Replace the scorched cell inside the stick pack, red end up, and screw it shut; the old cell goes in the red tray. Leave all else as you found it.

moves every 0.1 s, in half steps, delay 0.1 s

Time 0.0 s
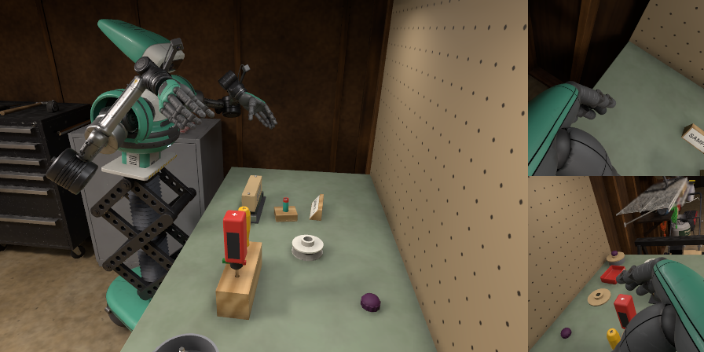C523 R464549456580559485494483402096t515488623i521606624m504606625r487607622l472604602e374588463 L498585588525562425420469448096t515512623i521394624m504394625r487393622l472396602e459591683

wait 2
Li501500500r500511501l500502501
Li502500500m501500500r500542494l502524507
Li502500500m502500500r502563467l506554496
Lr503549448l507560468
Lr502522458l505537455
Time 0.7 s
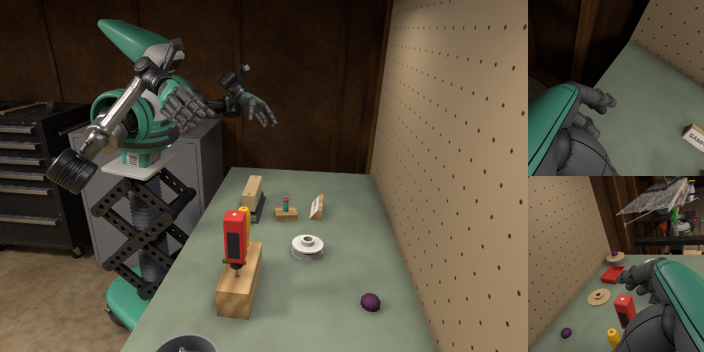C523 R464549456580558485494483402096t515488623i521606624m504606625r487607622l472604602e374588463 L498585588525562425420469448096t515512623i523395624m505394625r488439612l474425609e459591683

Lr501503481l501510466
Ll500500486
Lr500500498l500498495
Lr500499496l501499497
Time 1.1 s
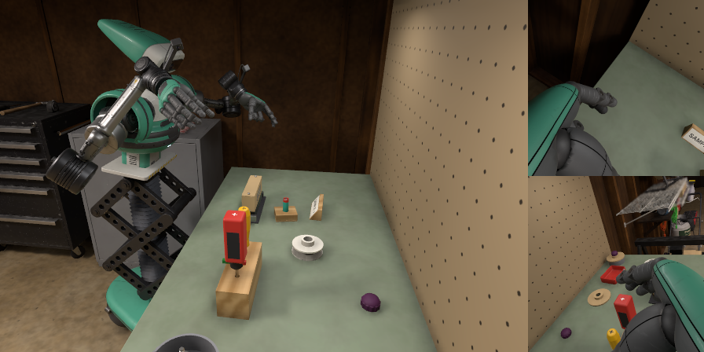C523 R464549456580558485494483402096t515488623i521606624m504606625r487607622l472604602e374588463 L498585588525562425420469448096t515512623i523394624m506394625r490461571l478462563e459591683

Ri501500500r500489501l500498501 Lr500499496
Ri502500500m501500500r500458494l502476507 Lr500500498l500500499
Ri502500500m502500500r502437467l506446496 Lr500500499
Rm502500500r503451448l507440468
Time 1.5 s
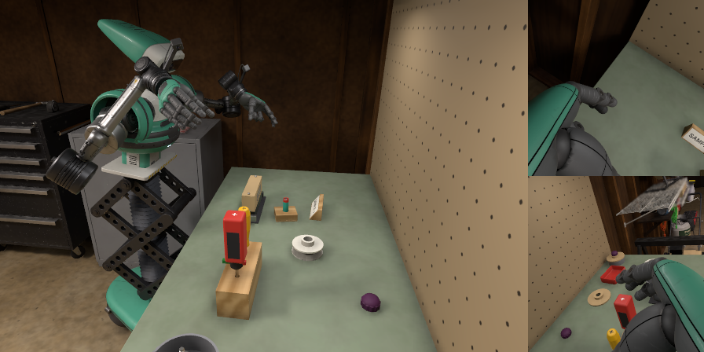C523 R464549456580558485494483402096t515488623i522605624m504606625r487589622l472597606e374588463 L498585588525562425420469448096t515512623i523394624m506394625r490460567l479461560e459591683

Rl505463455
Rl501490466
Rl500500486
Rr500500495l500501494
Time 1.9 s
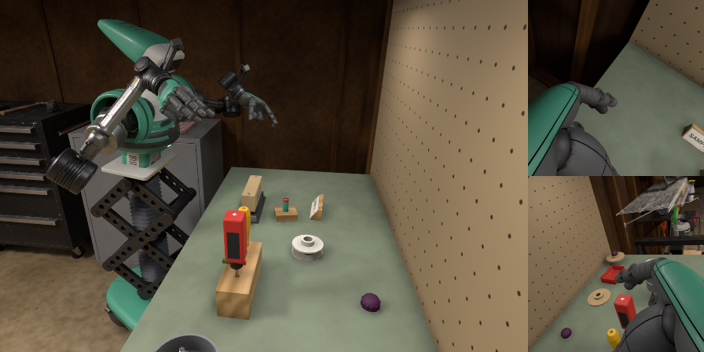C523 R464549456580558485494483402096t515488623i523606624m506606625r490540571l479538566e374588463 L498585588525562425420469448096t515512623i523394624m506394625r490460566l479461560e459591683

hold
R503500503499498503500r500500498
R511504507497494503500r500500499e509500501
R519506513496490506500e513502500
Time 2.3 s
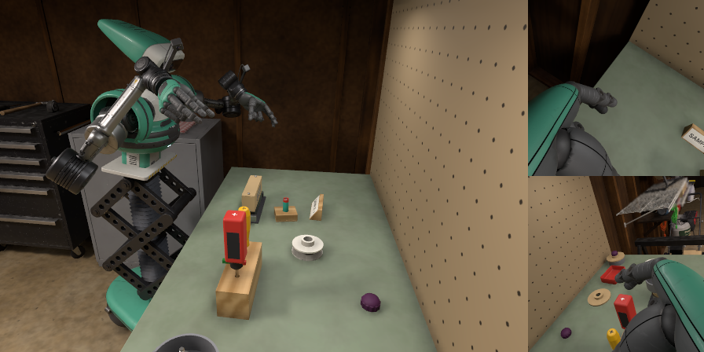C523 R464549456580559485495483402096t515488623i523606624m506606625r490540567l479539560e374587463 L498585588525562425420469448096t515512623i523394624m506394625r490460566l479461560e459591683

R527510518496486508500e515502499
R534510525493482511500e516496499 L500498500
R538510532490476514500e521496499
R542512538488474515500e523496499
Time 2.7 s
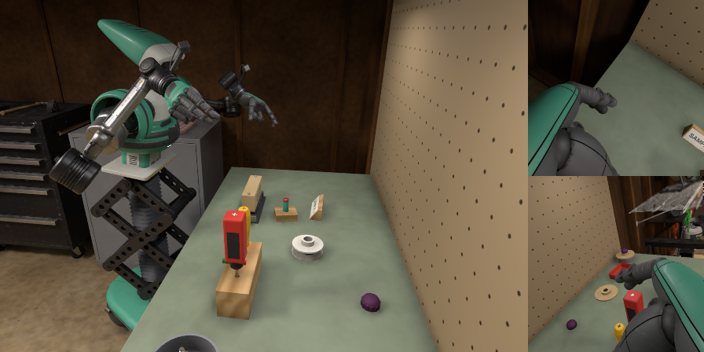C523 R469551460577563491505479402096t515488623i523606624m506606625r490540566l479539560e377587463 L498585587525562425420469448096t515512623i523394624m506394625r490460566l479461560e459591683

R546512544486472515500e529496499
R549514547484468516500e532494500
R551514550482466516500e532492500
R550514555480466517500
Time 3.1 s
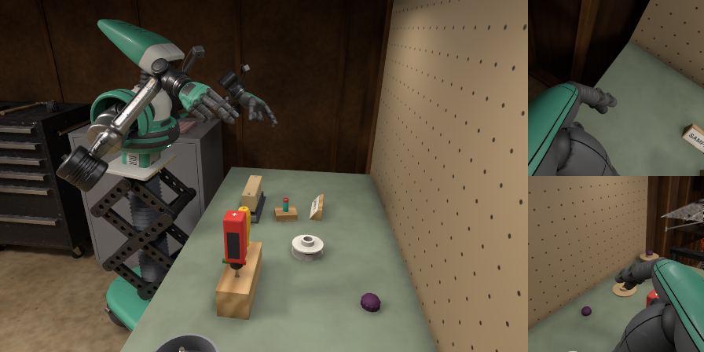C523 R479554469571571499527472408096t515488623i523606624m506606625r490540566l479539560e382586462 L498585588525562426420469448096t515512623i523394624m506394625r490460566l479461560e459591683

R549512557477466518500e532480500
R547512558474464517500e530480501
R544512555473464515500e526476502
R541514552473466515500e523476501
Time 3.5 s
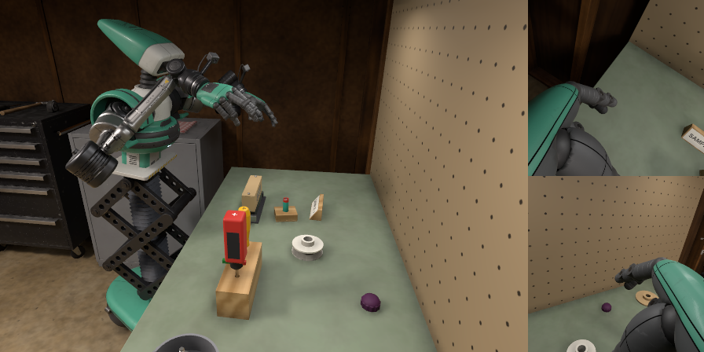C523 R488557480561579503552463423096t515488623i523606624m506606625r490540566l479539560e389582462 L498585587525562425420470448096t515512623i523394624m506394625r490460566l479461560e459590683

R537512547473470515500e523474501
R531514542473472513500e517472501
R527512537475474513500e513470500
R523510530476476510500e509470501
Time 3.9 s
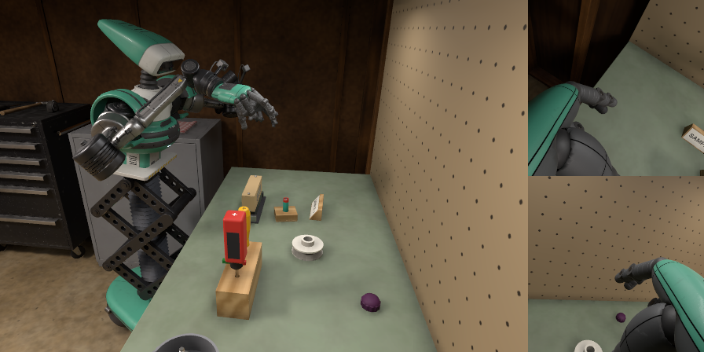C523 R496560490551586499571457444096t515488623i523606624m506606625r490540566l479539560e394577463 L498585588525562426420469448096t515512623i523394624m506394625r490460566l479461560e459591683

R519510525478478510500e509476501
R515510520480482509500e507476502
R513510515482486508500e504480501
R510506509485488505500e503478503
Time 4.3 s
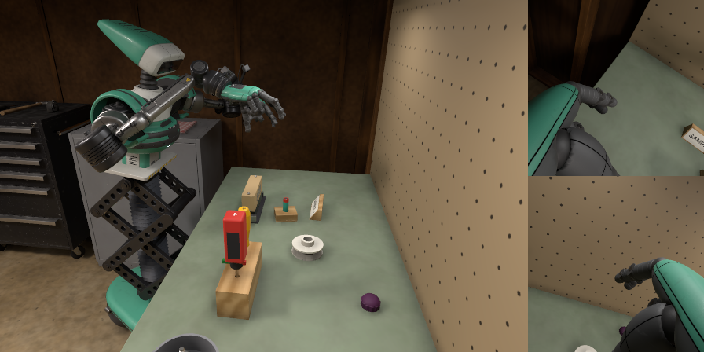C523 R500562495545589492582455463096t515488623i523606624m506606625r490540566l479539560e396572463 L498585588525562425420469448096t515512623i523394624m506394625r490460566l479461560e459591683

R506506506489490504500e501484502
R503502503492494503500
R503502501
hold
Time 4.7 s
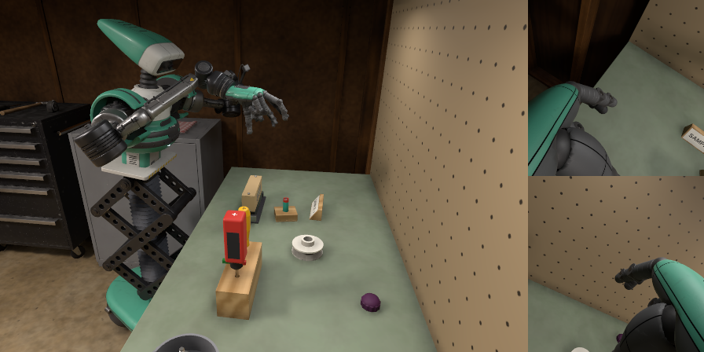C523 R501563496543589487585455473096t515488623i523606624m506606625r490540566l479539560e396568463 L498585588525562425420469448096t515512623i523394624m506394625r490460566l479461560e459590683

hold
hold
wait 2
L501498496503508497500t500497501i500506501m500503500
L503498489506518492500t500491501i500512501m500509500
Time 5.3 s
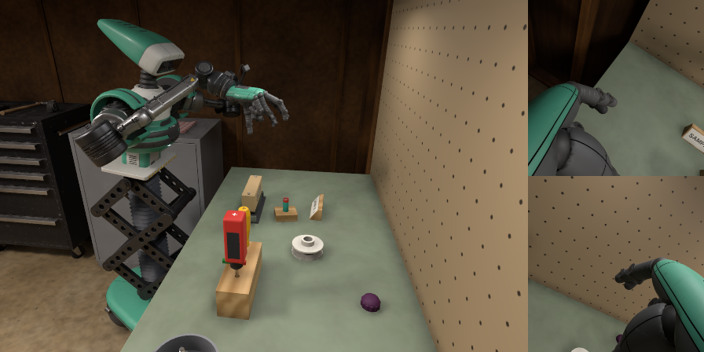C523 R502564497543589487585455473096t515488623i523606624m506606625r490540566l479539560e397569463 L498585588525562425420469448096t515512623i523394624m506394625r490460566l479461560e459590683

L505498484509528489500t500488501i500514501m500512500
L506496479510532486500t500488500i501510500m500512500
L508496478510534486500t500496500i501504500m500505500
L507496477510536486500t500495500i500502500m500505500
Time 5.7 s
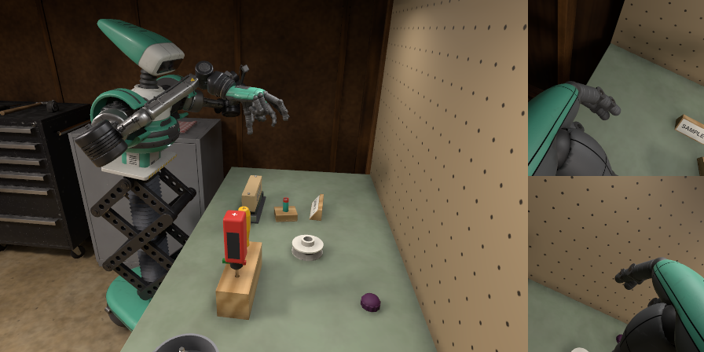C523 R502564497543589487585455473096t515488623i523606624m506606625r490540566l479539560e397569463 L498585584516564425411478461077t515500624i523410626m506406625r490460566l479461560e458590684

L507496477512536485500t500495500m500502500l500500499
L505494477512536485500t500489500i499504500m500504500r500500498l500500498
L505494477510536486500t500498500i500501500m500501500r500500499l501500500
L505496477510536486500t500502500i500499500m500501500r500500501
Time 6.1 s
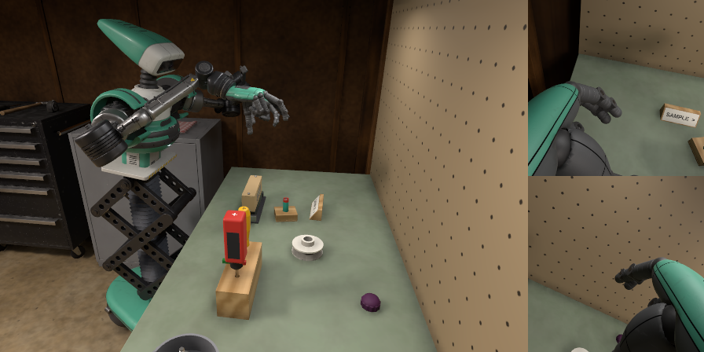C523 R502564497543589487585455473096t515488623i523606624m506606625r490540566l479539560e397569463 L499584580505569428402490484066t515493624i523412626m506411625r490460566l478461559e459590684

L507496477509536484500r500500501l500500501
L506494475511534484500
L504494475512534485500
L504494475510536486500
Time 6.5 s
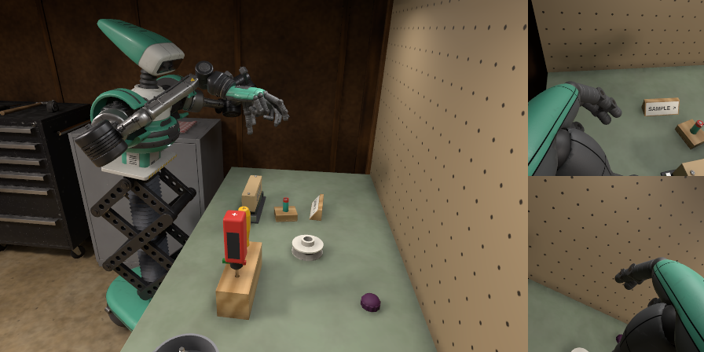C523 R502564497543589487585455473096t515488623i523606624m506606625r490540566l479539560e397569463 L500584575494574433400500509068t515494624i523412626m506411625r490460566l479461560e460590682

L505496477510536486500
L505496477510536486500
L504496475512536485500
L506496475511536484500
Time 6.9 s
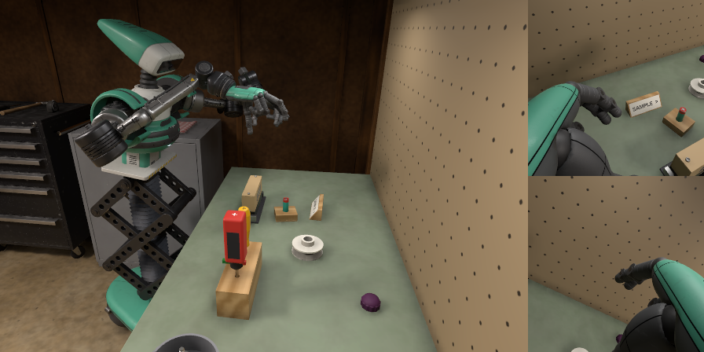C523 R502564497543589487585455473096t515488623i523606624m506606625r490540566l479539560e397569463 L501583570486580442406508534068t515494624i523412626m506411625r490460566l478461560e462589678

L504494475509534484500
L504494475510534486500
L504494475512536485500
L504494475512536485500
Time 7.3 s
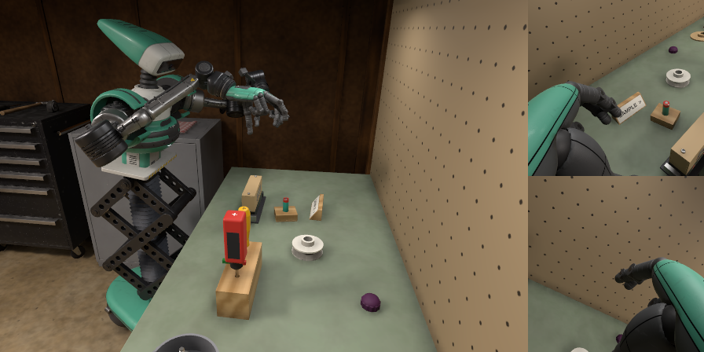C523 R502564497543589487585455473096t515488623i523606624m506606625r490540566l479539560e397569463 L502582566482586452419514557068t515494624i523412626m506411625r490460566l478461560e466588672

L502496474510536486500e516484467
L502496474510536486500
L504496475511536484500
L504496475511534484500
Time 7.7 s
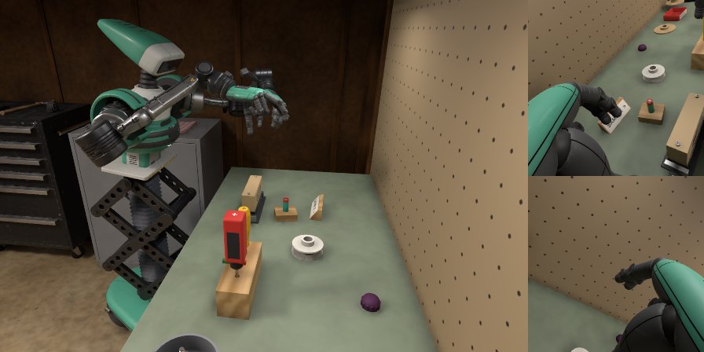C523 R502564496543589487585455473096t515488623i523606624m506606625r490540566l479539560e397569463 L502582561480591464438516576068t515494624i523412626m506411625r490460566l478461560e469585665

L504496473510534486500
L502496474510536486500
L502494476511536484500
L502494476511534484500
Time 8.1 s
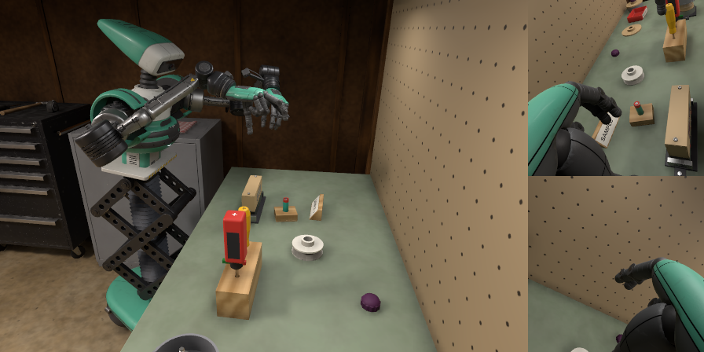C523 R502564497543589487585455473096t515488623i523606624m506606625r490540566l479539560e397569463 L503581556482595476461515591068t515494624i523412626m506411625r490460566l478461560e472582655

L502494474512534485500
L502496474512536485500
L500496475510536486500
L502496476510536486500
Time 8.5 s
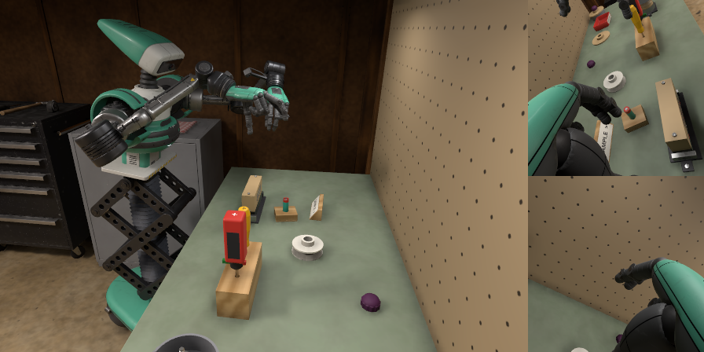C523 R502564497543589487585455473096t515488623i523606624m506606625r490540566l479539560e397569463 L504580551488598488486511598068t515494624i523412626m506411625r490460566l478461560e474577645

L502496476510536486500
L501496477510534486500
L500498481508528487500
L499498485507520489500
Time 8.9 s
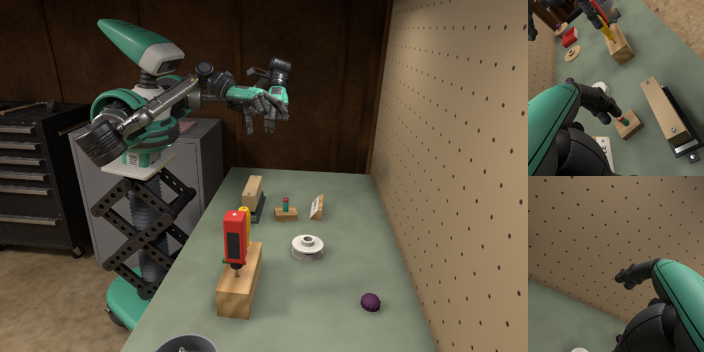C523 R502564496543589487585455473096t515488623i523606624m506606625r490540566l479539560e397569463 L504580547495600497512504599068t515494624i523412626m506411625r490460566l478461560e473571634

L500498494504510494500
L499498498
hold
L500498500
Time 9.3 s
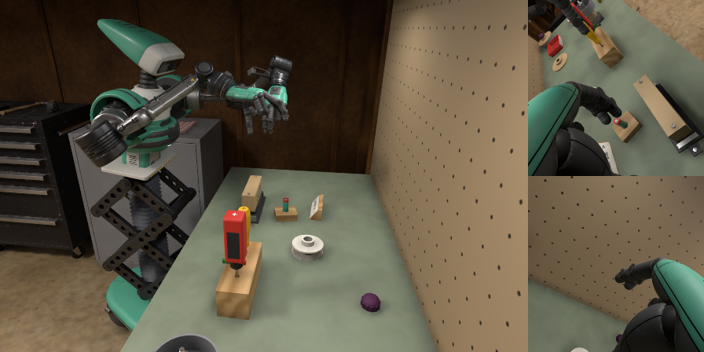C523 R502564496543589487585455473096t515488623i523606624m506606625r490540566l479539560e397569463 L505580545500600500521500598068t515494624i523412626m506411625r490460566l478461560e473569630

hold
B500499500
B500495500
B500489501
B501483501
R498500494 B501477501
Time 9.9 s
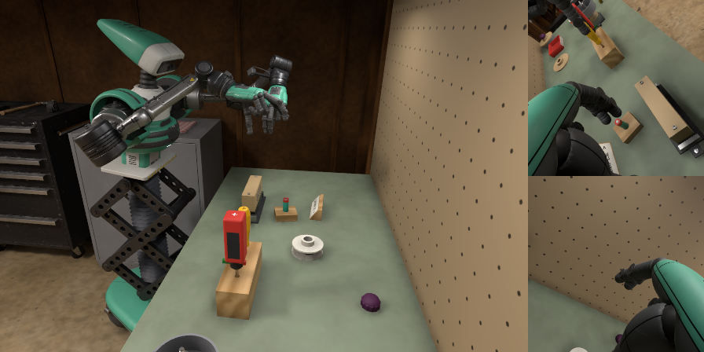C523 R501564496543589487585455474096t515488623i523606624m506606625r490540566l479539560e396569461 L505580544500600500521500598068t515494624i523412626m506411625r490460566l478461560e472569628

B501471501
B500465502
B501461502
B501456502
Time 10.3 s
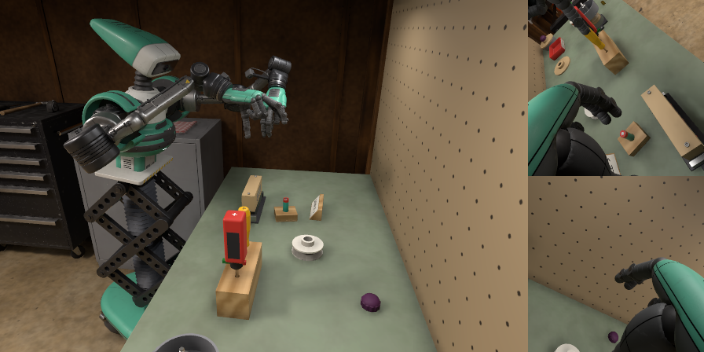C523 R500564485543589487586455474096t515488623i523606624m506606625r490540566l479539560e395569451 L503580533500600500520500598068t515494624i523412626m506411625r490460566l478461560e470569618

B502452502
B501448502
B502444502
B501441503
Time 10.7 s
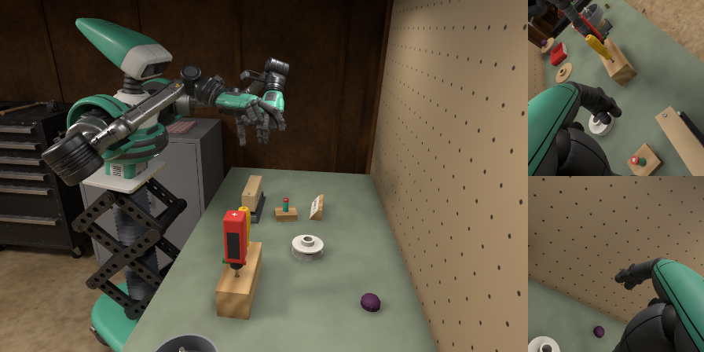C523 R497564466543589487586455474096t515488623i523606624m506606625r490540566l479539560e393569432 L500580515500600500520500598068t515494624i523412626m506411625r490460566l478461560e467569600

B502439503
B501437503
B502435503
B502434503
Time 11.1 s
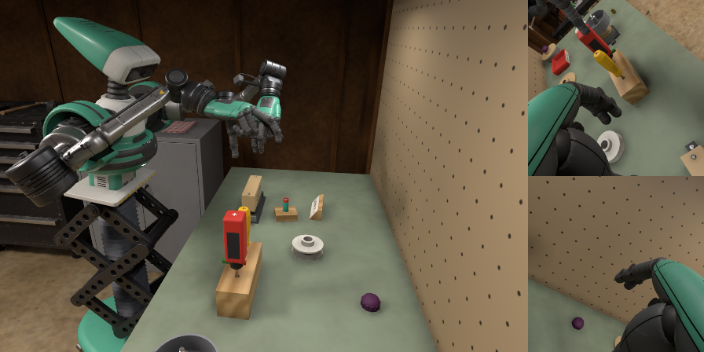C523 R494564443543589488586455475096t515488623i523606624m506606625r490540566l479539560e390569408 L496580491500600500519500598068t515494624i523412626m506411625r490460566l478461560e463569576

B502435503
B502435503
B502436503
B502437503
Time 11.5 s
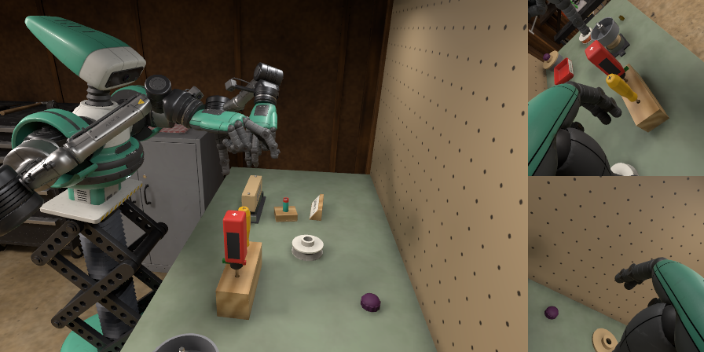C523 R491564417543589488586455476096t515488623i523606624m506606625r490540566l479539560e387569382 L493580466500600500518500598068t515494624i523412626m506411625r490460566l478461560e459569551

B501439503
B501441502
B501444502
B502448502
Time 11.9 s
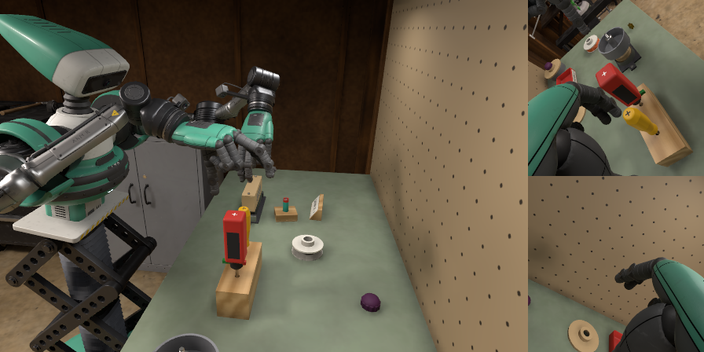C523 R488564394543589489586455476096t515488623i523606624m506606625r490540566l479539560e385569357 L490580442500600500517500598068t515494624i523412626m506411625r490460566l478461560e455569526

B501453503
B501457502
B501462502
B501466501
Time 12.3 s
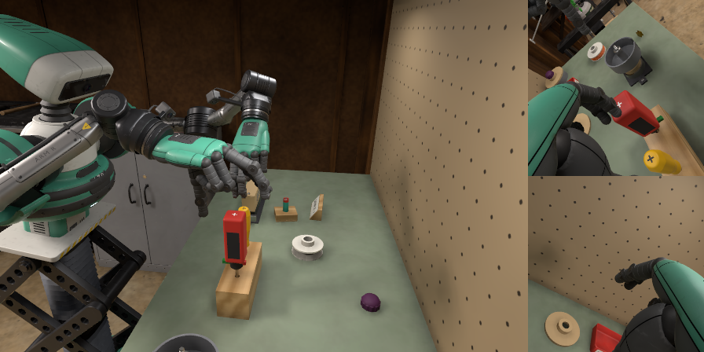C523 R486564375543590489586455477096t515488623i523606624m506606625r490540566l479539560e383569338 L487580423500600500517500599068t515494624i523412626m506411625r490460566l478461560e452569507

B501472501
B501478501
B501484501
B500490501
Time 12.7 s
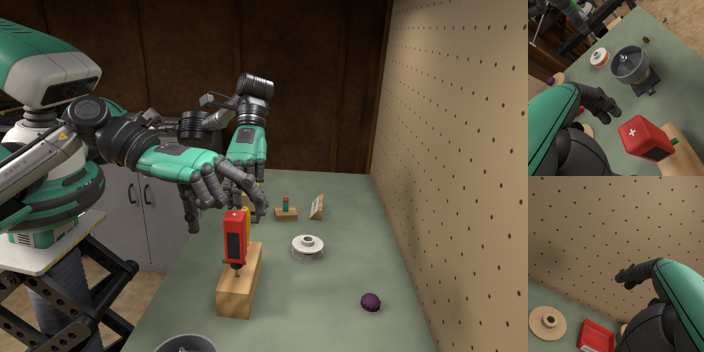C523 R485564363543589489586455477096t515488623i523606624m506606625r490540566l479539560e382569326 L486580411500600500517500599068t515494624i523412626m506411625r490460566l478461560e450569496

hold
hold
hold
hold
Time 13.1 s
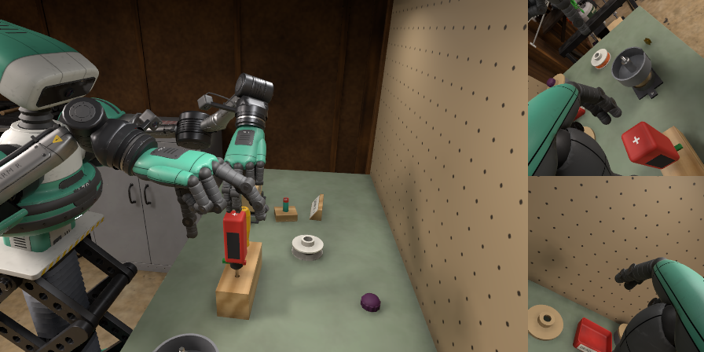C523 R485564361543589489587455477096t515488623i523606624m506606625r490540566l479539560e382569323 L486580410500600500516500599068t515494624i523412626m506411625r490460566l478461560e450569494

hold
hold
hold
hold
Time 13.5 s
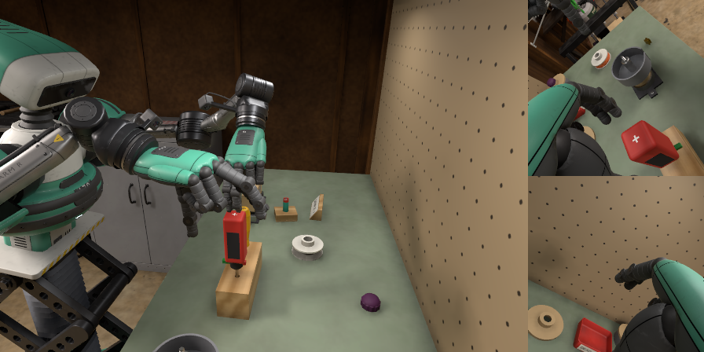C523 R485564361543589489587455477096t515488623i523606624m506606625r490540566l479539560e382569323 L486580410500600500516500599068t515494624i523412626m506411625r490460566l478461560e450569494

hold
L490516491500498500500t500495500i500504500m501505500
L483534480500496500500
L485562482500496500500t500496500i500504500m500504500
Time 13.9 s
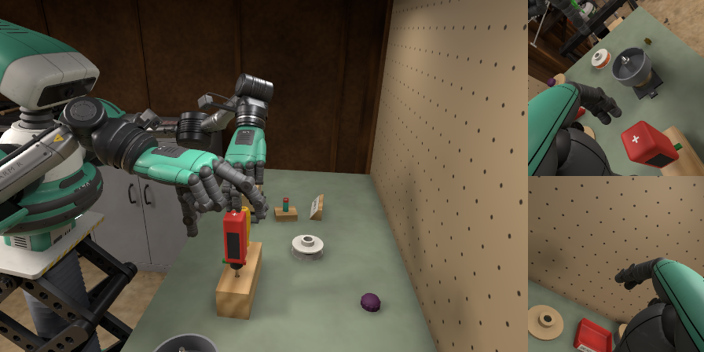C523 R485564361543589489587455477096t515488623i523606624m506606625r490540566l479539560e382568323 L485581409500600500516500599066t515494624i523412626m506413625r490460566l478461560e450569494

L493576492t500497500i500501500
L500578500t500492500i500503500m500504500r500500498l501500498
L501562502t499500500i500501500m500501500r499500500l501500500
L500540500t500502500m500499500r500500501
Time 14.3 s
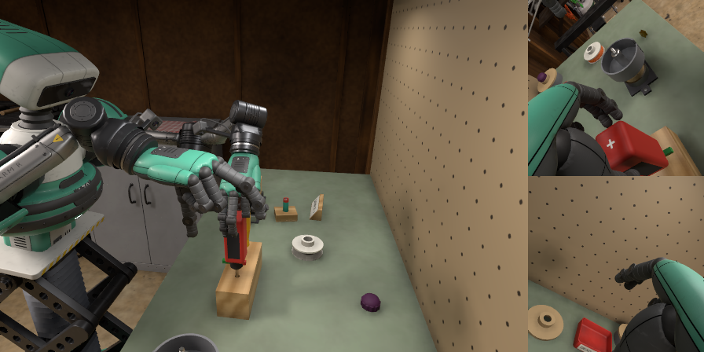C523 R485564361543589489587455477096t515488623i523606624m506606625r490540566l479539560e382569323 L483594407500600500514500599055t515487624i523416626m506417625r490460566l479461559e450578496

L498524501t500504500r500500501l500500501
L498510501m500499500
hold
hold
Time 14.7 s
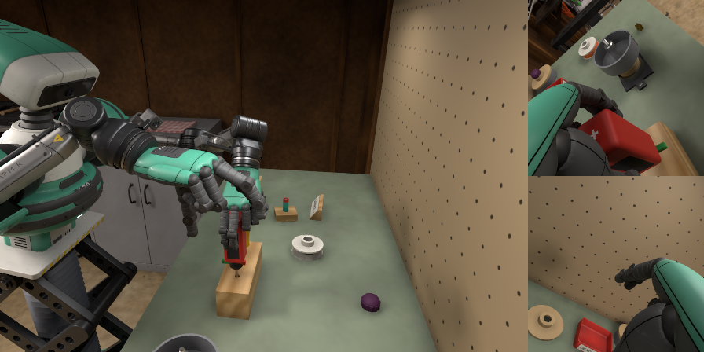C523 R485564361543589489587455477096t515488623i523606624m506606625r490540566l479539560e382569323 L483600407500600500514500599057t515489624i523417626m506417625r490460566l479461560e450582497

Lt500497500i500502500m500503500
Lt500495500i500505500m500505500
Lm500505500
Lt500496500i500505500m500505500
Lt500496500i500505500m500505500
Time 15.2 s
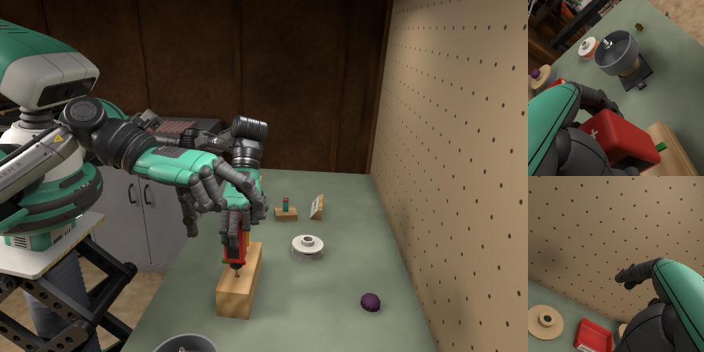C523 R485564361543589489587455477096t515488623i523606624m506606625r490540566l479539560e382569323 L483600407500600500514500599049t515485624i523421626m506421625r490460566l479461560e450582497

Lt500496500i500505500m500505500
Lt500496500i500506500m500505500
Lt500501500i500506500m500505500
Li500503500m500501500
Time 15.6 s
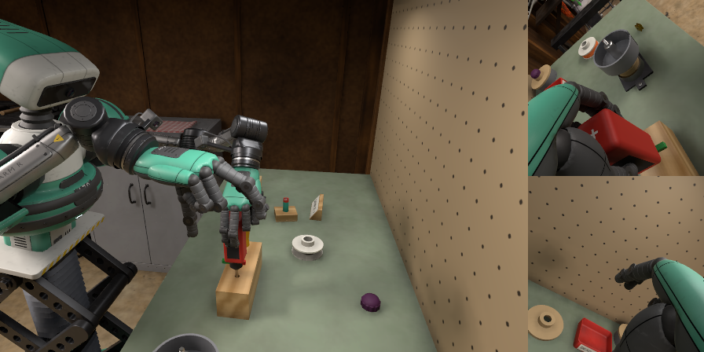C523 R485564361543589489587455477096t515488623i523606624m506606625r490540566l479539560e382569323 L483600407500600500514500599040t515482625i523427626m506427625r490460566l479461560e450582497

Lt501488498i500505499m500505498r500500499l500500499
Lt502474494i499510497m500510496r500500497l500500497
Lt503467490i498516495m499515494
Lt502476495i499512497m499511497r500500497l501499497
Lt501479495i499511497m500509497r500500497
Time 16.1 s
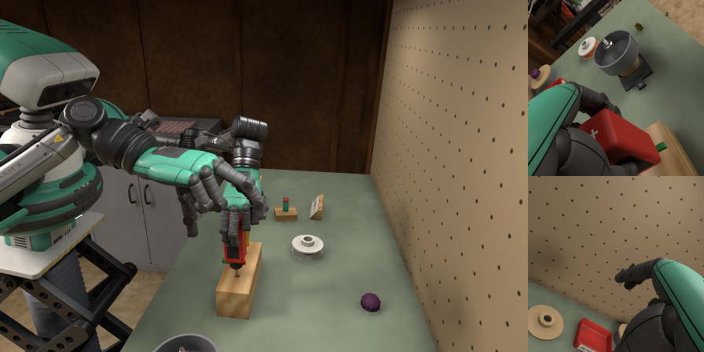C523 R485564361543589489587455477096t515488623i523606624m506606625r490540566l479539560e382569323 L483601407500600500514500599036t515481624i523429625m506429625r490460564l478461557e450582497

Ll501499498
Lt501478495r500500497l500500498
hold
Lr500500497l500500498
hold
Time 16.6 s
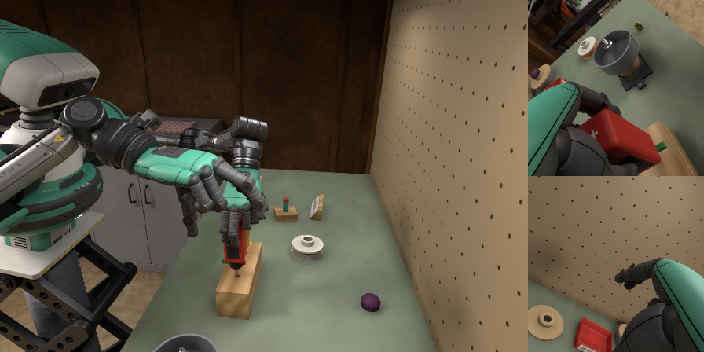C523 R485564361543589489587455477096t515488623i523606624m506606625r490540566l479539560e382569323 L483601407500600500514500599036t515481624i524429625m507429625r490460560l479460554e450582497

Lr500499497l500499498
L497498499
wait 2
L498486501i499510498r500499498l500499499
L498470501
L497442499t501477494i499511497m499510497r500499499
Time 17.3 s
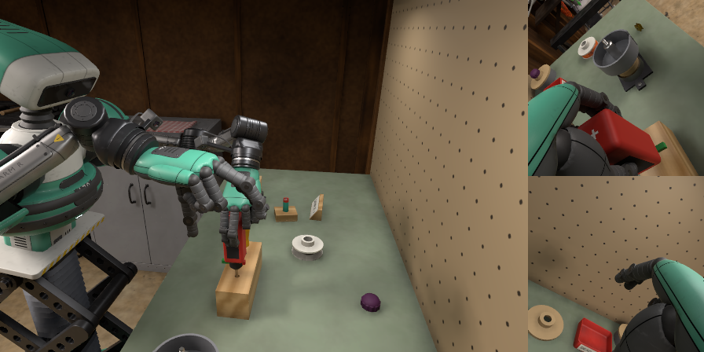C523 R485564361543589489587455477096t515488623i523606624m506606625r490540566l479539560e382569323 L483600407499600500514500599037t515481624i524429625m507429625r490459557l478458552e450581497

L497420499t501474493i499513496m499512496r500499499e503450489
L498396501t501471492i498515496m499513496
L495390504t502469491m499514495
L488390508500498500500i498515496
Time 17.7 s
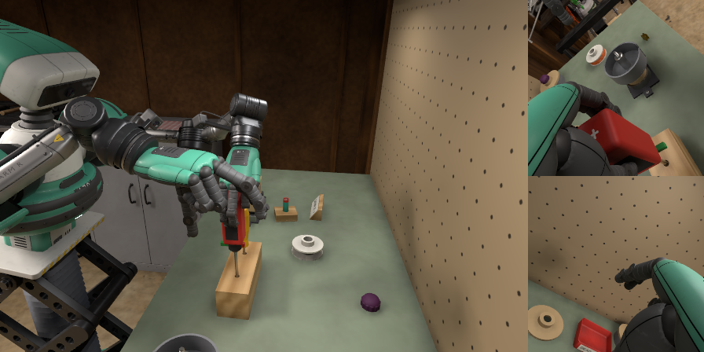C523 R485564361543589489587455477096t515488623i523606624m506606625r490540566l479539560e382568323 L483586407500600500514500599036t515481624i524429625m506429625r490457556l478458551e450573494

L480396515500496500500
L472398522500496500500
L467400528500496500500
L471406533501496502500e490444514
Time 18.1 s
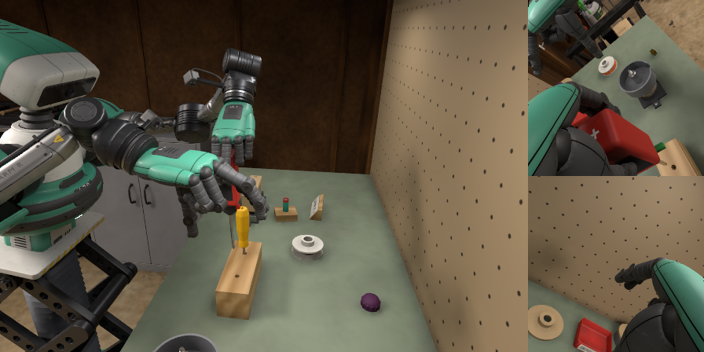C523 R485564361543589489587455477096t515488623i523606624m506606625r490540566l479539560e382569323 L480565410500600500512500599036t515480624i523429625m506429625r490457556l478458551e449562492

L484416539501494502500e489442523
L510444556501492502500e492458534
L537474572503492501500e498478545
Re497498499 L558490584501490502500e496482550
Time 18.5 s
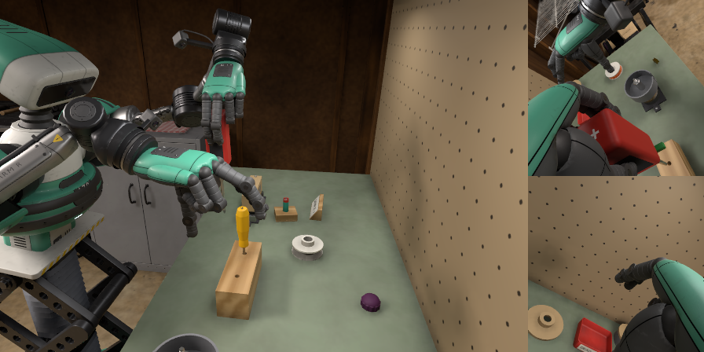C523 R485564361543589489587455477096t515488623i523606624m506606625r490540566l479539560e382569323 L477549418499600500508500600036t515480624i523429625m506429625r490457556l478458551e448551497

Re500498500 L563496588501490502500e496488546
L562498589501490502500e496494537
L558496586502492499500
L549496570502494499500
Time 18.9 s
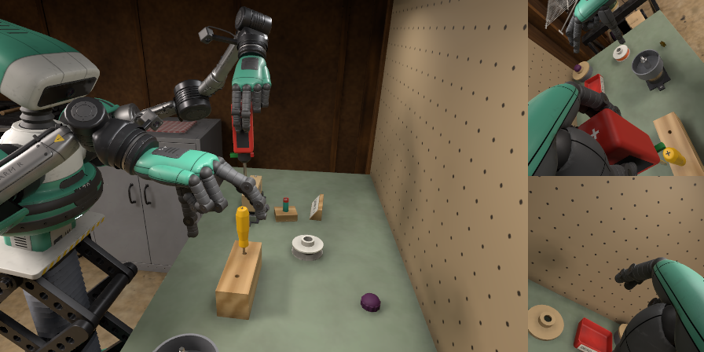C523 R485564362543589489587455477096t515488623i523606624m506606625r490540566l479539560e382568323 L489548435497600501501499600036t515480624i523429625m506429625r490457556l478458551e447549506

L536496551502496499500
L517498526
L505498509500498500500
hold
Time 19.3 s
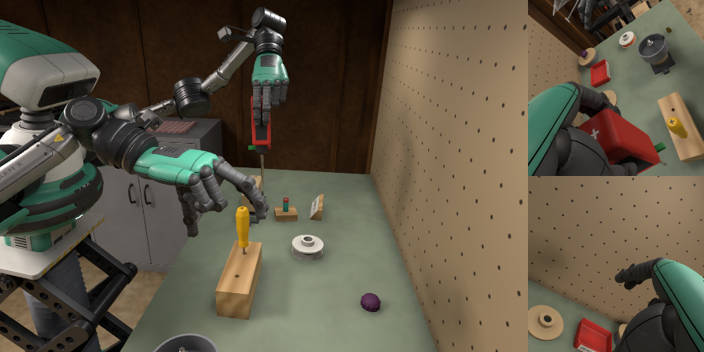C523 R485564361543589489587455477096t515488623i523606624m506606625r490540566l479539560e382569323 L498548446498600501498499600036t515480624i523429625m506429625r490457556l478458551e447548508

Lt501470491
hold
B500502500
B499507500
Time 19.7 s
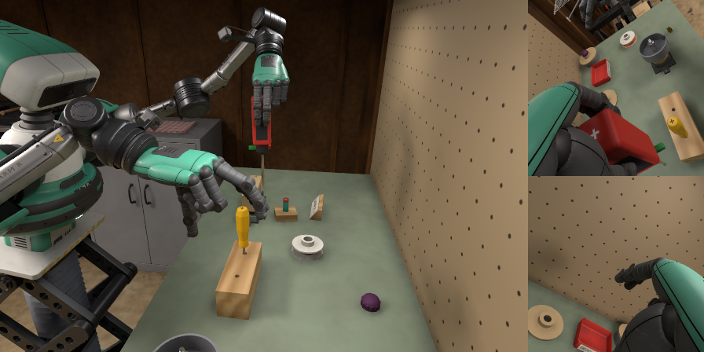C523 R485564361543589489587455477096t515488623i523606624m506606625r490540566l479539560e382569323 L498548446497600501497499600036t515480624i523429625m506429625r490457556l478458551e447548508

B497516500
B496525499
B494533499
B493540500
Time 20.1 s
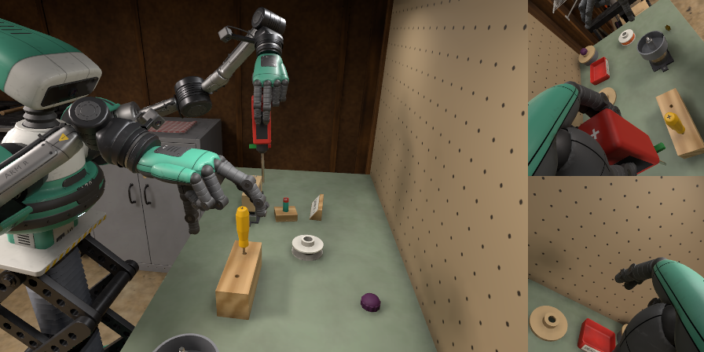C523 R485564366543590489587456477096t515488623i523606624m506606625r490540566l479539560e381569329 L498548450497600502498498600036t515480624i523429625m506429625r490457556l478458551e447548514

B492546500
B492552499
B491556499
B490559499
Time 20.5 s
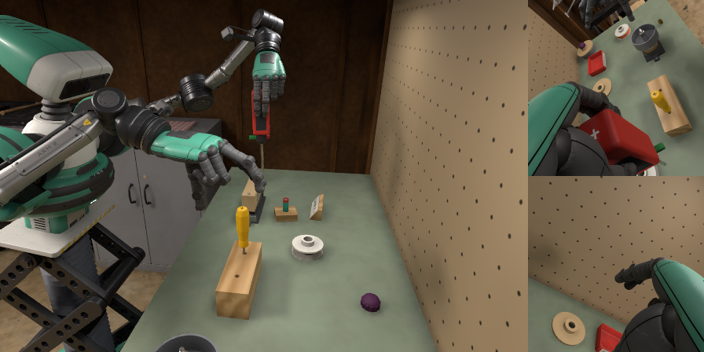C523 R484564385543589489587455477096t515488623i523606624m506606625r490540566l479539560e381569347 L497548469497600501498499600036t515480624i523429625m506429625r490457556l478458551e446548532

B489561499
B489562499
B490562499
B490560499
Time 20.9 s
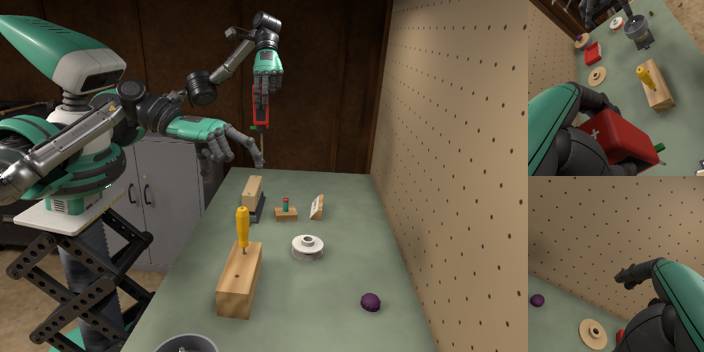C523 R484564410543589489586455477096t515488623i523606624m506606625r490540566l479539560e380569372 L497548494497600501498499600036t514480624i523429625m506429625r490457556l478458551e446548557

B491557499
B491552500
B492546500
B493540500
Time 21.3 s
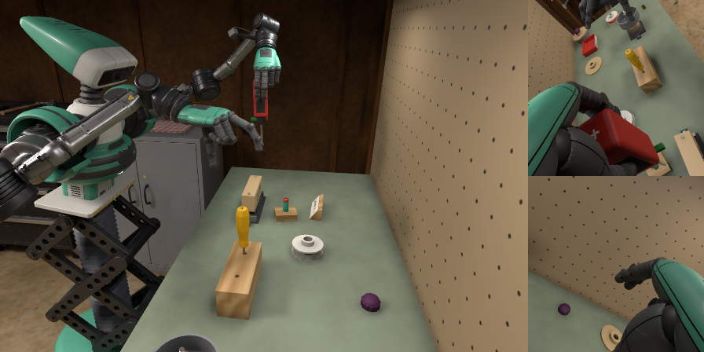C523 R483564433543589489586455477096t515488623i523606624m506606625r490540566l479539560e380569396 L497548518497600501498499600036t514480624i523429625m506429625r490457556l478458551e446548580

B495533499
B496525499
B497517500
hold
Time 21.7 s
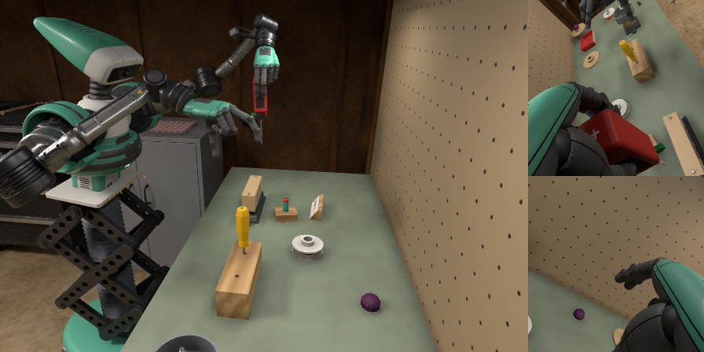C523 R483563448543589488586455477096t515488623i523606624m506606625r490540566l479539560e379569410 L496548532497600501498499600036t514480624i523429625m506429625r490457556l478458551e446548594

hold
hold
hold
hold
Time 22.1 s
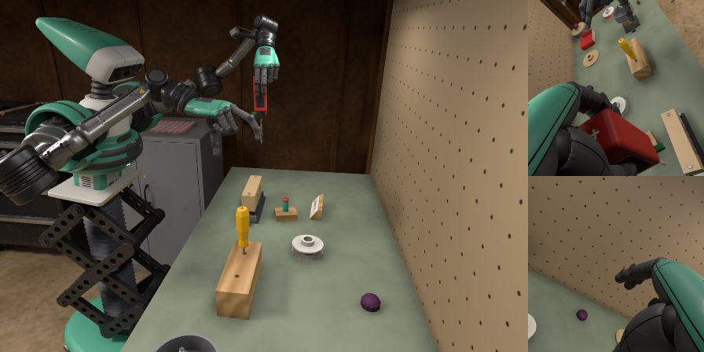C523 R483564449543589489586455477096t515488623i523606624m506606625r490540566l479539560e379569412 L496548533497600501498499600036t514480624i523429625m506429625r490457556l478458551e446548596

hold
hold
hold
hold
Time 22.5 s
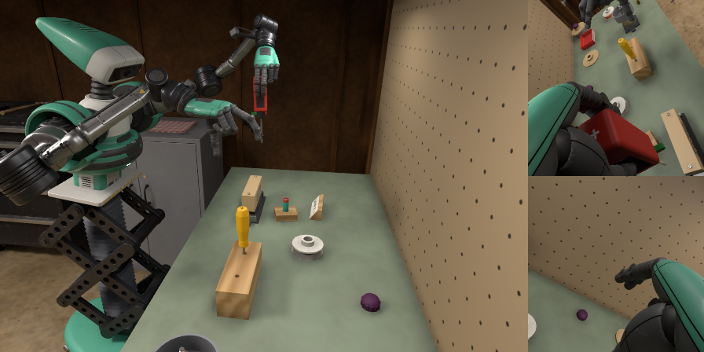C523 R483564449543589489586455477096t515488623i523606624m506606625r490540566l479539560e379569412 L496548534497600501498499600036t514480624i523429625m506429625r490457556l478458551e446548596

hold
hold
L496520499
L491546497501498502500
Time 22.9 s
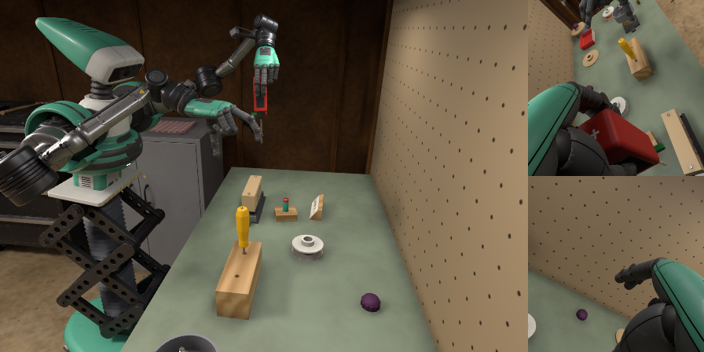C523 R483564449543589489586455477096t515488623i523606624m506606625r490540566l479539560e379569412 L496548533497600501498499600036t514480624i523429625m506429625r490457556l478458551e446548596

L488574496502496506500m500513496
L486586496502496506500
L486588496502496506500
L488576496
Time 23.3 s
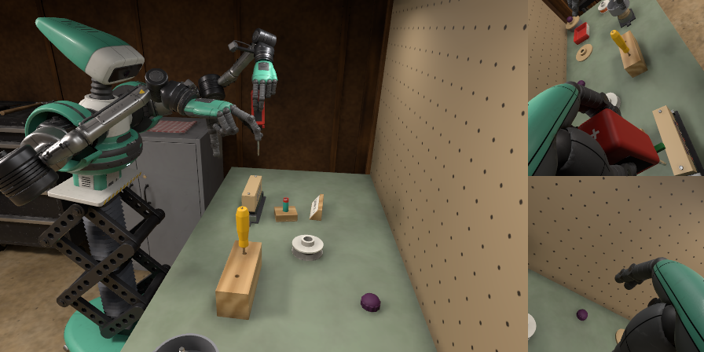C523 R483564449543589489586455477096t515488623i523606624m506606625r490540566l479539560e379569412 L494562533495600502496498600036t514480624i523429625m506429625r490457556l478458551e448558603

L492552496e499528522
L496530499
L498510501
hold
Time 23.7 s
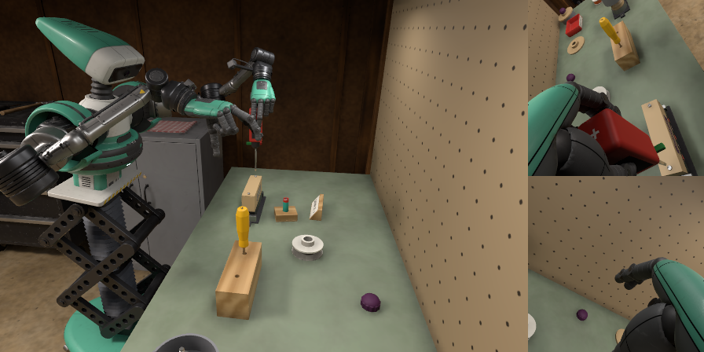C523 R483564449543589489586455477096t515488623i523606624m506606625r490540566l479539560e379568412 L492574532494600502495497600036t514480624i523429625m506429625r490457556l478458551e448566608

hold
hold
L499500503502500499500
L499502504
L499502504
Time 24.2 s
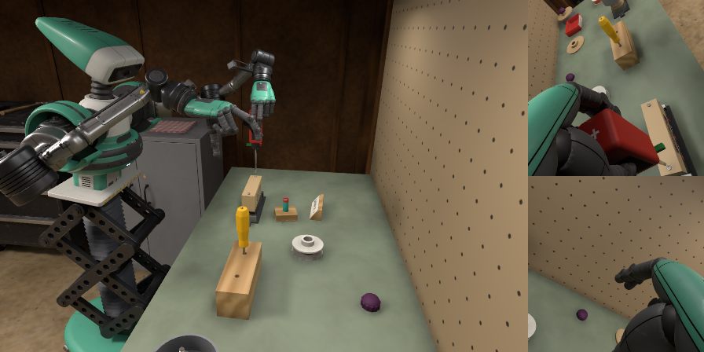C523 R483564449543589489586455477096t515488623i523606624m506606625r490540566l479539560e379568412 L492575532494600503495497600036t514480624i523429625m506429625r490457556l478458551e448566608

Lt503469491
hold
hold
L497500499
L497506499
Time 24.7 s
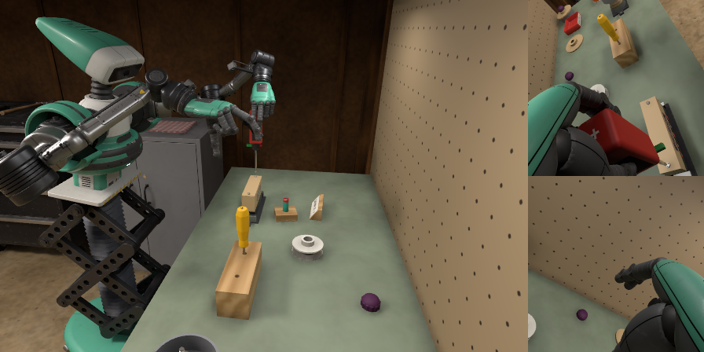C523 R483564449543589489586455477096t515488623i523606624m506606625r490540566l479539560e379568412 L493575533494600503495497600036t515480624i523429625m506429625r490457556l478458551e448567608

L498510501
L498512501
L498512501
L500512500
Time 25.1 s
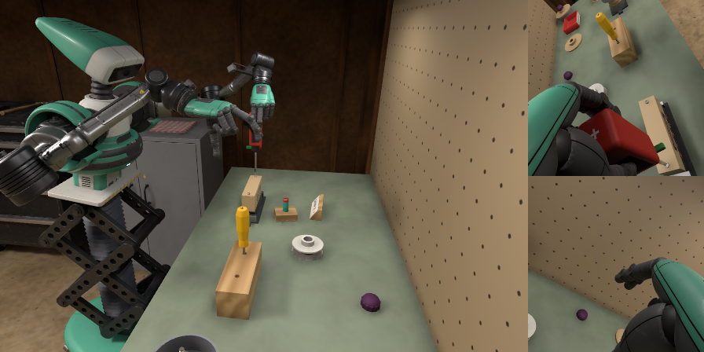C523 R483564449543589489586455477096t515488623i523606624m506606625r490540566l479539560e379568412 L492577533494600503495496600036t515480624i523429625m506429625r490457556l478458551e448568609

L500512500
L500514500
L501514502
L501516502
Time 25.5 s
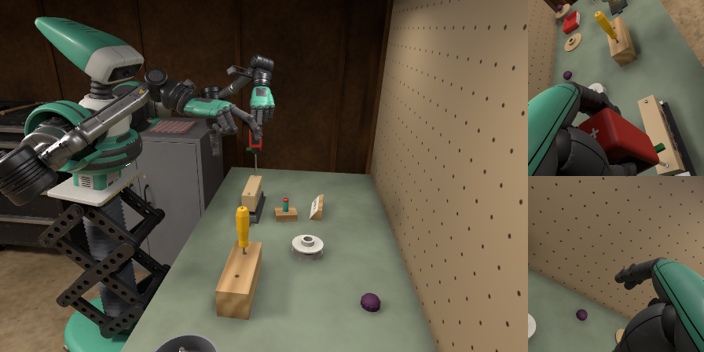C523 R483563449543589489586455477096t515488623i523606624m506606625r490540566l479539560e379568412 L492579533494600503495497600036t515480624i523429625m506429625r490457556l478458551e448569610

hold
hold
hold
hold
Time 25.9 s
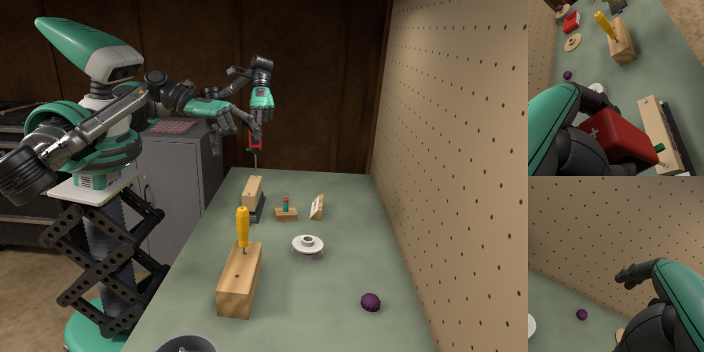C523 R483564449543589489586455477096t515488623i523606624m506606625r490540566l479539560e379569412 L492579533494600503495497600036t514480624i523429625m506429625r490457556l478458551e447569610

hold
hold
hold
hold
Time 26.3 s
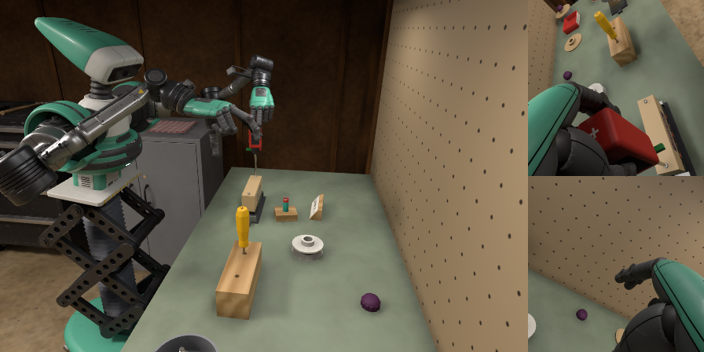C523 R483564449543589489586455477096t515488623i523606624m506606625r490540566l479539560e379569412 L492579533494600503495497600036t514480624i523429625m506429625r490457556l478458551e447569610

L503516501
hold
hold
L503516501501500502500
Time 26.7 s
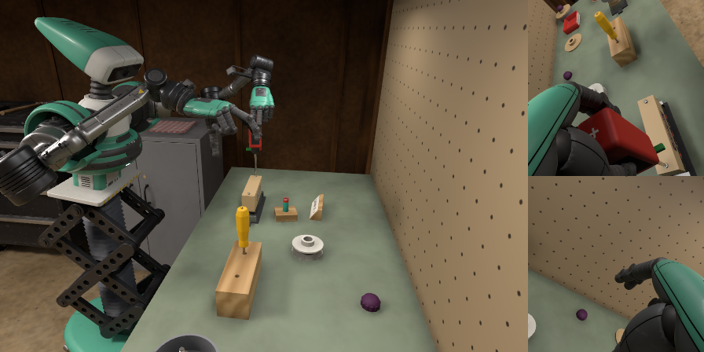C523 R483563449543589489586455477096t515488623i523606624m506606625r490540566l479539560e379568412 L492579533494600503495497600036t514480624i523429625m506429625r490457556l478458551e447569610

hold
hold
hold
hold
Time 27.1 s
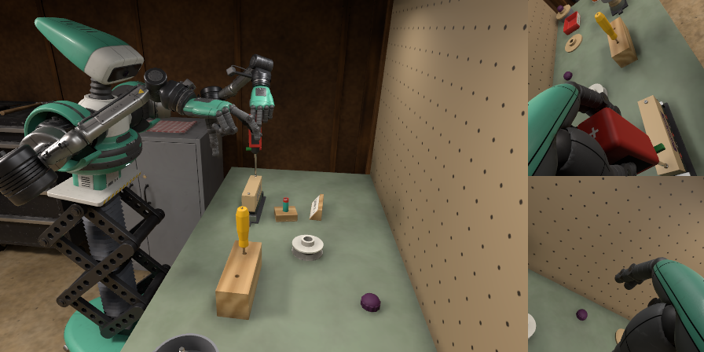C523 R483563449543589489586455477096t515488623i523606624m506606625r490540566l479539560e379568412 L492579533494600502495497600036t514480624i523429625m506429625r490457556l478458551e448569610

hold
hold
hold
hold
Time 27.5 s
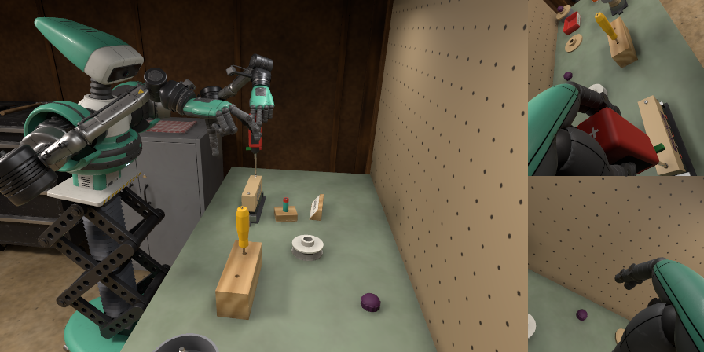C523 R483563449543589489586455477096t515488623i523606624m506606625r490540566l479539560e379568412 L492579533494600502495497600036t514480624i523429625m506429625r490457556l478458551e447569610

hold
hold
hold
L503518501
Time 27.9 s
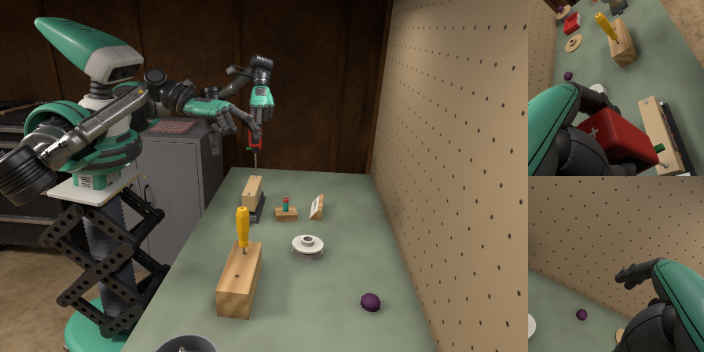C523 R482563449543589489586455477096t515488623i523606624m506606625r490540566l479539560e379568412 L492578533494600502495497600036t514480624i523429625m506429625r490457556l478458551e447569610

hold
L504518501
hold
L503516503
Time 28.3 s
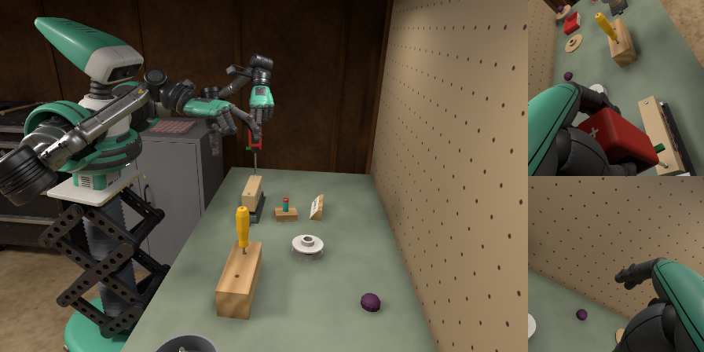C523 R483563449543589489586455477096t515488623i523606624m506606625r490540566l479539560e379569412 L492578533494600502495497600036t514480624i523429625m506429625r490457556l478458551e448569610

hold
hold
hold
L503518501
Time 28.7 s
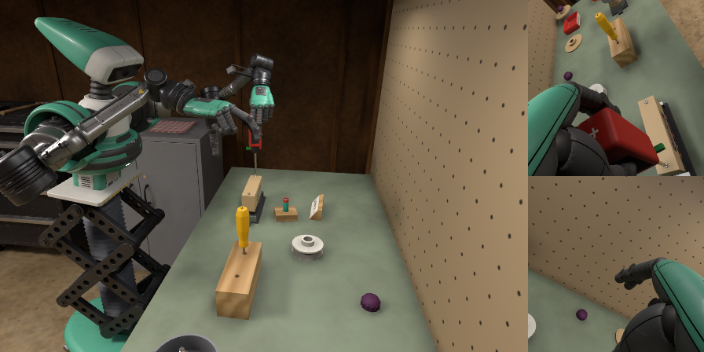C523 R483563449543589489586455477096t515488623i523606624m506606625r490540566l479539560e379568412 L492578533494600502495497600036t514480624i523429625m506429625r490457556l478458551e448569610

hold
hold
L503516501
hold
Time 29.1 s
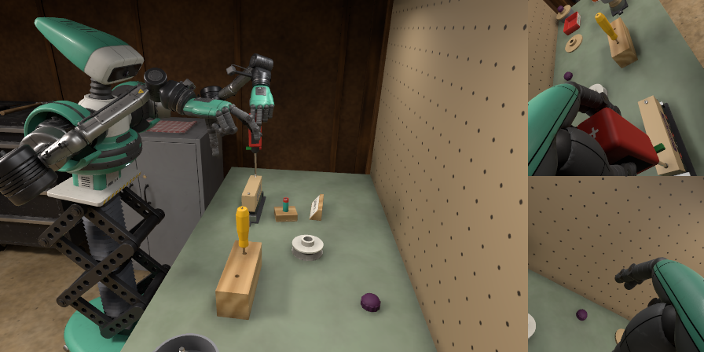C523 R483563449543589489586455477096t515488623i523606624m506606625r490540566l479539560e379568412 L492578533494600502495497600036t514480624i523429625m506429625r490457556l478458551e447569610

hold
hold
hold
hold
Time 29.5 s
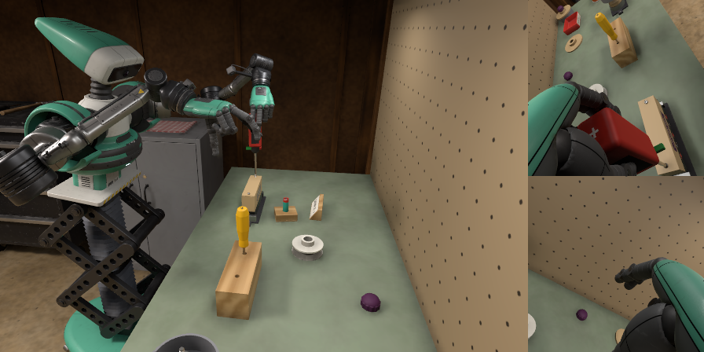C523 R483563449543589489586455477096t515488623i523606624m506606625r490540566l479539560e379568412 L492578533494600502495497600036t514480624i523429625m506429625r490457556l478458551e448569610

hold
hold
L503510501
L503504501
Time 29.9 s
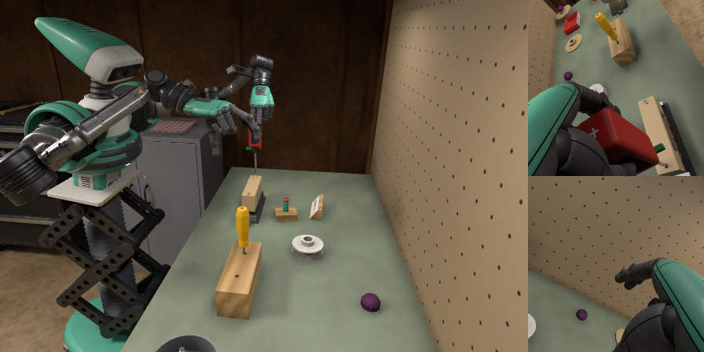C523 R483563449543589489586455477096t515488623i523606624m506606625r490540566l479539560e379568412 L492578533494600502495497600036t514480624i523429625m506429625r490457556l478458551e448569610

L503498501
L502490499
L500480500
L497472497
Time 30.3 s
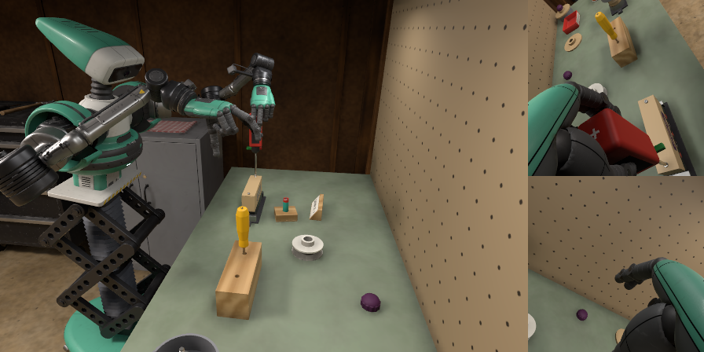C523 R483564449543589489586455477096t515488623i523606624m506606625r490540566l479539560e379569412 L492578533494600503495497600036t515480624i523429625m506429625r490457556l478458551e448568609

L494478477
L492488452
L490492427
L489492411
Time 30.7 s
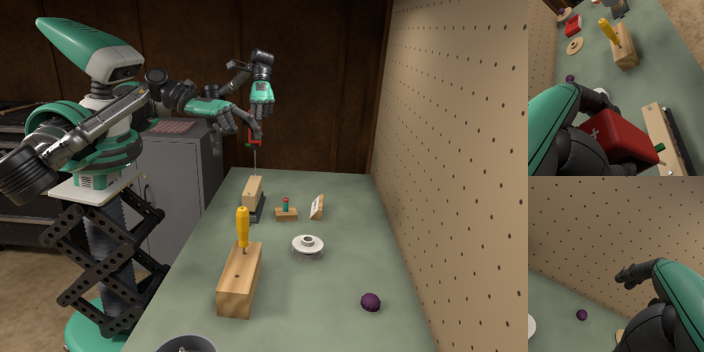C523 R483563449543589489586455477096t515488623i523606624m506606625r490540566l479539560e379568412 L492574528493600503495497600036t514480624i523429625m506429625r490457556l478458551e448566605

L486492403
L486492403e500476430
L487492405
L490494413
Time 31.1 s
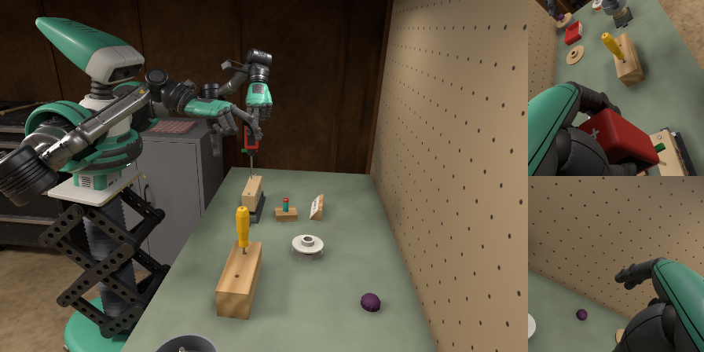C523 R483564449543589489586455477096t515488623i523606624m506606625r490540566l479539560e379569412 L489573510493600503495496600036t515480624i523429625m506429625r490457556l478458551e449562591

L491502442
L496508476
L499508498
hold
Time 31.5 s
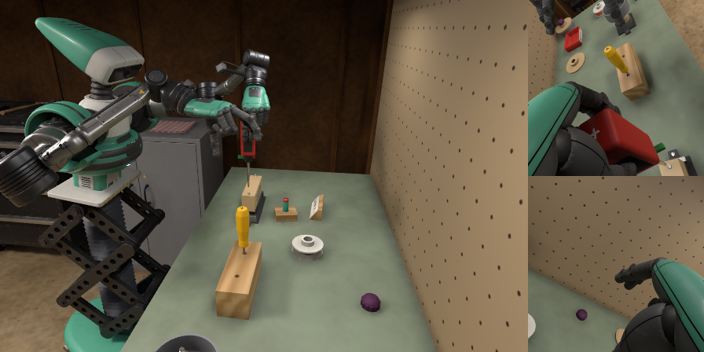C523 R483564449543589489586455477096t515488623i523606624m506606625r490540566l479539560e380569412 L487573497493600503495496600036t515480624i523429625m506429625r490457556l478458551e448560581

hold
hold
Lm500514495
L499500503
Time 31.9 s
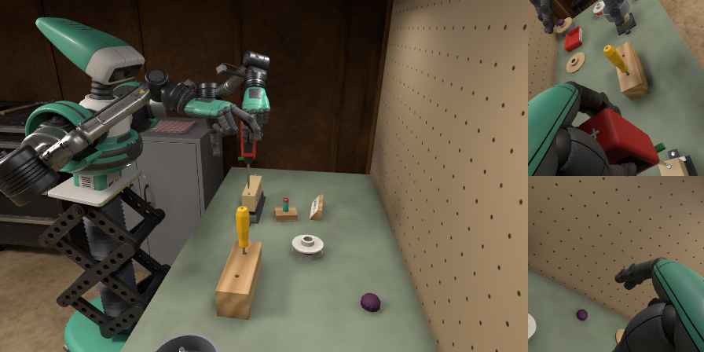C523 R483564449543589489586455477096t515488623i523606624m506606625r490540566l479539560e379569412 L488574497494600503495497600036t515480624i523429625m506429625r490457556l478458551e448561581

L499506504497500499500
L499510504
L499512503
L498512501
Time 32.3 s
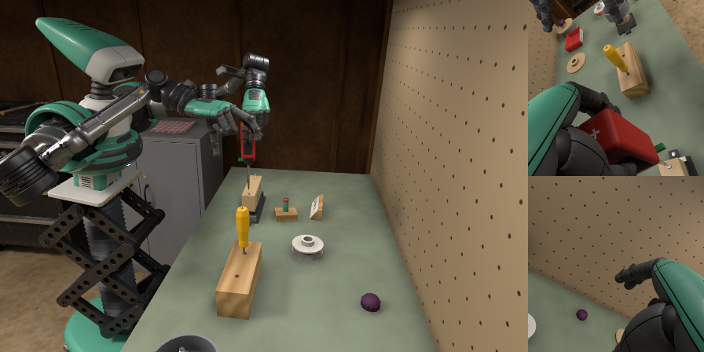C523 R483564449543589489586455477096t515488623i523606624m506606625r490540566l479539560e379569412 L488575498494600502495498600036t515480624i524429625m507429625r490457556l478458551e449562583

L499514498
L500512500
L498512501
L499514503
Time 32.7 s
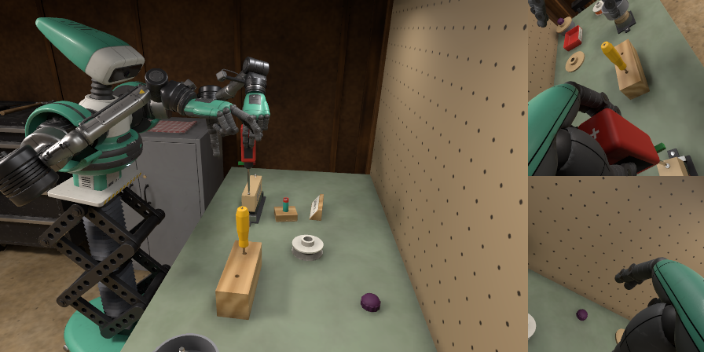C523 R483564449543589489586455477096t515488623i523606624m506606625r490540566l479539560e379569412 L488578498494600502495498600036t515480624i524429625m507429625r490457556l478458551e449564584

L500516500
hold
L504516499
L504516501
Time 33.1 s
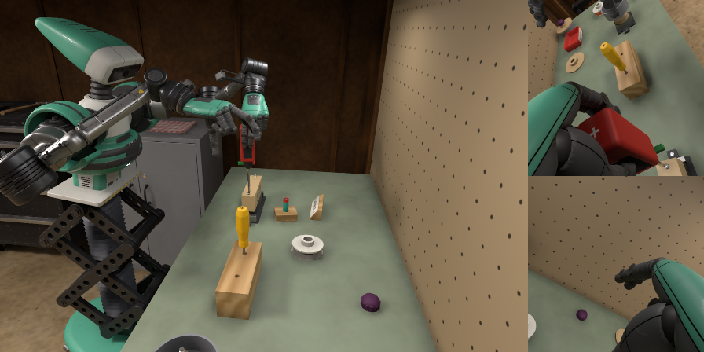C523 R483563449543589489586455477096t515488623i523606624m506606625r490540566l479539560e379569412 L487578498495600501495498600036t514480624i524429625m507429625r490457556l478458551e449564584

hold
hold
hold
hold
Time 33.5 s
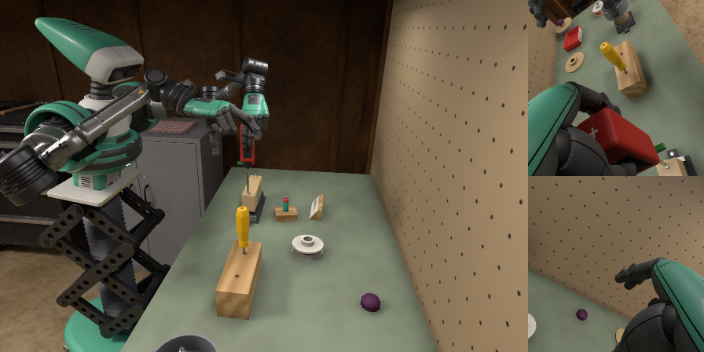C523 R483564449543589489586455477096t515488623i523606624m506606625r490540566l479539560e379569412 L487578498495600501495498600036t514480624i524429625m507429625r490457556l478458551e449564584

hold
hold
hold
hold
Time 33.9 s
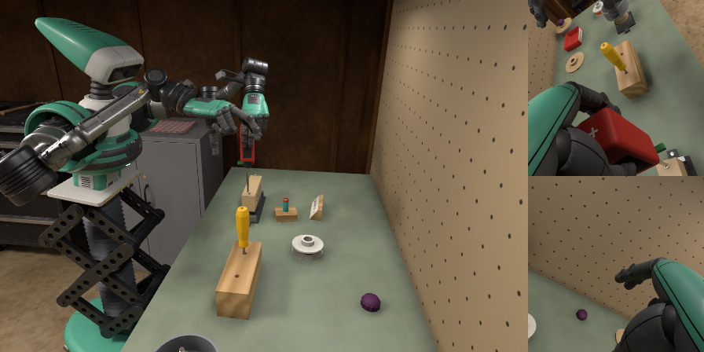C523 R483563449543589489586455477096t515488623i523606624m506606625r490540566l479539560e379569412 L487578498495600501495498600036t514480624i524429625m507429625r490457556l478458551e449564584

hold
hold
Lt504470491
L504518501
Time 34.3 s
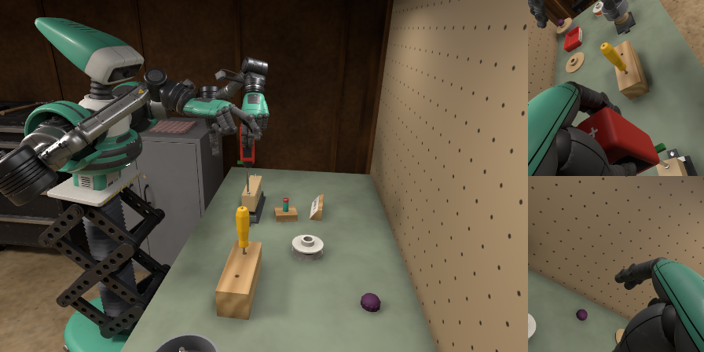C523 R483563449543589489586455477096t515488623i523606624m506606625r490540566l479539560e379569412 L487578498495600501495498600036t514480624i524429625m507429625r490457556l478458551e449564584

hold
hold
hold
L504518501
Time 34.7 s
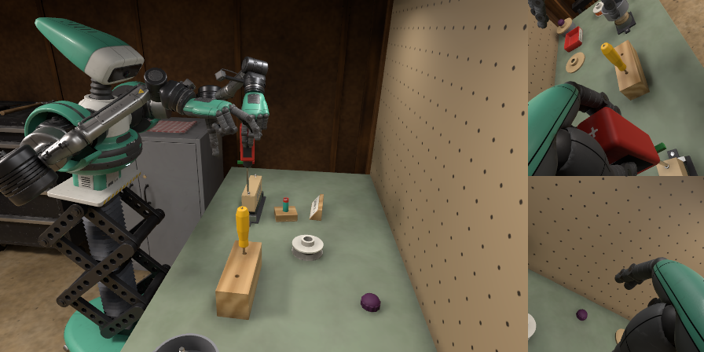C523 R483563449543589489586455477096t515488623i523606624m506606625r490540566l479539560e379569412 L487578498495600501495498600036t515480624i524429625m507429624r490457556l478458551e449564584

hold
hold
hold
hold
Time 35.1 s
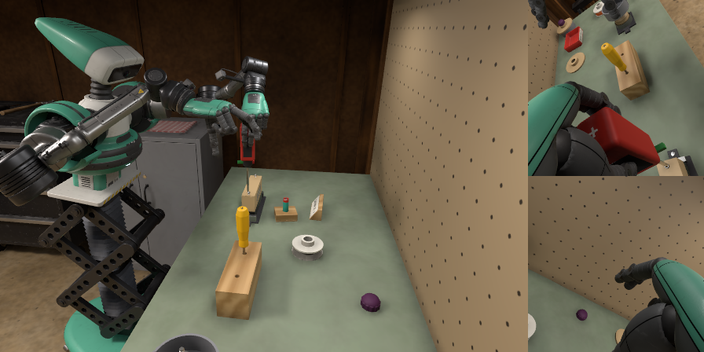C523 R483563449543589489586455477096t515488623i523606624m506606625r490540566l479539560e379569412 L487578498495600501495498600036t515480624i524429625m507429624r490457556l478458551e449564584

hold
hold
hold
hold
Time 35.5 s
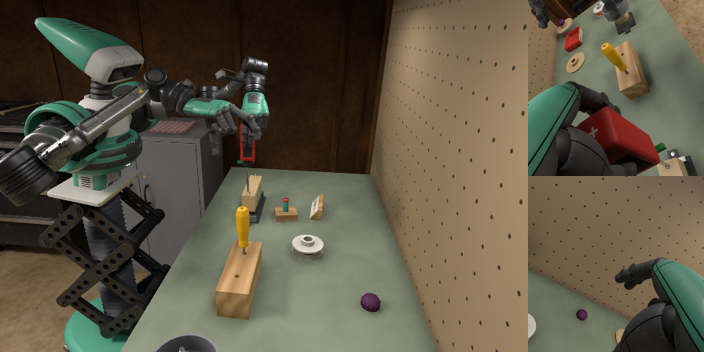C523 R483563449543589489586455477096t515488623i523606624m506606625r490540566l479539560e379569412 L487578498495600501495498600036t515480624i524429625m507429624r490457556l478458551e449564584

L503518501
hold
hold
hold
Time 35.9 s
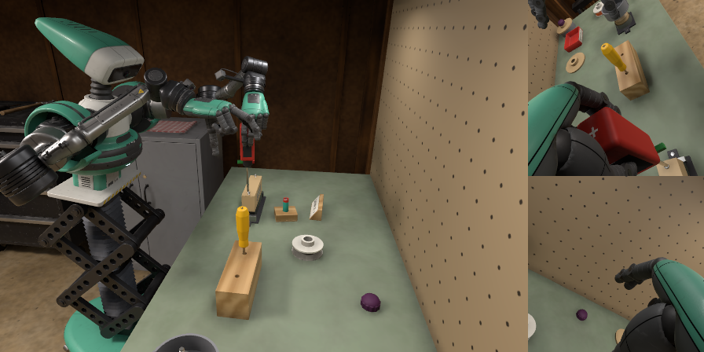C523 R483563449543589489586455477096t515488623i523606624m506606625r490540566l479539560e379569412 L487578498495600501495498600036t515480624i524429625m507429624r490457556l478458551e449564584

hold
hold
hold
hold
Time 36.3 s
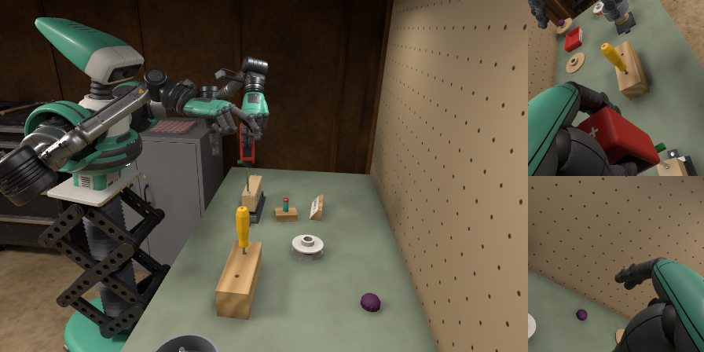C523 R483563449543589489586455477096t515488623i523606624m506606625r490540566l479539560e379569412 L487578498495600501495498600036t515480624i524429625m507429624r490457556l478458551e449564584

L504516501
hold
L504518501
hold
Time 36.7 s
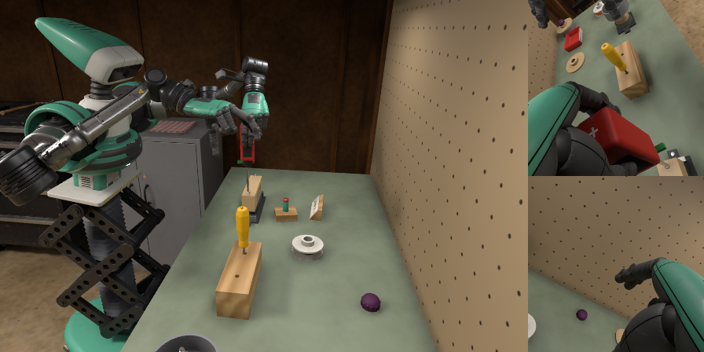C523 R483563449543589489586455477096t515488623i523606624m506606625r490540566l479539560e379569412 L487578498495600501495498600036t515480624i524429625m507429624r490457556l478458551e449564584

L503518501
hold
hold
hold
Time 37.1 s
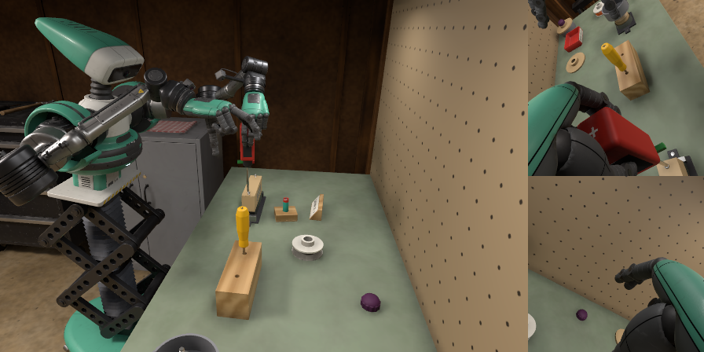C523 R483563449543589489586455477096t515488623i523606624m506606625r490540566l479539560e379569412 L487578498495600501495498600036t515480624i524429625m507429624r490457556l478458551e449564584

hold
hold
hold
hold
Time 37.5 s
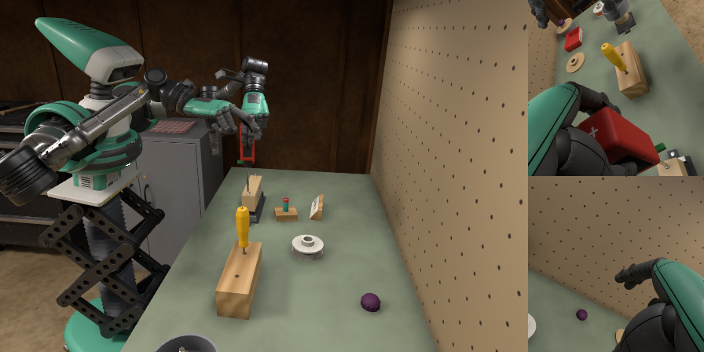C523 R483563449543589489586455477096t515488623i523606624m506606625r490540566l479539560e379569412 L487578498495600501495498600036t515480624i524429625m507429624r490457556l478458551e449564584

hold
hold
Lt502470491
hold
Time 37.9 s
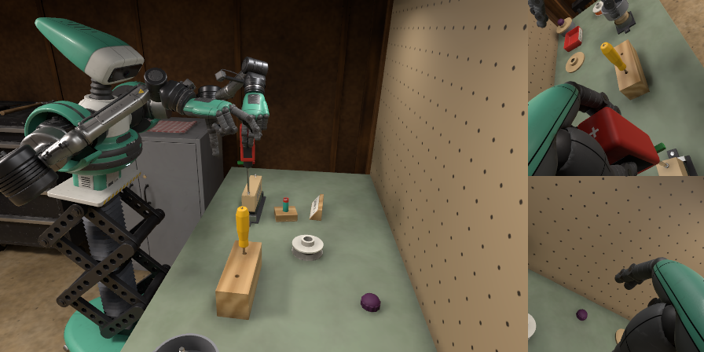C523 R483563449543589489586455477096t515488623i523606624m506606625r490540566l479539560e379569412 L487578498495600502495498600036t515480624i524429625m507429625r490457556l478458551e449564584

hold
hold
hold
hold
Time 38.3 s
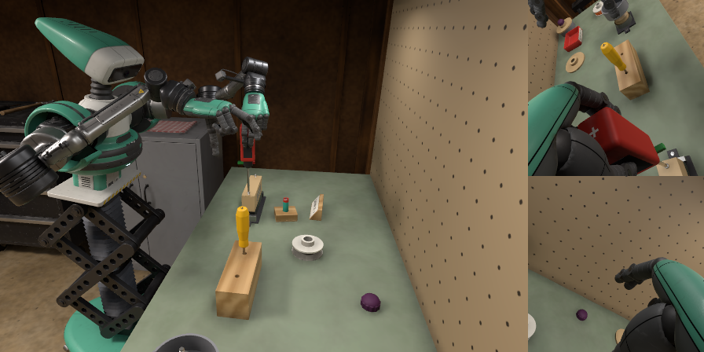C523 R483563449543589489586455477096t515488623i523606624m506606625r490540566l479539560e379569412 L487578498495600502495498600036t515480624i524429625m507429625r490457556l478458551e449564584

hold
hold
hold
hold
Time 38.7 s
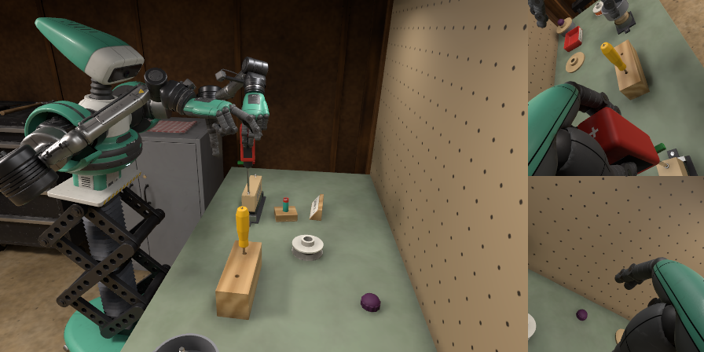C523 R483563449543589489586455477096t515488623i523606624m506606625r490540566l479539560e379569412 L487578498495600502495498600036t515480624i524429625m507429625r490457556l478458551e449564584

hold
hold
hold
hold
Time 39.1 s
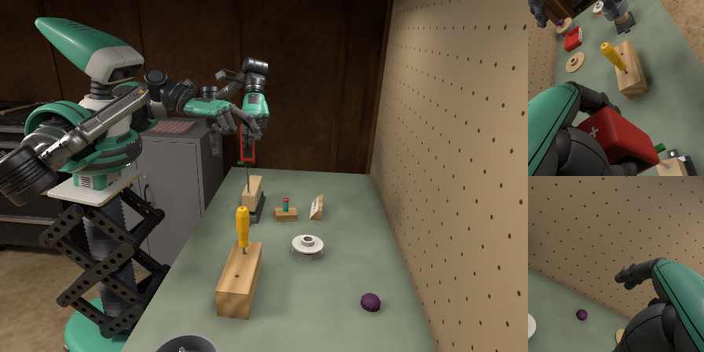C523 R483563449543589489586455477096t515488623i523606624m506606625r490540566l479539560e379569412 L487578498495600501495498600036t515480624i524429625m507429625r490457556l478458551e449564584

hold
Rt500505501i500492501m500495500 L499506498
Rt500510501i500486501m500489500 L499500498
Rt500511501i500486500m500488500 L499492498
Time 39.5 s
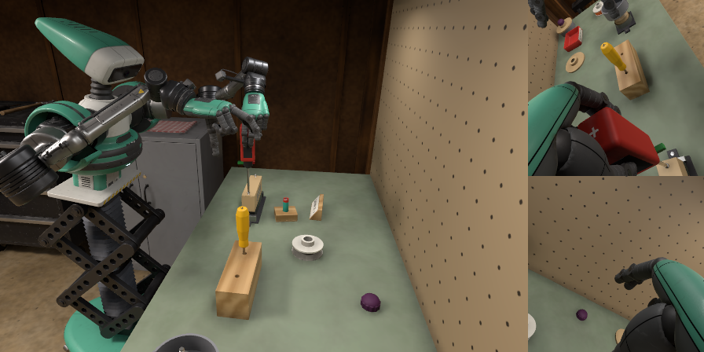C523 R483563449543589489586455477096t515489623i523603625m506605625r490540566l479539560e379569412 L487578498494600502495498600036t515480624i524429625m507429625r490457556l478458551e449564584

Rt500513500i501489500m500488500 L499486498
Rt500511500i501495500m500489500 L497476499
Rt500505500i500496500m500495500 L496468501
Rt500502500i500499500m501500500 L497456505500500500500
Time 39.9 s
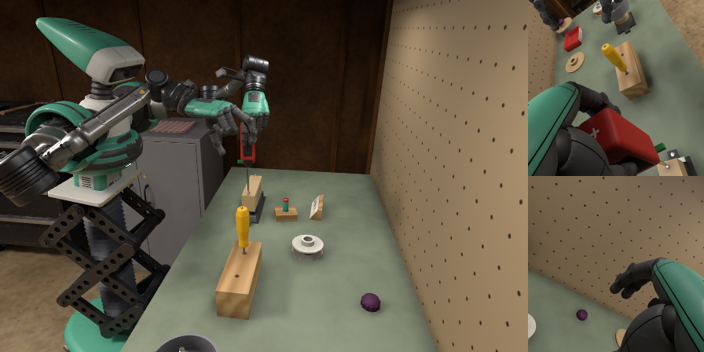C523 R483564449543589489586455477068t515505624i524587625m506589625r490540566l479539560e380569412 L487576497494600502495498600036t515480624i524429625m507429625r490457556l478458551e449563583

Rt500506500i500496500m500499500r500501499l500500499 L498448513
Rt500502500i500499500m500498500r500501500 L500452544500494500500
Rt500504500i500498500m500497500 L501464578500488500500
Rt500499500i500501500 L503472604500484500500e503504590
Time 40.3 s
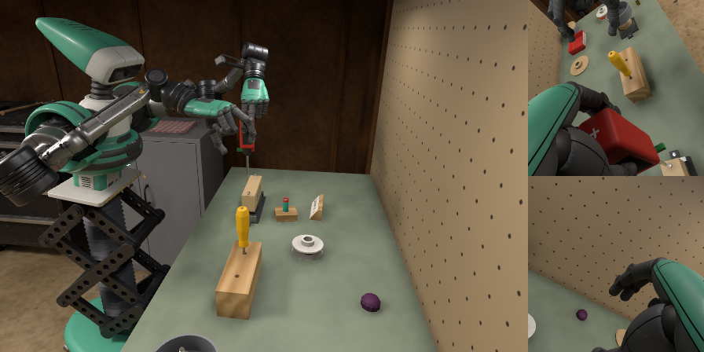C523 R483564449543589489586455477061t515510624i524584625m506587625r490540566l478539559e379569412 L487567500494600502494498600036t515480624i524429625m507429625r490457556l478458551e448558583

R500502506l501500501 L503474609500486500500e496504590
R501516521504498505500 L502474607501486502500e492502583
R503534539510494511500t500499500i500501500 L501474603501486502500e489504575
R508554561516492518500 L502474605503486501500e483500575
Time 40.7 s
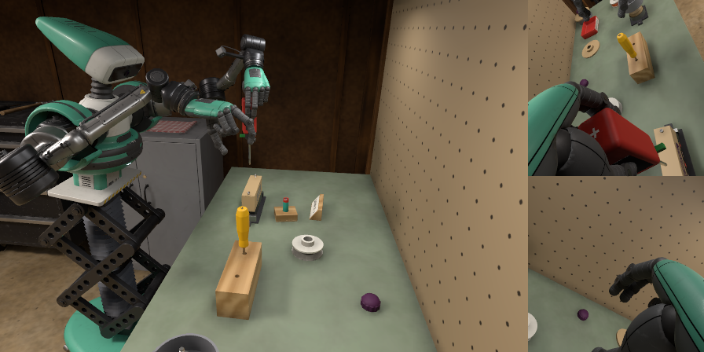C523 R483565451542590490587456477061t515509624i524585625m506585625r490541566l479539560e380569412 L488562522494600501484498599036t515480624i524429625m507429625r490457556l478458551e448559601

R511566577520490521500 L502474607502486499500
R510572585520488523500 L502474607500486500500
R510574585520488523500 L502474605500486500500
R509572583520488523500 L502474605501486502500
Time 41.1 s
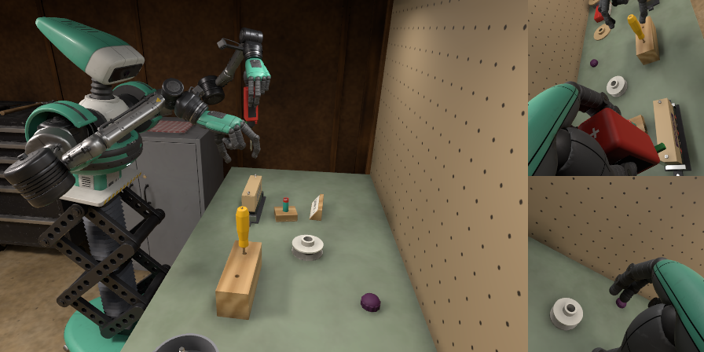C523 R485577465530595504593472478061t515509624i524585625m507585625r490541566l479539560e388571415 L489557543494600501474498596036t515480624i524429625m507429625r490457556l478458551e445560616

R511572583520488523500 L501474603501486502500
R511572583520488523500 L502474605500484500500
R510572585520490523500e543520528 L502474605502484499500e466492549
R509568590514492516500 L500474608502486499500
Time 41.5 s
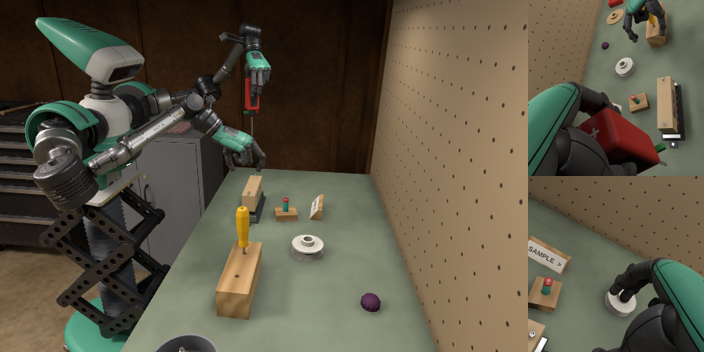C523 R486592483513597519598490484061t515509624i524585625m507585625r490541566l479539560e397576420 L490553564494600500464498593036t515480624i524429625m507429625r490457556l478458551e440560627

R510560594510494509500 L500474601502486499500
R512556597 L499478585500488500500
R511550595503500501500 L501484561501492502500
R508542580 L500492532
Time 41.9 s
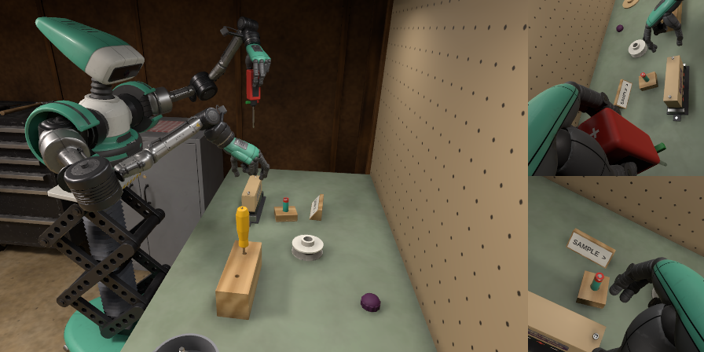C523 R488605502504596527599500488061t515509624i524585625m507585625r490541566l479539560e408581428 L490548584494600500455498589036t515480624i524429625m507429625r490457556l478458551e434559635

R506530557 L499494511502498499500
R504516530
R499504511
hold
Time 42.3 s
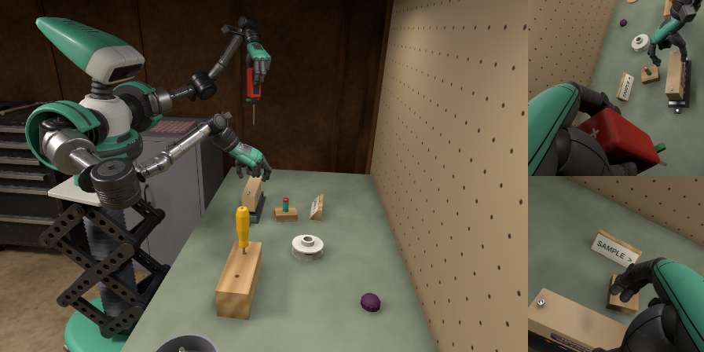C523 R490612515503596527599500487061t515509624i524585625m507585625r490541566l479539560e414584435 L490547589494600500453497588036t515480624i524429625m507429625r490457556l478458551e433558636

hold
L499498498
hold
hold
L499498498
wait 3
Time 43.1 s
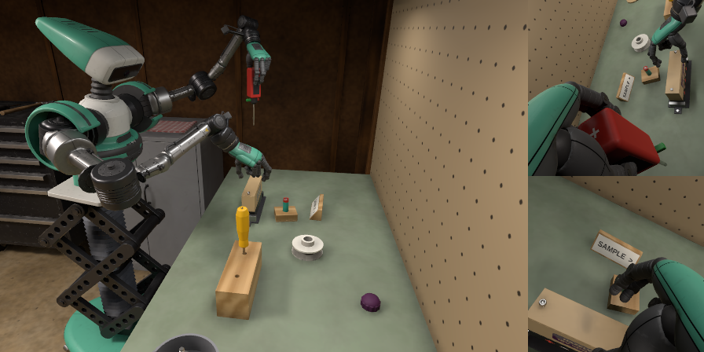C523 R490612515504596527599500487061t515509624i524585625m507585625r490541566l479539560e414584435 L490547588494600500453497588036t515480624i524429625m507429625r490457556l478458551e433558636

R499516511t500502500i500499500m500499500e504500505
R499536522500502500500t500508500i500496500m500496500r500500499l500500499e508508512
R498552520t500502500i500499500m500499500e506518511
R499558511t500508499i499495500m500495499r500500498l500500499e497524505
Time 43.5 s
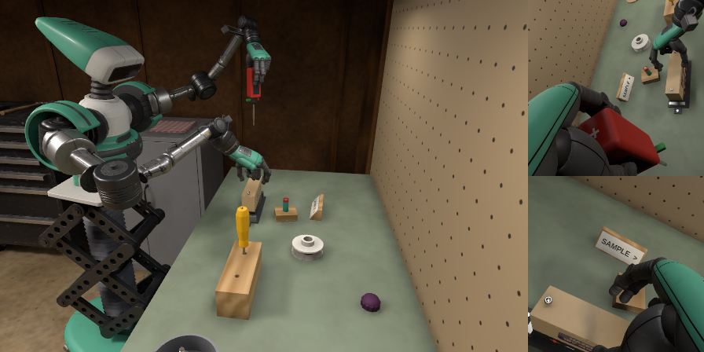C523 R490617518504596527599500487055t515513624i524583625m506583625r490541566l479539559e415584436 L490547588494600500453497588036t515480624i524429625m507429625r490457556l478458551e433558636

R500546500t500498500i500499500m500499500r500499500l500500501
R497526499l500500501
R497510499m500502500r500500501
Ri500501500m500501500 Lt501470491i499514496m498514495
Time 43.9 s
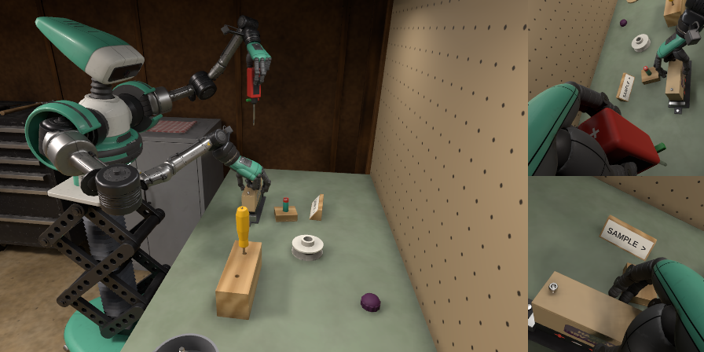C523 R490625518504596528599500486054t515513624i524581625m506581625r490540566l479539560e415588437 L490547588494600500453497588036t515480624i524429625m507429625r490457556l478458551e433558636

R500500500
hold
hold
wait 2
R497496499
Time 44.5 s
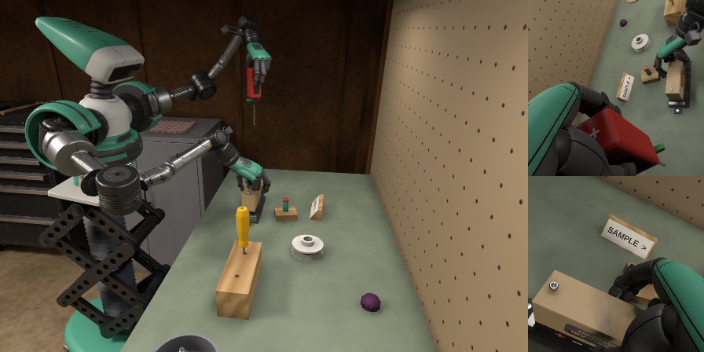C523 R490625518504596527599500486055t515512624i524582625m507582625r490540566l479539560e414588437 L490547588494600500453497588036t514480624i524429625m505429625r490457556l478458551e433558636

hold
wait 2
Rt500503500i500497500m500497500
Rt500505500i500495500m500495500
Rt500505500i500495500m500495500
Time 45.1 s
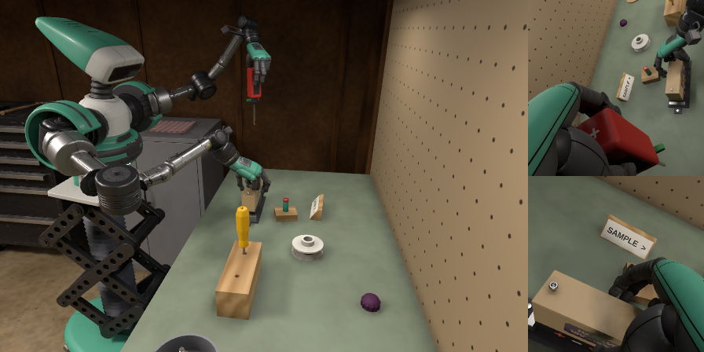C523 R490625518504596527599500486054t515512624i524582625m506582625r490540566l479539560e414588437 L490547588494600500453497588036t514480624i524429625m505429625r490457556l478458551e433558636

Rt500504500i500495500m500495500
Rt500504500i500495500m500495500
Rt500504500i500495500m500495500
Rt500504500i500495500m500495500
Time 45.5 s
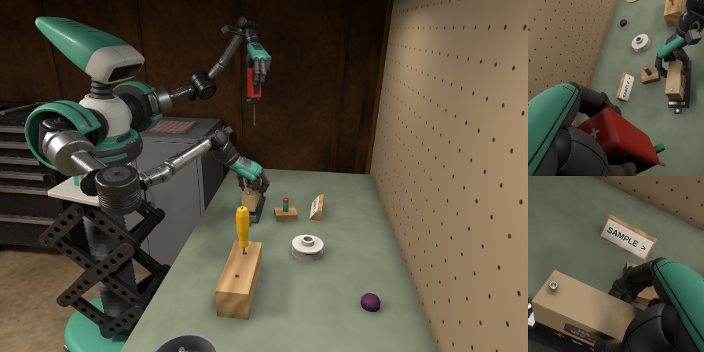C523 R490625518504596527599500486042t515518624i524575625m506575625r490540566l479539560e414588437 L490547588494600500453497588036t514480624i524429625m505429625r490457556l478458551e433558636

Rt500501500i500499500m500499500
Rt501513498i499495499m500495498r500500499l500500498
R498500501t502525493i499489497m499490496r500500497
Rt502532490i498485496m499486495l501500497
Rr500500497
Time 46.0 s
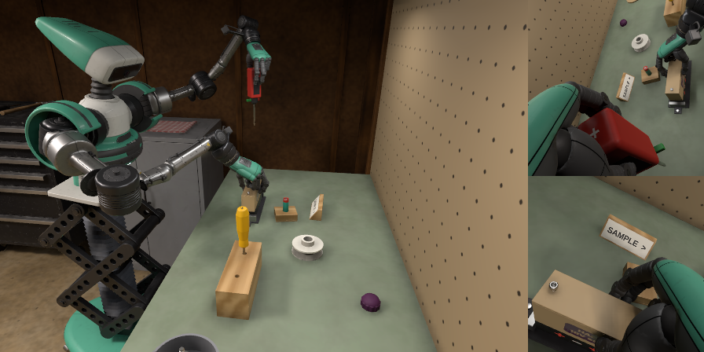C523 R490625518504596527599500486037t515521624i524572625m506572625r490540564l479539558e414588437 L490547588494600500453497588036t514480624i524429625m505429625r490457556l478458551e433558636

Rt502531491i498483496m500484495r500500497l501501497
Ri499483496
Rr500500497l500500498
Rt503531490l500500498
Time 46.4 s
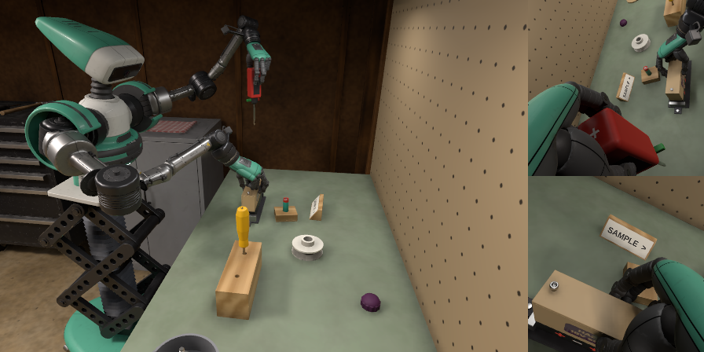C523 R490625518504596527599500486036t515521624i524572625m507572625r491540561l479540555e414588437 L490547588494600500453497588036t514480624i524429625m505429625r490457556l478458551e433558636

R500496500r500500497l500500498
R500492500
R500488500i498484496r499501498l500501498
R498486501
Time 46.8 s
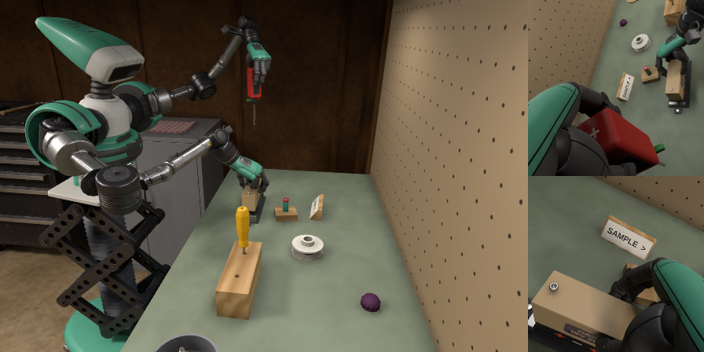C523 R490624518504596527599500486036t515521624i524572625m507572625r491540558l479540553e414588437 L491547588494600500453497588036t514480624i524429625m505429625r490457556l478458551e433558636

R498488501
R498490501r500502499l500501499
R499490498
R499490498
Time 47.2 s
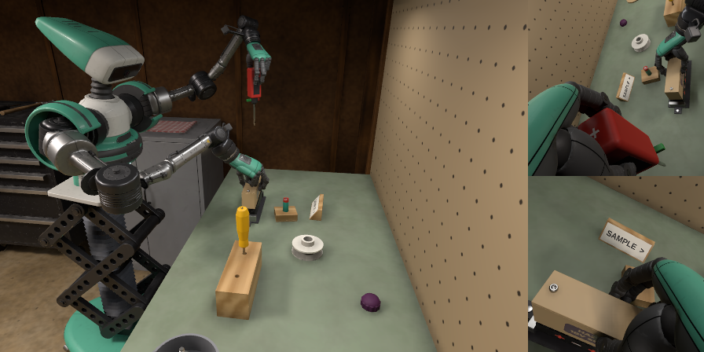C523 R490622518504596527599500486036t515521624i524572625m507572625r490542556l478541551e415587437 L490547588494600500453497588036t514480624i524429625m505429625r490457556l478458551e433558636

R499490498
R498490501
R498474501
R498450501
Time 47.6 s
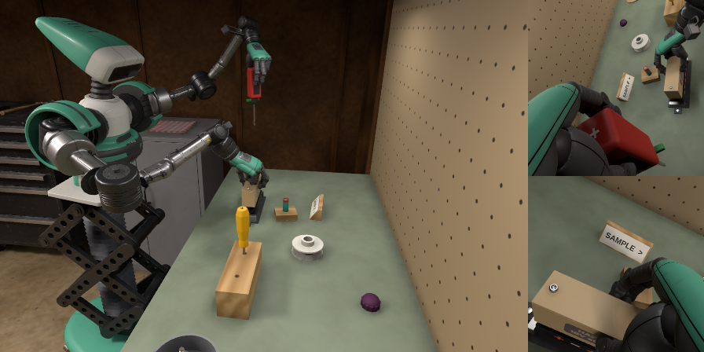C523 R489620518504596527599500486036t515521624i524572625m507572625r490543556l478542551e415587437 L490547588494600500453497588036t514480624i524429625m505429625r490457556l478458551e433558636

R500430500
R500424500
R500438500e509468503
R498466501
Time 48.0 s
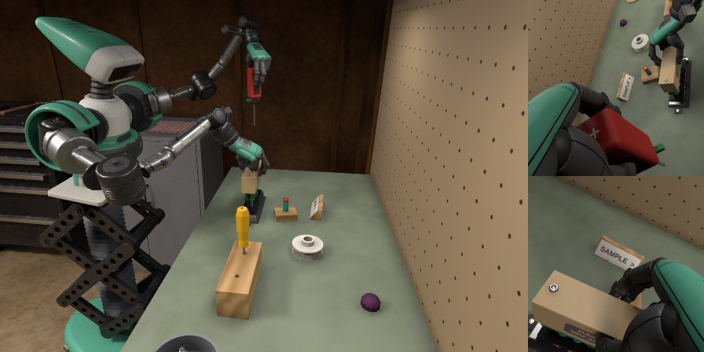C523 R490607518504596527599500486036t515521624i524572625m507572625r490543556l478542551e416582438 L490547588494600500453497588036t514480624i524429625m505429625r490457556l478458551e433558636

hold
hold
hold
R516500518
R538502538
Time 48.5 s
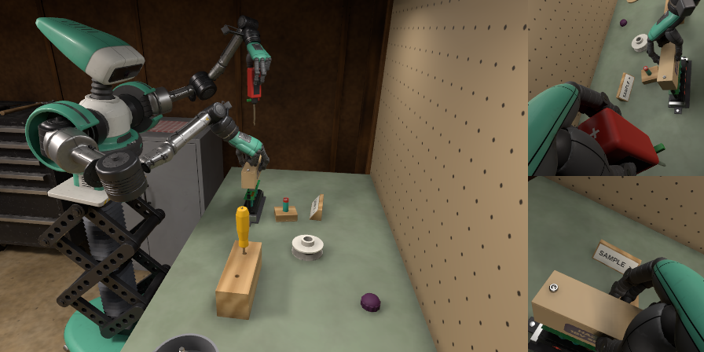C523 R490605518504596527599500486036t515521624i524572625m507572625r490543556l478542551e417580438 L491547588494600500453497588036t514480624i524429625m505429625r490457556l478458551e433558636

R560502560 Lt503470491i498515496m500514495
R573502573498502501500
R579502579
R576508576
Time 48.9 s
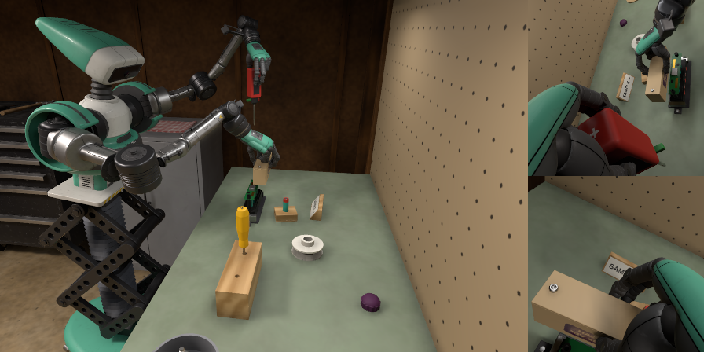C523 R500605529503596527599501486036t515521624i524572625m507572625r490543556l478542551e425579450 L491547588494600500453497588036t514480624i523429625m505429625r490457556l478458551e433558636

R557534557e523500575
R535562535e509516546
R515590514e499536517
R503600503e495546504
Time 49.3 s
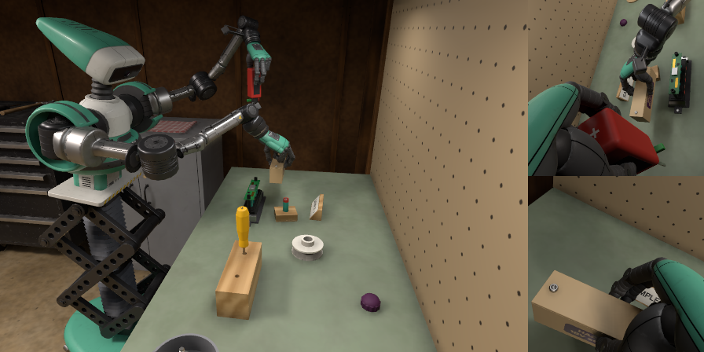C523 R512612541503596526599501486036t515521624i524572625m507572625r490543556l478542551e431579466 L491547589494600500453497588036t514480624i523429625m506429625r490457556l478458551e433558636

R497594499e493544498
R499572498e494532500
R499544498
R497524499
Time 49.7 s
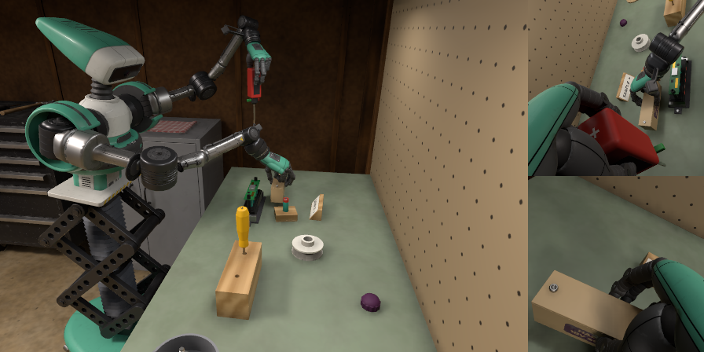C523 R513630541503596527599501486036t515521624i524572625m507572625r490543556l478542551e429587467 L491547588494600500453497588036t514480624i523429625m506429625r490457556l478458551e433558636

hold
R498502501
hold
Rt504531490
hold
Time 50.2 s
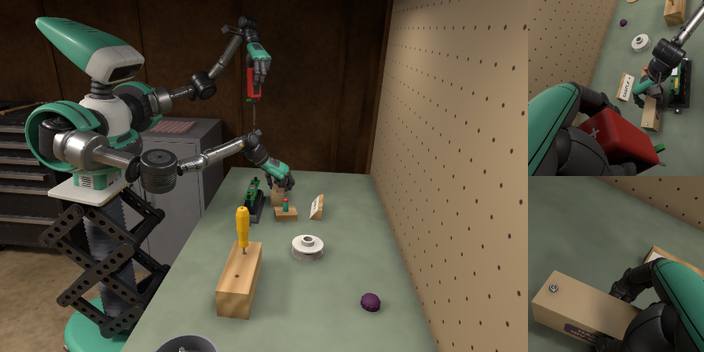C523 R513634541504596527599500486036t515521624i524572625m507572625r490543556l478542551e429589467 L491547588494600500453497588036t514480624i523429625m506429625r490457556l478458551e433558636

Rt502516497i499492499m499492498
R499500498t499500500i500499500m500500501
Rt499499500i500501500m500501500
R499500498t499499500i500501500m500502500
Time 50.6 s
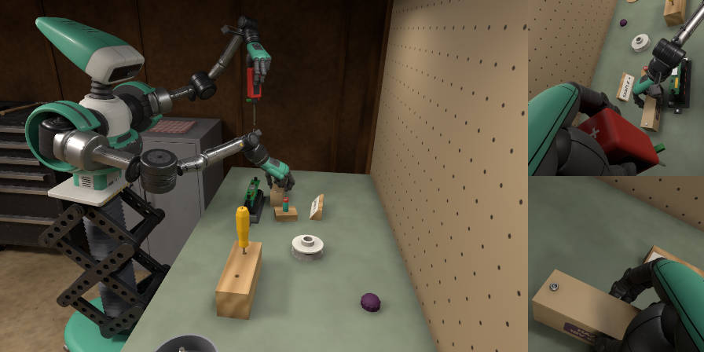C523 R513634541504596527599500486038t516520625i524572626m507573626r490543556l478542551e429589467 L490547588494600500453497588036t514480624i523429625m506429625r490457556l478458551e433558636

R500486500t500499500i500502500
R500464500t500498500i500503500m500503500
R497438499t500492500i500508500m500508500r500500503l500499503
R492422496t500492500i500508500m500508500r500499504
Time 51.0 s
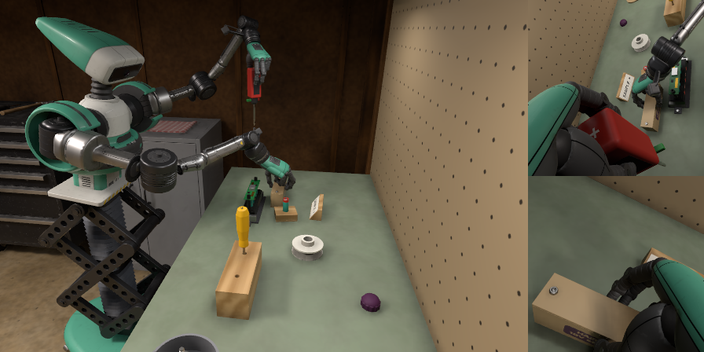C523 R513631541504596527599500486043t515517625i524575626m507575626r490543556l478542551e429588467 L491547588494600500453497588036t514480624i523429625m506429625r490457556l478458551e433558636

R483424487496500499500r500497504l501498506
R467444471489500499500t500498500r500498505e497468467
R451468453483500499500r500499505l500500503
R439484443478500499500r500501503l500500502
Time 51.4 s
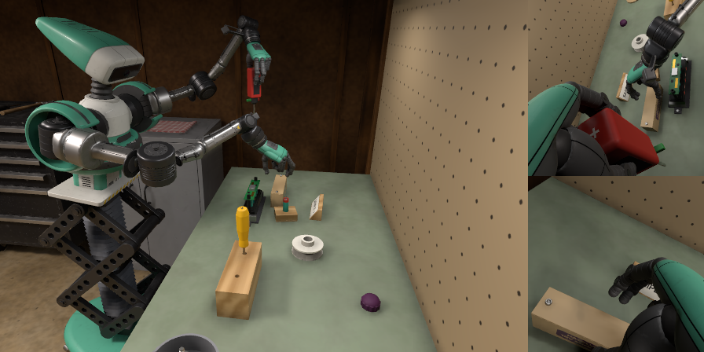C523 R510617538504597523599499486058t515510625i524583626m507583626r490540562l479539557e429582463 L490547589494600500453497588036t514480624i523429625m506429625r490457556l478458551e433558636

R430492437477500499500r500500502l500500502
R428494438475500500500r500500502
R437496443477500501500
R449498454482500502500e483486461
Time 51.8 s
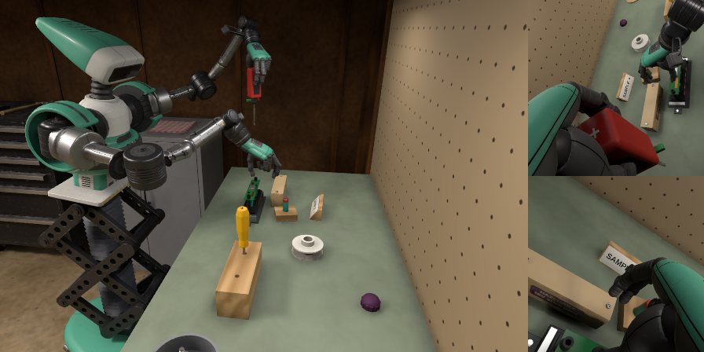C523 R497615526505600508599496486058t515510625i524583626m507583626r490540565l478539559e425580451 L490547588494600500453497588036t514480624i523429625m506429625r490457556l478458551e433558636

R466500469488500502500e487488475
hold
hold
hold
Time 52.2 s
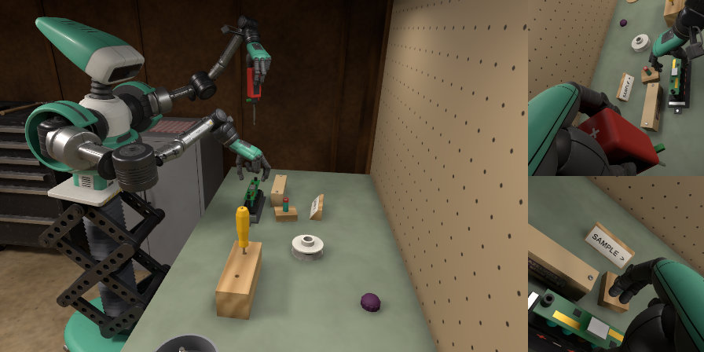C523 R490614519505600499599495486058t515510625i524583626m507583626r490540566l478539559e423577446 L490547588494600500453497588036t514480624i523429625m506429625r490457556l478458551e433558636

hold
hold
hold
R497520499t500505500i500495500m500494500
R498540501t500510500i500489500m500488500
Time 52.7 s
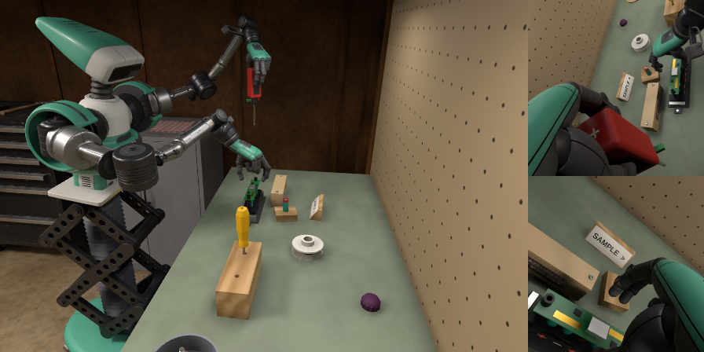C523 R490615519505600499599495486058t515510625i524583626m507583626r490540566l478539559e423578446 L491547588494600500453497588036t514480624i523429625m506429625r490457556l478458551e433558636

R500542500t500511500i500488500m500488500
R500526500t500510500i500494500m500494500
R499512498t500504500i500496500m500497500
R497504499t500503500
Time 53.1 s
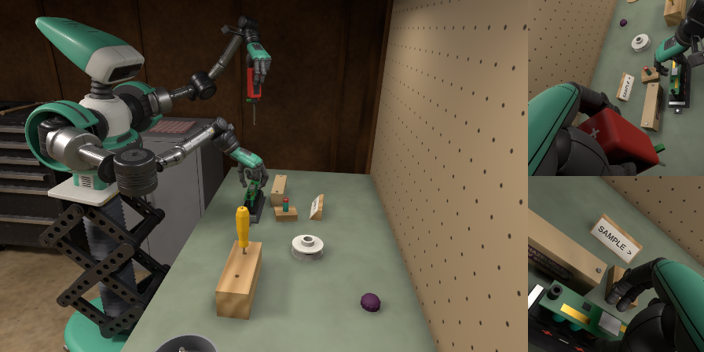C523 R490622519505600499599495486035t515521625i524571626m507571626r490540566l478539559e422581446 L491547588494600500453497588036t514480624i523429625m506429625r490457556l478458551e433558636

Rt500503499i500496499m500497499r500500499
Rt500502500i500499500m500499500r499500500
Ri500501500r499500500
Rt500504500i500496500m500495500r500500501
Rt500506500i500495500r501500500
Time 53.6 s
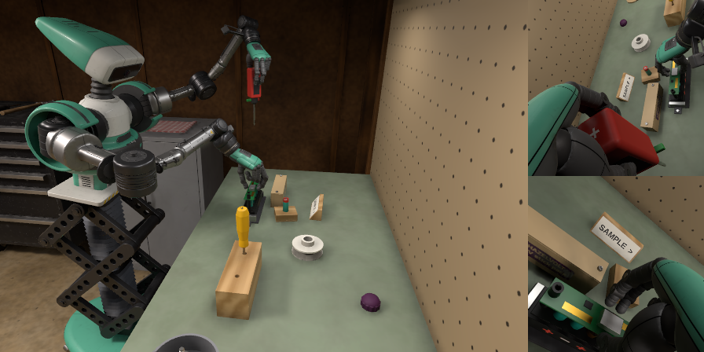C523 R490622519505600499599495486029t515525625i524569625m507569626r490540566l478539559e422581446 L490547588494600500453497588036t514480624i523429625m506429625r490457556l478458551e433558636

Ri500495500m500494500
Rt500505500i500495500m500495500
Rt500505500i500495500m500500499
Rt500501500i500495500m500500499
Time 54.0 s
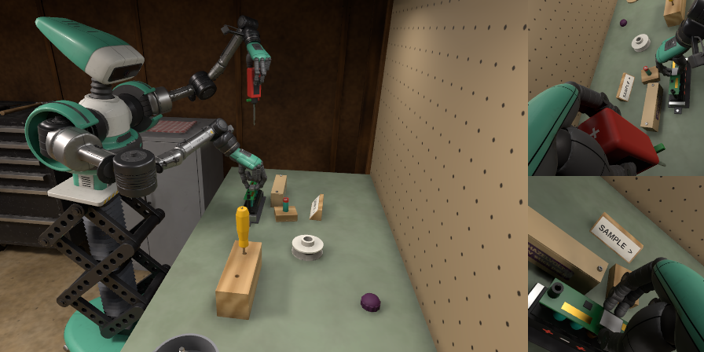C523 R490622519505600499599495486018t515530625i524563625m507564626r490540566l478539559e422581446 L490547588494600500453497588036t514480624i523429625m506429625r490457556l478458551e433558636

Rt500502499i500498499m500498499
Rt500507498i499497499m500496500
Rt501512496i499495498m499494498r500500497l501500498
Rt501515496i498493498m499494498
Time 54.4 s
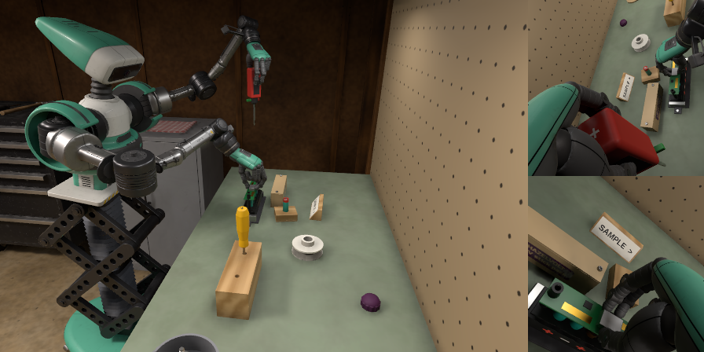C523 R490622519505600499599495486015t515531625i524561625m507562625r491540566l478539559e422581446 L490547588494600500453497588036t514480624i523429625m506429625r490457556l478458551e433558636

Rr500500497l501500497
Rt501513496r500500497
Rl500500498
Rr499500497l500500498
hold
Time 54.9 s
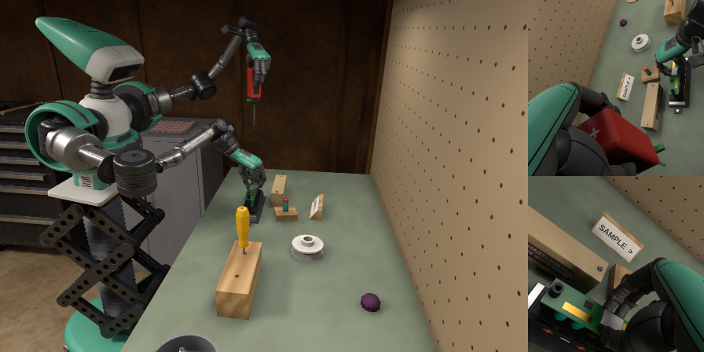C523 R490622519505600499599495486014t515532624i523561626m506561625r490540561l479540555e422581446 L490547588494600500453497588036t514480624i523429625m506429625r490457556l478458551e433558636

R500498500r500500497l500501498 Lt502470491m500514495
R500492500
R500484500r500501498l500501498
R498476501
R498470501
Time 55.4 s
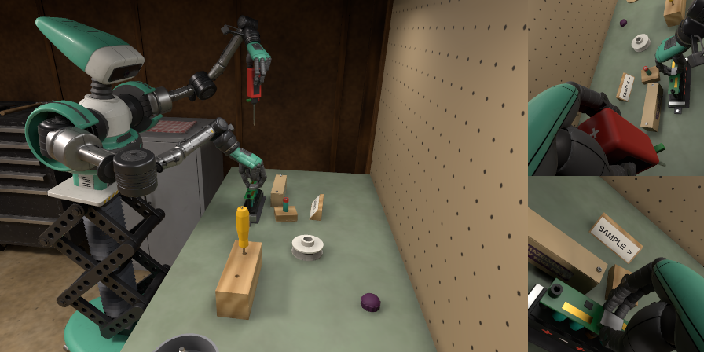C523 R490621519505600499599495486014t515532624i523560626m506561625r490540558l479541553e422581446 L491547588494600500453497588036t514480624i523429625m506429625r490457556l478458551e433558636

R498474501r500501499l500501499
R499480498
hold
R500494500r499501499
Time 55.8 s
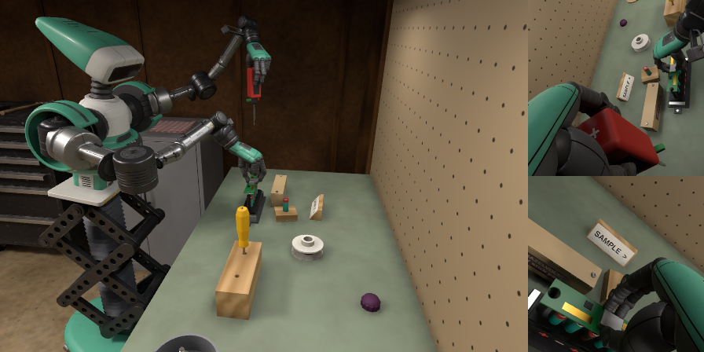C523 R490616519505600499599495486014t515532624i523560626m506561625r490541557l478542551e423579446 L490547588494600500453497588036t514480624i523429625m506429625r490457556l478458551e433558636

hold
hold
hold
R473498503e494494487
R443498506e492496484
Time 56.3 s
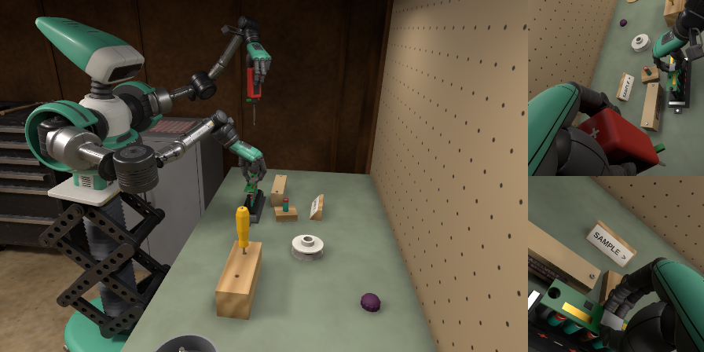C523 R490616519505600499599495486014t515532624i523560626m506561625r490542556l478542551e423579446 L490547588494600500453497588036t514480624i523429625m506429625r490457556l478458551e433558636

R415496510501500497500e486500477
R401498512e486506477
R409512512502500499500e488510483
R429540509e492518488
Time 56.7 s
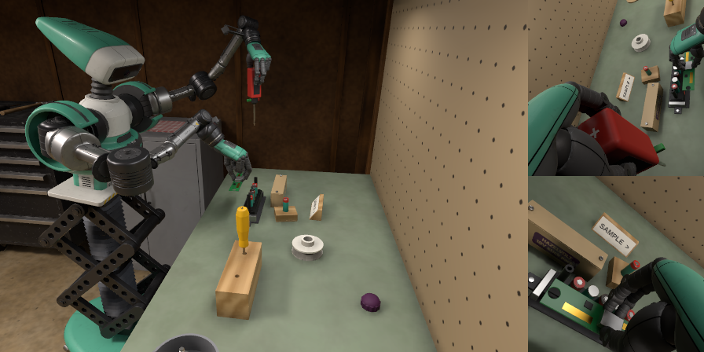C523 R475615521506600500599494486014t515532624i523560626m506561625r490542556l478542551e420578442 L491547588494600500453497588036t514480624i523429625m506429625r490457556l478458551e433558636

R461574505
R485594501
R497598499
R499582498
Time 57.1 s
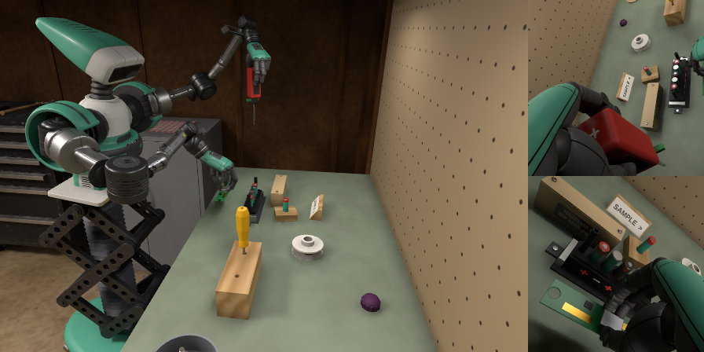C523 R466628522506600501599494486014t515532624i523560626m506561625r490542556l478542551e418585441 L490547589494600500453497588036t514480624i523429625m506429625r490457556l478458551e433558636

R498554501
R498526501
R500508500
hold
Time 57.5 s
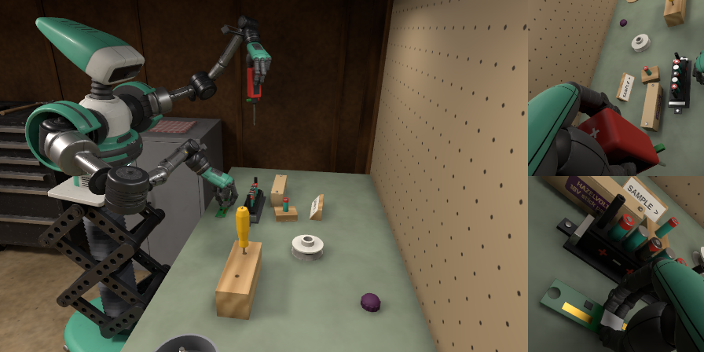C523 R466640522506600501599494486014t515532624i523560626m506561625r490542556l478542551e417590441 L490547588494600500453497588036t514480624i523429625m506429625r490457556l478458551e433558636

Rm500494497r500501500
hold
hold
R498500501t501506499i500496499m500497499
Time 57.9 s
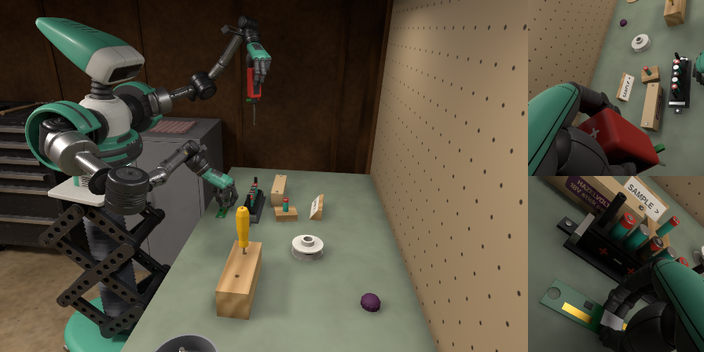C523 R466641522506600501599494486014t515532624i523560625m506561625r490543556l478542551e417591441 L490547588494600500453497588036t514480624i523429625m506429625r490457556l478458551e433558636

Rt500501500i500501500m500500501r500499500e501494497
Rt500499500m500501500
R499494498t500499500i500502500m500502500
R499470498t500498500i500502500m500502500
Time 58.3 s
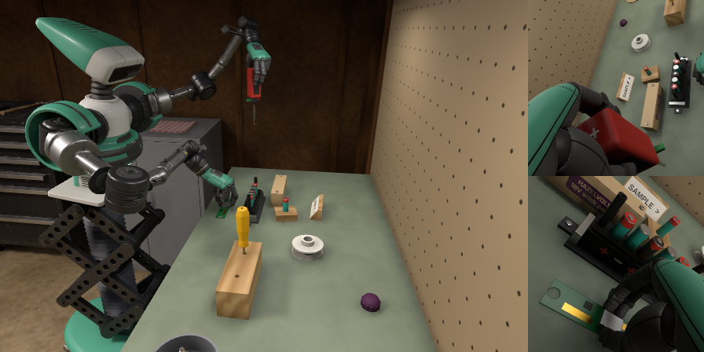C523 R466641522506600501599494486016t515531625i523562626m506562625r490542556l478542551e417590441 L490547588494600500453497588036t514480624i523429625m506429625r490457556l478458551e433558636

R500442500t500497500i500503500m500503500
R500414500t500492500i500509500m500508500r500500503l501498502
R506402498499500498500t500488500i500513500m500513500r500499504l500499503e510452499
R526412489499500490500m500510500r500498504l500498506
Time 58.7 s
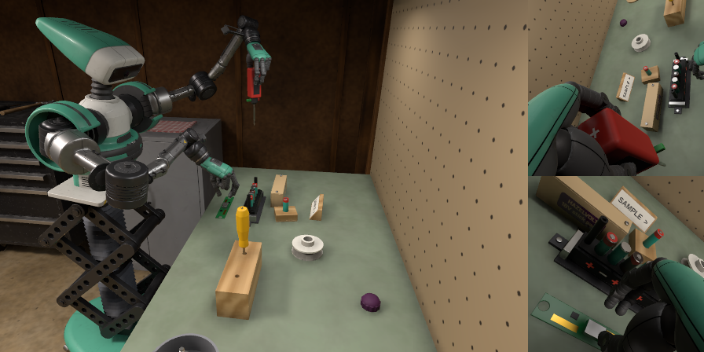C523 R466628522506600501599494486029t515525625i523568626m506568625r490541558l478541552e418586440 L490547588494600500453497588036t514480624i523429625m506429625r490457556l478458551e433558636

R550438479497500480500r500499506
R573468467495500472500l500500503
R586486461493500466500l501500502
R578496463494500470500r500500502
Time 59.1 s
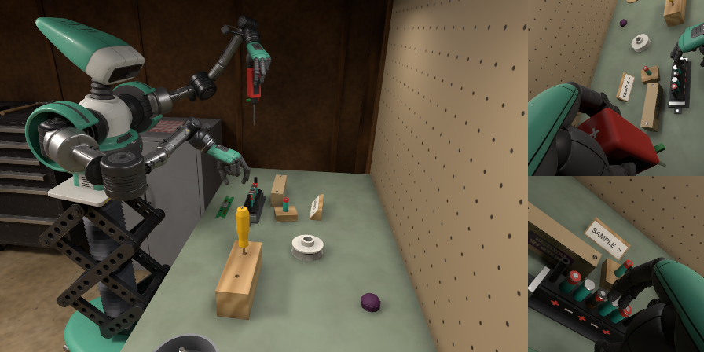C523 R478617517520598498597479486044t515517625i523576626m506576625r490540564l478540558e418580439 L490547588494600500453497588036t514480624i523429625m506429625r490457556l478458551e433558636

R559500474496500476500e492500490
R532500487497500486500l500500501
R511500494
hold
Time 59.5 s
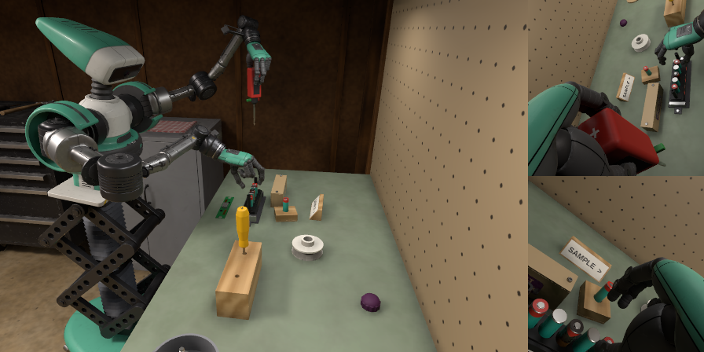C523 R489617512534594495593466487044t515517625i523577626m506576625r490540566l478539559e417580437 L491547588494600500453497588036t514480624i523429625m506429625r490457556l478458551e433558636

hold
hold
R502500518t500504500i500496500m500497500
R504506537t500506500i500494500m500495500
R505530539i500494500m500495500
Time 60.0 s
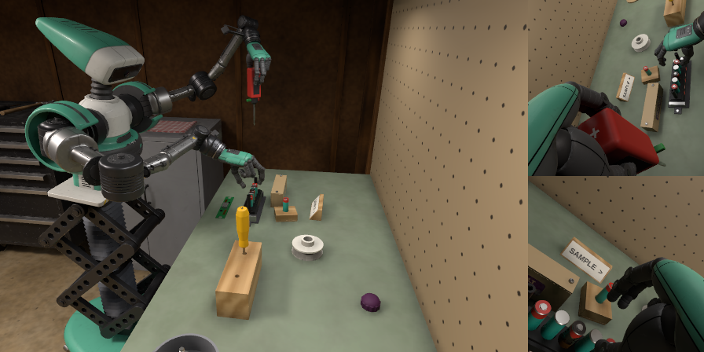C523 R489617514534594495593466487041t515519625i523574626m506575625r490540566l478539559e417580438 L490547588494600500453497588036t514480624i523429625m506429625r490457556l478458551e433558636

R503552522t500502500i500499500m500499500
R501554508t501506499i500497499m500497499r500500499l501500499
R498540501t500502500i500499500m500498500r500500501l501500500e499514504
R499524498t500503499i500497499r500501500e498504501
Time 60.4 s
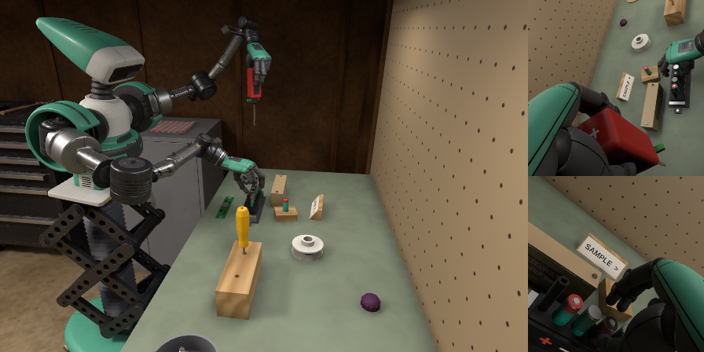C523 R490626519534594495593466487030t515525624i523570625m506570625r490540565l479539559e420585443 L491547589494600500453497588036t514480624i523429625m506429625r490457556l478458551e433558636

R500514500t500499500i501500500r500500501
hold
R498502501i500501500
hold
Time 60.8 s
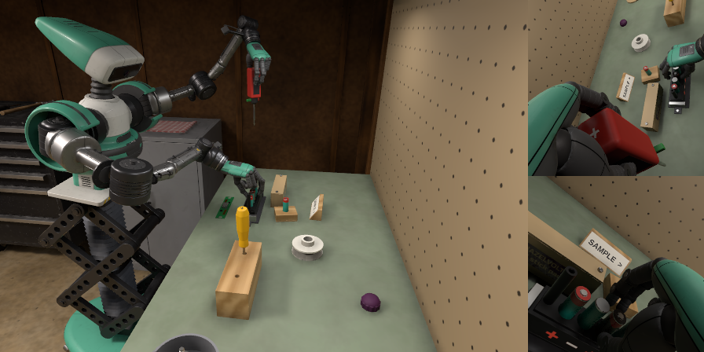C523 R490629519534594495593466487030t515525624i524569625m506569625r490540566l479539559e420586443 L490547589494600500453497588036t514480624i523429625m506429625r490457556l478458551e433558636

hold
Rt499504501i498497500m498497501
hold
Rt500505500m498496500
Rt501507500i500497500m499495499
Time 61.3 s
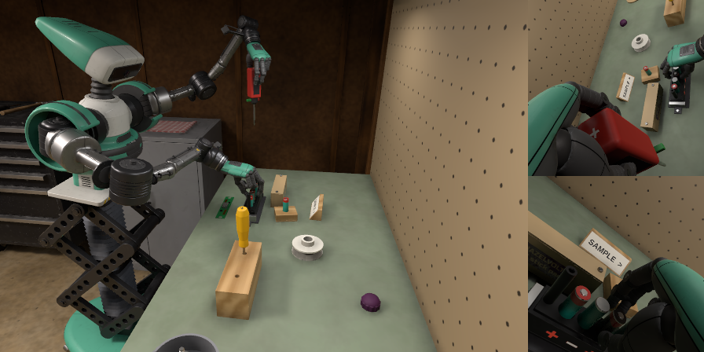C523 R490629519534594495593466487024t514528625i522567625m504567626r490540566l479539559e420586443 L490547588494600500453497588036t514480624i523429625m506429625r490457556l478458551e433558636

Rt501507500i500497500m499495499
Rt500507499i500497500m500495499
Rt500510498i500497500m500495499
Rt500512497i500497500m500495499
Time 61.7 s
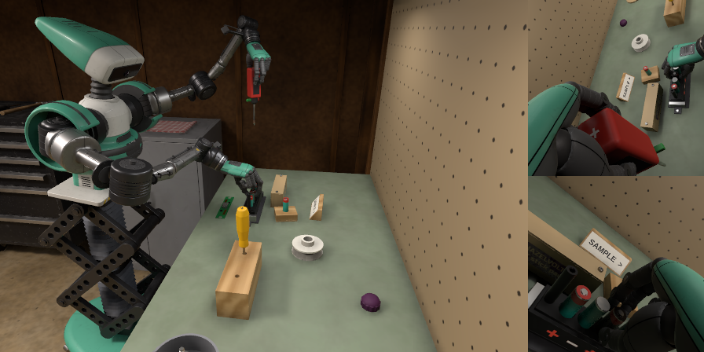C523 R489629519534594495593466487016t515531625i522563625m504561625r490540566l479539559e420586443 L490547588494600500453497588036t514480624i523429625m506429625r490457556l478458551e433558636

Rt499512497i500497500
Rt499512497i500497500m501495498
Rt499512497i499497500
hold
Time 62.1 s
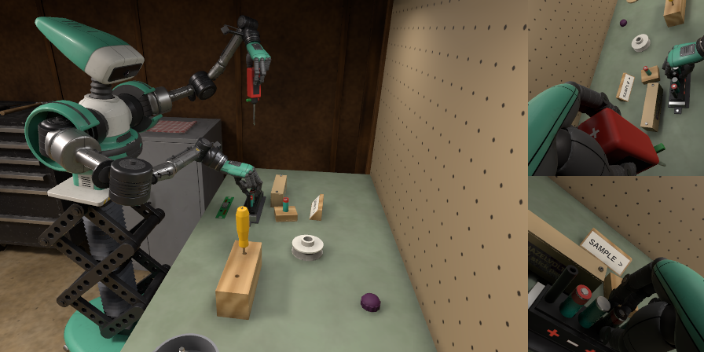C523 R489629519534594495593466487013t514532625i522561625m504560625r490540566l479539559e420586443 L490547588494600500453497588036t514480624i523429625m506429625r490457556l478458551e433558636

Ri499497500
R501490497
R501476497
R502452499
R502430499
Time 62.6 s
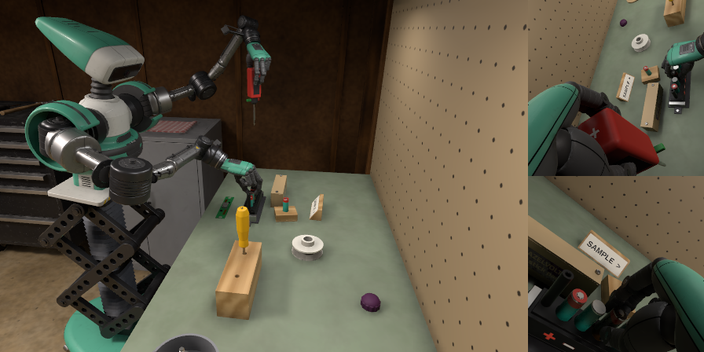C523 R489626519534594495593466487013t514533625i521561626m504560625r490540566l479539559e420585443 L491547588494600500453497588036t514480624i523429625m506429625r490457556l478458551e433558636

R500412500e506460498
R500398500e506450500
R498388501e507448502
R498386501e506450504
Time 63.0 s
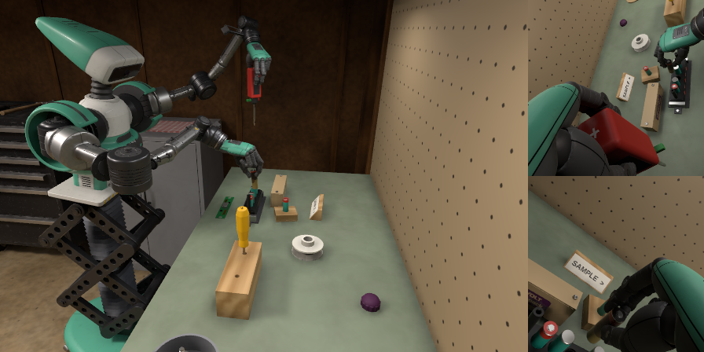C523 R490608519534594495593466487012t514534625i521561626m504560625r490540566l479539559e421578442 L491547588494600500453497588036t514480624i523429625m506429625r490457556l478458551e433558636

R498388501e504450505
R500386500
R502400487
R505422465501500502500
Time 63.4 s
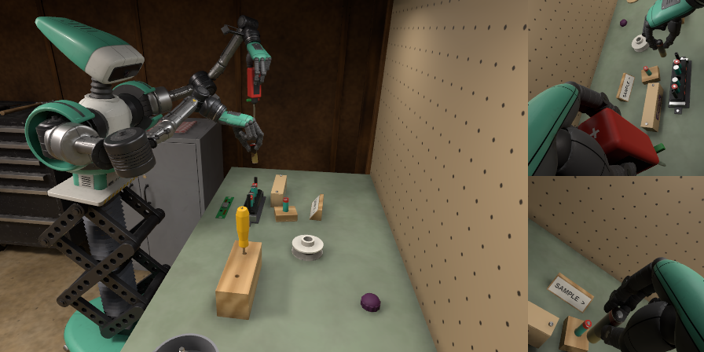C523 R490585518534594495593466487012t514534625i521561626m504560625r490540566l479539559e421568444 L490547588494600500453497588036t514480624i523429625m506429625r490457556l478458551e433558636

R510452435501502504500 Li498516495
R516478410501502504500
R519494392502502506500e454506439
R519498388502502506500e451506441
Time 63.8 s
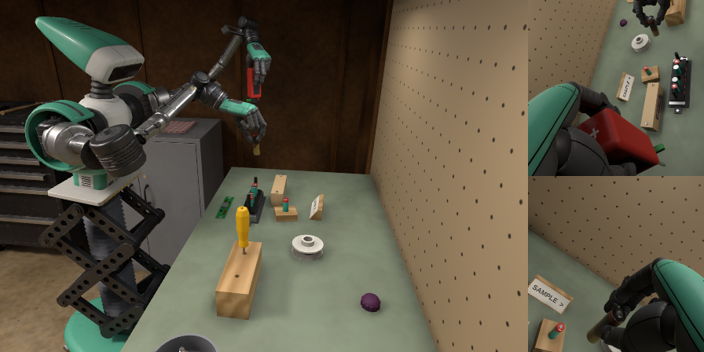C523 R492577505531595495594468486012t514534625i521561626m504560625r490540566l479539559e417565438 L491547589494600500453497588036t514480624i523429625m506429625r490457556l478458551e433558636

R517498389500504506500e454506450
R518498391500504506500e453506455
R520500390500502506500
R520500390502502506500
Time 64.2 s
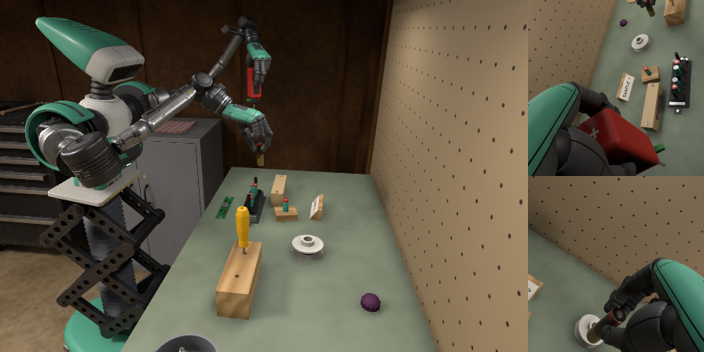C523 R496577482526596496595473484012t514534625i521561626m504560625r490540566l479539559e407566427 L490547588494600500453497588036t514480624i523429625m506429625r490457556l478458551e433558636

R520500390502502506500
R520498390500504506500
R516498402
R512498424501502504500
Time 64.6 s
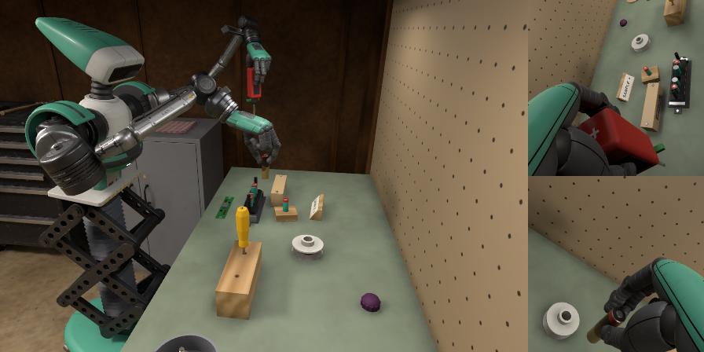C523 R500577460522598496596478482012t514534625i521561626m504560625r490540566l479539559e400568421 L490547588494600500453497588036t514480624i523429625m506429625r490457556l478458551e433558636

R507498451
R503498478
hold
hold
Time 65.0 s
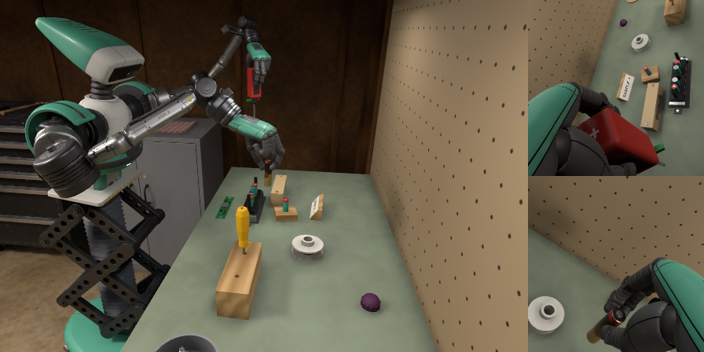C523 R502577451520598497596479482012t514534625i521561626m504560625r490540566l479539559e398568420 L490547588494600500453497588036t514480624i523429625m506429625r490457556l478458551e433558636

hold
B500498500
B502494500
B505486500
B507478500
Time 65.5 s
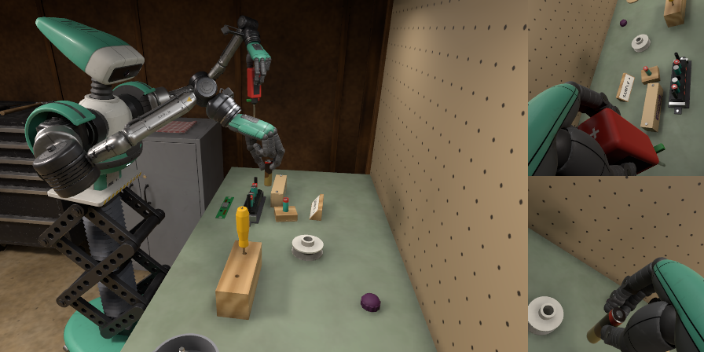C523 R501577451521598496596479482012t514534625i521561626m504560625r490540566l479539559e398568419 L490547588494600500453497588036t514480624i523429625m506429625r490457556l478458551e433558635

B509470500
B512463500
B514457500
B516451500
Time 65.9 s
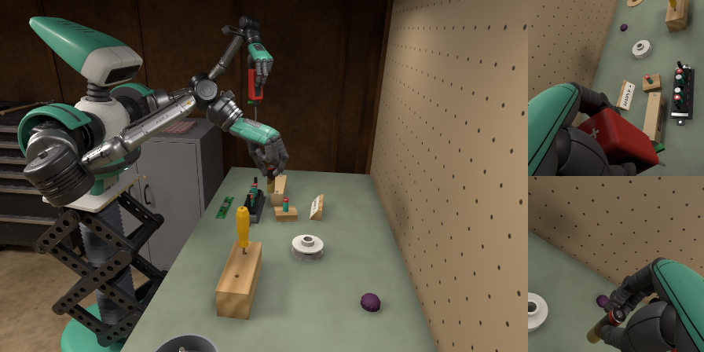C523 R503577439521598496596479482012t514534625i521561626m504560625r490540566l479539559e400568407 L492547576494600500453497588036t514480624i523429625m506429625r490457556l478458551e435558623

B517445500
B519440501
B520436501
B522433500
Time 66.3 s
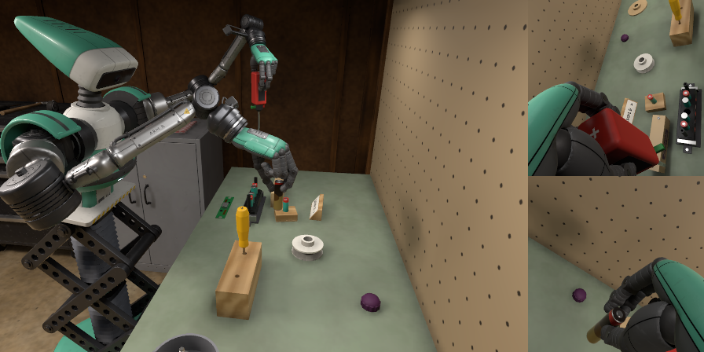C523 R507577417521598496596479482012t514534625i521561626m504560625r490540566l479539559e403568385 L496547554494600500453497588036t514480624i523429625m506429625r490457556l478458551e439558601

B523430500
B523428500
B523427500
B523427500
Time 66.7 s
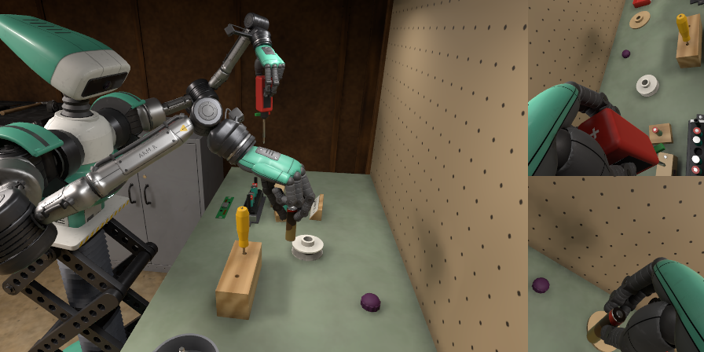C523 R512577388521598496596479482012t514534625i521561626m504560625r490540566l479539559e408568356 L500547525494600500453497588036t514480624i523429625m506429625r490457556l478458551e443558572

B523427501
B523429501
B522431500
B521435500
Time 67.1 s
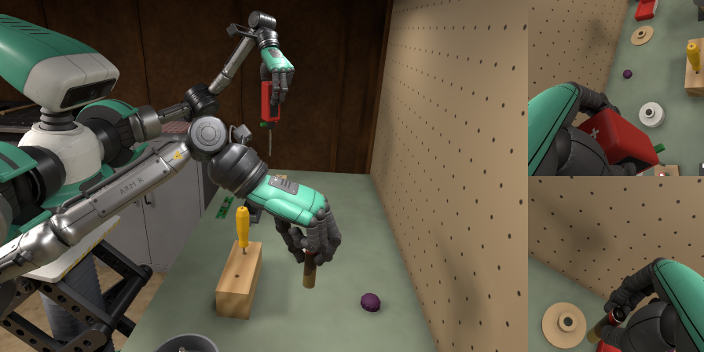C523 R516577357521598497596479482012t514534625i521561626m504560625r490540566l479539559e413568325 L505547494494600500453497588036t514480624i523429625m506429625r490457556l478458551e448558541

B520438500
B518443500
B516449500
B514455500
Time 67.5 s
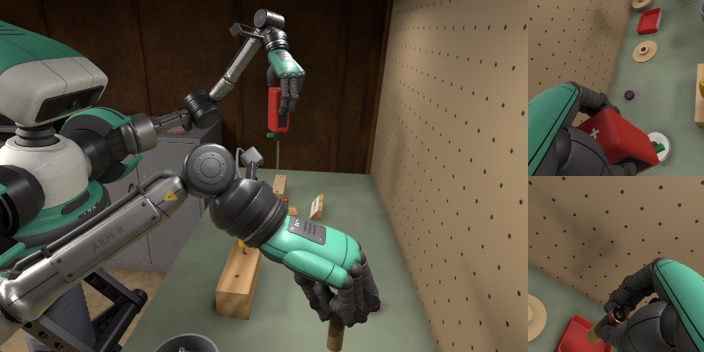C523 R521577330521598497596479482012t514534625i521561626m504560625r490540566l479539559e417568299 L509547467494600500453497588036t514480624i523429625m506429625r490457556l478458551e452558515

B513461500
B510468500
B508475500
B506483500
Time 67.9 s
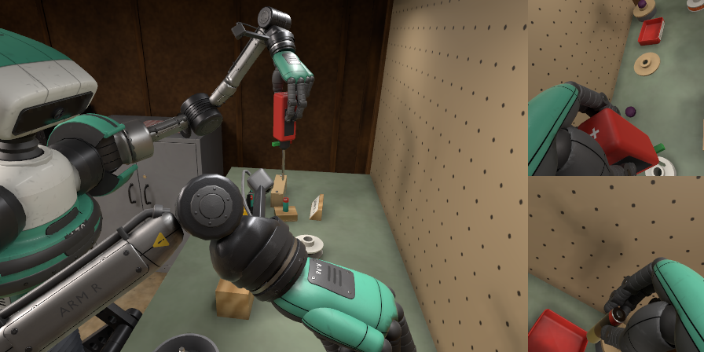C523 R523577313521598497596479482012t514534625i521561626m504560625r490540566l479539559e420568282 L512547450494600501453497588036t514480624i523429625m506429625r490457556l478458551e455558498

B503490500
hold
hold
hold
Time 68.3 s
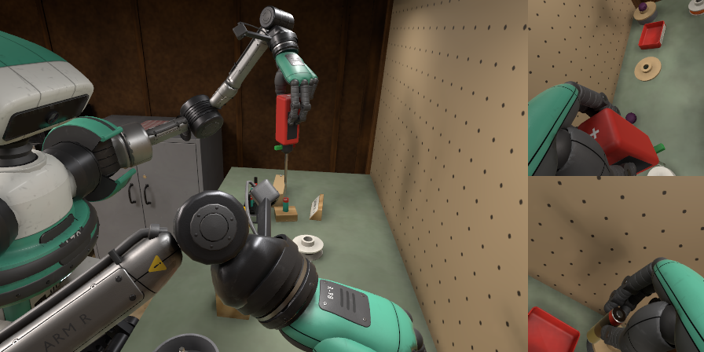C523 R524577308521598497596479482012t514534625i521561626m504560625r490540566l479539559e420568277 L513547445494600501453497588036t514480624i523429625m506429625r490457556l478458551e455558493

hold
hold
R499500498
hold
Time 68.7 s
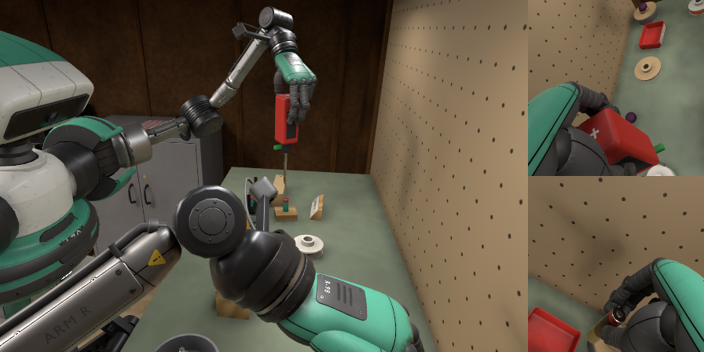C523 R524577309521598497596479482012t514534625i521561626m504560625r490540566l479539559e420568277 L513547446494600500453497588036t514480624i523429625m506429625r490457556l478458551e455558493

hold
hold
hold
R525504500504500499500
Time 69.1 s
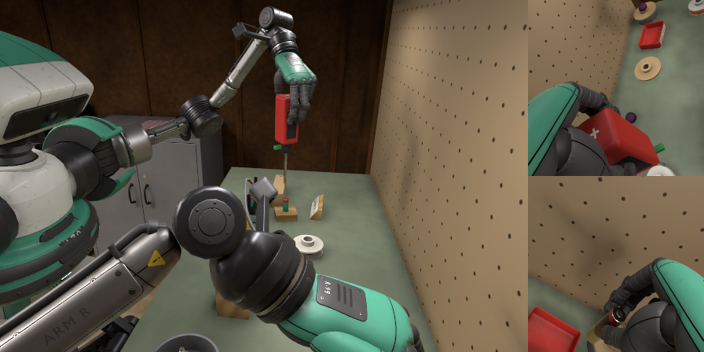C523 R524577309521598497596479482012t514534625i521561626m504560625r490540566l479539559e420568277 L512547446494600500453497588036t514480624i523429625m506429625r490457556l478458551e455558493

R551512502510500499500
R565534504512500498500
R558556504510500499500
R534586501
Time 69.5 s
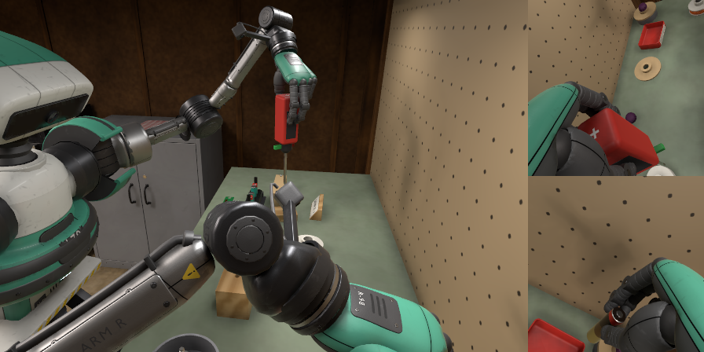C523 R532580309521598502596480481012t514534625i521561626m504560625r490540566l479539559e425570280 L512547446494600500453497588036t514480624i523429625m506429625r490457556l478458551e455558493

R512604498
R497614499e481538487
R496614499e482534489
R498614501
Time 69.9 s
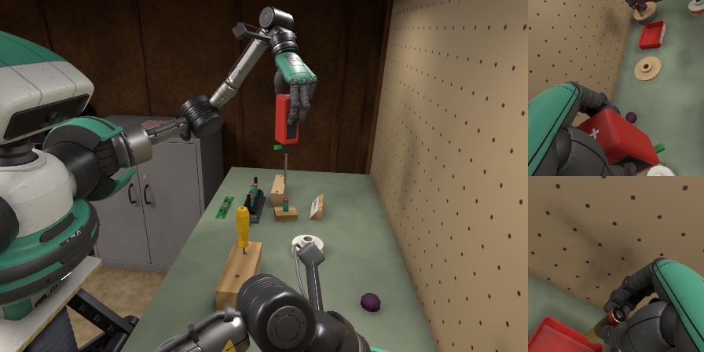C523 R537600310521598504596480480012t514534625i521561626m504560625r490540566l479539559e425577280 L513547446494600500453497588036t514480624i523429625m506429625r490457556l478458551e455558493

R500612500
R500602500
R497586499
R498556501
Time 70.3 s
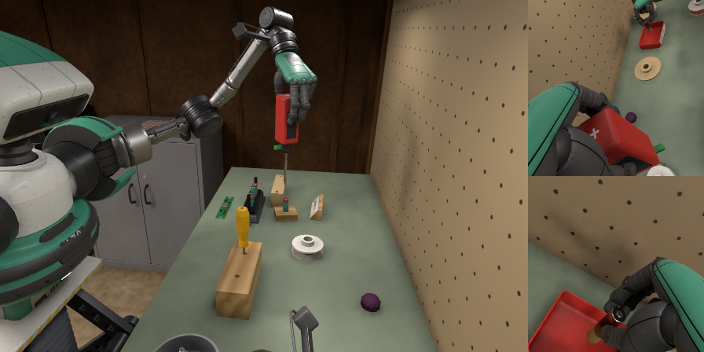C523 R537622310521598504596480480012t514534625i521561626m504560625r490540566l479539559e423585280 L513547446494600500453497588036t514480624i523429625m506429625r490457556l478458551e455558493

R498528501
hold
R498502501
hold
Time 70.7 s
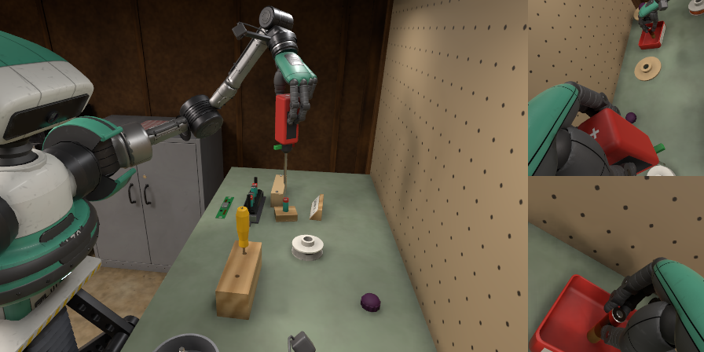C523 R537630310522598504596480480012t514534625i521561626m504560625r490540566l479539559e422588280 L512547446494600500453497588036t514480624i523429625m506429625r490457556l478458551e455558493

hold
R499500498t500503500i500498500m500497499
Rt500499500i500499500m500499500
Ri500501500m500501500
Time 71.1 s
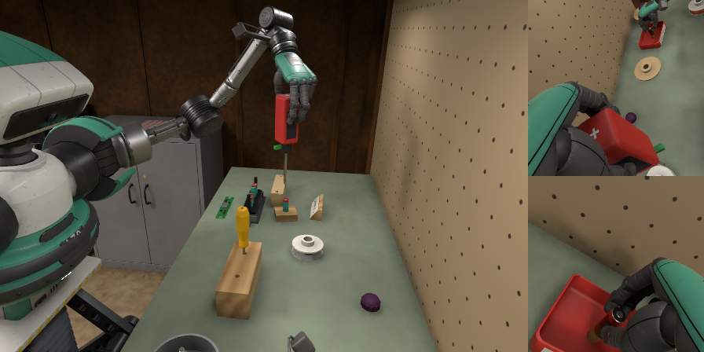C523 R537630310522598504596480480013t514533626i521561627m504560625r490540566l479539559e422588280 L512547446494600500453497588036t514480624i523429625m506429625r490457556l478458551e455558493

R500496500t500499500i500502500m500502500
R500474500t500499500i499503500m500503500
R498448501t500498500i499503500m500503500e503476495
R499422503t500492499i500507499m500508500
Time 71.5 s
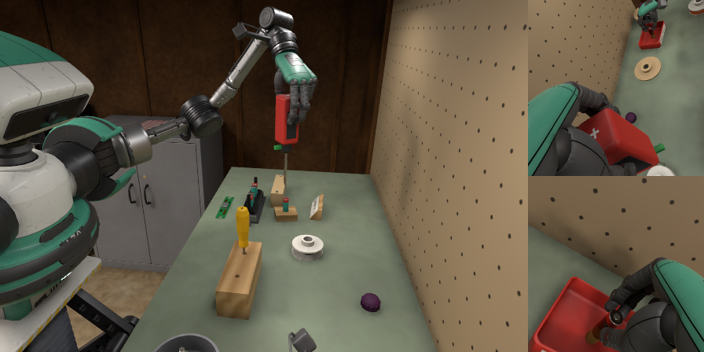C523 R537627310522598504596480480017t514531626i521563627m504563625r490540566l479539559e422587280 L513547446494600500453497588036t514480624i523429625m506429625r490457556l478458551e455558493

R499412509t501488499i502511499m501513500
R501424529499496503500t501488499i502511499m502513500
R501448552498494507500i502507500m502507500
R503472577499492509500m501501500
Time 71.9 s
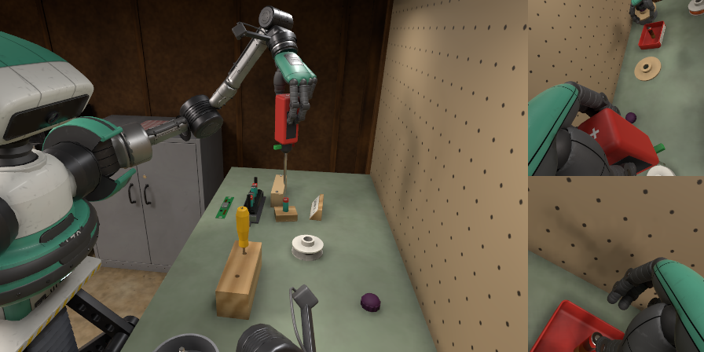C523 R537612313521598504596480482041t514519625i522575625m505577625r490540566l479539559e424582280 L512547446494600500453497588036t514480624i523429625m506429625r490457556l478458551e455558493

R502490594497490511500
R503500602496488512500e549490545
R503500604496488512500e548486549
R503496604497488511500
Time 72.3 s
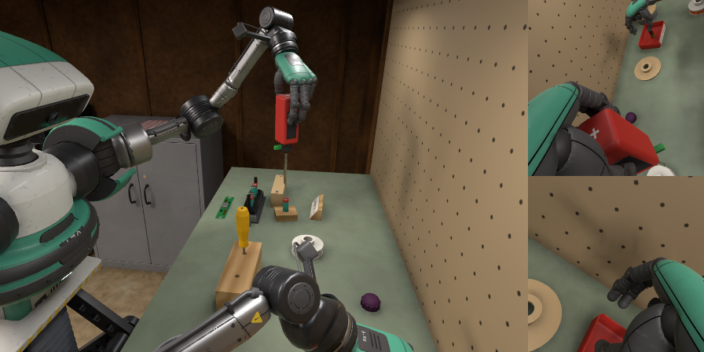C523 R537610332513599503599488489044t515517624i523576626m506576625r490540566l479539559e433580287 L513547446494600500453497588036t514480624i523429625m506429625r490457556l478458551e455558493

R503500604497488511500
R503498602497490511500
R502498601496490512500
R501498584497490509500
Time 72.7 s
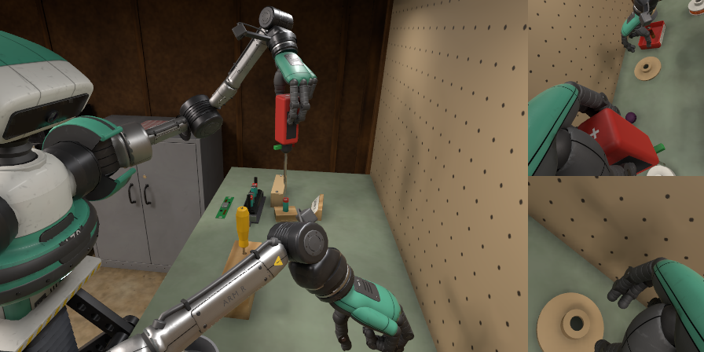C523 R538610353504600502600496497044t515517624i523576626m506576625r490540566l479539559e443578299 L513547446494600500453497588036t514480624i523429625m506429625r490457556l478458551e455558493

R500498561497492505500
R499498530
hold
R499500498
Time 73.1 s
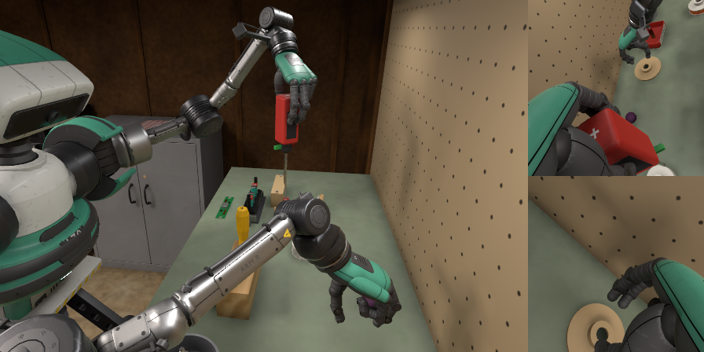C523 R538610364500600500600500501044t515517624i523576626m506576625r490540566l479539559e448577308 L513547446494600500453497588036t514480624i523429625m506429625r490457556l478458551e455558493

hold
hold
B500501500
B499504500
B497508500
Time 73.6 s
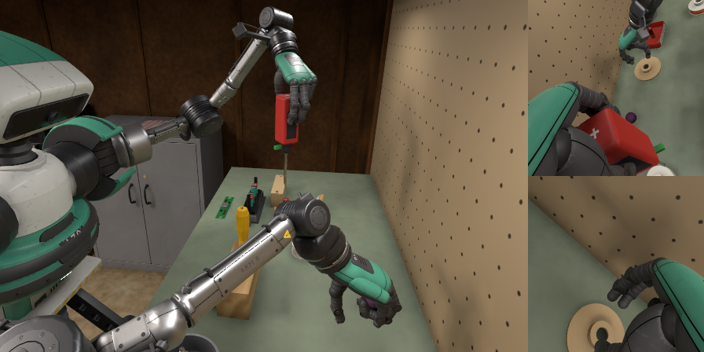C523 R538610364500600500600500501044t515517624i523576626m506576625r490540566l479539559e448577308 L513547446494600500453497588036t514480624i523429625m506429625r490457556l478458551e455558493

R499498503 B496513500
Re502492499 B494518500
B493523500
B491528500
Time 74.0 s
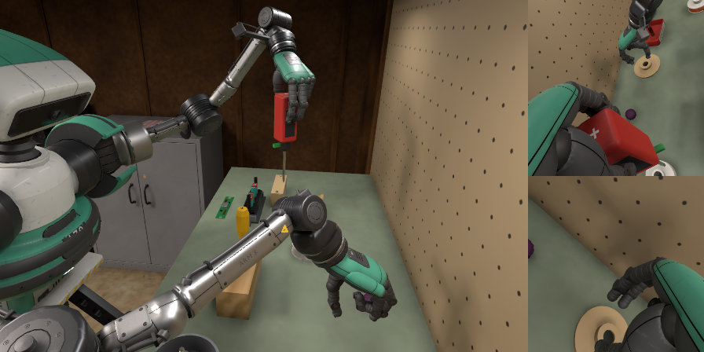C523 R537610368500600500600500501044t515517624i523576626m506576625r490540566l479539559e447577313 L512547450494600500453497588036t514480624i523429625m506429625r490457556l478458551e454558498

B490532500
B489535500
B488538500
B487542500
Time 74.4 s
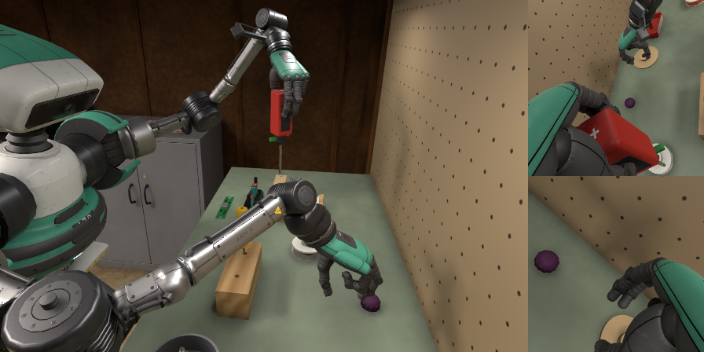C523 R535610381500600500600500501044t515517624i523576626m506576625r490540566l479539559e445576326 L510547463494600500453497588036t514480624i523429625m506429625r490457556l478458551e453558511

B486546500
B485549500
B484551500
B484553500
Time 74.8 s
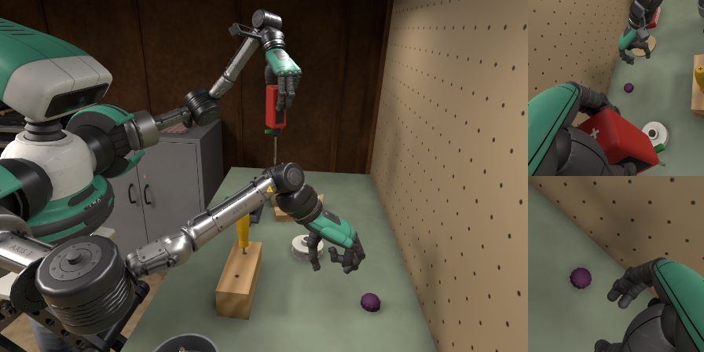C523 R532610400500600500600500501044t515517624i523576626m506576625r490540566l479539559e443576345 L507547482494600500453497588036t514480624i523429625m506429625r490457556l478458551e450558530

Lt501470492i500515496 B483554500
B483555499
B482556499
B483557500
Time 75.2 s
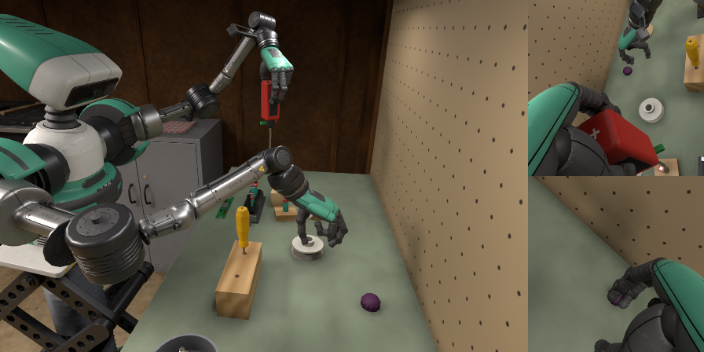C523 R529610423500600500600500501044t515517624i523576626m506576625r490540566l479539559e439576367 L504547505494600500453497588036t513480624i524430625m506429625r490457556l478458551e446558552

B482558501
B482557500
Lt504470491 B482556500
B483555500
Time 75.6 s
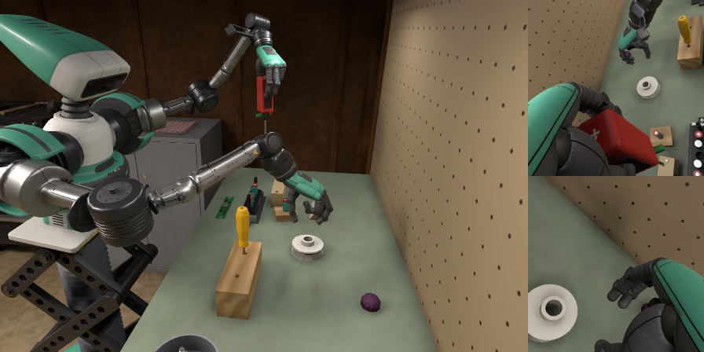C523 R525610447500600500600500501044t515517624i523576626m506576625r490540566l479539559e435576391 L500547529494600500453497588036t513480624i525430625m506429625r490457556l478458551e443558576

B484554500
B484552499
B485549500
B485547500
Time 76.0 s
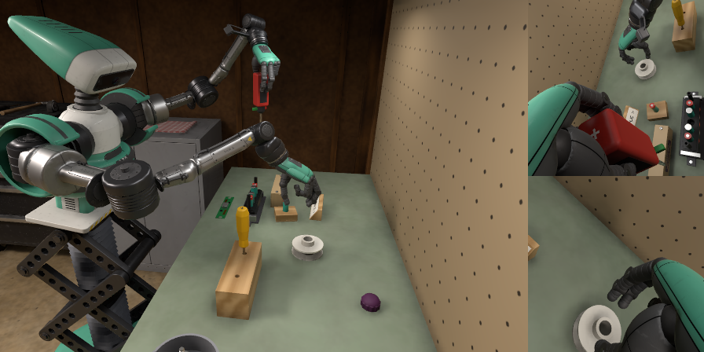C523 R522610469500600500600500501044t515517624i523576626m506576625r490540566l479539559e432576414 L497547552494600500453497588036t514480624i525430625m506429625r490457556l478458551e440558599

B486544500
B487541500
B489537500
B490533500
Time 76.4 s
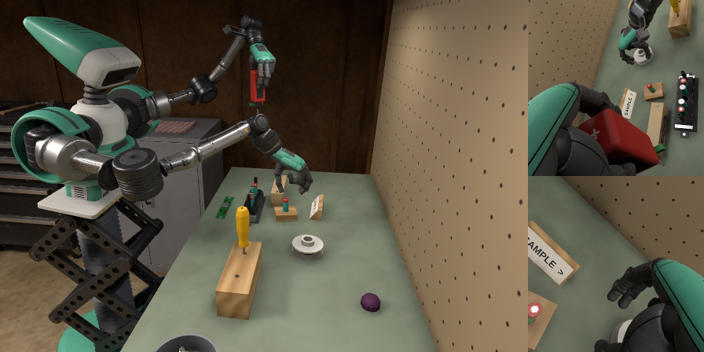C523 R519610488500600500600500501044t515517624i523576626m506576625r490540566l479539559e429576433 L494547571494600500453497588036t514480624i525430625m506429625r490457556l478458551e437558618

B491529500
B492524500
B494520500
Lt504470491i497515496 B495516500
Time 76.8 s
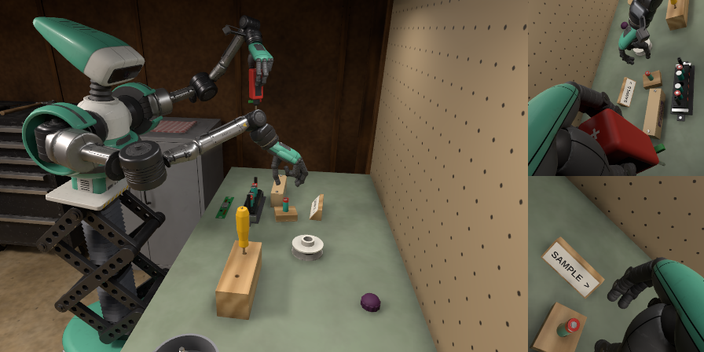C523 R517610501500600500600500501044t515517624i523576626m506576625r490540566l479539559e427576445 L492547583494600500453497588036t514480624i525430625m506429625r490457556l478458551e435558630

B497511500
B498506500
hold
hold
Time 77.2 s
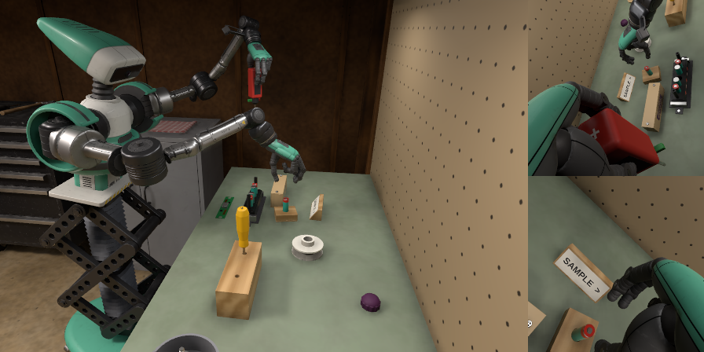C523 R517610506500600500600500501044t515517624i523576626m506576625r490540566l479539559e427576450 L491547589494600500453497588036t515480624i523429625m506429625r490457556l478458551e434558635

hold
hold
hold
R502520499t500503500i500497500m500498500
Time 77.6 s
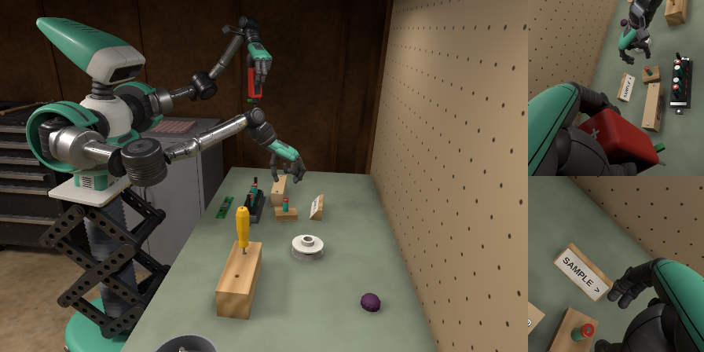C523 R517610506500600500600500501044t515517624i523576626m506576625r490540566l479539559e427576450 L491547588494600500453497588036t515480624i523429625m506429625r490457556l478458551e434558635

R503544497t500506500i500494500m500495500
R501568496i500494500m500495500
R499578498t500501500i500498500m500499500
R499570498t501505499i500497499m500497499r500500499
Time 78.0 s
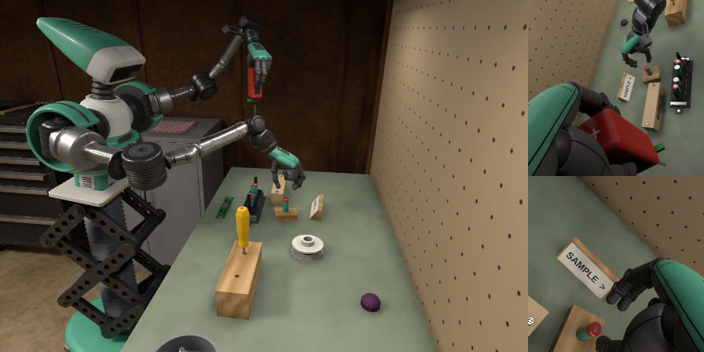C523 R517618506500600500600500501034t515522624i523571626m506572625r490540566l479539559e426580450 L491547588494600500453497588036t515480624i523429625m506429625r490457556l478458551e434558636

R500550500500500500500t500501500i500499500m500498500
R498528501t500503500i500497500m500498500
R498518501t500507499i500495499m500496499r500501498l500500498
Rt500500501i501500500m501500500r500500501l500500501
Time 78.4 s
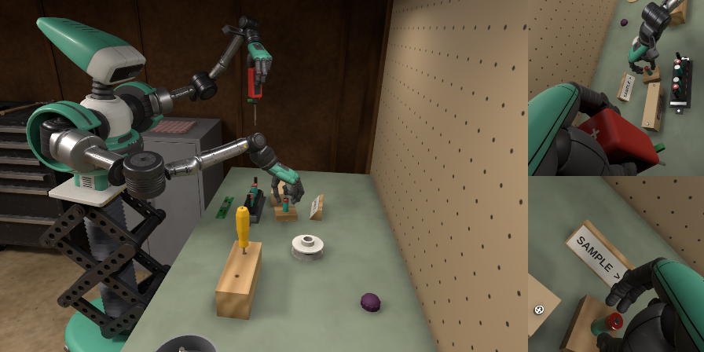C523 R517629506500600500600500501030t515524624i523569626m506570625r490540566l479539559e425585451 L491547588494600500453497588036t515480624i523429625m506429625r490457556l478458551e434558636

Rt500498500i500502500r500500501l500500501
hold
hold
Rt500499500
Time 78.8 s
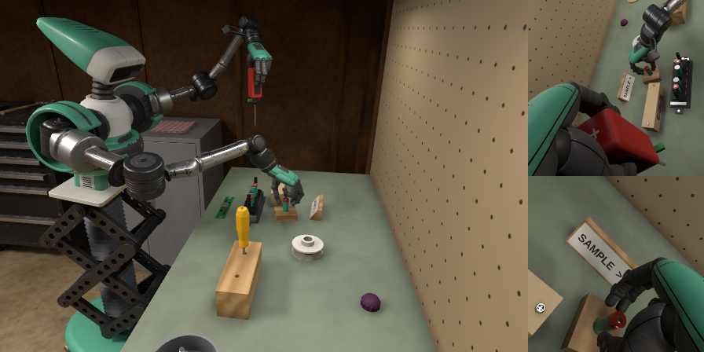C523 R517630506500600500600500501029t515525624i523569625m507569625r490540566l479539560e425585451 L491547588494600500453497588036t515480624i523429625m506429625r490457556l478458551e434558636

Rt500503501i499497500m498497500
hold
Rt500504501m498497501
Rt500506500i499497500m499497500
Rt501507500m499496500
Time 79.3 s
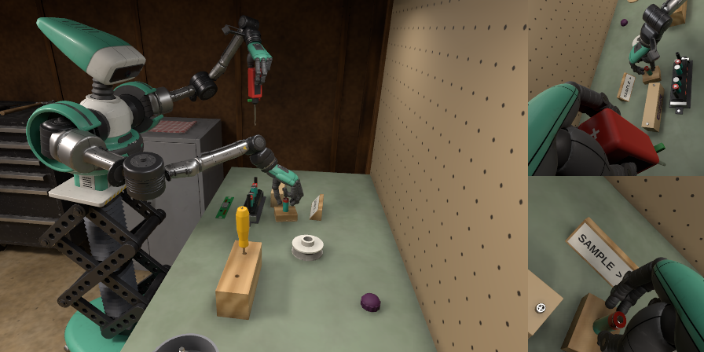C523 R517630506500600500600500501024t515528625i522566625m505567625r490540566l479539560e425585451 L491547588494600500453497588036t515480624i523429625m506429625r490457556l478458551e434558636

Rt501508499i500497500m499496499
Rt501508499i500497500m500496499
Rt501509498i500497500m500496499
Rt500509498i500497500
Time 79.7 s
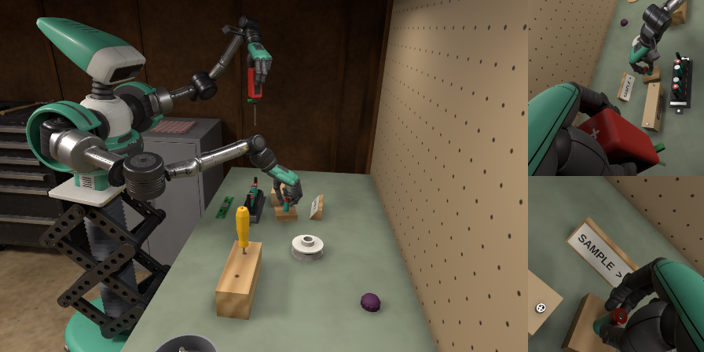C523 R517630506500600500600500501013t516535625i522563625m504563625r490540566l479539560e425585451 L491547588494600500453497588036t515480624i523429625m506429625r490457556l478458551e434558636

Rt499510497
Rt499511497i499497500
Rt498512496
Rt498512496i499496499
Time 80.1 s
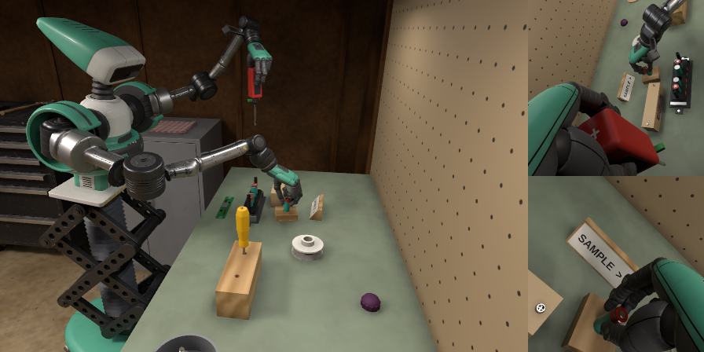C523 R517630506500600500600500501010t516538625i522563626m503563626r490540566l479539560e425585451 L491547588494600500453497588036t515480624i523429625m506429625r490457556l478458551e434558636

R499498498t499512496m501495499
R499484498
R498464501e504478499
R498432501
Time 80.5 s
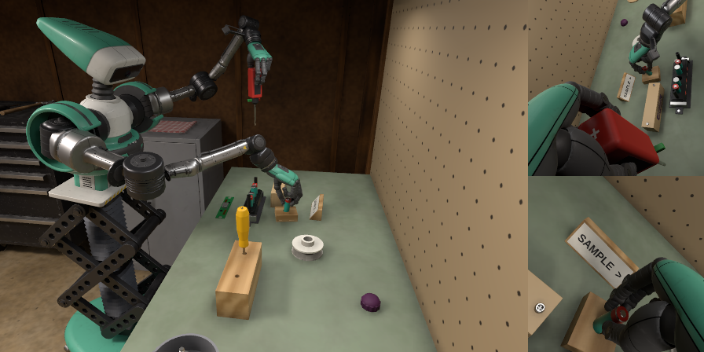C523 R517629505500600500600500501010t515539624i522563626m504565627r490540566l479539560e425585450 L491547588494600500453497588036t515480624i523429625m506429625r490457556l478458551e434558636

R498408501
R498392501
R493392504
R473414513500504500500
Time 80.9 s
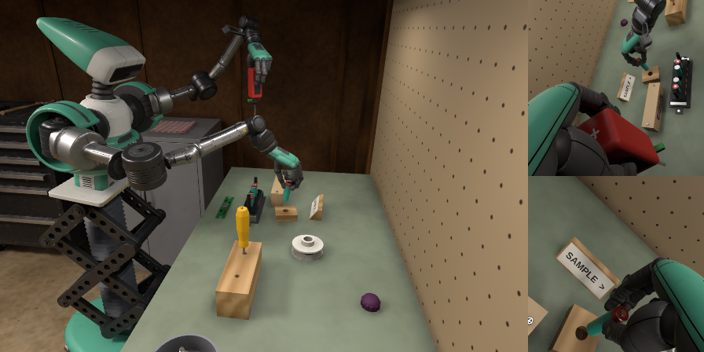C523 R517613506500600500600500501010t515539624i522563626m504565627r490540566l479539560e427578451 L491547588494600500453497588036t515480624i523429625m506429625r490457556l478458551e434558636

R448444526501510502500e494472487
R420474538501514502500
R405490544500516500500
R401504546500516500500 Lt502470491
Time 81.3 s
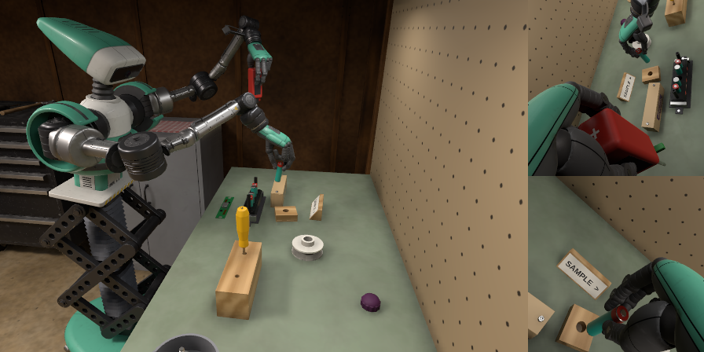C523 R508600510500600500600500495010t515539624i522563626m504565627r490540566l479539560e426572449 L491547588494600500453497588036t515480624i523429625m506429625r490457556l478458551e434558636

R410514541499516503500
R443532525499510503500
R475542513e499512498
R494534502
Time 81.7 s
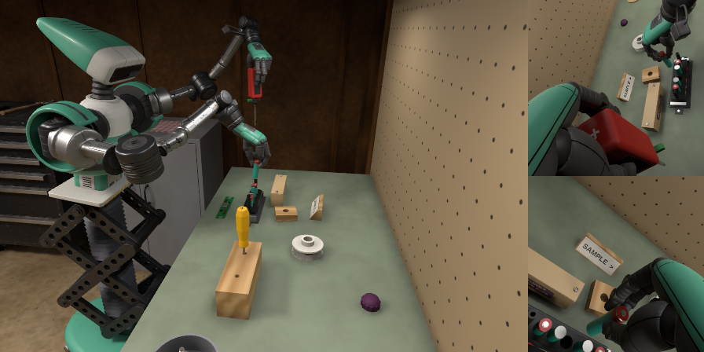C523 R491602518501600500599499486010t515539624i522563626m504565627r490540566l479539560e425574448 L491547588494600500453497588036t514480624i523429625m506429625r490457556l478458551e434558635

hold
hold
hold
R493500504498500494500
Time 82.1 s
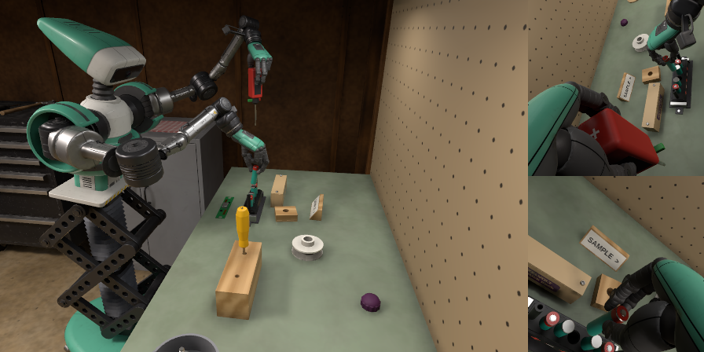C523 R491607518500600500599500485010t515539624i522563626m504565627r490540566l479539560e425575447 L491547588494600500453497588036t514480624i523429625m506429625r490457556l478458551e434558635

R489504506496500487500
R483516506492498484500
R483528506492498484500
R489546504496498489500
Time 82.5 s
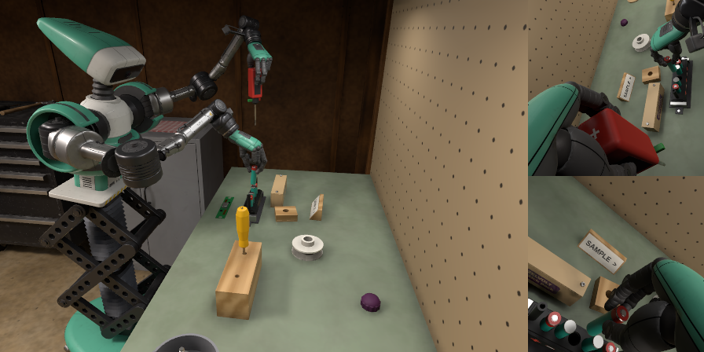C523 R489608519507600497599492486010t515539624i522563626m504565627r490540566l479539560e425576446 L491547588494600500453497588036t514480624i523429625m506429625r490457556l478458551e434558635

R494556502
R499548498
R500530500
R500512500
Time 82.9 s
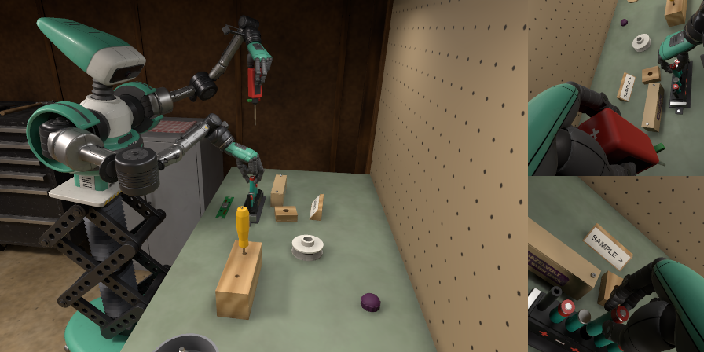C523 R488618519512599495598487487010t515539624i522563626m504565627r490540566l479539560e424581445 L491547588494600500453497588036t514480624i523429625m506429625r490457556l478458551e434559635

R498504501
hold
hold
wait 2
R497500499497502499500
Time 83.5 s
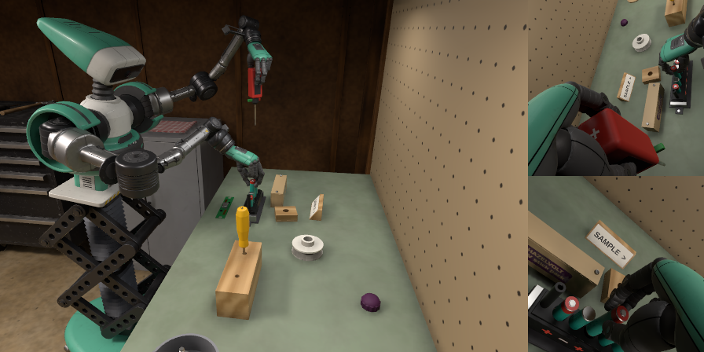C523 R488620520512599495598487487010t515539624i522563626m504565627r490540566l479539560e423581445 L491547588494600500453497588036t514480624i523429625m506429625r490457556l478458551e434558635

R497504499
R498508501
R500510500e499498498
R499510498
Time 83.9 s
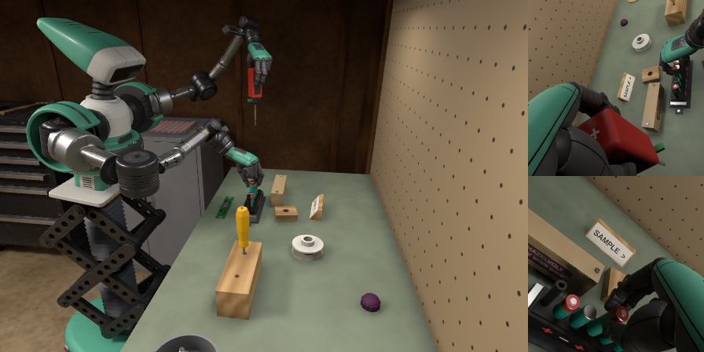C523 R488621519513599494598487486010t515539624i522563626m504565627r490540566l479539560e424582446 L491547588494600500453497588036t514480624i523429625m506429625r490457556l478458551e434558635

R499510498
R497512499
R498512501
R498512501
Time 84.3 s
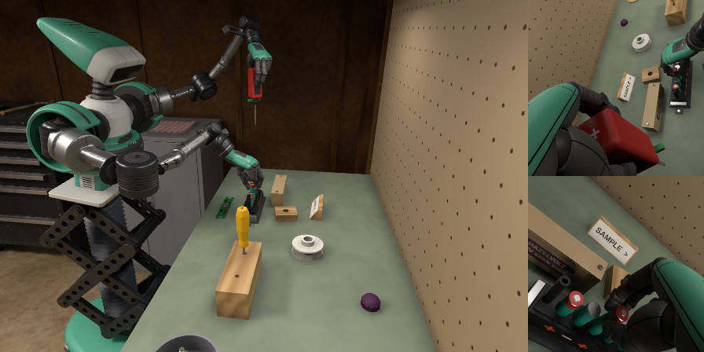C523 R488624519513599494598487486010t515539624i522563626m504565627r490540566l479539560e423582445 L491547588494600500453497588036t514480624i523429625m506429625r490457556l478458551e434558635

R498512501
R500510500
R500510500
R500510500
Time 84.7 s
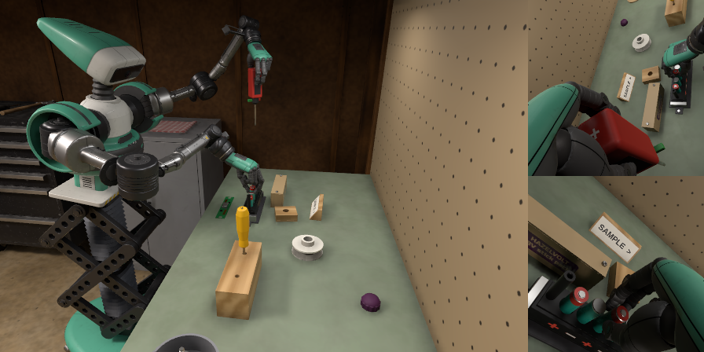C523 R488626519513599494598487486010t515539624i522563626m504565627r490540566l479539560e423583445 L491547588494600500453497588036t514480624i523429625m506429625r490457556l478458551e434558635

R497510499
R497510499
R497510499
R500506500
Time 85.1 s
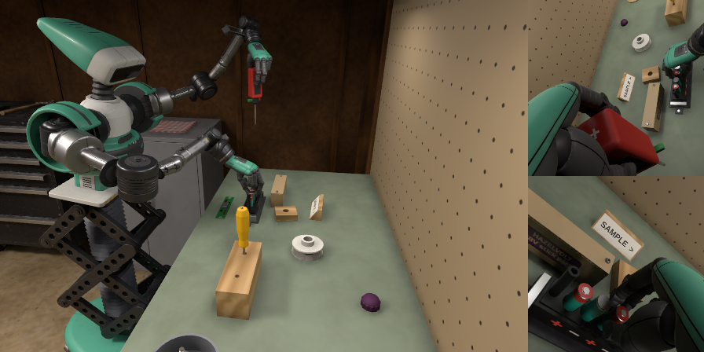C523 R488628519513599494598487486010t515539624i522563626m504565627r490540566l479539560e423584445 L491547588494600500453497588036t514480624i523429625m506429625r490457556l478458551e434558635

R500502500
hold
hold
R499502498t499500500i500497499m500496499
Ri500499500m500499500
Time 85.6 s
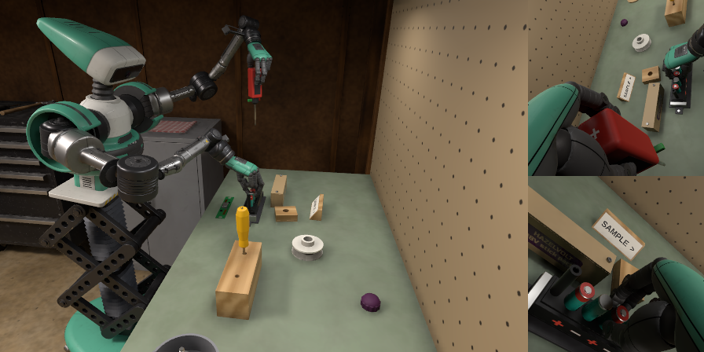C523 R488629519513599494598487486010t515539624i522563626m504565627r490540566l479539560e423585446 L491547588494600500453497588036t514480624i523429625m506429625r490457556l478458551e434558635

Rt500500499i500501500m500501500
R500496500t500500499i500502500m500502500
R500474500t500499500i499503500m500503500
R494448500t500498500i499503500m500503500
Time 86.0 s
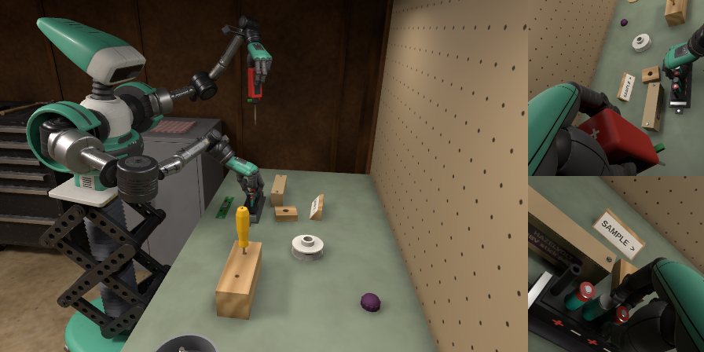C523 R488629519513599494598487486013t515537624i522564626m503566627r490540566l479539560e423585445 L491547588494600500453497588036t514480624i523429625m506429625r490457556l478458551e434559635

R470444504503500501500t500491500i500506499m500506499e499472492
R441456507504500505500t500485500i501509499m501509499
R415480510505498509500t500483500i502511499m502511499
R404502509506498511500i502506500m502506499
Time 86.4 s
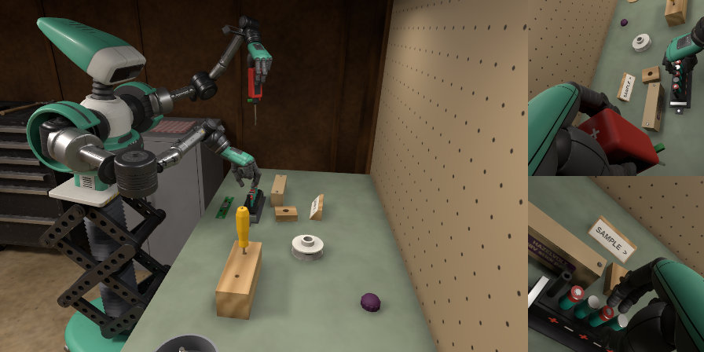C523 R482620520511599496598488486028t514529624i522571626m504573626r490540566l479539560e423581444 L491547588494600500453497588036t514480624i523429625m506429625r490457556l478458551e434558635

R420536508505500509500t501494500m502500499
R449560505504500507500i501499500e489526491
R475570502
R490560501
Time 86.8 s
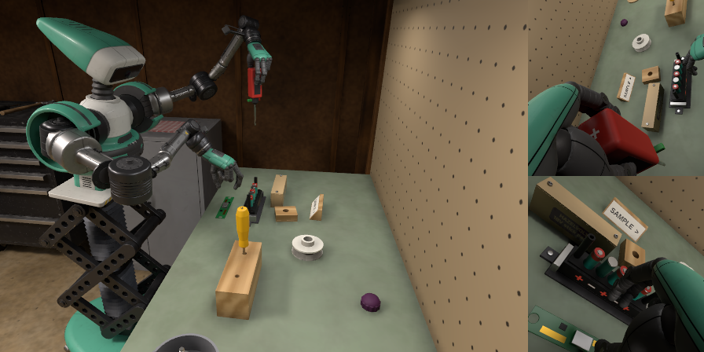C523 R467625522506600499599494486045t515517624i524577625m506577625r490540566l479539560e420585441 L491547588494600500453497588036t514480624i523429625m506429625r490457556l478458551e434558635

R498536501
hold
hold
R498498501
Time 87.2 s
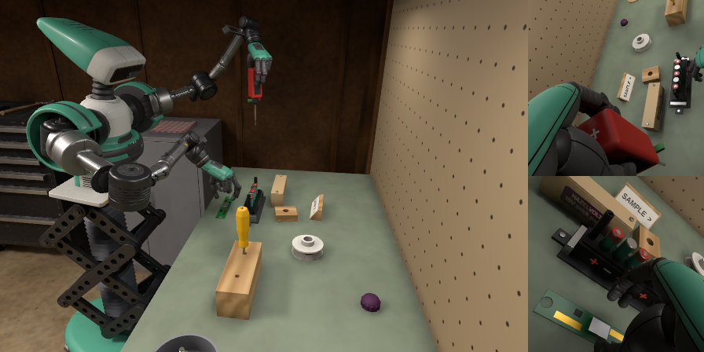C523 R466633522505600500599495487045t515517624i524576625m506577625r490540566l479539560e419588441 L491547588494600500453497588036t514480624i523429625m506429625r490457556l478458551e434558635

hold
R498510501t500505500i500495500m500495500
R499530498500498500500
R499540498t500505500i500495500m500495500
R499532498t500501500i500499500m500499500
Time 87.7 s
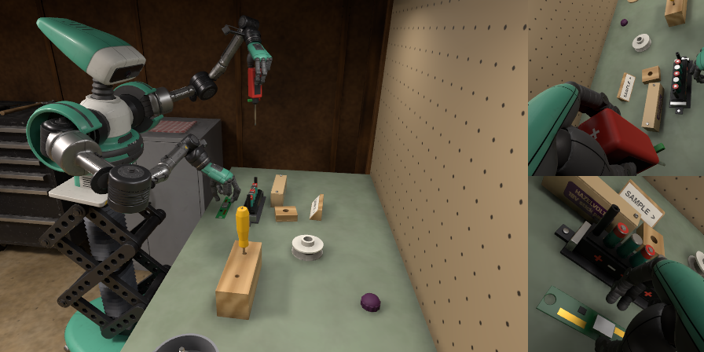C523 R466637522505600500599495487036t515521624i524572625m506572625r490540566l479539560e419589441 L491547588494600500453497588036t514480624i523429625m506429625r490457556l478458551e434558635

R498518501t500507499i499497499m500497499r500500499l500500499
Rt500501500i500498500m500498500r499500500l500499500
Rt500504499i500498500m500498500r500500499l500500499
R499498498t501511498i500494499m500495499r500500497l500500498
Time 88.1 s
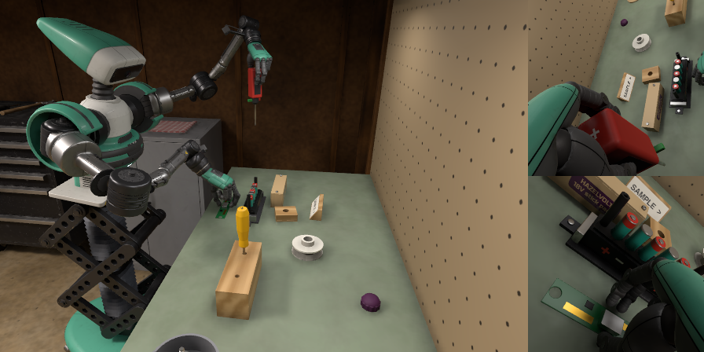C523 R466641522505600500599495488029t515525624i524569625m506570625r490540566l478539559e418592441 L491547588494600500453497588036t514480624i523429625m506429625r490457556l478458551e434558635

Rt500502500i500499500m500499500r501500500l501500500
Rt499496501i500502501m500501501r500500501
hold
Rt500502500i500496500m500496500l500500501
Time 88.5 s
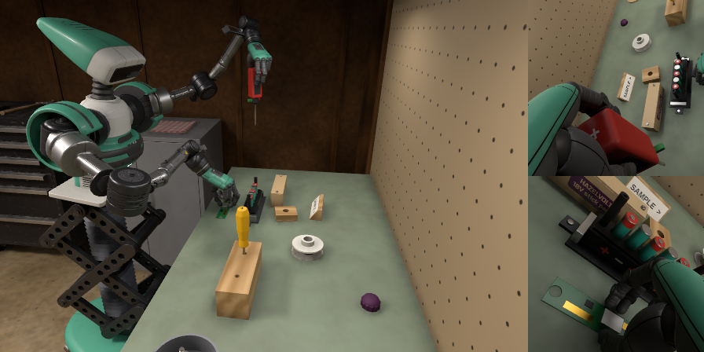C523 R466641522505600500599495487027t515527624i524568625m506569625r490540566l479539559e418592441 L491547588494600500453497588036t514480624i523429625m506429625r490457556l478458551e434558635

Rt500504500i500494500m500495500
Rt500504500i500494500m500495500
Rt500503500i500495500m500495500
Rt500503500i500494500m500495500
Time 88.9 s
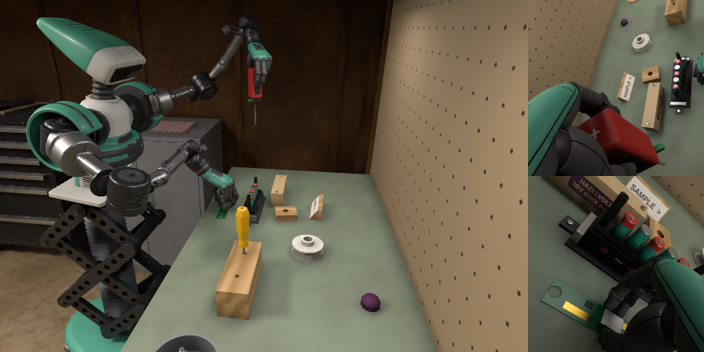C523 R466641522505600500599495487018t515530624i524563626m506563625r490540566l479539560e418592441 L491547588494600500453497588036t514480624i523429625m506429625r490457556l478458551e434558635

Rt500503500i500494500m500495500
Rt500501499i500498499m500499499
Rt501507498i499497498m500498498r500500499l500500499
Rt501513497i499496498m500496498r500500497l501500497
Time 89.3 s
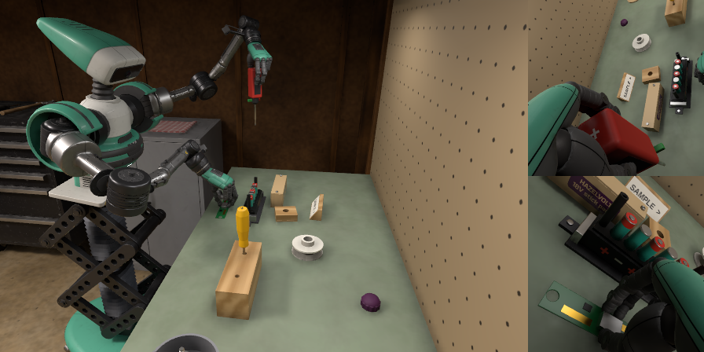C523 R466641522505600500599495487016t515529624i524559626m506560625r490540566l479539560e418591441 L491547588494600500453497588036t514480624i523429625m506429625r490457556l478458551e434558635

R500500500t501514496i499495498
Ri499494498m499495498r500500497l501501497
Ri499493498m499494498r500500497l501500497
Rr500500497l500500498
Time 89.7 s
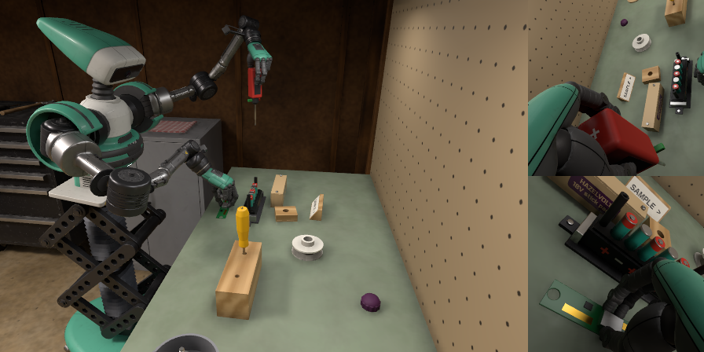C523 R466641522505600500599495487014t515532624i524560625m506561625r490540562l479539556e418592441 L491547588494600500453497588036t514480624i523429625m506429625r490457556l478458551e434558635

Rr500500497l500500498
hold
Rr500499501l500500498
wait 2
Rr500499501
hold
Rr500499501
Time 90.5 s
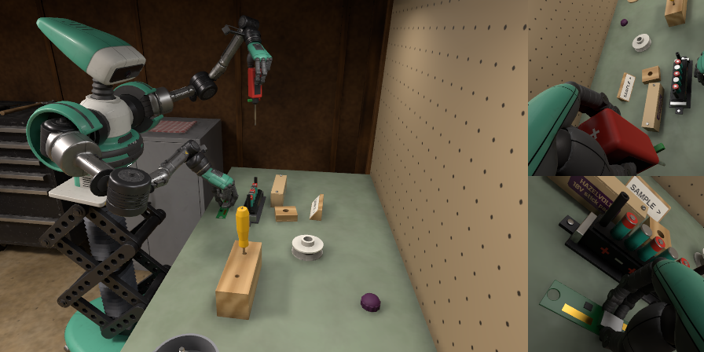C523 R466641522505600500599495487013t515531624i524560625m506560625r491538561l479539553e418592441 L491547588494600500453497588036t514480624i523429625m506429625r490457556l478458551e434558635

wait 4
R500474500e504482499
R500444500e508470497
R500412500e510460499
R498400501e511458501
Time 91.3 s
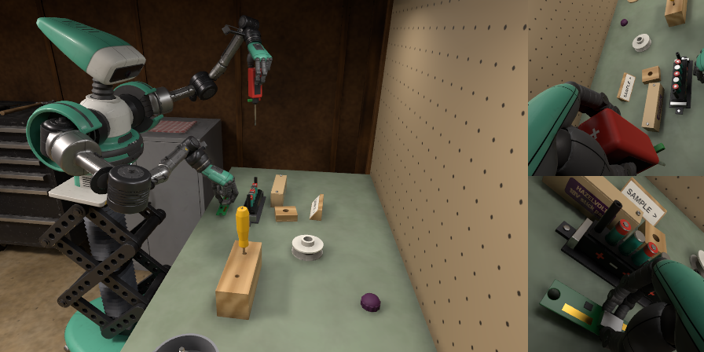C523 R466636522505600500599495487013t515531624i524559625m506560625r491537562l479539553e419588441 L491547588494600500453497588036t514480624i523429625m506429625r490457556l478458551e434558636

R508396499
R522412497
R557446494
R587478490500502500500
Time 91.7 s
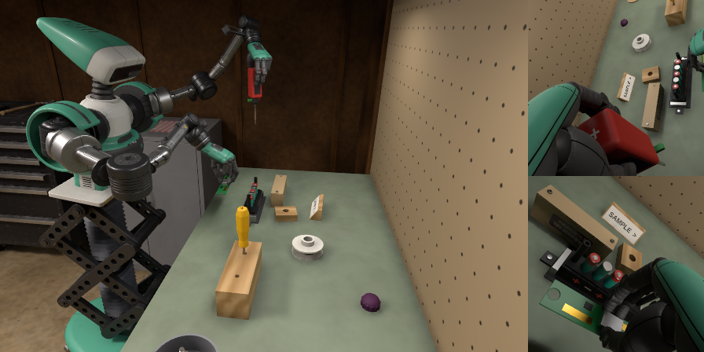C523 R468617522505600500599495487013t515531624i524559625m506560625r491537562l479539553e421581441 L491547588494600500453497588036t514480624i523429625m506429625r490457556l478458551e434558636

R606500488e513492519
R601506487
R564512491
R526516496
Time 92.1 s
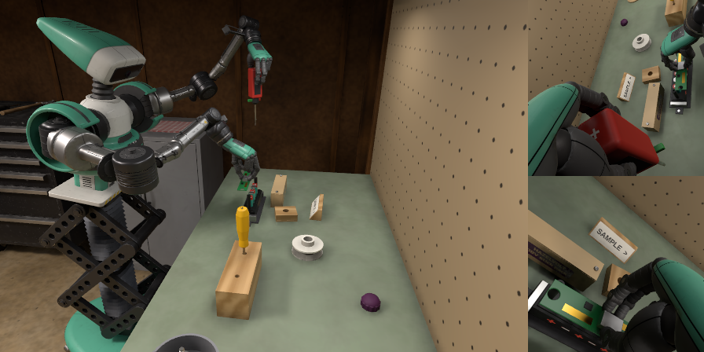C523 R487614519504600499599496487013t515531624i524559625m506560625r491537562l479539553e423579445 L491547588494600500453497588036t514480624i523429625m506429625r490457556l478458551e434558636

R502514499
hold
hold
hold
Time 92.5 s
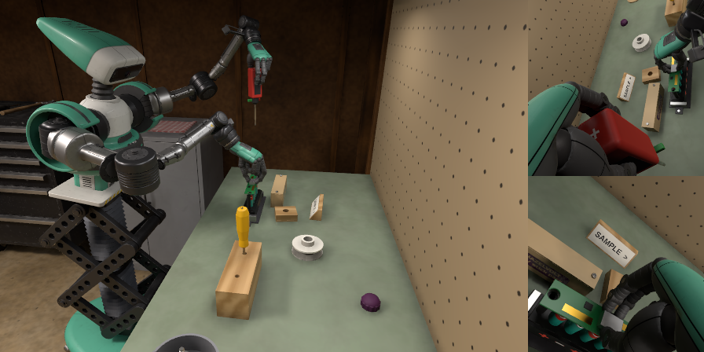C523 R490617519505600499599495487013t515531624i524559625m506560625r491537562l479539553e424580446 L491547588494600500453497588036t514480624i523429625m506429625r490457556l478458551e434558636

hold
R500500500500502500500
R497504499499504498500 Lt501470491i499515496m500513496
R497510499501504496500
R497510499
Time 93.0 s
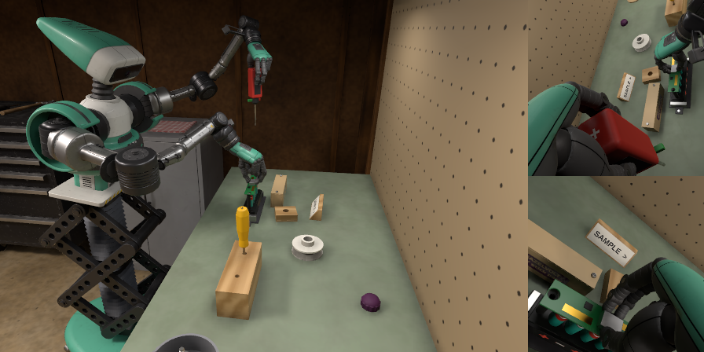C523 R490617519506600499599494485013t515531624i524559625m506560625r491537562l479539553e424580446 L491547588494600500453497588036t514480624i523429625m506429625r490457556l478458551e434558636

R500506500
R500504500
R499504503
R498504501
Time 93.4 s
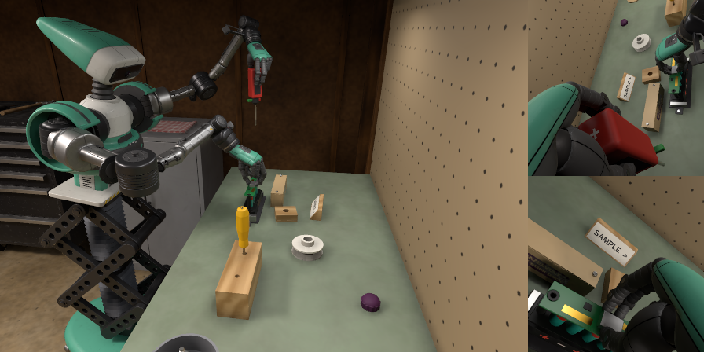C523 R490619519507600500599493484013t515531624i524559626m506560625r491537562l479539553e423581445 L491547588494600500453497588036t513480624i524429625m507428625r490457556l478458551e434558636

R498504501
R497504499
R497504499 Lt503470491i499515496m499514495
R499504496
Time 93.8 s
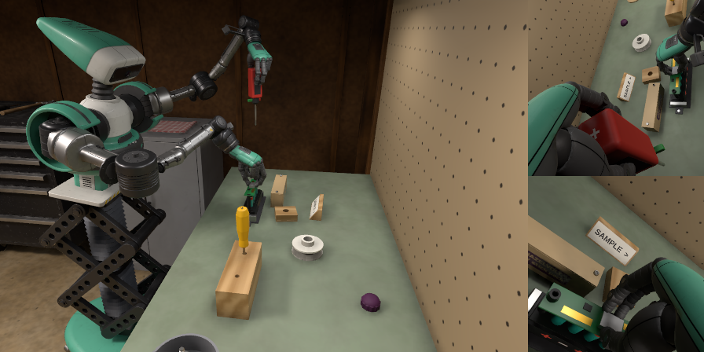C523 R490620519507600499599493484013t515531624i524560626m506560625r491537562l479539553e423581445 L491547588494600500453497588036t513480624i524429625m507428625r490457556l478458551e434558636

R499506498r500499501
R501506497
Rr500499501
Rr500499501
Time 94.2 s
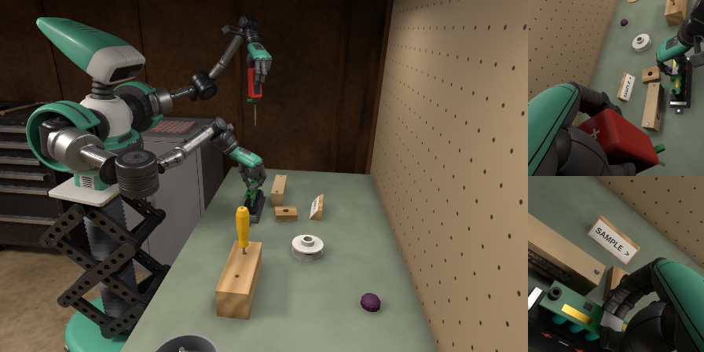C523 R490621519507600499599493484013t515531624i524559626m506560625r491537563l479539553e423582445 L491547588494600500453497588036t513480624i525429625m506428625r490457556l478458551e434558636

Rr500499501
Rr500499501 Lt504470491
hold
hold
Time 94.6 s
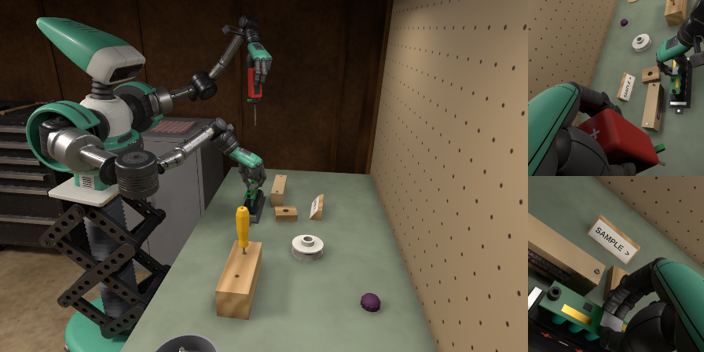C523 R490621519507600500599493484013t515531624i524559625m506560625r491535564l479539553e423582445 L491547588494600500453497588036t514480624i525429625m506429625r490457556l478458551e434558636

R500502500
R498506501
hold
R498502501502500499500
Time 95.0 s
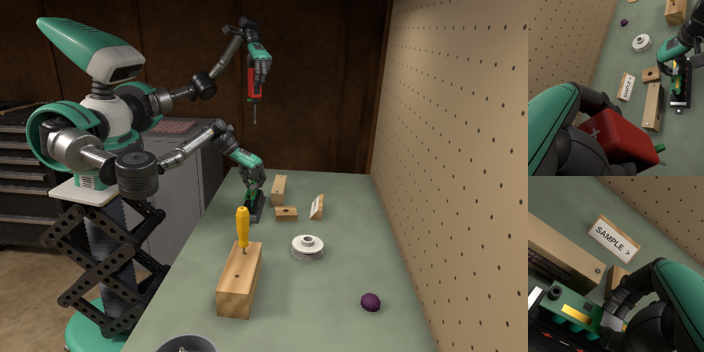C523 R490622519507600500599493484013t515531624i524559625m506560625r491535564l479539552e423582445 L491547588494600500453497588036t514480624i525429625m506429625r490457556l478458551e434558636

hold
hold
R500500500t501510497i499495498m500496498r500499501
R500502500t500503499i500498499m500499499
R500500500t500499500i500501500m500501500r500500499
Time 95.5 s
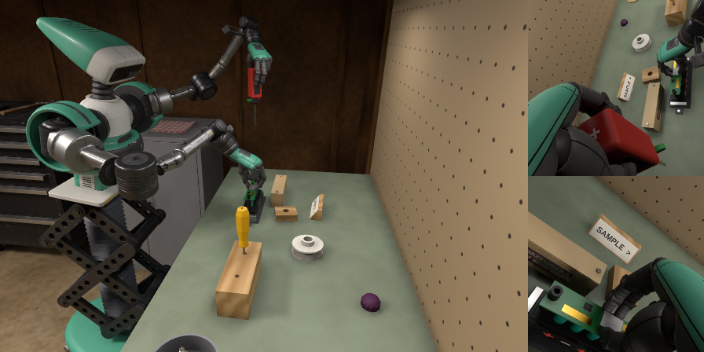C523 R490622519507600501599493484014t515531624i524559625m506560625r491535565l479539552e423583445 L491547588494600500453497588036t514480624i525429625m506429625r490457556l478458551e434558636

R500494500t500499500i500501500m500501500r500501499
R500474500t500498500i500502500m500502500 Lt505470491
R506454506t500498500i500503500m500503500
R529458528509500501500t500495500i500507500m500507500r500501501l500500501
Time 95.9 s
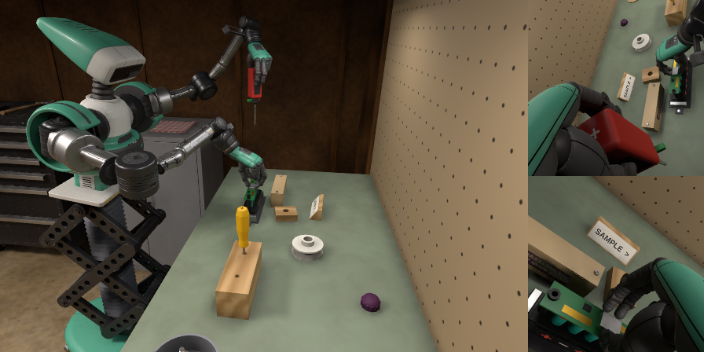C523 R490619519507600500599493484018t515528624i524561625m506562625r491535564l479539552e423582445 L491547588494600500453497588036t515480624i525429625m506429625r490457556l478458551e434558636

R556478553520498502500t500490500i500513500m500512500r500502500l500500503
R574496568526496502500t500485500i500516500m500515500r500502500l500499503
R579502573528496501500t500483500i500517500m500517500r500502500l500500505e525506563
R574508570528496501500t500489500m500511500r499502500
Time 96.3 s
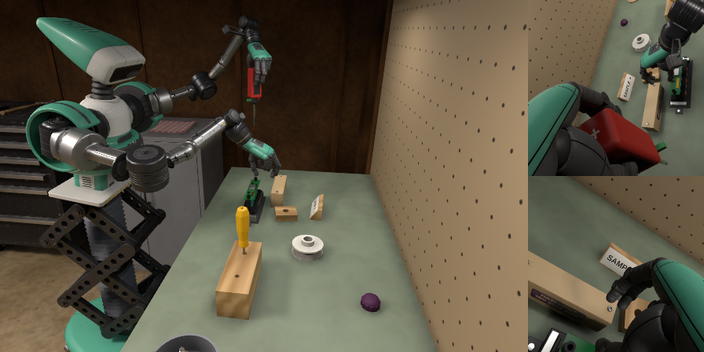C523 R502615530505599513599497485046t515516624i524577625m506577625r491537564l479539555e427582453 L491547588494600500453497588036t516480624i525429625m506429625r490457556l478458551e434558636

R565516562526498502500
R541532541r499502502l500500502
R518542517r500501501
R503532501503500497500r500501501 Lt502470491m499513496
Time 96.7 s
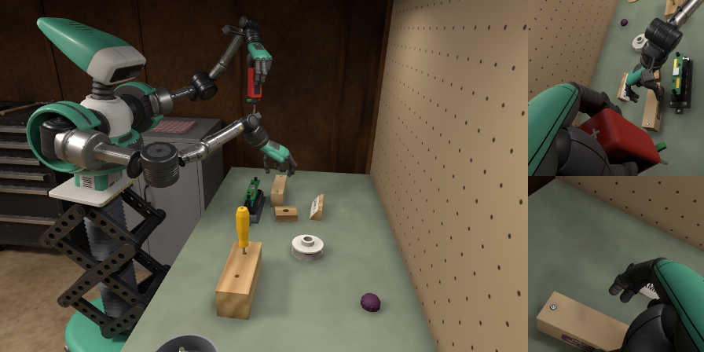C523 R513620541503596527599501487062t515508624i524585625m506585625r490539565l479539559e431584465 L491547588494600500453497588036t516480624i525429625m506429625r490457556l478458551e434558635

hold
R499500498
hold
hold
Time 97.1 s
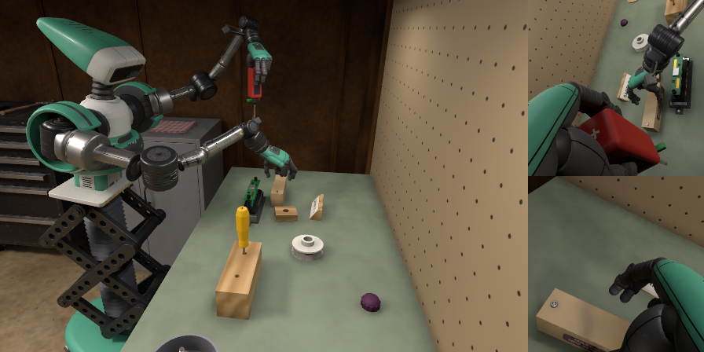C523 R513622541504596528599500487062t514508624i524585625m506585625r490540566l478539560e430586465 L491547588494600500453497588036t515480624i525429625m506429625r490457556l478458551e434558635

hold
R500520500t501504500i500497500m500497500
R500542500500502500500i499498500m500498500
R500552500t501514499i499493500m500494499r500501499l500500498
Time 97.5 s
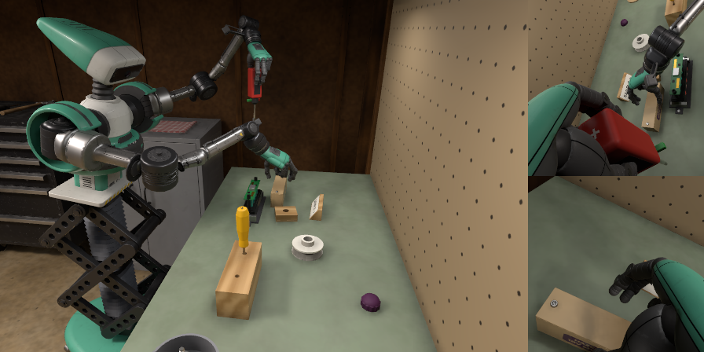C523 R513625541504596528599500486059t515510624i524583625m506583625r490540566l478539560e430587465 L491547588494600500453497588036t515480624i525429625m506429625r490457556l478458551e434558635

R500544500t500503500i500497500m500497500r500501500l501500500
R497530499t500510500i500494500m500494500r500500499l501500499
R497518499t499497501i500501500m500500501r500500501l500500501
Ri500501500m500501500e500496500
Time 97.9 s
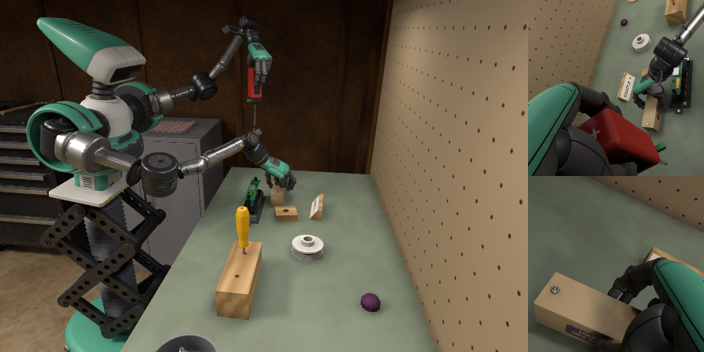C523 R513633541504596528599500486044t515519624i524578625m506578625r490540565l479539559e430591466 L491547588494600500453497588036t515480624i525429625m506429625r490457556l478458551e434558635

Rt500495500
hold
hold
hold
Rt500506500i500495500m500495500
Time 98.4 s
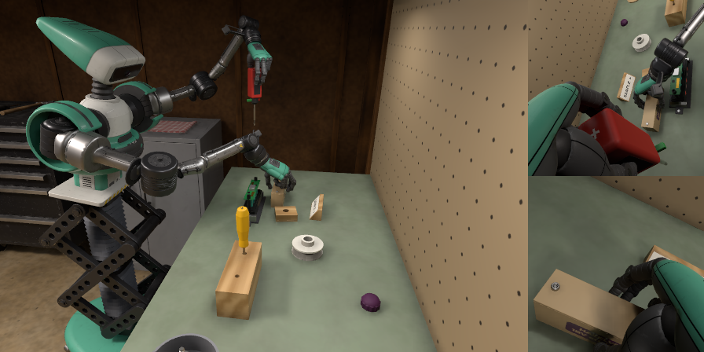C523 R513634541504596528599500486051t515514624i524580625m506580625r490540566l478539560e429591466 L491547588494600500453497588036t515480624i525429625m506429625r490457556l478458551e434558636

hold
Ri500495500m500495500
Rt500504500i500495500m500495500
Rt499500500i500495500m500495500
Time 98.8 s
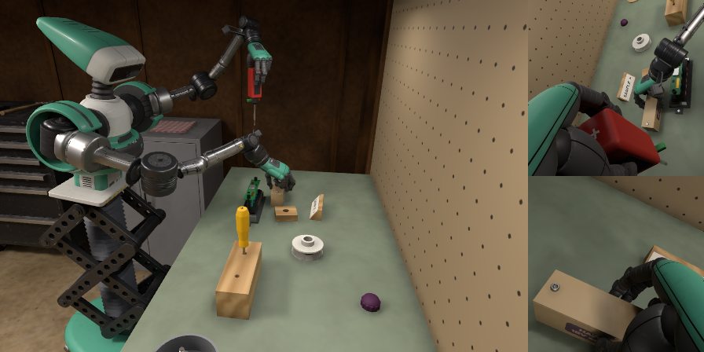C523 R513634541504596528599500486041t515519624i524575626m506575625r490540566l478539560e429591466 L491547588494600500453497588036t515480624i525429625m506429625r490457556l478458551e434558636

Rt500501500i500499500m500499500
Rt500506499i500499499r500500498l501500498
Rr500500497
Rt501507499i500497499m500498499r500500497l501500497
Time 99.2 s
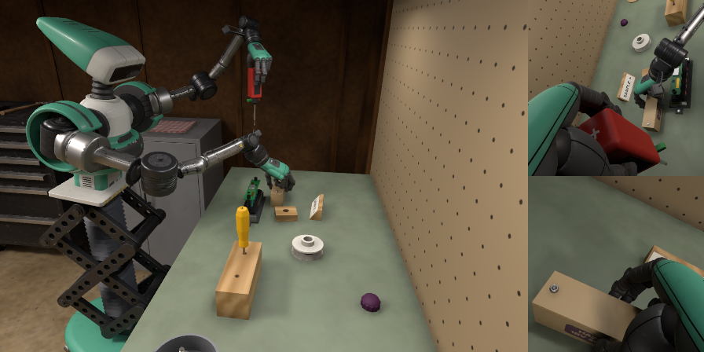C523 R513634541504596528599500486039t515519624i524573625m506574625r490540565l479539559e429591466 L491547588494600500453497588036t515480624i525429625m506429625r490457556l478458551e434558636

Rm500497499r500500497
Rr500500497l500500498
Rr500501498l500501498
hold
Ri499497500r500499500
Rr500499500 Lt501470491i497516496
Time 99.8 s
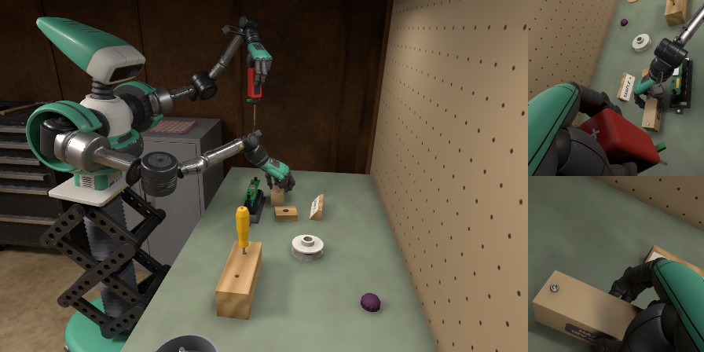C523 R513634541504596528599500486039t515520624i524573625m506574625r490541561l479540555e429591466 L491547588494600500453497588036t515480624i525429625m506429625r490457556l478458551e434558636

hold
Rr500499500
hold
hold
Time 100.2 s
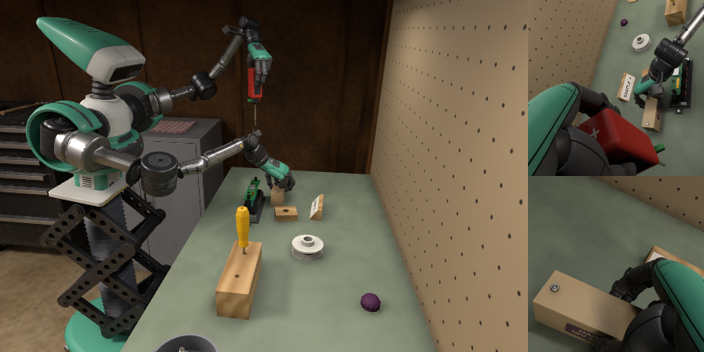C523 R513634541504596528599500486039t515520624i523573625m506574625r490539561l479540555e429591466 L491547588494600500453497588036t514480624i523429625m506429625r490457556l478458551e434558636

hold
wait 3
R500472500
R500442500
R498408501
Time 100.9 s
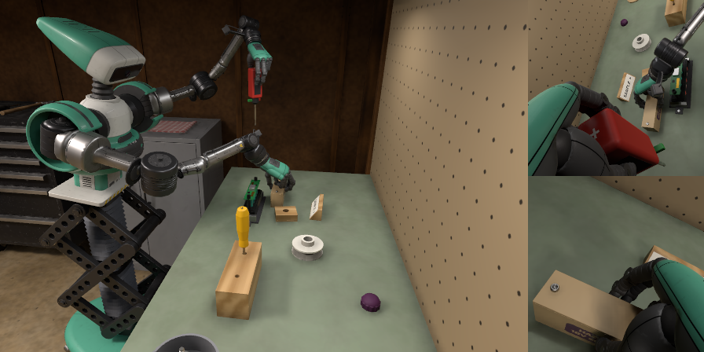C523 R513633541504596528599500486039t515520624i523573625m506574625r491539561l479540555e430590466 L491547588494600500453497588036t514480624i523429625m506429625r490457556l478458551e434558636

R496394499498500501500
R494388496e510446499
R488400489499498503500e505450490
R465434465e492474456
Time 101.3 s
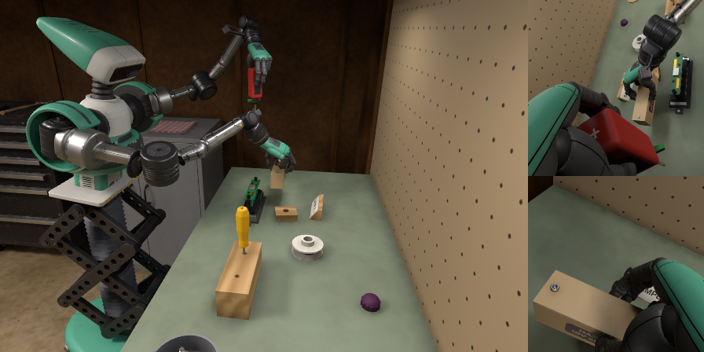C523 R513613541504596527599500486039t515520624i523573625m506574625r491539561l479540555e431582466 L491547588494600500453497588036t514480624i523429625m506429625r490457556l478458551e434558636

R440468440e476500422
R421494423e462514401
R418502418500500500500e454516401
R422506425e451514411
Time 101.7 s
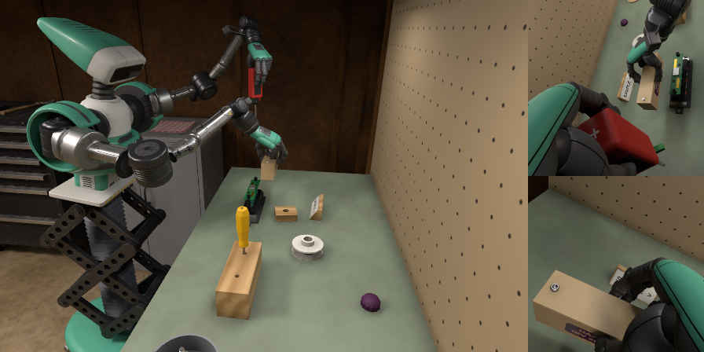C523 R503604531503596527599500486039t515520624i523573625m506574625r491539561l479540555e427579453 L491547588494600500453497588036t514480624i523429625m506429625r490457556l478458551e434558636

R435512438
R458520463
R482520485
R497514497
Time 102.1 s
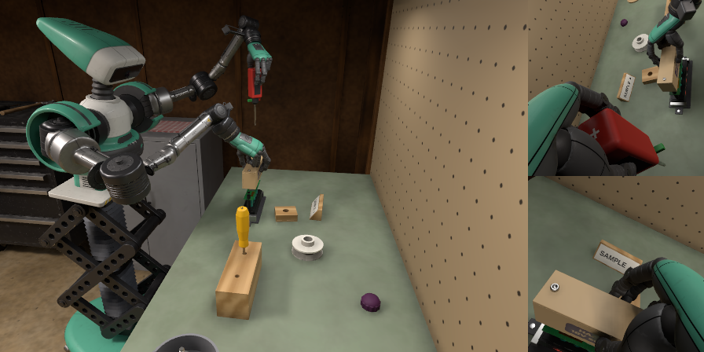C523 R490606518504596527599500486039t515520624i523573625m506574625r491539561l479540555e418582438 L491547588494600500453497588036t514480624i523429625m506429625r490457556l478458551e434558636

R500506500
hold
hold
hold
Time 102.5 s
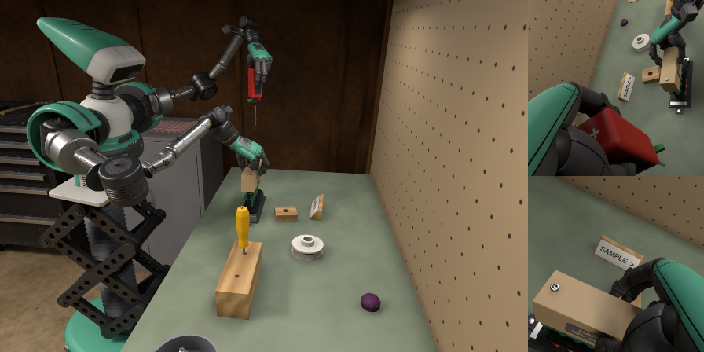C523 R490608518503596527599501486039t515520624i523573625m506574625r491539561l479540555e418583438 L491547588494600500453497588036t514480624i523429625m506429625r490457556l478458551e434558636

R500504500
R501514502
R500526500
R498534501
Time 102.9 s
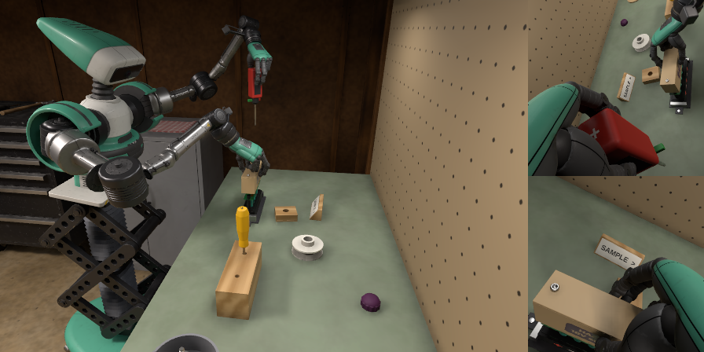C523 R490610518503596527599501486039t515520624i523573625m506574625r491539561l479540555e418584438 L491547588494600500453497588036t514480624i523429625m506429625r490457556l478458551e434558635

R497540499
R498540501
R499534498
R500524500
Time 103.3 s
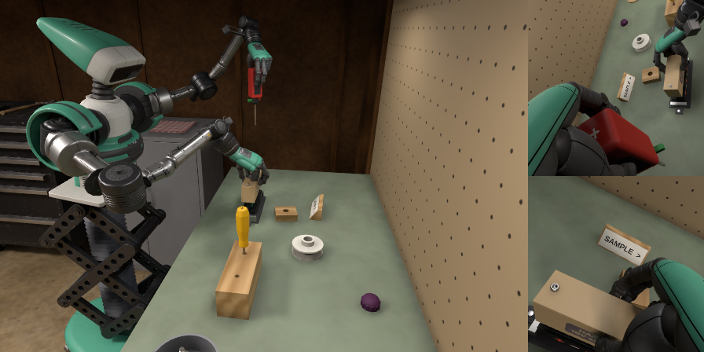C523 R490618518503596527599501486039t515520624i523573625m506574625r491539561l479540555e417587437 L491547588494600500453497588036t514480624i523429625m506429625r490457556l478458551e434558635

R500512500499500498500
R498504501
hold
hold
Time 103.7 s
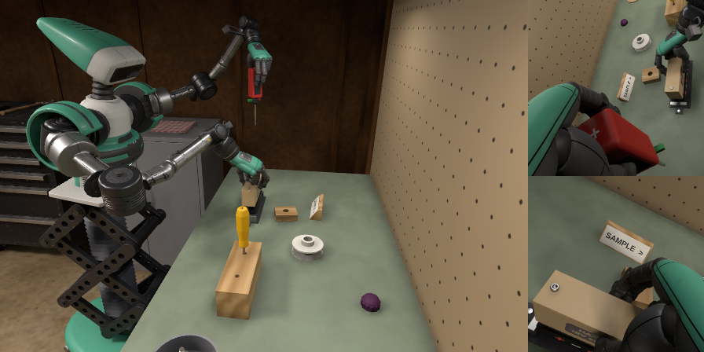C523 R490621518504596527599500486039t515520624i523573625m506574625r491539561l479540555e416589437 L491547588494600500453497588036t514480624i523429625m506429625r490457556l478458551e434558635

hold
R499502498
R497506499502498499500
R497508499
R498506501
R500504500
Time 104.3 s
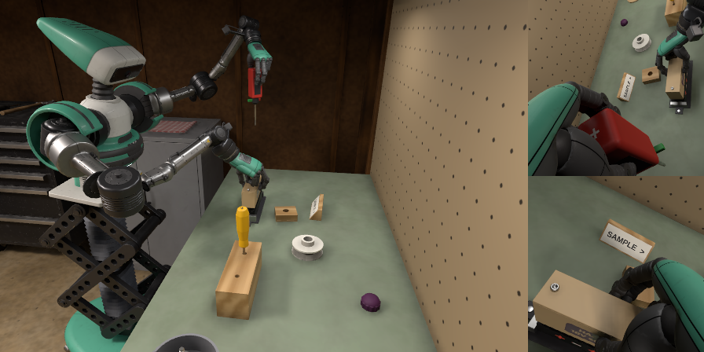C523 R490622518504596528599500487039t515520624i523573625m506574625r491539561l479540555e415590437 L491547588494600500453497588036t514480624i523429625m506429625r490457556l478458551e434558635

R500504500
hold
R497502499
hold
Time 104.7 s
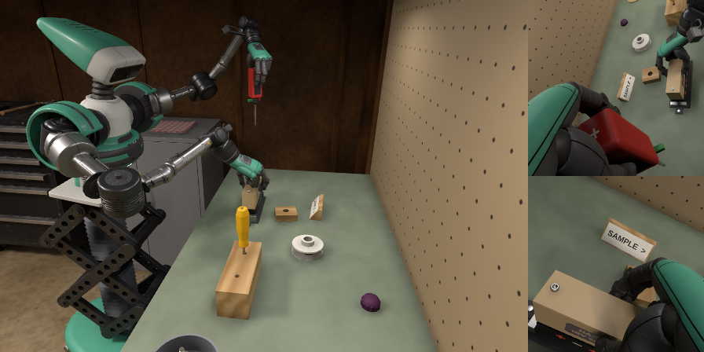C523 R490623518504596528599500487039t515520624i523573625m506574625r491539561l479540555e415590437 L491547588494600500453497588036t514480624i523429625m506429625r490457556l478458551e434558635

R498502501
hold
hold
R499500498
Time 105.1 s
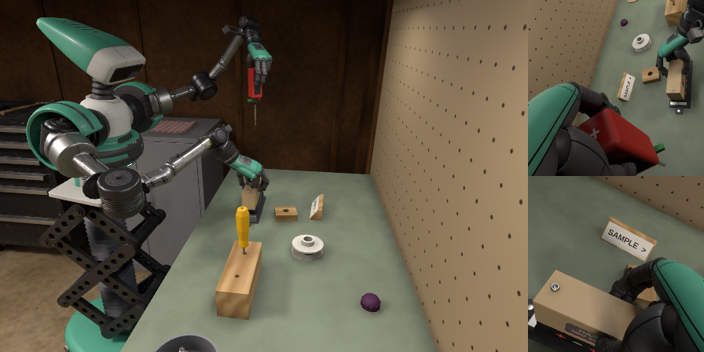C523 R490623518504596528599500487039t515520624i523573625m506574625r491539561l479540555e415590437 L491547588494600500453497588036t514480624i523429625m506429625r490457556l478458551e434558635

Re502492499
hold
R500500500
hold
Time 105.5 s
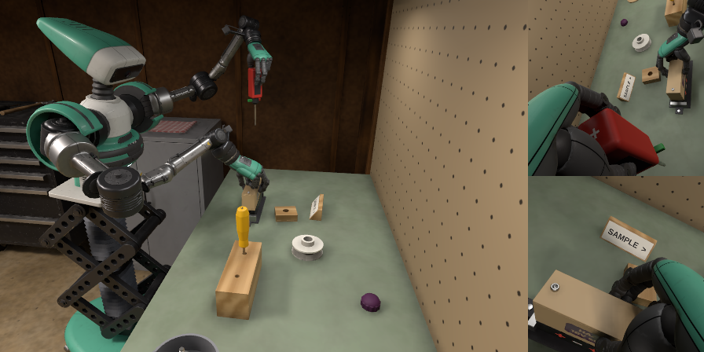C523 R490624518504596528599500487039t515520624i523573625m506574625r491539561l479540555e415590436 L491547588494600500453497588036t514480624i523429625m506429625r490457556l478458551e434558635

R498500501
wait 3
R498500501
R498502501498502501500
R498504501
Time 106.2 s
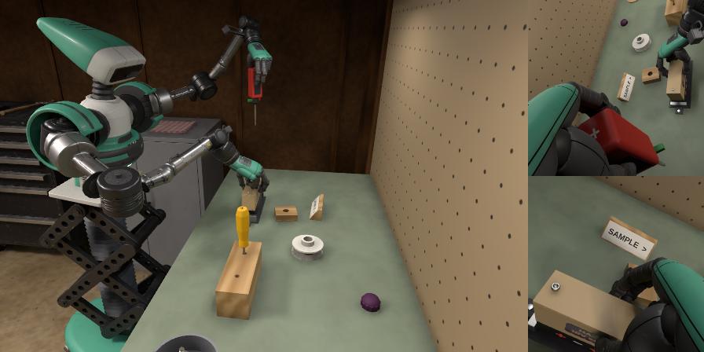C523 R490624519504596528599500487039t515520624i523573625m506574625r491539561l479540555e415590436 L491547588494600500453497588036t514480624i523429625m506429625r490457556l478458551e434558635

R499504498
R499504498
R499504498
hold
hold
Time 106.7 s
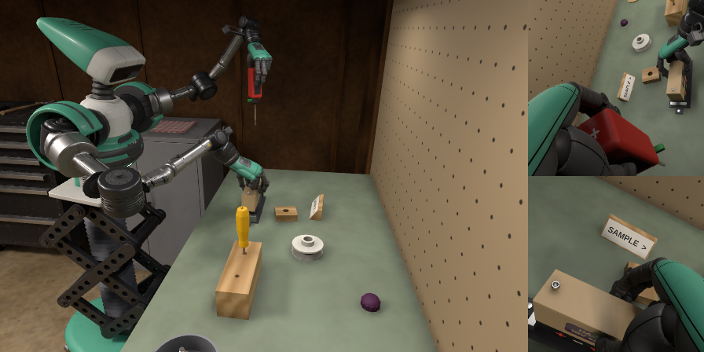C523 R490625518504596527599500486039t515520624i523573625m506574625r491539561l479540555e415590437 L491547588494600500453497588036t514480624i523429625m506429625r490457556l478458551e434558635

R500504500t500504500i500498500m500498500r500499500
Rt500501500i500499500m500499500
Rt500499500i500501500m500501500r500501500
R498498501t500499500i500502500m500502500r500501500
R498474501t500498500i500502500m500502500
R499444498t500498500i500503500m500503500
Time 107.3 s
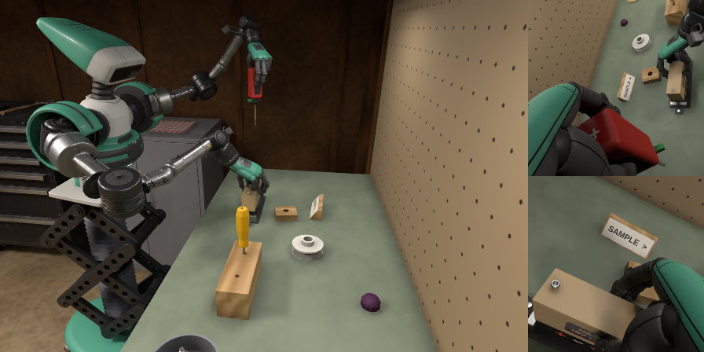C523 R490626518504596527599500486041t515518624i524575625m506575625r491539561l479540555e416590437 L491547588494600500453497588036t514480624i523429625m506429625r490457556l478458551e434558635

R498418488t500494500i500506500m500506500r500500501l500500501
R497402478t500490500i500511500m500511500r500500502l500500502
R495400466t500485500i500514500m500514500r499501504e497454484
R494406458504500499500t500489500l500500502e488458477
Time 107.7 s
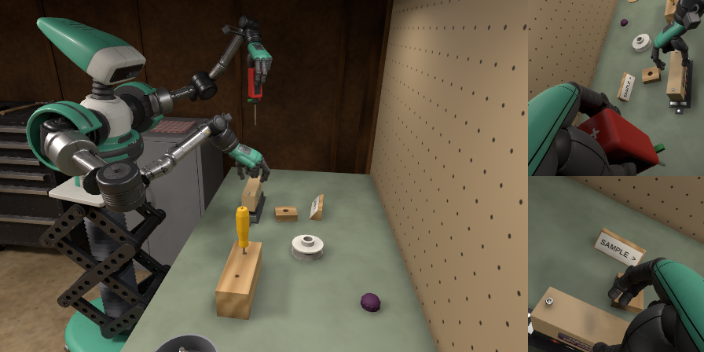C523 R489611516504596527599500486054t515512625i524582626m506582625r491539562l479540556e416585436 L491547588494600500453497588036t514480624i523429625m506429625r490457556l478458551e434558635

R495426441515498499500r500500502l500500502e464478457
R495446422527494499500i500502500r500500501
R496462406535494499500
R498468399537494498500r500501501l500499501
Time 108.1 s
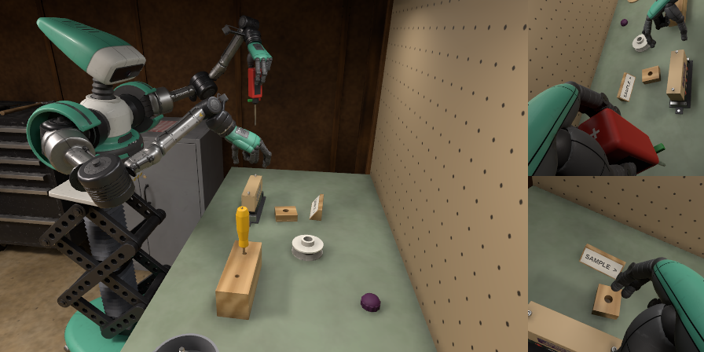C523 R488596505504593536599501488075t515502625i524592626m506592625r490540565l479540558e410580428 L491547588494600500453497588036t514480624i523429625m506429625r490457556l478458551e434558636

R498470399537494498500
R498472399537494498500 L499498496
R498472399537494498500 L498500475500504500500
R497472404537492498500 L497502446500508500500
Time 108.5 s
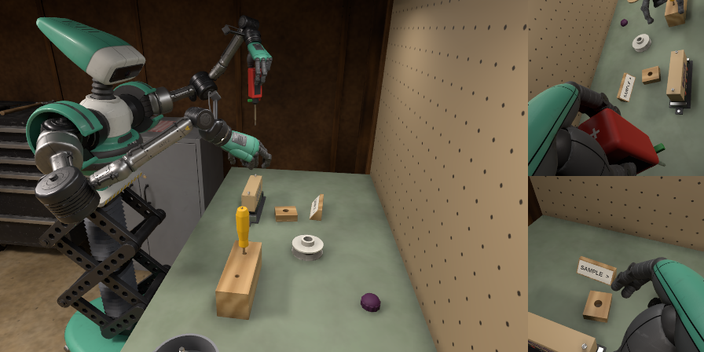C523 R488589486503581559600502492076t515501624i524592626m506592625r490540566l478539559e394583417 L491547588494600500453497588036t514480624i523429625m506429625r490457556l478458551e434558636

R499474429538492500500 L497504415500512500500
R501478460538494500500 L497506398500514500500
R503482491538494500500 L497508389500514500500
R504484511537494498500e499516503 L495508390500514500500
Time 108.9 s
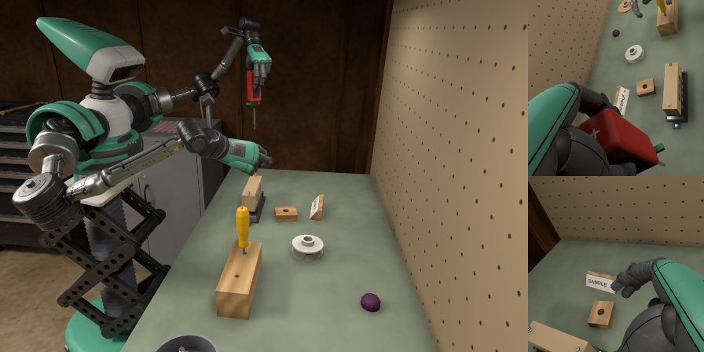C523 R488583472501563578600502498076t515501624i524592626m506592625r490540566l478539559e386585414 L491548573494600501459497591036t514480624i523429625m506429625r490457556l478458551e439559629

R504486526537494498500 L495506390498516501500
R503486528535494499500 L495506390498516501500e523488442
R502488525529494499500 L495506390498516501500
R502490518523496499500 L495506390500514500500
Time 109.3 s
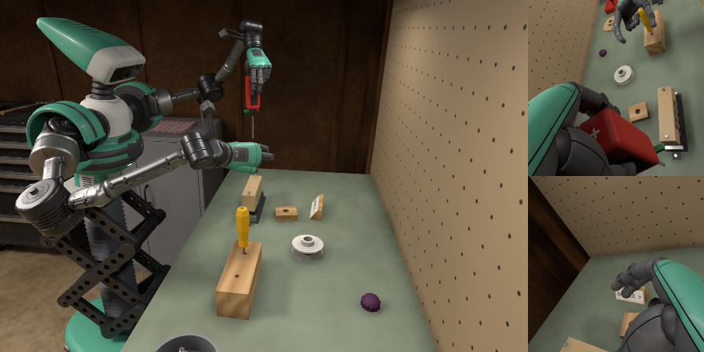C523 R489579476498541591600501502076t515501624i524592626m506592625r490540566l478539559e386589415 L490551551493600501470497595036t514480624i523429625m506429625r490457556l478458551e444557617

R499494511513498500500 L495510390500514500500
L496508387500516500500
R498498501 L495506390498516501500
L495506390498514501500
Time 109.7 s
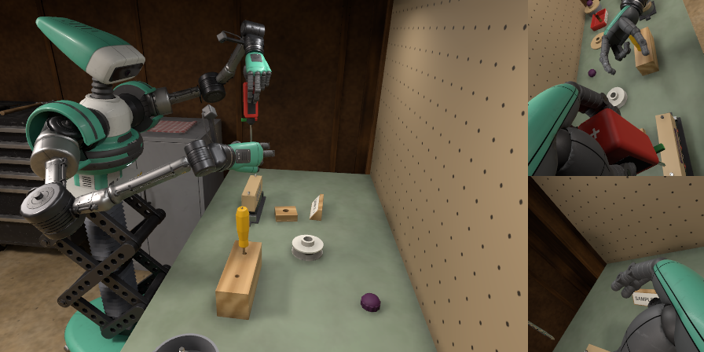C523 R489578479496531595600500504076t515501624i524592626m506592625r490540566l478539559e387591417 L489553528493600502480497598036t514480624i523429625m506429625r490457556l478458551e448555602

L495506390497514499500
L494508394499514498500
L495516415500512500500
L497524440500508500500
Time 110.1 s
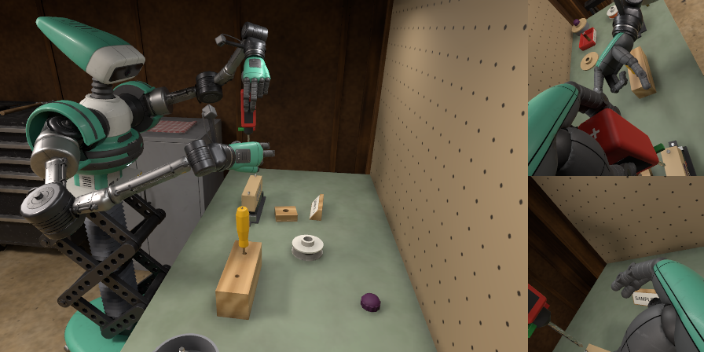C523 R489578479496531595600500504076t515501624i524592626m506592625r490540566l478539559e387591417 L487555506492600502490497599036t514480624i523429625m506429625r490457556l478458551e447552583

L499528471e500506487
L499524492497502499500
L501512504
hold
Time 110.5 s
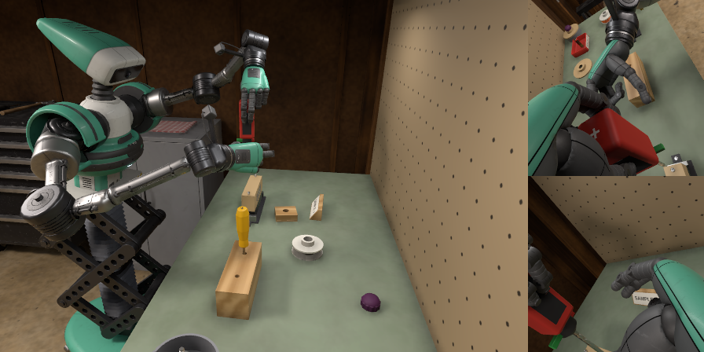C523 R489578478496531595600500504076t515501624i524592626m506592625r490540566l478539559e388592416 L487561498492600503494497600036t514480624i523429625m506429625r490457556l478458551e447553577

hold
hold
L498498501
hold
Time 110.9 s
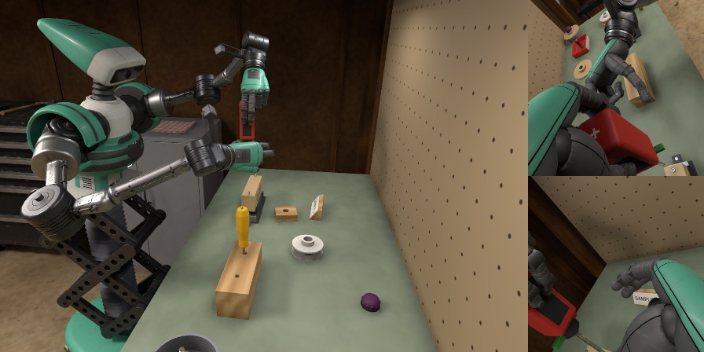C523 R489578479496531595600500504076t515501624i524592626m506592625r490540566l478539559e387592416 L487561498493600502495498600036t514480624i523429625m506429625r490457556l478458551e447553578

R501500502
hold
hold
hold
R497498522501498496500
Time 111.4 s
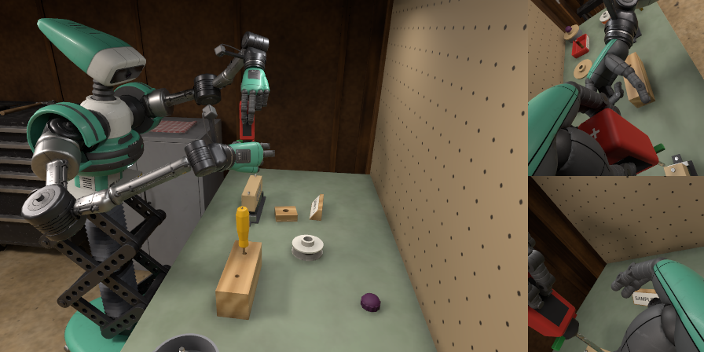C523 R489578479496531595600500504076t515501624i524592626m506592625r490540566l478539559e388592416 L487561498493600502495498600036t514480624i523429625m506429625r490457556l478458551e447553578

R494498544501496489500
R489496569501494485500e505510509
R489494580502494482500e508510510
R490494571502496487500
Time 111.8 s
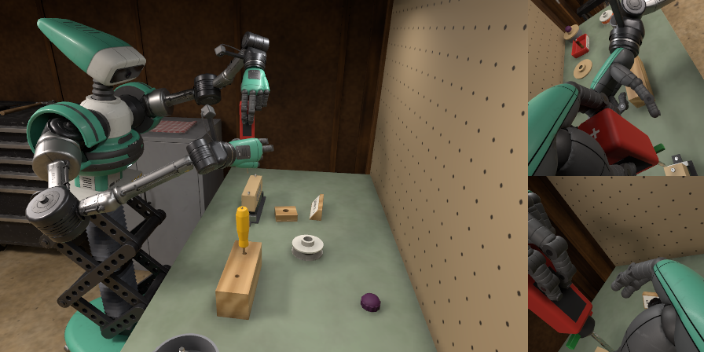C523 R488577488495531595599493507076t515501624i524592626m506592625r490540566l478539559e389594417 L487561498493600502495498600036t514480624i523429625m506429625r490457556l478458551e447553578

R494502551
R498498530499500498500
R498500520
R497498509
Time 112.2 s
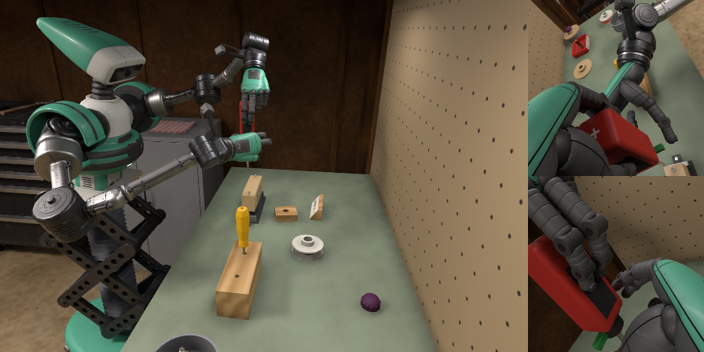C523 R487577498495531595599488509076t515501624i524592626m506592625r490540566l478539559e391595419 L487561498493600502495498600036t514480624i523429625m506429625r490457556l478458551e447553578

hold
R498498501
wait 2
Rt502515500i497487500
Rt503523500i498487500
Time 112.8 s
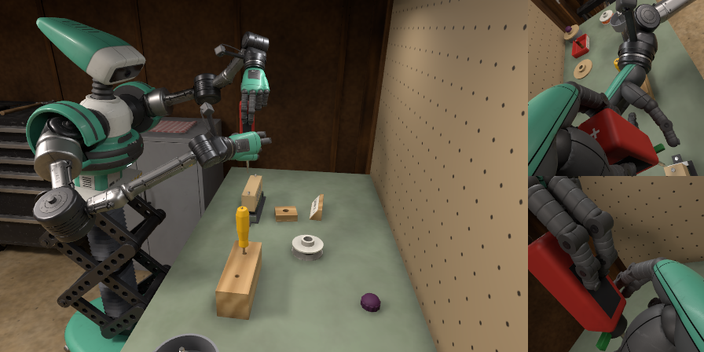C523 R487577499496531595599488508076t515501624i524592626m506592625r490540566l478539559e391595419 L487561498493600502495498600036t514480624i523429625m506429625r490457556l478458551e447553578

Ri498487500
Rt503520498i500490499
Rt503521497i500489499
Rt503520497i500490499
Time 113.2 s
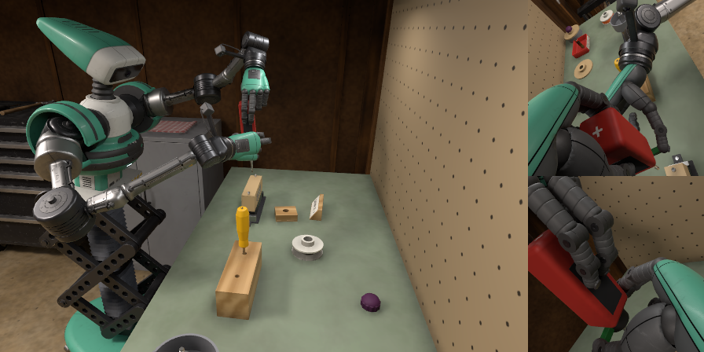C523 R487577499496531595599488509050t517520625i521578626m506592625r490540566l478539559e391595419 L487561498493600502494498600036t513480624i523429625m506428625r490457556l478458551e447553578

Rt502517496
Rt502515497i499490499
hold
hold
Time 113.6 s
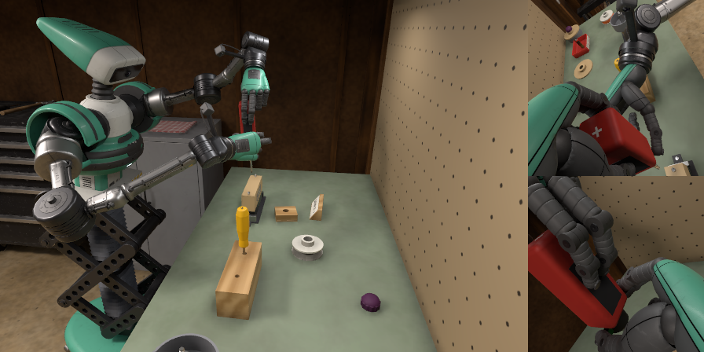C523 R487577499496531595599488508044t518526625i521578626m506592625r490540566l478539559e391595419 L487561498493600502494498600036t513480624i523429625m505428625r490457556l478458551e447553578

R499498498t501507499i500494500
Rt500500499i501500500
R501498496t500499500i500501500m500501500
R499498492t500499500i500502500m500502500
R501498472t500499500i500503500m500503500
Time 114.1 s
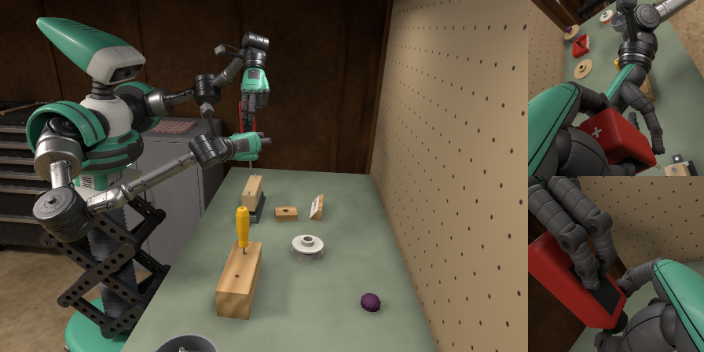C523 R487577498496531595599488508047t517524625i522579626m506592625r490540566l478539559e391595419 L487561498493600502495498600036t513480624i523429625m506428625r490457556l478458551e447553578

R502500451t500499500i500503500m500504500 L498502501
R506500429500502506500t499488499i500508499m500508500 L498520501
R507502420500504513500t499479499i501512499m500511500 L500544500
R508502430499506517500t498482499i501509499 L503558501
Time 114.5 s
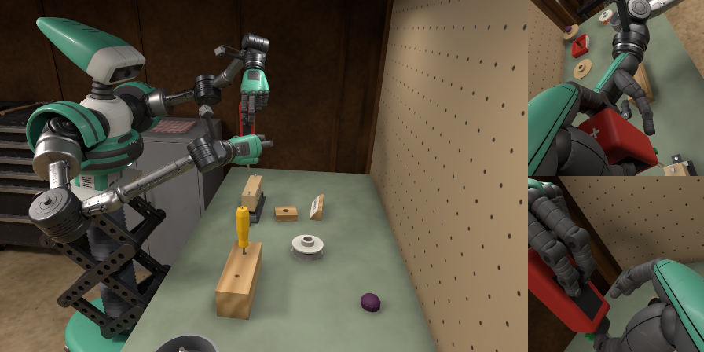C523 R488577489496531595599489508056t517520625i522584626m506598625r490540566l478539559e389595418 L487563498493600502495498600036t513480624i523429625m506428625r490457556l478458551e448554579

R507502453499506515500i501504500m500503500 L503556501
R505502477497504511500t499496500i501501500m500499500 L498534501t504470491i499517495m500514495
Rm500497500
Rm500496500
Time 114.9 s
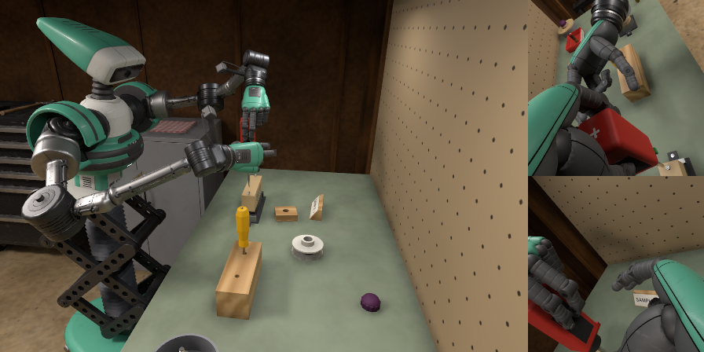C523 R489578479496531595600500504082t515502624i523592625m507605625r490540566l478539559e387592417 L487573498493600502495498600036t513480624i523429625m506428625r490457556l478458551e450562582

Rm500495500 L498496501
Rm500495500
Rm500496500
Rm500496500
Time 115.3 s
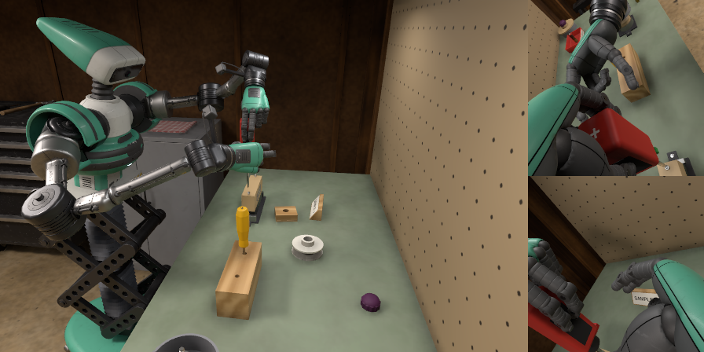C523 R489578478496531595600500504080t515501625i523593625m506599625r490540566l478539559e388592417 L487573498493600502495498600036t514480624i524429625m506429625r490457556l478458551e450562583

Rm500496500 L499496503
Rm500496500
R498498501m500497500
hold
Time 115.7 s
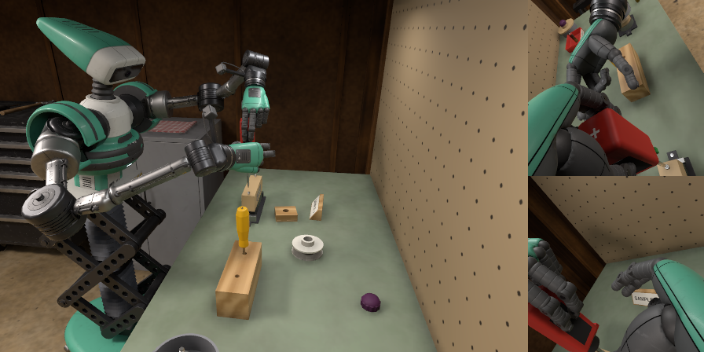C523 R489578479496531595600500504077t515501625i523593625m506594625r490540566l478539559e388592417 L487573498493600502495498600036t514480624i524429625m506429625r490457556l478458551e450562583

hold
L500500500
L501506502
L503510501
L501512502t505470491
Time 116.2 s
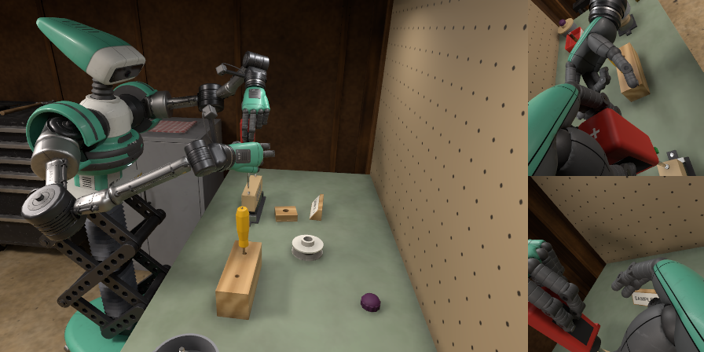C523 R489578479496531595600500504076t515501625i523593625m506593625r490540566l478539559e388592417 L487575498493600502495498600036t514480624i524429625m506429625r490457556l478458551e450562583

L500512500
L498512501
L500510500501500502500
L498510501
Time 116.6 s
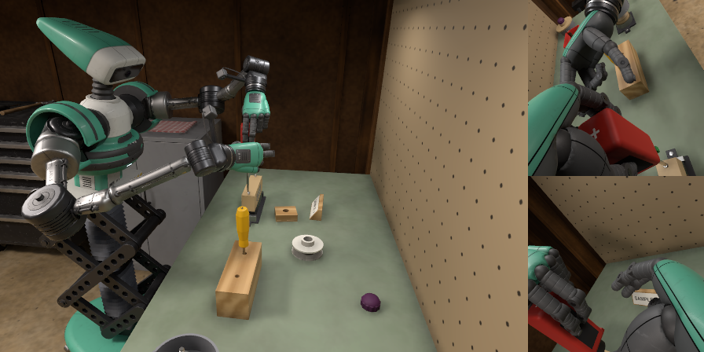C523 R489578479496531595600500504076t515501625i523593625m506593625r490540566l478539559e388592417 L487577498493600502495498600036t515480624i524429625m506429625r490457556l478458551e450564584

L498514501
L500514500
L503516501502502499500
hold
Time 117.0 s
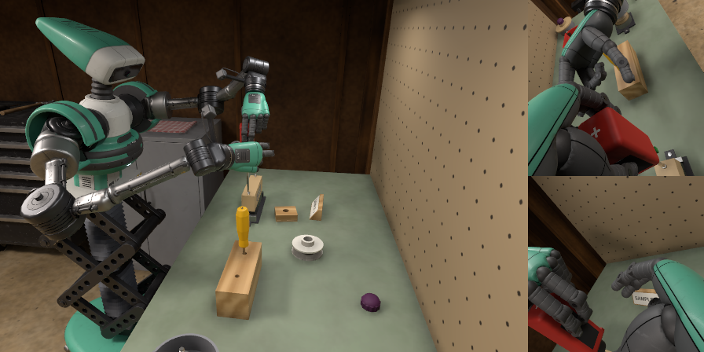C523 R489578479496531595600500504076t515501625i523593625m506593625r490540566l478539559e387592417 L487578498492600502495498600036t516481624i524430625m506430624r490457556l478458551e450565584

Lt502470491m500512496
L502514499
hold
hold
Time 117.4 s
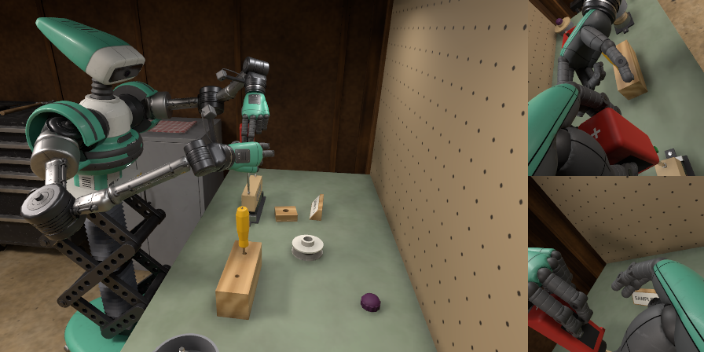C523 R489578479496531595600500504076t515501625i523593625m506593625r490540566l478539559e387592417 L487578498493600502496498600036t516481624i524430625m507430624r490457556l478458551e450565584

hold
hold
hold
Lt501469491m499512497
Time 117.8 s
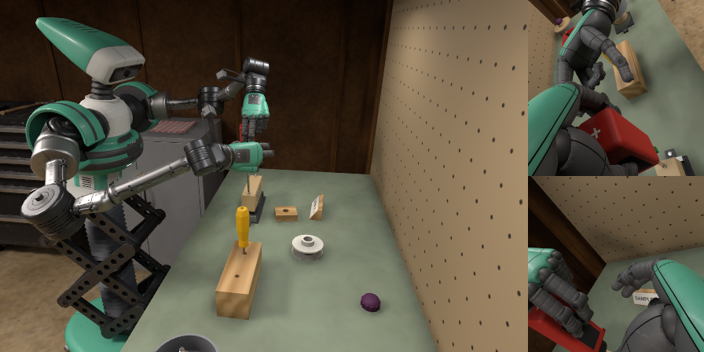C523 R489578479496531595600500504076t515501625i523593625m506593625r490540566l478539559e388592417 L487578498493600502496498600036t516481624i524430625m507430624r490457556l478458551e450565583

hold
hold
L503514501
hold
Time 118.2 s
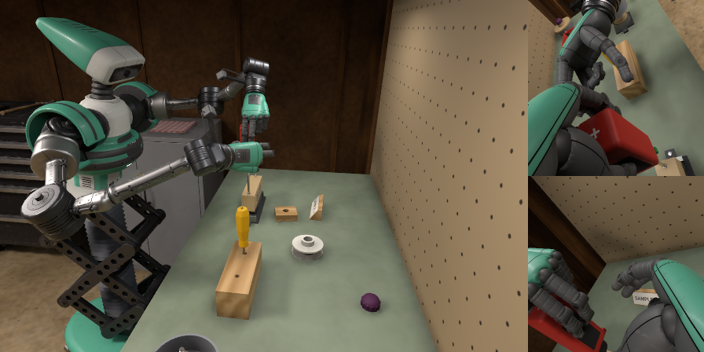C523 R489578479496531595600500504076t515501625i523593625m506593625r490540566l478539559e388592417 L487578498493600502496498600036t514481624i524430625m506429625r490457556l478458551e450565583

L503516501
hold
L503514501501502502500
L503516501
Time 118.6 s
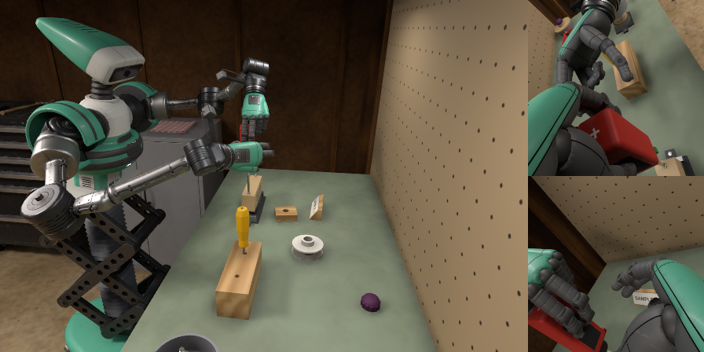C523 R489578479496531595600500504076t515501625i523593625m506593625r490540566l478539559e387592417 L487578498493600502496498600036t514481624i524430625m506429625r490457556l478458551e450565584

hold
hold
hold
hold
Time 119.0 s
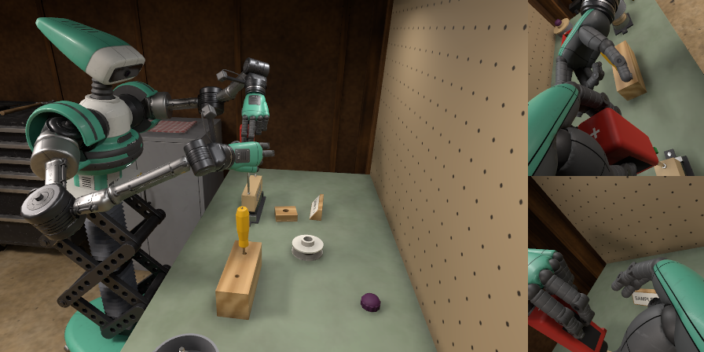C523 R489578479496531595600500504076t515501625i523593625m506593625r490540566l478539559e387592417 L487579498493600502496498600036t514481624i524430625m506429625r490457556l478458551e450565584

L504516501
hold
L503516501
hold
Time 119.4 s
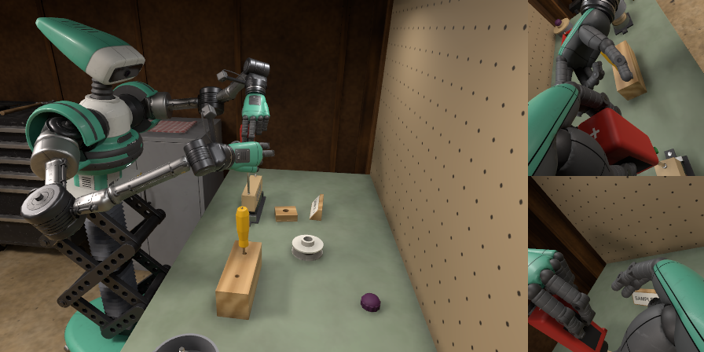C523 R489578479496531595600500504076t515501625i523593625m506593625r490540566l478539559e388592417 L487579498493600502496498600036t514481624i524430625m506429625r490457556l478458551e450565583

hold
hold
L503516501
L503516501501502502500
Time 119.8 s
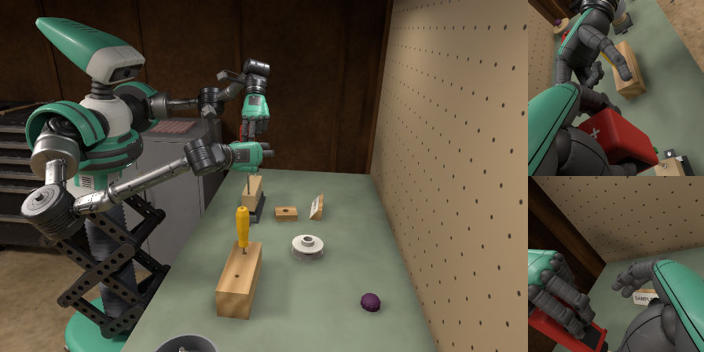C523 R489578479496531595600500504076t515501625i523593625m506593625r490540566l478539559e388592417 L487579498493600502496498600036t514481624i524430625m506429625r490457556l478458551e450565584

L502516499
hold
L502516499502502499500
L502498499500500500500t494469491m501507498
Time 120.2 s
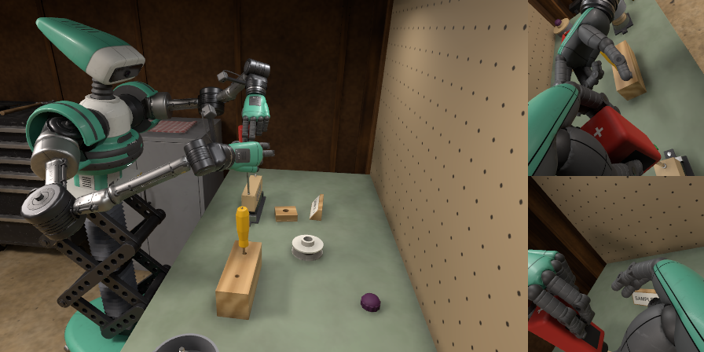C523 R489578479496531595600500504076t515501625i523593625m506593625r490540566l478539559e388592417 L487579498492600501496498600035t523482624i523430625m506433624r490457556l478458551e450566584

Lt488468491m501505499
Lt484468490m501503499
Lt482467490m500502499
Lt480467490
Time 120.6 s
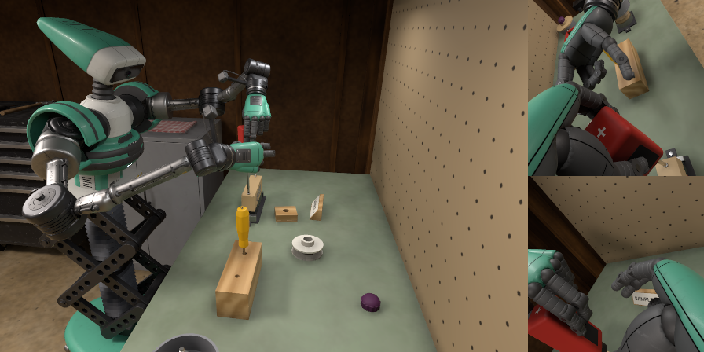C523 R489578479496531595600500504076t515501625i523593625m506593625r490540566l478539559e388592417 L488579498492600501494499600034t528482624i522430625m506435624r490457556l478458551e450566584

hold
L497498497t479467489
L497494497
L497494499500498500500
L497494499500484500500
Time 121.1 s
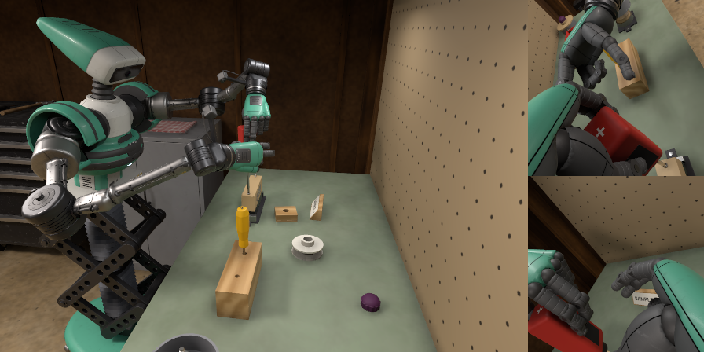C523 R489578479496531595600500504076t515501625i523593625m506593625r490540566l478539559e388592417 L488579498492600501493498600035t526481624i521429625m506434624r490457556l478458551e450566584

L498494501500472500500
L500494500500468500500
L500494500500468500500t484469489i501517495m501507498
L501494502498466501500
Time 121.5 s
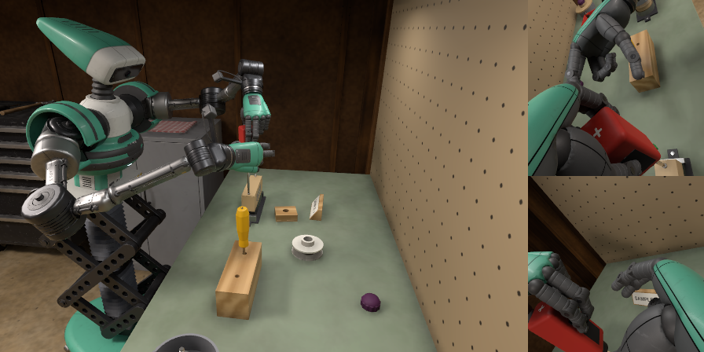C523 R489578479496531595600500504076t515501625i523593625m506593625r490540566l478539559e387592417 L488579498492600500475498597036t519481625i522428625m506431624r490457556l478458551e450566588

L501494502498466501500
L501494502500466500500
L501494502500476500500t493471491i499515496m499512497
L501494502500488500500t496471491e498490507
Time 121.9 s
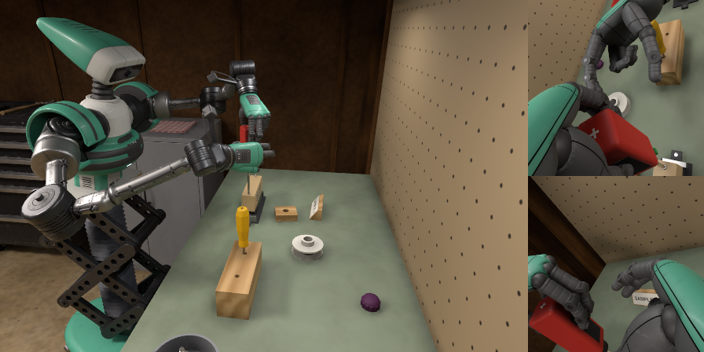C523 R489578479496531595600500504076t515501625i523593625m506593625r490540566l478539559e387592417 L488579498492600498451498587036t510480624i524430625m508429625r490457556l478458551e450565591

hold
Lt499470491
hold
Lt500470491
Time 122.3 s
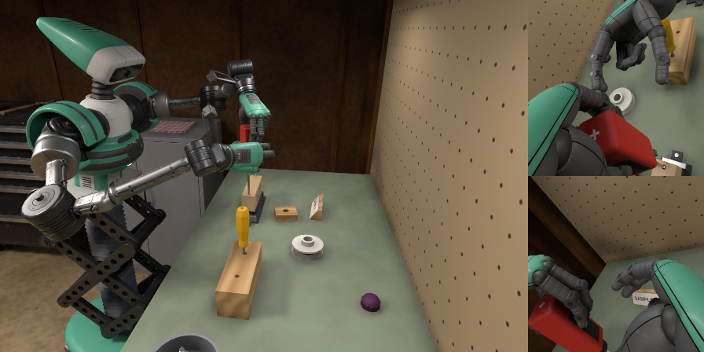C523 R489578479496531595600500504076t515501625i523593625m506593625r490540566l478539559e387592417 L488578498491600497446498584036t509481624i525431625m508429625r490457555l478458551e450564592

L500496500t502470491m498512496
L498488501t508471492m498514495
L498476501
L497470505500504500500t509471492
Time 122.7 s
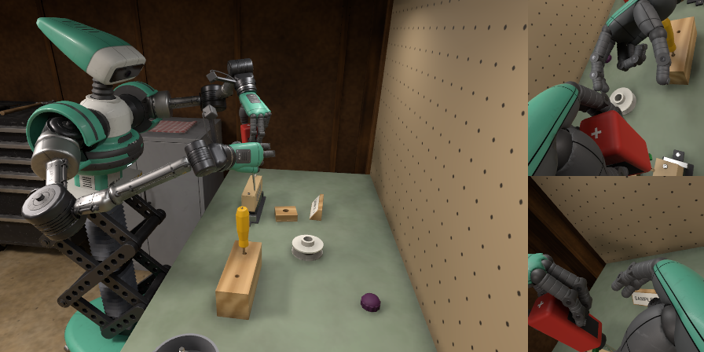C523 R489578479496531595600500504076t515501625i523593625m506593625r490540566l478539559e388592417 L488578498492600497446498584035t505480623i525431625m508428625r490457556l478458551e450564592

L499476523500512500500
L503486546500520500500t509470492
L507494571500528500500
L508492586500536500500
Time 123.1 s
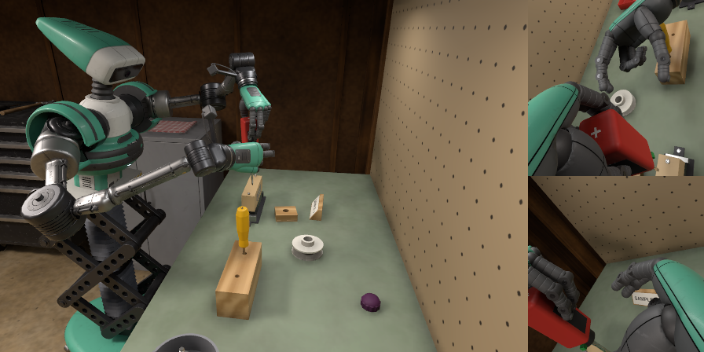C523 R489578478496531595600500504076t515501625i523593625m506593625r490540566l478539559e387592417 L488574503492600498452498588035t509480624i525431625m507428625r490457556l478458551e450563594

L507490595501540502500t507469491i498514495
L506488593501540502500
L507490590503540501500t508469491e493500536
L507494584503538501500e493498530
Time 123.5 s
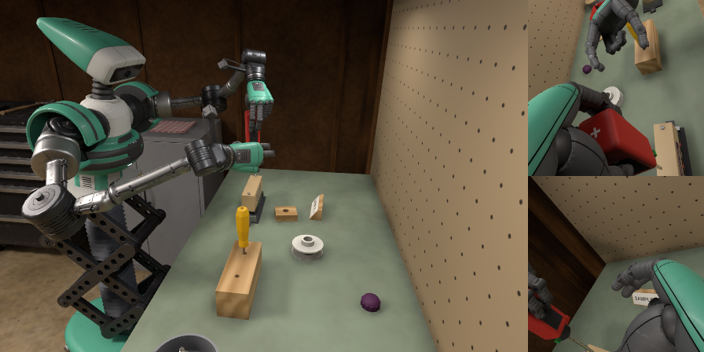C523 R489578479496531595600500504076t515501625i523593625m506593625r490540566l478539559e387592417 L490572521491600500477498597036t511480624i525430625m507429625r490457556l478458551e450566603

L505502558501526502500
L500510525500512500500
L499508504
hold
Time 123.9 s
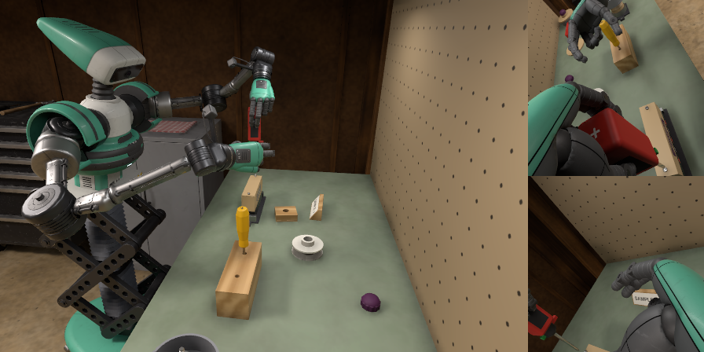C523 R489578479496531595600500504076t515501625i523593625m506593625r490540566l478539559e387592417 L491573533491600502495498600036t514481624i525430625m507429625r490457556l478458551e449567608

hold
L498496501501500502500
hold
hold
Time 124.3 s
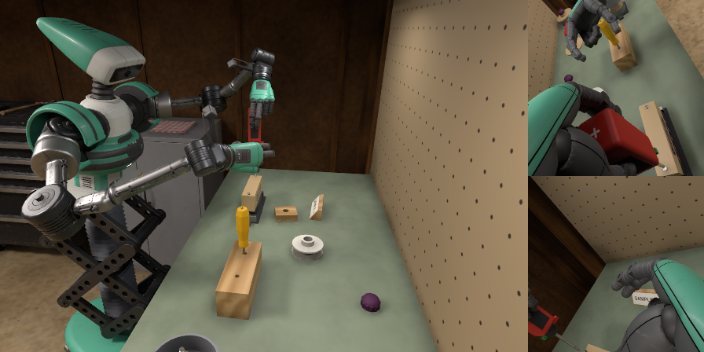C523 R489578479496531595600500504076t515501625i523593625m506593625r490540566l478539559e387592417 L491573533491600502495497600036t514480624i525430625m507429625r490457556l478458551e449567608

hold
L502500499499500498500t506469491i497516496
L506504500499500496500
L505504503
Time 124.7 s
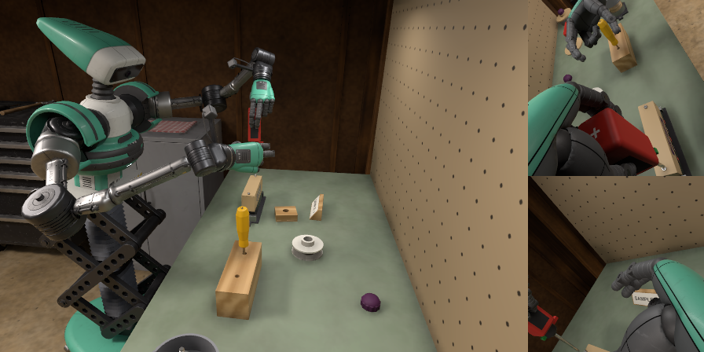C523 R489578479496531595600500504076t515501625i523593625m506593625r490540566l478539559e388592417 L492574533491600502496498600036t514481624i524430625m507429625r490457556l478458551e449567608

hold
hold
hold
hold
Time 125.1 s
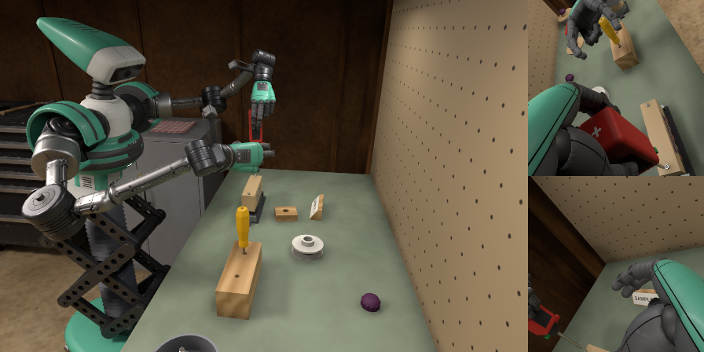C523 R489578479496531595600500504076t515501625i523593625m506593625r490540566l478539559e388592417 L492574533492600502495498600036t516480625i523429625m507429625r490457556l478458551e449568608

L500496500499500503500
L500494500497500503500
hold
L501496502498500501500
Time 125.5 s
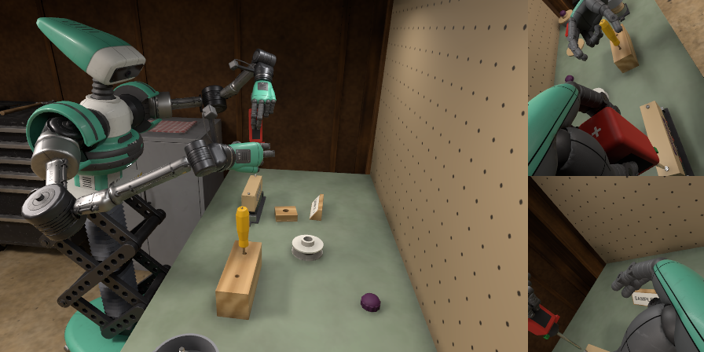C523 R489578479496531595600500504076t515501625i523593625m506593625r490540566l478539559e388592417 L492574533491600500496499600036t516480625i523429625m507429625r490457556l478458551e449568608

Lt502469491m499512496
hold
hold
L497500499
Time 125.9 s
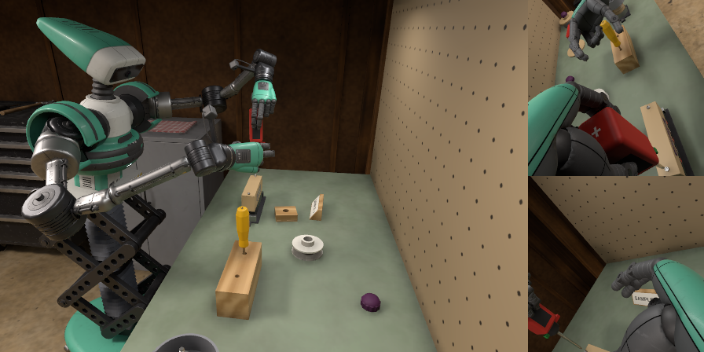C523 R489578479496531595600500504076t515501625i523593625m506593625r490540566l478539559e388592417 L493574533490600500496500600036t515480624i523429625m507429625r490457556l478458551e449568608

L497506499
L498512501
L499512503
L498512501
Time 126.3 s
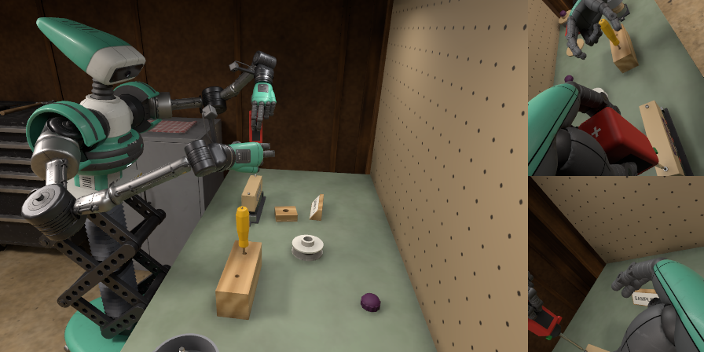C523 R489578479496531595600500504076t515501625i523593625m506593625r490540566l478539559e388592417 L492576533490600500496500600036t515480624i523429625m507429625r490457556l478458551e449569608

L500512500
L500512500
L500512500503500501500
L500514500
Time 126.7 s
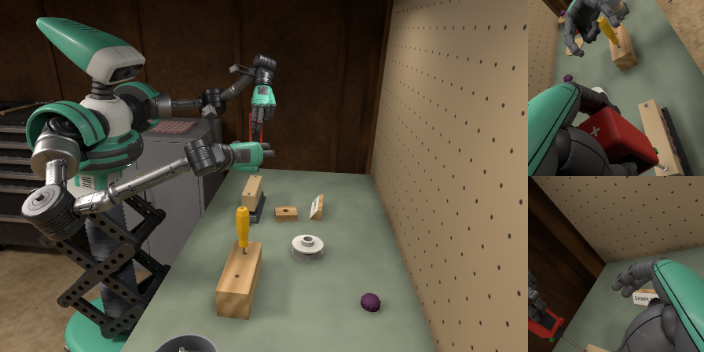C523 R489578479496531595600500504076t515501625i523593625m506593625r490540566l478539559e388592417 L492578533491600500496500600036t515480624i523429625m507429625r490457556l478458551e448571609

hold
L503516501500502500500
hold
hold
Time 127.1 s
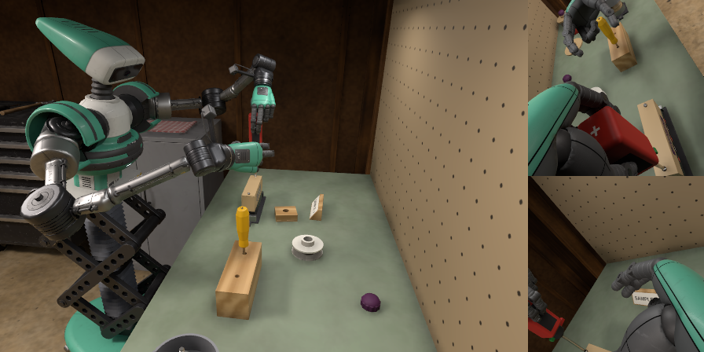C523 R489578479496531595600500504076t515501625i523593625m506593625r490540566l478539559e387592417 L492578533491600500496500600036t516480624i523429625m507429625r490457556l478458551e449571609

hold
hold
Lt501470491i499516496
hold
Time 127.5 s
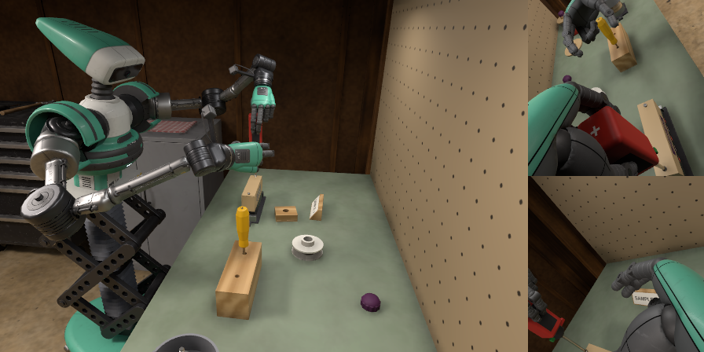C523 R489578479496531595600500504076t515501625i523593625m506593625r490540566l478539559e388592417 L492578533491600500496500600036t516480624i523429625m507429625r490457556l478458551e449571609

hold
hold
hold
hold
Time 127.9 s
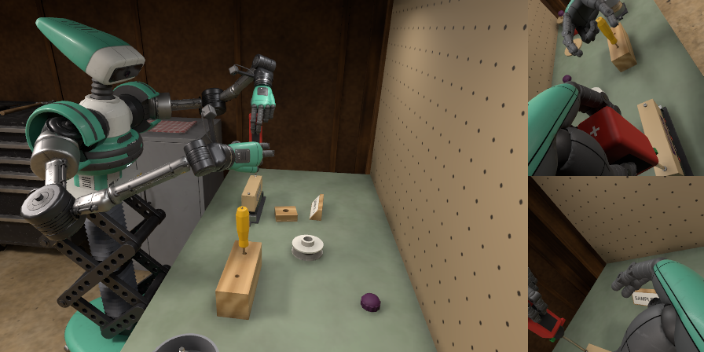C523 R489578479496531595600500504076t515501625i523593625m506593625r490540566l478539559e388592417 L492578533491600500496500600036t515480624i524429625m507429625r490457556l478458551e449571609

hold
hold
hold
L501514502
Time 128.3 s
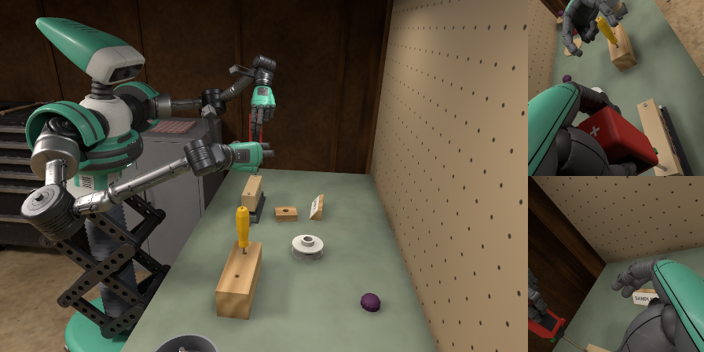C523 R489578479496531595600500504076t515501625i523593625m506593625r490540566l478539559e388592417 L492578533491600500496500600036t514480624i524429625m507429625r490457556l478458551e449571609

hold
L503514501
L503516501
hold
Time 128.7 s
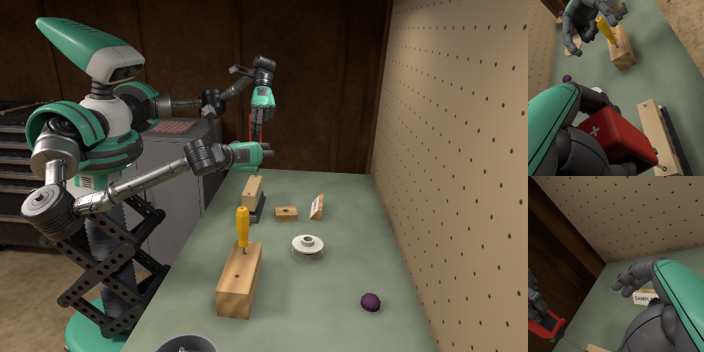C523 R489578479496531595600500504076t515501625i523593625m506593625r490540566l478539559e388592417 L492578533491600500496500600036t514480624i524429625m507429625r490457556l478458551e448571609

hold
L503516501501502502500
hold
L503516501
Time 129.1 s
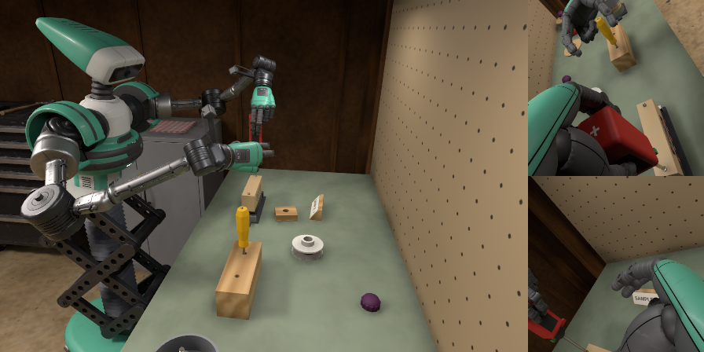C523 R489578479496531595600500504076t515501625i523593625m506593625r490540566l478539559e388592417 L492579533491600500497500600036t514480624i524429625m507429625r490457556l478458551e448571609

hold
L503516501
hold
L503518501t504470491m499513496
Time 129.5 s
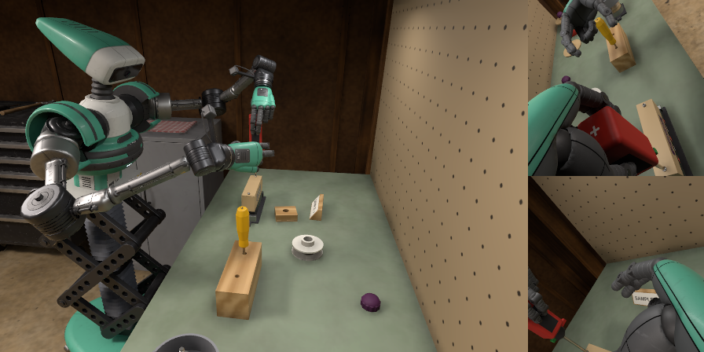C523 R489578479496531595600500504076t515501625i523593625m506593625r490540566l478539559e388592417 L492579533491600500497500600036t514480624i524429625m507429625r490457556l478458551e449571609

hold
L503516501
hold
L503516501503502501500t500470491
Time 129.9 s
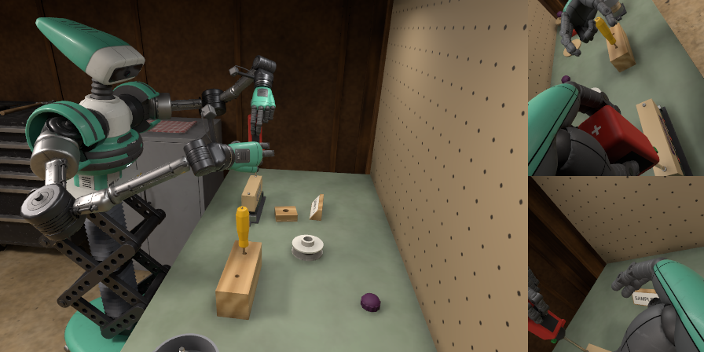C523 R489578479496531595600500504076t515501625i523593625m506593625r490540566l478539559e388592417 L492579533491600500497500600036t519480624i524429625m506430625r490457556l478458551e449572609

Lt496469491m500510497
Lt492469490m500508497
L502498499500500500500t488469491
Lt485468491m500505499
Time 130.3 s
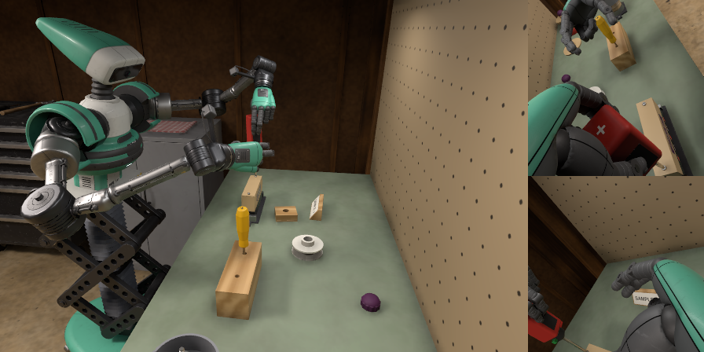C523 R489578479496531595600500504076t515501625i523593625m506593625r490540566l478539559e388592417 L492579533491600500496500600035t527481624i522429625m506435623r490457556l478458551e448572609

Lt483468490m500504499
Lt482468490
Lt481468489
hold
L499496498t480468489
L499494498500502500500
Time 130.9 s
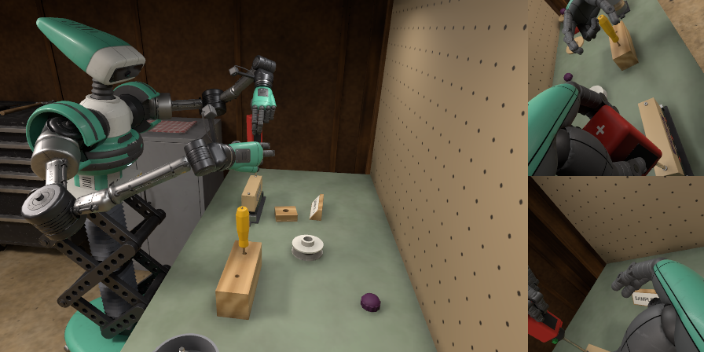C523 R489578479496531595600500504076t515501625i523593625m506593625r490540566l478539559e387592417 L493579533491600499495500600035t525481625i522428625m506433624r490457556l478458551e448572610

L500494500500490500500
L500494500500480500500
L500494500500474500500
L500494500500474500500t484469489i501517495m501508497
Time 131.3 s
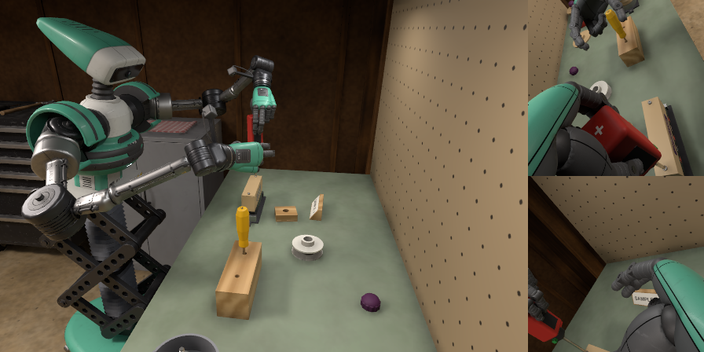C523 R489578479496531595600500504076t515501625i523593625m506593625r490540566l478539559e387592417 L493579533491600499486500599036t521481625i522428625m506432625r490457556l478458551e448572611

L503494501500472500500
L503494501500472500500
L501494502498472501500t489470489i500515496m500511496
L499494503498476501500
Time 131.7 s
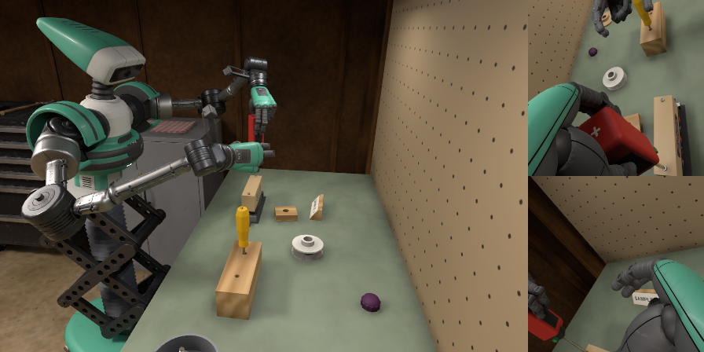C523 R489578479496531595600500504076t515501625i523593625m506593625r490540566l478539559e387592417 L493579533491600497464499593036t513480624i524429625m507429625r490457556l478458551e447572615

L499494503500486500500
Lt496471491i499513497m499513496
hold
hold
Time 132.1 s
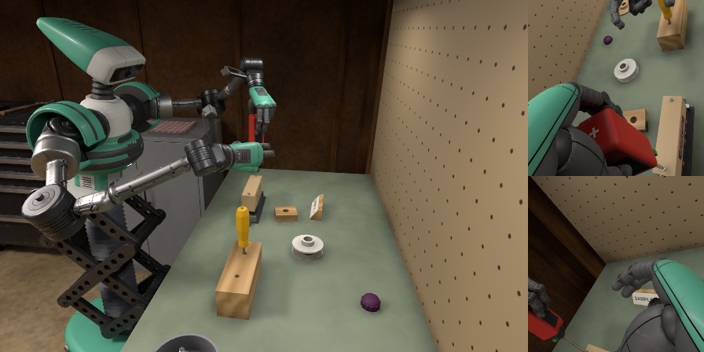C523 R489578479496531595600500504076t515501625i523593625m506593625r490540566l478539559e387592417 L493579533491599496453499588036t509480624i526430625m508429625r490457556l478458551e446572617

L498496501499490498500t498471492
L498498501499478498500t499471491
L499498503499480498500
Lt502470491
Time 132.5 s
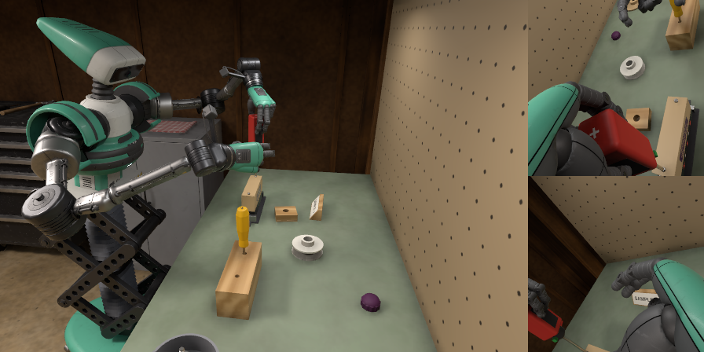C523 R489578479496531595600500504076t515501625i523593625m506593625r490540566l478539559e388592417 L493579533491599494445500583036t509480624i526431625m508429625r490457556l478458551e446572618

hold
Lt503470492i497512497
hold
Lt504470491
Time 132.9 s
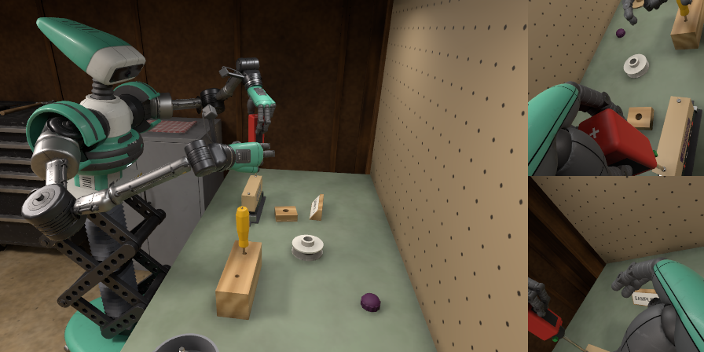C523 R489578479496531595600500504076t515501625i523593625m506593625r490540566l478539559e388592417 L493579534491599494443500582036t509480624i525430625m508429625r490457556l478458551e445572619

R499500504
R501504527500502500500 L500494500t505470491i498513496
R501510554500504500500 L500488500
R503516583500506500500 L500476500e501482497
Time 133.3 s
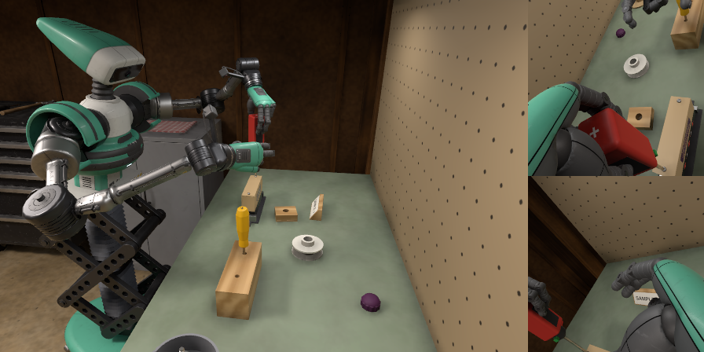C523 R489578482497531595600500503076t515501625i523593625m506593625r490540566l478539559e388592417 L493579533492599494443500582036t511480624i525430625m508429625r490457556l478458551e445572619

R505520602500508500500 L498470501502502499500t505470491i498514496m498514495
R504522613500508500500 L498474501502510499500
R505522608500508500500 L497482499500518500500t507470491
R503518590502506499500e531496517 L497486499500528500500
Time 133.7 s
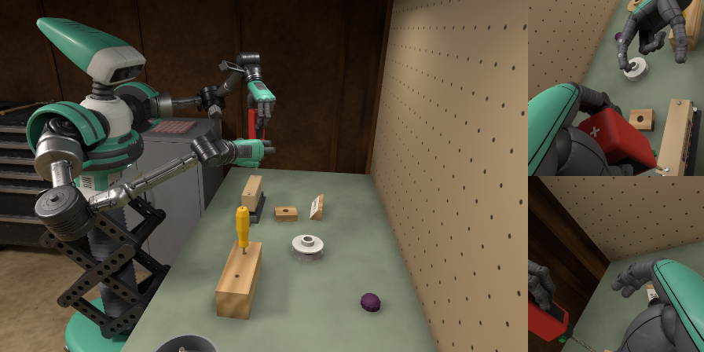C523 R491583502501531595600500499076t515501625i523593625m506593625r490540566l478539559e392594419 L493574534492600495447500585036t511480624i525430625m507429625r490457556l478458551e446569617

R503512566502506499500 L495484497500534500500
R501506534 L495482497500538500500
R497502511 L495482497500538500500
L497482497500538500500t506470491
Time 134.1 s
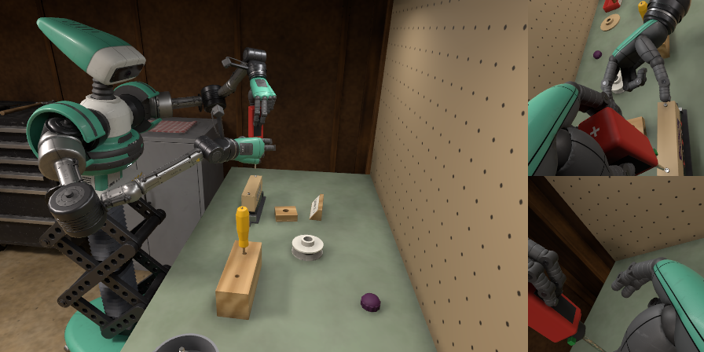C523 R492585514504530595600500495076t515501625i523593625m506593625r490540566l478539559e397594422 L492571533491600497469500595036t513480624i525429625m507429625r490457556l478458551e447568614

L497482497500536500500
L497486499500530500500
L497488499500522500500
L497492499500512500500
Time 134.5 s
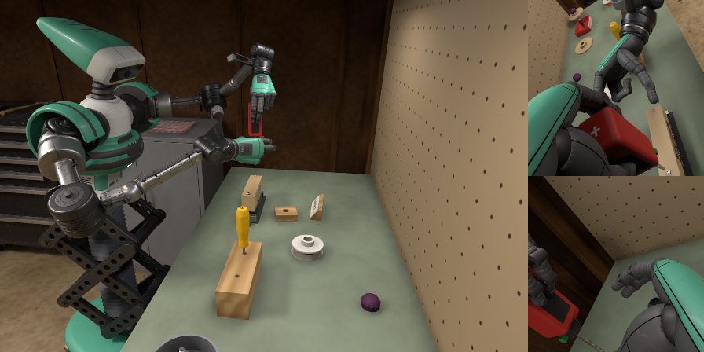C523 R491585514504531595600500495076t515501625i523593625m506593625r490540566l478539559e397594422 L492569533490600499492500600036t514480624i525429625m507429625r490457556l478458551e449566608

hold
L498498501
hold
Lt506469491i498515496
R500498513499498503500
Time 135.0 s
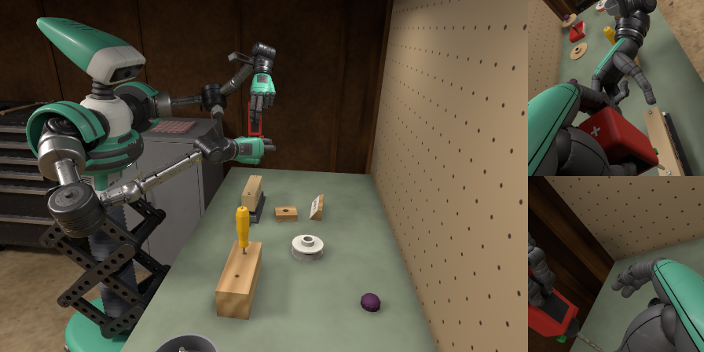C523 R491585514504531595600500495076t515501625i523593625m506593625r490540566l478539559e397594422 L492568533490600500495500600036t514480624i525429625m507429625r490457556l478458551e449566606

R503494533500494506500
R503488558499490511500
R505484577501488515500
R503486577500490513500
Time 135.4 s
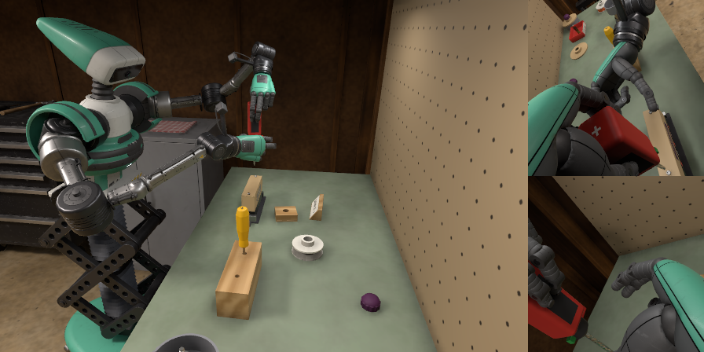C523 R492584520500531595600504499076t515501625i523593625m506593625r490540566l478539559e401594425 L492568533490600500495500600036t517480624i525429625m507430625r490457556l478458551e449566606

R500492561501494508500
R496496539
R496496525500500500500
R496498514 Lt502469491m499512496
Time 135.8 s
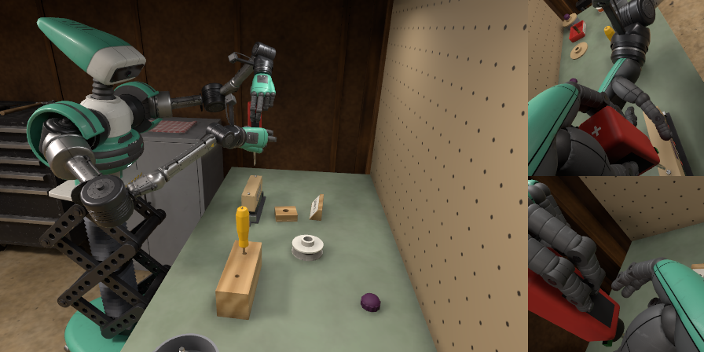C523 R492582533493530595599511504076t515501625i523593625m506593625r490540566l478539559e410593432 L492568533490600500495500600036t517480624i525429625m507430625r490457556l478458551e449566606

hold
hold
hold
hold
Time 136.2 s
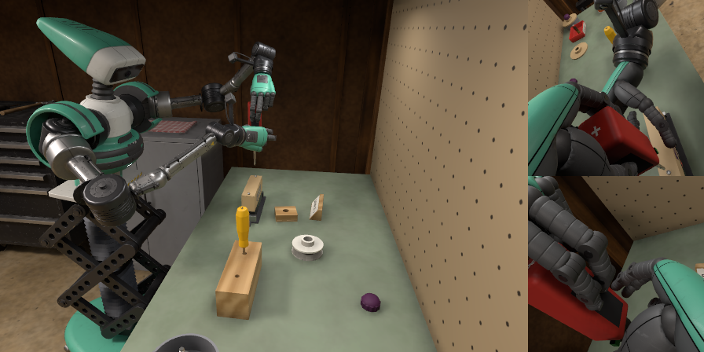C523 R492582534493531595599511504076t515501625i523593625m506593625r490540566l478539559e410593432 L492568533490600500495500600036t515480624i525429625m507429625r490457556l478458551e449566606

Rt502514500i498487500m498489500
Rt503519500m497490500
Ri498488500m498490501
Rt501508500i499491500m499491501
Rt501506500m500491500
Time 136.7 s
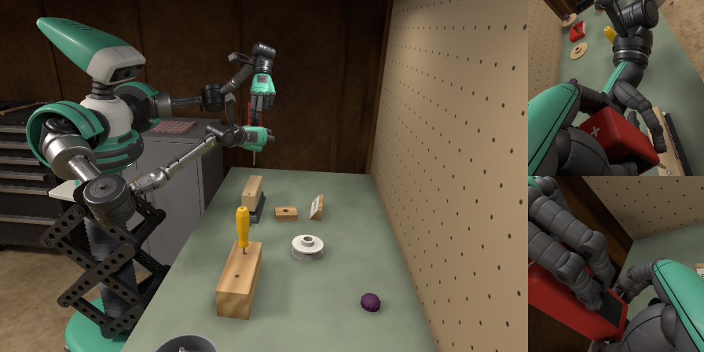C523 R492582534493530595599511504050t517517625i521580625m504583626r490540566l478539559e410593432 L492568533490600500495500600036t515480624i525429625m507429625r490457556l478458551e449566606

Rt501510499m500489499
Rt501512498m500488498
Rt500512498
Rt500511498m500493498
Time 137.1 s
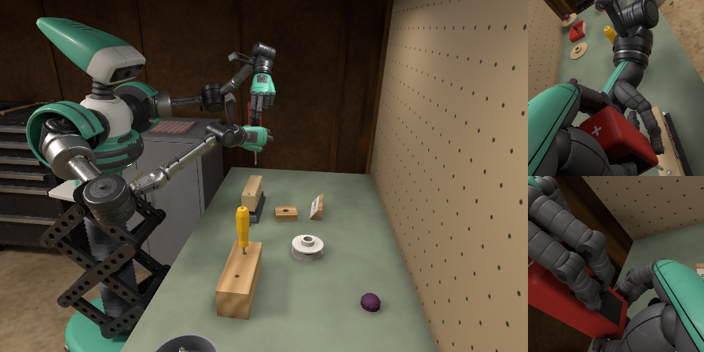C523 R491582534493531595599511504040t518520625i521574625m503575626r490540566l478539559e410593432 L492568533490600500495500600036t515480624i525429625m507429625r490457556l478458551e449566606

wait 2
Rt500503500m500497499
R499498498t501500500m500500501
R501498496t500499500i500501500m500501500
R499498492t500499500i500502500m500502500
R501500472t500499500i500503500m500502500
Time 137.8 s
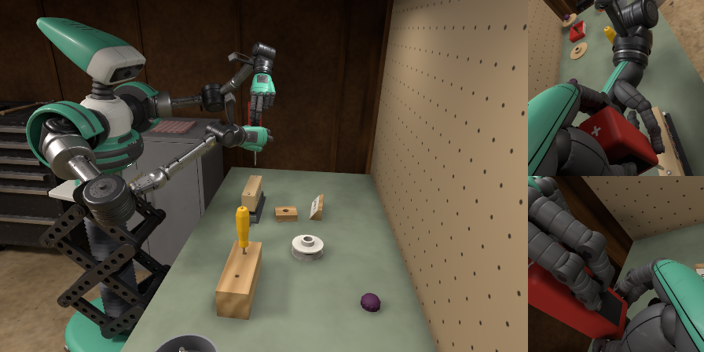C523 R492582534493530595599511504042t517518625i521574625m503576627r490540566l478539559e410593432 L492568533490600499495500600036t515480624i525429625m507429625r490457556l478458551e449566606

R503498446t500498500i500504500m500503500
R506492418t499492499i501509500m501508499e468494468
R505482401t499487500i502513500m502512499 Lt505469491m499513495
R504476398497500499500t499486500i502513500m502513499
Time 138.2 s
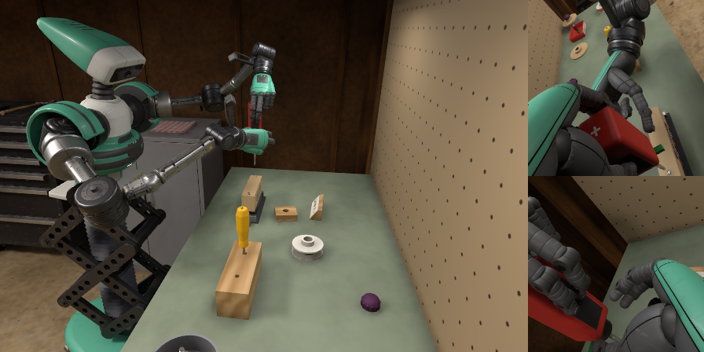C523 R492582524493530595599511504050t517515625i521580625m503580626r490540566l478539559e406593428 L492568533490600499495500600036t515480624i525429625m507429625r490457556l478458551e449566606

R502474404493502498500t499491500m502508500 L498492501
R499476420484506495500i501503500 L499474503
R494480437472510492500 L498450501
R488484447465512491500 L496426495
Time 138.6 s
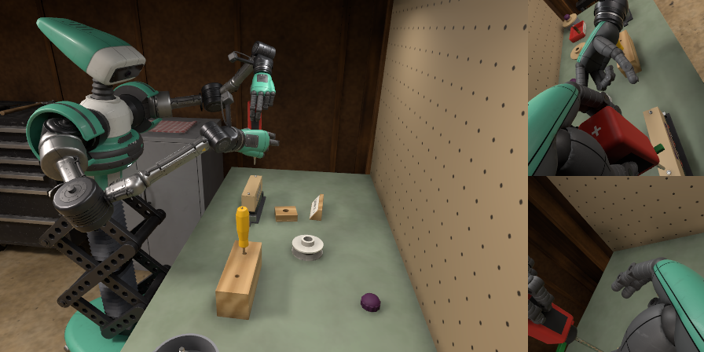C523 R493578505496535593600509501076t515502625i523592626m506592626r490540566l478539559e400590422 L492567533490599500495500600036t516480624i525429625m507430625r490457556l478458551e449565606

R487486448465512491500 L490418489502502499500
R487488448465512491500 L481430468502506499500
R489488449465512491500 L470452447500510500500e495458455
R489490449465512491500 L461470429498514501500
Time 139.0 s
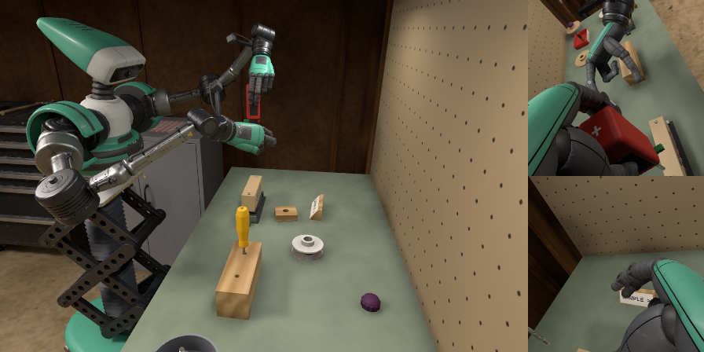C523 R491576493506557582600502491076t515501625i524592626m506593626r490540566l478539559e395583418 L490553530490600500496499600036t516480624i525429625m507430625r490457556l478458551e448555598

R487490449465512491500e476468485 L456480420498514501500e495476455
R487490449465514491500 L452486415500514500500e492474450
R487488449465514491500 L453486417499514498500e490474451
R488490451463512491500 L460488431497512499500
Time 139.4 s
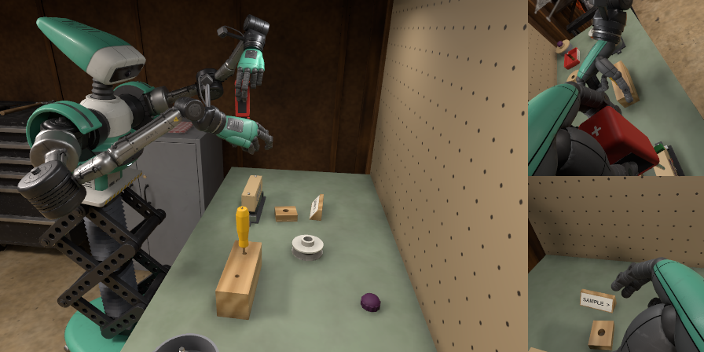C523 R490574482517574565598492483076t515501625i524592626m506593626r490540566l478539559e390577415 L482548515490599501506500600036t516480624i525429625m507430625r490457556l478458551e447549588

R488490451463512491500 L473492450498508501500
R490492453465512491500 L487494475
R490492453465512491500 L495496491500502500500
R489492453465512491500
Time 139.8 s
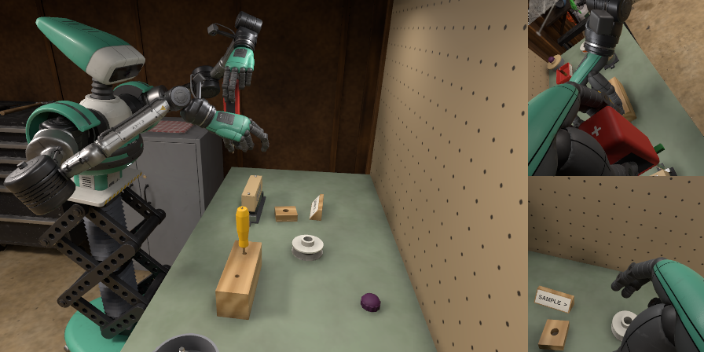C523 R488573471527586543596481478076t515501625i524592626m506593626r490540566l478539559e386574413 L476547504490599501512500599036t516480624i525429625m507430625r490457556l478458551e446547581

R488492451465514491500
R488494451465512491500 L499498503
R490494451463512491500 Lt502469491
R490492451463512491500
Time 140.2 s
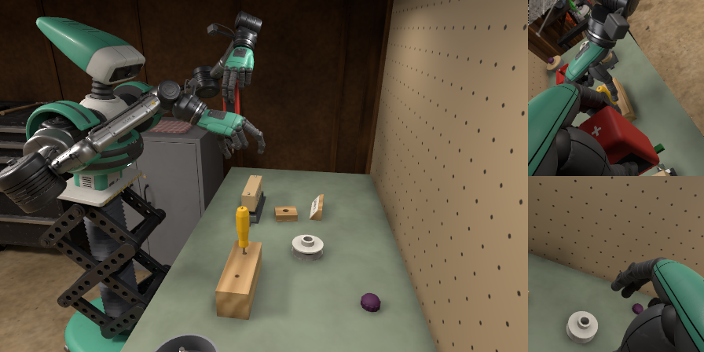C523 R486572460536591518592469475076t515501625i524592626m506593626r490540566l478539559e382572412 L476547504490599501513500599036t516480624i525429625m507430625r490457556l478458551e446547581

R490494453466514492500
R491496461472512492500
R493496473479508494500
R495498485
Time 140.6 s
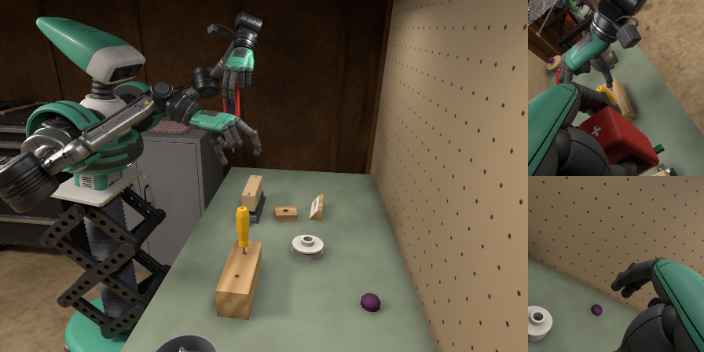C523 R485571450542591494588458476076t515501625i524592626m506593626r490540566l478539559e379572411 L476547504490599501513500599036t515480624i525429625m507430625r490457556l478458551e446547581

hold
hold
hold
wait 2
B501495500
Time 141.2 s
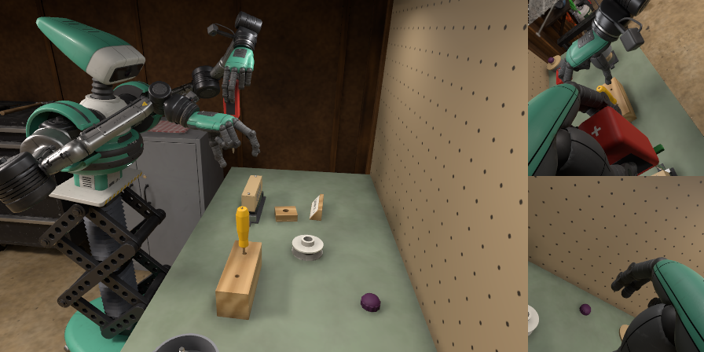C523 R484571448542590489587456477076t515501625i524592626m506593626r490540566l478539559e378572411 L476547504490599501513500599036t515480624i525429625m507430625r490457556l478458551e446547581

B502487500
B503477500
R499502490500500500500 B504468499
B506459499
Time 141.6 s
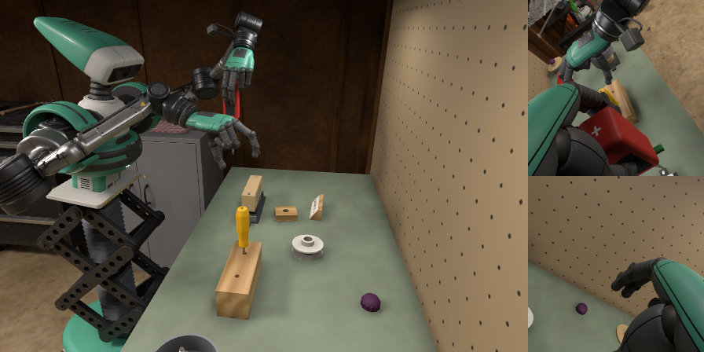C523 R484571442542590488587456477076t515501625i524592626m506593626r490540566l478539559e378572406 L476547499490599500513501599036t515480624i525429625m507430625r490457556l478458551e446547576

B507452499
B508446499
B508441498
B509437498
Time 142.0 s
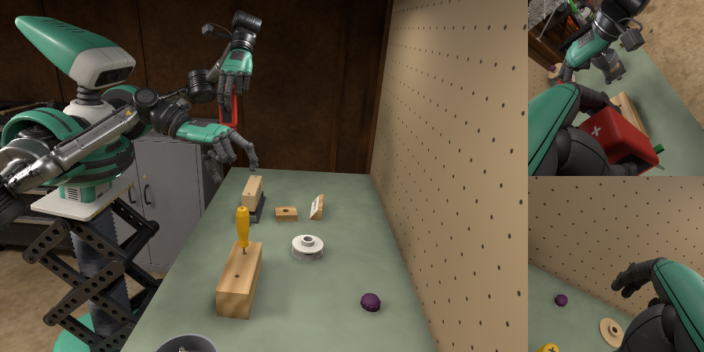C523 R483571421542590488587456477076t515501625i524592626m506593626r490540566l478539559e378572387 L475547477490599501513501599036t515480624i525429625m507430625r490457556l478458551e446547557

B510435499
B510435499
B509435499
B509438498
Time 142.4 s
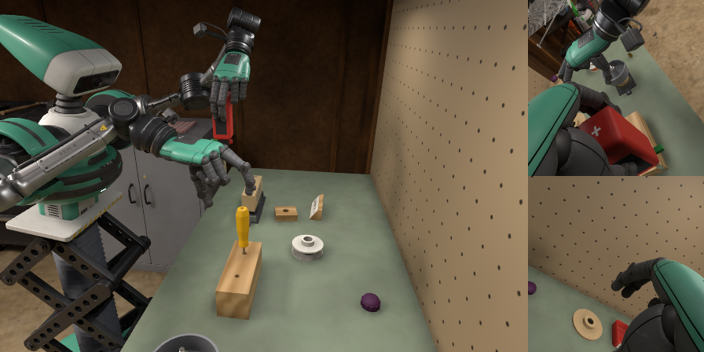C523 R483571393542590488587456476076t515501625i524592626m506593626r490540566l478539559e377572361 L475547450490599501514500599036t515480624i525429625m507430625r490457556l478458551e445547531

B509441499
B508447499
B506453499
B505461499
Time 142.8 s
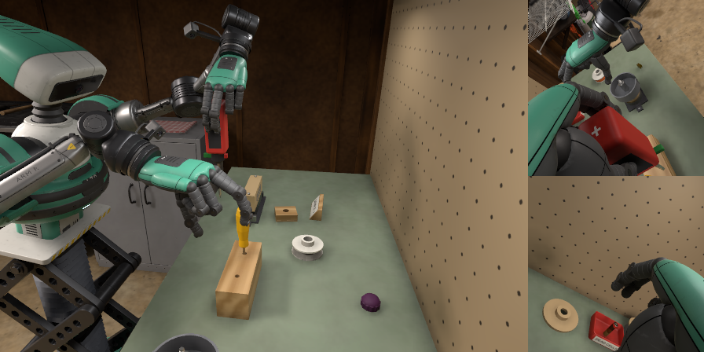C523 R482571369542590488586456476076t515501625i524592626m506593626r490540566l478539559e376572336 L474547425490599501514500599036t515480624i525429625m507430625r490457556l478458551e445547506

B505469499
B504478499
B502488499
hold
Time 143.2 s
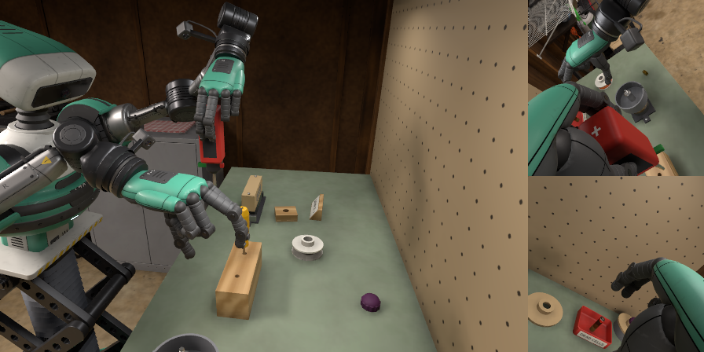C523 R481571357542590488586456475076t515501625i524592626m506593626r490540566l478539559e375572323 L474547413490599501514500599036t515480624i525429625m507430625r490457556l478458551e445547492

hold
hold
hold
hold
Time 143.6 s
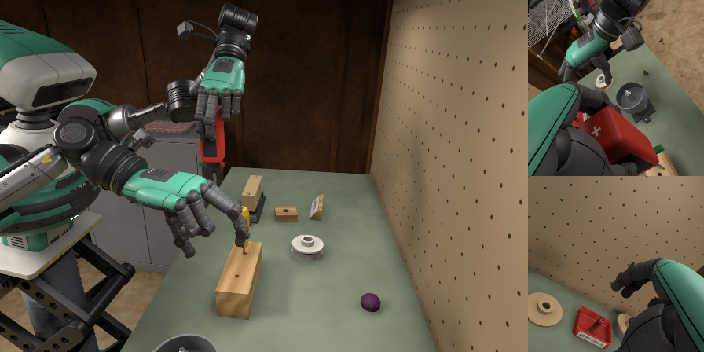C523 R481571358542590488586456476076t515501625i524592626m506593626r490540566l478539559e375572322 L474547414490600501514501599036t515480624i525429625m507430625r490457556l478458551e445547491

hold
R500498500
hold
hold
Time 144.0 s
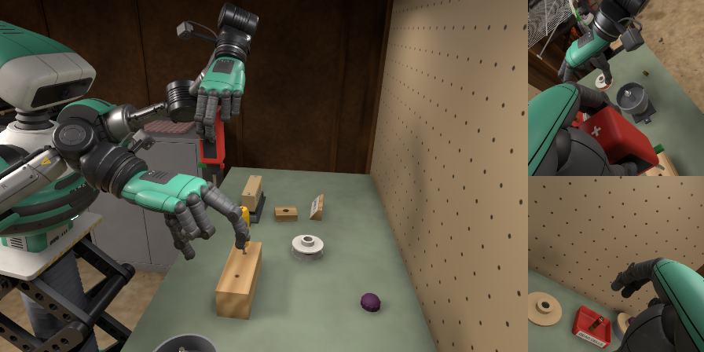C523 R481571357542590488586456476076t515501625i524592626m506593626r490540566l478539559e375572322 L474547413490599501514500599036t515480624i525429625m507430625r490457556l478458551e445547491

hold
L508520493500502500500
L518546485
L529574480500504500500
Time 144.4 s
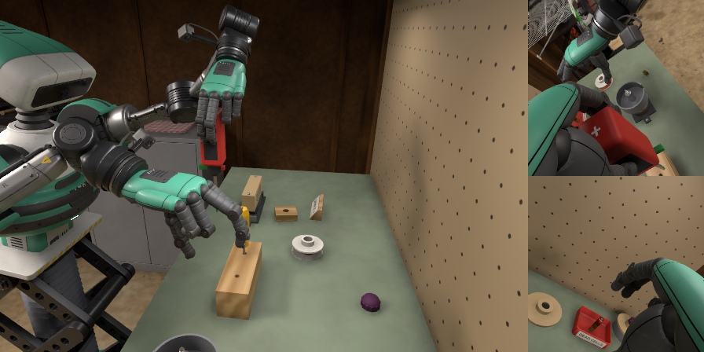C523 R481571357542590488586456476076t515501625i524592626m506593626r490540566l478539559e375572322 L475550413490599501515500599036t515480624i525429625m507430625r490457556l478458551e445548491

L537584477500506500500
L540592474500506500500
L535592473500504500500
L523584482500504500500
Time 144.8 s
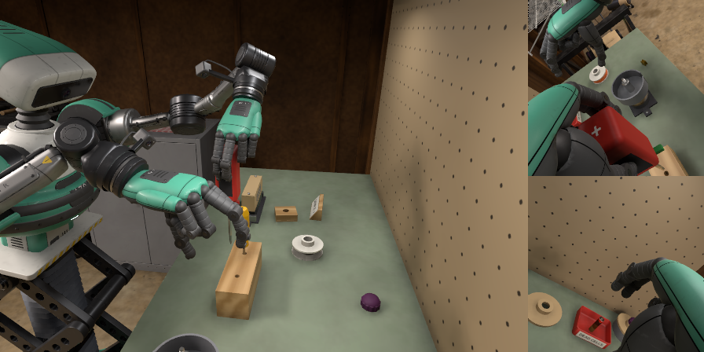C523 R482571357542590488586456476076t515501625i524592626m506593626r490540566l478539559e375572322 L482568408490599501518500598036t515480624i525429625m507430625r490457556l478458551e447556488

L514572491e506534504
L504548499
L500526500
L498508501
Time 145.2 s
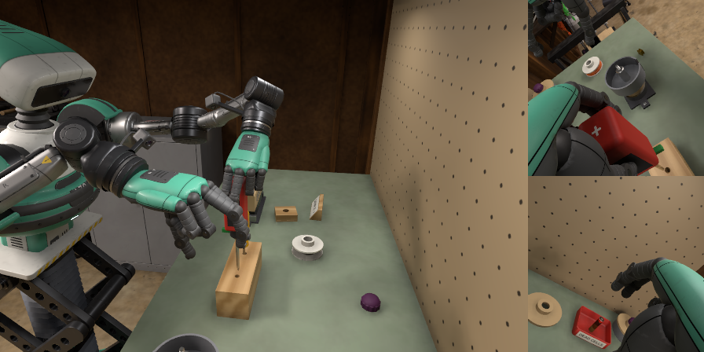C523 R482571357542590488586456476076t515501625i524592626m506593626r490540566l478539559e375572322 L485581406490599502520500598036t515480624i525429625m507430625r490457556l478458551e448563487

hold
hold
hold
hold
hold
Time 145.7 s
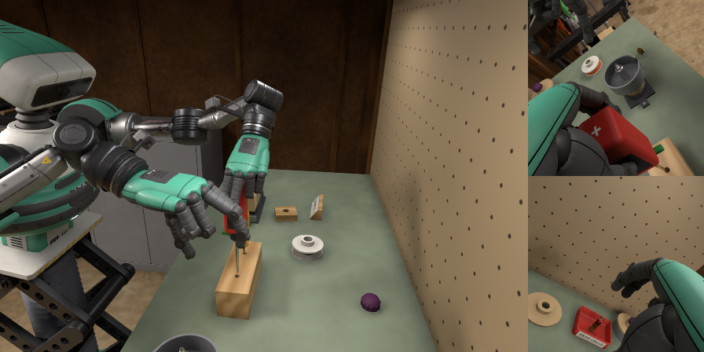C523 R481571357542590488586456476076t515501625i524592626m506593626r490540566l478539559e375572322 L485582406490599502520500598036t515480624i525429625m507430625r490457556l478458551e448564488

L496498501
L494500502
L495506504
L497510503
L497518503
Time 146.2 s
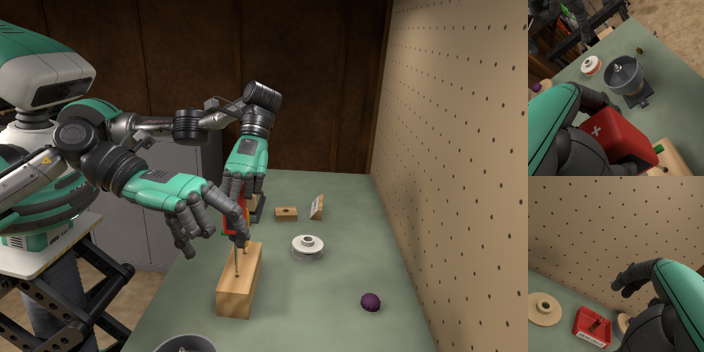C523 R481571357542590488586456476076t515501625i524592626m506593626r490540566l478539559e375572322 L484583406490599502520501598036t515480624i525429625m507430625r490457556l478458551e448565489

L498524501t504469491i498516496
L500540500
L500552500
L498558501
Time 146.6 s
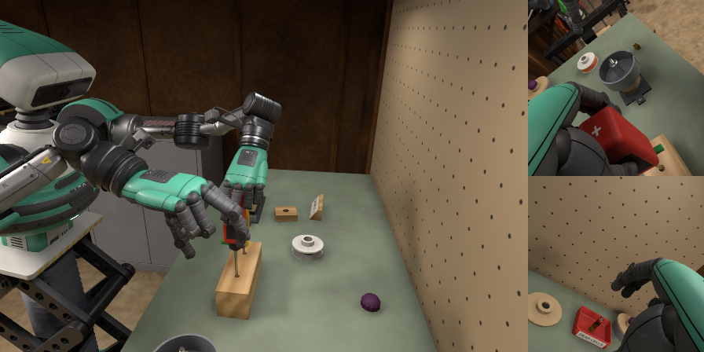C523 R481571357542590488586456476076t515501625i524592626m506593626r490540566l478539559e375572322 L484590406490599502520500598036t516480624i524429625m507430625r490457556l478458551e449569490

L498548501
L500532500
L500518500
L498506501
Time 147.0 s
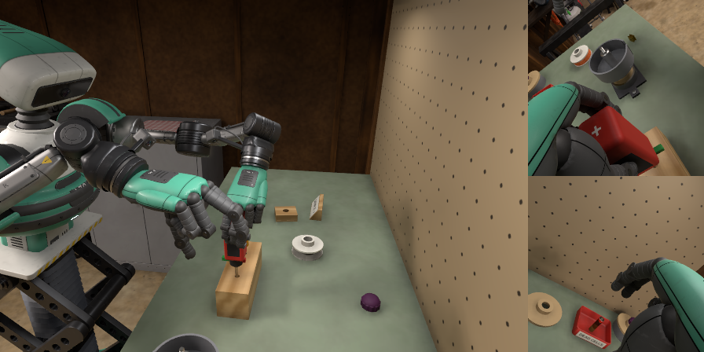C523 R482571357542590488586456476076t515501625i524592626m506593626r490540566l478539559e375572322 L484599406490599502520500598036t516480624i524429625m507430625r490457556l478458551e449575492

L498500501
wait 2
L498500501t502484497i499508498m500506498
Lt501500500i500501500m500501500
Lt500501500i500499500m500499500
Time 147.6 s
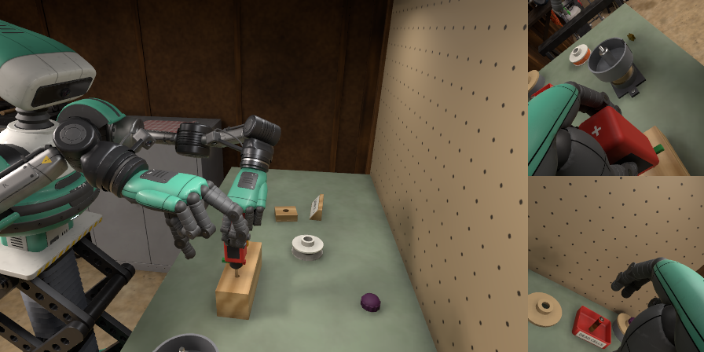C523 R481571357542590488586456476076t515501625i524592626m506593626r490540566l478539559e375572322 L484600406490599502520501598036t516481624i524429625m507429625r490457556l478458551e449576493

L500490500t500501500i500498500m500498500
L500470500t500501500i500498500m500498500e501476497
L498448501t500502500i500497500m500497500
L498424501t500506500i500492500m500492500r500501504l501502502
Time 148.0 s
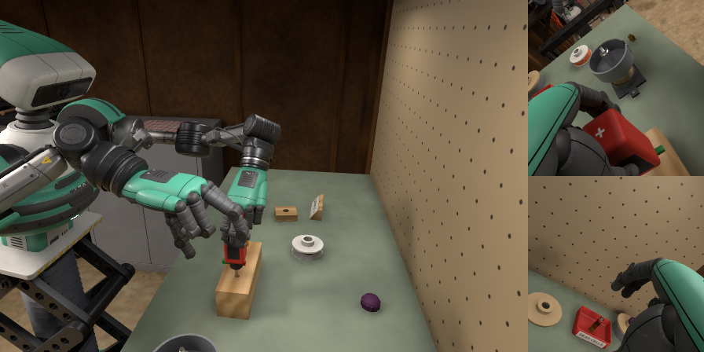C523 R481571357542590488586456476076t515501625i524592626m506593626r490540566l478539559e375572322 L484598406490599501520501598042t516483625i525426625m507427625r490457556l478458551e449574492

L494408500t499509500i499489500m499488500l500501502
L480408504495500497500t499507500r500502507l500501504
L461416509488500496500l500501503
L440428516481498494500t500501500r500500504l501502504
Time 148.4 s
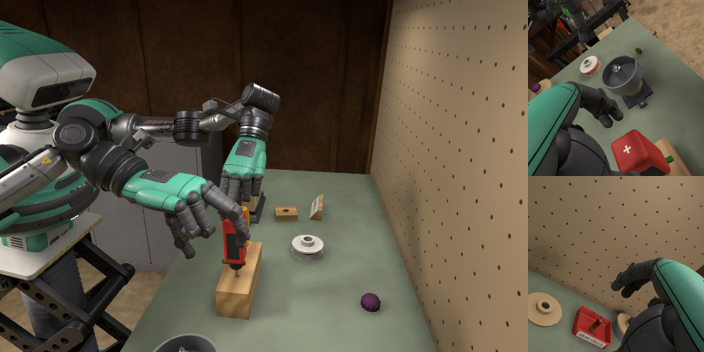C523 R481571357542590488586456476076t515501625i524592626m506593626r490540566l478539559e375572322 L482581406490600500520502598060t515491625i524416625m506416625r490459560l478459553e449566491

L428438518478498492500r500500502l501502503e505512570
L434454516480500492500r500500502l501501503e502510563
L449464511485500494500t500499500
L472482505491500499500r500500501
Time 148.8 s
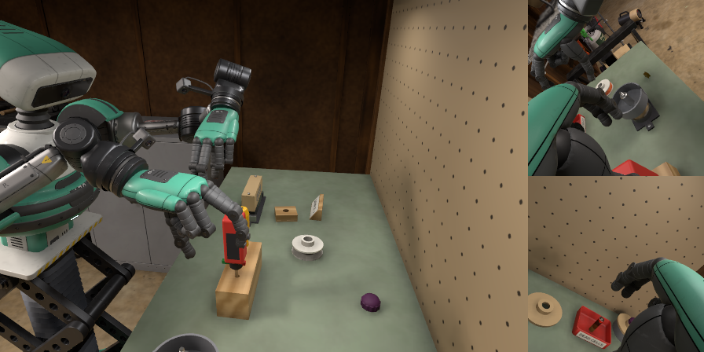C523 R481571357542590488586456476076t515501625i524592626m506593626r490540566l478539559e375572322 L470568409496599487519514597063t515492625i524415625m506415625r490459565l479462558e450567503

L490494501l500499501
hold
hold
hold
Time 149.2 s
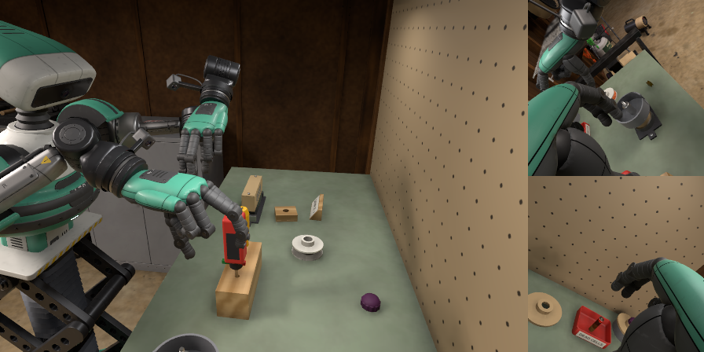C523 R481571357542590488586456476076t515501625i524592626m506593626r490540566l478539559e375572322 L467566410497598483519517597062t515492625i524415625m506415625r490459566l479461559e450568506

hold
hold
hold
hold
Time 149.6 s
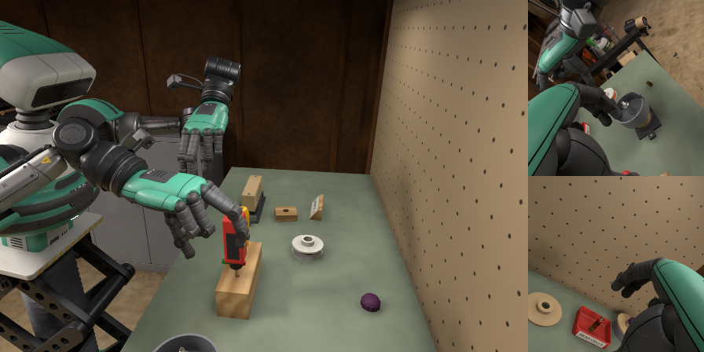C523 R481571357542590488586456476076t515501625i524592626m506593626r490540566l478539559e375572322 L466566410497598483519517597062t515492625i524415625m506415625r490459566l479461559e450568506

hold
hold
hold
hold
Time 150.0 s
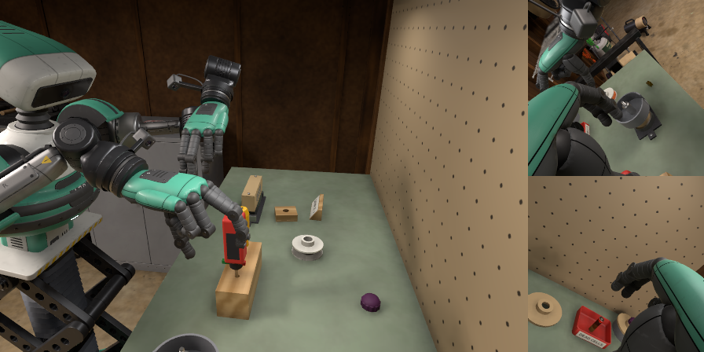C523 R481571357542590488586456476076t515501625i524592626m506593626r490540566l478539559e375572322 L467566410496598483519517597062t515492625i524415625m506415625r490459566l479461559e450568506

done
